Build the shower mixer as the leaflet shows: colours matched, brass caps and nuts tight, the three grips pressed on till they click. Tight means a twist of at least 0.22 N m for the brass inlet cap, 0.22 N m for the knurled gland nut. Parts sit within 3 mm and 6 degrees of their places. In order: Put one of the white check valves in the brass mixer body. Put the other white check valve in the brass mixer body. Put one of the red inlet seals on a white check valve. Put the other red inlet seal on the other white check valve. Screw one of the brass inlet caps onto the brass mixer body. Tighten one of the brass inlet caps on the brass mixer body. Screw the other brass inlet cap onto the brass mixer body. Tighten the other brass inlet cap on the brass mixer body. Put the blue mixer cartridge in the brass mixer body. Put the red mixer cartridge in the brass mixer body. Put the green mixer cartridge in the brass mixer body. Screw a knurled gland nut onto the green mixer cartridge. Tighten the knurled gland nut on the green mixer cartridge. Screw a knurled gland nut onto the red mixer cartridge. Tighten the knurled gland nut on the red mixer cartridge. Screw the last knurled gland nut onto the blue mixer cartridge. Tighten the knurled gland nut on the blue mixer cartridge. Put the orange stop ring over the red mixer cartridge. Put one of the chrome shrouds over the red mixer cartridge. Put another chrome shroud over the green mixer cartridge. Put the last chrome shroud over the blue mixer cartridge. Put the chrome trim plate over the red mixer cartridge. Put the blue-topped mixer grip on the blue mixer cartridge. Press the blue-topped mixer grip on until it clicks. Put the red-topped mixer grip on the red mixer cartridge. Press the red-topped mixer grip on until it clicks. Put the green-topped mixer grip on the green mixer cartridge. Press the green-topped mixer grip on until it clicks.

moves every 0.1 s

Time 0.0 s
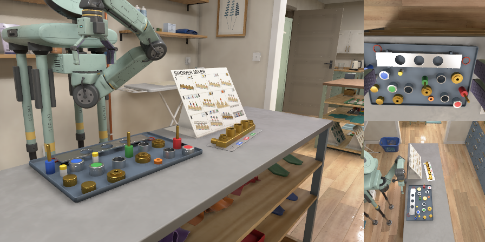C514 R428518490500600500566500575120e471501556

hold
hold
R498498499501499503500
R494495498502498507500
R491492496504496511500
R487488494506494516500
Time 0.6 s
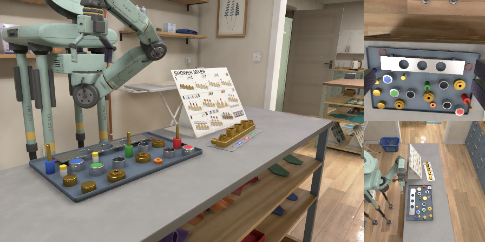C514 R426516489490600503564504577120e471501554

R485482492508493520500
R484475490509492524500
R484469488511491527500
R485461485513490530500
R489453482514490532500e500504476
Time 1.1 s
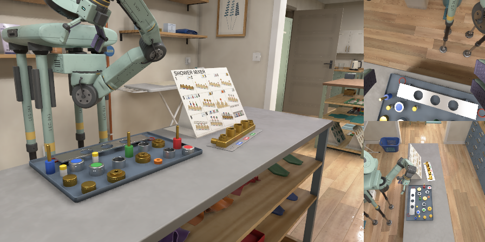C514 R418500483446583515546514588120e472502545

R494446480516491533500e498504476
R501440477517491534500e497504474
R511436475517492535500e497505474
R520435475517494535500e496506475
R529435476517495535500e495506475
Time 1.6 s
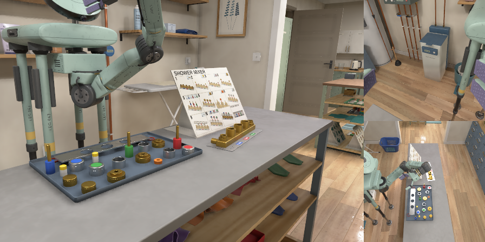C514 R420471472409536521526509596120e470503530

R536438478515497534500e494506476
R544441481513498533500e494506476
R548446485511500531500e493506477
R549453490509502528500e492506479
R548460496507503526500e493505482
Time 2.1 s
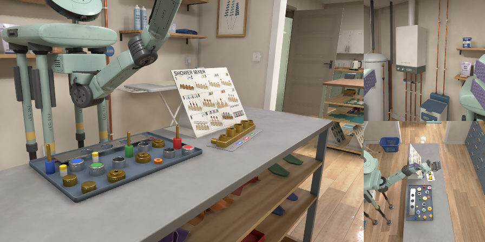C514 R445438462407470520521497598120e465506516

R546466500505503523500e493505485
R541473504503503519500e494504486
R535479507501504516500e495503488
R530483508500504514500e495503490
R524488507500503511500e497501492
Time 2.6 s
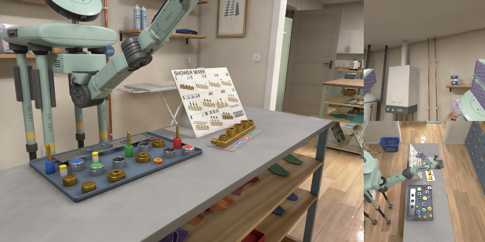C514 R465424465423441523528501596120e461507508

R517492505500503507500e497501495
R510495503500502504500e498501496
Re500501499
R501500500500500501500
hold
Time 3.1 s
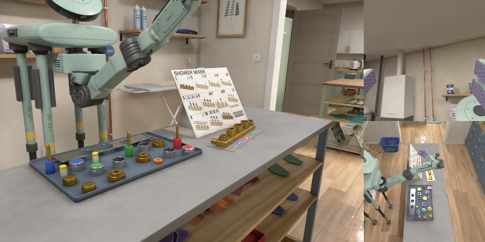C514 R470422467428436525530503595120e461508508

hold
hold
R500500500500501500500
R498499500500503500500
R494498500500506500500
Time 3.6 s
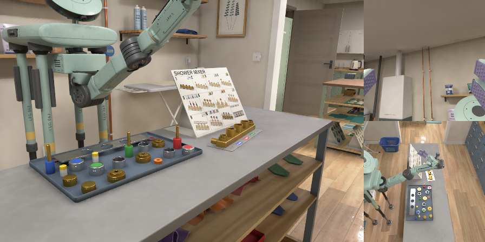C514 R470422467428436527532503595120e460508507

R491497500501509500500
R488497500501512500500
R485496501501516499500
R482495502501520499500
R480493504501523498500
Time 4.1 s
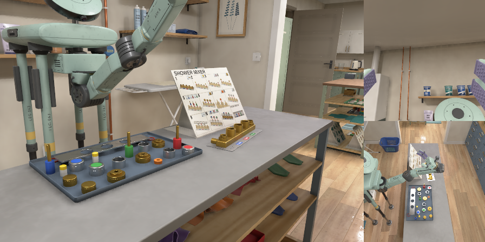C514 R463420467437435543556501583120e457507503

R479493507500526497500
R477492509499529496500e485501486
R477492511499530495500e487502486
R479492515497533494500e484500486
R480492520495535492500e483498485
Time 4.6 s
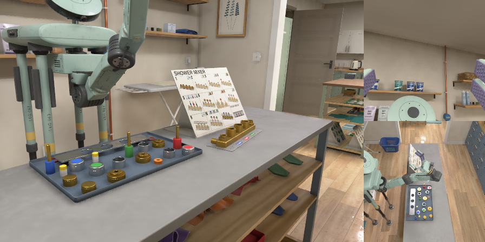C514 R451416473464441572591496542120e449507496

R482493523492537490500e481498486
R488495526490537490500e481499485
R493497528487537489500e478499486
R499500529483536489500e476499488
R505504531479537489500e476498487
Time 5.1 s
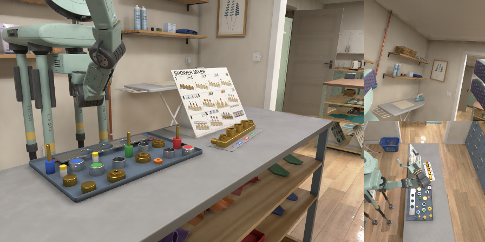C514 R445413487513462591595477477120e438506489

R513508530477535489500e477500487
R521514527473533490500e476501488
R527520523470530492500e475500488
R531527518468527495500e475501489
R536534512466525498500e474502490
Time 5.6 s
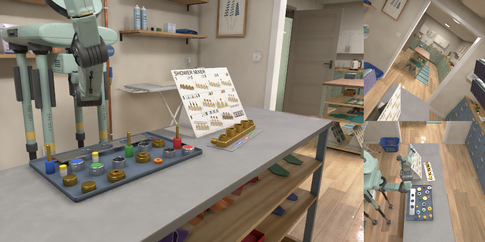C514 R457422501562500578563441450120e426507482

R539541504465521501500e474502491
R539547496465517504500e474502491
R537554489465514507500e474503492
R534560482466511510500e474504492
R529565475468507513500e474504493
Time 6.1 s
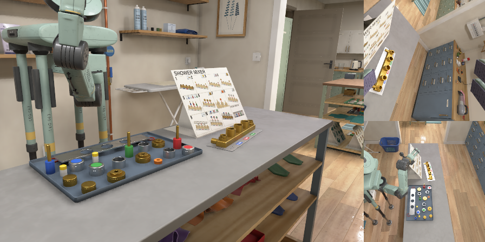C514 R476446500579542544556421476120e413509477

R523569470471504516500e474504494
R515570467474502518500e475504496
R508571465477500519500e476504496
R501572464481498521500e476505497
R494572465484496521500e476505497
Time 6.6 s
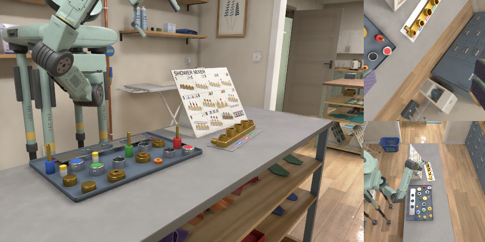C514 R486488481557582508580442513120e399513474

R487567468488495520500e477505498
R482566470491494520500e478505499
R479561474493493519500e480505500
R477555478496494517500e482505500
R475550480498494516500e483504501
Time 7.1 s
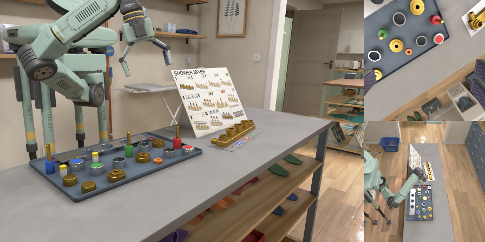C514 R476523466525597498592477531120e387516473

R476544484499494514500e486504501
R477539488500495513500e487504501
R480532491501496510500e489503501
R482525493501496508500e491502501
R486519495501497506500e493501501
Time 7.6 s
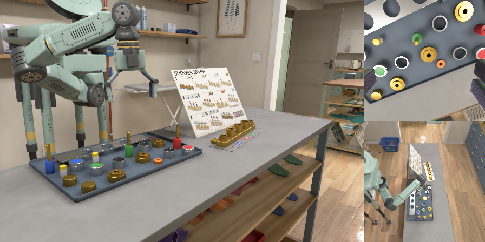C514 R465543459504600499592496540120e380518473

R490513497501498504500
R495507499
R498502499500500501500
R500500500
hold
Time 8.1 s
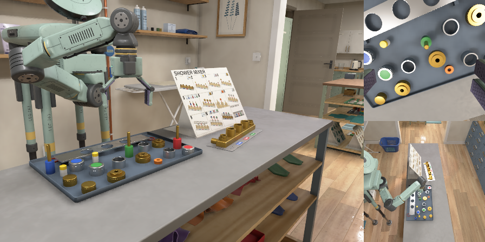C514 R462547458500600500591500542120e379519473

R500500500
B501501499
B504506492
B511514480
B518522467
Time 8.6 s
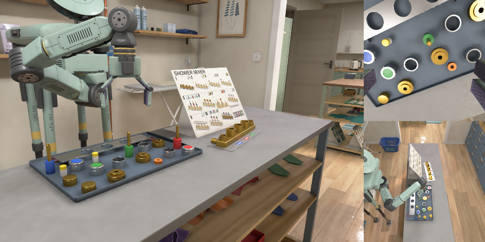C514 R461547455500600500593500538120e379519473

B524529458
B528533451
B529534451
B527532453
B522527461
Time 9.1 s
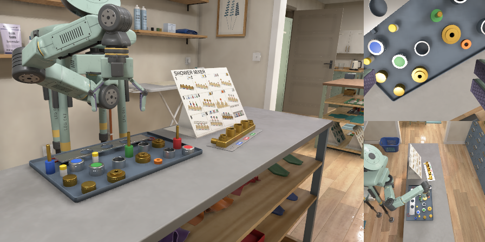C514 R458547441500600500598500521120e381519473

B516520470
B509511483
hold
hold
hold
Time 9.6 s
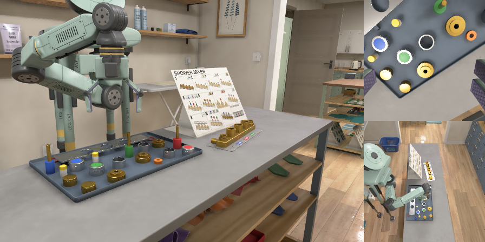C514 R457547438500600500599500517120e381519473

hold
hold
hold
R498495501
R495491503500500500487
R491495506
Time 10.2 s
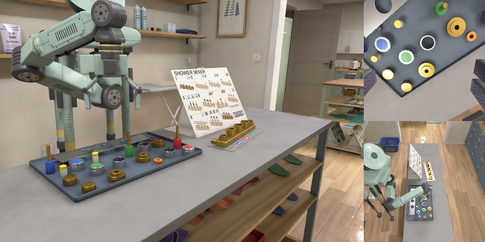C514 R456545438500600500599500517119e380518474

R488503508500500500476
R487508508
R488510507500500500476
R490510507
R490510506501501500482
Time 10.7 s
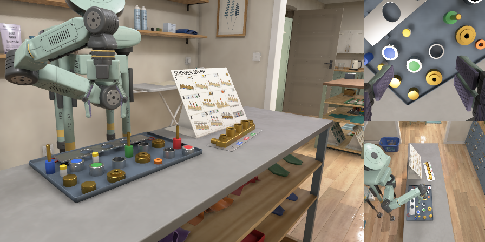C514 R449549442500600500599500517082e373521477

R490511506e487499510
R491511506500500500480e487491515
R491511506e487495513
R491512506500500500483e489502508
R491513505
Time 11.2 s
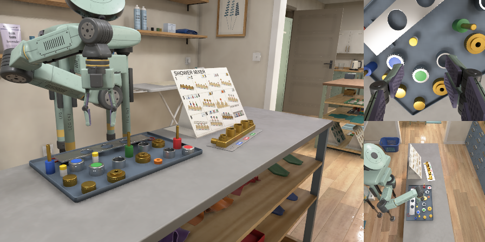C514 R444556446500600500599500516053e366520483

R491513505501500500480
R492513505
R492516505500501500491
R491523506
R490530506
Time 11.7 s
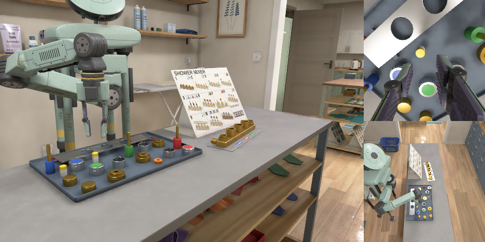C514 R439566449500600500599500515032e360526485

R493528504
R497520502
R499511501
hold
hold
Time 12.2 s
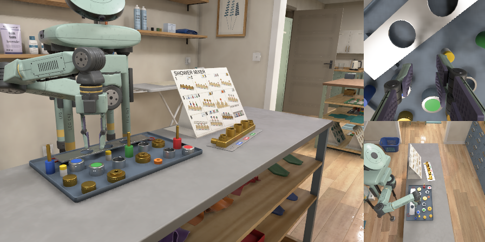C514 R438573449500600500599500515032e357531486

hold
hold
hold
R500499500
R501493500500502500500
R503486501500507500500
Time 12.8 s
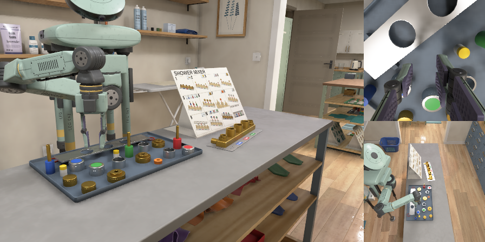C514 R438572449500600500599500514032e357530486

R509480504500521500500
R515478507500535500500e511469504
R520479509500541500500
R523484510500542500500e516480496
R524493510500539500500e515491491
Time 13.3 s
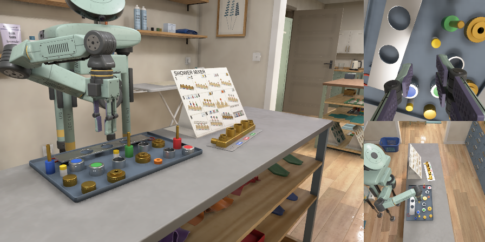C514 R446562453500600500589500455032e364517487

R522503509500534500500e513503486
R513518506500521500500e505512488
R505529502500508499500
R501527501
R500519500
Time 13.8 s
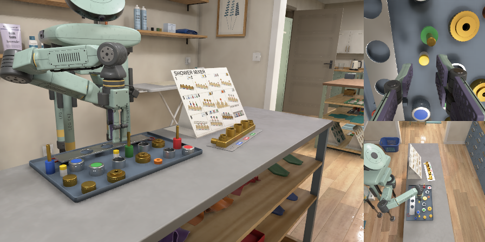C514 R452571456500600500570500428032e366521482

R500509500500500500500
R500503500
hold
hold
R499506500
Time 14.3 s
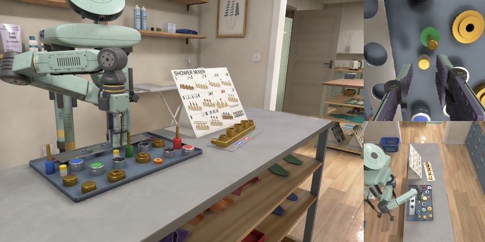C514 R452574456500600500570500428032e366522482

R499513500
R500516500
R500515500
R500509500
hold
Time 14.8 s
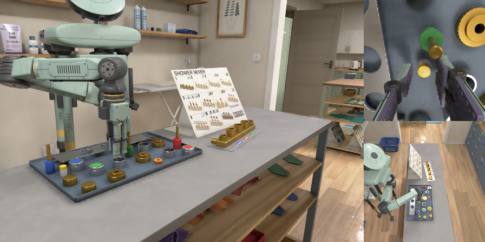C514 R452580456500600500570500428032e365525481

hold
R500500500500500500476
hold
hold
hold
hold
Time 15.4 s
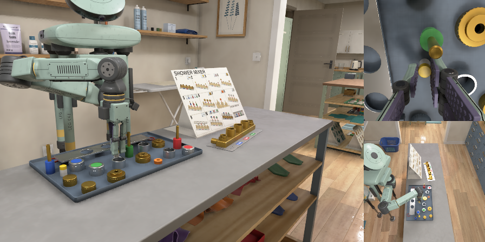C514 R452580456500600500570500428016e365525481

hold
hold
hold
hold
hold
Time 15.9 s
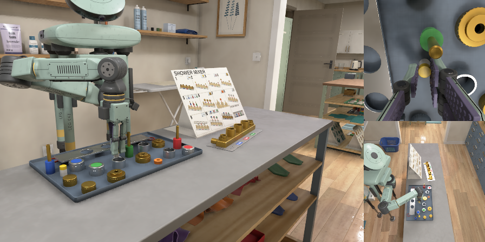C514 R452580456500600500570500428015e365525481

R500492500
R500481500
R500466500
R500453500
R504446502
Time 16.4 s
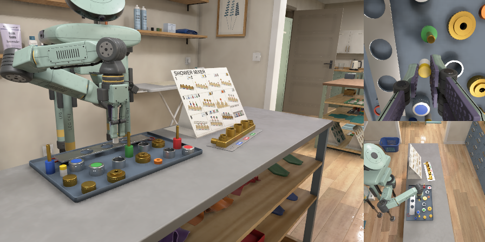C514 R452563456500600500570499428015e367520483

R512444505
R526453510
R539462515e537483485
R548475520e543489480
R554484522e549497475
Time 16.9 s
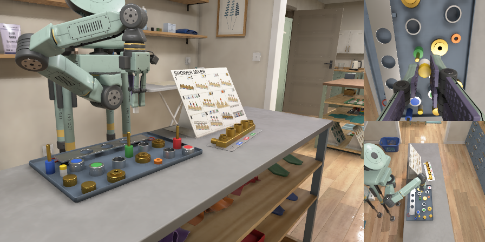C514 R467543462500600500570500428015e383509478

R556492523e552497478
R555498522e552500481
R555502522e553503484
R556505523e553501490
R556509523e553502493
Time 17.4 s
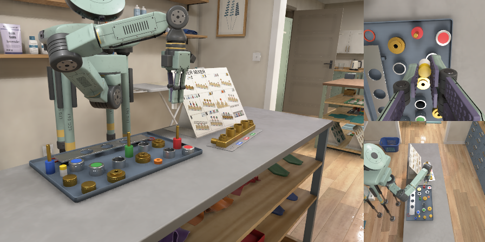C514 R500542476499600500570501428015e412509469

R555511522e555510492
R555514522e555511496
R554517521
R553521521
R550524520
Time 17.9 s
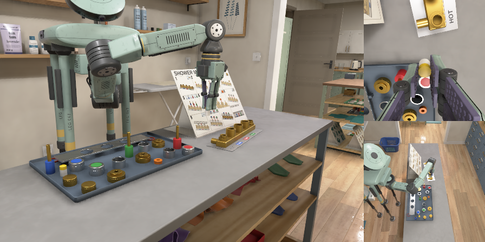C514 R529551489499600500570501428015e442512470

R546530518
R538533516
R524529509
R510522503
R501511500
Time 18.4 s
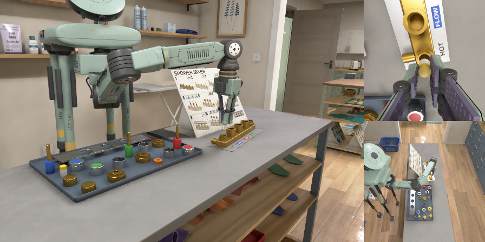C514 R543564494500600500570500428015e457518472

R499505499
R500501499
hold
R500501500
R500505500
R500511500
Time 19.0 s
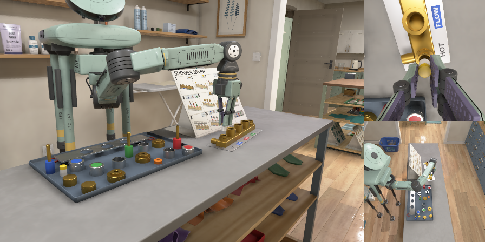C514 R543566494500600500570500428015e456519472

R500515500
R500516500
R500515500
R500513500
R500507500
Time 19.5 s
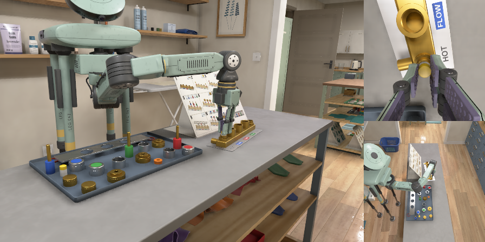C514 R543574494500600500570500428015e456523470

R500502500
hold
hold
R500500500500500500512
hold
hold
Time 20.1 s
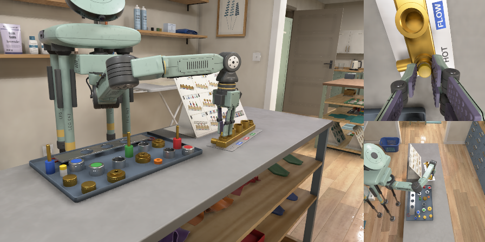C514 R543575494500600500570500428024e456523470

hold
R500495500
R500487500
R492477496
R479468489
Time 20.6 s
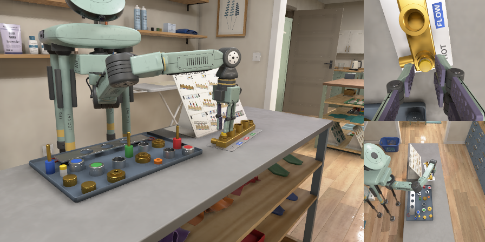C514 R541569494500600500570500428028e455520470

R467466481500501500500
R457471475500502500500
R452478472501503500500
R449483471501503501500
R447486470500503501503
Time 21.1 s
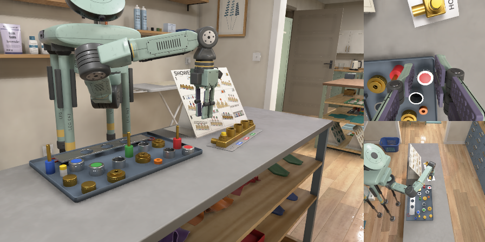C514 R519555480501600500567499426028e431515466

R448489470500503501500
R447491469500503501500
R447492469500503501500
R447494469500503501500
R447496470501503501500
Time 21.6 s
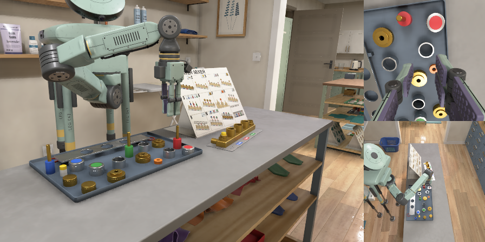C514 R494550465501600500563499423031e404517466

R446497469501503501500
R447498469500502501500
R446500469500503501500e460505514
R446501470500503501500e461495521
R447502470500503501500e464498521
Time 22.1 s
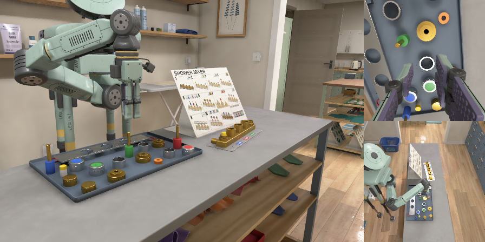C514 R462549447501600500559500419031e381520473

R447504469500503501500e469503518
R448508469500503500500e471499521
R448511470499503500500e473500520
R450515472499502501500e477509514
R454522473e480517509
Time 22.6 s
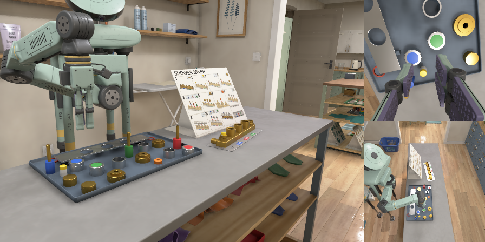C514 R434554430501600500555500416031e366522482

R464532479500501501500e483511510
R481538489e488505509
R493536496e491507506
R499528499
R500518500
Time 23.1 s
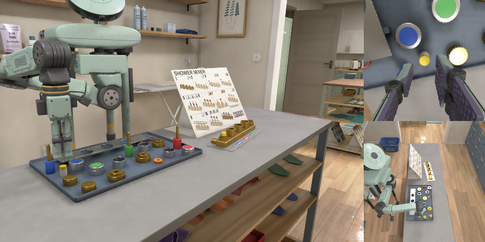C514 R423571424500600500554500416031e360528485

hold
hold
hold
R500507500
R500513500
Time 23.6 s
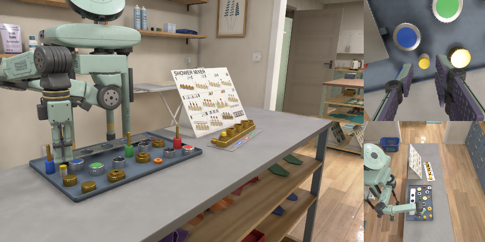C514 R423573424500600500554500416031e359529485

R500516500
R501514500
R501509500
hold
hold
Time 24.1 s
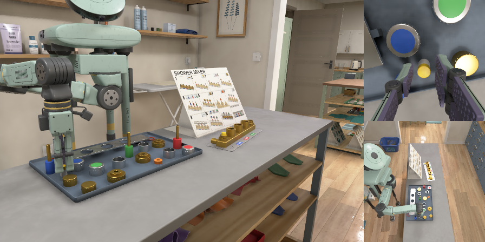C514 R424580424500600500554500416031e358532485

R500500500500500500478
hold
hold
hold
hold
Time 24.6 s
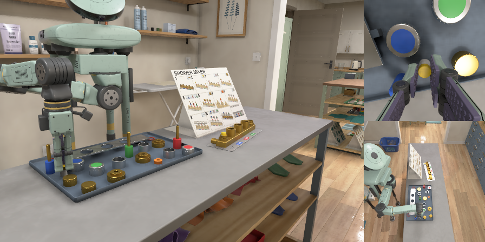C514 R424580424500600500554500416016e358532485

hold
hold
hold
hold
hold
R500491500
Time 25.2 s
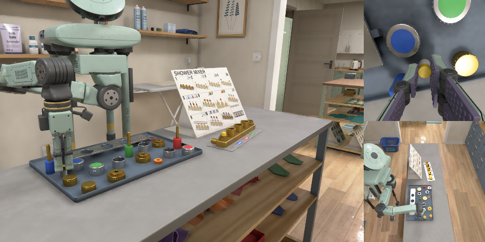C514 R424580424500600500554500416016e358532485

R500480500
R503467500
R507457498
R519459496
R532467494
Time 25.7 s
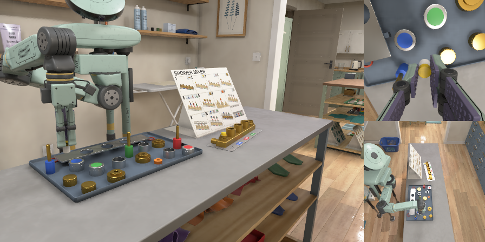C514 R429561423500600500554500416016e364523483

R542474494
R547479497
R550483501
R552486505
R555488511
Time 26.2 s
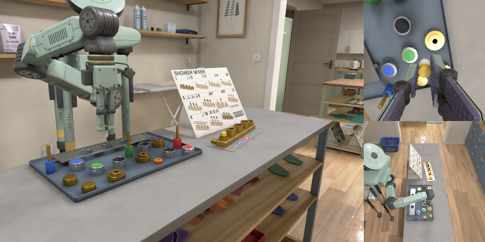C514 R456550424499600501554501416016e384516474

R556489516
R556490521
R556492526
R554493530
R552494532
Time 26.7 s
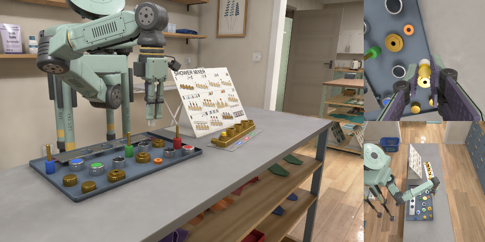C514 R486546437499600500554500416016e404511469

R551495535e534501494
R549497537e535503494
R547498539
R546498541
R546499543500500499500e538499502
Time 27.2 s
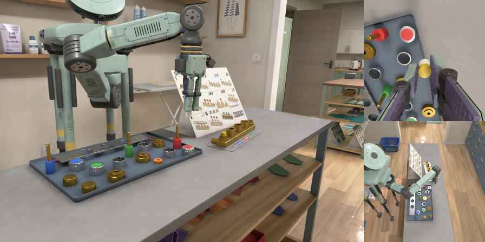C514 R512544459499600500554500416016e424509468

R544500543e541507500
R543500544e541506504
R542501545
R540501546
R539502547
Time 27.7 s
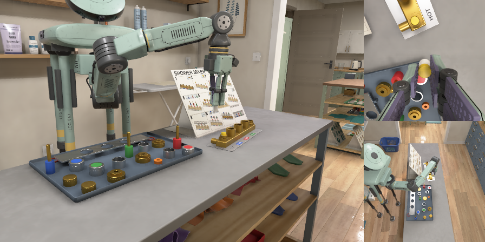C514 R534545483500600500554500416016e446510472

R539504548
R539504549
R537505549
R536506550
R535507549
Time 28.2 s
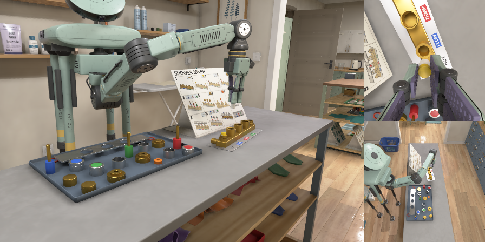C514 R554547510499600500554500416016e469510485

R536508550
R535509550
R534511550
R532513549
R532516550
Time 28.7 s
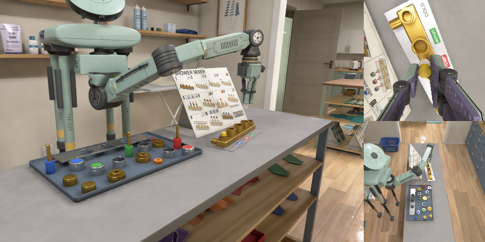C514 R572553538499600500554501416016e489514504

R529522545
R525526540
R516524524
R507520510
R502512501
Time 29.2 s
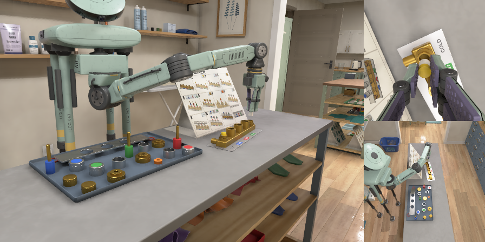C514 R581565553500600500554500416016e500521519

hold
hold
hold
R499505499
R499511500
R499516500
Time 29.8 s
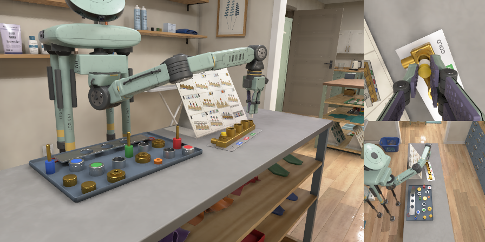C514 R581567553500600500554500416016e499523517

R500517500
R500515500
R500512500
R500507500
R500503500
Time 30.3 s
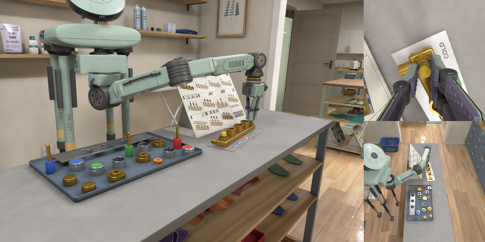C514 R581575553500600500554500416016e500525515

hold
hold
R500500500500500500512
hold
hold
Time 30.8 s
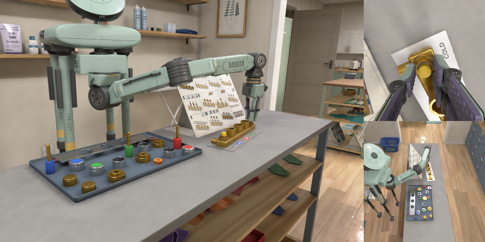C514 R581575553500600500554500416027e500525515

hold
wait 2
R500495500
R500488500
R497478494
R491469482
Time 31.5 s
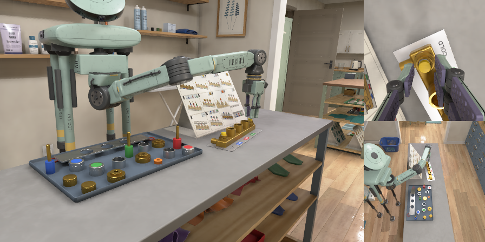C514 R581570552500600500554500416028e499523515

R483467468500498500503
R477474459500497500500
R473481454500496500504
R471486452500495501500
R469489451500495501500
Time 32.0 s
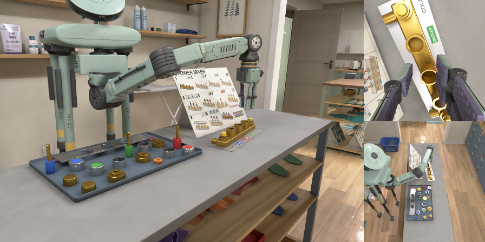C514 R568556530501600500559499419032e486516498

R467491451500495501500
R465493451500494501503
R463495453500494501500
R462497456500495501500
R460499458500495501500
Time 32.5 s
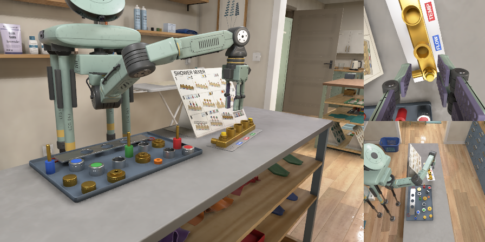C514 R550553504501600500567499425035e465513480

R456500460500495501504
R454501464500495501500e451499478
R451502469500495501503
R450503477500495501500
R448504484500495501500
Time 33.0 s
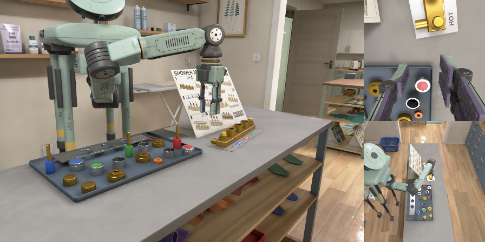C514 R524554486501600499573499432042e438514468

R448505493501495501500
R450506502501495501500
R452507510500495501500
R452509517500495501503
R454510524501495501500
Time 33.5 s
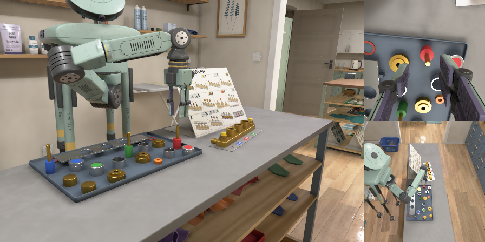C514 R497557488501600499579499439043e412518464

R457513530501495501500
R459517534501496501500
R465523534501497501500
R470529533501497501500
R479530524
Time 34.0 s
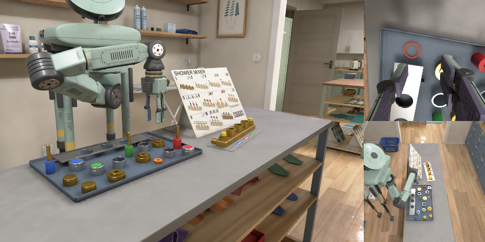C514 R476568505501600499584499445045e396523465

R491524512
R498515504
R500506502
hold
R500500500
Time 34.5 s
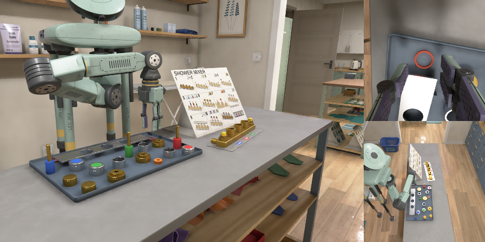C514 R474575508500600500584500446045e395526464

hold
R500504500
R500509500
R500514500
R500519500
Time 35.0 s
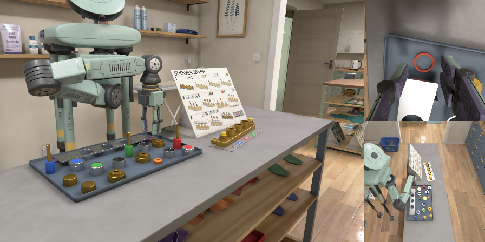C514 R474580508500600500584500446045e395528464

R500520500
R499516500
R500510500
R500505500
hold
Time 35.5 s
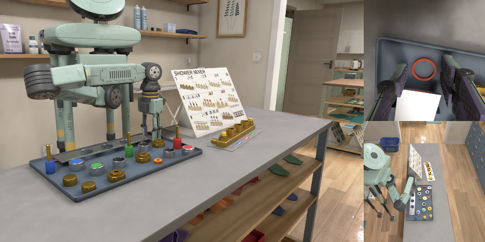C514 R473585508500600500584500446045e395531463

hold
R500501500
R500501500500500500490
R500501500500500500490
R500501500500500500490
R500501500500500500473
hold
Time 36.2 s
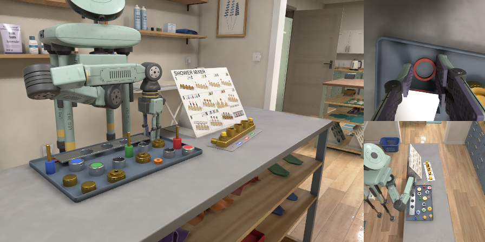C514 R473585508500600500584500446028e395531463

hold
hold
hold
hold
hold
R500495500
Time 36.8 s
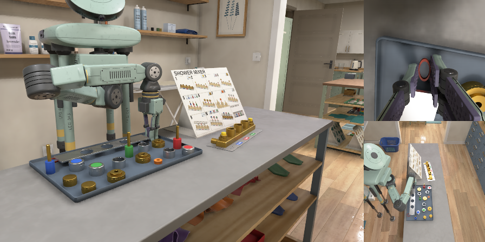C514 R473585508500600500584500446016e395531463

R500489500
R502480499
R504473497
R511472493
R519476489
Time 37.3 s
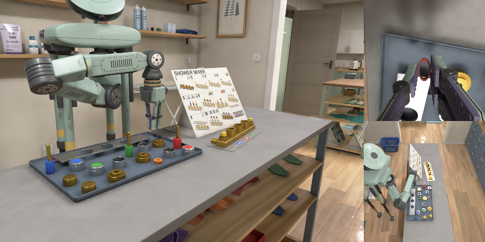C514 R477573506500600500584500446016e397526464

R526480486
R531482486
R536484489
R540486493
R543488498
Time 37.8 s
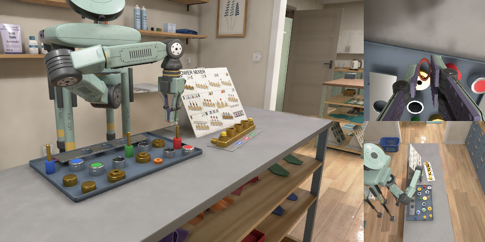C514 R496564500499600500584501446016e412520463

R546489502
R548490507
R551490513
R554491519e559503509
R554493523e560507512
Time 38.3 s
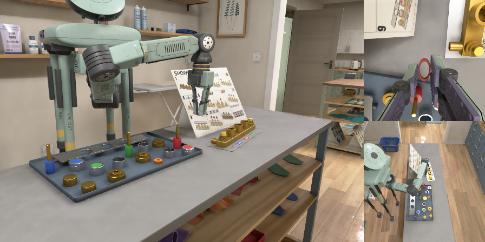C514 R523559507499600500584501446016e440516467

R553495527
R553495531
R551497534
R550499535
R548501536
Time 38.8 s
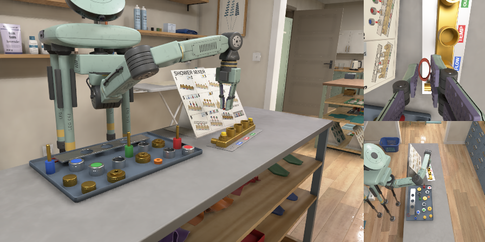C514 R550557524499600500584501446016e470515482

R548503538
R546505538
R545508540
R543512540
R538517537
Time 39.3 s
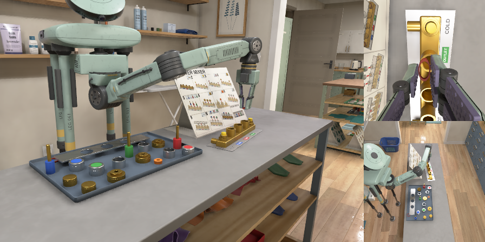C514 R574560545499600500584501446016e493519505

R530522530
R520524520
R511521510
R504515503
R500508500
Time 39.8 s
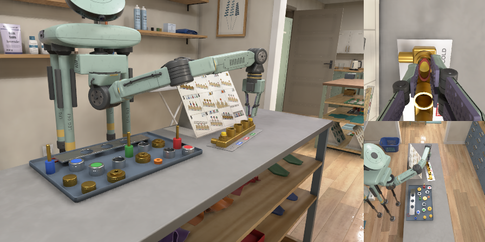C514 R581570553500600500584500446016e500525516

hold
R500500500
hold
hold
R500504500
R500508500500500500513
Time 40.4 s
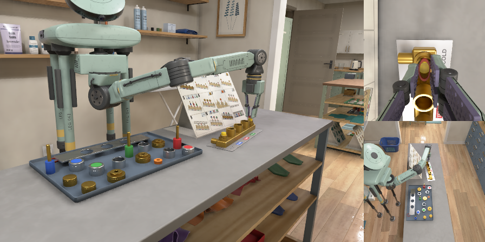C514 R581572553500600500584500446016e500526515

R500511500
R500512500
R500509500
hold
hold
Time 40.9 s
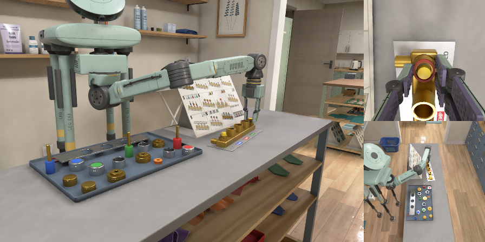C514 R581576553500600500584500446029e500528514

hold
hold
R500500500500500500497
R500500500500500500508
hold
hold
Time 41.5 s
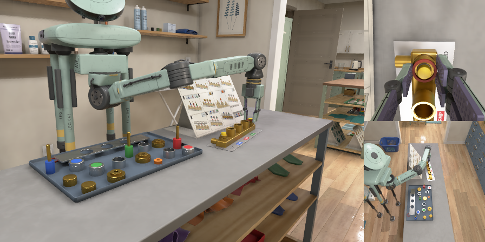C514 R581576553500600500584500446032e500528514

hold
hold
R500501501
R500502501
R500504501
R500505500
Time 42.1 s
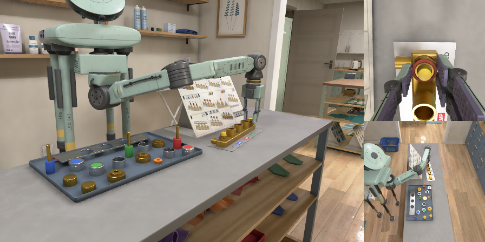C514 R581577553500600500584500446032e500528514

hold
R500501500500500500510
hold
hold
hold
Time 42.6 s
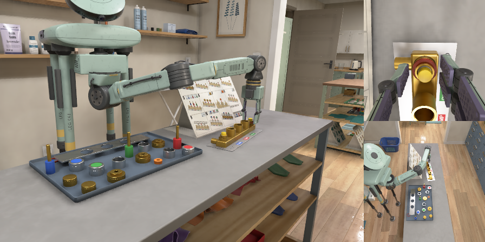C514 R581577553500600500584500446042e500528514

hold
hold
R500491500
R500481499
R496467493
R490458484500501500500
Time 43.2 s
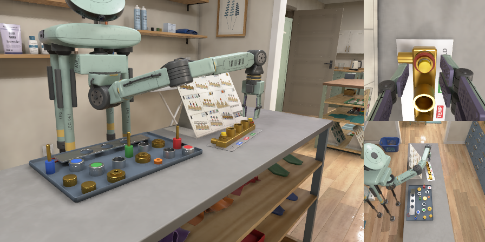C514 R580569552500600500584500446042e500525514

R481458470500504500500
R474467460500506500500
R471474452500508501500
R468479450500510501500
R466483449500511501500
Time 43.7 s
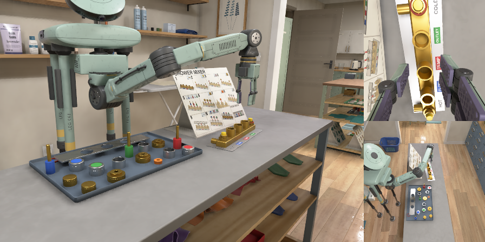C514 R567552530501600500577499436042e486515498

R465487450500512501500
R464489449500513501500
R464491451500513501500
R463492450500513501500
R461493450500513501500
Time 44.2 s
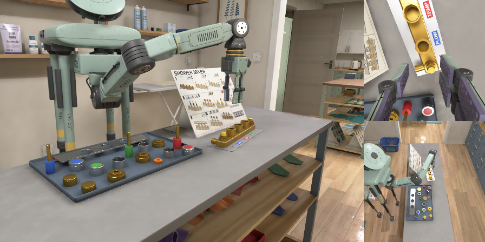C514 R548546503501600500560500420042e464511481

R461494452500513501500
R460495452500514501500
R459497453500514500500
R458498455500513500500
R457498455500513501500
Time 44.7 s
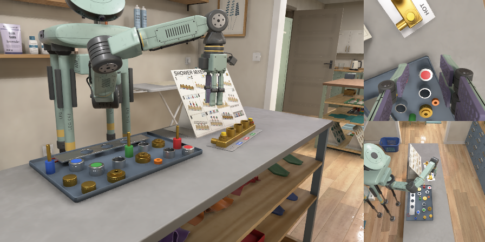C514 R526543477501600500538499407042e440509471

R457499458500512501500
R454500458500512501500
R452500459500513501500
R451501461500513501500
R450502464500513500500
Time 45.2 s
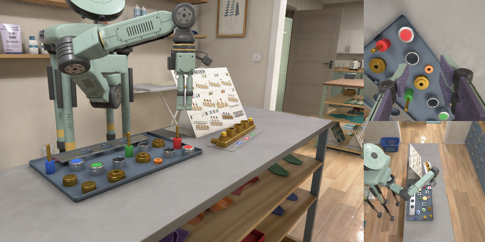C514 R502543455500600500515500401042e417511467

R448503467500513500500
R448504470500513501500
R446505473500513501500
R444506477500513501500
R442507482500512500500e457503515
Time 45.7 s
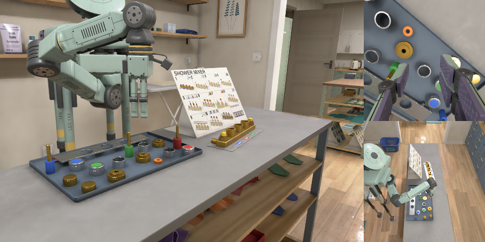C514 R472546438500600500490500401042e393514471

R442507486500512500500
R441508492500513501500
R442510497500513501500
R444512502500512501500
R445512507500512500500
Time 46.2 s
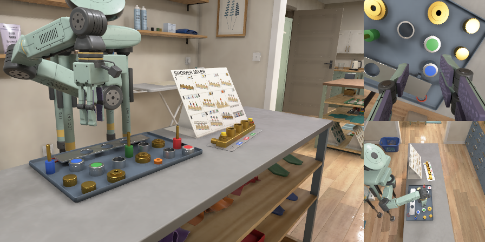C514 R441551435500600499467500406042e369517482

R448514512501511500500
R449517516501510501500
R453520519500508501500
R456524522500507500500
R462531522501505500500e472512538
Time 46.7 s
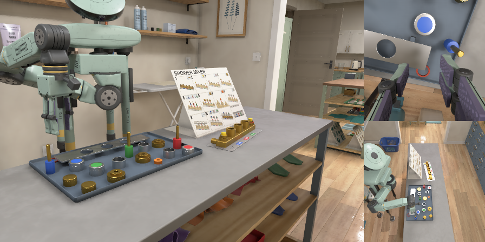C514 R414561443501600499451499413042e348525501

R470536518501503501500e479504536
R482532512e487505523
R494522505e494507508
R499511501
R500504500
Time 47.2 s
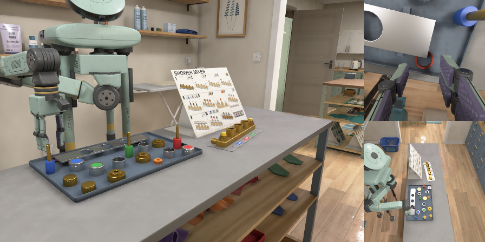C514 R405575449500600500448500414042e341529511

hold
hold
R500505500
R500512500
R500517500
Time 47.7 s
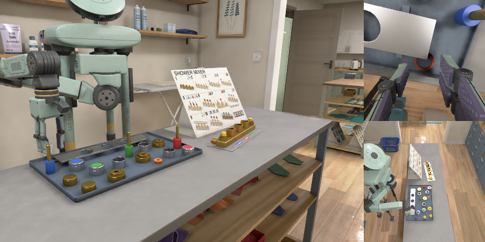C514 R405578449500600500448500414042e341530511

R500520500
R500518500
R500514500
R500508500
hold
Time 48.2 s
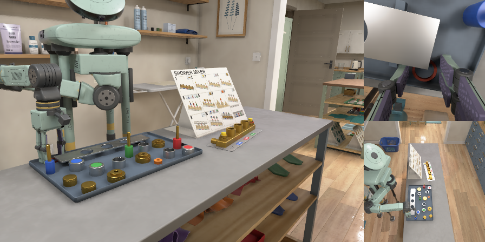C514 R405585449500600500448500414042e340534511

hold
hold
R500501499500500500490
R500501499500500500490
R500501500500500500474
hold
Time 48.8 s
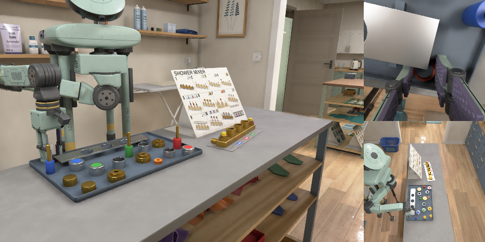C514 R405585449500600500448500414027e340534511

hold
hold
hold
hold
R500495499
R500488500
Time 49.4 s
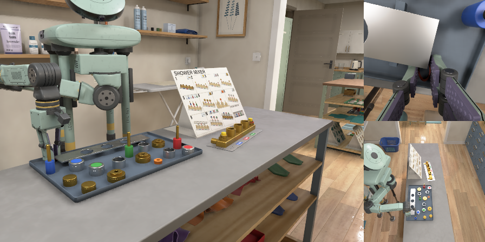C514 R405584449500600500448500414017e340533511

R502478501
R506471502
R519468505
R533468510
R544472514
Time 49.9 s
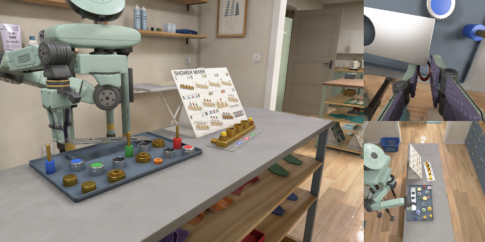C514 R415568452500600500448500414017e344525508

R552476516
R555481517e525487469
R556484518e528493465
R558488519e531500460
R559489520e538497460
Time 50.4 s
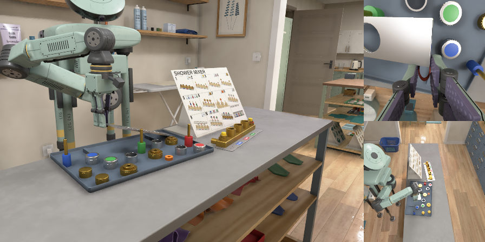C514 R445559462499600499448499414017e359517491

R560490519
R560492519e546490468
R563495523e550496467
R564498523e554502467
R561498521e556504471
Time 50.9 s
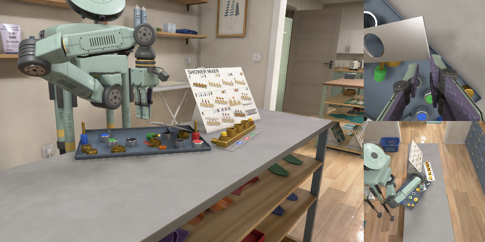C514 R477555473499600500449499414015e386513474

R559498518e558501478
R558500517e559505481
R538500511e539507487
R515501504
hold
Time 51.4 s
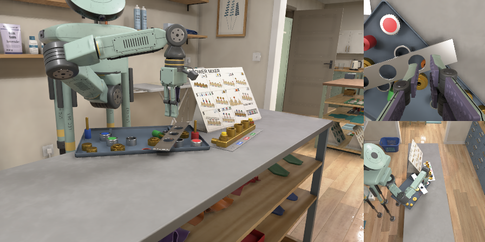C514 R496555479499600500448500414015e410514466

hold
hold
R500500500
hold
hold
hold
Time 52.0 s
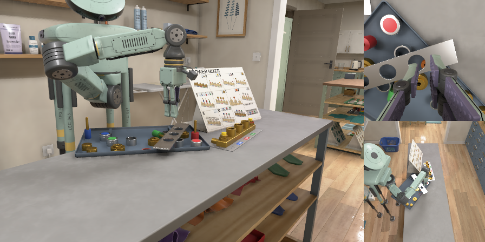C514 R496555479500600500448500414015e409515466

R498493498500500500503
R495485496500500500514
R491483493
R487485490500500501519
R486488488
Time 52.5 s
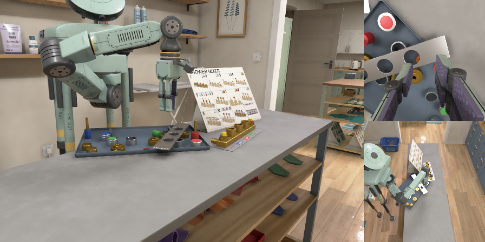C514 R493549476500600500448500414031e406513467

R486490488500499500519
R485491488
R485491488500499500520
R485492488
R484493487500500500517
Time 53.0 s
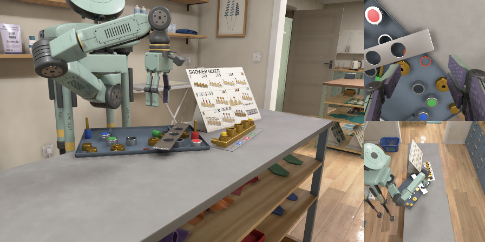C514 R485543469500600500450500414065e400513469

R484494487
R484494487500500501520
R483494486
R481495485500499500507
R476498480
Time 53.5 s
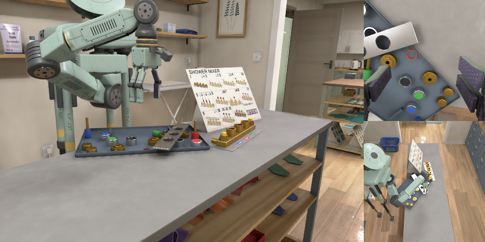C514 R476540462500600500450500414089e393515470

R472502477e478503507
R480508484e481496510
R491512493e489497507
R498508498
R499503499
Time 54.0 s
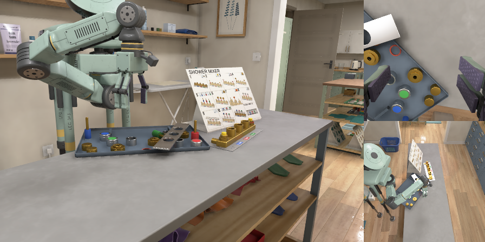C514 R467543455500600500450500413090e385516473

hold
hold
R501495502
R502491505500500500490
R504496512
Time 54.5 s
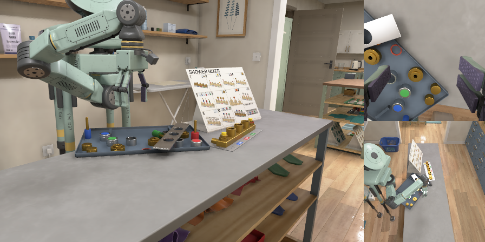C514 R467541455500600500450500413090e386514473

R506504518500499500479
R507511520
R507514520500500500480
R506516519
R506517518500499500486
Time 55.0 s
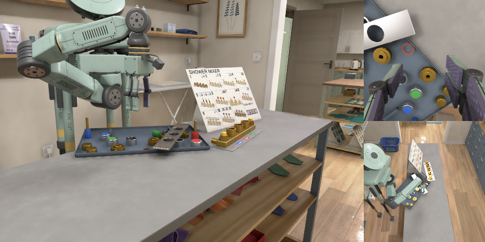C514 R470546465500600500451500413058e385515473

R505518517
R505520516501500500489
R505527516501500500500
R506534516
R504539511
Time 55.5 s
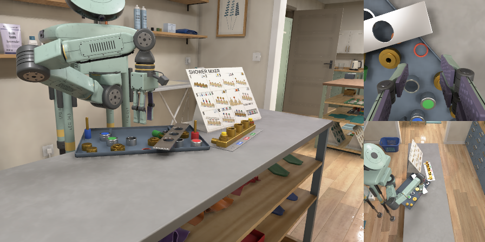C514 R473561475499600500452500412044e385518471

R501539504
R500532500
R500520500
R500509500
hold
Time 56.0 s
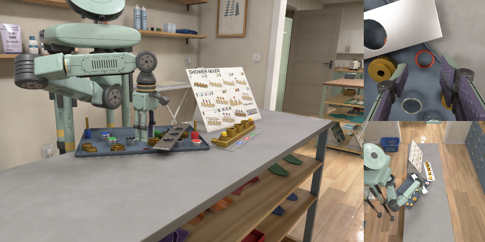C514 R474575476499600500452500412044e384524469

R500500500
hold
R500501500
R500506500
R500512500
R500517500
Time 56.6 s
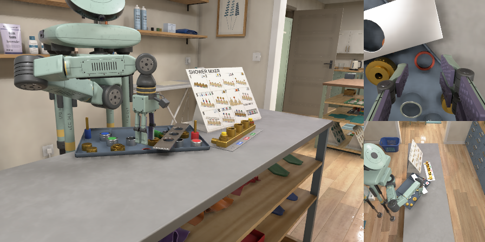C514 R474577476500600500452500413044e384525469

R499519500
R500518500
R500514500
R501513501
hold
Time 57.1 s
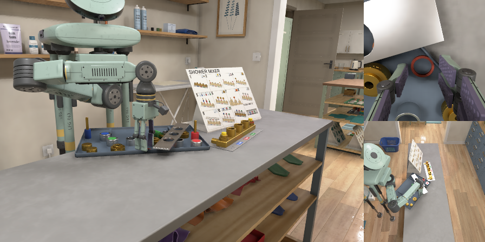C514 R473583475499600498451498413045e384527468

R501512502502499499500
hold
hold
R502508503
R502505503
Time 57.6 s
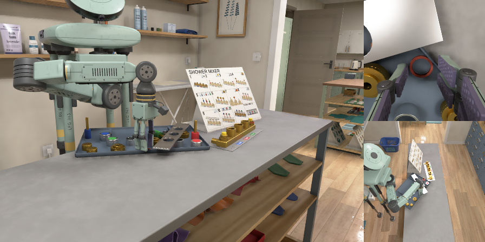C514 R473583475499600497452497413045e384526469

R502503502
R501501502
R501501501
hold
hold
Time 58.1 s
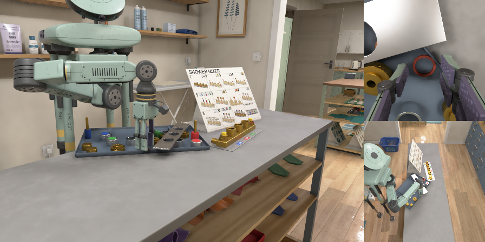C514 R473583476500600499452499412044e384527469

hold
R500500500
R501492500
R501483500
R500477500500501500500
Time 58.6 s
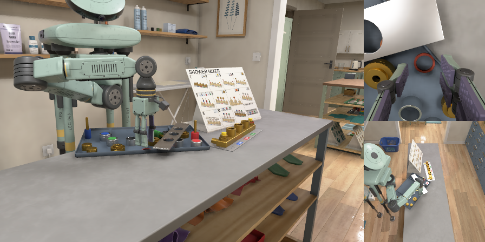C514 R474578476500600500452500412044e384525469

R500478500
R500491500
R500504500
R500506499
hold
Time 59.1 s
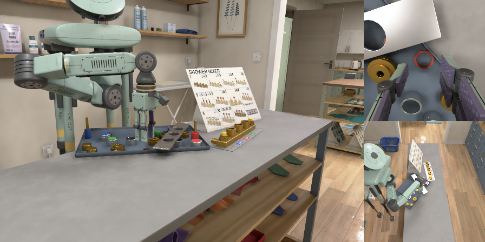C514 R474575476500600500451500413044e384523470

hold
R500506501
R500513501
R500518500e500511496
R500520500
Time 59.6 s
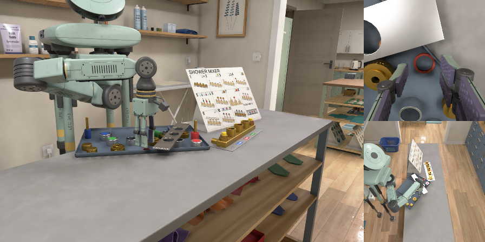C514 R474581476500600500451500413044e384526469

R500518500
R500514500
R500513501
hold
hold
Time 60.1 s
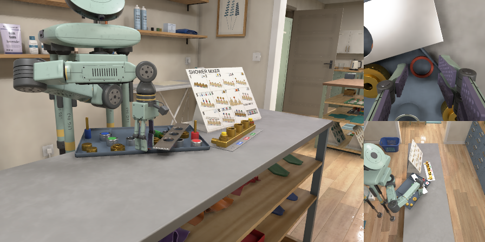C514 R473583475499600497451497413045e384527468

hold
R501508503
R501505503
R501503502
R501501502
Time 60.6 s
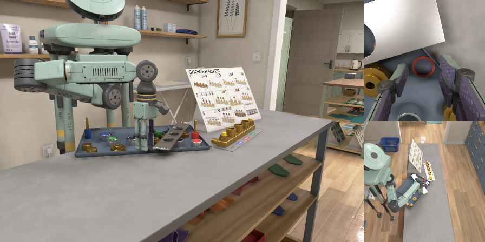C514 R474583476499600498451498413044e384527468

R501501501
R500501500
hold
hold
hold
R500500500
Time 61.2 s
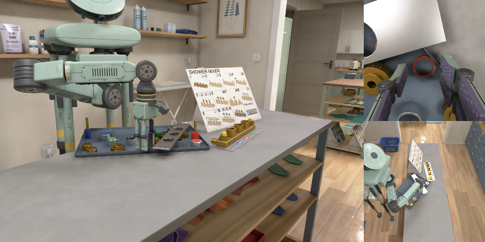C514 R474583476500600499451499413044e384527468

R500492500
R500483500
R500477500
R500478500
R500490500
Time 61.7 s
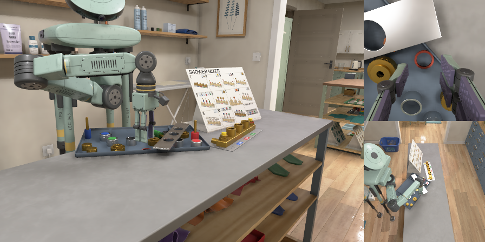C514 R474574476500600500451500413044e384524470

R500503500
R500507500
R500503500
hold
hold
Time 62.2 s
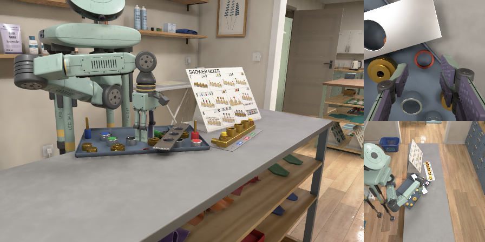C514 R474575476500600500451500413044e384524469

R500506500
R500512500
R500518500
R500520500
R500518500
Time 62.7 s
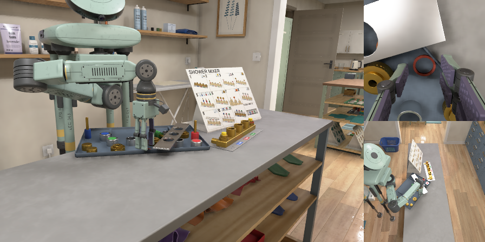C514 R474583476500600500451499413044e384527469

R500514500
R500513501
hold
hold
hold
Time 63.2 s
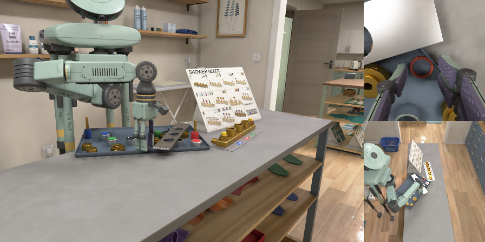C514 R473583475499600497451497413045e384526469

R501508502
R501505502
R501502502
R501500502
hold
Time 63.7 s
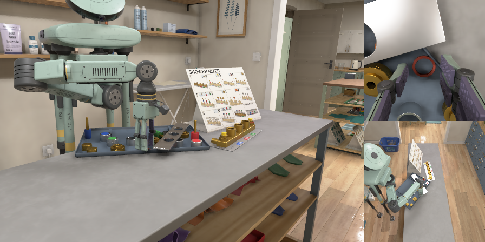C514 R474583476499600499451498413044e384526469

hold
hold
R500500500
R500492500
R500483500
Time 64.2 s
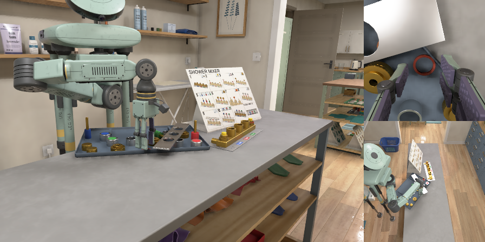C514 R474580476500600500451500413044e384526469

R500477500
R500478500
R500491500
R500503500
R500506500
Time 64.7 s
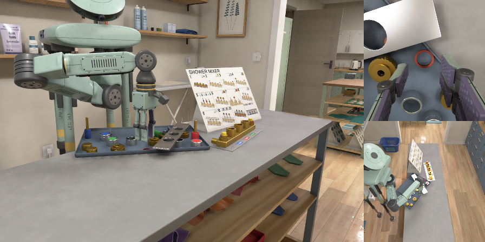C514 R474575476500600500451500413044e384523470

hold
hold
hold
R500506500
R500513500
R500518500
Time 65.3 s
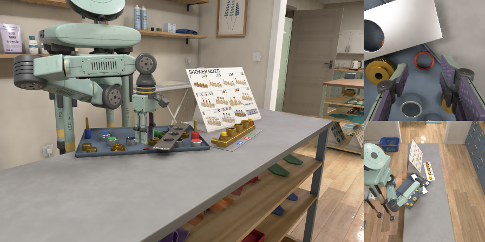C514 R474578476500600500451500413044e384525469

R500520500
R500518500
R500514500
R500513501501500500500
hold
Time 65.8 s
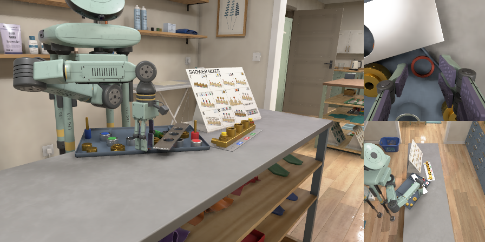C514 R473583475500600498451498413045e384526469

hold
hold
R501508502
R501505502
R501503502
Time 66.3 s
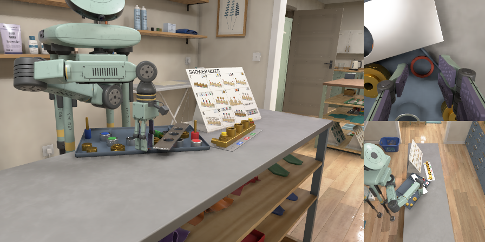C514 R473583475499600498451497413044e384526469

R501501502
R501501501
hold
R500501500
hold
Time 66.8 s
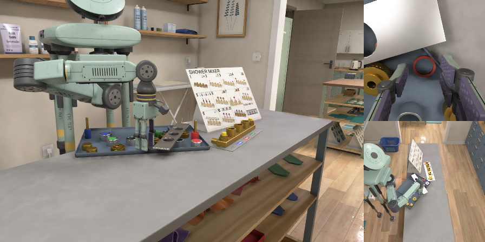C514 R474583476499600499451499413044e384526469

R500500500
R500494500
R499486500500499500497
R494477498500497500500e496497503
R487471495501492500488
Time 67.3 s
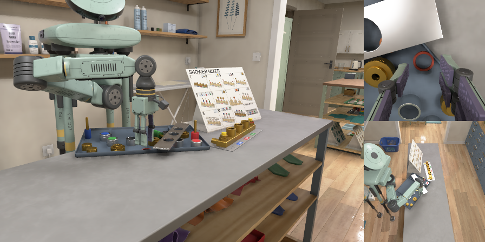C514 R473577475500600500453500412041e383525469

R472474489501482500500
R458480485500473500485e463508519
R450490483500469500500e456503529
R449498483500468501493e457501533
R453509483500470501500e461501534
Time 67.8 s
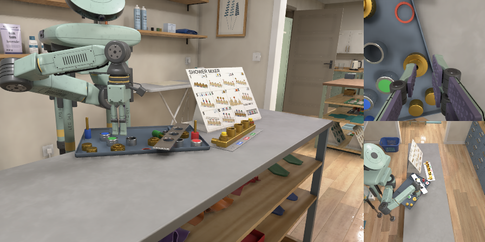C514 R451568467500600500499500400022e364528481

R461517486500476500500e471509526
R477518492500486501500
R491516497500494501500
R499510499
hold
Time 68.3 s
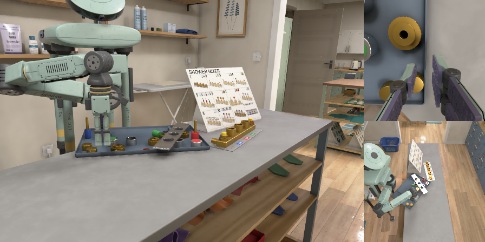C514 R440576463500600500523500403022e355533488

hold
R500505500
R500510499
R499514498
R499516499
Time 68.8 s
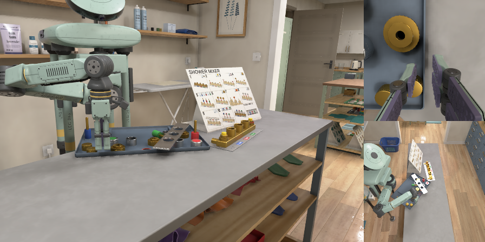C514 R440580463499600500523500403022e355534488

R500515500
R500513500
R500507500
hold
hold
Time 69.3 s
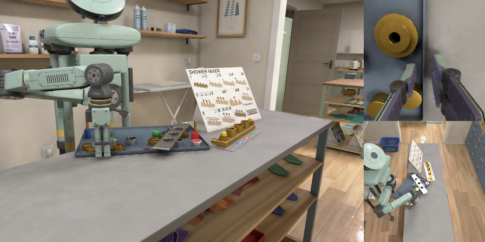C514 R440585463500600500522500403022e354537487

R500500500500500500478
hold
hold
hold
hold
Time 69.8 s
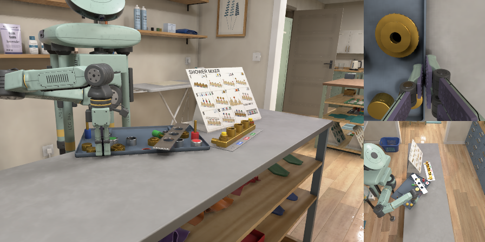C514 R440585463499600500522500403003e354537487

hold
hold
hold
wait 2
R500500498
R500500496500499500500
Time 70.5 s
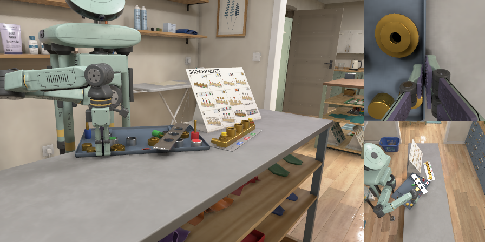C514 R440585463499600500522501403003e354537487

R501500492500498500500
R500500489500497500500
R500500486499496500500
R501500483499495500500
R502500481500494500500
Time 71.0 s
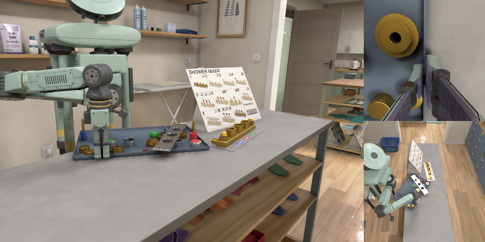C514 R440585457500600500528500404003e356538485

R502500481500494500500
R502500481499494500500
R502500481499494500500
R503500481500494500500
R504500481500494500500
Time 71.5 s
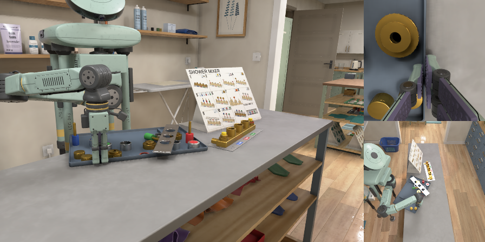C514 R442585446500600501538501408003e360539481

R504500481499494500500
R504500481499494500500
R504500481500495500500
R505500481500494500500
R506500482499494500500
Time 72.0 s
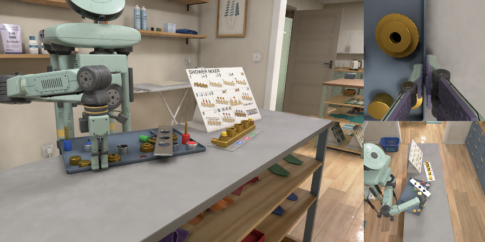C514 R445585436500600501547501412003e365540476

R507500482499494500500
R506500482499495500500
R506500481500495500500
R507500482500494500500
R508500482499494500500
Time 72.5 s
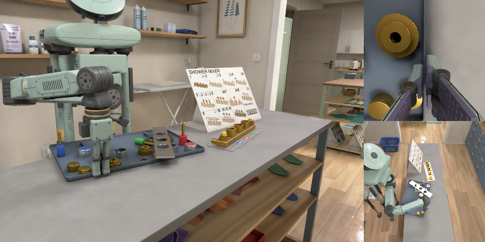C514 R448585426500600501556501417003e372540472

R508500483499494500500
R508500482499494500500
R509500482499494500500
R509500483499494500500
R509500484499495500500
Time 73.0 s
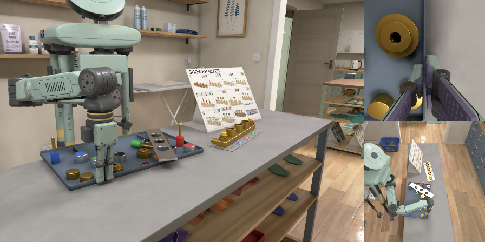C514 R453585417500600500565500424003e380540467

R510500483500495500500
R510500484500495500500
R510500485499495500500
R508500487499496500500
R506500489499496500500
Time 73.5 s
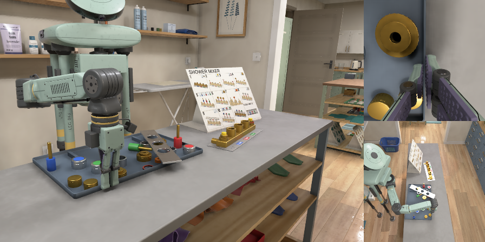C514 R458585409500600501571501430003e388540463

R504500493
R503500496
hold
hold
hold
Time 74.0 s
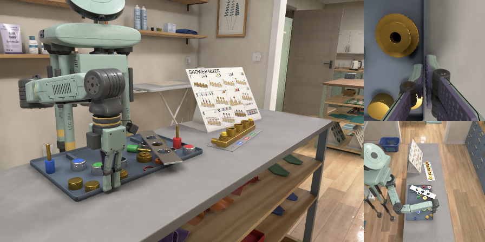C514 R460585408500600501573500432003e390540463

R500500499500499500516
hold
hold
hold
hold
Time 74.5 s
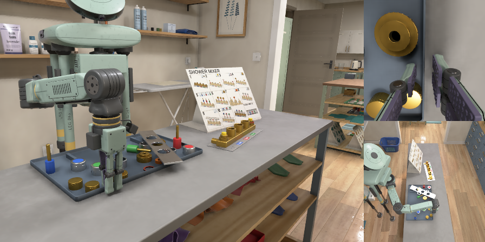C514 R460585407500600501573500432022e390540463

hold
R500496501
R500489501
R501479503
R503469507500498500503e503473505
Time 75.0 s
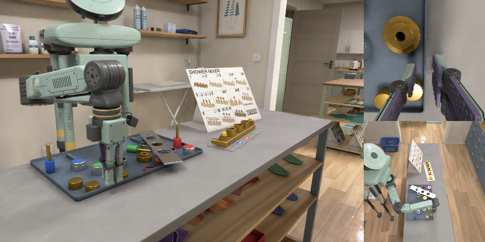C514 R460579408500600501574500432022e391537463

R507464517500492500513e501470507
R512467531500483500500
R516476541500477500517
R518482546500475500500
R518487549500474500518
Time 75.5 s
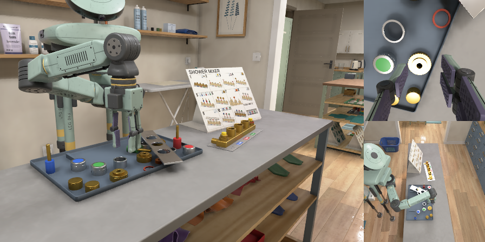C514 R467564428500600499593500463049e389527466

R519491550501474500500
R520494550501473500515
R519497549501474500500
R519501550501474500512
R520504551501473500500e511495498
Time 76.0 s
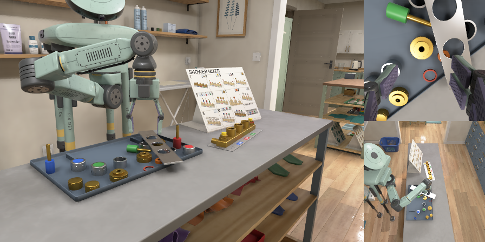C514 R477562455500600499599500511072e390526466

R520509549501475500500e511488501
R518516546501479500500e512494498
R513519533501487500500
R507519517501494500500
R502514505
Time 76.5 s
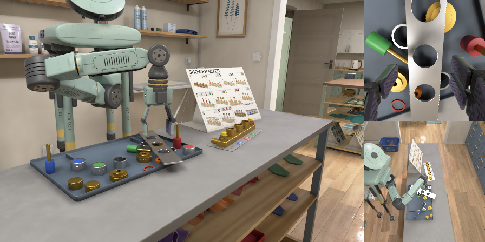C514 R484571472499600499593501537072e395525465

R500506501
hold
hold
R500504501
R500509502
R500514502
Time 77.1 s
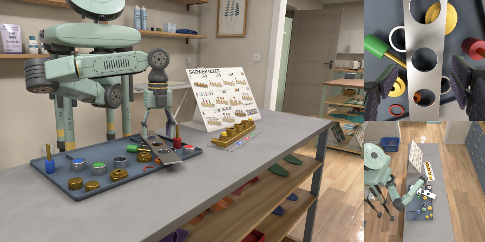C514 R484573473500600500593500537072e395527464

R500517502
R500516501
R500512501
R500506500
hold
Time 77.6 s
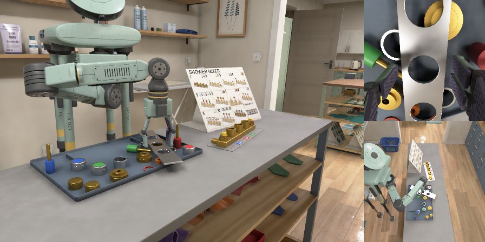C514 R484580473500600500593500537072e395530463

hold
R500499500501500500474
hold
R500500500
hold
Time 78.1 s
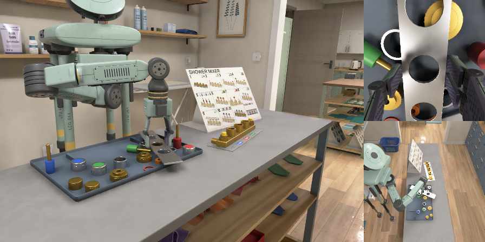C514 R484580473500600501593500537058e395530463

hold
hold
hold
hold
hold
hold
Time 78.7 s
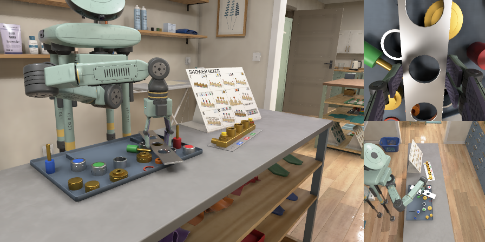C514 R484580473500600501593500537057e395530463

R500493500
R500483500
R500468500
R499456500500501500500
R493453500499505500500
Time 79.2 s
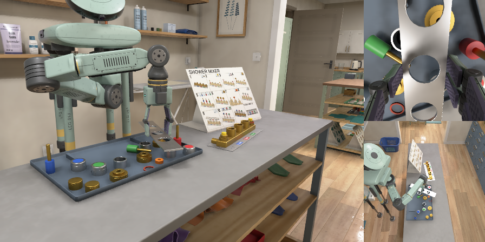C514 R483567473500600501593500537057e395524465

R484461500499510500500
R468474500500521500500
R453489500501531500500e453489527
R445503500501536500500e444494534
R446513501500537501500
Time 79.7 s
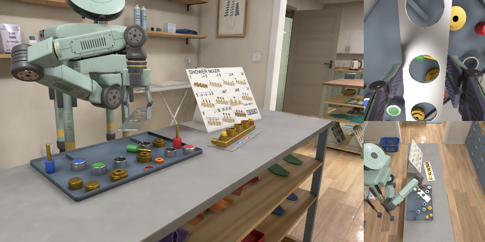C514 R467556473501600500600499500057e376517477

R448522501500538501500
R453528501501536500500
R459535500501533500500
R470537500500527501500
R485527501500514501500
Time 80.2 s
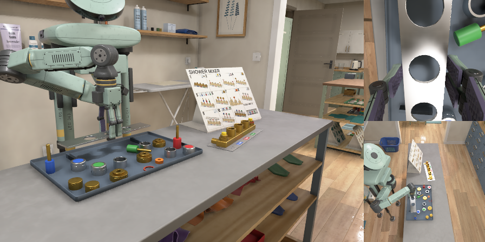C514 R441573473500600500576500435057e354522494

R495516501500504500500
R499512500
R500513500500500500500
R500512500e499501500
R500510500
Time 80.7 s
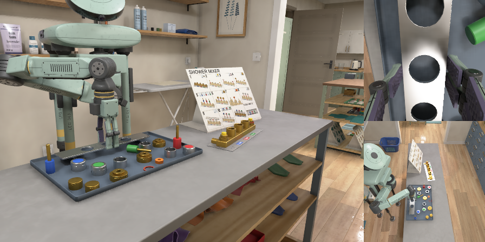C514 R440581473500600500574500432057e352525495

hold
R500501500
hold
hold
R500501500500501500510
hold
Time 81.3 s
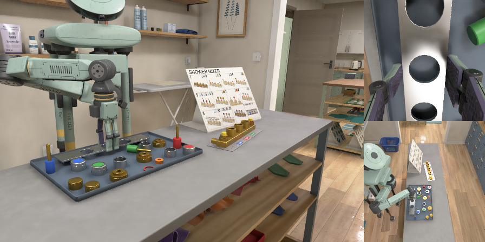C514 R440583473500600500573500432058e352525495

hold
hold
hold
hold
R500496500
R500489500
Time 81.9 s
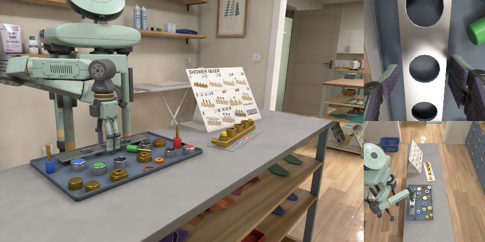C514 R440582473500600500573500432068e352525495

R504480495500505500497
R511471487500516500500e514488490
R519471479500527500491e522487482
R524477472500537500500e527492475
R527483468500543501492e531493472
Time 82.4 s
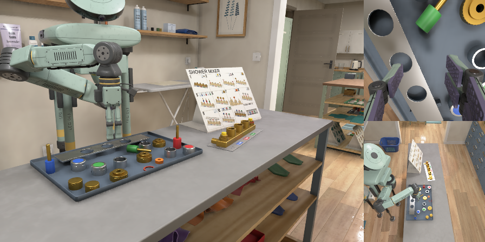C514 R447569465500600500543500410058e361519488

R529488466500544500500e532495473
R529493467499543500492e532494477
R530496466499544500500e533499476
R530499466499544500494e533500478
R530503465499544500500e533505478
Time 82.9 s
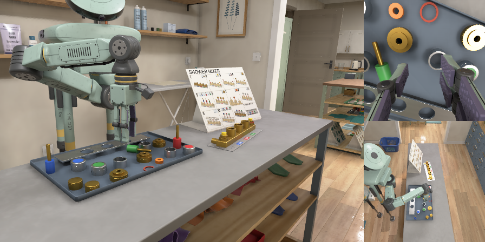C514 R465565445500600501454501411044e379518475

R528510467499541500500e532505481
R526518470499536500500
R519522477499526500500
R509520489499512499500
R502514497499504499500
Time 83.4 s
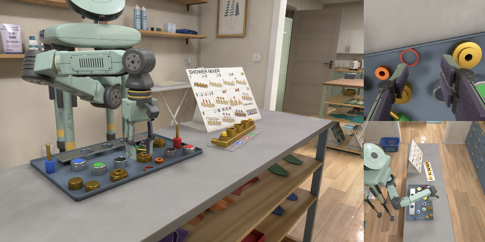C514 R475574433500600501418501442044e392520468

R500507500
hold
hold
hold
R500506500
R500513499
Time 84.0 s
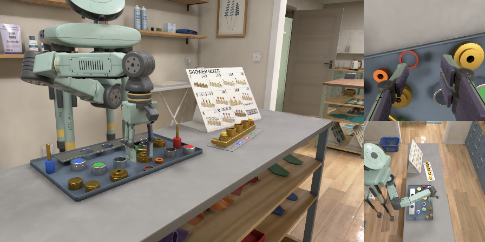C514 R475576433500600500418500443044e392521467

R499518499
R499519500
R500518500
R500515500
R500509500
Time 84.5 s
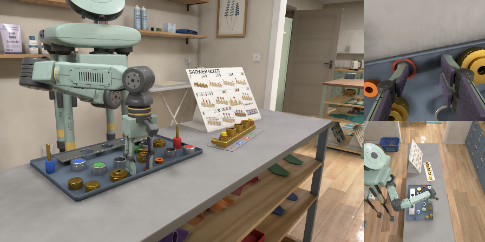C514 R475585433500600501418500442044e391525466

hold
hold
R500501500500500500500
R500500501
R497500503
R495500505
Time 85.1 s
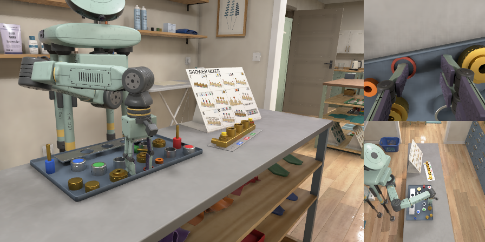C514 R474585434500600500418500442044e390525466

R493500506
R493500506
R496498503
R500497500
hold
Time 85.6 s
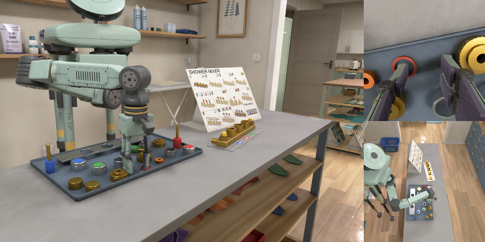C514 R472585436500600500418500442044e388524468

hold
hold
R500494500
R500486500
R503476502500501500500
R507471504500502500500
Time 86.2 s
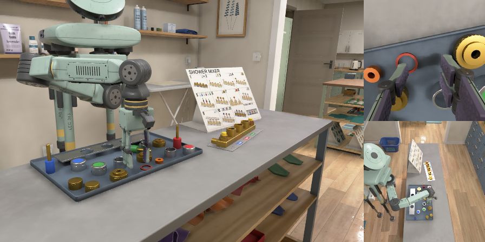C514 R473579436500600500418500443044e388522468

R513477507500502500500e511497497
R516489509500502500500e512509492
R512502506500502500500e509511492
R506509503
R501508501
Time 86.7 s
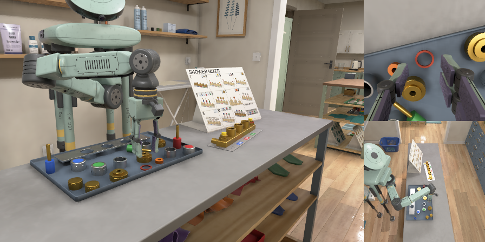C514 R478574439500600500416500446044e393523466

hold
hold
hold
R499506501
R499512501
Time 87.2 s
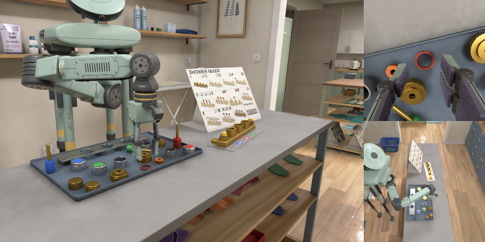C514 R478577439500600500416500446044e392524466

R499517500
R499520500
R500519500
R500514500
R500507500
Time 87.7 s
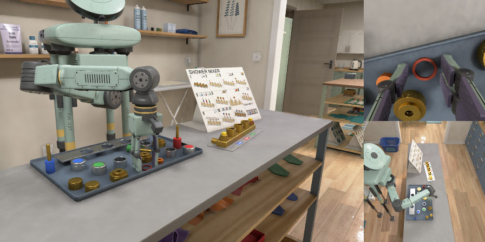C514 R478585439500600500416500446044e391528465

R500503500
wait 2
R500502500
R500501500500500500490
R500501500500500500490
R500501500500500500490
R500501499500500500490
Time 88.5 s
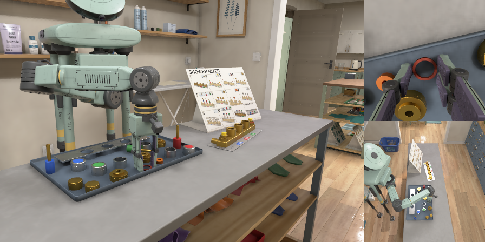C514 R478585439500600500416500445034e391528465

R500501499500500500481
hold
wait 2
R500501500
hold
hold
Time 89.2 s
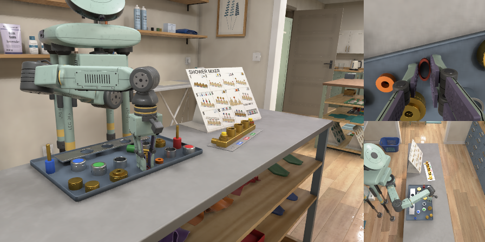C514 R478585439500600500416500445016e391528465

R500496500
R500489501
R503477503
R508469507
R521466516
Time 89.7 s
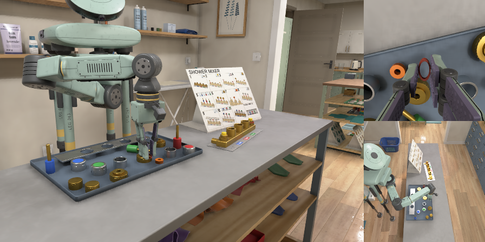C514 R481575442500600500416500446016e393524466

R532468526
R541472534
R544478537e539488497
R545485537e543502492
R547489538e546502494
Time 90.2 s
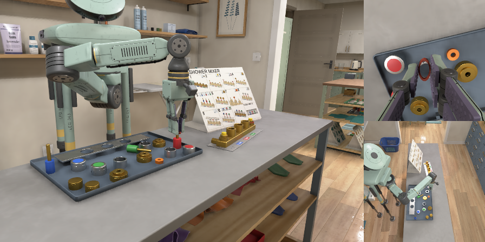C514 R503562460500600500416500445016e412517465

R548492540e548495500
R548494540e548492505
R547498539e547494507
R548501540e549496509
R546506538e548501510
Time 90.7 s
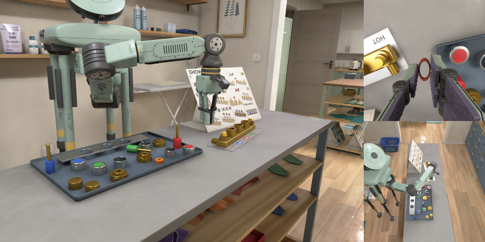C514 R529561482499600500416499445016e439514467

R543510535e547515507
R535517530e540520504
R526521522e528515504
R513518510e512509501
R504513503
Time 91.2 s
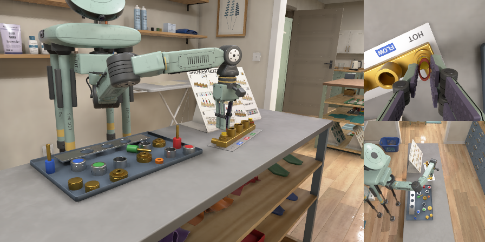C514 R543570494500600500416500446016e457521471

R500507500
hold
hold
R500504499
R501508499500500500513
R501511500
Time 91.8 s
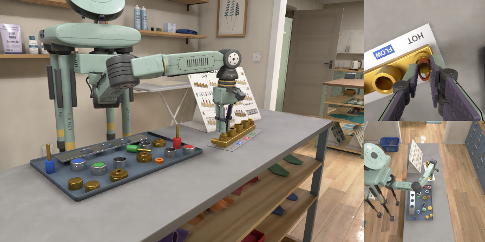C514 R543572494500600500416500446016e456523470

R501512501
R500509500
hold
hold
hold
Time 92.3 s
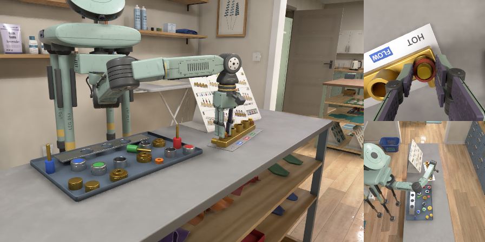C514 R543576494500600500416500446029e457524469

hold
hold
hold
hold
R500500500500500500497
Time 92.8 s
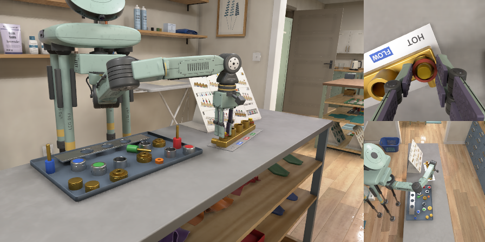C514 R543576494500600500416500446032e457524469

hold
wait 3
R500501500
R501502500
R501504500
R500505500
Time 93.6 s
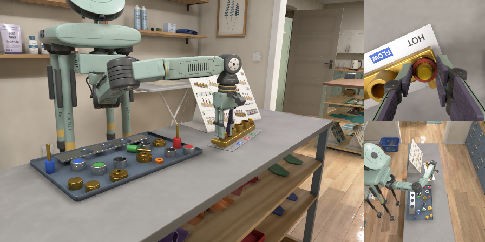C514 R543577494500600500416500446032e457525469

hold
R500501500500500500510
hold
hold
hold
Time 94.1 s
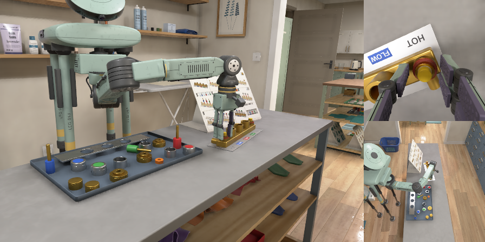C514 R543578494500600500416500445042e457525469

hold
hold
R500492500
R499482499
R494471494500499500500
R486466487500497500500
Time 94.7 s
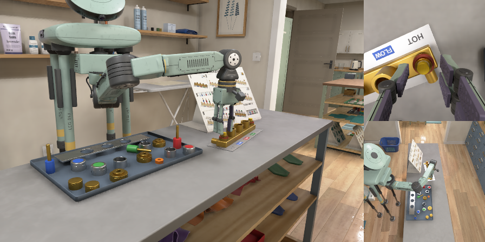C514 R542570493500600500416500445042e456522470

R474468476500492500500
R464474466500487500500
R459482461501483501500
R457488459500480501500
R456492459500478501500
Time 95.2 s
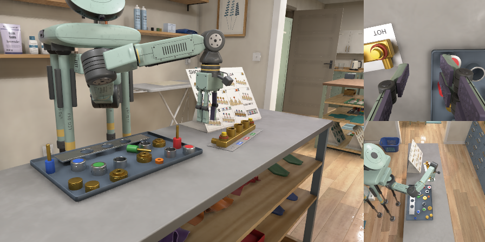C514 R524558475500600500433500426042e437519465

R456494459500478501500e461512491
R456495458500478500500e462514492
R457497459500479500500e461504498
R456499458500479501500e461497502
R457501459500479501500e465502502
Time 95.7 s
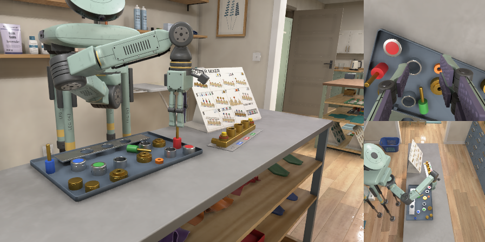C514 R500555453500600500468500405042e415523462

R457502460500479501500e466499505
R456503459500478500500e466498507
R457504459499478500500
R457506459499479501500e475504505
R458509459500479501500e479500506
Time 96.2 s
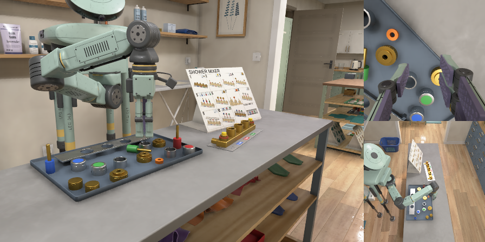C514 R476557430500600500508500400042e398524464

R458510460500479500500e480505505
R458514461500479500500
R459518462499480500500e485508502
R463525465499485500500e486504504
R470528472499491500500e489508502
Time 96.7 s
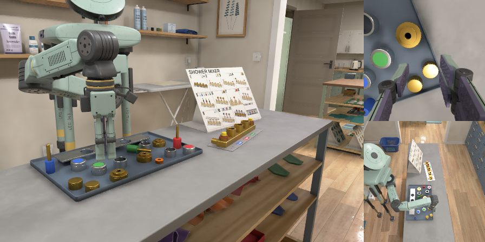C514 R455566409500600501543500409042e389528466

R481527482499495501500
R494520493
R499511499
R500503501500500500500
hold
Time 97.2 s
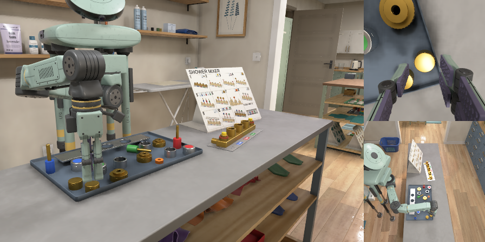C514 R449575404500600500547500412042e386532466

R501500500
hold
hold
R501506500
R501513500
R500516500
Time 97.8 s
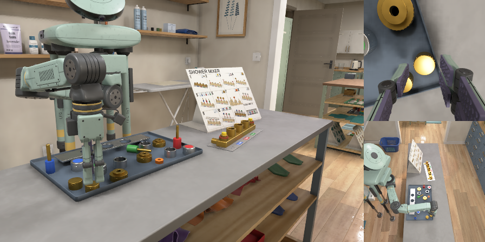C514 R450578404500600500547500412042e386533466

R500515500
R500509500
hold
hold
R500499500500500500481
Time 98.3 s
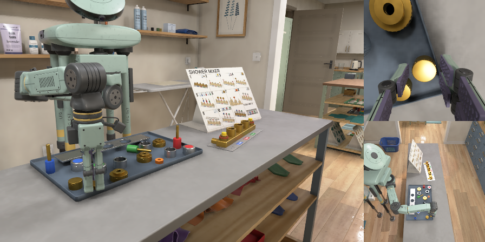C514 R450582404500600500547500412042e386535465

hold
R500500500
hold
hold
hold
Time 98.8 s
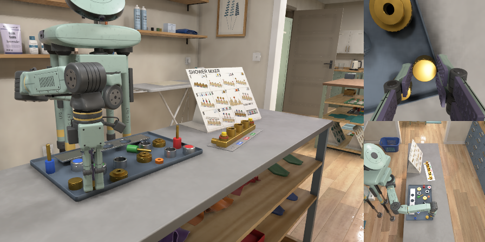C514 R450582404500600500547500412032e386535465

hold
hold
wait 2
R500492500
R501482501
R506470506500498500500
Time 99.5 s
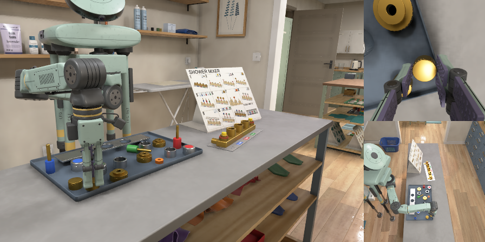C514 R450578404500600500547500412032e386533466

R513463512500494500500
R525464523500485500500
R534471532500475500500
R540476538500466500500
R541481538500463500500
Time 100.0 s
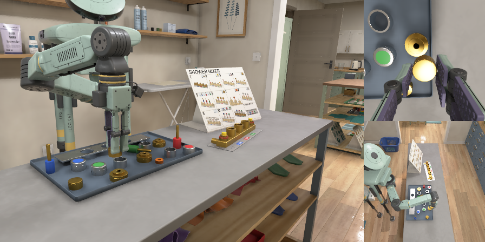C514 R464561418500600499574500433032e392525466

R543484540501460500500
R543487541501459500500
R542489540501460500500
R543491540501460500500
R543493541500460500500
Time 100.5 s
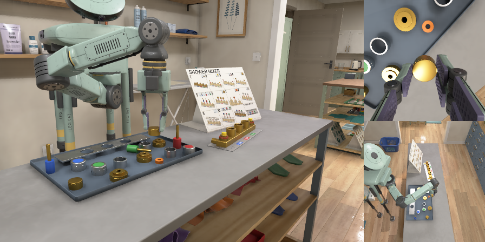C514 R487554440499600500600501503032e405523463

R544494542500460499500e531489499
R543495541501460500500e534488501
R543495541501460500500e538494500
R544498541500460499500
R543500541500460499500
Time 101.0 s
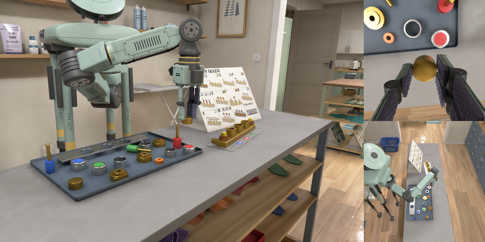C514 R510552462499600500571501571032e425520463

R544502542501459500500
R543504540500460500500
R543507540500461499500
R542511540500464499500
R538519536500473499500
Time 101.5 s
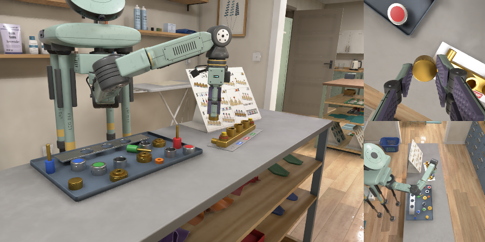C514 R533555485499600500504500600032e451524467

R532525531500482499500
R519524519500491499500
R508519507
R501511500501500500500
hold
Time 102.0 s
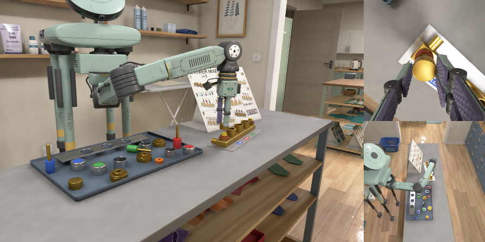C514 R543566494500600500486500599032e460530469

R500500500500500500500
R500499500
R500500500
R499506499
R499511499
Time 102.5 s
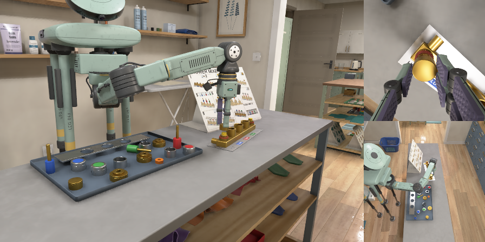C514 R543566494500600500486500599032e460530469

R499513500
R499513500
R500508500
hold
hold
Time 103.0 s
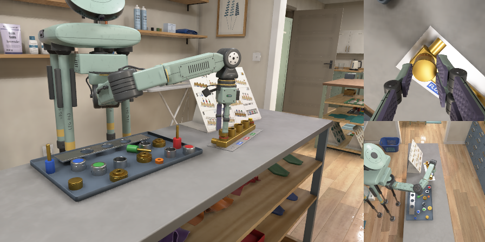C514 R542571494500600500486500599032e459532468

R501502500500512500500
R500502500500525500500
R499502500500539500500
R499501499500551500500
R499501499500555500500
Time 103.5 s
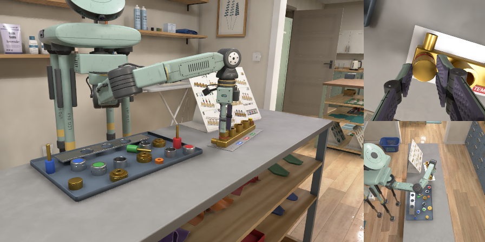C514 R543572494500600500539500592032e458530468

R499501499500556500500
R499501499500557500500
R499501499500558500500
R499501499500557500500e495485504
R499501499500557500500
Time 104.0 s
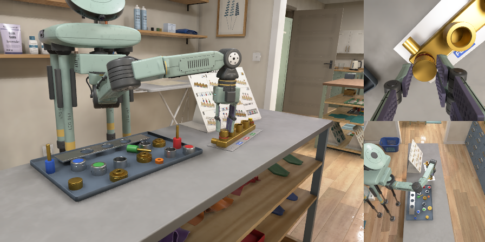C514 R543572494500600500597500523032e457524470

R499501499500557500500
R499501499500557500500e497495501
R499501499500557500500e498500499
R499501499500557500500
R499501499500555500500e499501499
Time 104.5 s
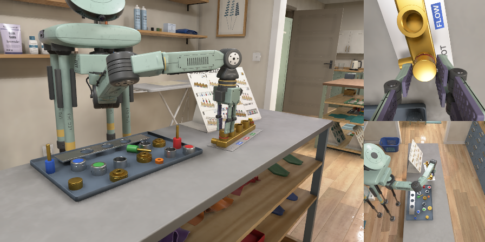C514 R543572494500600500568500427032e456520471

R498501499500557500500
R498501499500557501500e500503499
R498501499500557501500e501505498
R498501499500557501500
R498501499500557501500e501501500
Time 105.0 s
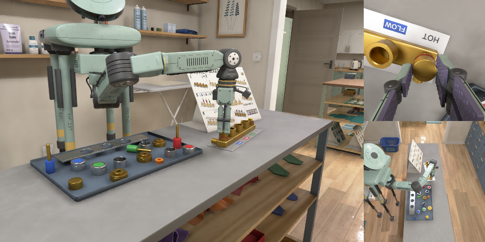C514 R543572494501600500472500404032e456520471

R498501499500558501500
R498501499500557501500e500498501
R498501500500556501500e501504498
R498501499500555501500
R498501500500544501500
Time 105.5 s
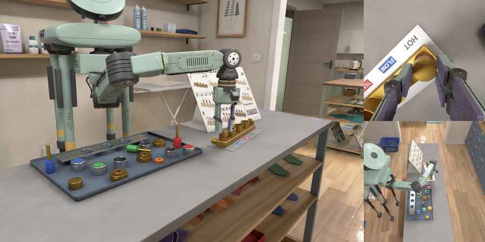C514 R543572494501600500401501485032e456520471

R498502500500534501511e500501500
R499502500500518501500
R499502499
hold
R500499500500498500500
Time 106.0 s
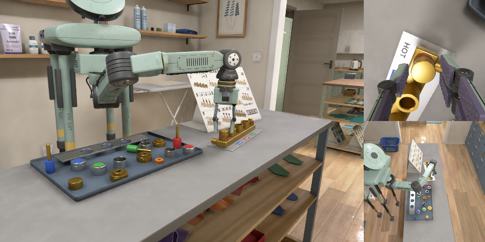C514 R542572494500600500401500517043e456520471

R500500500500489500500
R500500500500476500500
R500500500501461500500
R500501500500451500500
R501501500500446500500
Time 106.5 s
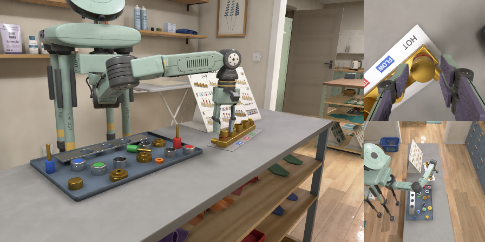C514 R542572494500600500407500464043e456524469

R501501501500444500500
R500501501500445500500
R499501500500445500500
R499501500500445500500
R500501500500445500500
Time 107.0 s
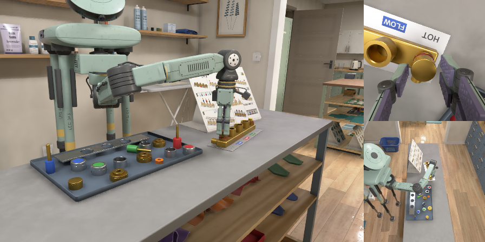C514 R542573494500600500485500401043e458530468

R500501500500444500500e501502500
R500501500500445500500
R500501500500445500500
R500501500500444500500e500503499
R500501500500444500500e498493501
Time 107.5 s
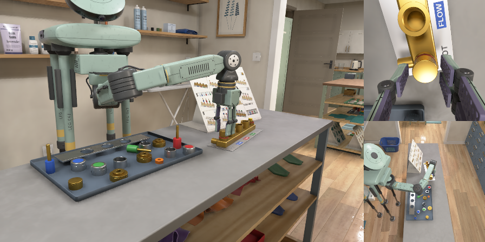C514 R543573494500600500578500437043e458532468

R499501500500444500500
R499500500500444500500
R500501499500443500500e500500500
R501501500500444500500e499494501
R500500500500445500500
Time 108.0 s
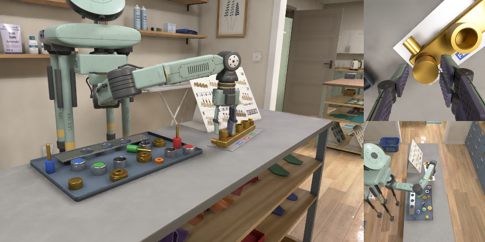C514 R542574494500600500593500537043e458531468

R500501500500446500500
R500502500500445500500e500497501
R500501500500444500500
R500500499500446500500
R501501500500456500500
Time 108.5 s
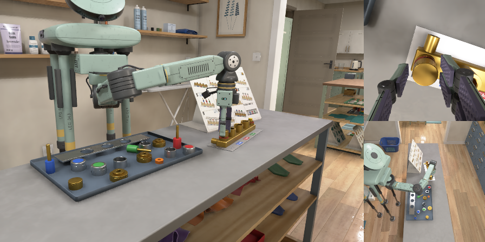C514 R542574494500600500517500599043e458532467

R501501500500468500480
R500500500500483500500
hold
R500500500500499500500
hold
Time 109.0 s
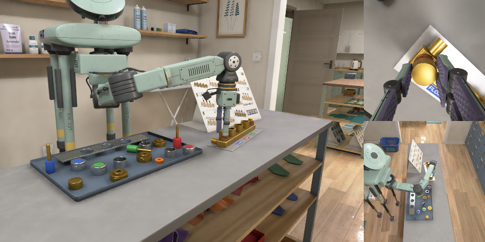C514 R543574494500600501486499599033e459534467

hold
hold
hold
hold
hold
R500500499499512500500
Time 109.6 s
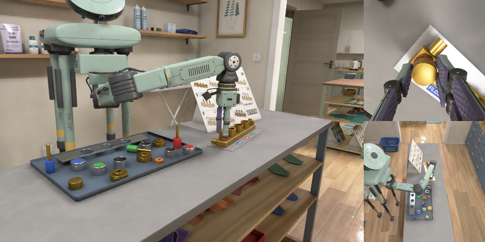C514 R543574494500600501486499599032e459534467

R500500499499526500500
R500500499499539500500
R500500499499550500500
R499500499499556500500e496486502
R499500499499556500500
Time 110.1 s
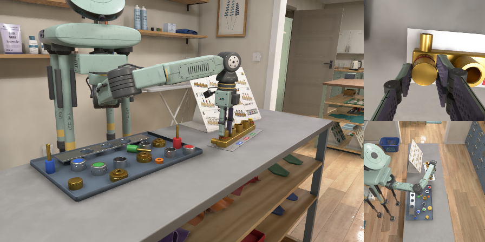C514 R543574494500600500557499582032e458530468

R499500499499557501500
R499500498500558501500
R499500498500556501500
R499500498499557501500
R499500499499557501500
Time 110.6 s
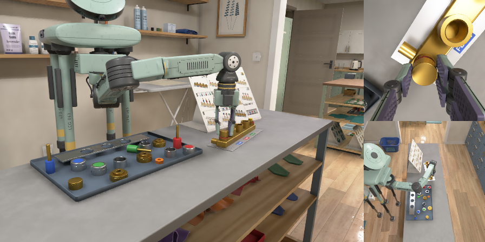C514 R543574494501600501600499503032e456524469

R498500499500558501500e498492503
R498500499500558501500e499498501
R498500499500557501500
R498500499500557501500e501500500
R498500499500557501500e500502499
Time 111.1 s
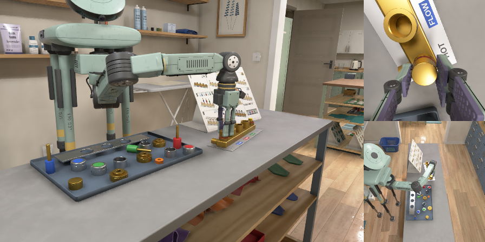C514 R543574494501600500543500410032e456521470

R498500499500557501500e500503499
R498500499500556501500e500503499
R498500500500557501500
R498500500501558501500e500502499
R498500500501558500500
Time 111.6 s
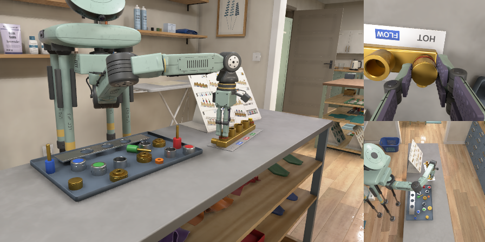C514 R543575494500600500443500418032e456522470

R498500500500557500500e498495501
R498500500500557500500e499502499
R498500500500555500500
R499500500500545500500e499497501
R499500500500532500510e499502499
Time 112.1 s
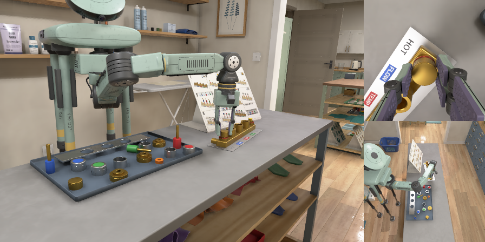C514 R543575494500600500400500501032e456520471

R499500500500518500500
R499500500500506500500
hold
R500500500500498500500
R500500500500488500500
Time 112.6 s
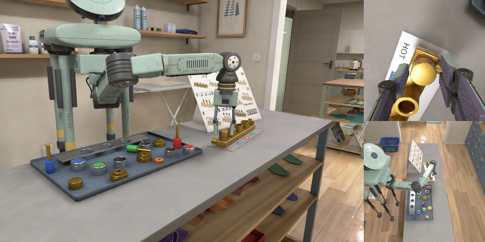C514 R543575494500600500401500517043e456521470

R500500500500476500500
R500501501500461500500
R500500501500451500500
R500500500501445500500
R500500500500444500500
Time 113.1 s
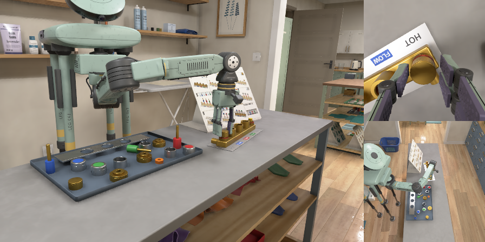C514 R542575494500600500416500445042e457526469

R500500500500444500500e505514497
R500500500500444500500
R500501500500444500500
R500500500500444500500
R500500500500444500500e499499500
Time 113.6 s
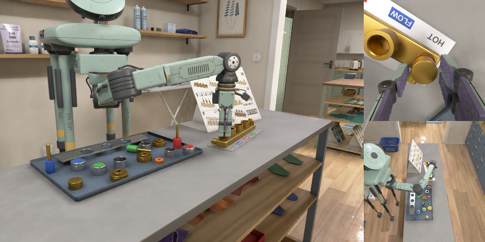C514 R542575494500600500506500400042e458532467

R500500499500445500500
R499500500500444500500
R500500500500445500500e501502500
R500500500500445500500e497492501
R500500500500444500500
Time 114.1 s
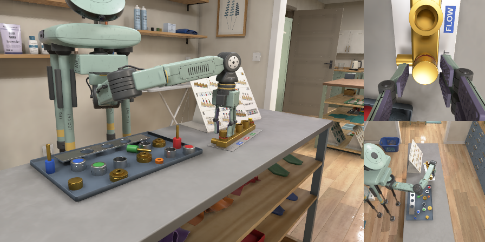C514 R542575494500600500589500455042e458531468

R500500500500444500500
R500501499500445500500e501505499
R500500499500445500500e499494501
R500499500500444500500
R500499500500444500500
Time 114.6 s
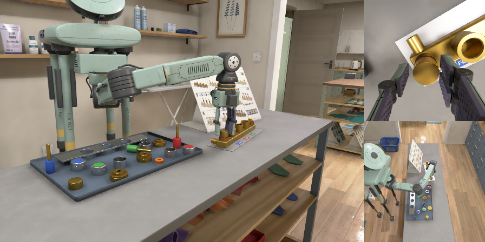C514 R542574494500600500583500555042e458531467

R500501500500445500500e499499500
R501500500500445500500e499492502
R500499500500446500500
R500500500500456500500
R500501500500468500480
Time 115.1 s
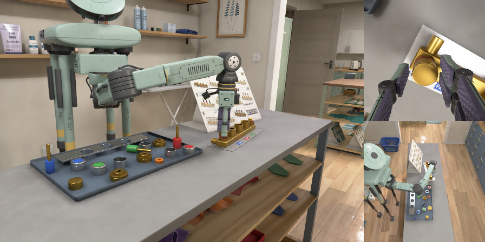C514 R542575494500600500502500600042e458532467

R500500500500483500500
R500500500500494500500
hold
hold
hold
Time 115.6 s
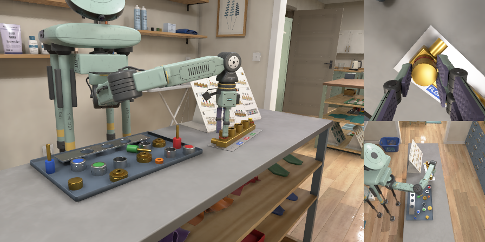C514 R542575494500600500486500599033e458533467

hold
hold
hold
hold
R500500500500512500500
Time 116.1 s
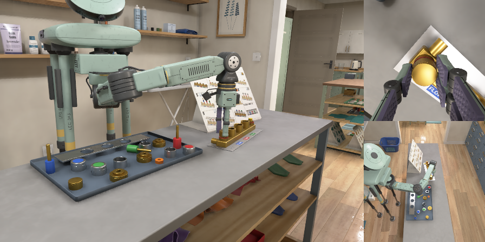C514 R542575494500600500488500599032e458533467

R500500500500526500500
R500500499500540500500
R500500499500550500500
R500500499500555500500
R500500499500556500500
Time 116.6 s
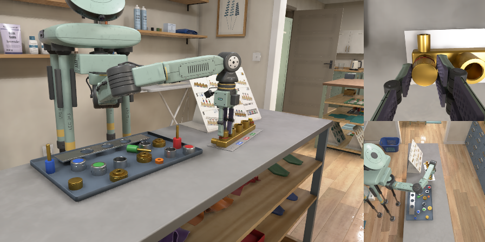C514 R542575494500600500557500582032e457529468

R500500499500557500500
R500500498499555500500
R499500498499556500500
R499500498500556500500
R499500498500556500500
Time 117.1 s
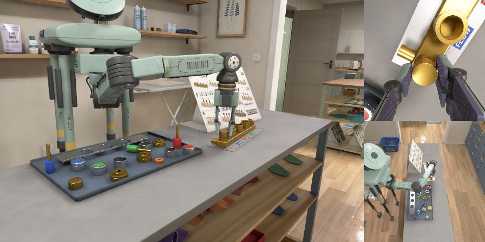C514 R543575495500600501598500481032e456523470

R499500498499556500500e498496501
R498500498499556500500
R498500499499557500500e498496501
R498500499499557501500e500502499
R498500499499556501500
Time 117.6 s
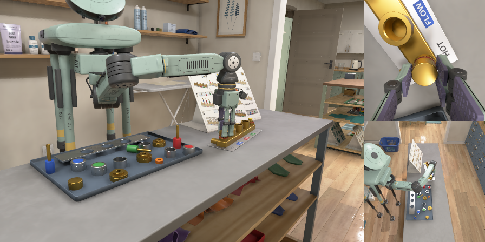C514 R543575494501600500532500405032e456522470

R498500499499556501500e500499500
R497500499500556501500e500502499
R497500499500557501500
R498500500500557501500e500501500
R498500500500556501500
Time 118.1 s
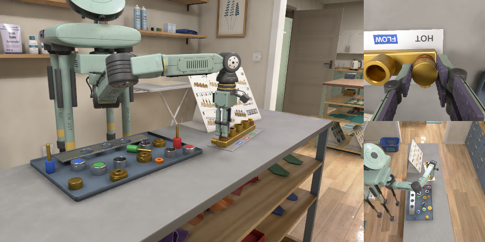C514 R543575494501600500434501425032e456521470

R498500500500556501500e500498501
R498500500500556501500e501504499
R498500500500554501500
R498500500500544501500
R498500500500532501511e500500500
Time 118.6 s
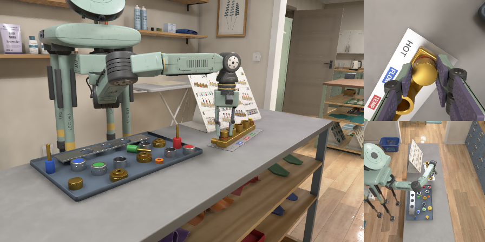C514 R543575494501600500400501502032e455520471

R499500500500517501500
hold
R500500501500501500500
R500500501500498500500
R500500500501488500500
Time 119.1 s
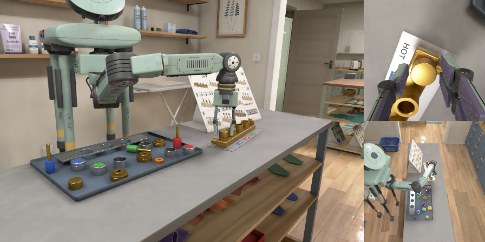C514 R543575494500600500401500513043e456521470

R500500500501476500500
R500500500500462500500
R500500501499450500500
R500500501500446500500
R499501500500444500500
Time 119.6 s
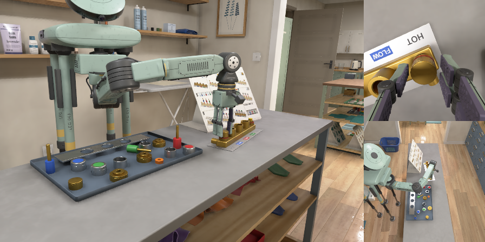C514 R543575494500600500423500436043e457526469

R500500500500443500500
R500500500500445500500
R500500500500445500500e503514497
R499501499500444500500
R500500500500446500500e501502500
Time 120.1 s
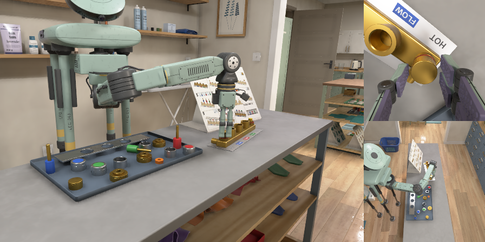C514 R542575494500600500517500401043e458532467

R500500500500446500500e499494501
R500499500500444500500
R500500499500444500500
R500501500500445500500e500501500
R500500500500445500500e499495501
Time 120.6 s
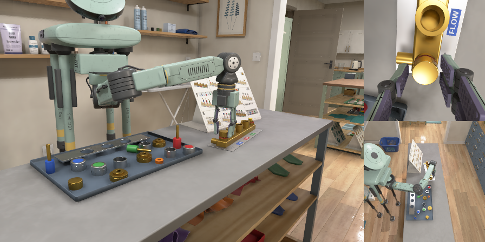C514 R542575494500600500593500464043e458532467

R500499500500444500500
R500500499500444500500
R500501500500444500500e500496501
R500500500500444500500
R500499500500444500500
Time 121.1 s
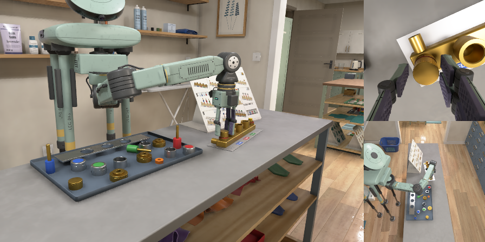C514 R542575494500600500578500563043e458531467

R500501500500445500500
R500500500500444500500e499494501
R500500500500445500500
R500499500500455500500
R501501500500469500480
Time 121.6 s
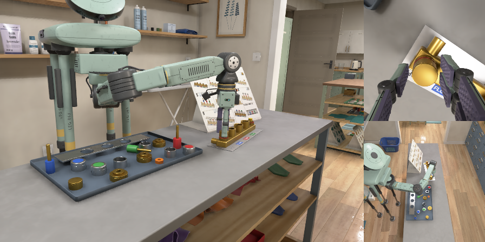C514 R542575494500600500496500600043e458533467

R501500500500484500500
R500500500500495500500
hold
hold
hold
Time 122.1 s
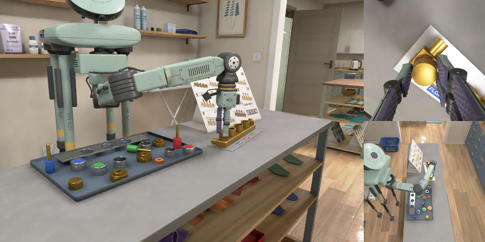C514 R543575494500600500486500599032e459533467

hold
hold
R500500500500512500500
R500500500500525500500
R500500499500539500500e497489502
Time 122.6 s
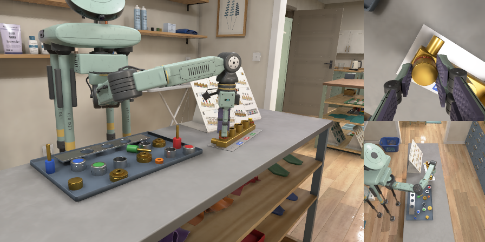C514 R543575494500600500511500599032e458532467

R500500499500549500500
R499500499499556500500
R499500499499555500500
R499500499500556500500
R499500499500557500500
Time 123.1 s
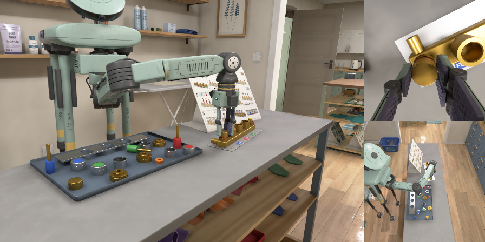C514 R543575494500600500591500543032e457526469

R499500499500556500500
R499500499500557500500
R499500499500557500500e499494502
R499500498500556501500e500500500
R498500499500555501500
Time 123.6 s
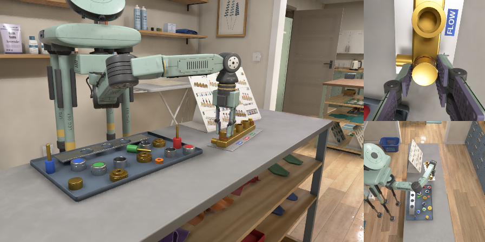C514 R543575494501600500582500443032e456522470

R498500499500555501500e500501499
R498500499500557501500e500502499
R498500499500555501500e500498501
R498500499500556501500e500501500
R498500499500557501500
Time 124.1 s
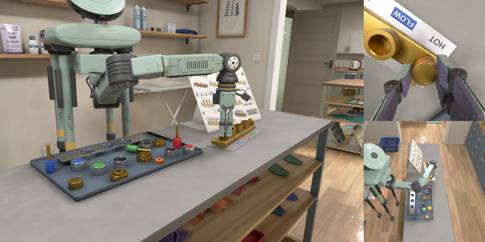C514 R543575494501600500492500400032e456522470

R498500499500556501500e499497501
R498500500500556501500e500503499
R498500500500556501500
R498500500500556501500e500500500
R498500500500555500500e500504498
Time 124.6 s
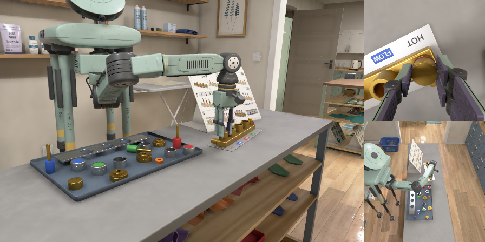C514 R543575494500600500410500457032e456521470

R498500500500555500500
R499500499500546501500e500496502
R499500500500533501500e502505499
R499500499500519500500
hold
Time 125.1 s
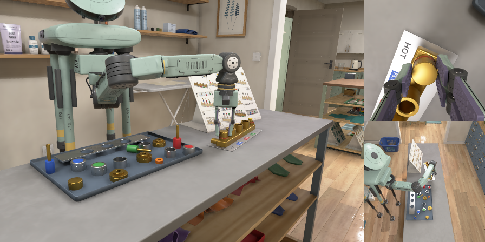C514 R543575494501600500401501516033e456522470

R499500500500502501500
hold
R499500500500505501500
R499500500500523501500
R499500500500538501500e500493503
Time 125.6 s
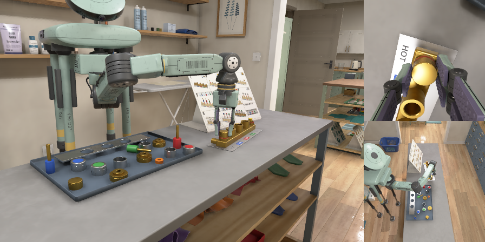C514 R543575494501600500407501537033e455521470

R499500500500530501500
R499500500500512501500
hold
R499500499
R499500499500501500511
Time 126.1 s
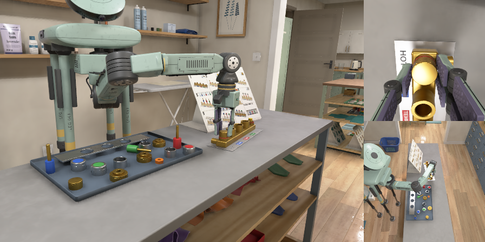C514 R543575494500600500415500553032e455520471

hold
hold
hold
R500499501
R500491501
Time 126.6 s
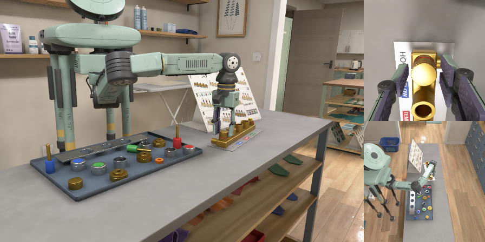C514 R542575494500600500416500554043e455520471

R499482499500499500500
R491472492500496500500
R480466483500491501500
R467469473500480500500
R458478467500470500500
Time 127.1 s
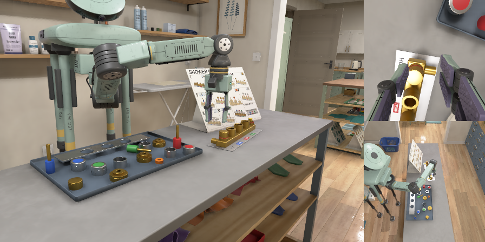C514 R532560485501600500406501534043e447515470

R454485463500463501500e457510484
R453489463500459501500
R453493462500457501500
R452495462500456501500
R452497461500456501500e457510496
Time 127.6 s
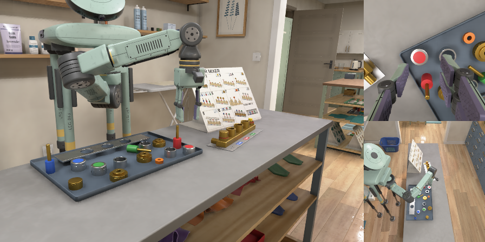C514 R506554464501600500410501457043e423522462

R453499462500457501500e457504501
R452499461500456501500e457499505
R451501461500456501503e458499507
R451503461500456501500e460498509
R452504461500456500500e464501509
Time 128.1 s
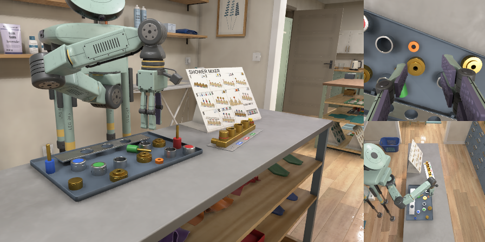C514 R481555443500600500469500405046e400523464

R453505462500456500500e467500511
R452507462500455501500e472504509
R453509462499456501500e475503509
R453512462499456500500e476505509
R453515463500457500500e479503509
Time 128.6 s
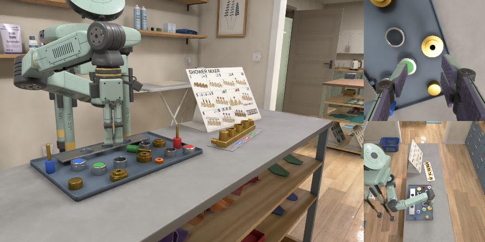C514 R455560422500600500549500413046e384525469

R455518464500460500500e482509506
R460524468499470500500
R466531472499479501500
R479529482499489501500
R492522493
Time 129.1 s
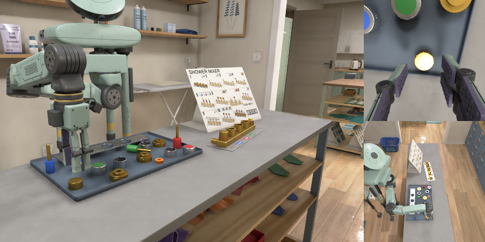C514 R438573408500600500580500440046e377532471

R499511499499499500500
hold
hold
hold
R501508501
R501517501
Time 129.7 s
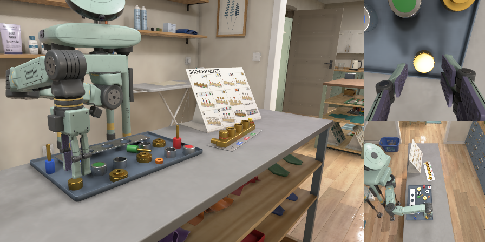C514 R438576408500600500580500440046e375535471

R500521500
R500519500
R500511500
R500504500
hold
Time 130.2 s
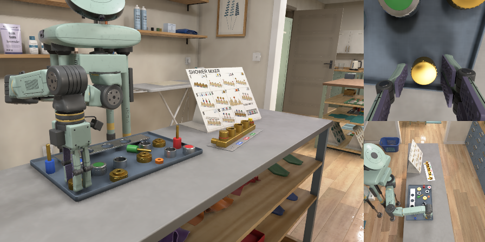C514 R438584408500600500580500440046e374538470

R500500500500500500477
hold
hold
hold
hold
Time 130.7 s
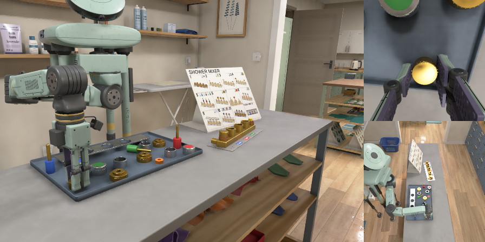C514 R438584408500600500580500440033e374538470

hold
hold
hold
hold
hold
R500492500
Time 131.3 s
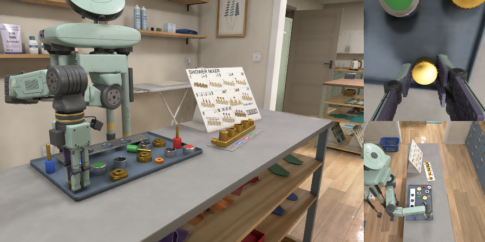C514 R438584408500600500580500440032e374538470

R502482502
R508469508500498500500
R516460515500496500500e509467504
R525462525500493501500e510466505
R533467533500489500500e511476502
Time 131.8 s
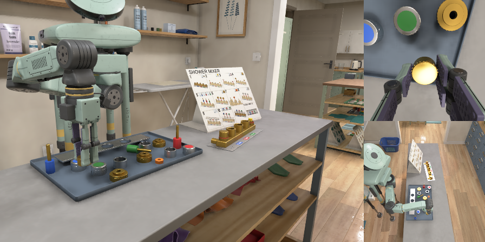C514 R444568414500600499583500445032e377527472

R538474537501484500500e512485499
R539479538501481500500
R540482539501479500500
R541483540501477500500
R541486540501477500500
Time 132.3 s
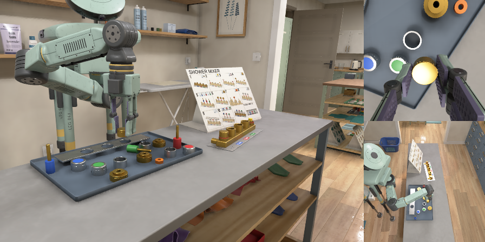C514 R466556436500600500598500478032e386520470

R542487541500477500500
R541489541500477499500
R541490540501477499500
R541491540501477500500
R542492541501477500500e538492495
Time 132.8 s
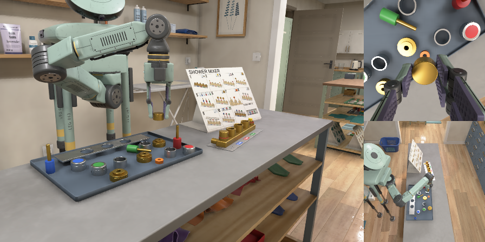C514 R486551456500600500598500518032e403517466

R542493542500478500500
R542494541500478499500
R543495541501477499500
R542496541501477500500
R542496542500477500500
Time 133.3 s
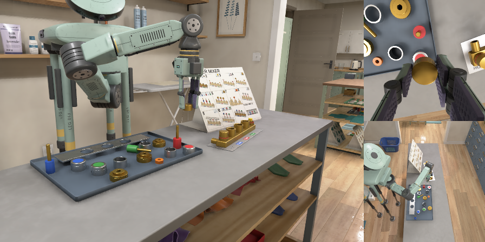C514 R511547481499600500580501560032e427514466

R543497542500477499500
R543498542500477499500
R542500541500477499500e548498515
R542500542500477499500
R543501543500477499500
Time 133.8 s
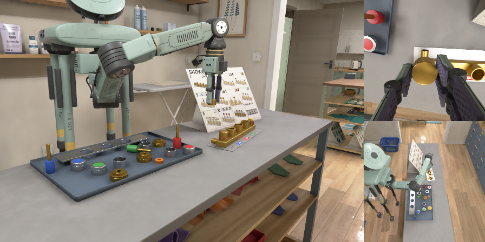C514 R533546504499600500547501588032e454513473

R543503542500477499500
R543504541500477499500
R543505541501477499500
R542507541500477499500
R542510541500477499500
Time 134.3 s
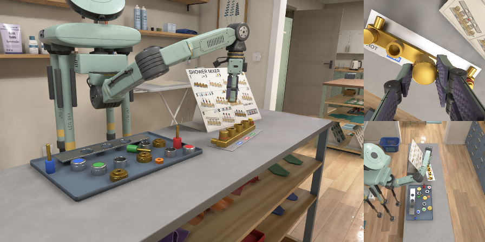C514 R556548527499600500505500600032e480517490

R542512541500478499500
R541516539500482499500
R539520537500485499500
R535528533500489499500
R529533526500493498500
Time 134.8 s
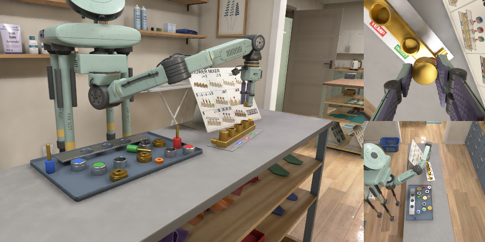C514 R577558549498600500473499596032e499523513

R517530514
R506521504
R501511499
R500503499500500500500
hold
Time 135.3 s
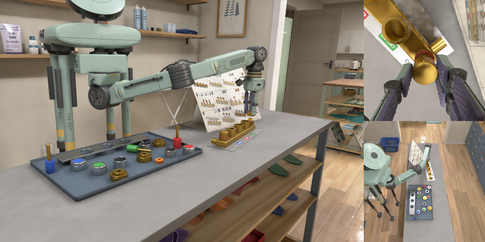C514 R581568553500600500470500595032e501528516

hold
R499506499
R499512499
R499514499
R500513500
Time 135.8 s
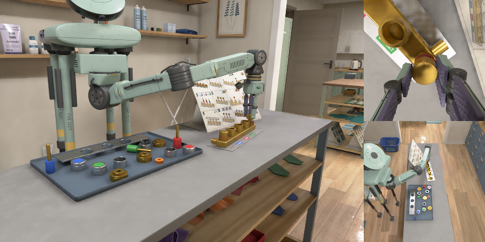C514 R581572552500600500470500595032e501530514

R500508500
hold
hold
R499501499500512500500
R499501499500525500500
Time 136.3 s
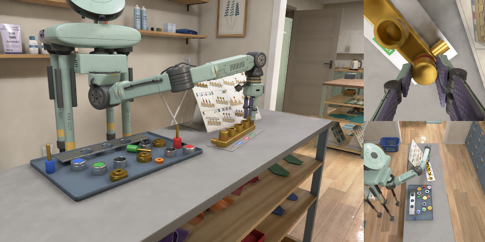C514 R581574553500600500476500597032e501531514

R499501499500539501500
R499501499500550501500
R499501499500555500500
R499501499500557500500
R499501499500556500500
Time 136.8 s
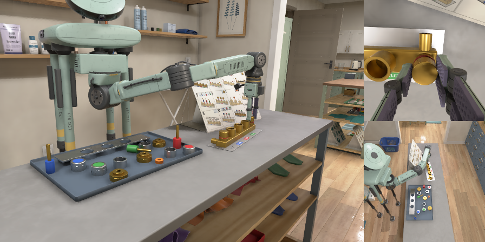C514 R581574553500600500561500580032e501529514

R499501499500557500500
R499501499500557500500
R499501499500556500500
R499501499500556500500
R499501499500556500500
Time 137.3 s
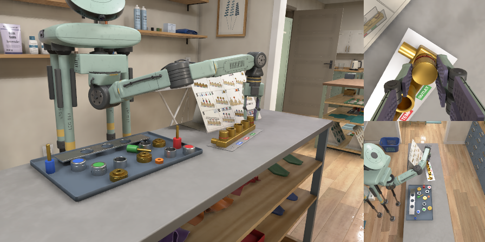C514 R581574553500600500599500487032e501527514

R499501499500557500500e498492501
R499501499500556500500
R499501499500557500500
R499501499500556501500
R499501499499556501500
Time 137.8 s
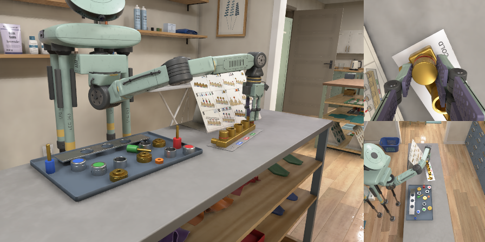C514 R581574553500600501548500412032e500524515

R499501499499556501500
R499501499500556501500
R499501499500557501500
R499501499499556501500
R499501499499557501500
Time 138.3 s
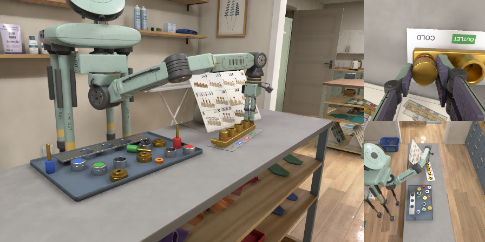C514 R581574553500600500439500420032e499521516

R499501499500556500500
R499501499500554500500e500499499
R499501499500544501500
R499501499500532501511
R499501499500517501500
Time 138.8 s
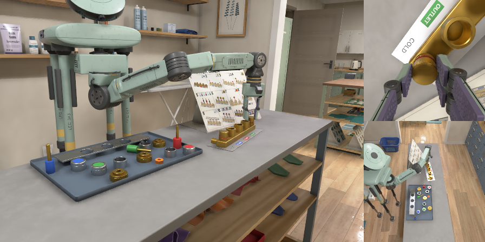C514 R581574553500600500400500495034e498520516

R499501500500506501500
R500500500
R500500500500498500500
R500500500500488500500
R500500500500476500500
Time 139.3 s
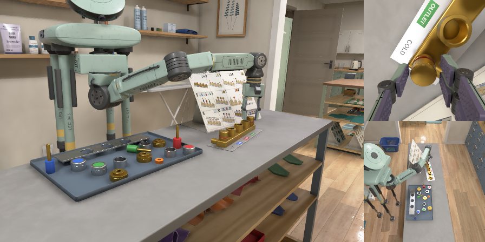C514 R581574552500600500400500493043e498520516

R500500501500461500500
R500500500500450500500
R500500500500446500500
R500500500500445500500
R500500500500444500500
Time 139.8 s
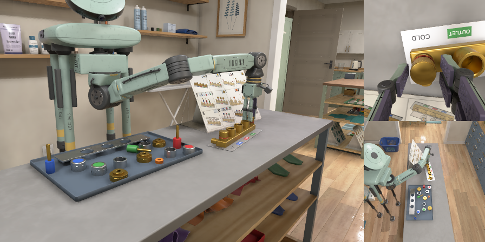C514 R581574553500600500443500418043e499523516

R500500500500445500500
R500500501501445500500
R500500500501444500500
R500501500500444500500
R500500500500444500500
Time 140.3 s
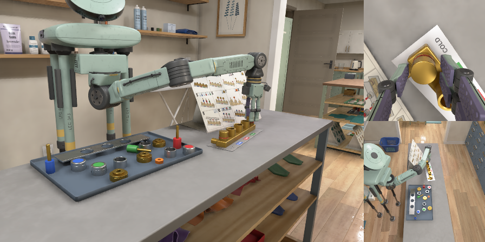C514 R581574552500600500542500409043e500526514

R500500501500444500500
R500500500500445500500
R500500500500445500500
R500500500500444500500
R500500500500444500500
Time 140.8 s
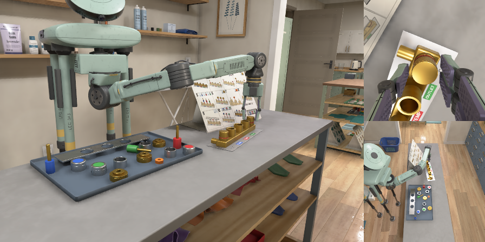C514 R581574553500600500600500490043e501529514

R499500499500444500500
R500500499500445500500
R500500500500444500500
R501500501500445500500
R501500500500444500500
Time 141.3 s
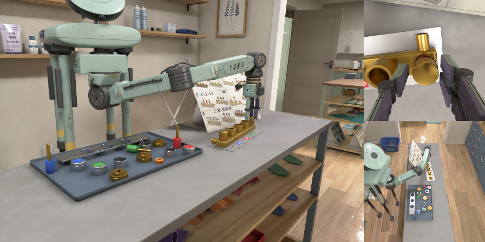C514 R581574553500600500557500582043e501531513

R500500500500445500500
R500501500500446500500
R500501500500457500500
R500500500500468500480
R500499500500483500500
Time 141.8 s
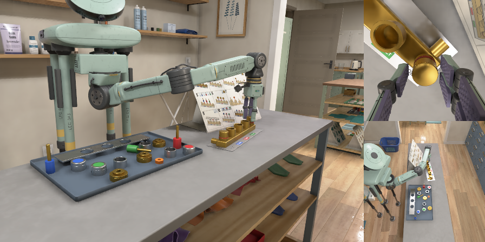C514 R581575552500600500480500598043e502532513

R500500500
hold
hold
hold
hold
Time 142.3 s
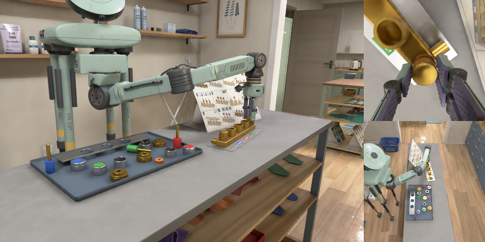C514 R581574553500600500470500595033e502532513

hold
R500500499499511500500
R500500499499525500500
R500500499500540500500
R500500499500550500500
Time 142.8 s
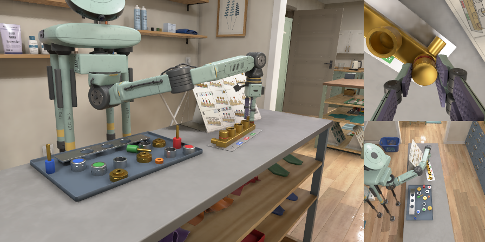C514 R581574553500600500503500600032e501532513

R500501499500556500500
R500501499500555500500
R500501499500555501500
R500501498500556500500
R500501498499556500500
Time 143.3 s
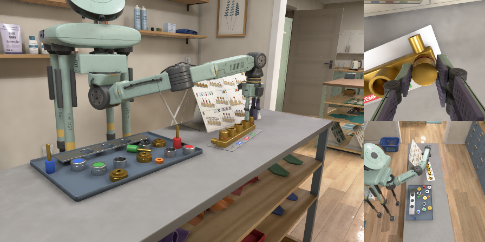C514 R581574553500600501588500548032e501530514

R500501498499557500500
R499500498500557500500
R499500498500556500500
R499500498500557501500
R499500498499556501500
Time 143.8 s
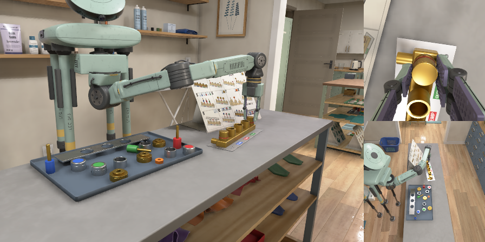C514 R581574553500600501586500448032e501528514

R499501498499557501500
R498501499499556500500
R498500499499556500500
R498501499500557501500
R498501499500557501500
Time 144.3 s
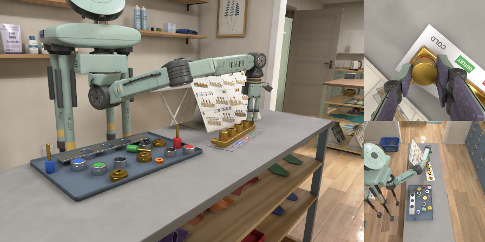C514 R581574553501600501497501400032e500526514

R498500499499556501500
R498500499499556501500
R498500499500555501500e498491503
R498500500500556501500
R499500500499555501500
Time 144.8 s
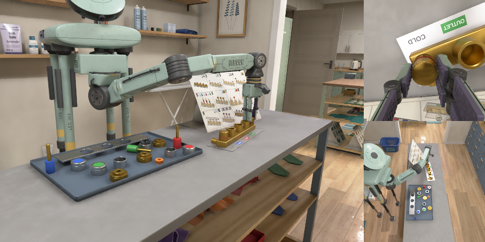C514 R581575553501600501413501451032e499522515

R499500500499545501500
R499500500500532501510
R499500500500518501500
hold
hold
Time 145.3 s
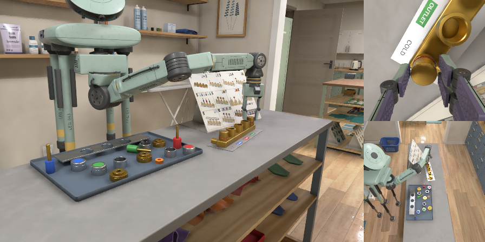C514 R581575553500600500400500501042e498520516

R500501500500497500500
R500501500500488500500
R500500500500476500500
R500500500500461500500
R500500500500450500500
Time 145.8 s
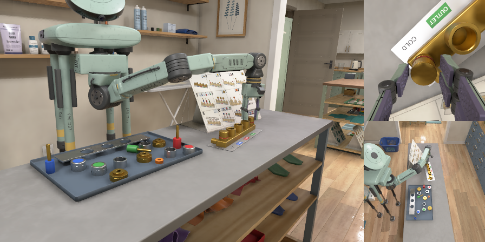C514 R581575553500600500406500466042e499521516

R500500500500446500500
R500500500500444500500
R500500500500444500500
R500500500500444500500
R499500500500445500500
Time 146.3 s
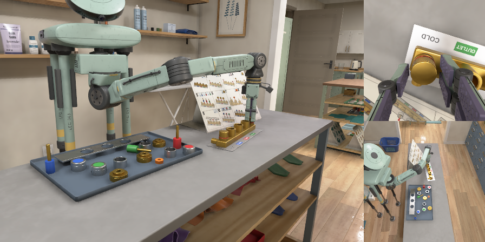C514 R581575553500600500481500402042e500525515

R499500500500445500500
R500500500500446500500
R500500500500444500500
R500500500500444500500
R500500500500444500500
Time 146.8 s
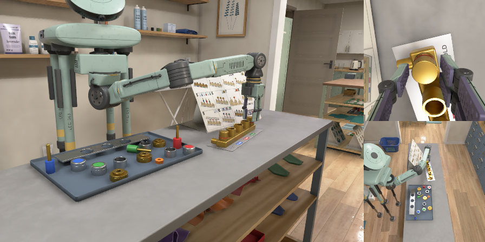C514 R581575553500600500576500435042e500528514

R500500500500445500500
R501500500500445500500
R500500499500444500500
R500501500500445500500
R500500500500444500500
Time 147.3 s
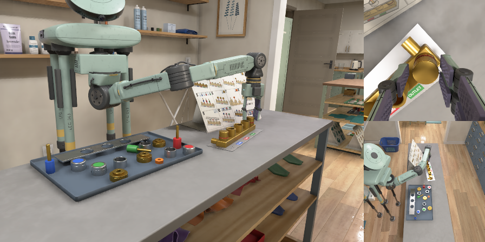C514 R581575552500600500595500532042e501530513

R500500500500445500500
R500500500500445500500
R500500500500444500500
R500500500500444500500
R500500500500447500500
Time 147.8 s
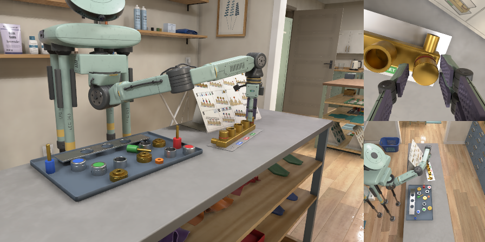C514 R581575552500600500529500596042e501532513

R501500500499456500500
R501500500499468500481
R500500501500483500500
R500500500500495500500
R500500500
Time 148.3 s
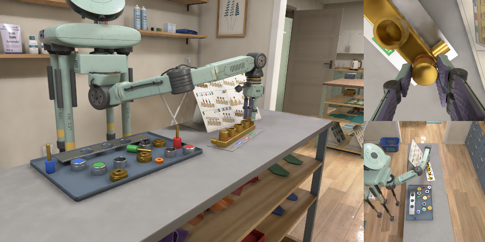C514 R581575553500600500470500595033e502533514

hold
hold
hold
hold
R500500499500512500500
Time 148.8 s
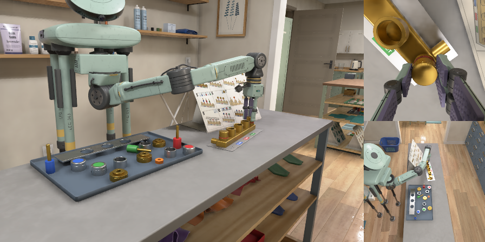C514 R581575553500600500470500595032e502532514

R500500499500525500500
R500500499500539500500
R500500499500550500500
R500500499500555500500
R500500499500557500500
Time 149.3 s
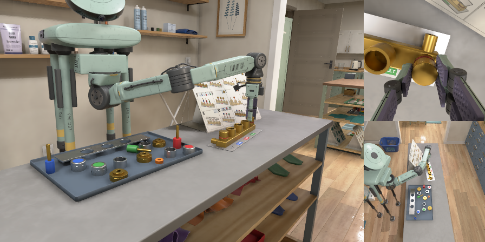C514 R581575553500600500543500590032e501531514

R500500499500557500500
R500500499500556500500
R500500498500556500500
R499500498499556500500
R499500498499557500500
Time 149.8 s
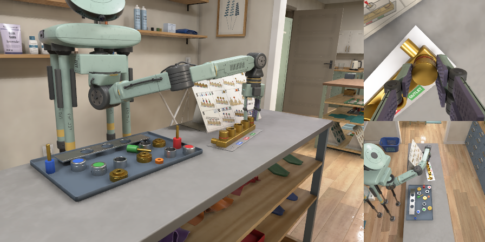C514 R581575553500600500600500509032e501530514

R499500498499558500500
R499500498499556500500
R499500498499556500500
R499500499499556500500
R498500499499556500500
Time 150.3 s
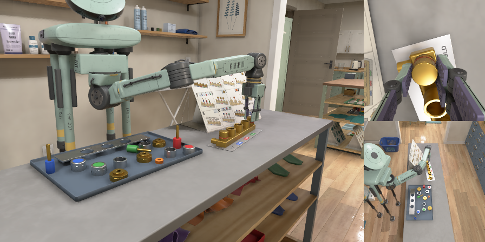C514 R581575553500600500557500418032e500527514

R498500499499557501500
R498500499500556501500
R498500499500556501500
R498500499500557501500e498491502
R498500499500557501500
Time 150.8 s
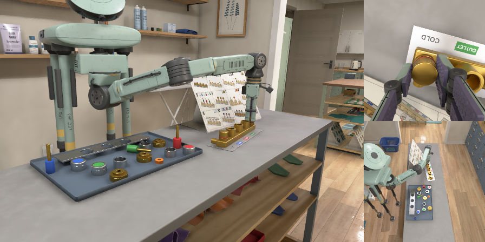C514 R581575553500600500458500409032e500524515

R498500499500557501500
R498500500500556501500
R499500500500554501500
R499500500500545501500
R499500500500532501511
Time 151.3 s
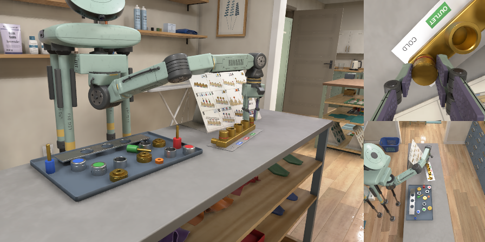C514 R581575553500600500401500484032e499521516

R499500500500518501500
hold
R500500500500501500500
R500501500500498500500
R500500500500488500500
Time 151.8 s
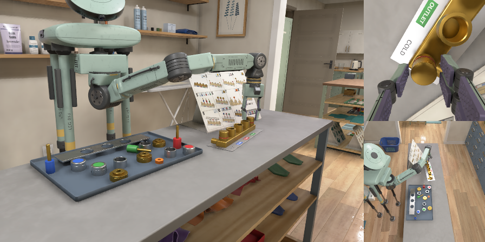C514 R581575553500600500400500499043e499521516

R500500500500476500500
R500500500500462500500
R500500500500450500500
R500500500500446500500
R499500500500445500500
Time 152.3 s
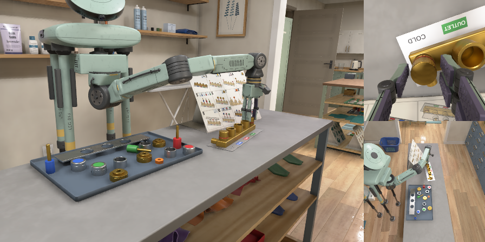C514 R581575553500600500428500431043e499523515

R500500500500445500500
R500500500500445500500
R500501500500444500500
R499501500500444500500
R500500500500444500500
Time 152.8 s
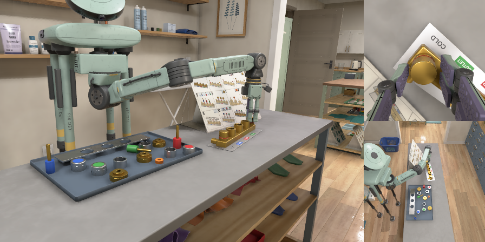C514 R581575553500600500522500402043e500526514

R500500500500444500500
R500500500500445500500
R500500500500444501500
R500500500500444500500
R500500500500445500500
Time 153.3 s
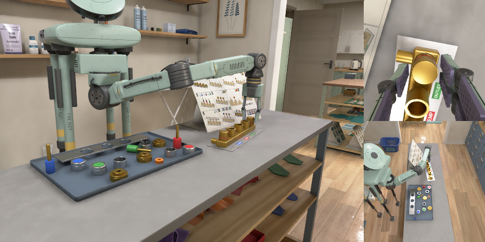C514 R581575553500600500596500470043e501529514

R500500499500444500500
R500500500500443500500
R500500500500445500500
R500500500500444500500
R501500500500445500500
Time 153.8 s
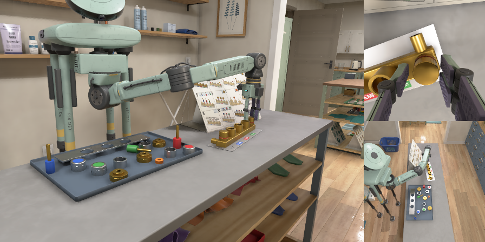C514 R581575552500600500574500568043e501531513

R501500500500444500500
R500500500500445500500
R500500500500447500500
R500500500500456500500
R500500500500468500480
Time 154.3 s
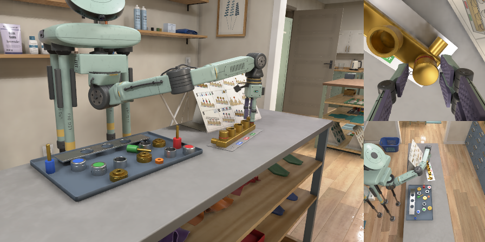C514 R581575552500600500485500599043e502533513

R500500500500482500500
hold
hold
hold
hold
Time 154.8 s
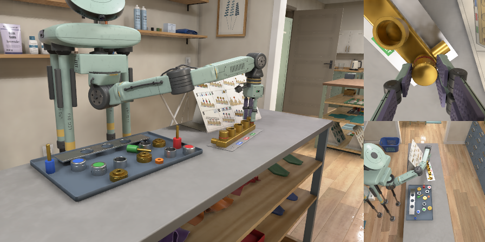C514 R581575553500600500470500595033e502533513

hold
hold
hold
hold
R500500500499512500500
R500500500499526500500
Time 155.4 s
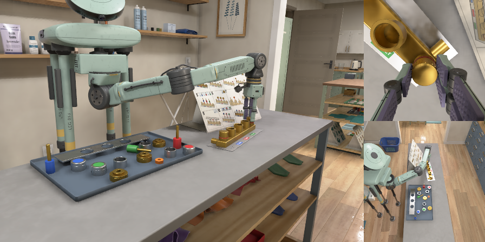C514 R581575553500600500476500597032e502533513

R500500499500539500500
R500500499500549500500
R500500499500555500500
R500500499499557500500
R500500499499556500500
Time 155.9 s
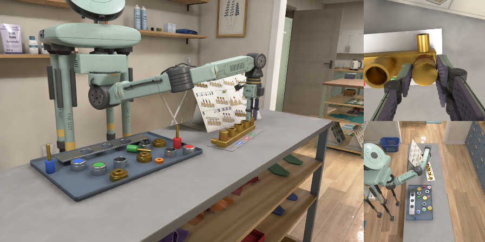C514 R581575553500600500569500572032e501531513

R500500499500556500500
R500500498500557500500
R500500498500556500500
R499500498500556500500
R499500498500555501500
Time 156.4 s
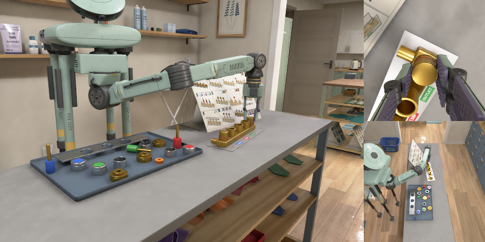C514 R581575553500600501597500476032e501529513

R499500498499557501500
R499500498499556501500
R499500498499556501500
R498500498500555500500
R498500499500556500500
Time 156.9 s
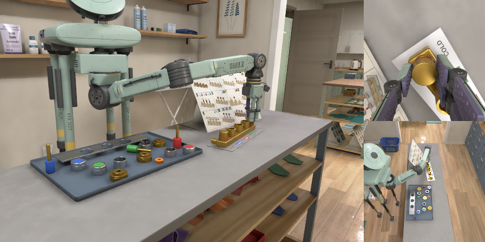C514 R581575553501600501528500404032e500527514

R498500499499556501500
R498500499500556501500
R498500499500556501500
R498500499500555501500
R498500499500556501500
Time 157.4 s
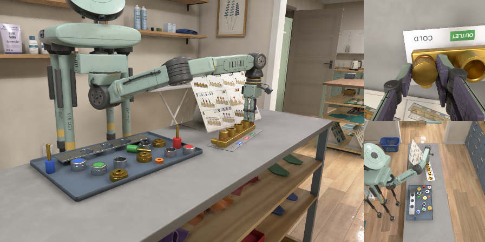C514 R581575553501600500431501427032e499524514

R498500500500556501500e498491504
R499500499500555501500
R499500499500546501500
R499500499500534500500
R499500500499519501500
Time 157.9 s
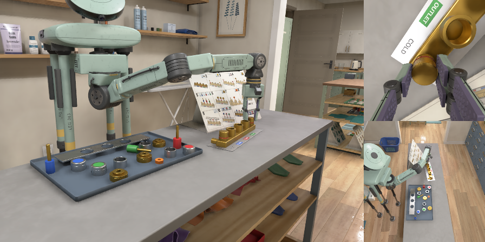C514 R581575553501600500400501497033e498521515

hold
hold
R499500500500522501500
R499500500500540501500
R499500500500531500500
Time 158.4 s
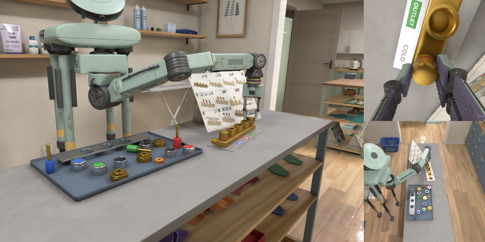C514 R581575553501600500406501533033e498520516

hold
R499500499500503501500
hold
R499500500500501501511
hold
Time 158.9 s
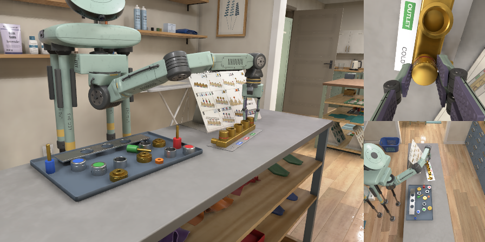C514 R581575553501600500408501538035e498519516

hold
hold
R501499500
R500492499
R499483499
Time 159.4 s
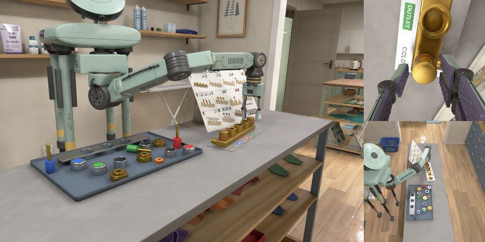C514 R581573552500600500408500539043e498519517

R491469494
R482460488e487485486
R470463479e480490469
R462471472500500501497e472490460
R457477468e468494456
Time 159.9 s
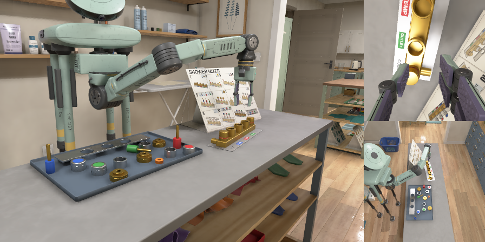C514 R569557544501600500408501538042e489512505

R453479466500500501497e464496456
R452484465e460495460
R452486466
R451488466
R450490465501500501496
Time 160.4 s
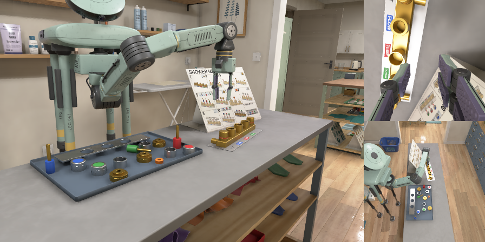C514 R541547523501600500408501539038e466508484

R451492465
R451493464e452502475
R451494465500500502500e452505478
R452495466500500502497e452507482
R450496464e449509484
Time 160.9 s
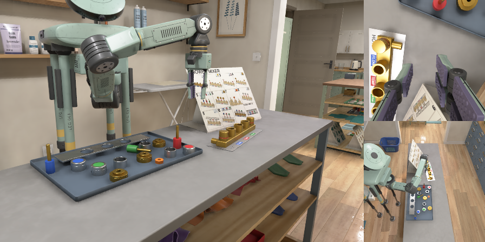C514 R515543504501600500408501539032e439509470

R450497464e449511487
R451498465e449512490
R450498465500500501497e450515492
R451499465e451515496
R450500464e445505506
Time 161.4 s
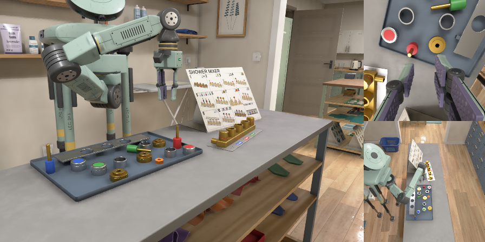C514 R489542485501600500408501539029e411516465

R451500464e446502511
R451500465500501501496e447499517
R450502464e448498521
R450502465e452497524
R452503466e458500523
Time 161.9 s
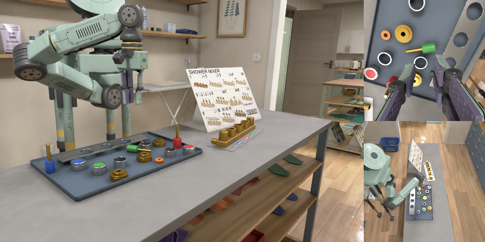C514 R462543466500600500408500540025e382517474

R452504465e462501524
R450505464e467506521
R452505465e471501523
R452507465e475501521
R451509465e478501520
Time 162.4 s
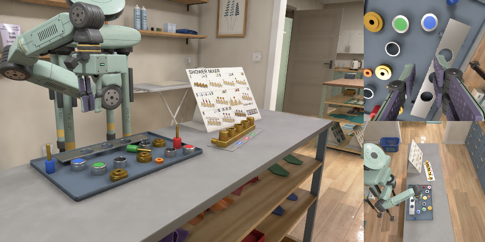C514 R436546446500600500408500540025e364518486

R453512466e482501518
R454514467
R457519469
R464523474e489510507
R477523483e493500509
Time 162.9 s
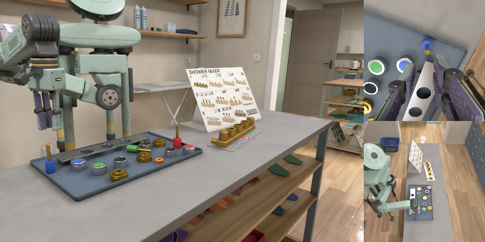C514 R413556430500600501408500540025e355522492

R490519492e496498506
R499511498
hold
hold
hold
R500507500
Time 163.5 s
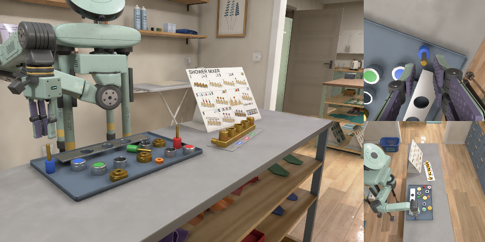C514 R412559429500600500408500540025e354522494

R500516499
R500523499
R500526500
R500524500
R500519500
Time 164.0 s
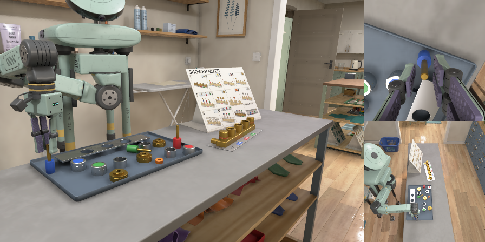C514 R412571429500600500408500540025e352527494

R500510500
R500503501
hold
R500500500
R500500500500500500475
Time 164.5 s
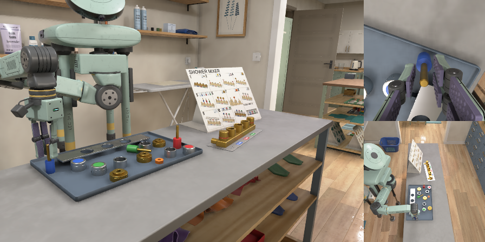C514 R412574429500600500408500540025e352529494

hold
hold
hold
hold
hold
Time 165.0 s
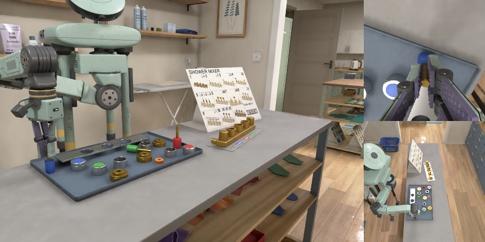C514 R412574429500600500408500540008e352529494

hold
hold
hold
hold
R500491500
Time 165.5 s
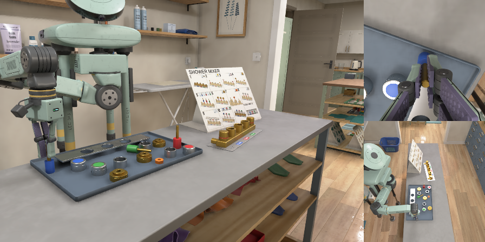C514 R412574429500600500408500540007e352529494

R502481501
R512469506
R523462512
R535463519
R544470524e518483490
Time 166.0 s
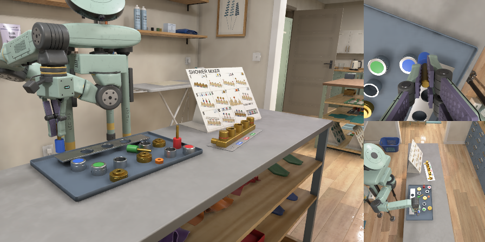C514 R421558434500600499408500540007e357520493

R550476527e520488485
R552480528e523492481
R551483528e525491482
R551486528
R552487529
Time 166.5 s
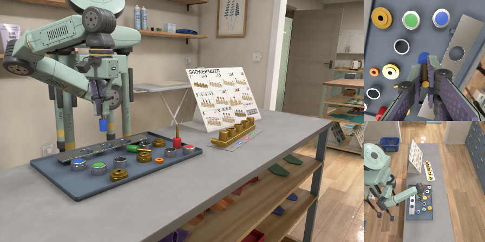C514 R449547449499600500408499540007e370513484

R553488529e534484486
R553490529e538495478
R553492529e541499477
R553493529e545502477
R553493529e548497483
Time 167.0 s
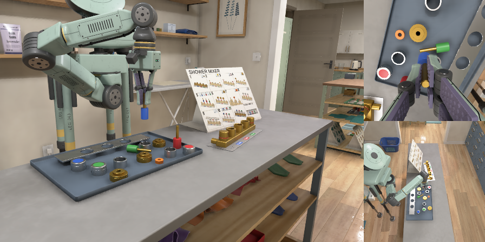C514 R477542466499600500408499540007e392508474

R554495529e552500484
R554496529e553500488
R553498529e553496495
R554498530e557502495
R554500530e557505498
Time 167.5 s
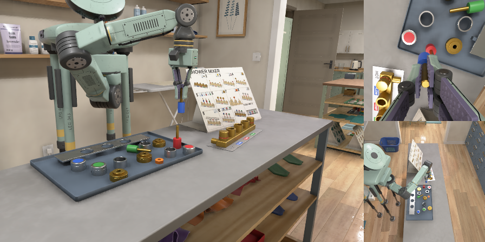C514 R506540482499600500408499540007e422507469

R553502529e554500506
R553504529e551497512
R553506529e551498515
R554510529e551501517
R551514528e548505518
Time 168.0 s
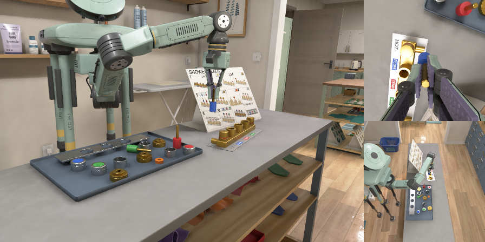C514 R535543498499600500408499540006e452507476

R546521525
R539528520
R524527512
R509522504
R501511499
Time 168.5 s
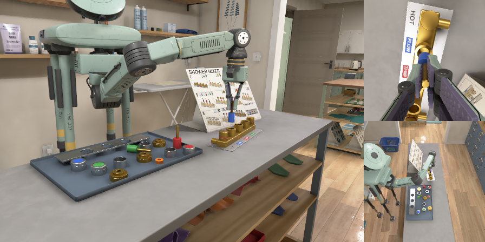C514 R552555508499600500408500540007e468513482

hold
hold
R500500500
R500501500
R501505500
R501509500
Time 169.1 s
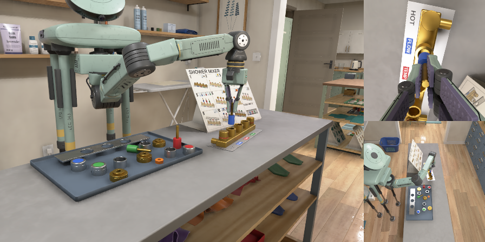C514 R552556508500600500408500540006e467513481

R501513500
R500516500
R500517500
R500516500
R500514499
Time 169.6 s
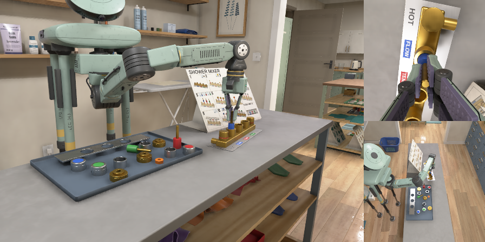C514 R552565508500600500408500540006e467517479

R500511500
R500506500
hold
hold
R500501500500500500529
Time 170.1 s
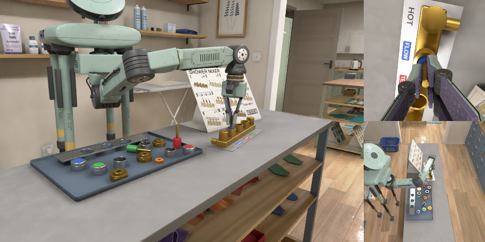C514 R552568508500600500408500540006e467518478

hold
hold
hold
hold
hold
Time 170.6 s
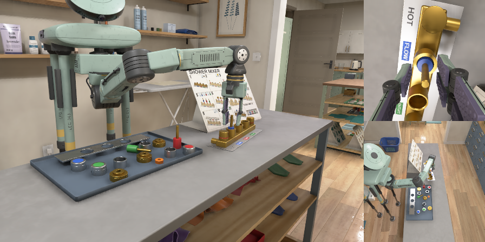C514 R552569508500600500408500540036e467518478

hold
hold
R500495500
R500488500
R499477500
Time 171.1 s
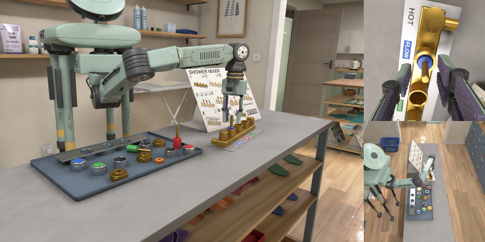C514 R552565508500600500408500540036e467517479

R498466499
R489461495500500500497
R474465489
R460474483500500500494e467498482
R451483479e460507475
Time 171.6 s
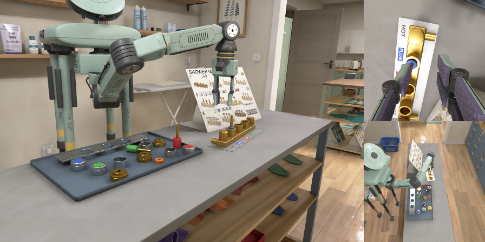C514 R539548502501600500408501540036e458511477

R448492477500501500491e454507476
R447497478
R447503478500500501492
R446509477
R450516479501500502500e451516487
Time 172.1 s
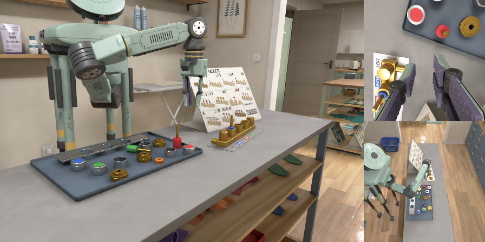C514 R511549490501600499409502540024e430514466

R458523483e458520489
R469527487e467519492
R484524493e483514495
R495516498e495508497
hold
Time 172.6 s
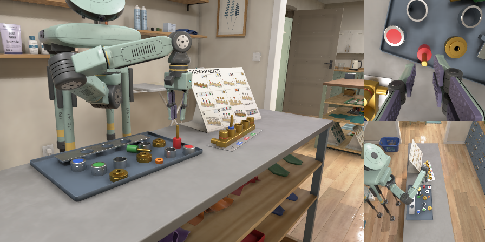C514 R500560485500600500408500540024e416522462

hold
R500500500
hold
R500505500
R500512501
R500519501
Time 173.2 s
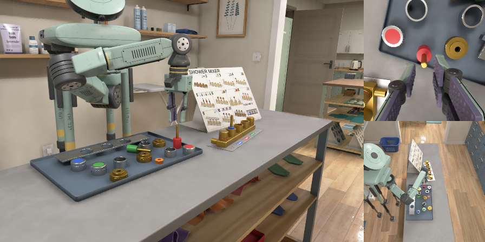C514 R500561485500600500408500540024e416523462

R500524500
R500525500
R500522499
R500515500
R500506500
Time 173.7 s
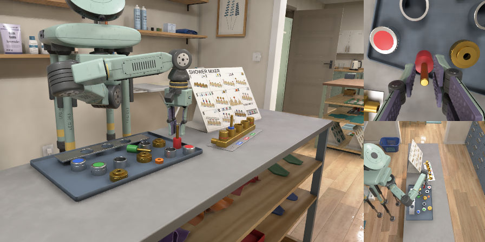C514 R500574485500600500408500540024e415528460

hold
hold
R500500500500500500476
hold
hold
hold
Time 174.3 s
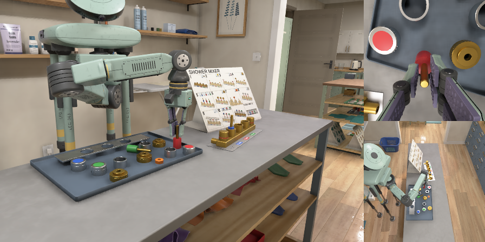C514 R500574485500600500409500540012e415528460

hold
hold
hold
hold
hold
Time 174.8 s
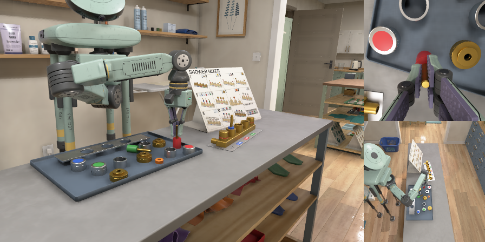C514 R500574485500600500409500540007e415528460

hold
R500492500
R502482501e503494501
R509469505e513488503
R519460511
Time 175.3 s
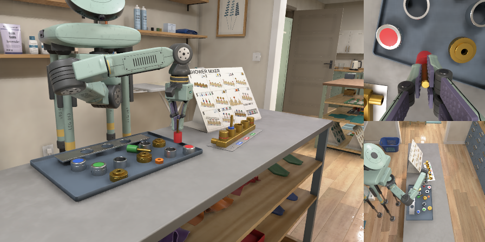C514 R502566486500600500409500540007e417525461

R529461518
R538465523
R543471526
R545475527
R548479528e551487520
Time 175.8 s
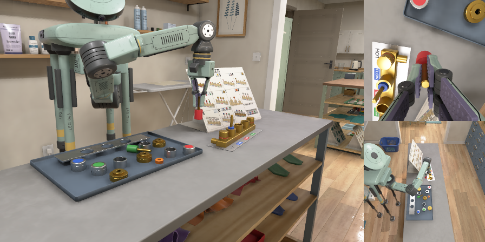C514 R522548499499600500408499540007e441512469

R548483528e550491522
R550488530e550493526
R551492530e549496530
R550500529e548501531
R549508529e546506531
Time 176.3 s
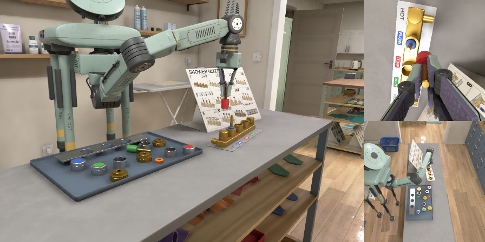C514 R546542513499600500408499540007e469509485

R541522524
R530532517
R516530508
R506522503
R501512500
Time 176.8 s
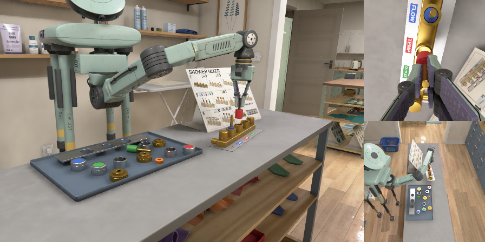C514 R562555524500600500408500540007e481515491

hold
R500501499
hold
R500501500
R500505500
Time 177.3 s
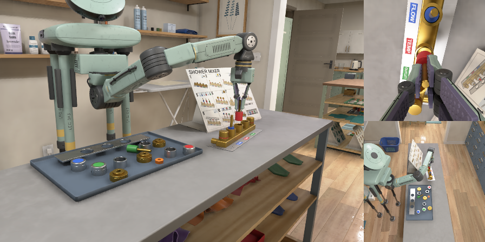C514 R562556523500600500408500540007e481516491

R500509500
R501513500
R500515500
R500517500
R500517500
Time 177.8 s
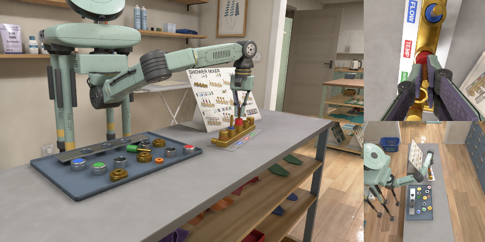C514 R562564523500600500408500540007e481519489

R500514500
R500511500
R500506500
hold
hold
R500501500500500500529
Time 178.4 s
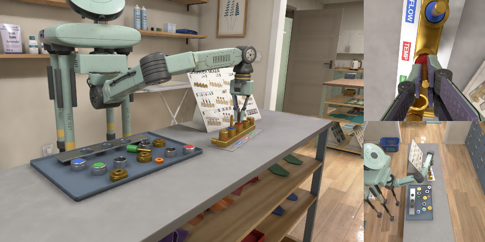C514 R562568523500600500409500540007e480521488

hold
hold
hold
hold
hold
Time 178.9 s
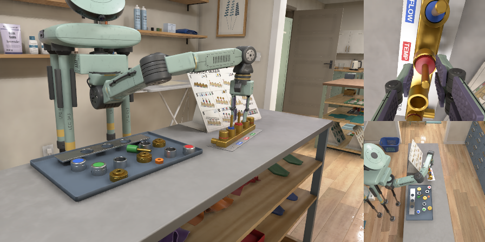C514 R562569523500600500409500540035e480521488

hold
hold
R500495500
R500487500
R499476499
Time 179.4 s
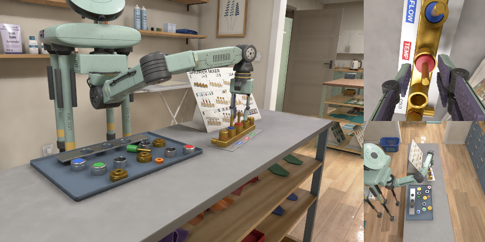C514 R562566523500600500409500540036e480520488

R498466499
R487464494500500500503
R470471486500500500503
R456482478500500500505e461490473
R449490474e453495469
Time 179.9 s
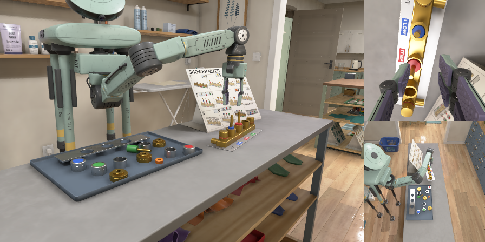C514 R551551518501600500408501540041e470512484

R445497473e449498469
R444501472500500501503e446501471
R444504472500500501505e445504475
R445507473e445508479
R445509474501500501503e445511482
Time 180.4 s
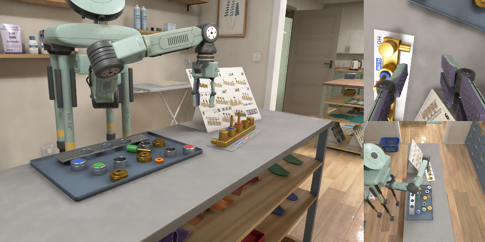C514 R521551503501600499409502540046e440513469

R444511473e443514485
R446513473500500502503e444515489
R446515473e444519492
R446518473
R448520474e438513505
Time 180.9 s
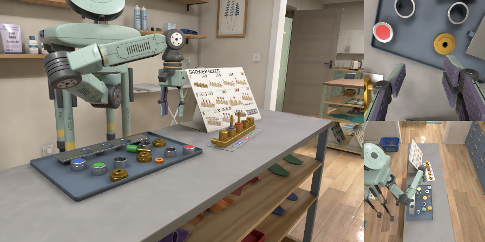C514 R492558488501600499408501540052e409523463

R450525476e438510511
R455530479e445515512
R467531484e459511512
R484525491e478501509
R495515497500500500500e492500504
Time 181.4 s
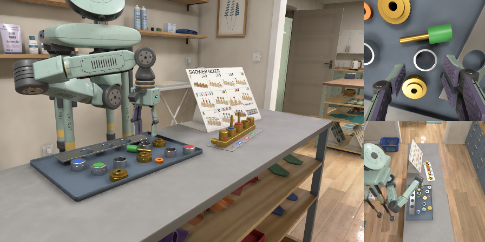C514 R472573478500600500408500540052e384528468

R499507500e497501501
Re500498501
hold
hold
R500508500
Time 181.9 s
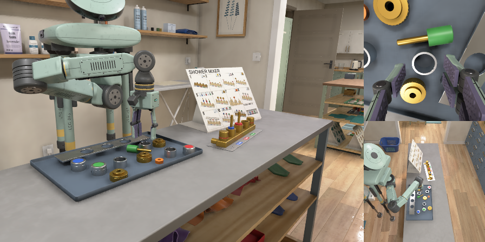C514 R472575478500600500409500540052e383527469

R500516500
R500519500
R500518500
R500511500
hold
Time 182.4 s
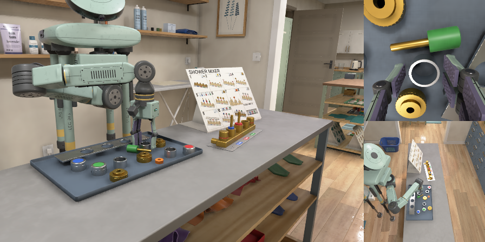C514 R472583478500600500409500540052e383531468

hold
R500499500500500500477
hold
R500500500
hold
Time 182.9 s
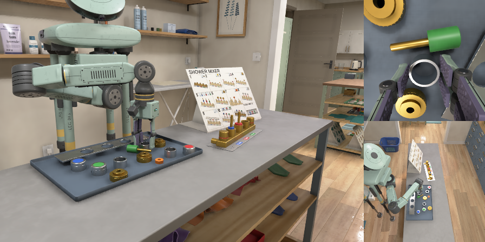C514 R472583478500600500409500540039e383531468

hold
hold
hold
hold
hold
hold
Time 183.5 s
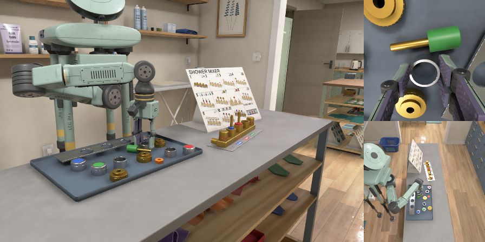C514 R472583478500600500409500540038e383531468

R500492500
R501483500500499500500
R504475501500494500500e507493499
R508472501500485500500e513495496
R514478502500471501500e520500491
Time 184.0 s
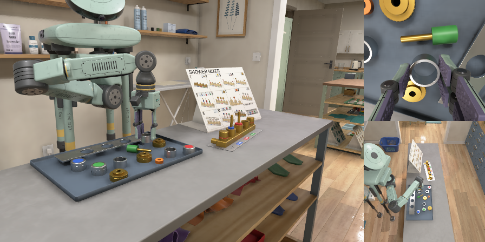C514 R474573478500600500405500531038e385528467

R519487503500459501500e523494492
R522494503500454500500e524496492
R523497504500453500500e526506489
R523500504500453500500e524500493
R523502503500453500500e523499494
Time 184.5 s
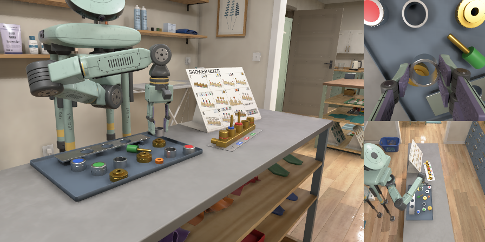C514 R485570480499600500413499451038e399528463

R523503503500453499500e523504493
R521507503500454499500e520501496
R520513503500456500500e519505495
R517517503500464500500
R510516502500478499500
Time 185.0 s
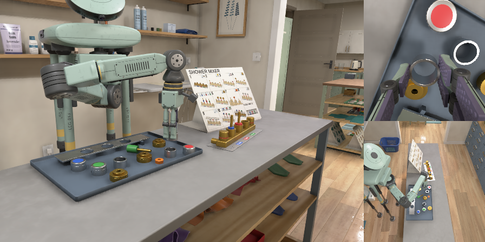C514 R496575482499600500477500403038e411531460

R503512500500493499500
R500511500
R500512500
R500512500
R499510501
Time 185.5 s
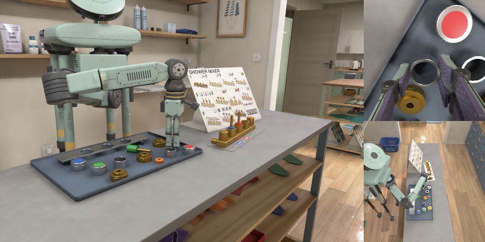C514 R497582482500600500483500401038e411535459

R499506500
R500502500
hold
hold
R500501500500500500512
hold
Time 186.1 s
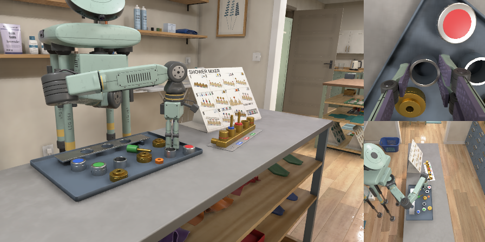C514 R497583482500600500483500401040e411535459

hold
hold
hold
hold
R500496500
R500489500
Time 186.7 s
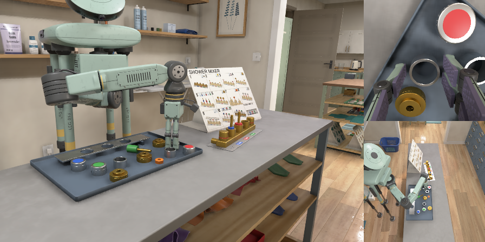C514 R497582482500600500483500401050e411535459

R497480498500500500497
R491470496500501500500
R479466492500502500496e478477510
R466468488500503500500e463474516
R457472485500504500496e455483517
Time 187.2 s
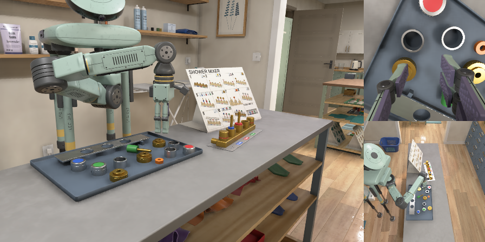C514 R486566478501600499479500402044e401526463

R452478483500505501500
R453488483500504501500
R458499485501503501500e458501519
R471507489501502501500e469495518
R485513494e483498510
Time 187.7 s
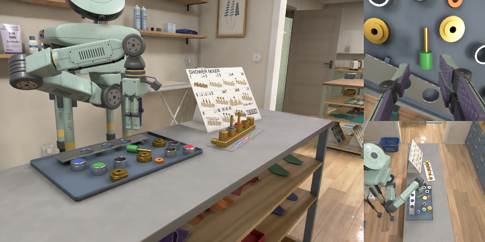C514 R465564470500600500473500404041e379524472

R496511498
R500506499
hold
hold
R500504500501500505500
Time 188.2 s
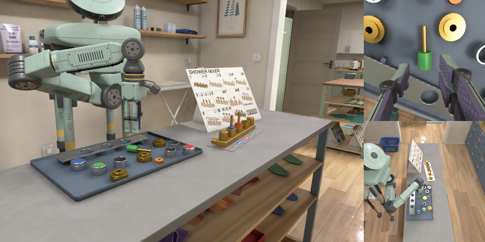C514 R465566470499600500473500404041e377525473

R501507500503500510500
R502510500504500515500
R501512500505500518500
R501511499505500517500
R501509499503500513500
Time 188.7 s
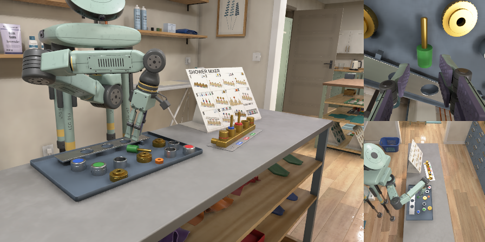C514 R466571470473596508474500404041e392520468

R500507500501500507500
R500506501
R500508500500500500500
R500512500
R500514500
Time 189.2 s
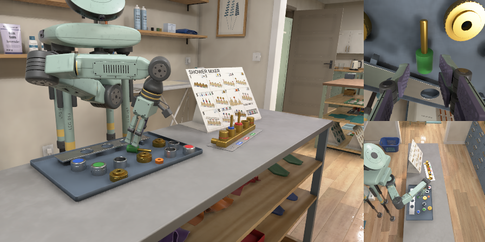C514 R466577470467594509473500404041e396521466

R500514500500500500500
R500513500
R500513500
R500510500
R500506500
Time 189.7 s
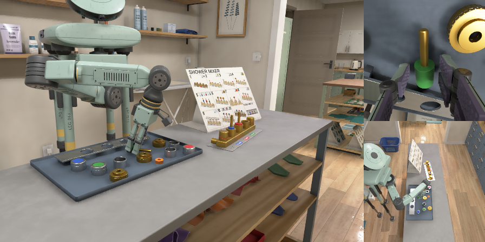C514 R466583470467594509473500404041e396524465

R500503500
R500501500500500500475
hold
hold
hold
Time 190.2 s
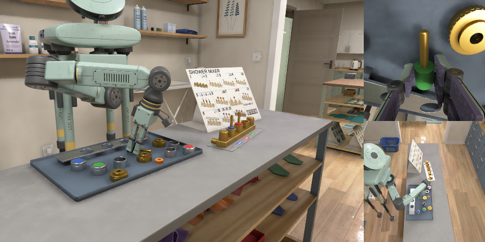C514 R466584470467594509473500404026e396524465

hold
hold
hold
hold
hold
hold
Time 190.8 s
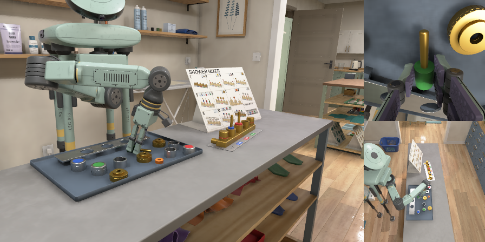C514 R466584470467594509473500404026e396524465

R500496500
R500492500
R500488500
R500484500
R500482500
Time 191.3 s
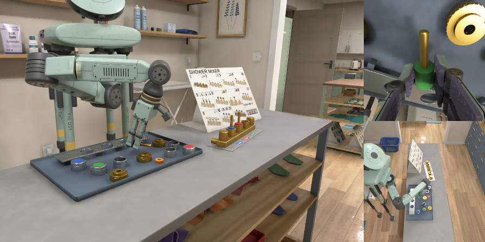C514 R466578470467594509473500404026e395522466

R500483500
R500487500
R500490500500500499500
R500490500499500495500
R499488500497500490500
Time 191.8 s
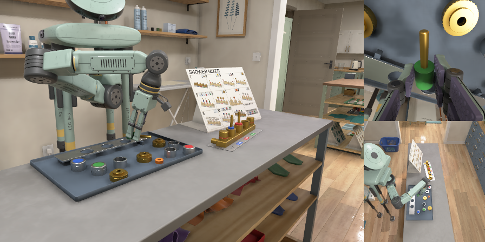C514 R466571470472596508473500404026e394519467

R498485501496500485500
R497484501495500483500
R498485500495500484500
R499488500497500487500
R499493500499500493500
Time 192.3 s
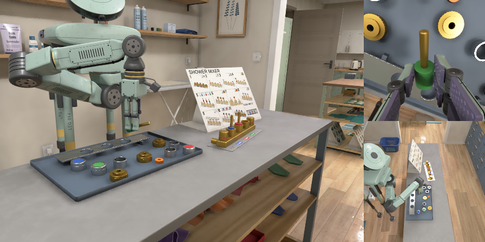C514 R465564470499600500473500404026e378523473

R500498500
hold
hold
R497500496500499500500
R493500491500496500500
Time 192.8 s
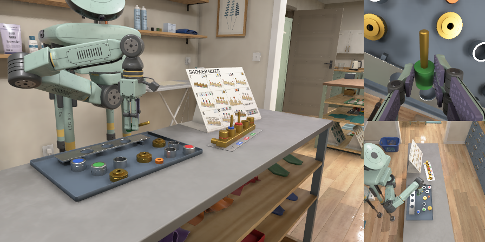C514 R464563469500600500475500403026e377523474

R489500485500492500500
R487499481500489500500e490505504
R489499484500490500500e491498507
R492499489499494500500e493494507
R496500494499497500500e496496504
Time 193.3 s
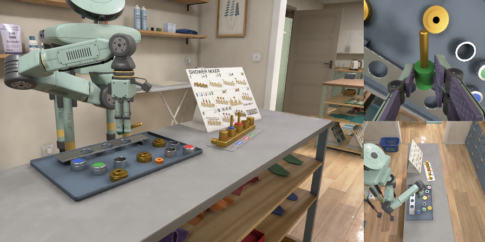C514 R459563461500600500490500401026e373525476

hold
hold
hold
R500500501500500498500
R499501500499500494500
R498503500499500489500
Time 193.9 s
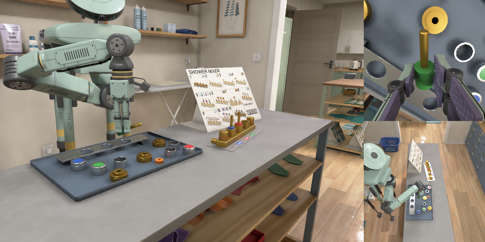C514 R458564461504600499490500400026e370526477

R498506500499500485500
R498507500498500481500
R498508501498500478500
R497508501498500477500
R498508500498500477500
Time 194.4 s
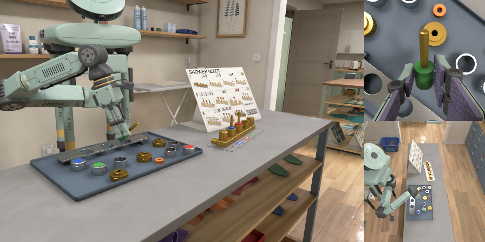C514 R457568461539592496490500400026e354548486

R498509500497500477500
R498509500497500477500
R498510500498500477500
R498509500498500478500
R498509501498500480500
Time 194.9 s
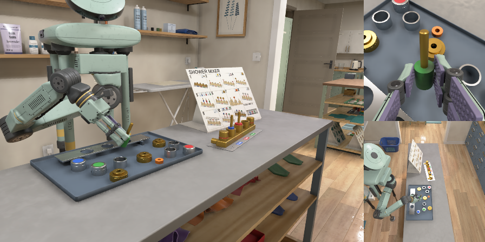C514 R456573461574567493490500400026e346583503

R499507501498500483500
R499505500499500488500
R499503500499500493500
R500504500499500497500
R500505500500500499500
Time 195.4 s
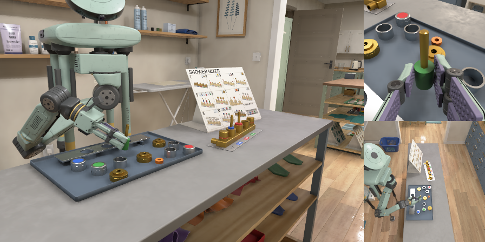C514 R456575461586550491490500401026e350601514

R500506500
R500508500
R500509500
R500509500
R500508500
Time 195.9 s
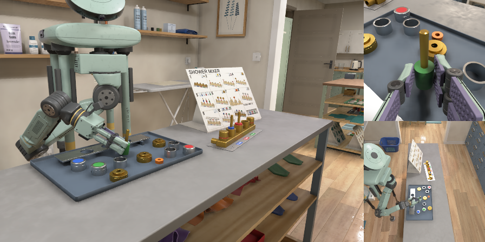C514 R456580461586550491490500401026e351604516

R500506500
hold
hold
hold
R500500500500500500515
hold
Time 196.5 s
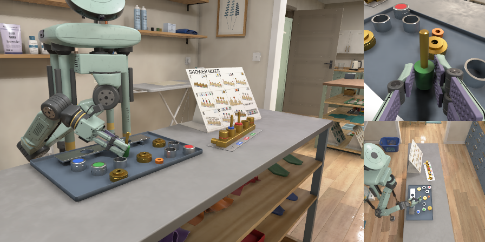C514 R456581461586550491490500400026e352605517

hold
hold
hold
hold
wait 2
R499498501
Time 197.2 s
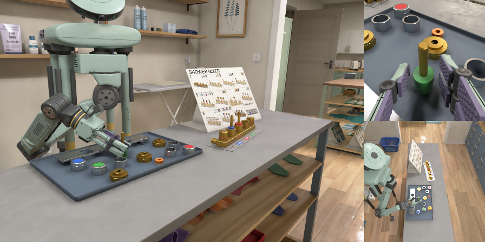C514 R456581461586550491490500400041e352605517

R498494501
R496489500
R495485500
R494483501
R494482501
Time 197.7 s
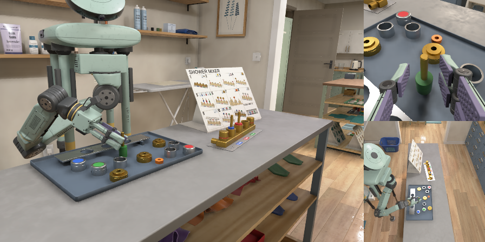C514 R453574462586550491490500401041e349600515

R494484500
R495487500
R497492501500500501500
R500495500500500503500
R502495500501500507500
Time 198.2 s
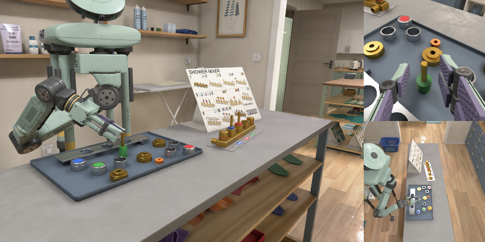C514 R452569462584553491490500401041e347595513

R503493499502500513500
R503491499502500518500
R505490500502500521500
R505489500502500522500
R506489499503500523500
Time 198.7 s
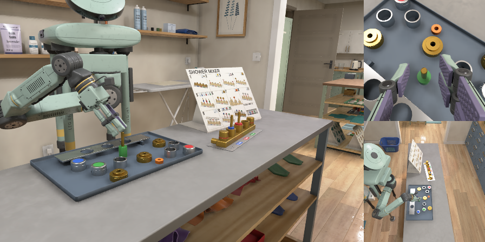C514 R454564461559580494490500400041e346565497

R505489499503500523500
R505489499502500522500
R506489500502500522500
R506489500502500523500
R506490499502500522500
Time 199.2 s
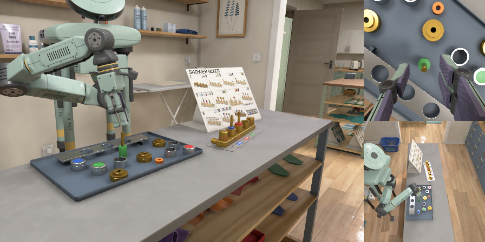C514 R457557461520598498490500400041e360532483

R505491499502500519500
R503493500502500515500
R502496500501500510500
R502498500500500505500
hold
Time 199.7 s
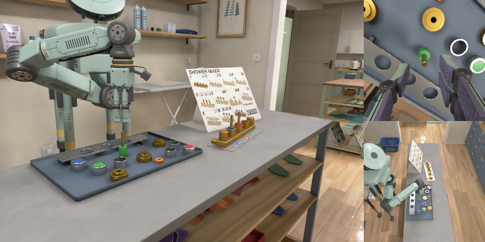C514 R459555461500600500490500400041e373518478

hold
hold
R499496500500500500496
R498493500500500500484
R496500501
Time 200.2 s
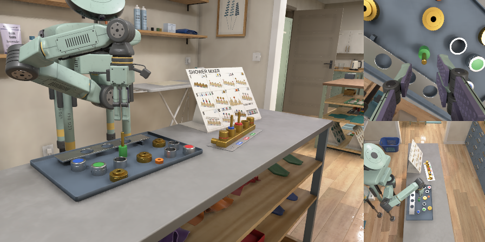C514 R458553461500600500490500401031e373517479

R494510501500501500489
R495516500
R498516500
R499510500
hold
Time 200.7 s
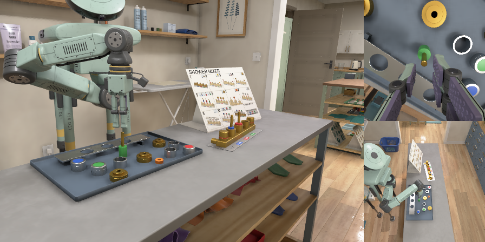C514 R456560461500600500489500401023e370521479

R500500500
hold
R501501500
R500507500
R500515501
R500523500
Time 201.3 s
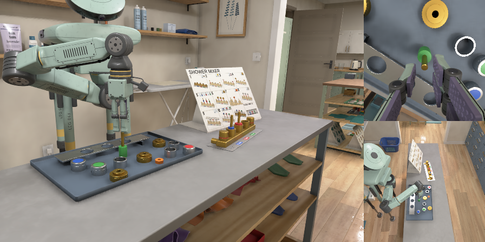C514 R456564461500600500489500401023e370522479

R500526500
R500524500
R500519500
R500510500
hold
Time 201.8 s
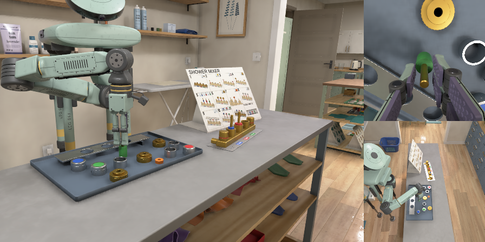C514 R456574461500600500489500401023e369527478

hold
R500500500500500500476
hold
hold
hold
hold
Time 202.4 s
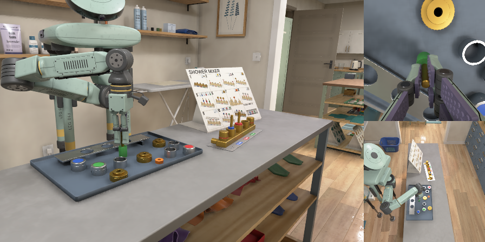C514 R456574461500600500489500401008e369527478

hold
hold
hold
hold
hold
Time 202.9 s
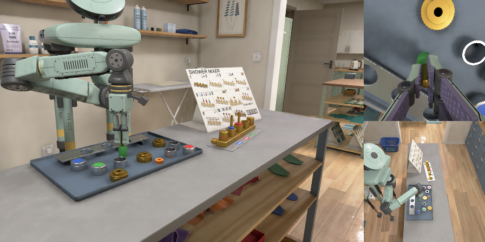C514 R456574461500600500489500401007e369527478

R501492501
R504483503
R515474510
R527468517
R537468523
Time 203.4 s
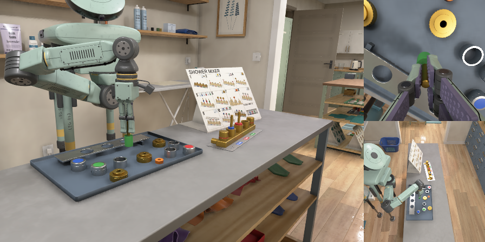C514 R463564465500600500489500401007e375520476

R541473527
R544478529e544486486
R546480530e548492484
R546483530e551492487
R546485531e554495488
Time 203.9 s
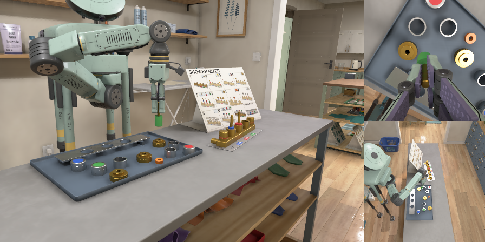C514 R486551481499600500489500401007e400511470

R548486532e556493493
R548488531e558498495
R548489531e558499500
R549491531e557496506
R549491532e559501508
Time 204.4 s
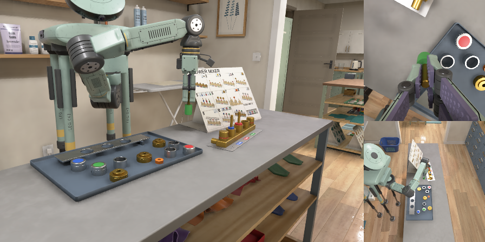C514 R512545499499600500489500401007e431509469

R549492532e558501512
R549494532
R549495531
R550496532
R549499531
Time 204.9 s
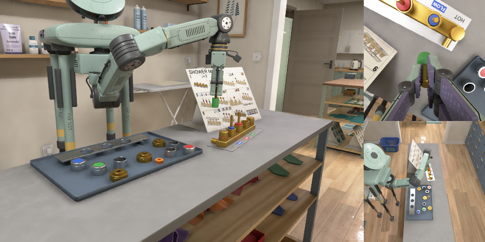C514 R539541517499600500489500401007e461508481

R549501531
R550503532
R548508531
R547513530
R539522523
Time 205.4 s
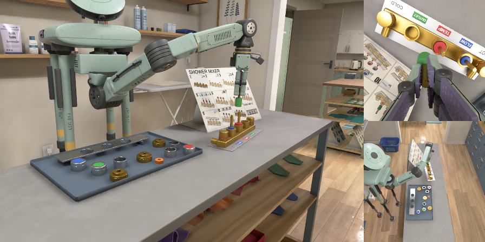C514 R565545534499600500489500401006e486511502

R528529516
R515528508
R505521501
R500510498
hold
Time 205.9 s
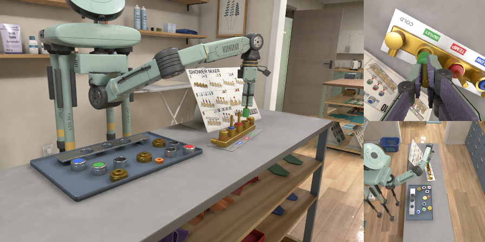C514 R572556539500600500489500401007e491517505

R500500499
hold
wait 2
R499504501
R499509501
R500514501
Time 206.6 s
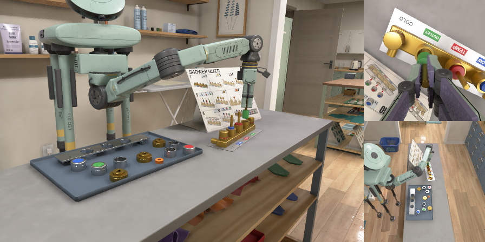C514 R572558539500600500489500401007e491517504

R500516500
R500517500
R500516500
R500514500
R499511500
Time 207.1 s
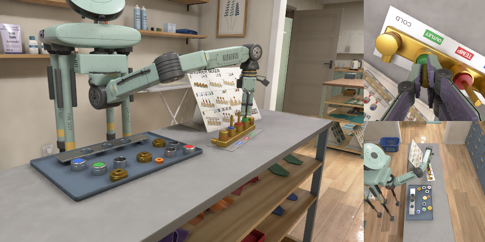C514 R572567539500600500489500401007e492521502

R500507500
R500502500
hold
hold
R500501500500500500529
hold
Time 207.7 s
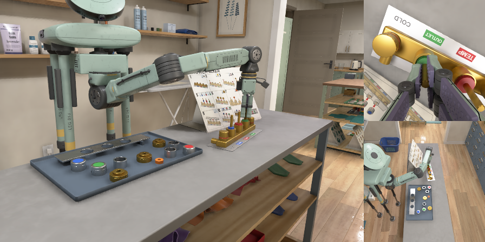C514 R572568539500600500489500401007e491521501

hold
hold
hold
hold
hold
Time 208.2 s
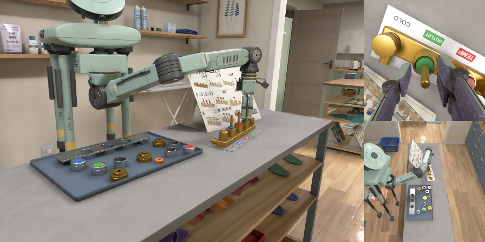C514 R572569539500600500489500401036e491522501

hold
R500495500
R500487500
R499476500
R498465498
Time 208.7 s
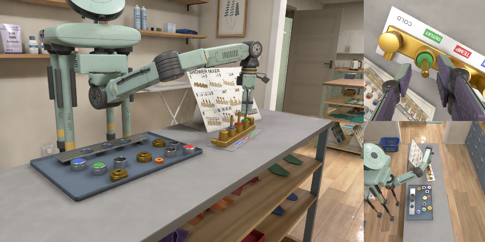C514 R572561539500600500489500401036e491519502

R487463492500495500503
R470471484500487501500
R456482476500477501507
R449490471500468500500
R447497470501462500505
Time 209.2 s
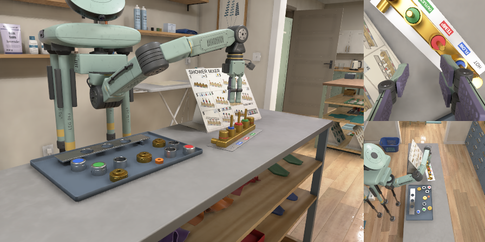C514 R552550528501600500528499404044e477513490

R445502470500460501500e457513457
R444505470500459502506
R446507471500460502500
R445509470500459501505e452519468
R445510470500459501500e445511474
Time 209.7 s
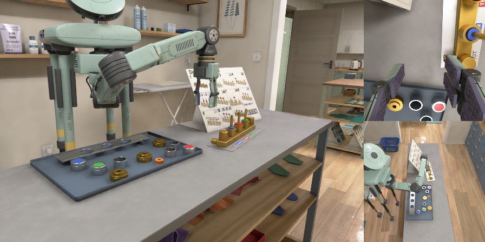C514 R526552514501600499582499443055e453521469

R446513470500460502504e440506480
R447515471500460502500e438506485
R448518471500460502500e436506490
R447521471500459501500e433507495
R451525474501464501500e436509500
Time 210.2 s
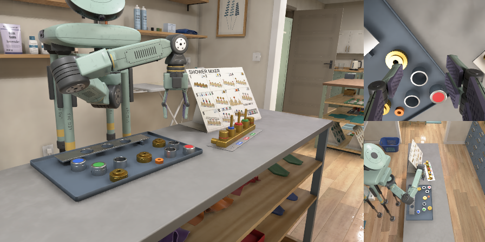C514 R495562496501600499598499522059e418525461

R456530477501472501500e442511504
R468530483500483501500e456505507
R483525491500492501500e474499506
R494517497
hold
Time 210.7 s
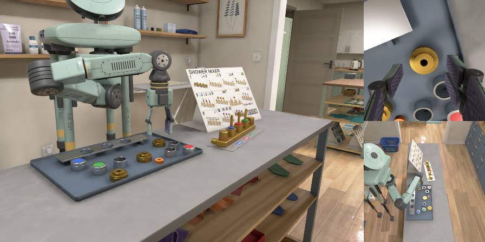C514 R483575490500600500591500543059e398528463

hold
hold
R500500500
R500502500
R500509501
R500517501
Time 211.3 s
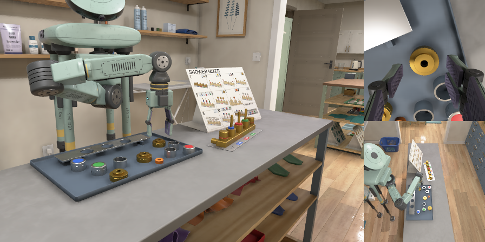C514 R483576490500600500591500542059e398529463

R500520501
R500519500
R499511500
hold
R500500500
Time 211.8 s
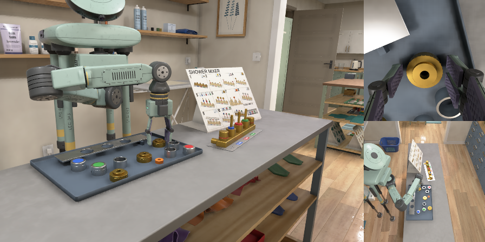C514 R483584490500600500591500542059e398532462

R501500500499500500478
hold
hold
hold
hold
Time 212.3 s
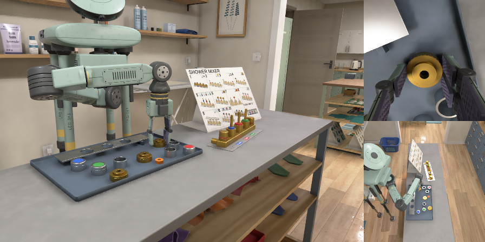C514 R483584490500600499591501542047e398532462

hold
hold
hold
hold
hold
R500492500
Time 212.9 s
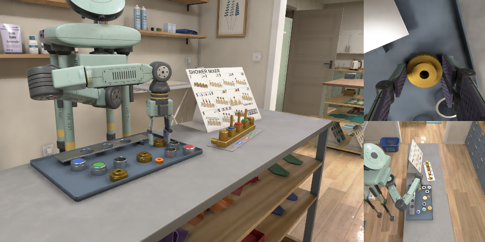C514 R483584490500600499591501542046e398532462

R501482500
R505470503500498500500
R512462507500496500500
R526463514500490500500
R539466521500483500500
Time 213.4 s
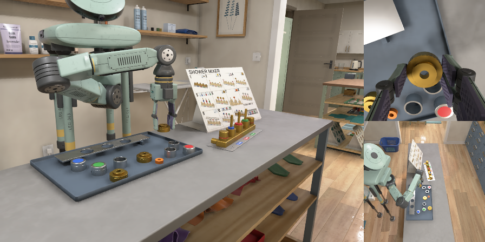C514 R489568493500600500587500549046e406524462

R546472525500478500500
R549475526500475500500
R549479526500474500500e560490508
R551481527500474499500e560491513
R550484527500475499500e557494516
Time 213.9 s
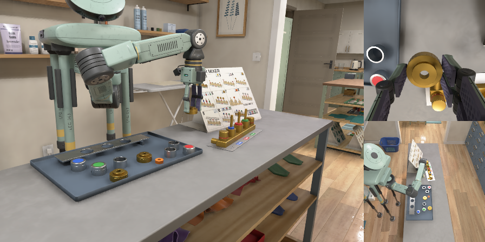C514 R515555508499600500557501582046e439518466

R552485528500474499500e558497520
R553486528500473499500e557498524
R552489528500474499500e554499528
R552491528500474499500
R553493527500474499500
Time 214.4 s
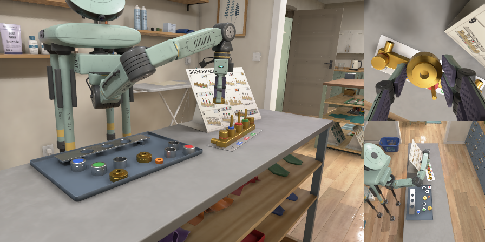C514 R543548523499600500511500599046e470517481

R554496527500474499500
R553500528499475498500
R548508526499480498500
R542515521499487498500
R527519512500493499500
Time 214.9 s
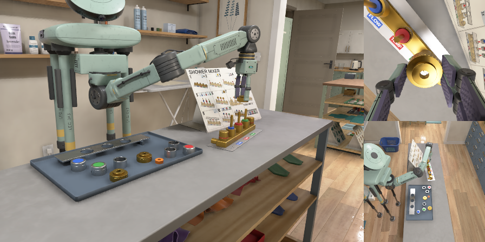C514 R569550538499600500471500596046e492520504

R511518504
R503511499
hold
hold
R499500500
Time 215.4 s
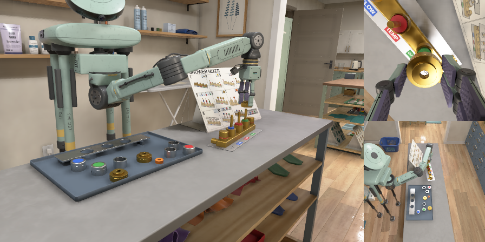C514 R572555539500600500469500595046e494523505

hold
hold
R500506500
R500513500
R500518499
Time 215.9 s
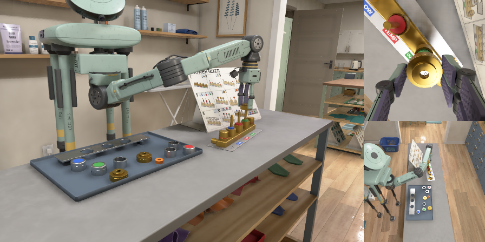C514 R572559539500600500469500595046e494524504

R500520499
R500522500
R500522500
R500519500
R500515500
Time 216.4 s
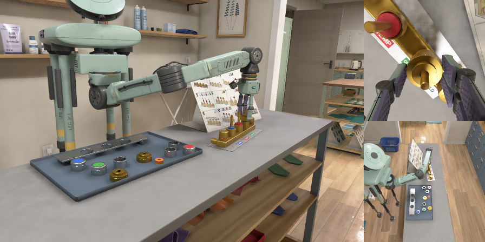C514 R572569539500600500469500595046e494530500

R500508500
hold
hold
R500501500500512500500
R500501500500525500500
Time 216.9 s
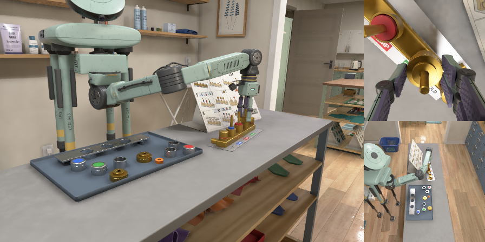C514 R572571539500600500481500598046e494530499

R500501500500540500500
R500501500500550500500
R500501500500556500500
R500501500500557500500
R500501500499556500500
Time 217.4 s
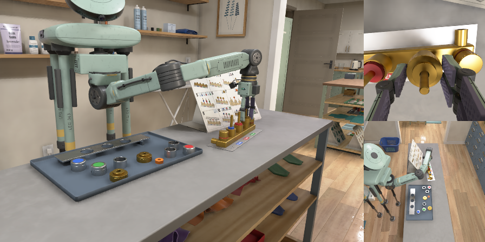C514 R572571539500600500570500572046e493528499

R500501500499556500500
R500501500500556500500
R500501500500557500500
R500501500500557500500
R500501500500557500500
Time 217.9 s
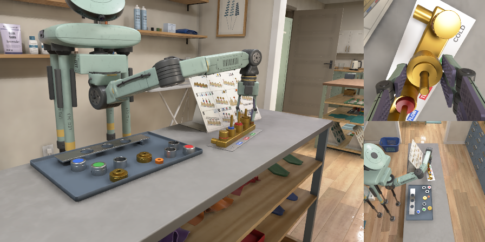C514 R572571539500600500599500485046e492525500

R500501500500557500500
R500501500500557500500e498489503
R501501500500556500500
R501501500500557500500
R500501500500556500500e499497501
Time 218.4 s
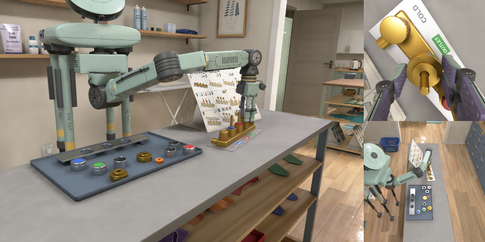C514 R572571539500600500525500403046e491520501

R500501500500556500500e501502500
R500501500500557500500
R501501500500556500500e502501501
R501501500500556500500e502503500
R501501500500557500500
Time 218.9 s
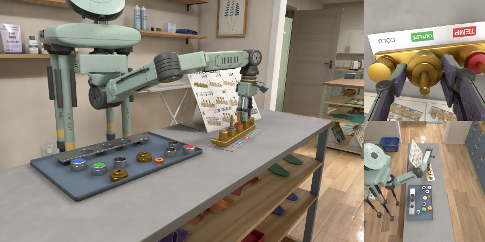C514 R572571539500600500428500431046e491520501

R500501500500557500500e500499500
R500501500500554500500e501503499
R500501500500544500500
R500501500500532500510
R500501500500518500508
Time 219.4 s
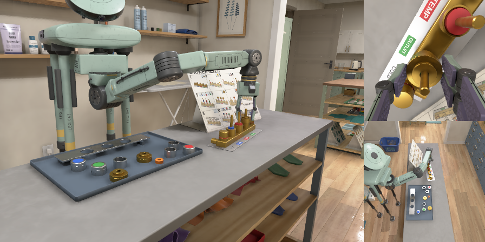C514 R572572539500600500400500504049e490519501

hold
hold
R500500500500498500500
R501500500500488500500
R501500500500475500500
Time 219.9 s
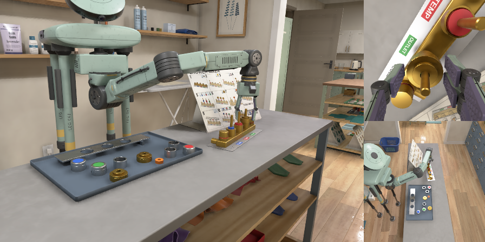C514 R572572539500600500400500494055e491519502

R500500500500461500500
R499500500500449500500
R500500500500444500500
R500500500500444500500
R500500500500444500500
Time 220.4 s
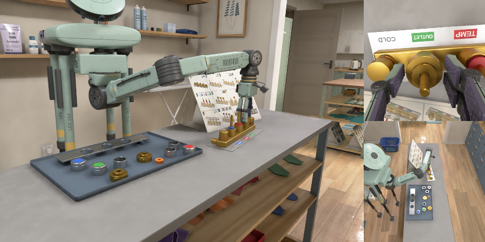C514 R572572539500600500448500415055e492523500

R500500500500444500500
R500501500500443500500
R500500500500443500500
R500500500500444500500
R500500500500444500500
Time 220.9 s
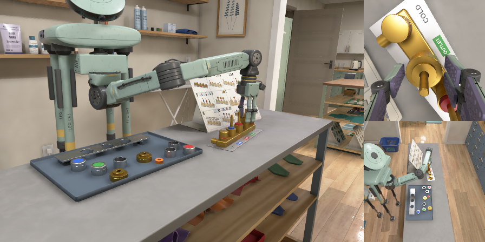C514 R572572539500600500549500413055e493527500

R500500500500444500500
R500500500500443500500
R500500500500444500500
R500500500500444500500
R500500500500444500500
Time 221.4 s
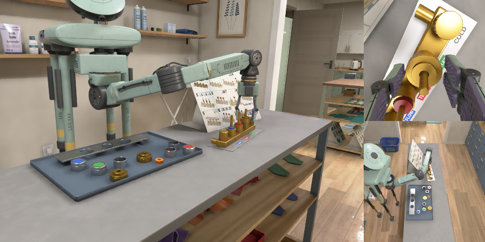C514 R572572539500600500600500500055e493530499

R500500500500444500500
R500500500500444500500
R500500500500445500500
R500500500499444500500
R500500500499443500500
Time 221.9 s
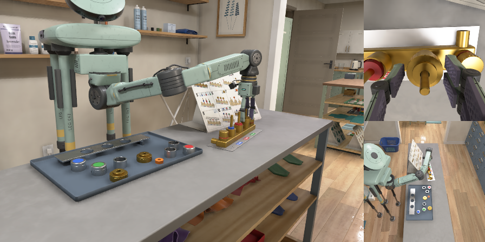C514 R572572539500600500549500587055e494532499

R500500500500443500500
R500500500500445500500
R500500500500455500500
R500500500500468501482
R500501500500482501500
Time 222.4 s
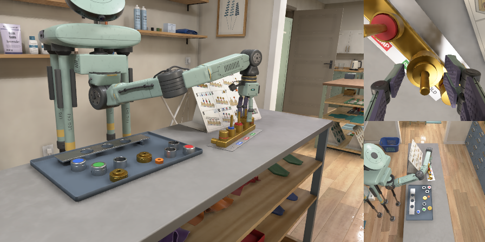C514 R572572539500600500471500596054e495534499

R500501500500494500500
R500500500
hold
hold
hold
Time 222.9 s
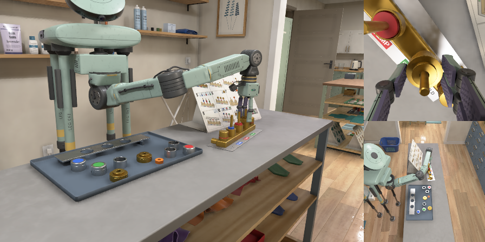C514 R572572539500600500469500595046e495534499

hold
hold
hold
R500499500500512500500
R500500500500525500500
R500500500500540500500e498491500
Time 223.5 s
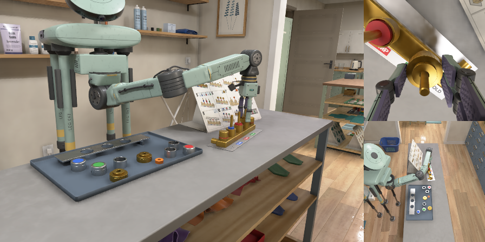C514 R572572539500600500494500600046e495534499

R500500500500551500500
R500500500499555500500
R500500500499556500500
R500500500500557500500e498491501
R500500500500557500500
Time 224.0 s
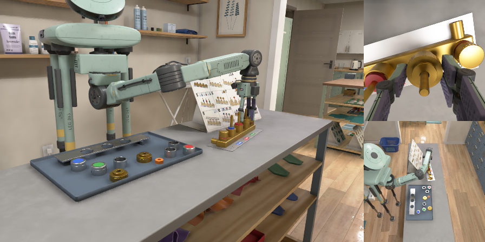C514 R572572539500600500583500556046e493529499

R500500500500557500500
R500500500499557500500
R500500500499556500500
R500500500500556500500
R500500500500556500500e499499500
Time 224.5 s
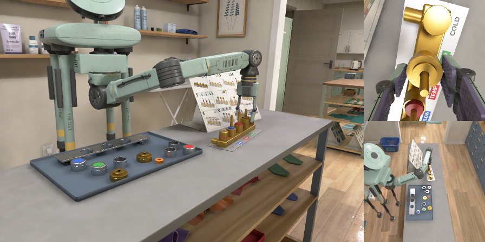C514 R572572539500600500589500455046e492525500

R501500500500557500500
R501500500500556500500
R501500500500556500500
R501500500499557500500
R501500500499556500500
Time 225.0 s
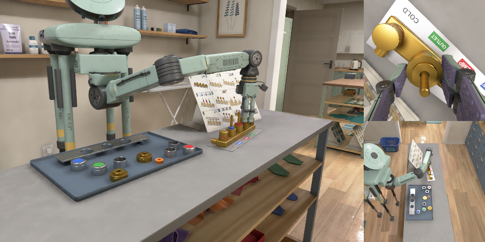C514 R572572539499600500515500401046e492523501

R501500500499557499500
R501500500499556499500
R501500500499557500500
R501500500500557500500e500496502
R501500500500555500500e503504500
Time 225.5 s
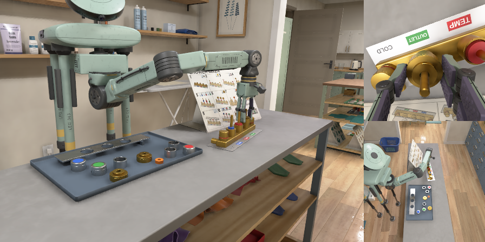C514 R572572539500600500415500448046e490519501

R500500499500553500500e503505499
R500499499500545500500
R500499500500533500510
R500499500500518500509
hold
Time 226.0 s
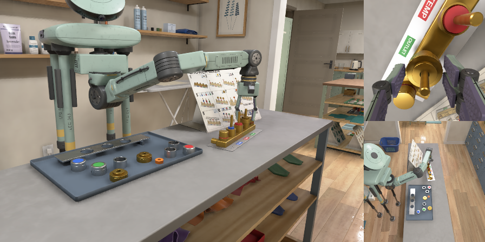C514 R572572539500600500400500506055e490519501

hold
R500501500500498500500
R500501500500488500500
R500500500500476500500
R500500500500461500500
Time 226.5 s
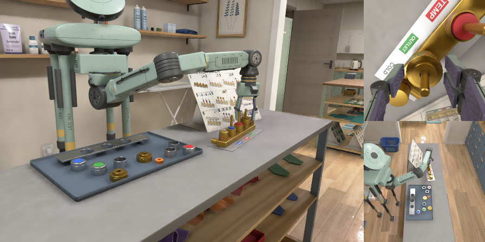C514 R572572539500600500402500480055e491520501

R500500500500450500500
R500500500500445500500
R500500500500444500500
R500500500499443500500
R500500500500443500500
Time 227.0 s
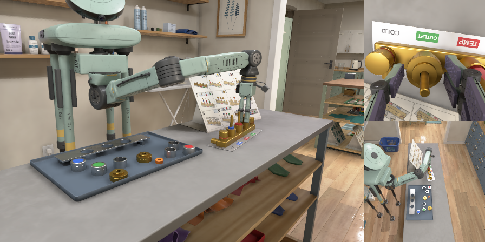C514 R572572539500600500468500405055e492524500

R500500500500443500500
R500500499500445500500
R500500500500444500500
R500500500500443500500
R500500500500444500500
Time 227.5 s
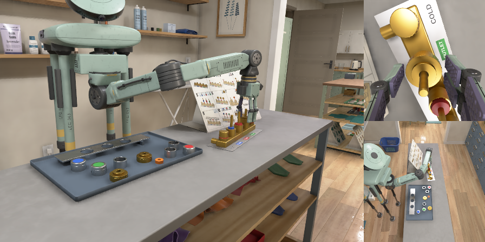C514 R572572539500600500567500426055e493528499

R500500500500443500500
R500501500500445500500
R500501500500444500500
R500500500500444500500
R500500500499444500500
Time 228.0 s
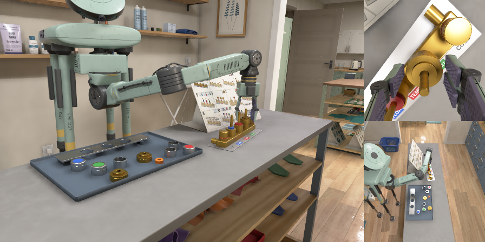C514 R572572539500600500600500510055e493531499

R500500500499443500500
R500500501500443500500
R500500500500445501500
R500500500500443501500
R501500500500443500500
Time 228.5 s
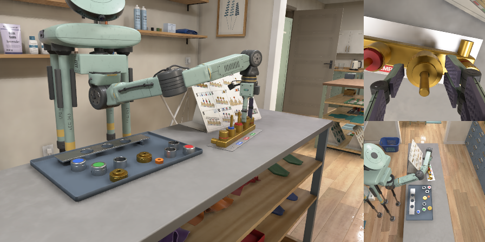C514 R572572539500600500529500596055e494533499

R500500500500447500500
R500500500500456500500
R500500500500468500482
R500500500500482500500
hold
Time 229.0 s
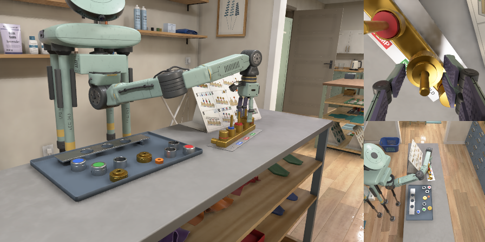C514 R572572539500600500469500595048e495534499

hold
hold
hold
hold
hold
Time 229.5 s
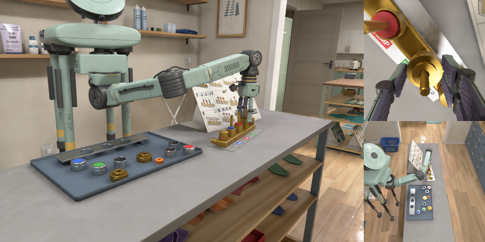C514 R572572539500600500469500595046e495534499

hold
hold
R500500500500512500500
R500500500500525500500
R500500500500540500500
R500500500500551500500e496488500
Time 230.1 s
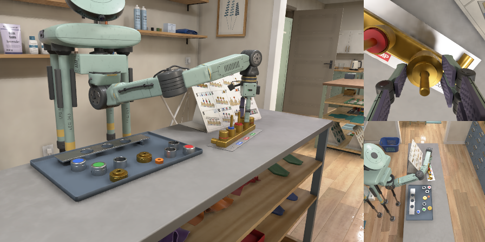C514 R572572539500600500503500600046e494533499

R500500500500556500500
R500500500500556500500
R500500500500556500500
R500500500500557500500
R500500500499557500500
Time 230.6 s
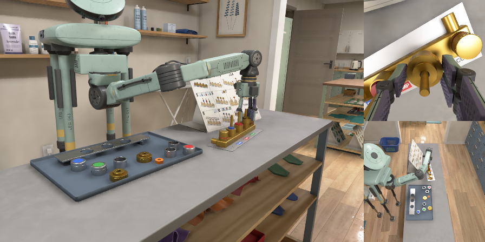C514 R572572539500600500593500537046e493528499

R500500500499556500500
R500500500500556500500
R501500500500557500500
R501500500500557500500e500497501
R501500500500557500500
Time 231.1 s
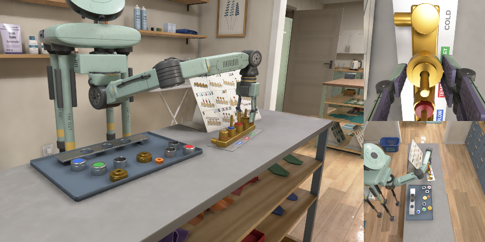C514 R572572539500600500578500438046e492526500

R501500500500557500500
R501500500500557500500
R501500500500556500500
R501500500500557500500
R501500500500556500500
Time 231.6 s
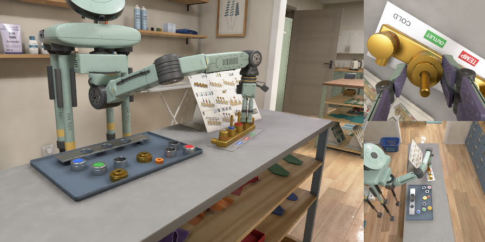C514 R572572539500600500493500400046e491522501

R501500500500556500500
R501500500499558500500
R501500499499557500500e498496502
R500500499499556500500e501504499
R500500499499555500500
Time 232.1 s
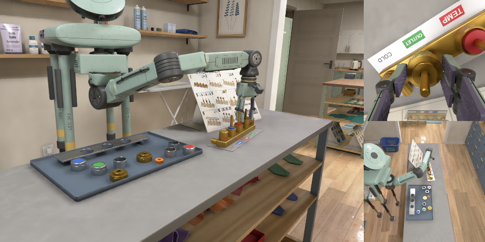C514 R572572539500600500406500466046e491520501

R500500500500544500500e500500500
R500500500500533500510
R500500500500518500508
hold
hold
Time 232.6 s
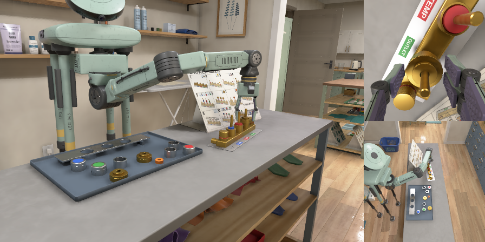C514 R572572539500600500400500506055e491519501

R500500500500498500500
R500500500500488500500
R500500500500475500500
R500501500500461500500
R500500500500450500500
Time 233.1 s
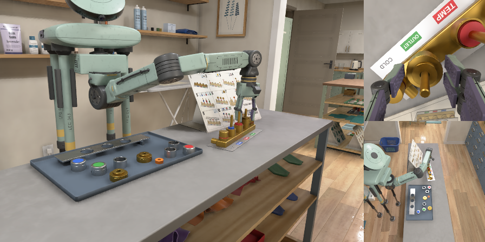C514 R572572539500600500407500462055e491521501

R500500500500444500500
R500500500500444500500
R500500499500445500500
R500500500500443500500
R500500500500443500500
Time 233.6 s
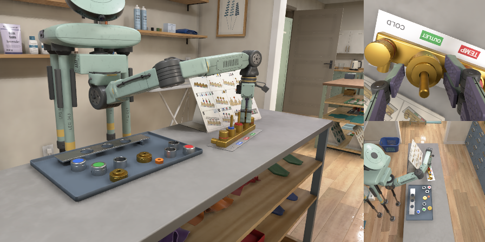C514 R572572539500600500488500401055e492525500

R500500500500443500500
R500500500500444500500
R500500500500445500500
R500500500500443500500
R500500500500444500500
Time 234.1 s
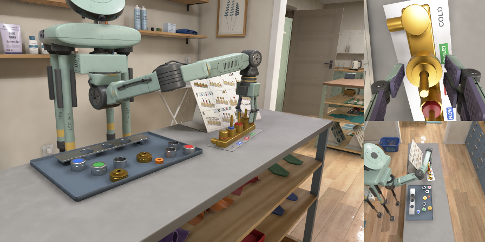C514 R572572539500600500581500441055e493529499

R500501500500443500500
R500501500500444500500
R500500500500444500500
R500500500499444500500
R500500500500444500500
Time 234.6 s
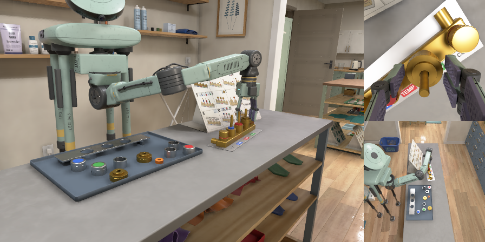C514 R572572539500600500591500541055e494531499

R500500501500443500500
R500500500500444500500
R500500500500443500500
R501500500500444500500
R501500500500445500500
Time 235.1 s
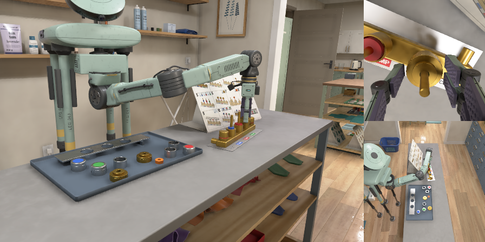C514 R572572539500600500509500600055e494533499

R500500500500456500500
R500500500499469500482
R500500500499482500500
hold
hold
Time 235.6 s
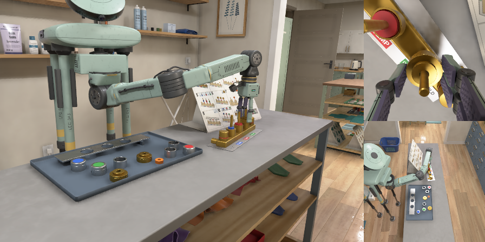C514 R572572539500600500469500595046e495534499

hold
hold
hold
hold
R500500499500512500500
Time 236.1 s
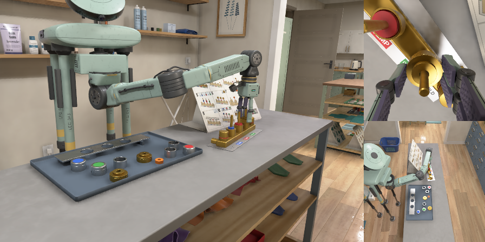C514 R572572539500600500471500596046e495534499

R500500499500526500500
R500500499500540500500
R500500500500551500500e496489500
R499500500500555500500
R499500500500556500500
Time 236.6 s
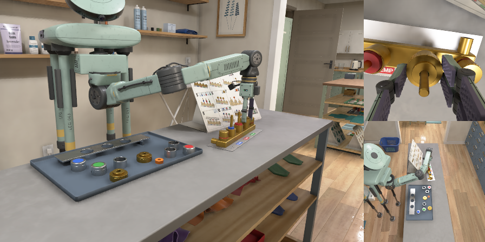C514 R572572539500600500553500585046e494530499

R499500500500557500500
R500500500500556500500
R500500500500555500500
R500500500500557500500
R500500501500557500500
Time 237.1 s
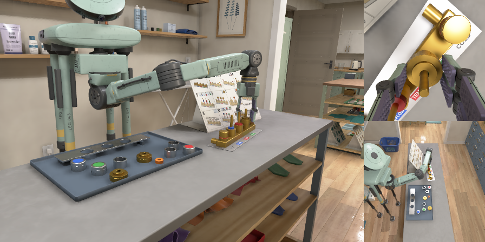C514 R572572539500600500600500496046e493528499

R500500501499556500500
R500500501499557500500
R500500501500557500500
R501500500500556499500
R501500500500556499500
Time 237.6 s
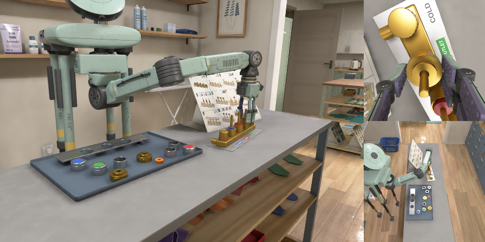C514 R572573539500600500546500411046e492524500

R501500500499557499500
R501500500499557500500
R501500500499557500500
R501500500499556500500
R501500500499556500500e499496502
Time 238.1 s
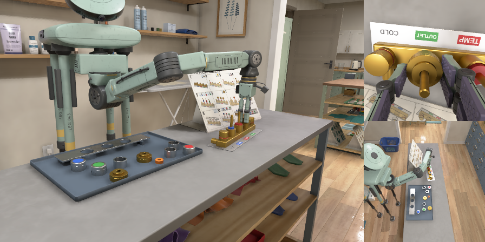C514 R572573539500600501444500417046e491520501

R501500500499557500500
R501500500499556500500e501501501
R501500499499556500500e502505499
R500500500500547501500
R500500502500535501500
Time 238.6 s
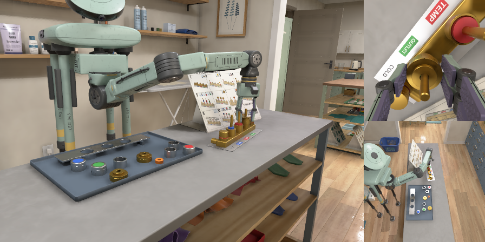C514 R572573538500600499401500487047e491520501

R500500503501521500500
hold
hold
R500500500500516500500
R500500500500530500500
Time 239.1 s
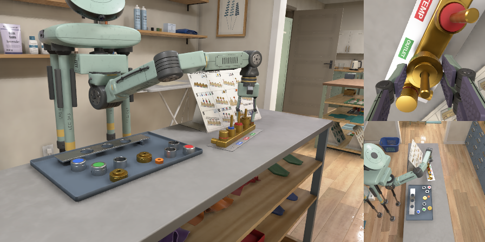C514 R572573539500600500402500520046e490519502

R500500500500524500500
hold
R501500502
hold
R501500502500502499510
R501500502500502499509
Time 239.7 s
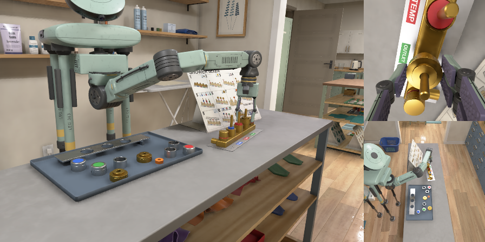C514 R572573539500600500406500533046e490518502

hold
hold
R500498499
R500492500
R500483500
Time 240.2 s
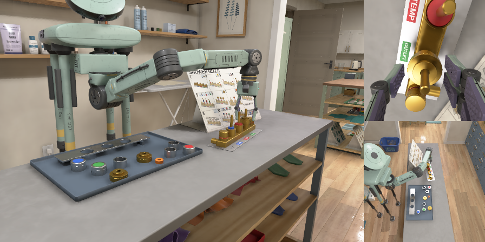C514 R572570539500600500406500534055e490517502

R500469500
R498458499500499500500
R490458492500497500500e495493498
R480465483500494501500e487495486
R469475471500486501500e474492472
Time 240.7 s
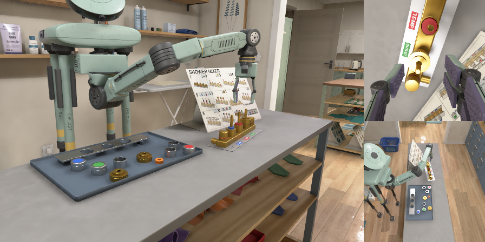C514 R567551534500600500404500527055e487512502

R459483465500478500500e464491463
R455490462500473500500e459496459
R454495461500470501503
R455499462500469501500
R454501461500468501500
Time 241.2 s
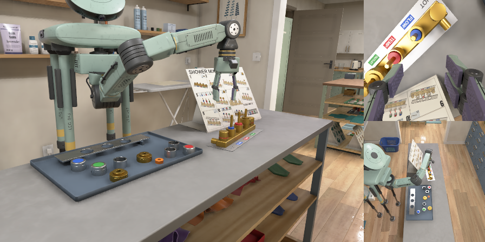C514 R543547514501600500403501475058e465510481

R455503462500468501500
R454505461500468502500
R454506461500468502500e458522473
R454507461500468501500e456523476
R455509462500469501500e450513483
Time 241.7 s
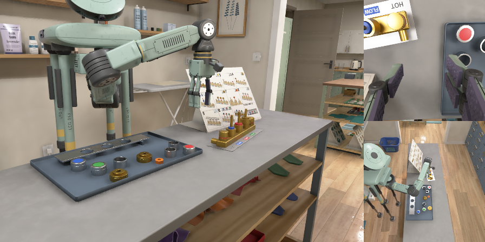C514 R521549495501600500430501429058e441520466

R455511462500469501500e447507489
R454512461500468501500e444504494
R456513463500469501500e448505498
R456514463500468501500e448504502
R456516463500468501500e448501506
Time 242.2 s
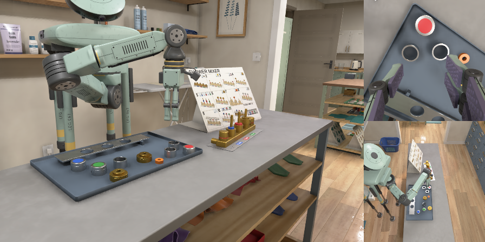C514 R494556472501600500488500401058e411523462

R457520464500470501500e451503508
R459523465500472501500e455508508
R464528470500479500500e463514507
R471531476500486500500e469508509
R482528485499492501500e480503507
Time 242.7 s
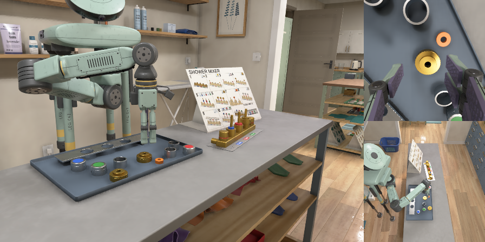C514 R475571456500600500527500404058e389527466

R492520493
R499511499500500500500
hold
hold
hold
hold
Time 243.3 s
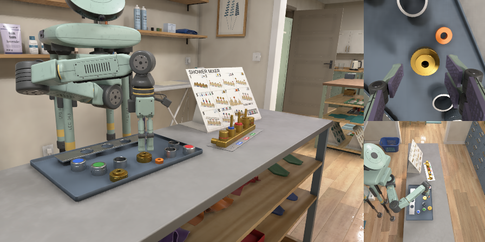C514 R475575455500600500528500404058e386529467

R500508499
R500517499
R500521499
R499519500
R500512500
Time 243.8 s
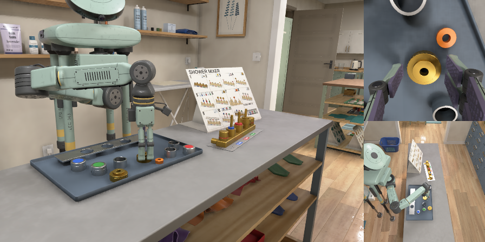C514 R475583455500600500528500404058e386532466

hold
hold
R500500501500500500479
hold
R500500500
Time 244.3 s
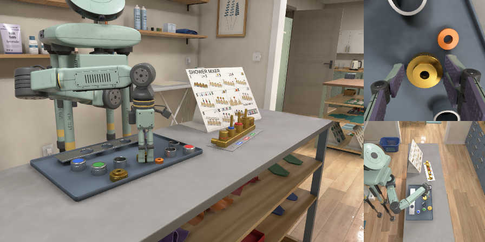C514 R475584455500600500528500404052e386533466

hold
hold
hold
hold
hold
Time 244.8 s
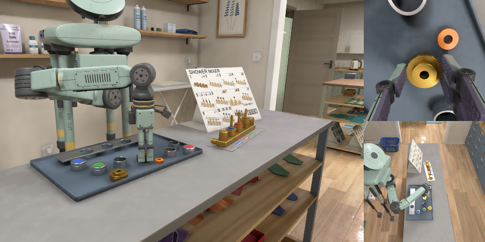C514 R475584455500600500528500404046e386533466

hold
hold
R500491500
R502482501500499500500
R511471508500493500500
R522463517500485500500
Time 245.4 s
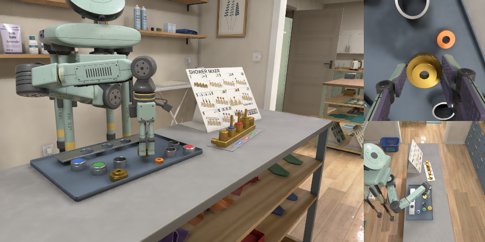C514 R477577456500600500532500405046e388530466

R532464525499472501500
R538469529500460500500
R540475531500454500500
R540478530500453500500
R540481531500454500500
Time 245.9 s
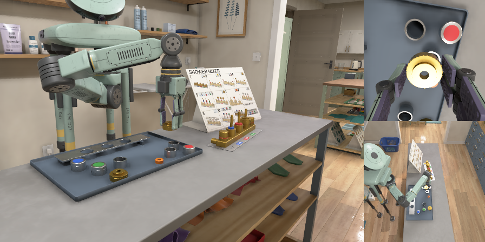C514 R494562470500600499582500443046e410525462

R541483532500454500500e546487502
R542483533500452500500e547484506
R541484532500453500500e550493506
R542487532501453499500e552501506
R543488532501453499500
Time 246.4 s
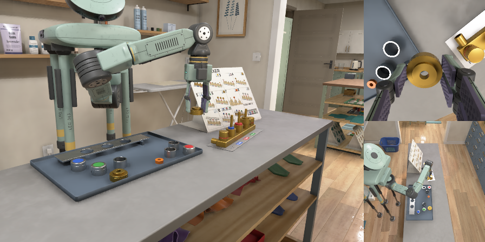C514 R516552488499600500596501528046e438521464

R542489532500453499500
R543490534500452500500e547491521
R544492534499452500500e545489525
R543493533500453499500e546497526
R543497533500453499500
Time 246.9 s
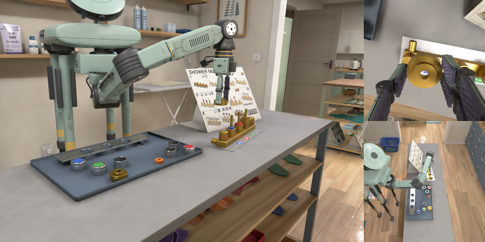C514 R542547508499600500530500595046e465519476

R544501533500456499500
R542508532500465499500
R537515528500475499500
R523519516500487499500
R509518506500495499500
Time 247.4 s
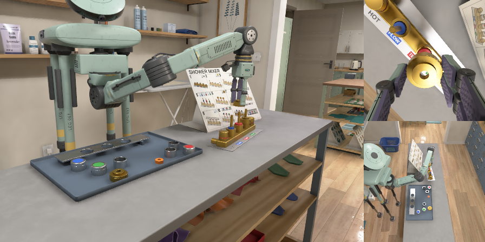C514 R562552523499600500473500596046e484523491

R501510500
R500503499
hold
R500500500
R500501500
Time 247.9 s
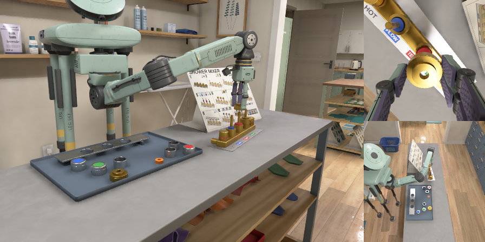C514 R562555524500600500472500596046e484525490

R499506500
R499512500
R500518499
R500521499
R500522500
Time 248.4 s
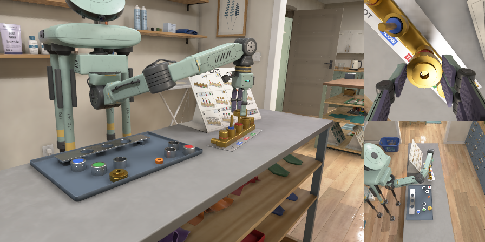C514 R562563523500600500472500596046e484528488

R500521500
R500518500
R500515500
R499508500
R500502500
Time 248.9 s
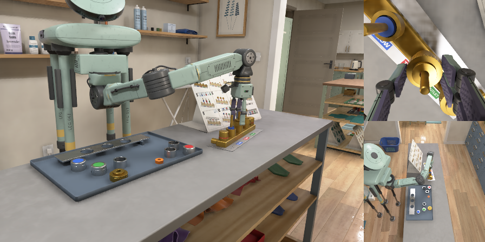C514 R562571523500600500472500596046e483533485

hold
hold
R500501500500512500500
R500501500500526500500
R500501500500540500500
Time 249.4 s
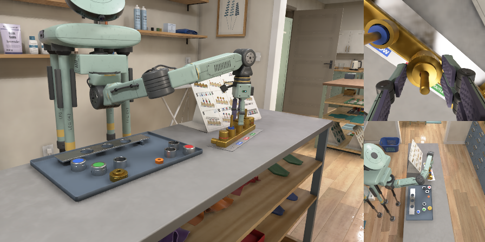C514 R562571523500600500498500600046e483532485

R500501500500550500500
R500501500499555500500
R500501500499556500500
R500501500500556500500
R500501500500555500500
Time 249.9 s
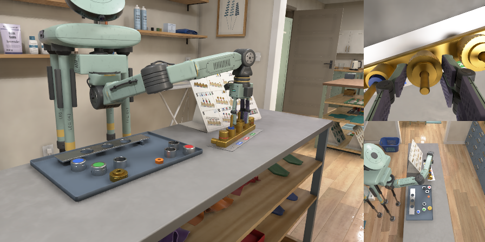C514 R562571524500600500585500553046e482529486

R500501500500557500500
R500501500500557500500
R500501500500556500500
R500501500500556500500
R500501500500557500500
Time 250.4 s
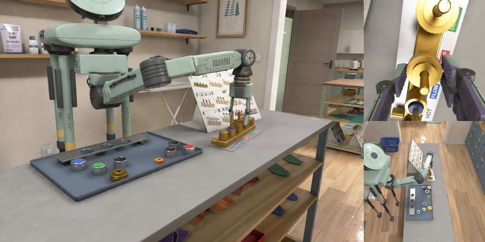C514 R562571524500600500588500452046e481524486

R500501500500557500500
R500501500500557500500
R500501500500557500500
R500501500500556500500e501500500
R501501500500556500500
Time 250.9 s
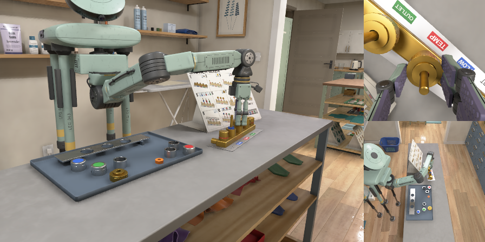C514 R562571523500600500501500400046e480520487

R501501500500556500500e500497502
R500501500500557500500e502503500
R500501500500557500500
R500501500500557500500e500499500
R500501500500557500500e501503499
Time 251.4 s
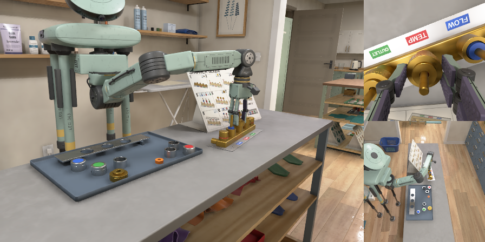C514 R562571523500600500413500450046e479520488

R500501500500555500500
R500501500500545500500
R500502500500533500510e501501500
R500502500500517500509
hold
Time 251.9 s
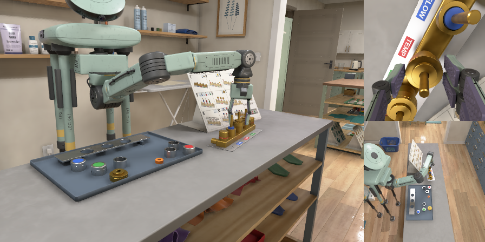C514 R562572523500600500400500509055e480520487

hold
R500499500500498500500
R501499500500488500500
R501500500500476500500
R500500500500461500500
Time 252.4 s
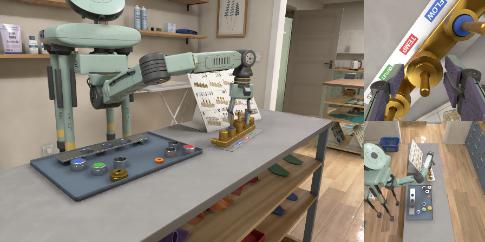C514 R562572523500600500401500483055e480521487

R500500500500450500500
R500500500500445500500
R500500501500444500500
R500500500500444500500
R500500500500443500500
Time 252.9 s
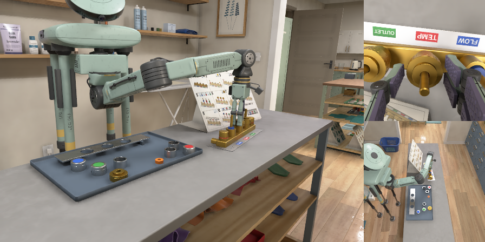C514 R562572524500600500464500407055e481526486

R500500500500443500500
R499501500500444500500
R500500500500445500500
R500500500500444500500
R500500501500443500500
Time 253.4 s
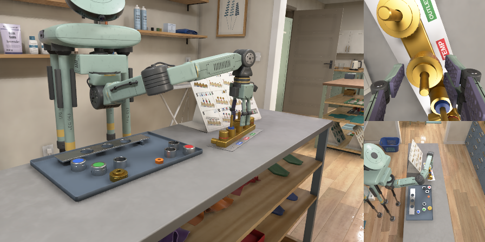C514 R562572524500600500563500423055e482530485

R500500500500444500500
R500500500500443500500e500499500
R500500500500444500500
R500500500500444500500
R500501500500444500500
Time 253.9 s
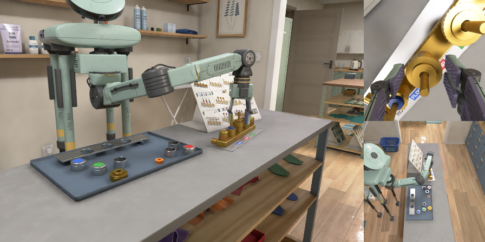C514 R562572524500600500598500518055e483531485

R500500499499444500500e500498501
R500500500499445500500e497491501
R500499500500445500500
R500500500500444501500
R500501500500443501500
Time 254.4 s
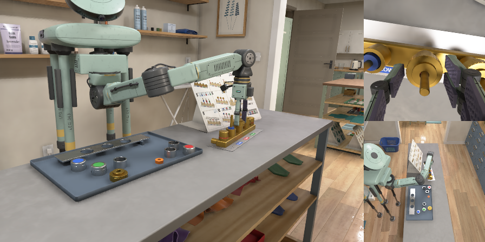C514 R562572524500600500533500594055e483531485

R500500500500445500500
R500499500500456500500
R500500500500469500482
R501500500500482500500
R500500500
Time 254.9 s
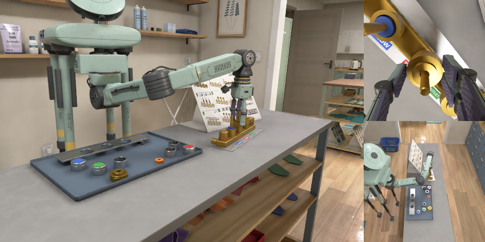C514 R562572523500600500472500596047e483533485

hold
hold
R500500500500500500500
hold
hold
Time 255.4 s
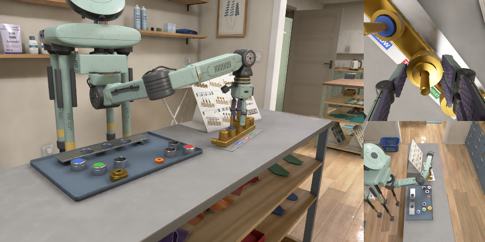C514 R562572523500600500472500596046e483533485

R500500500500512500500
R500500500500526500500
R500500500500540500500
R500500500500550500500
R500500501500555500500
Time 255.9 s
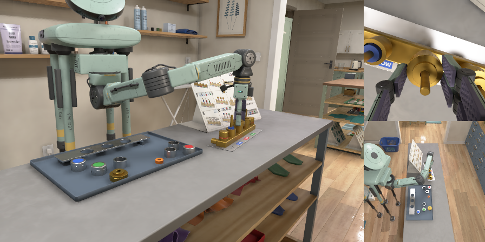C514 R562572523500600500537500593046e483532485

R500500501500557500500
R500500501500556500500
R500500501500556500500
R500500501500557500500
R500500501500556500500
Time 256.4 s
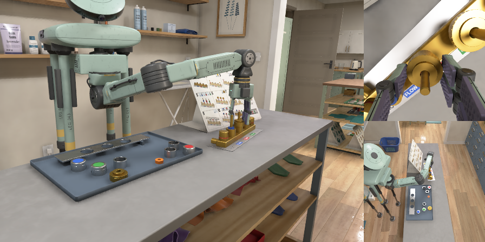C514 R562572523500600500599500513046e482528486

R500500501499557500500
R500500501499556500500
R501500501500556500500
R501500501500556499500
R501500500500557499500
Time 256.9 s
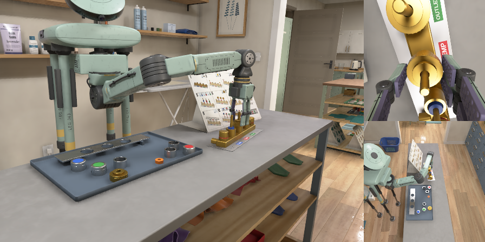C514 R562572523500600500568500426046e480523487

R501500500500556499500
R501500500500557499500e499495501
R501500500500556500500e500501500
R501500500499556500500
R501500500499557500500e500500500
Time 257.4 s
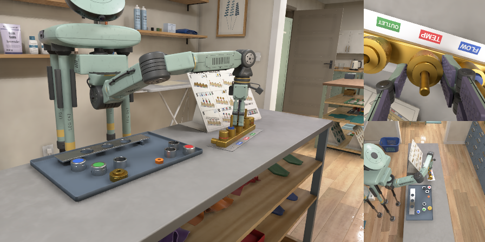C514 R562572524500600500460500408046e480520488

R501500500499557499500e500503498
R500500500499556500500
R500500500499557500500e501500501
R500500500500554500500e501503499
R500500500500544500500
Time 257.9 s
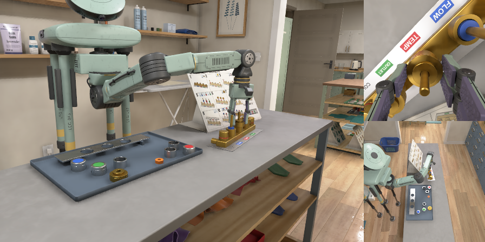C514 R562572524500600500401500487046e480521487

R500500500500533500510
R500500500500517500509
hold
hold
R500500500500498500500
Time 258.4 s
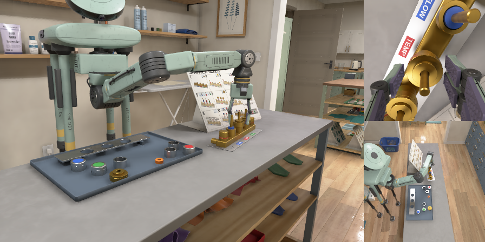C514 R562572524500600500400500509055e479519488

R500500500500488500500
R500500500500476500500
R500500499500461500500
R500501500500449500500
R500501500500446500500
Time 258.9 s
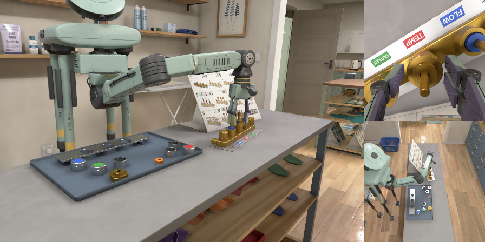C514 R562572524500600500416500446055e480522487

R500500500500443500500
R500500500500443500500
R499500500500444500500
R500500500500443500500
R500500500500444500500
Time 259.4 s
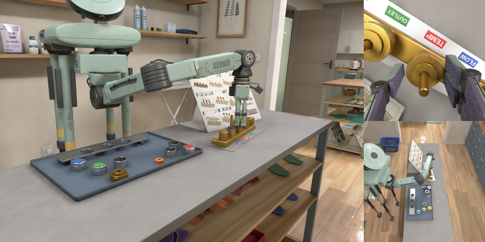C514 R562572524500600500505500400055e481527485

R500500500500444500500
R500500500499443500500
R500500500500444500500
R500500500500444500500
R500501500500443500500
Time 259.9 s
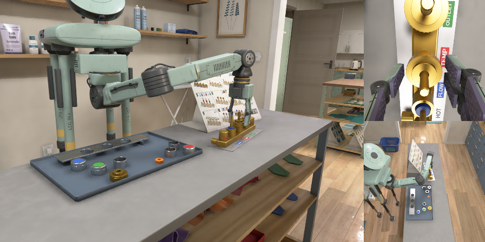C514 R562572523500600500590500457055e482531485

R500500500500445500500e500497501
R500500500499445500500
R500499500500444500500
R500500500500443501500
R500500499500444500500e501497501
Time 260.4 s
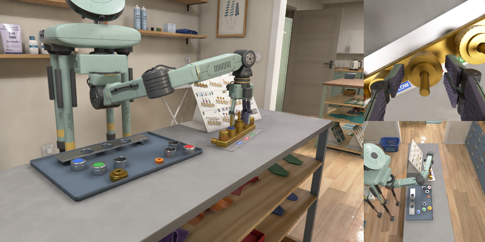C514 R562572523500600500582500557055e483532485

R500500500500444500500e499493501
R500500500500443500500
R500501500500444500500
R500501500500446500500
R500500500500455500500
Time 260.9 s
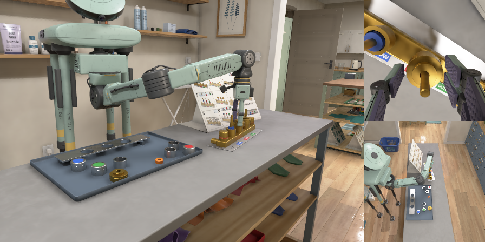C514 R562572523500600500494500600055e483532485

R500500500500467500481
R500500500500483500500
R500500500500494500500
hold
hold
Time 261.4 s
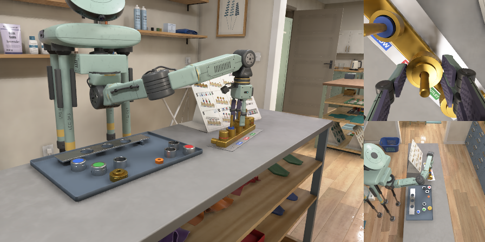C514 R562572523500600500472500596047e483533485

hold
hold
hold
R501500500500512500500
R501500500500525500500
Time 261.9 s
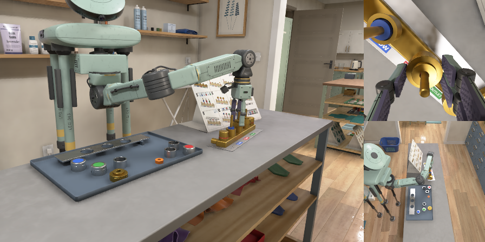C514 R562572523500600500484500599046e483533485

R501500500500540500500
R500500500499551500500
R500500500499556500500
R500500500499557500500
R500500500499556500500
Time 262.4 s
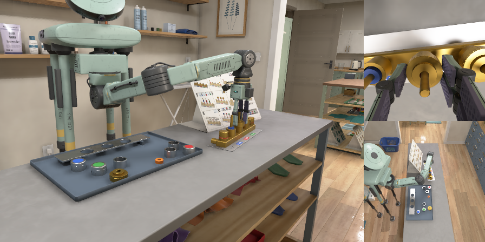C514 R562572524500600500572500569046e482530485

R500500500499556500500
R500500500499556500500
R500500500499557500500
R500500500500557500500
R500500500500557500500
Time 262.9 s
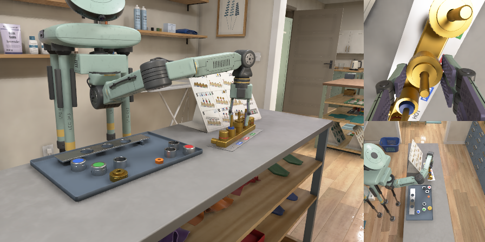C514 R562572524500600500596500471046e481525486

R500500500500556500500
R500500500500556500500
R500500500500557500500
R500500500500556500500
R500500500500557500500e500498501
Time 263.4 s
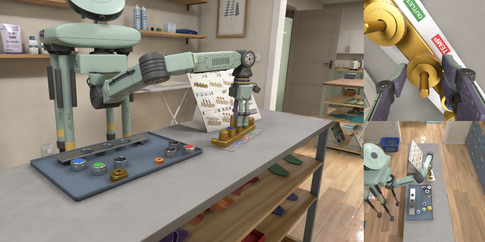C514 R562572524500600500522500403046e480520487

R500500500500557500500
R500500500500557500500e501497502
R500500500500557500500e502503500
R500500500500557500500
R500500501500556500500e500498501
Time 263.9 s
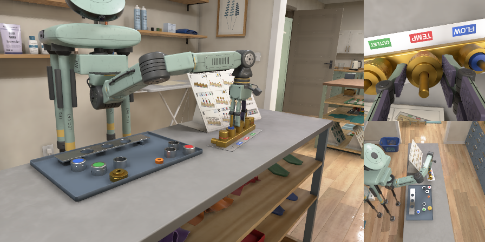C514 R562572523500600500426500433046e479520487

R500500501500556500500e502503499
R500500501500555500500
R500500500500544500500
R500500500500532500510
R500500501500517500508
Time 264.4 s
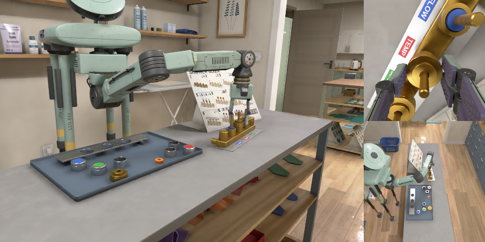C514 R562572523500600500400500505047e479518488

R500500501500505500500
R500500500
R500500499500498500500
R500500499500488500500
R500500500500476500500
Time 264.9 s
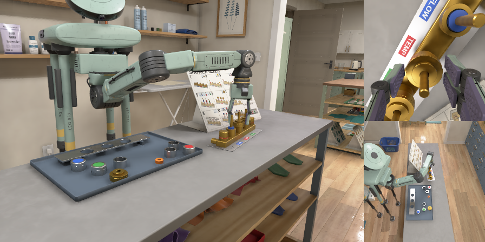C514 R562572524500600500400500497055e479519488

R500500500500461500500
R500500500500449500500
R500500500500445501500
R500500500500443500500
R500500500500443500500
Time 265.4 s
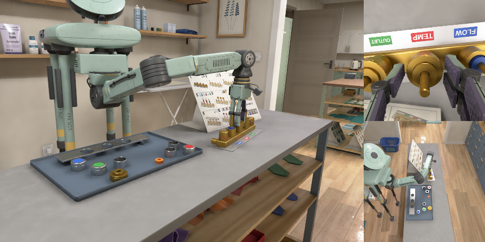C514 R562572524500600500445500416055e480523486

R500500500500444500500
R500500500500444500500
R500500500500443500500
R500501500500444500500
R500500500500444500500
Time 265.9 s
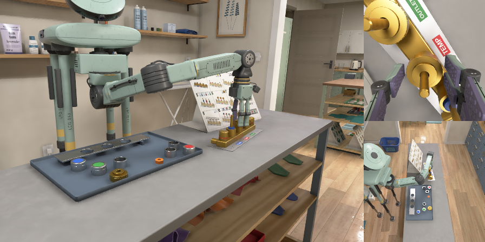C514 R562572524500600500547500411055e482528485

R500500500500444500500
R500500500500445500500
R500500500499444500500
R500500500500443500500
R500500500500444501500e499497501
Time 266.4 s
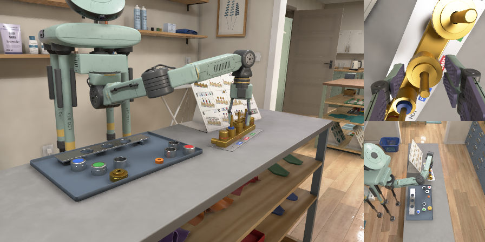C514 R562572524500600500599500487055e483532485

R500500499500444500500
R500500500500444500500
R500501500500445500500
R501500500500445500500e500497501
R500500500500443500500e499493501
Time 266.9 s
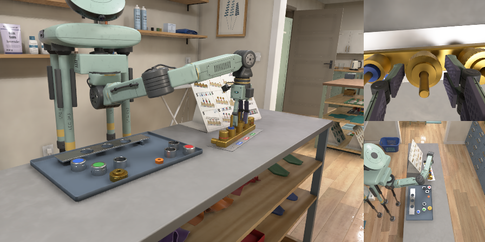C514 R562573524500600500561500579055e483532485

R500499500499443500500
R500500500500445500500
R500501500500455500500
R500500500500469500482
R500500500500483500500
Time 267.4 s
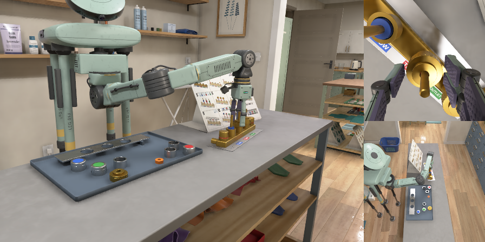C514 R562572524500600500475500597052e483532485

R500500500500494500500
hold
hold
hold
hold
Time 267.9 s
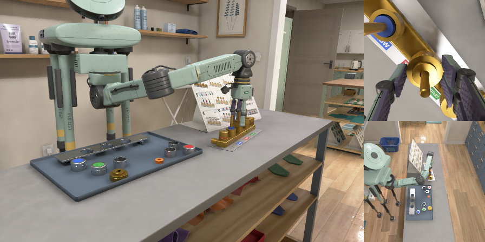C514 R562572523500600500472500596046e483533485

hold
R500500500500512500500
R500500500500526500500
R500500500500540500500
R500500500500550500500
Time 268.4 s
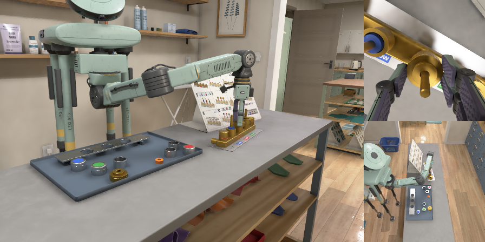C514 R562572523500600500508500600046e483531485

R500500500500555500500
R500500501500556500500
R500500501500556500500
R500500501500556500500
R500500500500557500500
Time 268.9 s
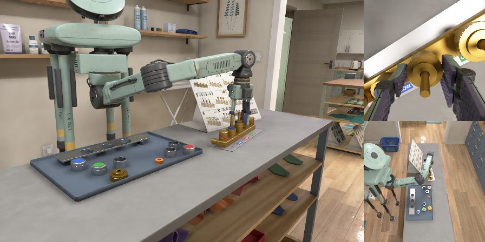C514 R562572523500600500590500543046e481527485

R500500500500556500500
R500500501500555500500
R500500501500556500500
R501500501500556500500
R501500500500556500500
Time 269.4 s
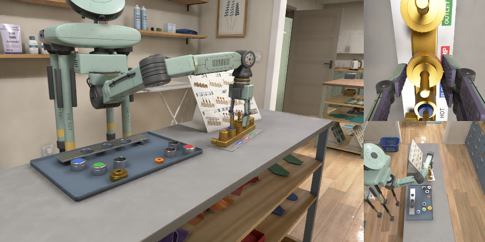C514 R562573523500600500575500434046e480523486

R501500500500557500500
R501500500500556500500e500498501
R501500500500556500500
R501500500500557500500e500497502
R501500500499556500500e501504500
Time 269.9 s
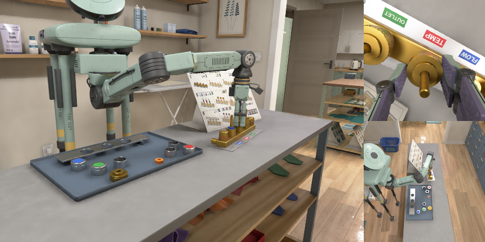C514 R562573524500600500480500402046e479520487

R501500500499555500500
R500500500499557500500e500497501
R500500500499556500500e501503499
R500500500500557500500
R500500501501556500500
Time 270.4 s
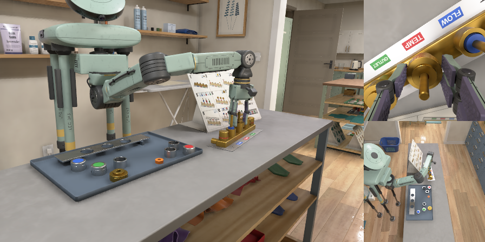C514 R562573523500600499409500458046e480520487

R500500502501547500500e500500500
R500500501500535500500e502508498
R500500500500520501500
hold
hold
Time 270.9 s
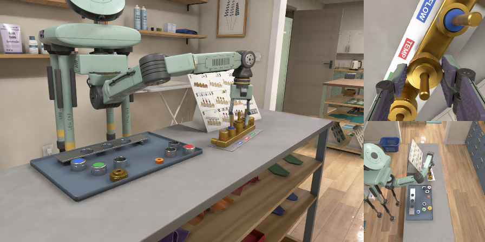C514 R562573523500600499400500509046e480521487

R500499502501516500500
R500499502501529500500
R501499502500522500500
R501499501500510500500
hold
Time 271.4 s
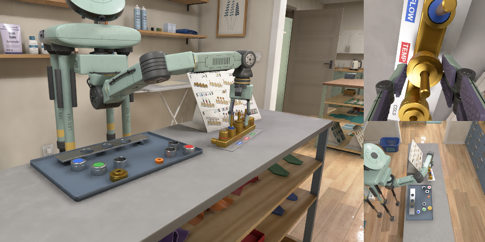C514 R562573524500600500406500535046e480520488

hold
R500500500500502500510
R500500500500502500509
hold
hold
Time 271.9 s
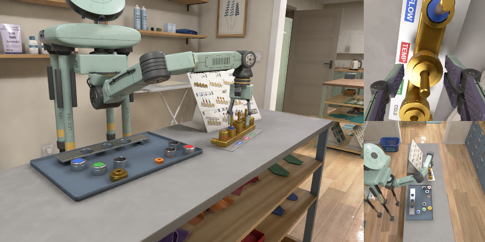C514 R562573524500600500407500537055e480520488

R500495500
R500488500
R500475500
R500462500
R494456495500499500500
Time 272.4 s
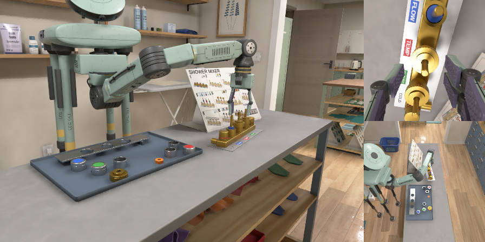C514 R562562524500600500407500537055e479515490

R485460486500498500500
R475469475500495500500
R466478465500492500500e468498474
R460486460500489500500e465509467
R459492458500487501500e462510469
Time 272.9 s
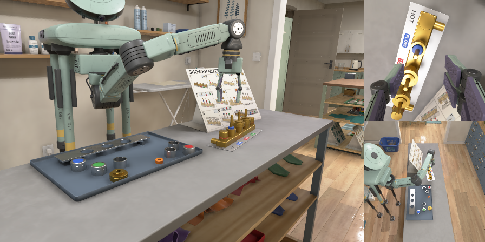C514 R546546507501600500403501524055e465511481

R458495457500485501500e459508472
R457498457500485501500
R457500458500485501503
R458502458500485501500
R458504458500485501500
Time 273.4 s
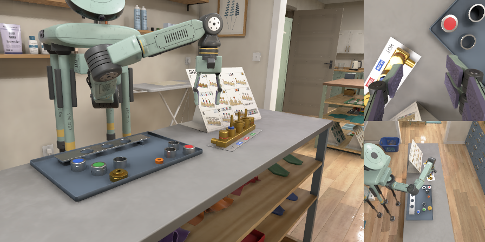C514 R523545484501600499400501496058e442516468

R457505457500485501500
R458506458500485501500
R459507459500485501500e455501497
R458509457500485501500e454499500
R458509459500486501500e458501502
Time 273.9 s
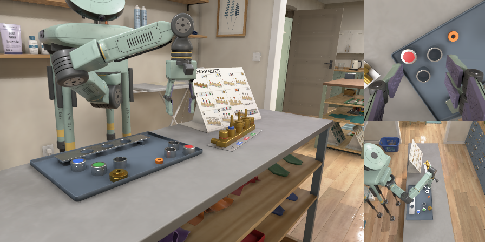C514 R500549460500600500405500468058e418520463

R458511458500485500500e459502503
R458512459500485500500
R458514459500485501500e466505505
R459516459500485501500e469504507
R461518460499486500500e471510505
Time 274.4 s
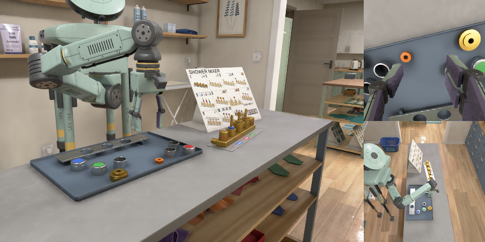C514 R478557438500600500418500443058e398523465

R461521461499487500500e474510505
R464527464500489500500e477506506
R469532469499492500500
R477531477499495500500
R489525489
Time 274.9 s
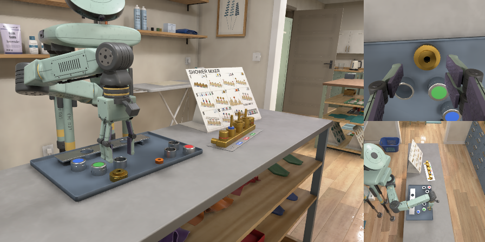C514 R462572422501600500428501431058e386529467

R497516497
R500506500
hold
hold
R501509500
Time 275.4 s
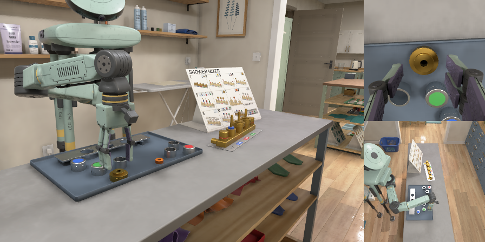C514 R462575421500600500428500431058e385531467

R501517500
R501521500
R500519500
R500512501
hold
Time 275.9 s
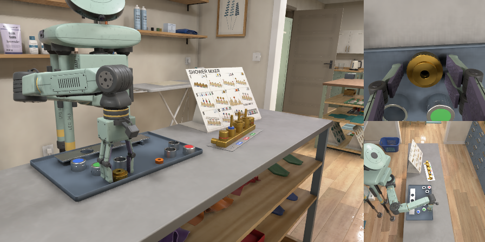C514 R462584422500600500428500431058e384536466

R500500500
R500500500500500501479
R500500500
R500500500500500500500
hold
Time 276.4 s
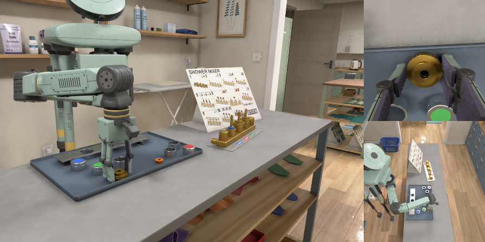C514 R462584421500600500428500431046e384535466

hold
hold
hold
hold
hold
hold
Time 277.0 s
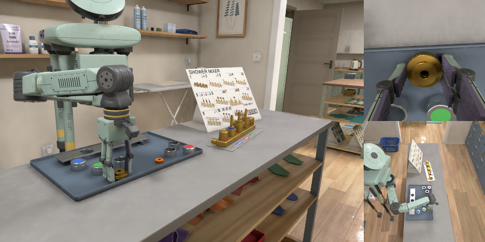C514 R462584421500600500428500431046e384535466

R500492500
R502482501500499500500
R510469508500493500500
R518462517500486500500
R526464525500473500500
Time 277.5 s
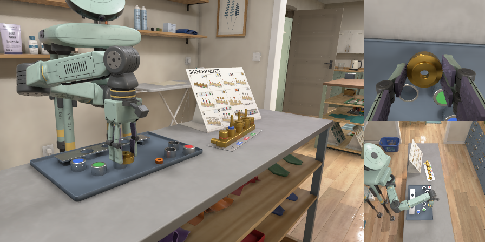C514 R467570426500600499440500420046e387530466

R531470530500461500500
R531477529500456501500
R531481529501454500500e522485498
R531483529501453500500e522487498
R531484530500453500500e525495495
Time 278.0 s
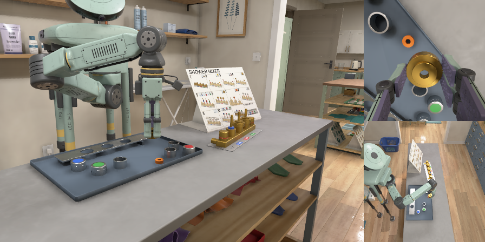C514 R484559443500600499520499402046e399523464

R531486529500454500500e527500494
R532486530501453500500
R533486531501452500500e530492498
R532488530500453500500e529488501
R532489530500454500500e530493501
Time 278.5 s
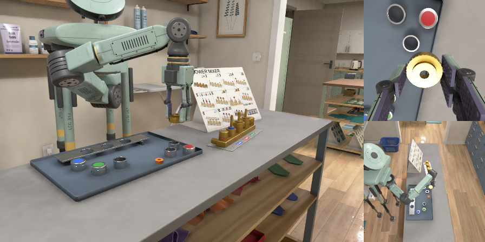C514 R501552460499600499589500454046e415520463

R532490530501454500500
R532491529500454500500
R533492531500453499500e536500502
R533492531500453500500e533491507
R533493532500452500500e535492509
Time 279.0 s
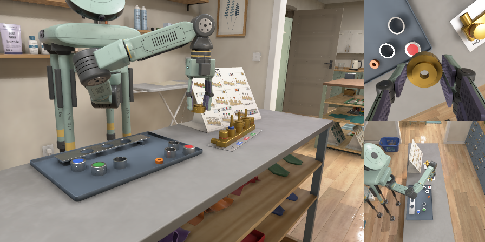C514 R519547476499600499592501539046e434519464

R532494530500454500500e537500508
R533495530501454500500e538506508
R533496530501454500500
R532498531500454499500
R534501533500453499500
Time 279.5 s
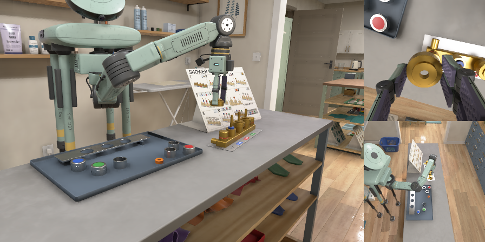C514 R537545493500600500529500596046e455521470

R536504534500454499500
R536512534500463500500
R532518530500474500500
R519520519500486499500
R508518508
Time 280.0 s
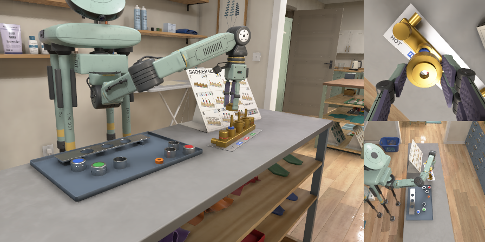C514 R552553508499600500478500598046e473525479

R501510501
R500503499
R500500500500500500500
hold
R500500500
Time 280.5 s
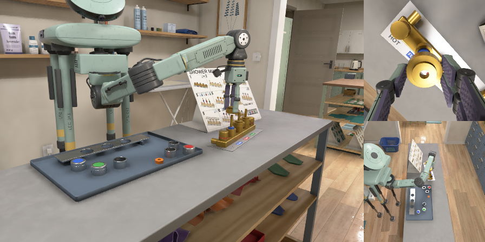C514 R552555508500600500478500598046e473527478

R500506500e496496499
R499512499e493494497
R499517499e494499496
R500520500
R500522500
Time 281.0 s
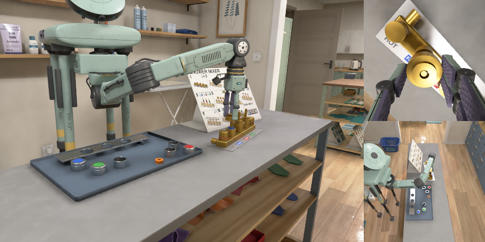C514 R552564508500600500479500598046e471527477

R500522499
R500519500
R500515500
R500509500
hold
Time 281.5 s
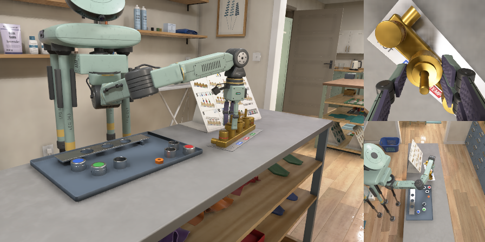C514 R552571508500600500478500598046e470531475

hold
R500501500500512500500
R500501500500525500500
R500501500500540500500
R499501500500551500500
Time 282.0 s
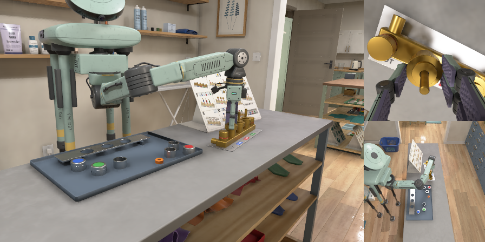C514 R552571508500600500523500597046e470530475

R499501500500555500500
R499501500499557500500
R499501500499556500500
R500501500500555500500
R500501501500556500500
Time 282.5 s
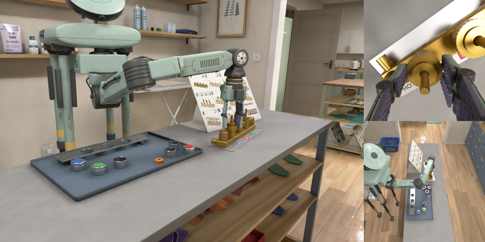C514 R552571508500600500592500538046e468525476

R500501501500557500500
R500501501500555500500
R500501501500557500500e498494502
R500501501500556500500e500499500
R500501501500556500500
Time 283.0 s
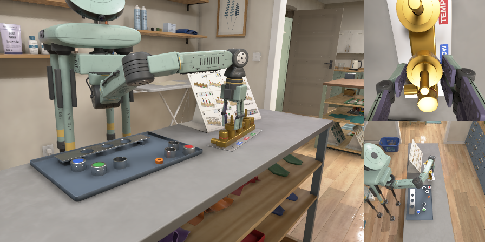C514 R552571508500600500571500430046e467521477

R500501501500556500500e500500500
R500501501500556500500e500503499
R500501501500556500500
R500501501500556500500e501501500
R500501501500556500500
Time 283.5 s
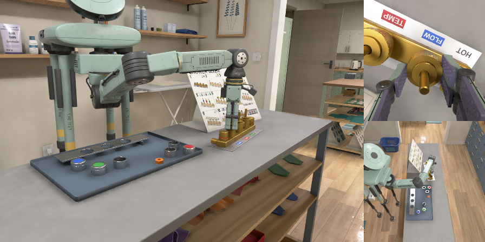C514 R552571508500600500473500404046e467520477

R500501500500557500500e501503499
R500501500499556500500e502505499
R501501500499556500500
R500501500500556500500e501500500
R500501500500555500500e501502499
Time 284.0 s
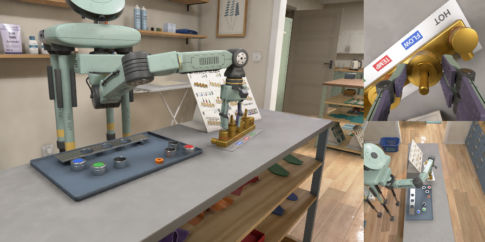C514 R552572508500600500403500476046e467520477

R500501500500544500500
R500501500500532500510
R500501500500517500509
R500501500500505500500
hold
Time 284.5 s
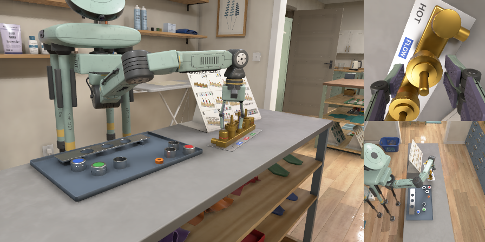C514 R552572508500600500401500515055e467519478

R500500500500498500500
R500500500500488500500
R500500500500476500500
R500500500500461500500
R500500500500449500500
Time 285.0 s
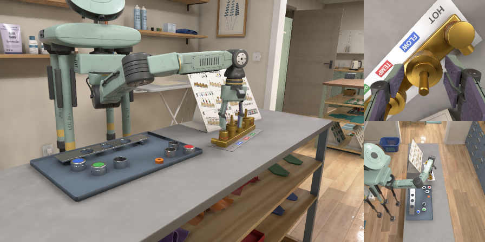C514 R552572508500600500404500471055e467521477

R500500500500445500500
R500500500500444500500
R500500500500443500500
R500500500500444500500
R500500500500443500500
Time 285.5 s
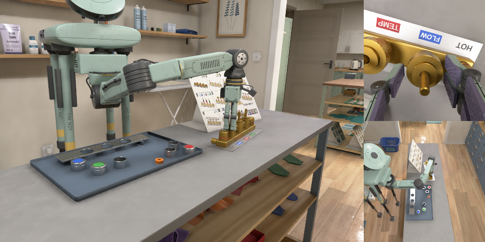C514 R552572508500600500479500402055e469527475

R500500500500445500500
R500500500500444500500
R500500500500443500500
R500500500500444500500e499499500
R500501500500443500500
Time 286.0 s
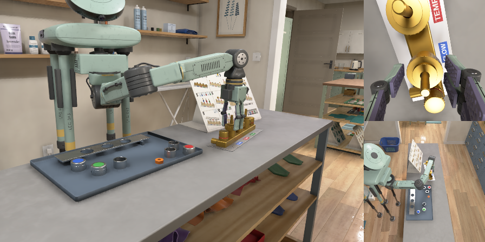C514 R552572508500600500574500433055e470530475

R500500499500444500500
R500500500500444500500e502503500
R500500500500444500500e499494501
R500499500500443500500
R500500499500444500500
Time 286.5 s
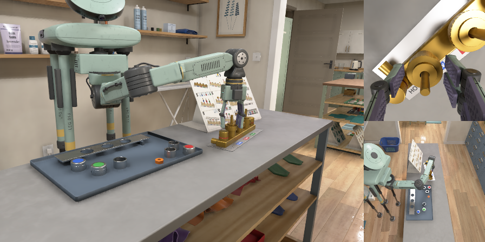C514 R552572508500600500595500532055e470530475

R500501500500444500500e499499500
R500500500500443500500e500493502
R500499500500444500500
R500500500500445500500
R501501500500446500500
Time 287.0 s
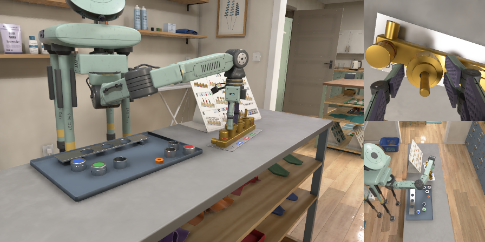C514 R552572508500600500519500598055e470531475

R500500500500455500500
R500500500500468500482
R500500500500483500500
hold
hold
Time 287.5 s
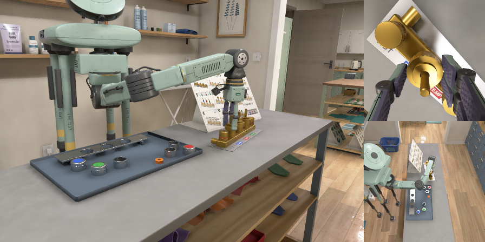C514 R552572508500600500478500598047e471533474

hold
hold
hold
hold
R500500501500512500500
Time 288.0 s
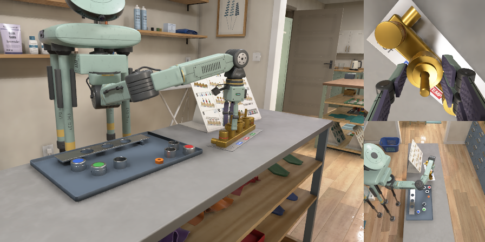C514 R552572508500600500481500598046e471533474

R500500501499526500500
R500500501499539500500
R500500500499550500500
R500500500499555500500
R500500500499556500500
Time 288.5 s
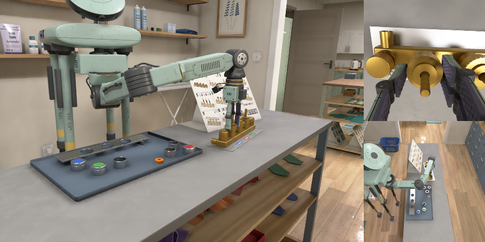C514 R552572508500600500561500579046e470530475

R500500500499557500500
R500500500499556500500
R500500500500557500500
R500500500500556500500
R500500500500556500500
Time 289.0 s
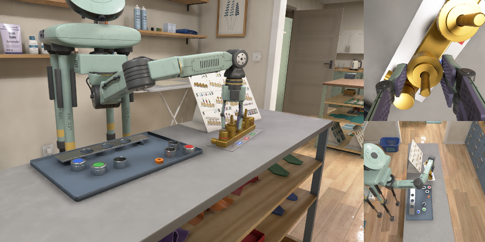C514 R551572508500600500599500485046e468525476

R500500500500556500500
R500500500500555500500
R500500500500556500500e500493503
R500500500500557500500e501499501
R500500500500556500500
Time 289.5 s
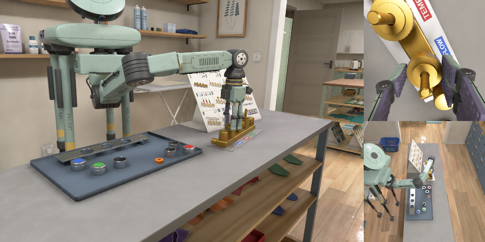C514 R552572508500600500545500411046e467521477

R500500500500556500500e500502499
R500500500500557500500
R500500500500557500500e501501500
R500500500500556500500e501504499
R500500500500557500500
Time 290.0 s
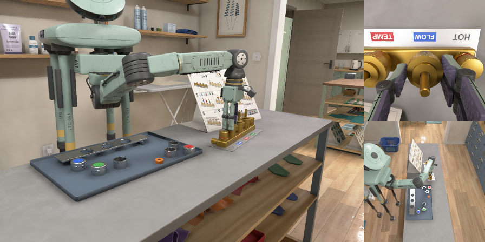C514 R552572508500600500436500423046e467521477

R499500500500556500500e500499500
R499500500500555500500e501502499
R499500500500554500500
R500500501500545500500e500501500
R500500501500532500510e502508498
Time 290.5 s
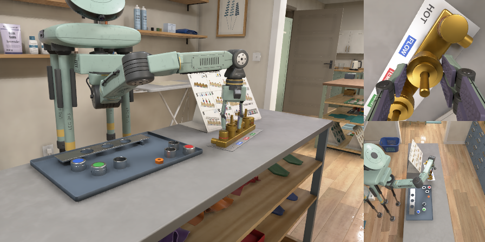C514 R552572508500600499400500506046e467520477

R500500501500517500509
hold
hold
R500500499500497500500
R500500499500488500500
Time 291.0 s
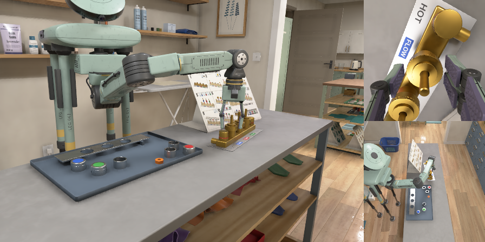C514 R552572508500600499401500512055e468521477

R499500500500476500500
R500500500500461500500
R500500500501450500500
R500500500500444501500
R500500500500443500500
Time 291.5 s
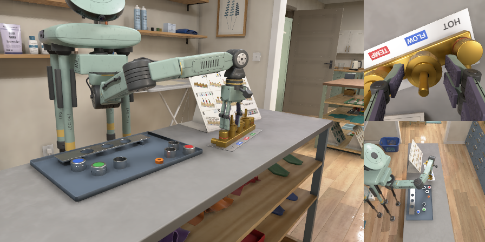C514 R552572508500600500424500435055e469526476

R500500501500443500500
R500500500500443500500
R500500500500444500500
R500500499500444500500
R500500500500444500500e500500500
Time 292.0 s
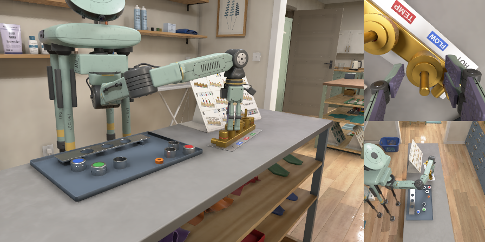C514 R552572508500600500520500402055e470530475

R500501500500444500500
R500500500500443501500
R500500500500444501500e501502500
R500500500500443500500e498493501
R500500500500443500500
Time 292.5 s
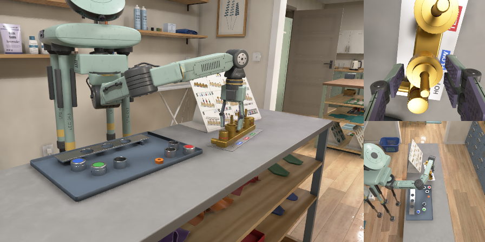C514 R552572508500600500595500469055e470530475

R500500500500443500500
R500500500500443500500e501504499
R500500500500444500500e498495500
R500500500500444500500
R500500499500443500500
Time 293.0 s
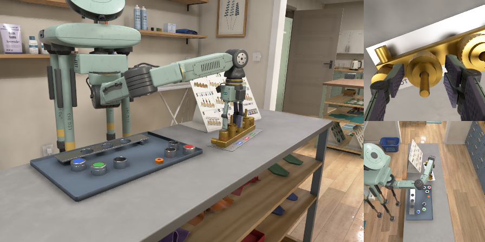C514 R552572508500600500573500568055e470530475

R500501500500444501500e501503500
R500500500500443500500e498493501
R500499500500446500500
R500500500500455500500
R501501500500468500481
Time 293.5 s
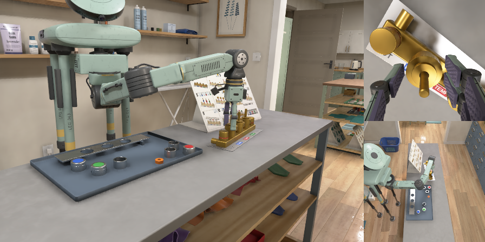C514 R552572508500600500494500600055e470531475

R500500500500483500500
R500499500500494500500
hold
hold
hold
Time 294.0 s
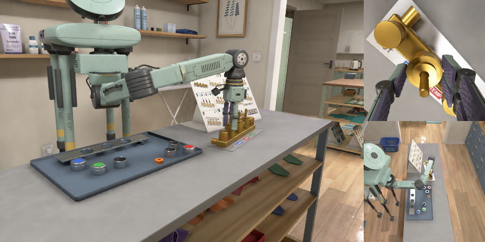C514 R552572508500600500478500598047e470532475

hold
hold
R500500500500512500500
R500500500500526500500
R500500500500540500500
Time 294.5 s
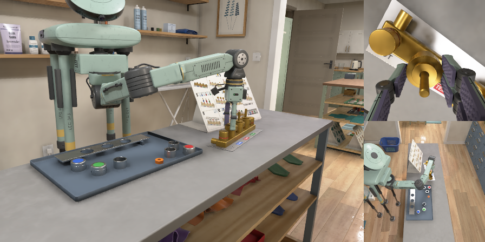C514 R552572508500600500505500600046e470531475

R500500500500550500500
R500500500500554500500
R500500500500556500500
R500500500500557500500
R500500500500557500500
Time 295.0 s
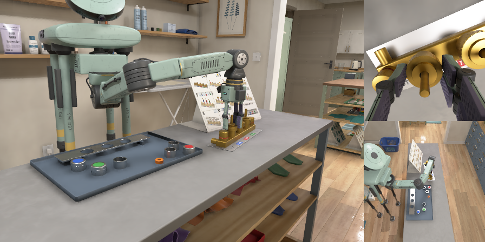C514 R552572508500600500588500548046e469526476

R500500500500556500500
R500500500500557500500
R500500500499556500500
R500500500499557500500e499494502
R500500500500557500500
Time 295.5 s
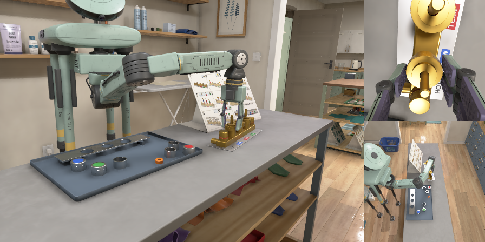C514 R552572508500600500584500446046e467521477

R500500500500556500500e499495502
R500500500500556500500e501503499
R500500500500556500500
R500500500500557500500e500500500
R500500500500556500500e501504499
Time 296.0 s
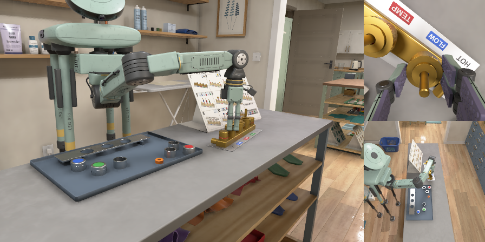C514 R552572508500600500495500400046e467520477

R500500500500557500500
R500500501500557500500e500498501
R500500500500556500500e501501500
R500500500500555500500
R500500500499556500500e501502500
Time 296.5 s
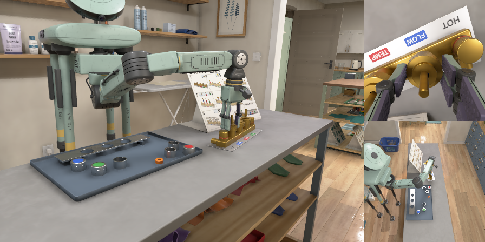C514 R552572508500600500410500456046e467519477

R500500500499555500500
R500500500500545500500
R500500501500531500510e500497501
R500500500500517500509
hold
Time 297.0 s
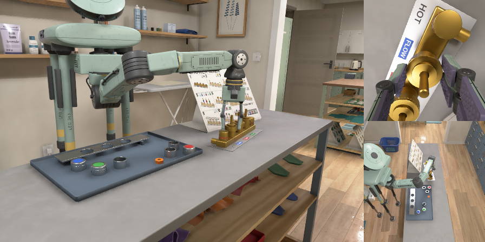C514 R552572508500600500401500515046e467519477

hold
R500500500500500500500
hold
R500500500500498500500
R500500500500488500500
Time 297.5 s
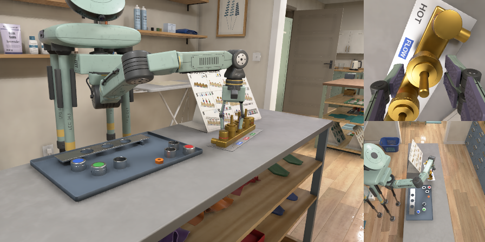C514 R552572508500600500401500512055e467519477

R500500500500476500500
R500500500500462500500
R500500501500449501500
R500500500500444501500
R500500500500444500500
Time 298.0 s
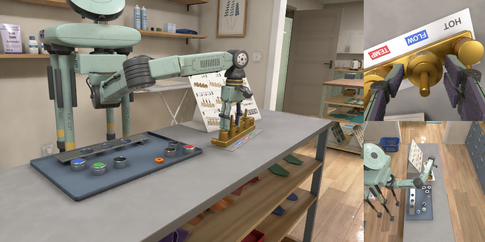C514 R552572508500600500424500435055e468524476

R500500500500444500500
R500500500500443500500
R500501500500445500500
R499500500500444500500
R500500500500443501500
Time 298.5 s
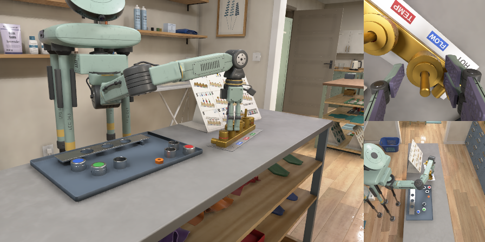C514 R551572508500600500509500400055e469529475

R500500500500443501500
R500500500500444500500e500499500
R500500499500444500500
R500500499500444500500
R500501500500444501500
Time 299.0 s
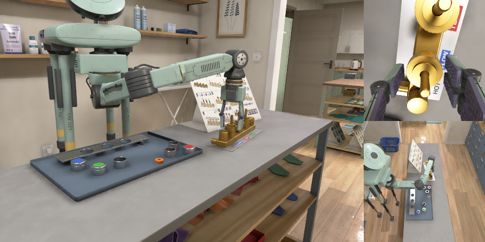C514 R552573508500600500595500469055e470531474

R500500500500444501500e500494502
R500499501500443500500
R500499500500443500500
R500501500501444500500
R501501500500444500500e499494501
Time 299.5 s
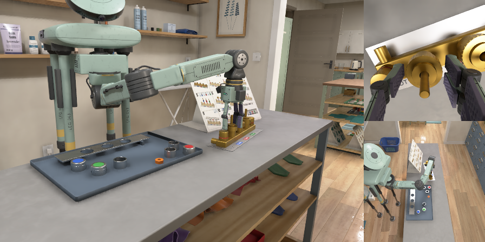C514 R552573508500600500573500568055e470532474

R500500500500444500500
R500499500500444500500
R500501500500446500500
R500500500500455500500
R500499500500469500482
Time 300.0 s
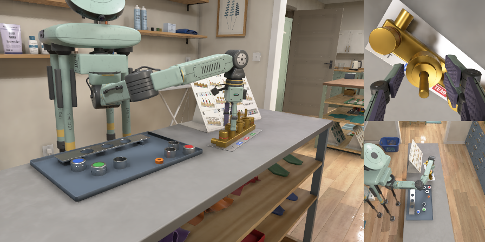C514 R552572508500600500493500600055e470533474

R500500500500483500500
hold
hold
hold
hold
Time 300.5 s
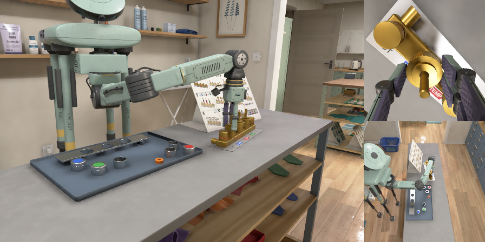C514 R552572508500600500478500598047e471534474

hold
hold
hold
hold
R500500500500512500500
R500500500500525500500
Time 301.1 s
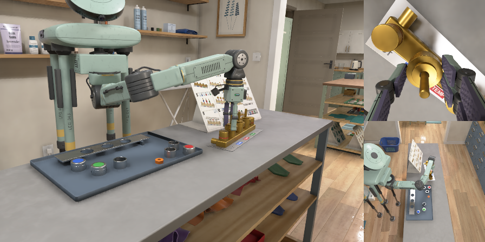C514 R552572508500600500491500600046e471533474

R500500500500539500500
R500500500500551500500
R500500500500556500500
R500500500500556500500
R500500500500556500500
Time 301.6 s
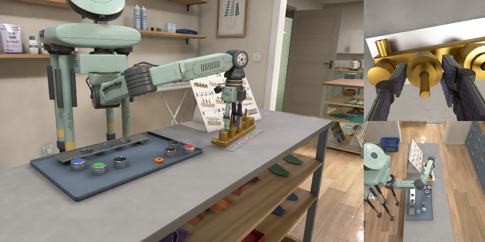C514 R552572508500600500569500573046e469529475

R500500500500557500500
R500500500500556500500
R500500500500557500500e497485504
R500500500500557500500
R500500500500557500500
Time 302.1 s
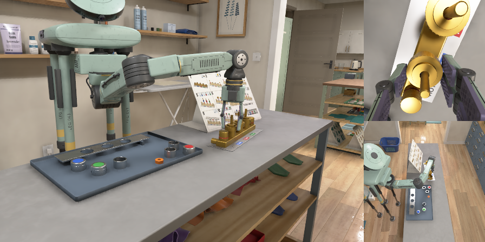C514 R552573508500600500594500465046e468523476

R500500500500556500500
R500500500500556500500e500498501
R500500500500557500500
R500500500500557500500e501498501
R500500500500557500500e502504499
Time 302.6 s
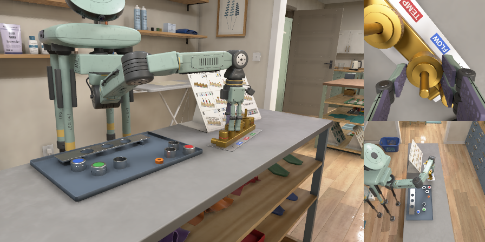C514 R552573508500600500515500401046e467520477

R500500500500556500500
R500500500500556500500e502502500
R500500500500557500500e502503499
R500500500500556500500
R500500500500556500500e501499501
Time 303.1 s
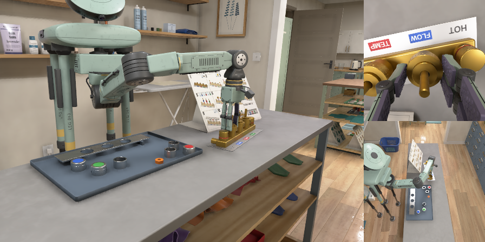C514 R552573508500600500422500437046e467520477

R500500500500558500500e501501500
R499500501500556501500
R499500502500547500500e502503500
R500500502500534500500
R500500501501520500500
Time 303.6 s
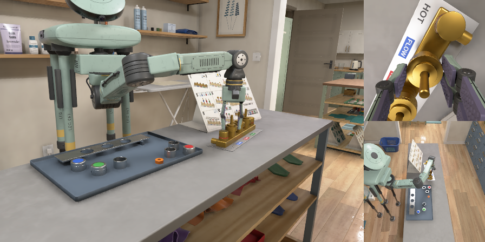C514 R552573508500600499401500512047e467521477

hold
hold
R500500501500517500500
R500500501500530500500e499496501
R500500501501523500500
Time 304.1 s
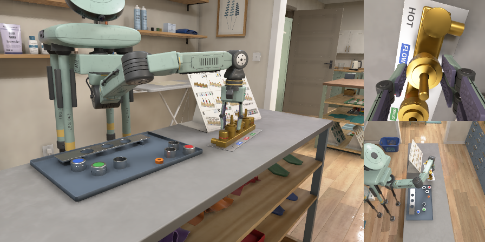C514 R551573508500600499408500538046e467520477

R501500502501510500500
hold
hold
R501500501500502500510
R501500501500502500508
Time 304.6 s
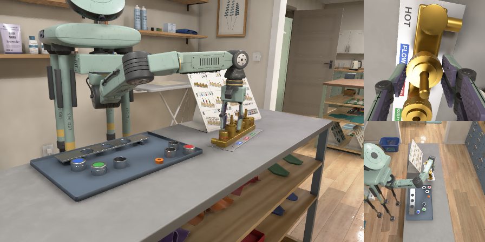C514 R552573508500600500409500542050e467520477

hold
hold
R499498499
R499492500
R500483500
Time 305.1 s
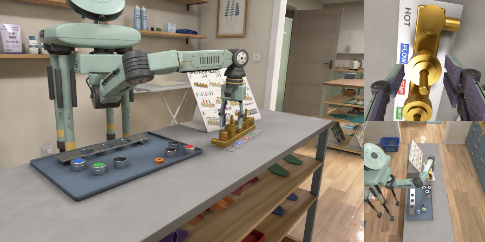C514 R552570508500600500410500543055e467519478

R501470500
R499461499
R492462494500499500500
R483470486500497500496
R471480475500494500500
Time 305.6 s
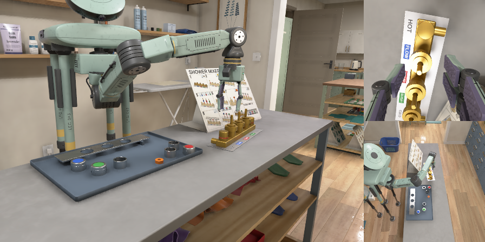C514 R547552504500600500408500540051e463511480

R462487467500491500495
R457494463500489500500
R457499462500488501497e457509479
R457503462500488501500
R457506462501488501496
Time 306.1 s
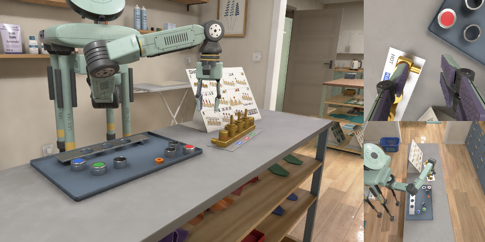C514 R524551483501600499402501520044e440513469

R455508461500488501500
R457510463500488501497
R458513464500488501500
R458517464500488501500e459523491
R459521464500488500500e460523494
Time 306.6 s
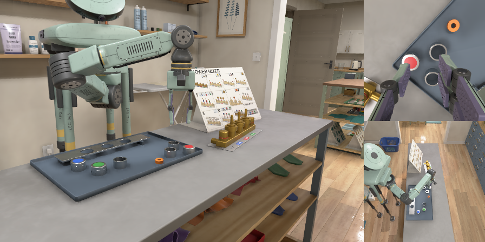C514 R500558463500600500400500497039e416522462

R462525467500488500500e460510501
R467530472500491501500e465508503
R474533478500494501500e474514501
R485531486500496501500
R495521495
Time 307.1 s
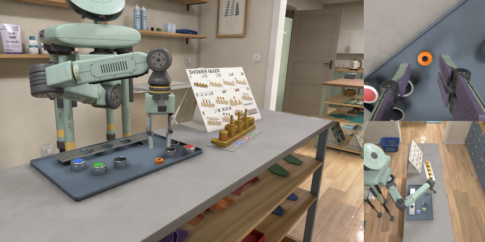C514 R487574451500600500401500483039e399530462

R499510500
hold
R500500500
hold
R501500500
R500504500
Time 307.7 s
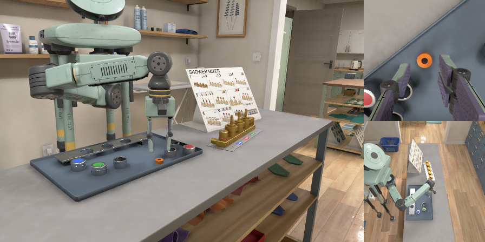C514 R487575451500600500401500483039e399531462

R500510500
R500516500
R500519500
R500518500
R500513500
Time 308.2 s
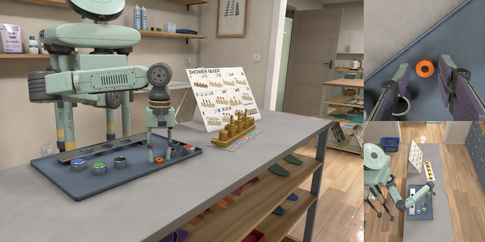C514 R487584451500600500401500484039e398535461

R499506500
hold
R500500500
R501500500500500499476
hold
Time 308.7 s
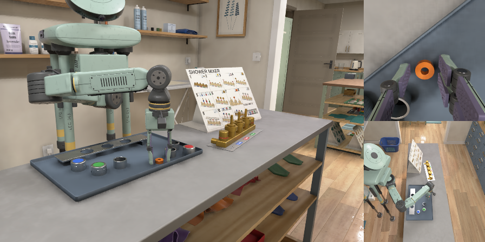C514 R487585451500600500401500484037e398535461

R500500500500500500500
hold
hold
hold
hold
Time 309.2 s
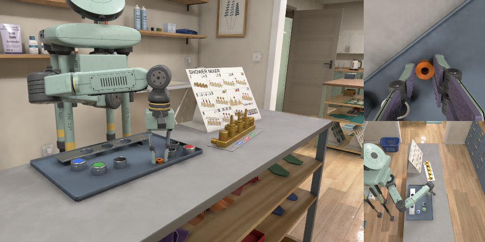C514 R487585451500600500401500484023e398535461

hold
hold
hold
R500492500
R501482501
R509471508
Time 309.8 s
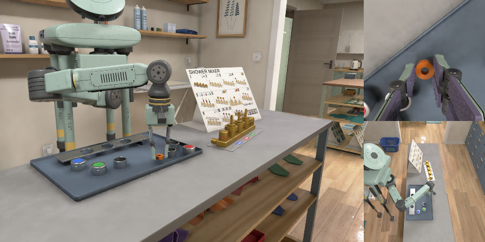C514 R487580451500600500401500484023e398534461

R518464517
R528465527
R535468533
R539473537e541482501
R540476538e543484503
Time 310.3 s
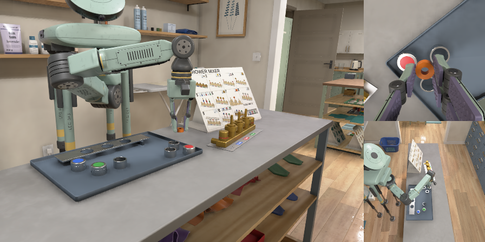C514 R504562468500600500401499483023e415522462

R540479538e543486505
R542481539e545485508
R542483540
R541485539
R543486540
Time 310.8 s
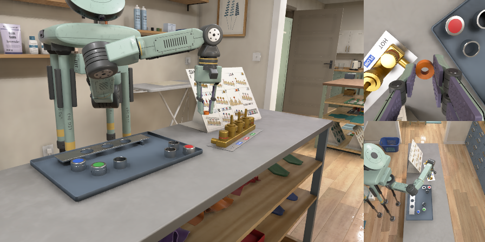C514 R527553489499600500401499484023e439514468

R543488540
R543490541
R543492541
R542495540
R542499540
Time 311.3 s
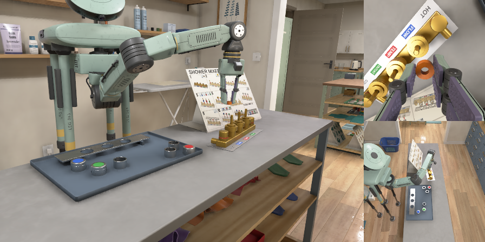C514 R550548512499600500401499484023e465510482

R539507536
R534515531
R521519519
R508517507e508511500
R502511500
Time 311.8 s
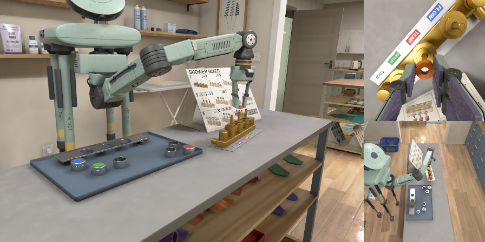C514 R562555524500600500401500483023e480514492

hold
hold
hold
R500507500
R500515500
R500520500
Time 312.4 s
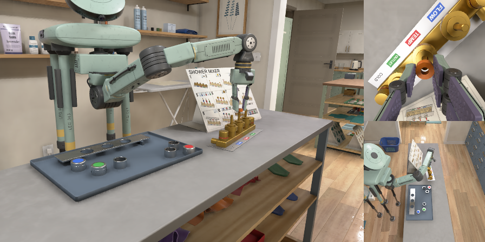C514 R562559524500600500401500484023e480516491

R500521500
R500519500
R500516500
R499510500
hold
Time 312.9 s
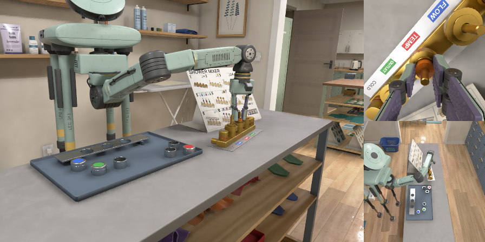C514 R562568524500600500401500484023e480519488

R500501500
hold
R500501500500500500512
hold
hold
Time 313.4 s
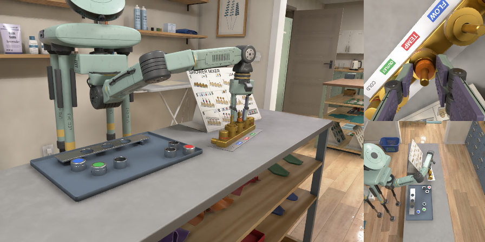C514 R562568524500600500401500484035e480519488

hold
R500498500
R500492500
R500485500
R499475500
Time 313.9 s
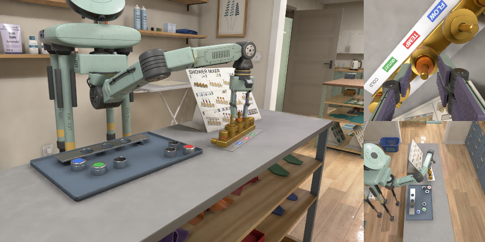C514 R562563524500600500401500484036e480518489

R496468498
R484469490
R470477481500500500505
R460488474
R454495471500500501507e457498470
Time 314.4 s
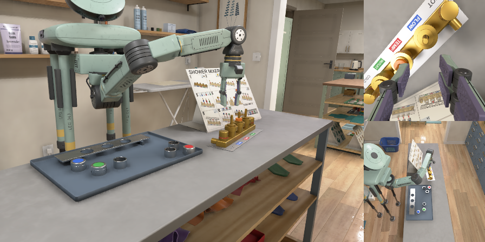C514 R548551515501600500401501484041e469511484

R451500470e458511467
R451503470500501501504e457516468
R453507470
R452510469500500501504
R452513470
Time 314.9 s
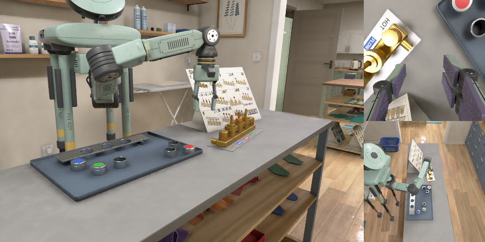C514 R522554498501600499401501484051e443516468

R454516471501500501500
R454520471e450519486
R457523474e454522489
R462531477e458524492
R472534482e467522495
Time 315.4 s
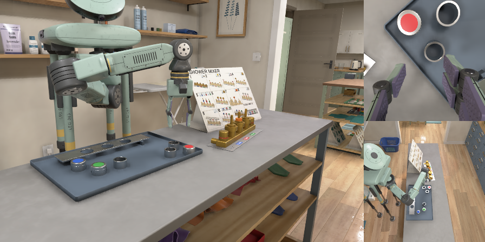C514 R500567484501600500401501484051e417526461

R484529489e481516497
R493520496e492510498
R499510500e500504499
Re501503499
R500500500
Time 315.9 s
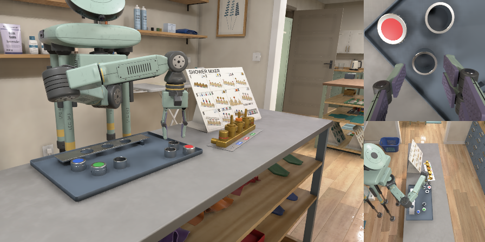C514 R497575482500600500401500484051e412532459

hold
R500501500
R500508500
R500515500
R500519500
R500518500
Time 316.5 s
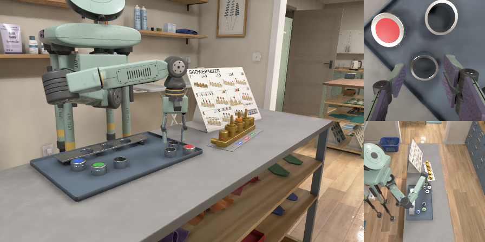C514 R497580482500600500401500484051e411535459

R500511500
hold
R500500500
R500500500500500500478
hold
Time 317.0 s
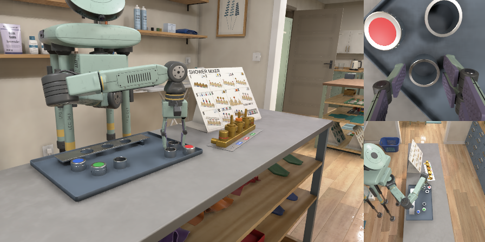C514 R497583482500600500401500484050e411536459

hold
hold
hold
hold
hold
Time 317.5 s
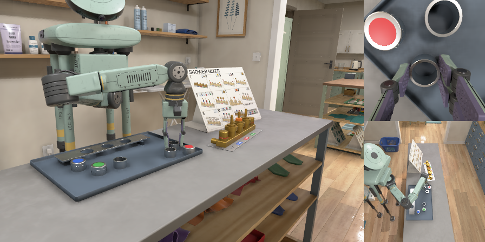C514 R497583482500600500401500484038e411536459

hold
hold
hold
R500492500
R502482502
R510469506
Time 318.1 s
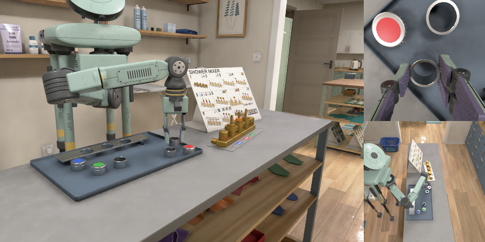C514 R498578483500600500401500484038e411534459

R519461512
R529459518
R536463523e544477508
R542469526e549480511
R545474528e551481514
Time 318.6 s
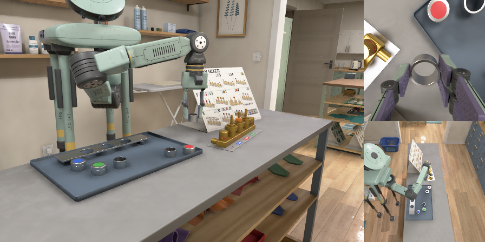C514 R516558494499600500401499484038e432521463

R547479529e551483518
R548483529e551486521
R548487530e550490523
R549490531e550493526
R550494530
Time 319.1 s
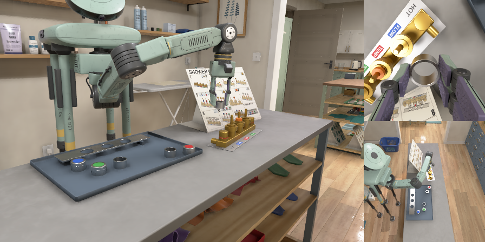C514 R542550511499600500401499484038e460514476

R549498530
R546506528
R541515524
R526526515
R511533506
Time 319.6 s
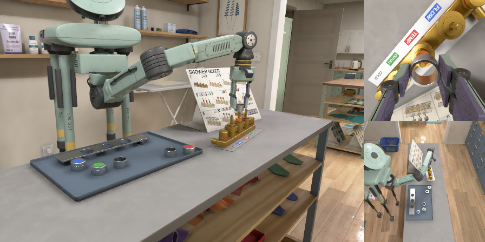C514 R562557524499600500401499484038e481516491

R502530500
R500522499
R500511499
hold
hold
R500503500
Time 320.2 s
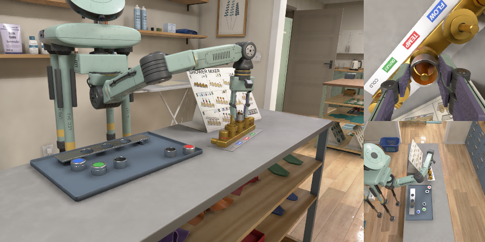C514 R562565524500600500401500484038e481521488

R500506500
R500506499
R500505499
R500503500
hold
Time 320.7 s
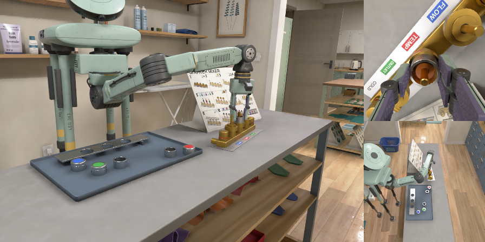C514 R562567523500600500401500484038e481522487

hold
R500501500500500500511
hold
hold
hold
hold
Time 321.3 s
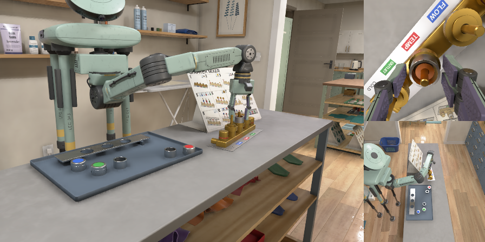C514 R562568523500600500401500484049e481522487

hold
R500495500
R500487500
R499477500
R497469498
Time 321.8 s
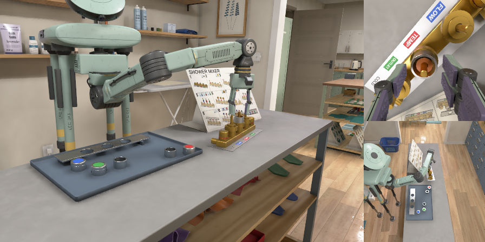C514 R562560523500600500401500484049e480519489

R487468489500501500500
R472474476500503500500
R461486466500504500500e463494472
R456495462500505501500e455500468
R454501461500506501500
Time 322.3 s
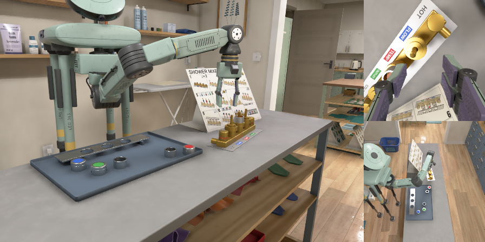C514 R544551508500600500400500491049e465514479

R452504460500506501500
R453507460500506501503
R453511459500506501500
R454513461501505501500e449512481
R453514461501506501500e449515484
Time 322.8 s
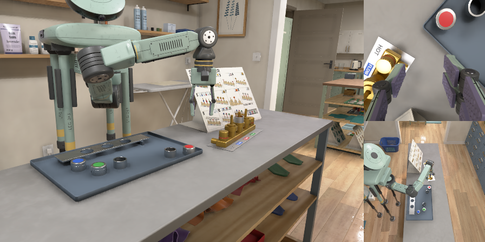C514 R519556486501600500400501502052e436517466

R455517462500506501500
R455520462500506501500
R459523465500505501500
R463529468500504501500
R473530477500503500500
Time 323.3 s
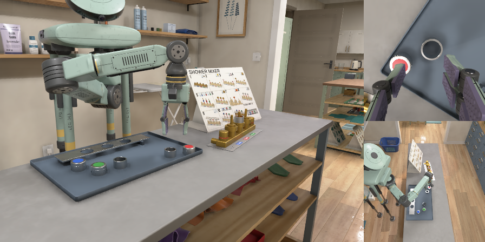C514 R497569467500600500401500511052e410526461

R486525488
R495516496
R499507499
hold
hold
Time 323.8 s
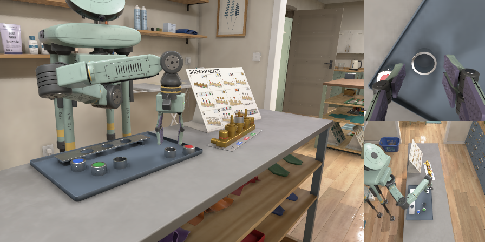C514 R495575465500600500401500512052e406530461

R500508500e502506498
R500516500e501511497
R500520500
R500518500
R500511501
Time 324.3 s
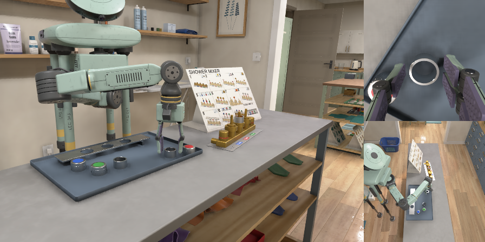C514 R495583465500600500401500512052e405534460

hold
R500500500
R500500499500500501477
hold
R500500500500500500500
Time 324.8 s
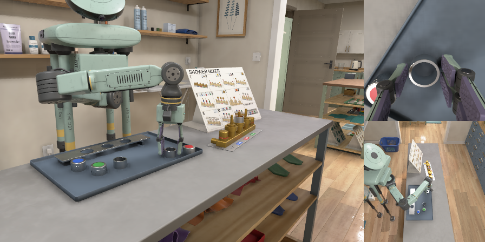C514 R495583465499600500401499512042e406534460

hold
hold
hold
hold
hold
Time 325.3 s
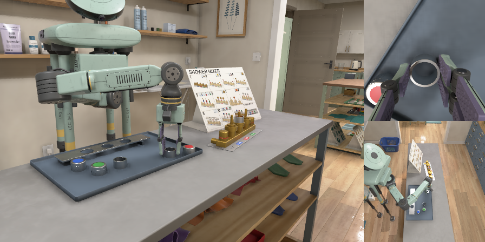C514 R495583465500600500401500512038e405535460

hold
hold
R500491500
R501481501
R507470506
R514463513
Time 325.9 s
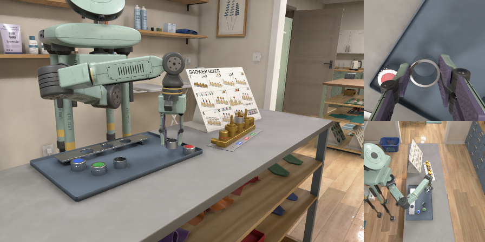C514 R497573467500600500401500512038e407531460

R525463523
R535468532
R540473538e546481506
R541477539e547484508
R542481539e548484511
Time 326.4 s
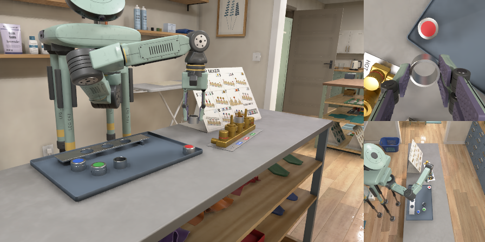C514 R516558485499600500401499512038e429519464

R542483539e548485514
R543485541e549487518
R544487541e549489521
R545488542e549491525
R545490542e549493528
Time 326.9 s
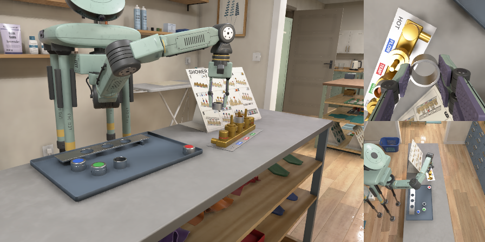C514 R540550508499600500401499512038e456512475

R544492541e547496530
R544494540e545498533
R544498541e545501537
R544501541e543504540
R543508539e541508540
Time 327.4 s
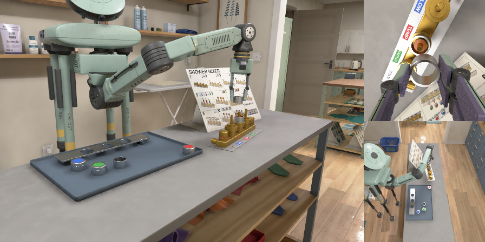C514 R563548531499600500401499512038e481512495

R539516535
R525528522
R512536510
R504532501
R501523499
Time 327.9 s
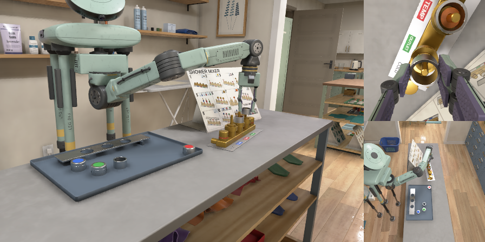C514 R572563539500600500401500512038e492519503

R499512500
hold
R500500499
hold
hold
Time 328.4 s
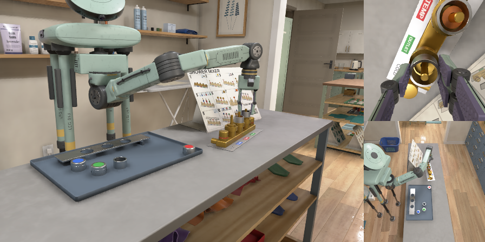C514 R572565539500600500401500512038e491520502

R500502499
R500505499
R501506499
R501506500
hold
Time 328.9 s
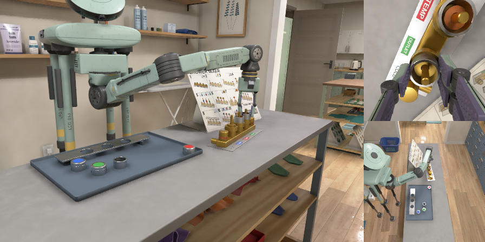C514 R572567539500600500401500512038e492521502

hold
R500501500500500500511
hold
R500501500
hold
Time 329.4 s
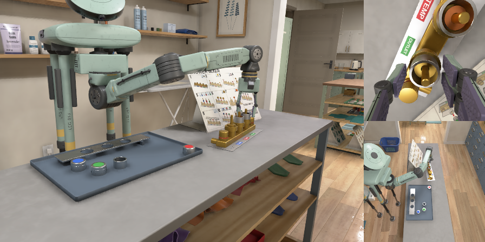C514 R572568539500600500401500512049e492521502

R500499500
R500492500
R499482500
R498470499
R494461495
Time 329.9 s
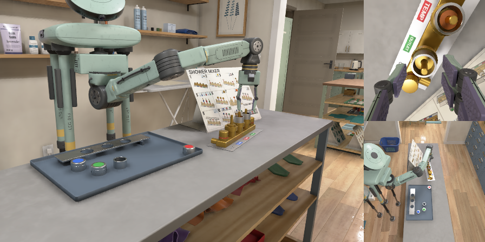C514 R572560539500600500401500512049e491518503

R481463484
R467470472
R458479464
R455486462
R453492461
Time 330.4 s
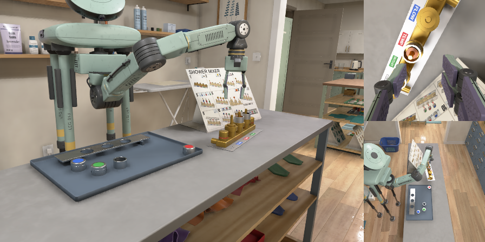C514 R553545522501600500401501512049e475509490

R453496461500501501500e454498466
R453498460e452502468
R454499461e453503473
R453501461e451504475
R453503461500500501503e451507478
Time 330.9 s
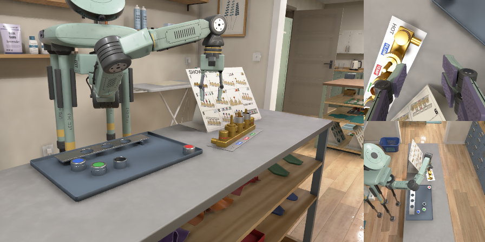C514 R528544501501600500401501513049e448509473

R454505461
R454506462
R453507461
R454508461
R454509462e454517492
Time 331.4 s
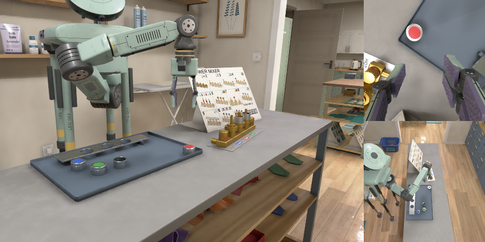C514 R505548481501600499401501513052e421515465

R454510462e456519495
R454512461500501501500e453513501
R455513463e453504508
R455515462e454505510
R456517463e458505512
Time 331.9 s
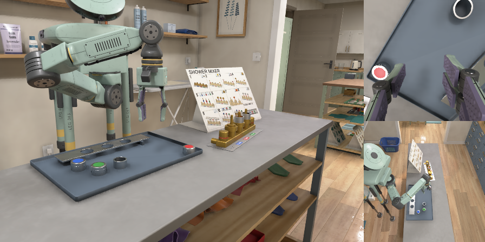C514 R478555458500600500401500513052e395522466

R457520464e461504514
R459524466
R464529470
R470533475e476507511
R482529485e484499510
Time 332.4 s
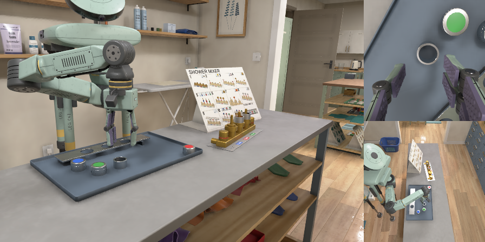C514 R459570442500600500401500514052e377527472

R492521494
R499512499
hold
hold
hold
R501508499
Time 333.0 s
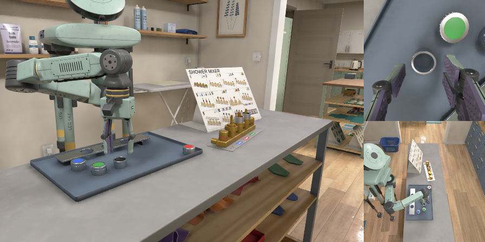C514 R458574441500600500401500513052e375528473

R501516499
R500520500
R500518500
R500511500
hold
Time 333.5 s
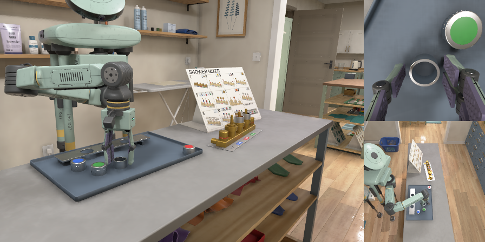C514 R459583441500600500401500514052e374532472

hold
R500499500500500500477
hold
R500500500
hold
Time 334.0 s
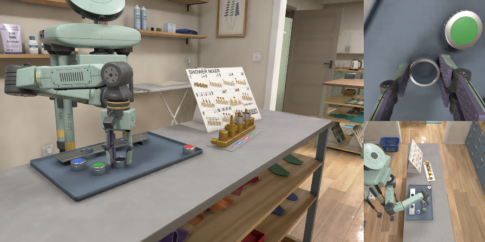C514 R459583441500600500401500513039e374532472

hold
hold
hold
hold
hold
hold
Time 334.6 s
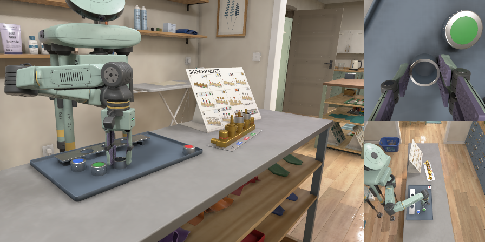C514 R459583441500600500401500513038e374532472

R502492501
R505482504
R517472512
R529467520
R538467526
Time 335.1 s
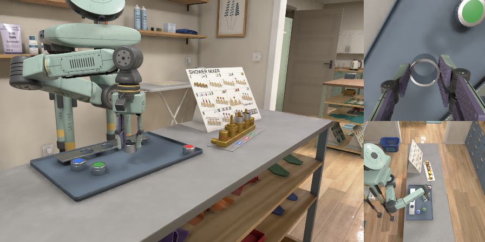C514 R468570448500600499401500514038e380525471

R544471530
R546475532
R547478533
R547480533e544485494
R549481534e549499489
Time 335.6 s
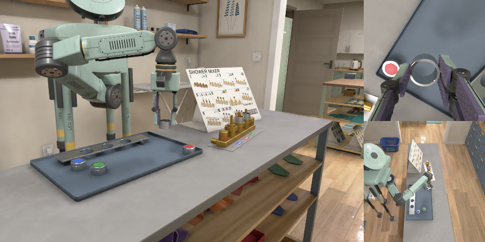C514 R493557466499600499401499514038e402514468

R548484533e550501491
R549486534e551493499
R549487534e551488505
R550488535e556500503
R550490535e557504506
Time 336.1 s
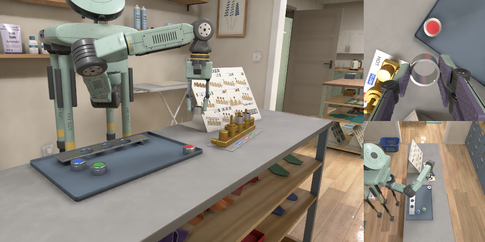C514 R517550483499600500401499513038e432512467

R549493534e554499513
R550495535
R551499536
R550506534
R545514530
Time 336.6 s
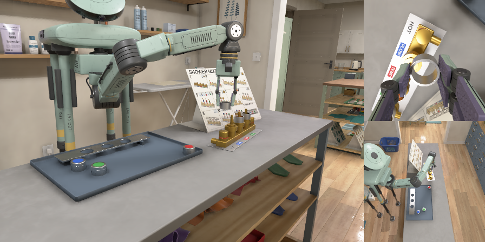C514 R546550504499600500401499514038e461511478

R529526519
R513535508
R503532501
R500523499
R500512499
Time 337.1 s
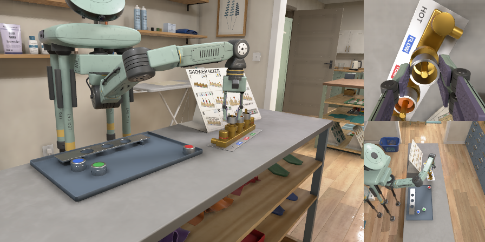C514 R552564508500600500401500513038e468517479

R500504499
hold
hold
R499502500
R499505500
R500506500
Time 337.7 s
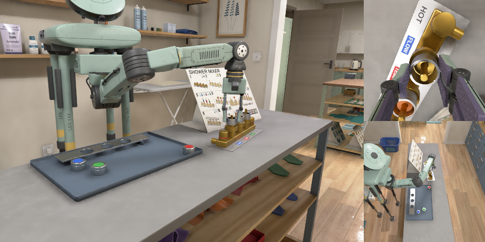C514 R552565508500600500401500513038e467518479

R500506500
hold
hold
R500501500500500500511
hold
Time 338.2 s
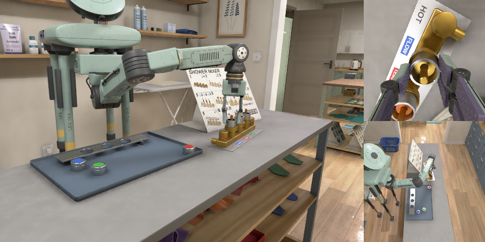C514 R552567508500600500401500514039e467518478

hold
hold
R500498500
R500491500
R500482500
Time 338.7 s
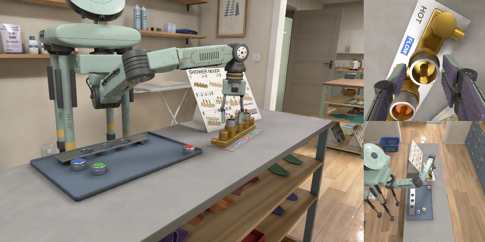C514 R552566508500600500401500513049e467518479

R497472499
R491464497500501500503
R475466491500503500503e479486495
R459473486500504500504e463488485
R448483482500506500500e452496478
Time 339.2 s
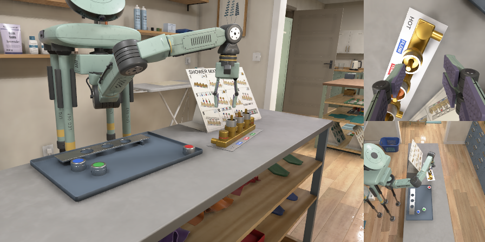C514 R542550504500600499401501517052e458511477

R444490481501508501505e452507476
R443496481501509501500e450509479
R443499480500509501504e446505484
R441501480500510501500e442504488
R442503481500510501504e442506492
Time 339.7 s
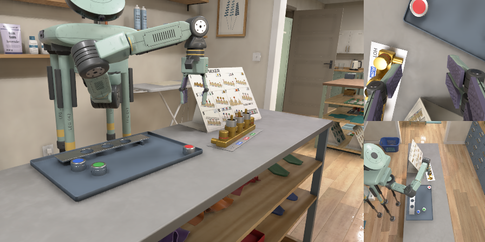C514 R511547494501600499405501533061e429513466

R441505480501509502500e441509495
R443506481501509502503e443512499
R442508480500510501500e441515502
R443509481500509501503e441513508
R442511481501509501500e436504520
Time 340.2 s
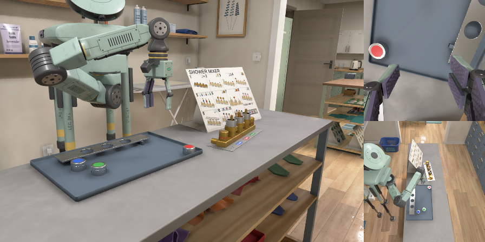C514 R480550483501600499413501549070e396520466

R443513481501509501500e438506524
R443514481500509501500e440504531
R446516482500509501500e445506533
R446519482500509501500e448504539
R447523482500509501503e452508540
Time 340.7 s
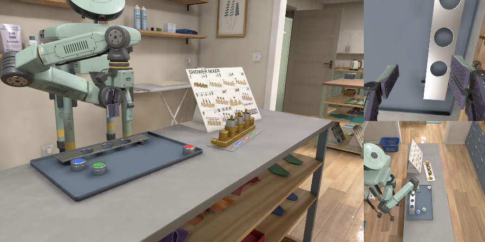C514 R450559472500600500422500563070e364523483

R453528484500507501500e461508538
R461531487500504501500e469508533
R477527493e481508520
R491521497500501500500
R498511499
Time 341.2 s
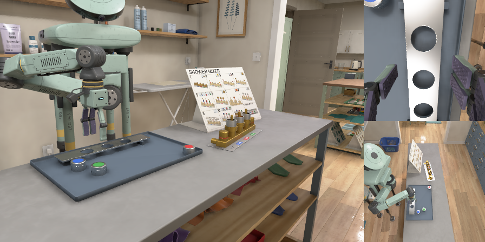C514 R433573466500600500427500568073e350528497

R500503500
hold
hold
R501505500
R501511499
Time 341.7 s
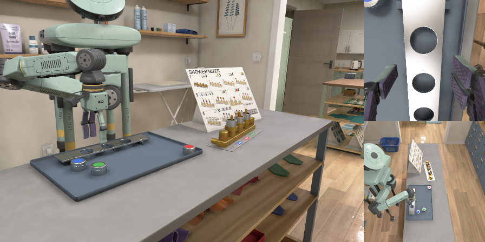C514 R433575466500600500427500568073e349529497

R501516499
R500518500
R500517501
R500512500
R500507500
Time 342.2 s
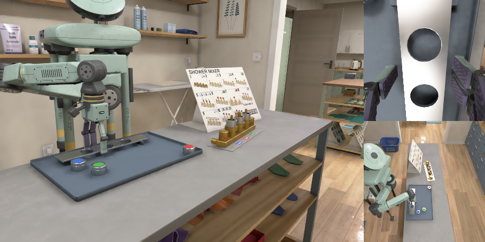C514 R433583466500600500427500568073e349532496

hold
hold
R500500500500500500473
hold
hold
hold
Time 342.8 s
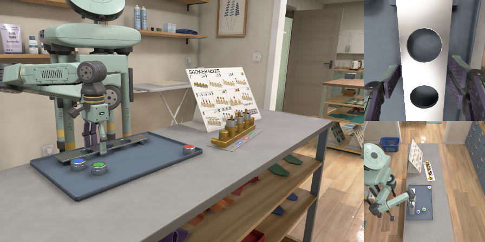C514 R434584466500600500427500568065e349532496

hold
hold
hold
hold
hold
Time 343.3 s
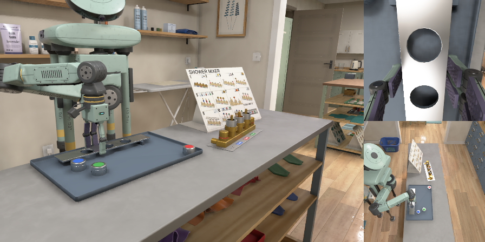C514 R434584466500600500427500568057e349532496

hold
R500492500
R501482500
R508470503
R517462507500499500500
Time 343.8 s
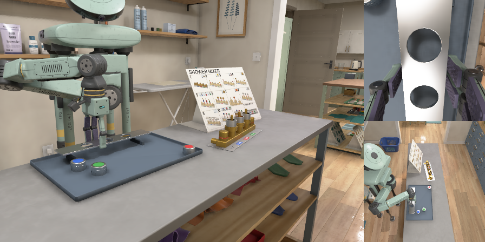C514 R435577467500600500427500569057e350529496

R531462512
R543467516500499500500e533473476
R550473518500498500500e540472474
R551478520501497500500e544481470
R551481520e547490468
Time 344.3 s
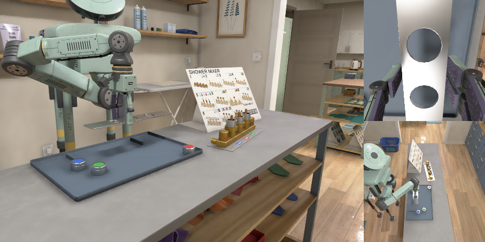C514 R457560476499600500425499566057e369514484

R554483520500498499500e553496466
R555485521500497499500e556495471
R555487521500497499500e557492478
R554488521500497499500e559497481
R555489521e560496486
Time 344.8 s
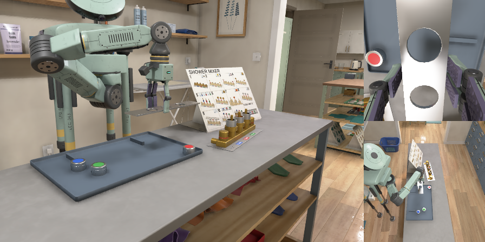C514 R486552487499600499422500563057e401510470

R554491520501498499500e558491495
R555492521500497499500e561500495
R555494521500497499500e562504498
R556496521500498499500e560499506
R556497521500498499500e555495513
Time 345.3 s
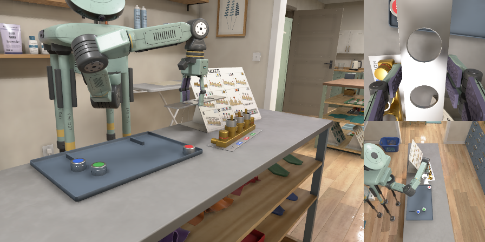C514 R516548499498600500419499559057e435508470

R554498520500498498500e553497516
R556501520500497498500e554501518
R556505520
R553511519500498499500
R550516518
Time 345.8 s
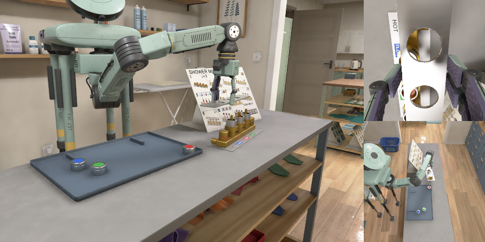C514 R546550511499600500417499556057e464509481

R536526512
R520533506
R508530501
R502523499500499499500
R500511498
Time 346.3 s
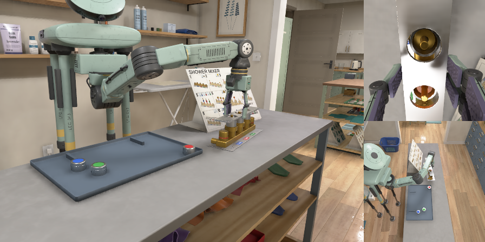C514 R557564516500600500417500555057e473516484

hold
hold
hold
R499501500500501500500
R499502500500502500500
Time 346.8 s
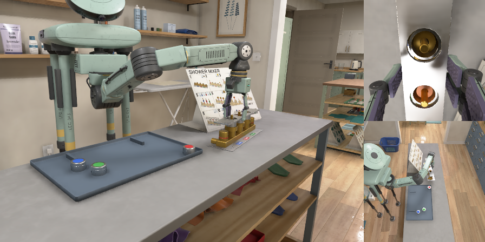C514 R557565515500600500417500556057e473516484

R500503500
R500503500
R500504500
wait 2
R500501500
R500498500500500500500
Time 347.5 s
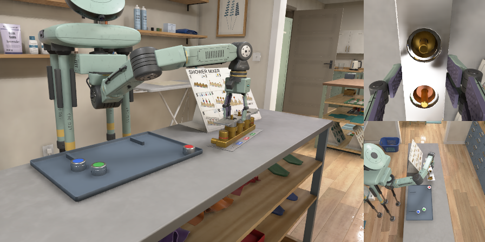C514 R556565515500600500417500556057e473516483

R500497500
hold
hold
hold
R500501500
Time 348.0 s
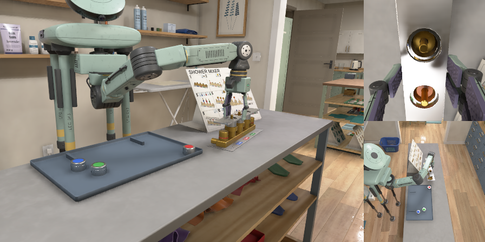C514 R557565515500600500417500556057e473516484

R500503500
R500503500
R500503500
hold
hold
R500500500
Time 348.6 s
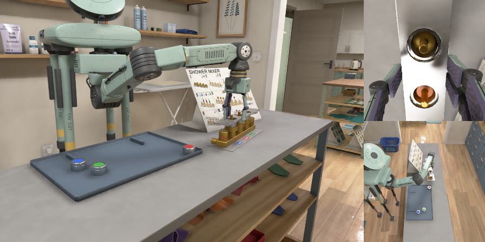C514 R556565515500600500417500556057e473516483

R500498500
R500497500
hold
hold
hold
R500501500
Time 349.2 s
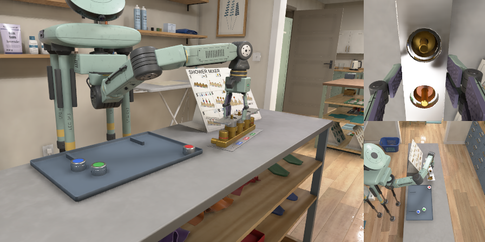C514 R557565515500600500417500556057e473516484

R500502500
R500503499
R500503500
hold
hold
R500500500
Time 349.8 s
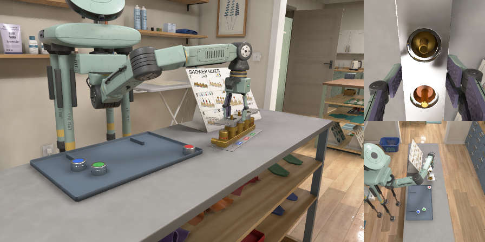C514 R557565515500600500417500556057e473516483

R500498500
R500497500
hold
hold
hold
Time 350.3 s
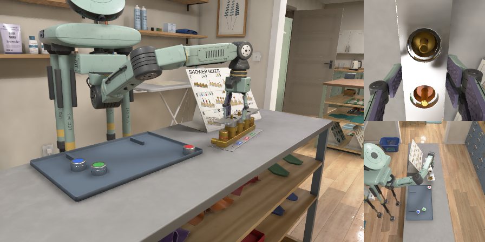C514 R557565515500600500417500556057e473516484

R500501500
R500502500
R500503500
R500503500
hold
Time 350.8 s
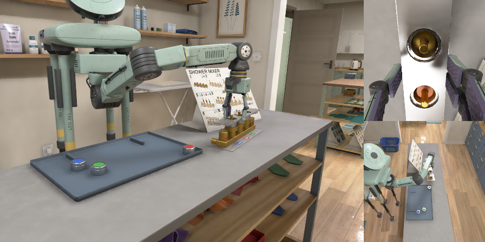C514 R557565515500600500417500556057e473516483

hold
R500500500
R500498500
R500497500
hold
hold
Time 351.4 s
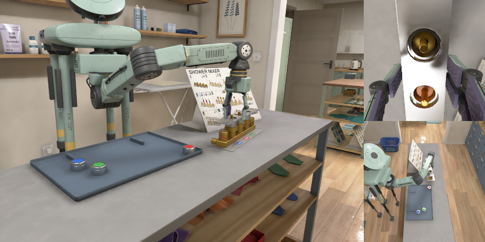C514 R557565515500600500417500556057e473516484

hold
R500501501
R499502501
R499503500
R500503500
R500503500
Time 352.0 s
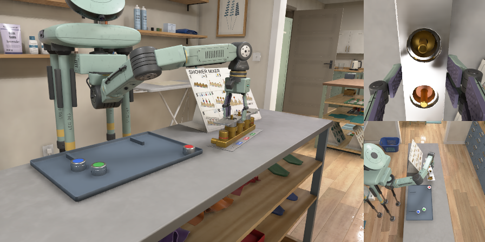C514 R556565516500600500417500556057e473516483

hold
hold
hold
R500500500
R500497500
hold
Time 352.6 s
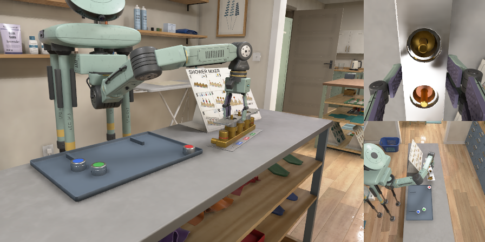C514 R556565516500600500417500556057e473516484

hold
hold
hold
R500500499501499500500
R501502499
R501503499
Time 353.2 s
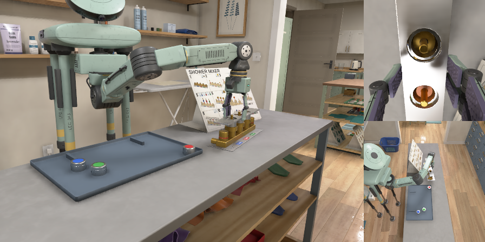C514 R557565515500600500417500556057e473516483

R500503500
R500503500
hold
hold
R500499500
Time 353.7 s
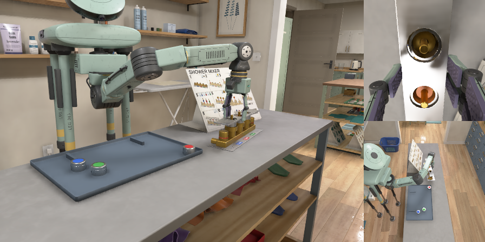C514 R557566515499600500417499556057e473516484

R500496500
hold
hold
hold
R500501500
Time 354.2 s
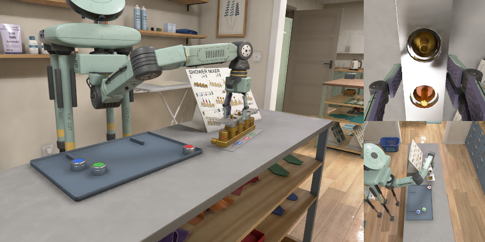C514 R557565515500600500417500556057e473516484

R500502500
R500503500500501500500
R500503500
hold
hold
hold
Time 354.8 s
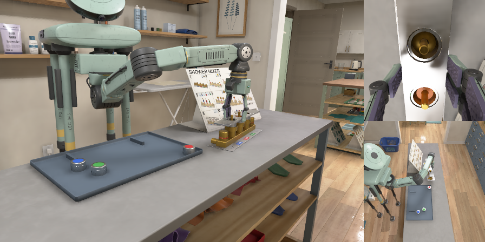C514 R557566515500600500417500556057e473517483

R500502500
R500506500
R500508500
R500508500
R500507500e501507497
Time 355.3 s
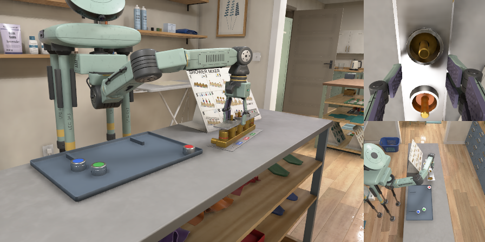C514 R557570515500600500417500556057e473518483

R500507500
R500504500
hold
hold
R500501500499500500511
hold
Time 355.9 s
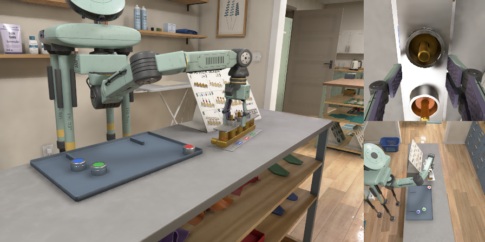C514 R557571515500600501417500556057e473520482

hold
hold
hold
hold
R500495500
R500487500
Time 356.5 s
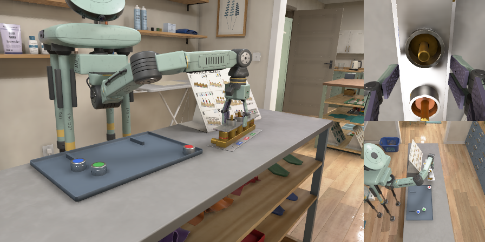C514 R557571515500600500417500556068e473519482

R500474500
R500461500
R492455495
R477461486500499501500
R464469477500498501497
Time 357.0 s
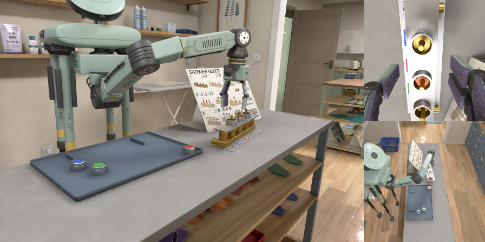C514 R552552513500600500417500556068e469511484

R454478471500497500500
R450487469500496500496e451496475
R448492468500496501500e450502476
R447496468501495501500
R446498467501495501500
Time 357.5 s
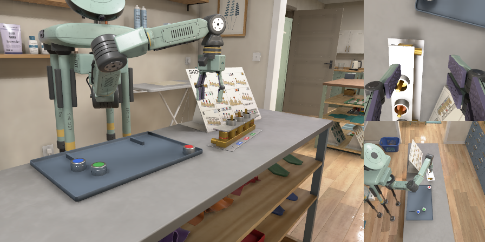C514 R526544496501600500413501549064e442509472

R447500467500495501496
R448502468500496501500
R446503467500496501500e448515490
R445504467500495501500e449519492
R446506467500495501497
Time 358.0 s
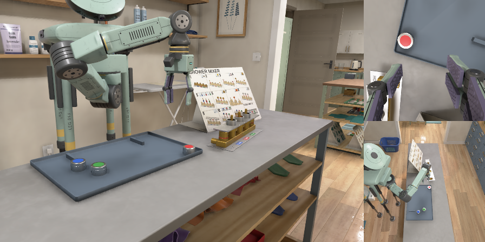C514 R498545478501600500409501542060e413515465

R447508467500495501500e448512504
R447509467501495501500e447506511
R448509469501495501500e449503516
R447511468500496501497e450503519
R448513468499496501500e454503521
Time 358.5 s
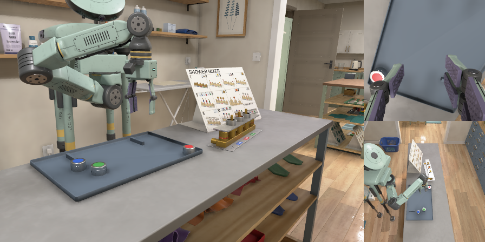C514 R469550460501600500406500534054e385520471

R449514468500495501500e458504522
R449516469500495501500e463509520
R450518470500496500500e466505523
R451522470500496500500e470508521
R455526473499497501500e475514516
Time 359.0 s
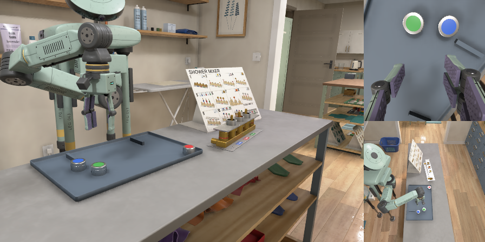C514 R442559443501600501403500525054e365523482

R461532476499498501500e479509516
R472532483e485504513
R486526492500499500500
R497517497
R500508499
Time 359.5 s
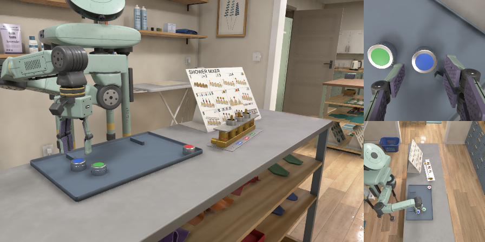C514 R430574435500600501403500523054e357529487

hold
hold
hold
R500508500
R500516500
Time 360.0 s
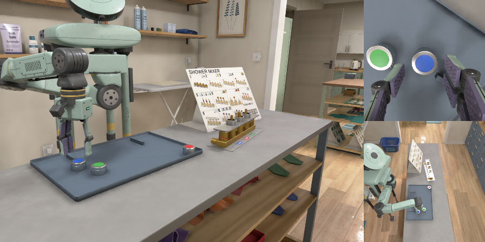C514 R430575436500600500403500523054e357529487

R500520500
R500518500
R500511500
hold
R500500500
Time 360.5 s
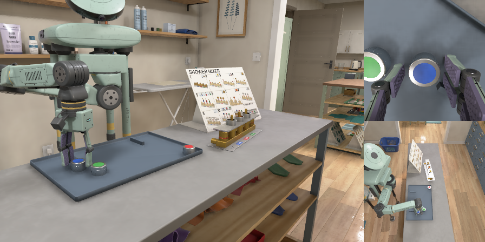C514 R430582435500600500403500523054e356532487

R500500500499500500477
hold
hold
hold
hold
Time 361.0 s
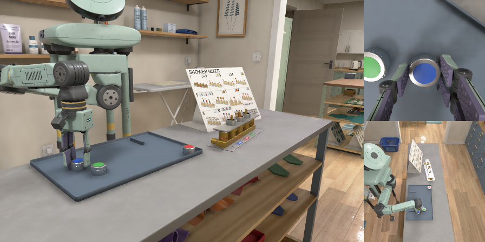C514 R430582435500600500403500523041e356532487

hold
hold
hold
hold
hold
R500492500
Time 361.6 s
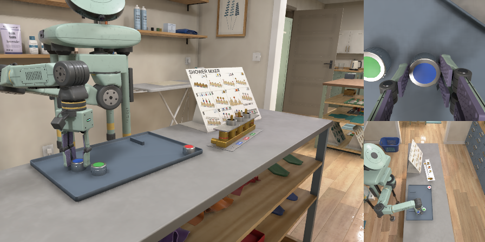C514 R430582435500600500403500523040e356532487

R501482501
R509469506
R520462511
R532463518
R540468523
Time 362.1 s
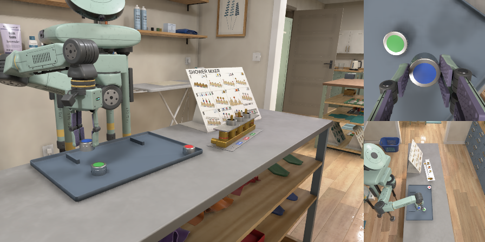C514 R438566440500600499403500523040e361523486

R545473526
R548476528501500500500
R550480529
R549482528e535492481
R550483528e538499477
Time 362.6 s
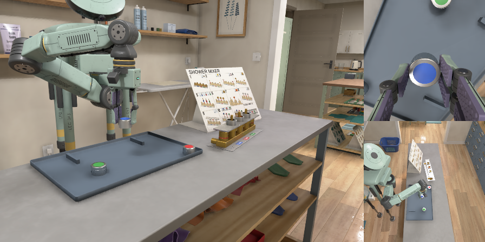C514 R463554456499600500403499523040e378512478

R550485528e541493482
R551486529e545496482
R551488530e548498484
R551490529e551497487
R550490528e552500489
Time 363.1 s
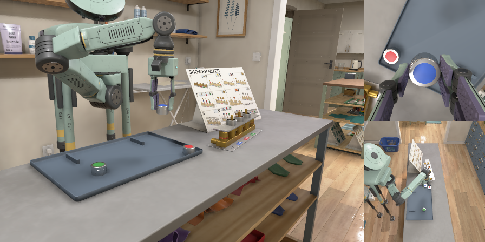C514 R491547472499600500403499523040e404510469

R551491529e553497494
R550493529e552494500
R551494530e556502500
R551496529e556504504
R552499530e555499511
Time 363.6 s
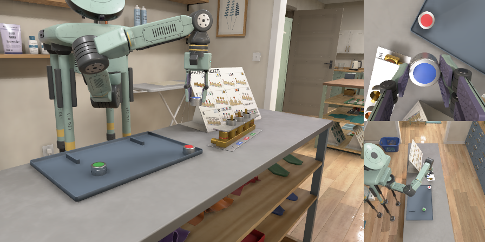C514 R519543488499600500403499523040e435510469

R551500530e551496517
R551502529e549498519
R551507528e549502520
R545516525
R538523522
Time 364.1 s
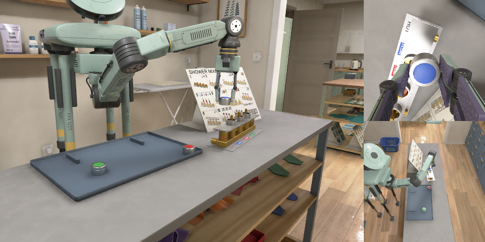C514 R546546504499600500403499523040e463510480

R523523512
R509520504
R501511499
hold
R500500500
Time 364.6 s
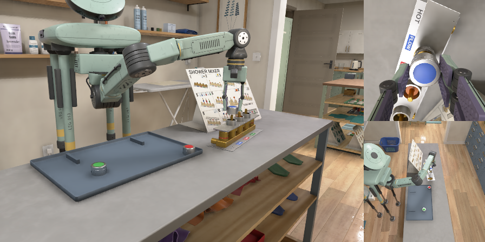C514 R552554508500600500403500523040e468514481

R500500500
R500501500
R500505500
R500511500
R500513499
R500512500
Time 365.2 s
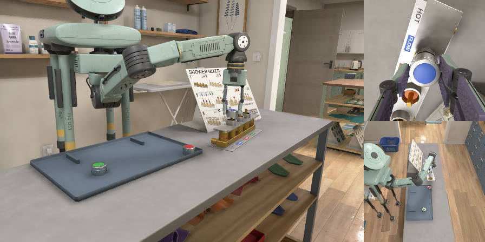C514 R552558508500600500403500523040e468515480

R500507500
hold
hold
R500501500500500500510
R500501500500500500509
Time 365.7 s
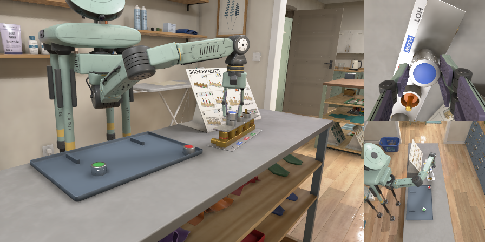C514 R552560508500600500403500523043e468516480

hold
hold
hold
R500496500
R500492500
R500490500
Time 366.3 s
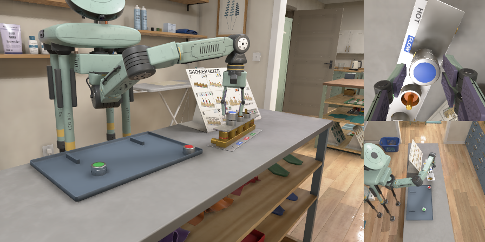C514 R552559508500600500403500523049e468515480

R500490500
R500494500
hold
hold
R500500500500500500471
hold
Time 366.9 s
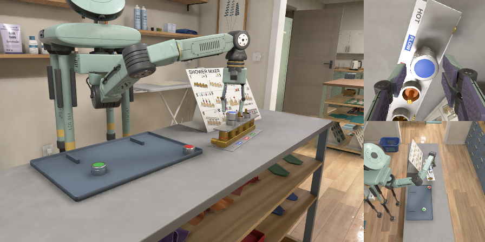C514 R552556508500600500403500523049e468514481

hold
hold
hold
hold
hold
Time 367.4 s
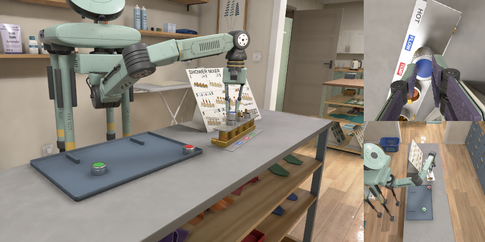C514 R552556508500600500403500523020e468514481

hold
R500503500
R500507500
R500510500
R500514500
R500516500500500501500
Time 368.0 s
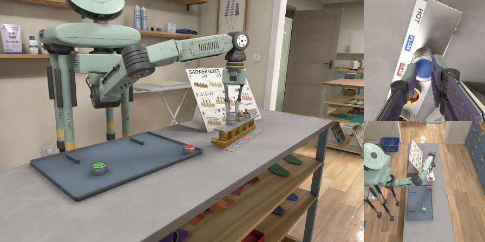C514 R552557508501600500403501523020e467514480

hold
R501513500
R501508500
R501504500
R500499500
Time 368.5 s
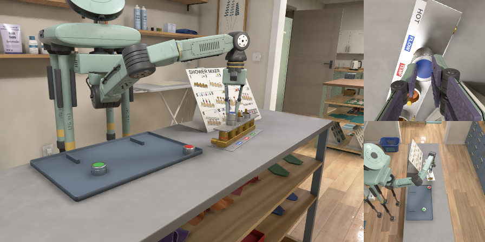C514 R552557508500600500403500523020e468514481

R500497500500500500529
hold
hold
hold
hold
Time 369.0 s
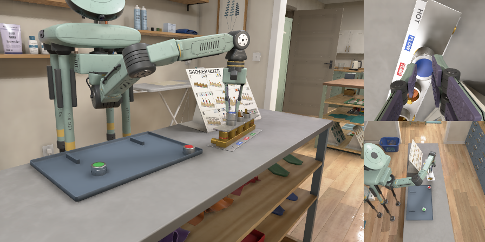C514 R552556508500600500403500523023e468514481

hold
hold
hold
hold
hold
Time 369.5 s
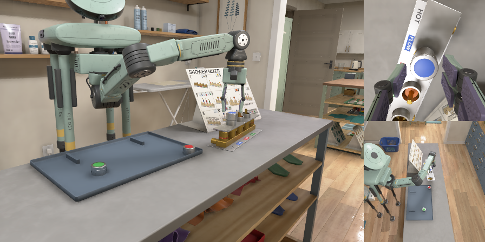C514 R552556508500600500403500523049e468514481

R500502500
R500505500
R500507500
R500508500
R500507500
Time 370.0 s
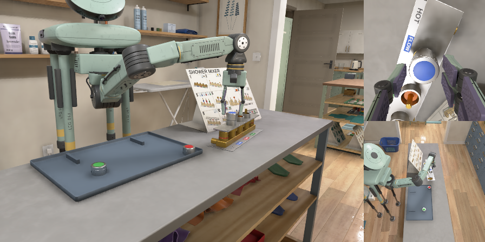C514 R552559508500600500403500523049e468515480

hold
hold
R500500500500500500482
hold
hold
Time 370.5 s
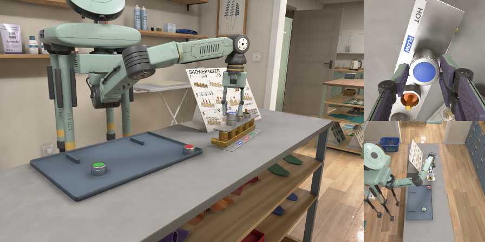C514 R552559508500600500403500523041e468515480

hold
hold
hold
hold
R500498500
R500497500
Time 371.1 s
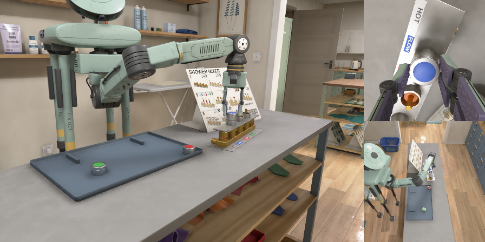C514 R552559508500600500403500523040e468515480

R500496500
hold
hold
R500496500500500500512
hold
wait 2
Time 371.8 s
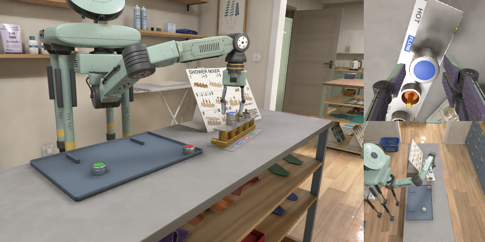C514 R552558508500600500403500523051e468515480

hold
hold
R500496500
R499488499
R492482494
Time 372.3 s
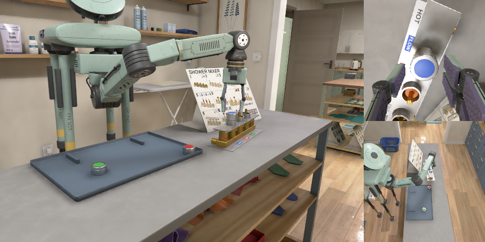C514 R551555508500600500403500523052e468514481

R481480484
R469485472
R460497465e459502477
R456508462500499500500e454508475
R456515461e452511477
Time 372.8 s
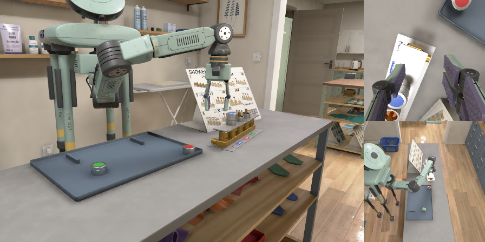C514 R532553491501600499403501522052e449513472

R457520462500499501500
R458524464
R461530467
R467535472
R477533480
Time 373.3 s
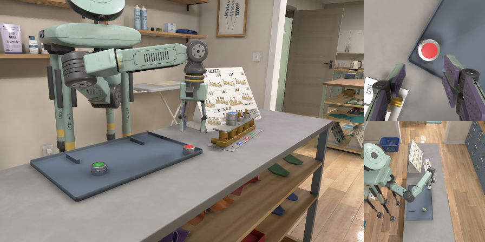C514 R512568473500600500402500522052e425521463

R489526490500499501500
R497517497
R500507500500500500500
R500501500
hold
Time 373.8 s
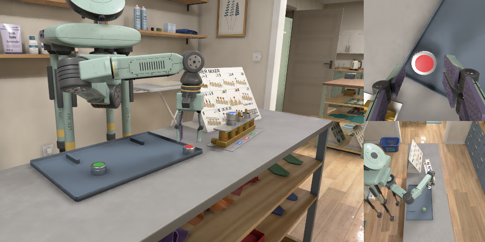C514 R510574471500600500402500521052e421525461

hold
R500507500
R500515500
R500519500e500512496
R500517500
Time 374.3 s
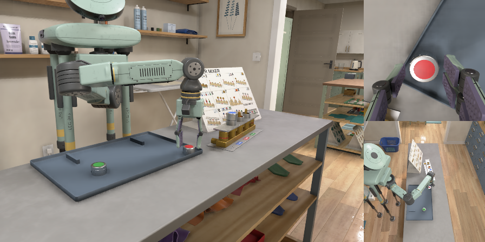C514 R510580471500600500402500521052e421528460

R500509500
R500503500
hold
R500500500500500500479
hold
hold
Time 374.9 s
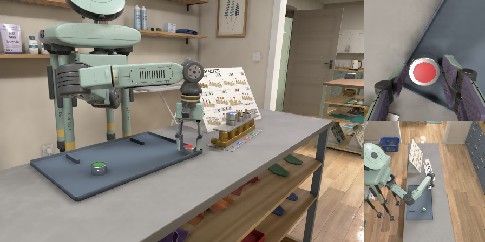C514 R510582471500600500402500521045e421529460

hold
hold
hold
hold
hold
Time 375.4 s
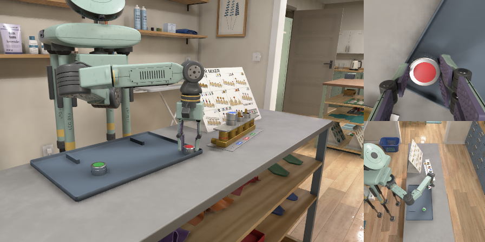C514 R510582471500600500402500521040e421529460

R500492500
R501482501
R507469507
R515460514
R524459524
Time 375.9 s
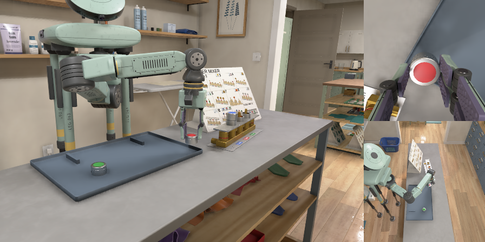C514 R513570474500600500402500521040e425523462

R531462531
R535468534
R536472536
R538476538e544488519
R538479538e544491521
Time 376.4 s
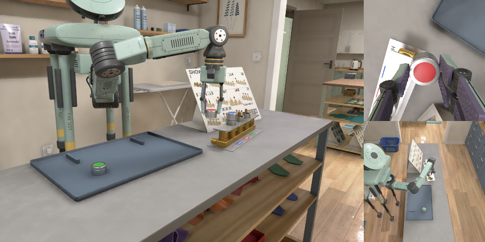C514 R532553493499600500402499521040e447513471

R540482539
R539485539
R542489541
R541495540
R536507535
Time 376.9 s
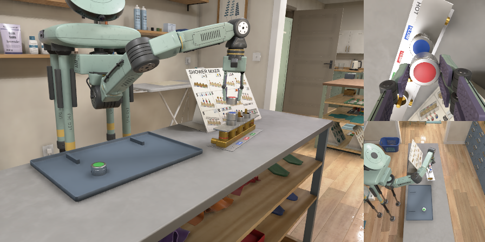C514 R554545515499600500402499521040e472509487

R530516530
R518520517
R507519506
R501512500
hold
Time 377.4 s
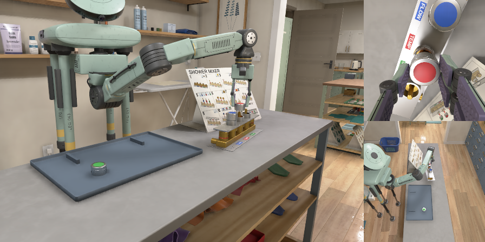C514 R562554524500600500402500521040e480513492

hold
hold
R500505499
R500511499
R500514500
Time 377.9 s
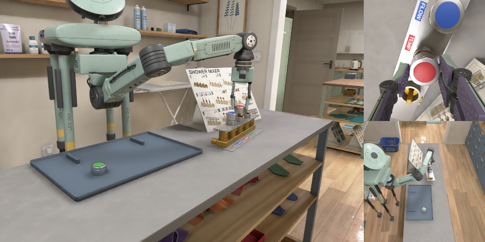C514 R562557524500600500402500521040e480514492

R500513500
R500508500
hold
hold
R500501500500500500510
R500501500500500500509
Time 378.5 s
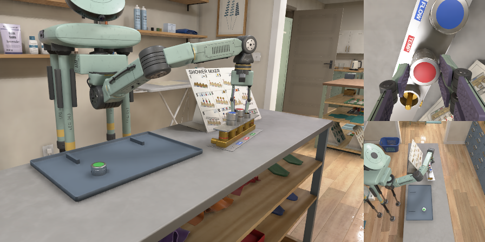C514 R562559524500600500402500521041e480515491

hold
hold
R500498500
R500495500
R500492500
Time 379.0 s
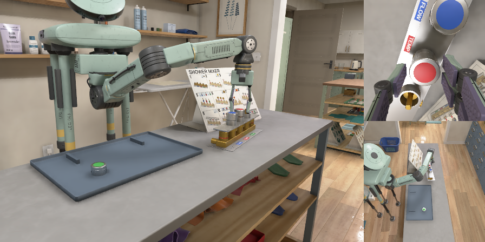C514 R562559523500600500402500521049e480515491

R500491500
R500493500
hold
hold
R500500500500500500471
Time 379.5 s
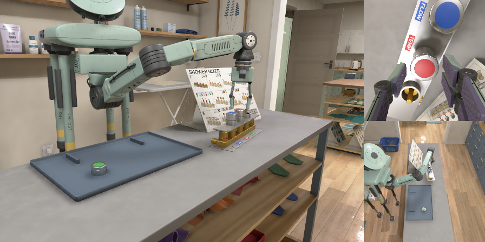C514 R562556523500600500402500521049e480514492

hold
hold
hold
hold
hold
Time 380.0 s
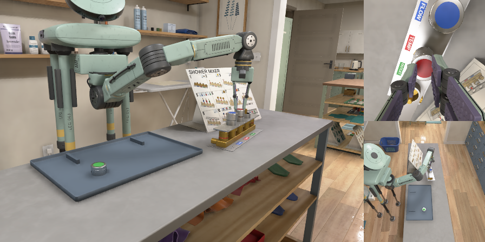C514 R562556523500600500402500521020e480514492

R500501500
R500505500
R500509500
R500511500
R500515500500500501500
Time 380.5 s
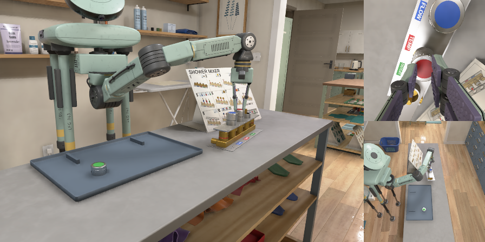C514 R562557524501600500402501521020e479514491

R501515499
hold
R501511499
R501506499
R500502499
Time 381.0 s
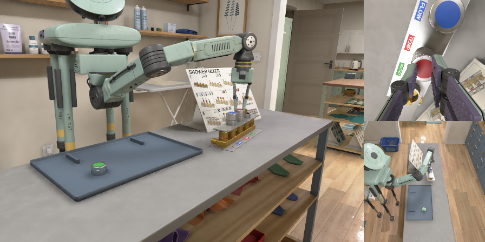C514 R562557524500600500402500521020e480514491

R500498500500500500529
R500497500
hold
R500499500
hold
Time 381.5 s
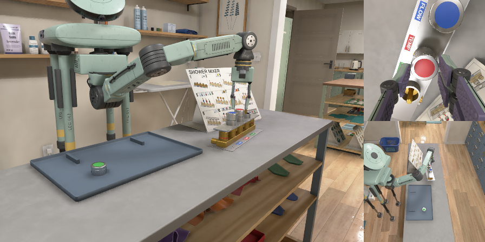C514 R562556524500600500402500521043e480514492

hold
hold
hold
R500501500
R500504500
R500507500
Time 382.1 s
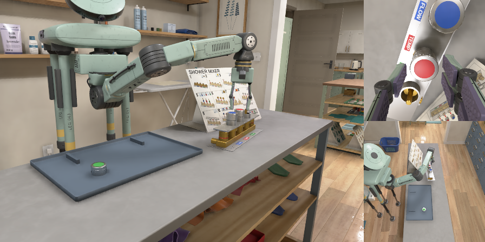C514 R562557524500600500402500521049e480514491

R500508500
R500507500
R500505500
hold
hold
R500500500500500500482
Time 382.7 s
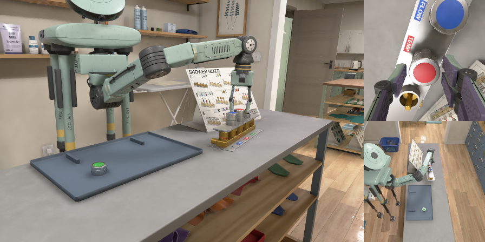C514 R562559524500600500402500521049e480515491

hold
hold
hold
hold
hold
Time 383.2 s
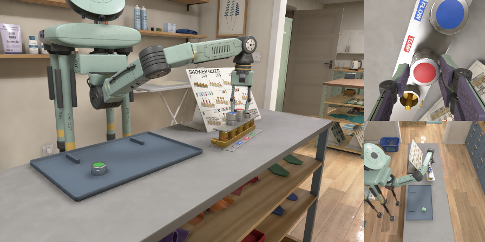C514 R562559524500600500402500521041e480515491

R500499500
R500498500
R500496500
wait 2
R500496500500500500512
hold
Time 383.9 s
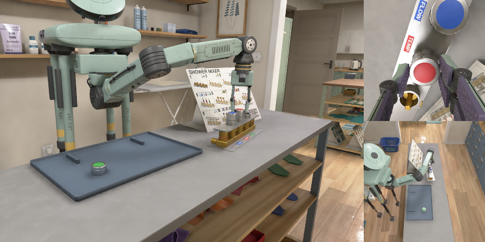C514 R562559523500600500402500521042e480515491

hold
hold
R500496500
R499488500
R492478494
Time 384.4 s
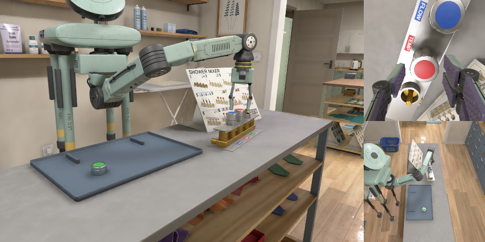C514 R562556523500600500402500521052e480514492

R480471484e483490490
R467473473
R458480466
R453487463
R453492463
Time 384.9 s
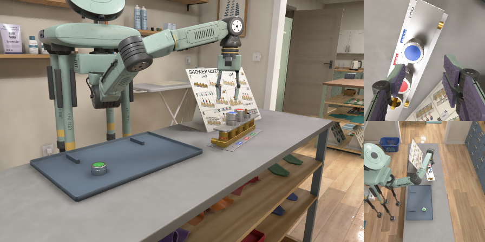C514 R544544509501600500402501521052e462508481

R452496461
R452499462
R452501462e451507480
R450502460e450510482
R451504461e451511487
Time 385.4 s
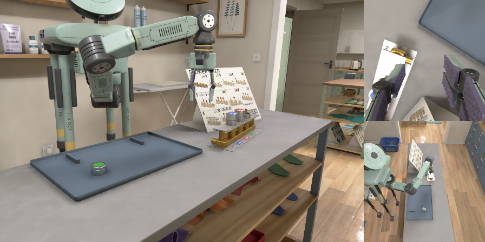C514 R518543488501600500402501521052e434510469

R452506462e452512490
R452507462e453514492
R451508461
R452509462
R453510463
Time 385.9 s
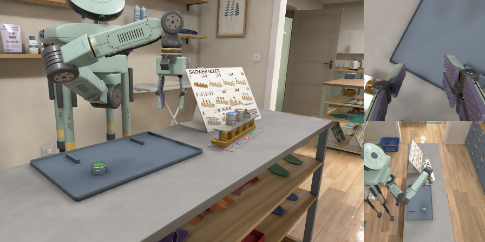C514 R492547467501600500402501521052e408518465

R453512462500501501500e457511505
R452513462e456505511
R453515463e458501515
R454517464e464506513
R455519464e467510512
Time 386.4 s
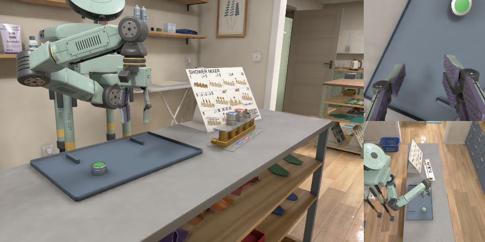C514 R467554447500600500402500522052e385522470

R455522465e469504515
R459527468e473507513
R464533472
R474534479
R487526490
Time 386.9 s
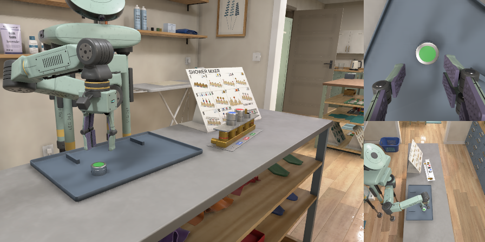C514 R447570430500600501402500522052e371529475

R496516497
R500507500
hold
hold
R501507500
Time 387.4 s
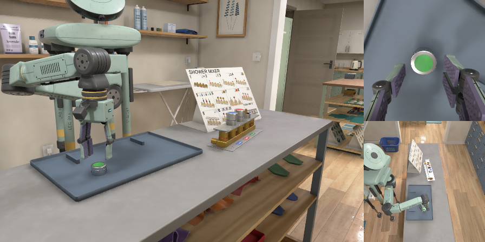C514 R446574430500600500402500522052e370531475

R501516499
R501520499
R500518500
R500511501
R500503500
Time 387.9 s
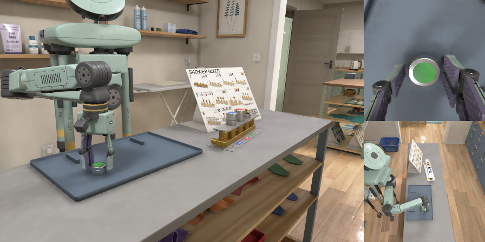C514 R446582430500600500402500522052e369535475

hold
R500500500500500500479
hold
hold
hold
hold
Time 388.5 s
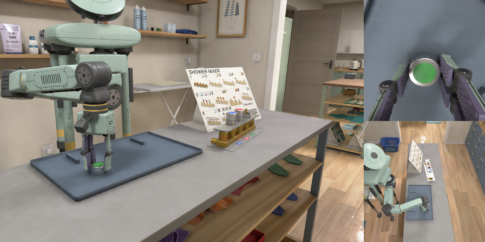C514 R446582430500600500402500522041e369535475

hold
hold
hold
hold
hold
R501492500
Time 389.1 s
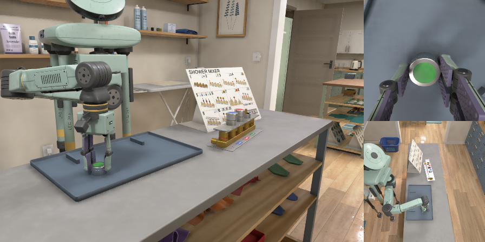C514 R446582430500600500402500522040e369535475

R503483502
R512472511
R523466520
R532465527
R537470531
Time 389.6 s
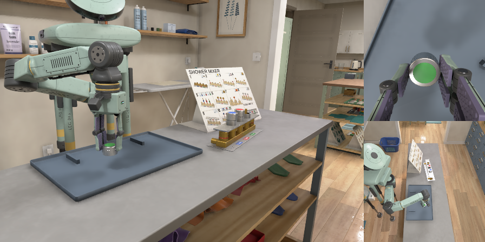C514 R455568437500600499402500522040e375526474

R541474534
R541477535e528483492
R541479536e530484493
R542481536e533483494
R543483536
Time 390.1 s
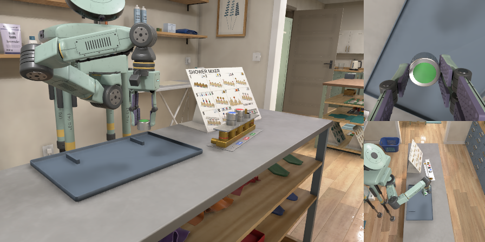C514 R477555457499600500402499522040e391516470

R544484536
R544485537e543494492
R544486537e546499491
R544488537e546494496
R544489538e551499497
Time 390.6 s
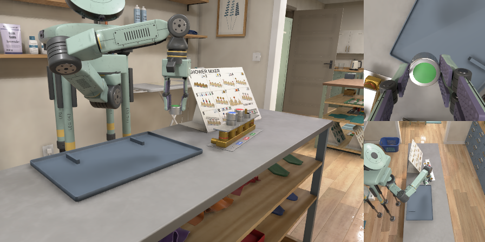C514 R501547477499600500402499522040e414510468

R545490538e552500500
R544491536e549494507
R545491538e551495510
R545492539e555503510
R544495537e552502514
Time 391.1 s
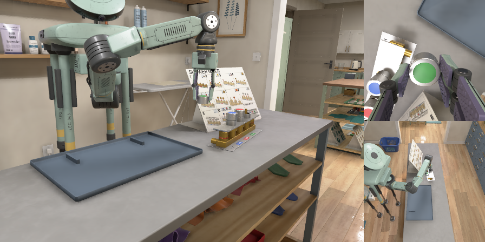C514 R525542498499600500402499522040e444509472

R545496538e549497521
R545496538e547495526
R544497538e546497529
R545500537
R545503537
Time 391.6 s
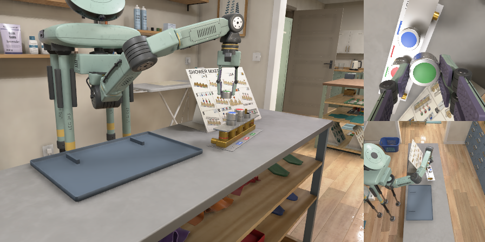C514 R549541519499600500402499522040e470508487

R545506538
R543510537
R539519532
R533526526
R520526515
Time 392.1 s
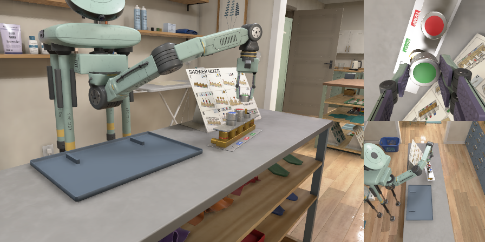C514 R570549538499600500402499522040e490514506

R507520505
R501510499
R500503499
hold
hold
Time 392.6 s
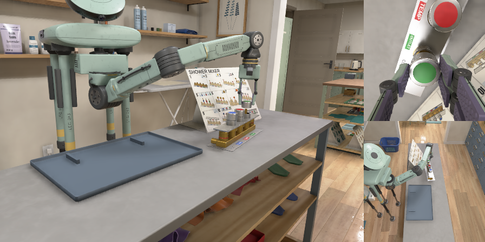C514 R572554539500600500402500522040e491516506

R500506499
R500511499
R500514499
R500513499
R500507500
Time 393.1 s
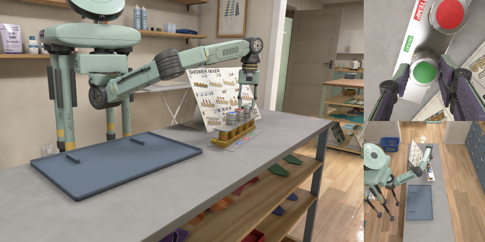C514 R572560539500600500402500522040e491518504

R500502500
hold
hold
R500502499500500500510
R500502499500500500509
hold
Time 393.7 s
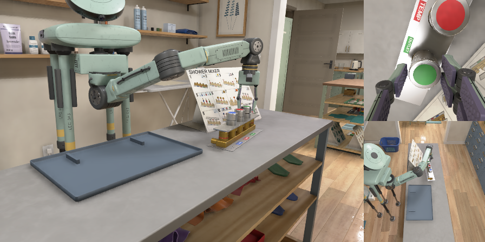C514 R572560539500600500402500522047e491518504

hold
R500497501
R500493500
R500490500
R500490500
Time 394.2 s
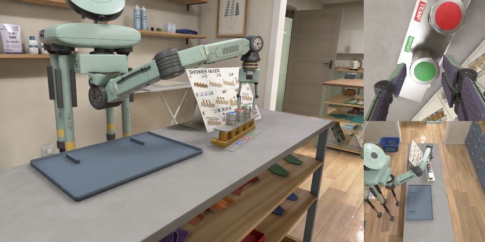C514 R572557539500600500402500522049e491517504

R500492501
hold
hold
R500500499500500500471
hold
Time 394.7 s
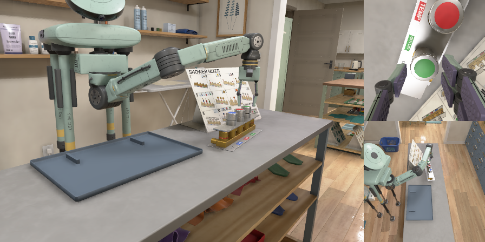C514 R572556539500600500402500522048e491516505

R500500500
hold
hold
hold
R500501500
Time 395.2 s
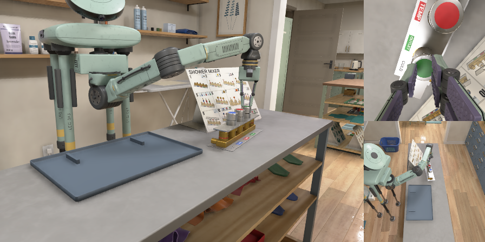C514 R572556539500600500402500522020e491516505

R500505500
R500509500
R501511500
R501515500
R501516499
R501515499
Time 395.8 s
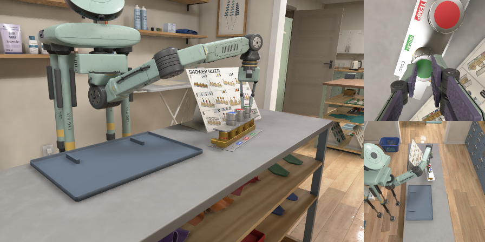C514 R572557539501600500402501522020e491517505

R501511499
R501506499
R501502499
R501498499500500500529
R501497499
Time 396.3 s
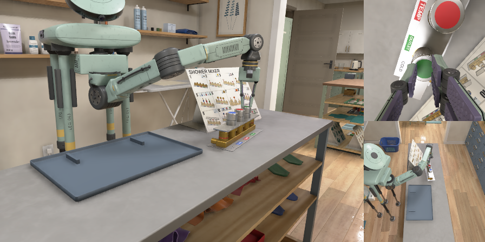C514 R572557539500600500402500522021e491517505

hold
hold
hold
hold
hold
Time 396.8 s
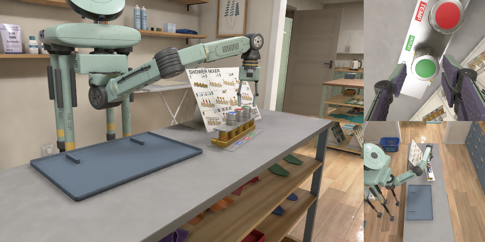C514 R572556539500600500402500522049e491516505

R500503500
R500507500
R500509500
R500508500
hold
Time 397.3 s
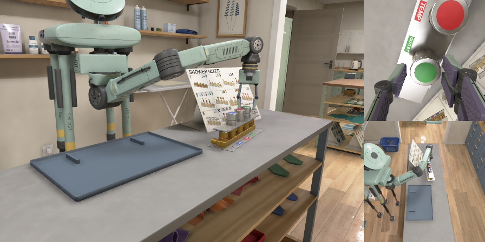C514 R572559539500600500402500522049e491518504

hold
R500500500500500500482
hold
hold
hold
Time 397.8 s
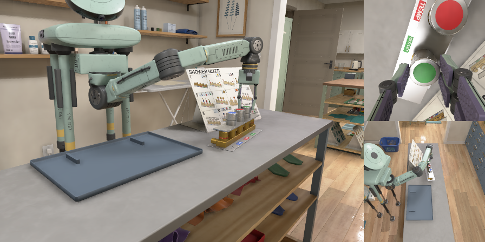C514 R572559539500600500402500522041e491518504

hold
hold
R501500500
R501499500
R501497500
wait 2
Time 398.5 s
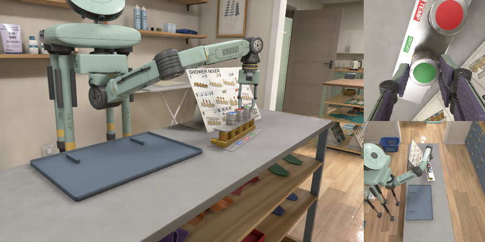C514 R572559539500600500402500522040e491518504

R501497500500500500512
hold
hold
hold
R500500500
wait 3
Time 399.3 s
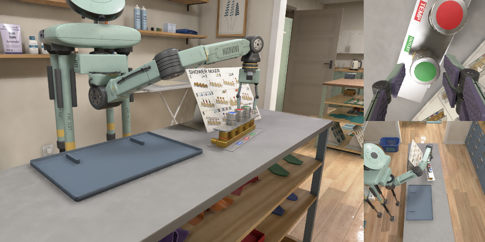C514 R572559539500600500402500522052e491517505

R500491500
R499481500
R497470500
R493465499499498500500
R481469497496491498500
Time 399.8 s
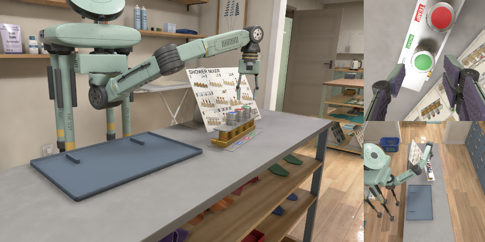C514 R571547539500600500402500521052e491513508

R467477495492483497497
R460484493488473495500e470487470
R457486493485463494496e469496466
R457488493483460493500e466496467
R457487494482458493500e461493469
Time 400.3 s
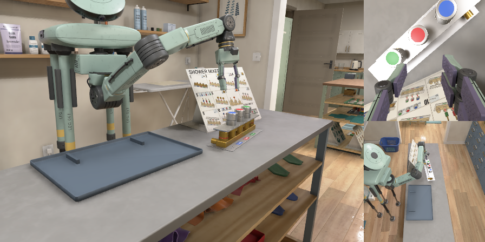C514 R553538536514598483404509474048e474506492

R457486497482458493500e460494472
R458486501482459494497e462500473
R458485504482459494500e466506475
R460484507483459494500e470512476
R461483511482459493500e474516477
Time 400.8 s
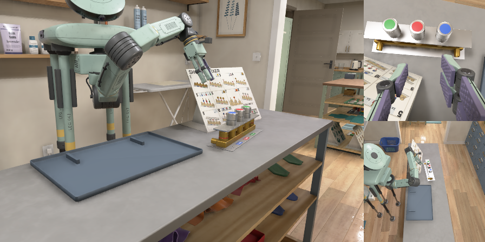C514 R528529536549584476459497409045e454507477

R461482514482458493497e480520479
R462482517482458494500e487523481
R464482519482459494500e495524485
R467485524483459493500e490517489
R470488530483460493500e493512492
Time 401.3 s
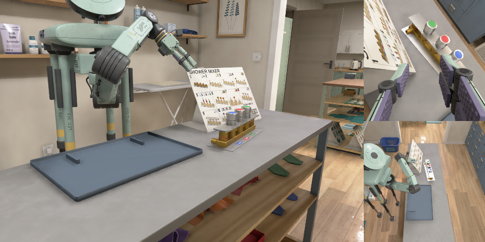C514 R508520546572569498530466411042e447518468

R477493535486467495500
R486498536490476497497
R493501532494485498500
R496502524498492499500
R498502512500497500500
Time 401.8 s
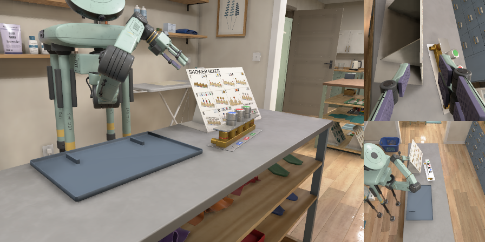C514 R500518562574565515558449436039e452516471

hold
R500500500
hold
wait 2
R503502501500500500497
R507506501500500500493
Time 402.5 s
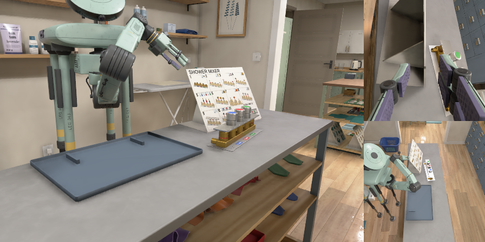C514 R500519563574566516558450436038e452516471

R511510502
R515513503500500500493
R516514503e509507500
R516513503500500500495
R513511502
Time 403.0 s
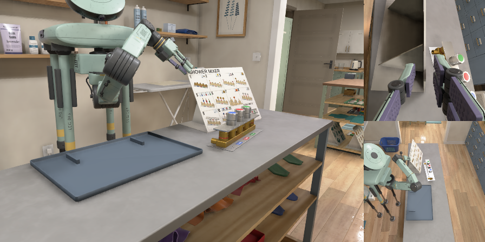C514 R508525565574566516558450436024e456518471

R508507501
R503503501
R501501500500500500476
hold
R500500500
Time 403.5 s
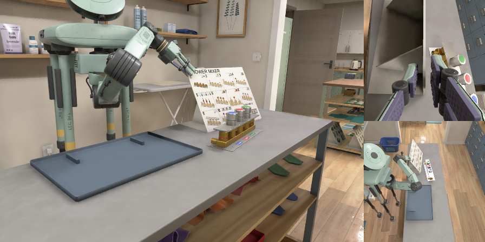C514 R510527565574566516558450436018e456519471

hold
hold
hold
hold
hold
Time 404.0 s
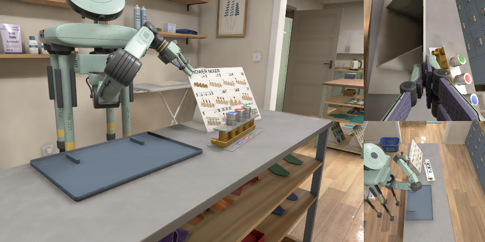C514 R510527565574566516558450436003e456519472

hold
hold
R499500499
R498500497
R496499495500499500500
R494499492
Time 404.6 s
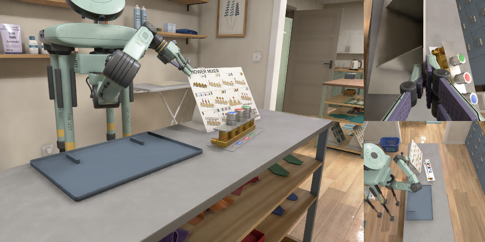C514 R509527564574566516559450437003e455520471

R492500489500498500500
R490500488
R489500486500498500500
R489499486500498500500
R489499486500498500500
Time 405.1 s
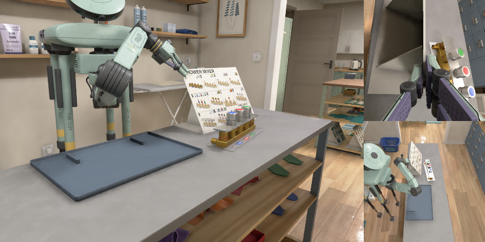C514 R504527557573566519561450439003e450527465

R488500485500498500500e491519491
R488500485501498500500
R489500485500498500500
R489500486500498500500
R490500487
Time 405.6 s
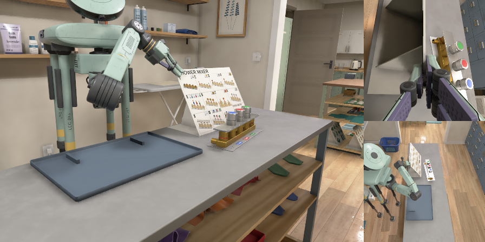C514 R497527549572565522563450442003e444537461

R491499489500499500500
R493499491500499500500
R495500494
R497500497501499500500
hold
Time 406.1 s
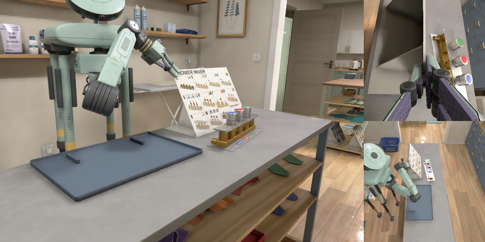C514 R495527545572566523565450443003e441542459

hold
hold
R500499500500500500530
hold
R500500500
hold
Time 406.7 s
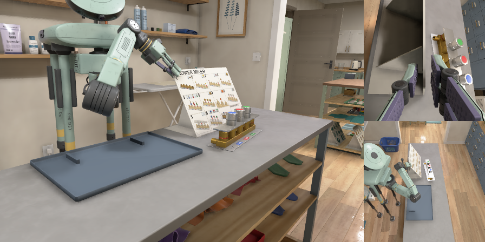C514 R495527545572566523565450443023e441542459

hold
hold
hold
hold
R497497499500500500504
R491492497
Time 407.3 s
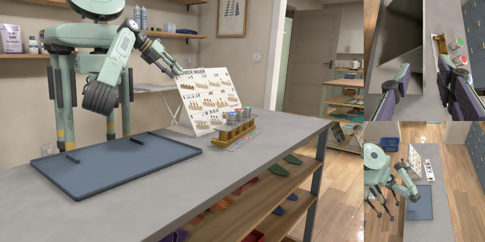C514 R494526545572566523565450443038e441542459

R485487495500500500516e488492499
R481483494e474486498
R481484490500500500521e473492497
R482488484e482504497
R484493479500500500517e478511496
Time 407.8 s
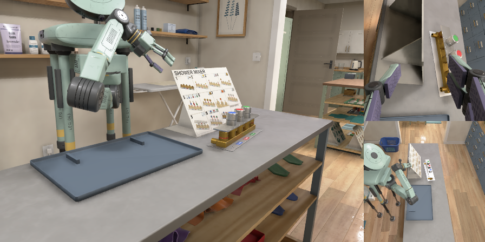C514 R484519539572565523564450442065e431539458

R486496476e468514495
R487497476500500500512e467514497
R490499480e468511499
R493499487e475506500
R497499494e489501501
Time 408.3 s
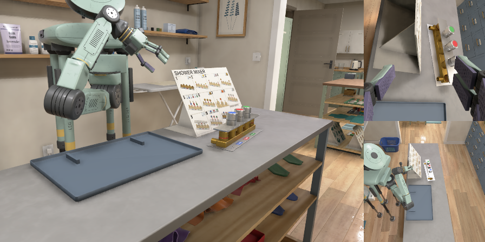C514 R479518529572565524564449442080e415545457

hold
hold
hold
hold
hold
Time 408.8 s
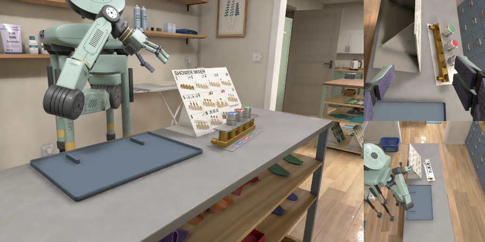C514 R479518528572565523564450442080e414545457

hold
hold
hold
hold
hold
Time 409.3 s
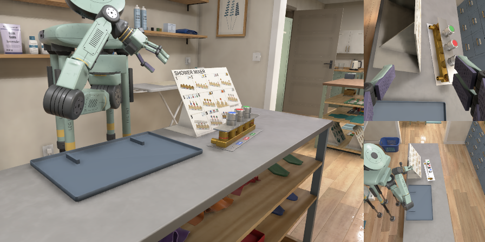C514 R479518528572565523564450442080e414545457

done
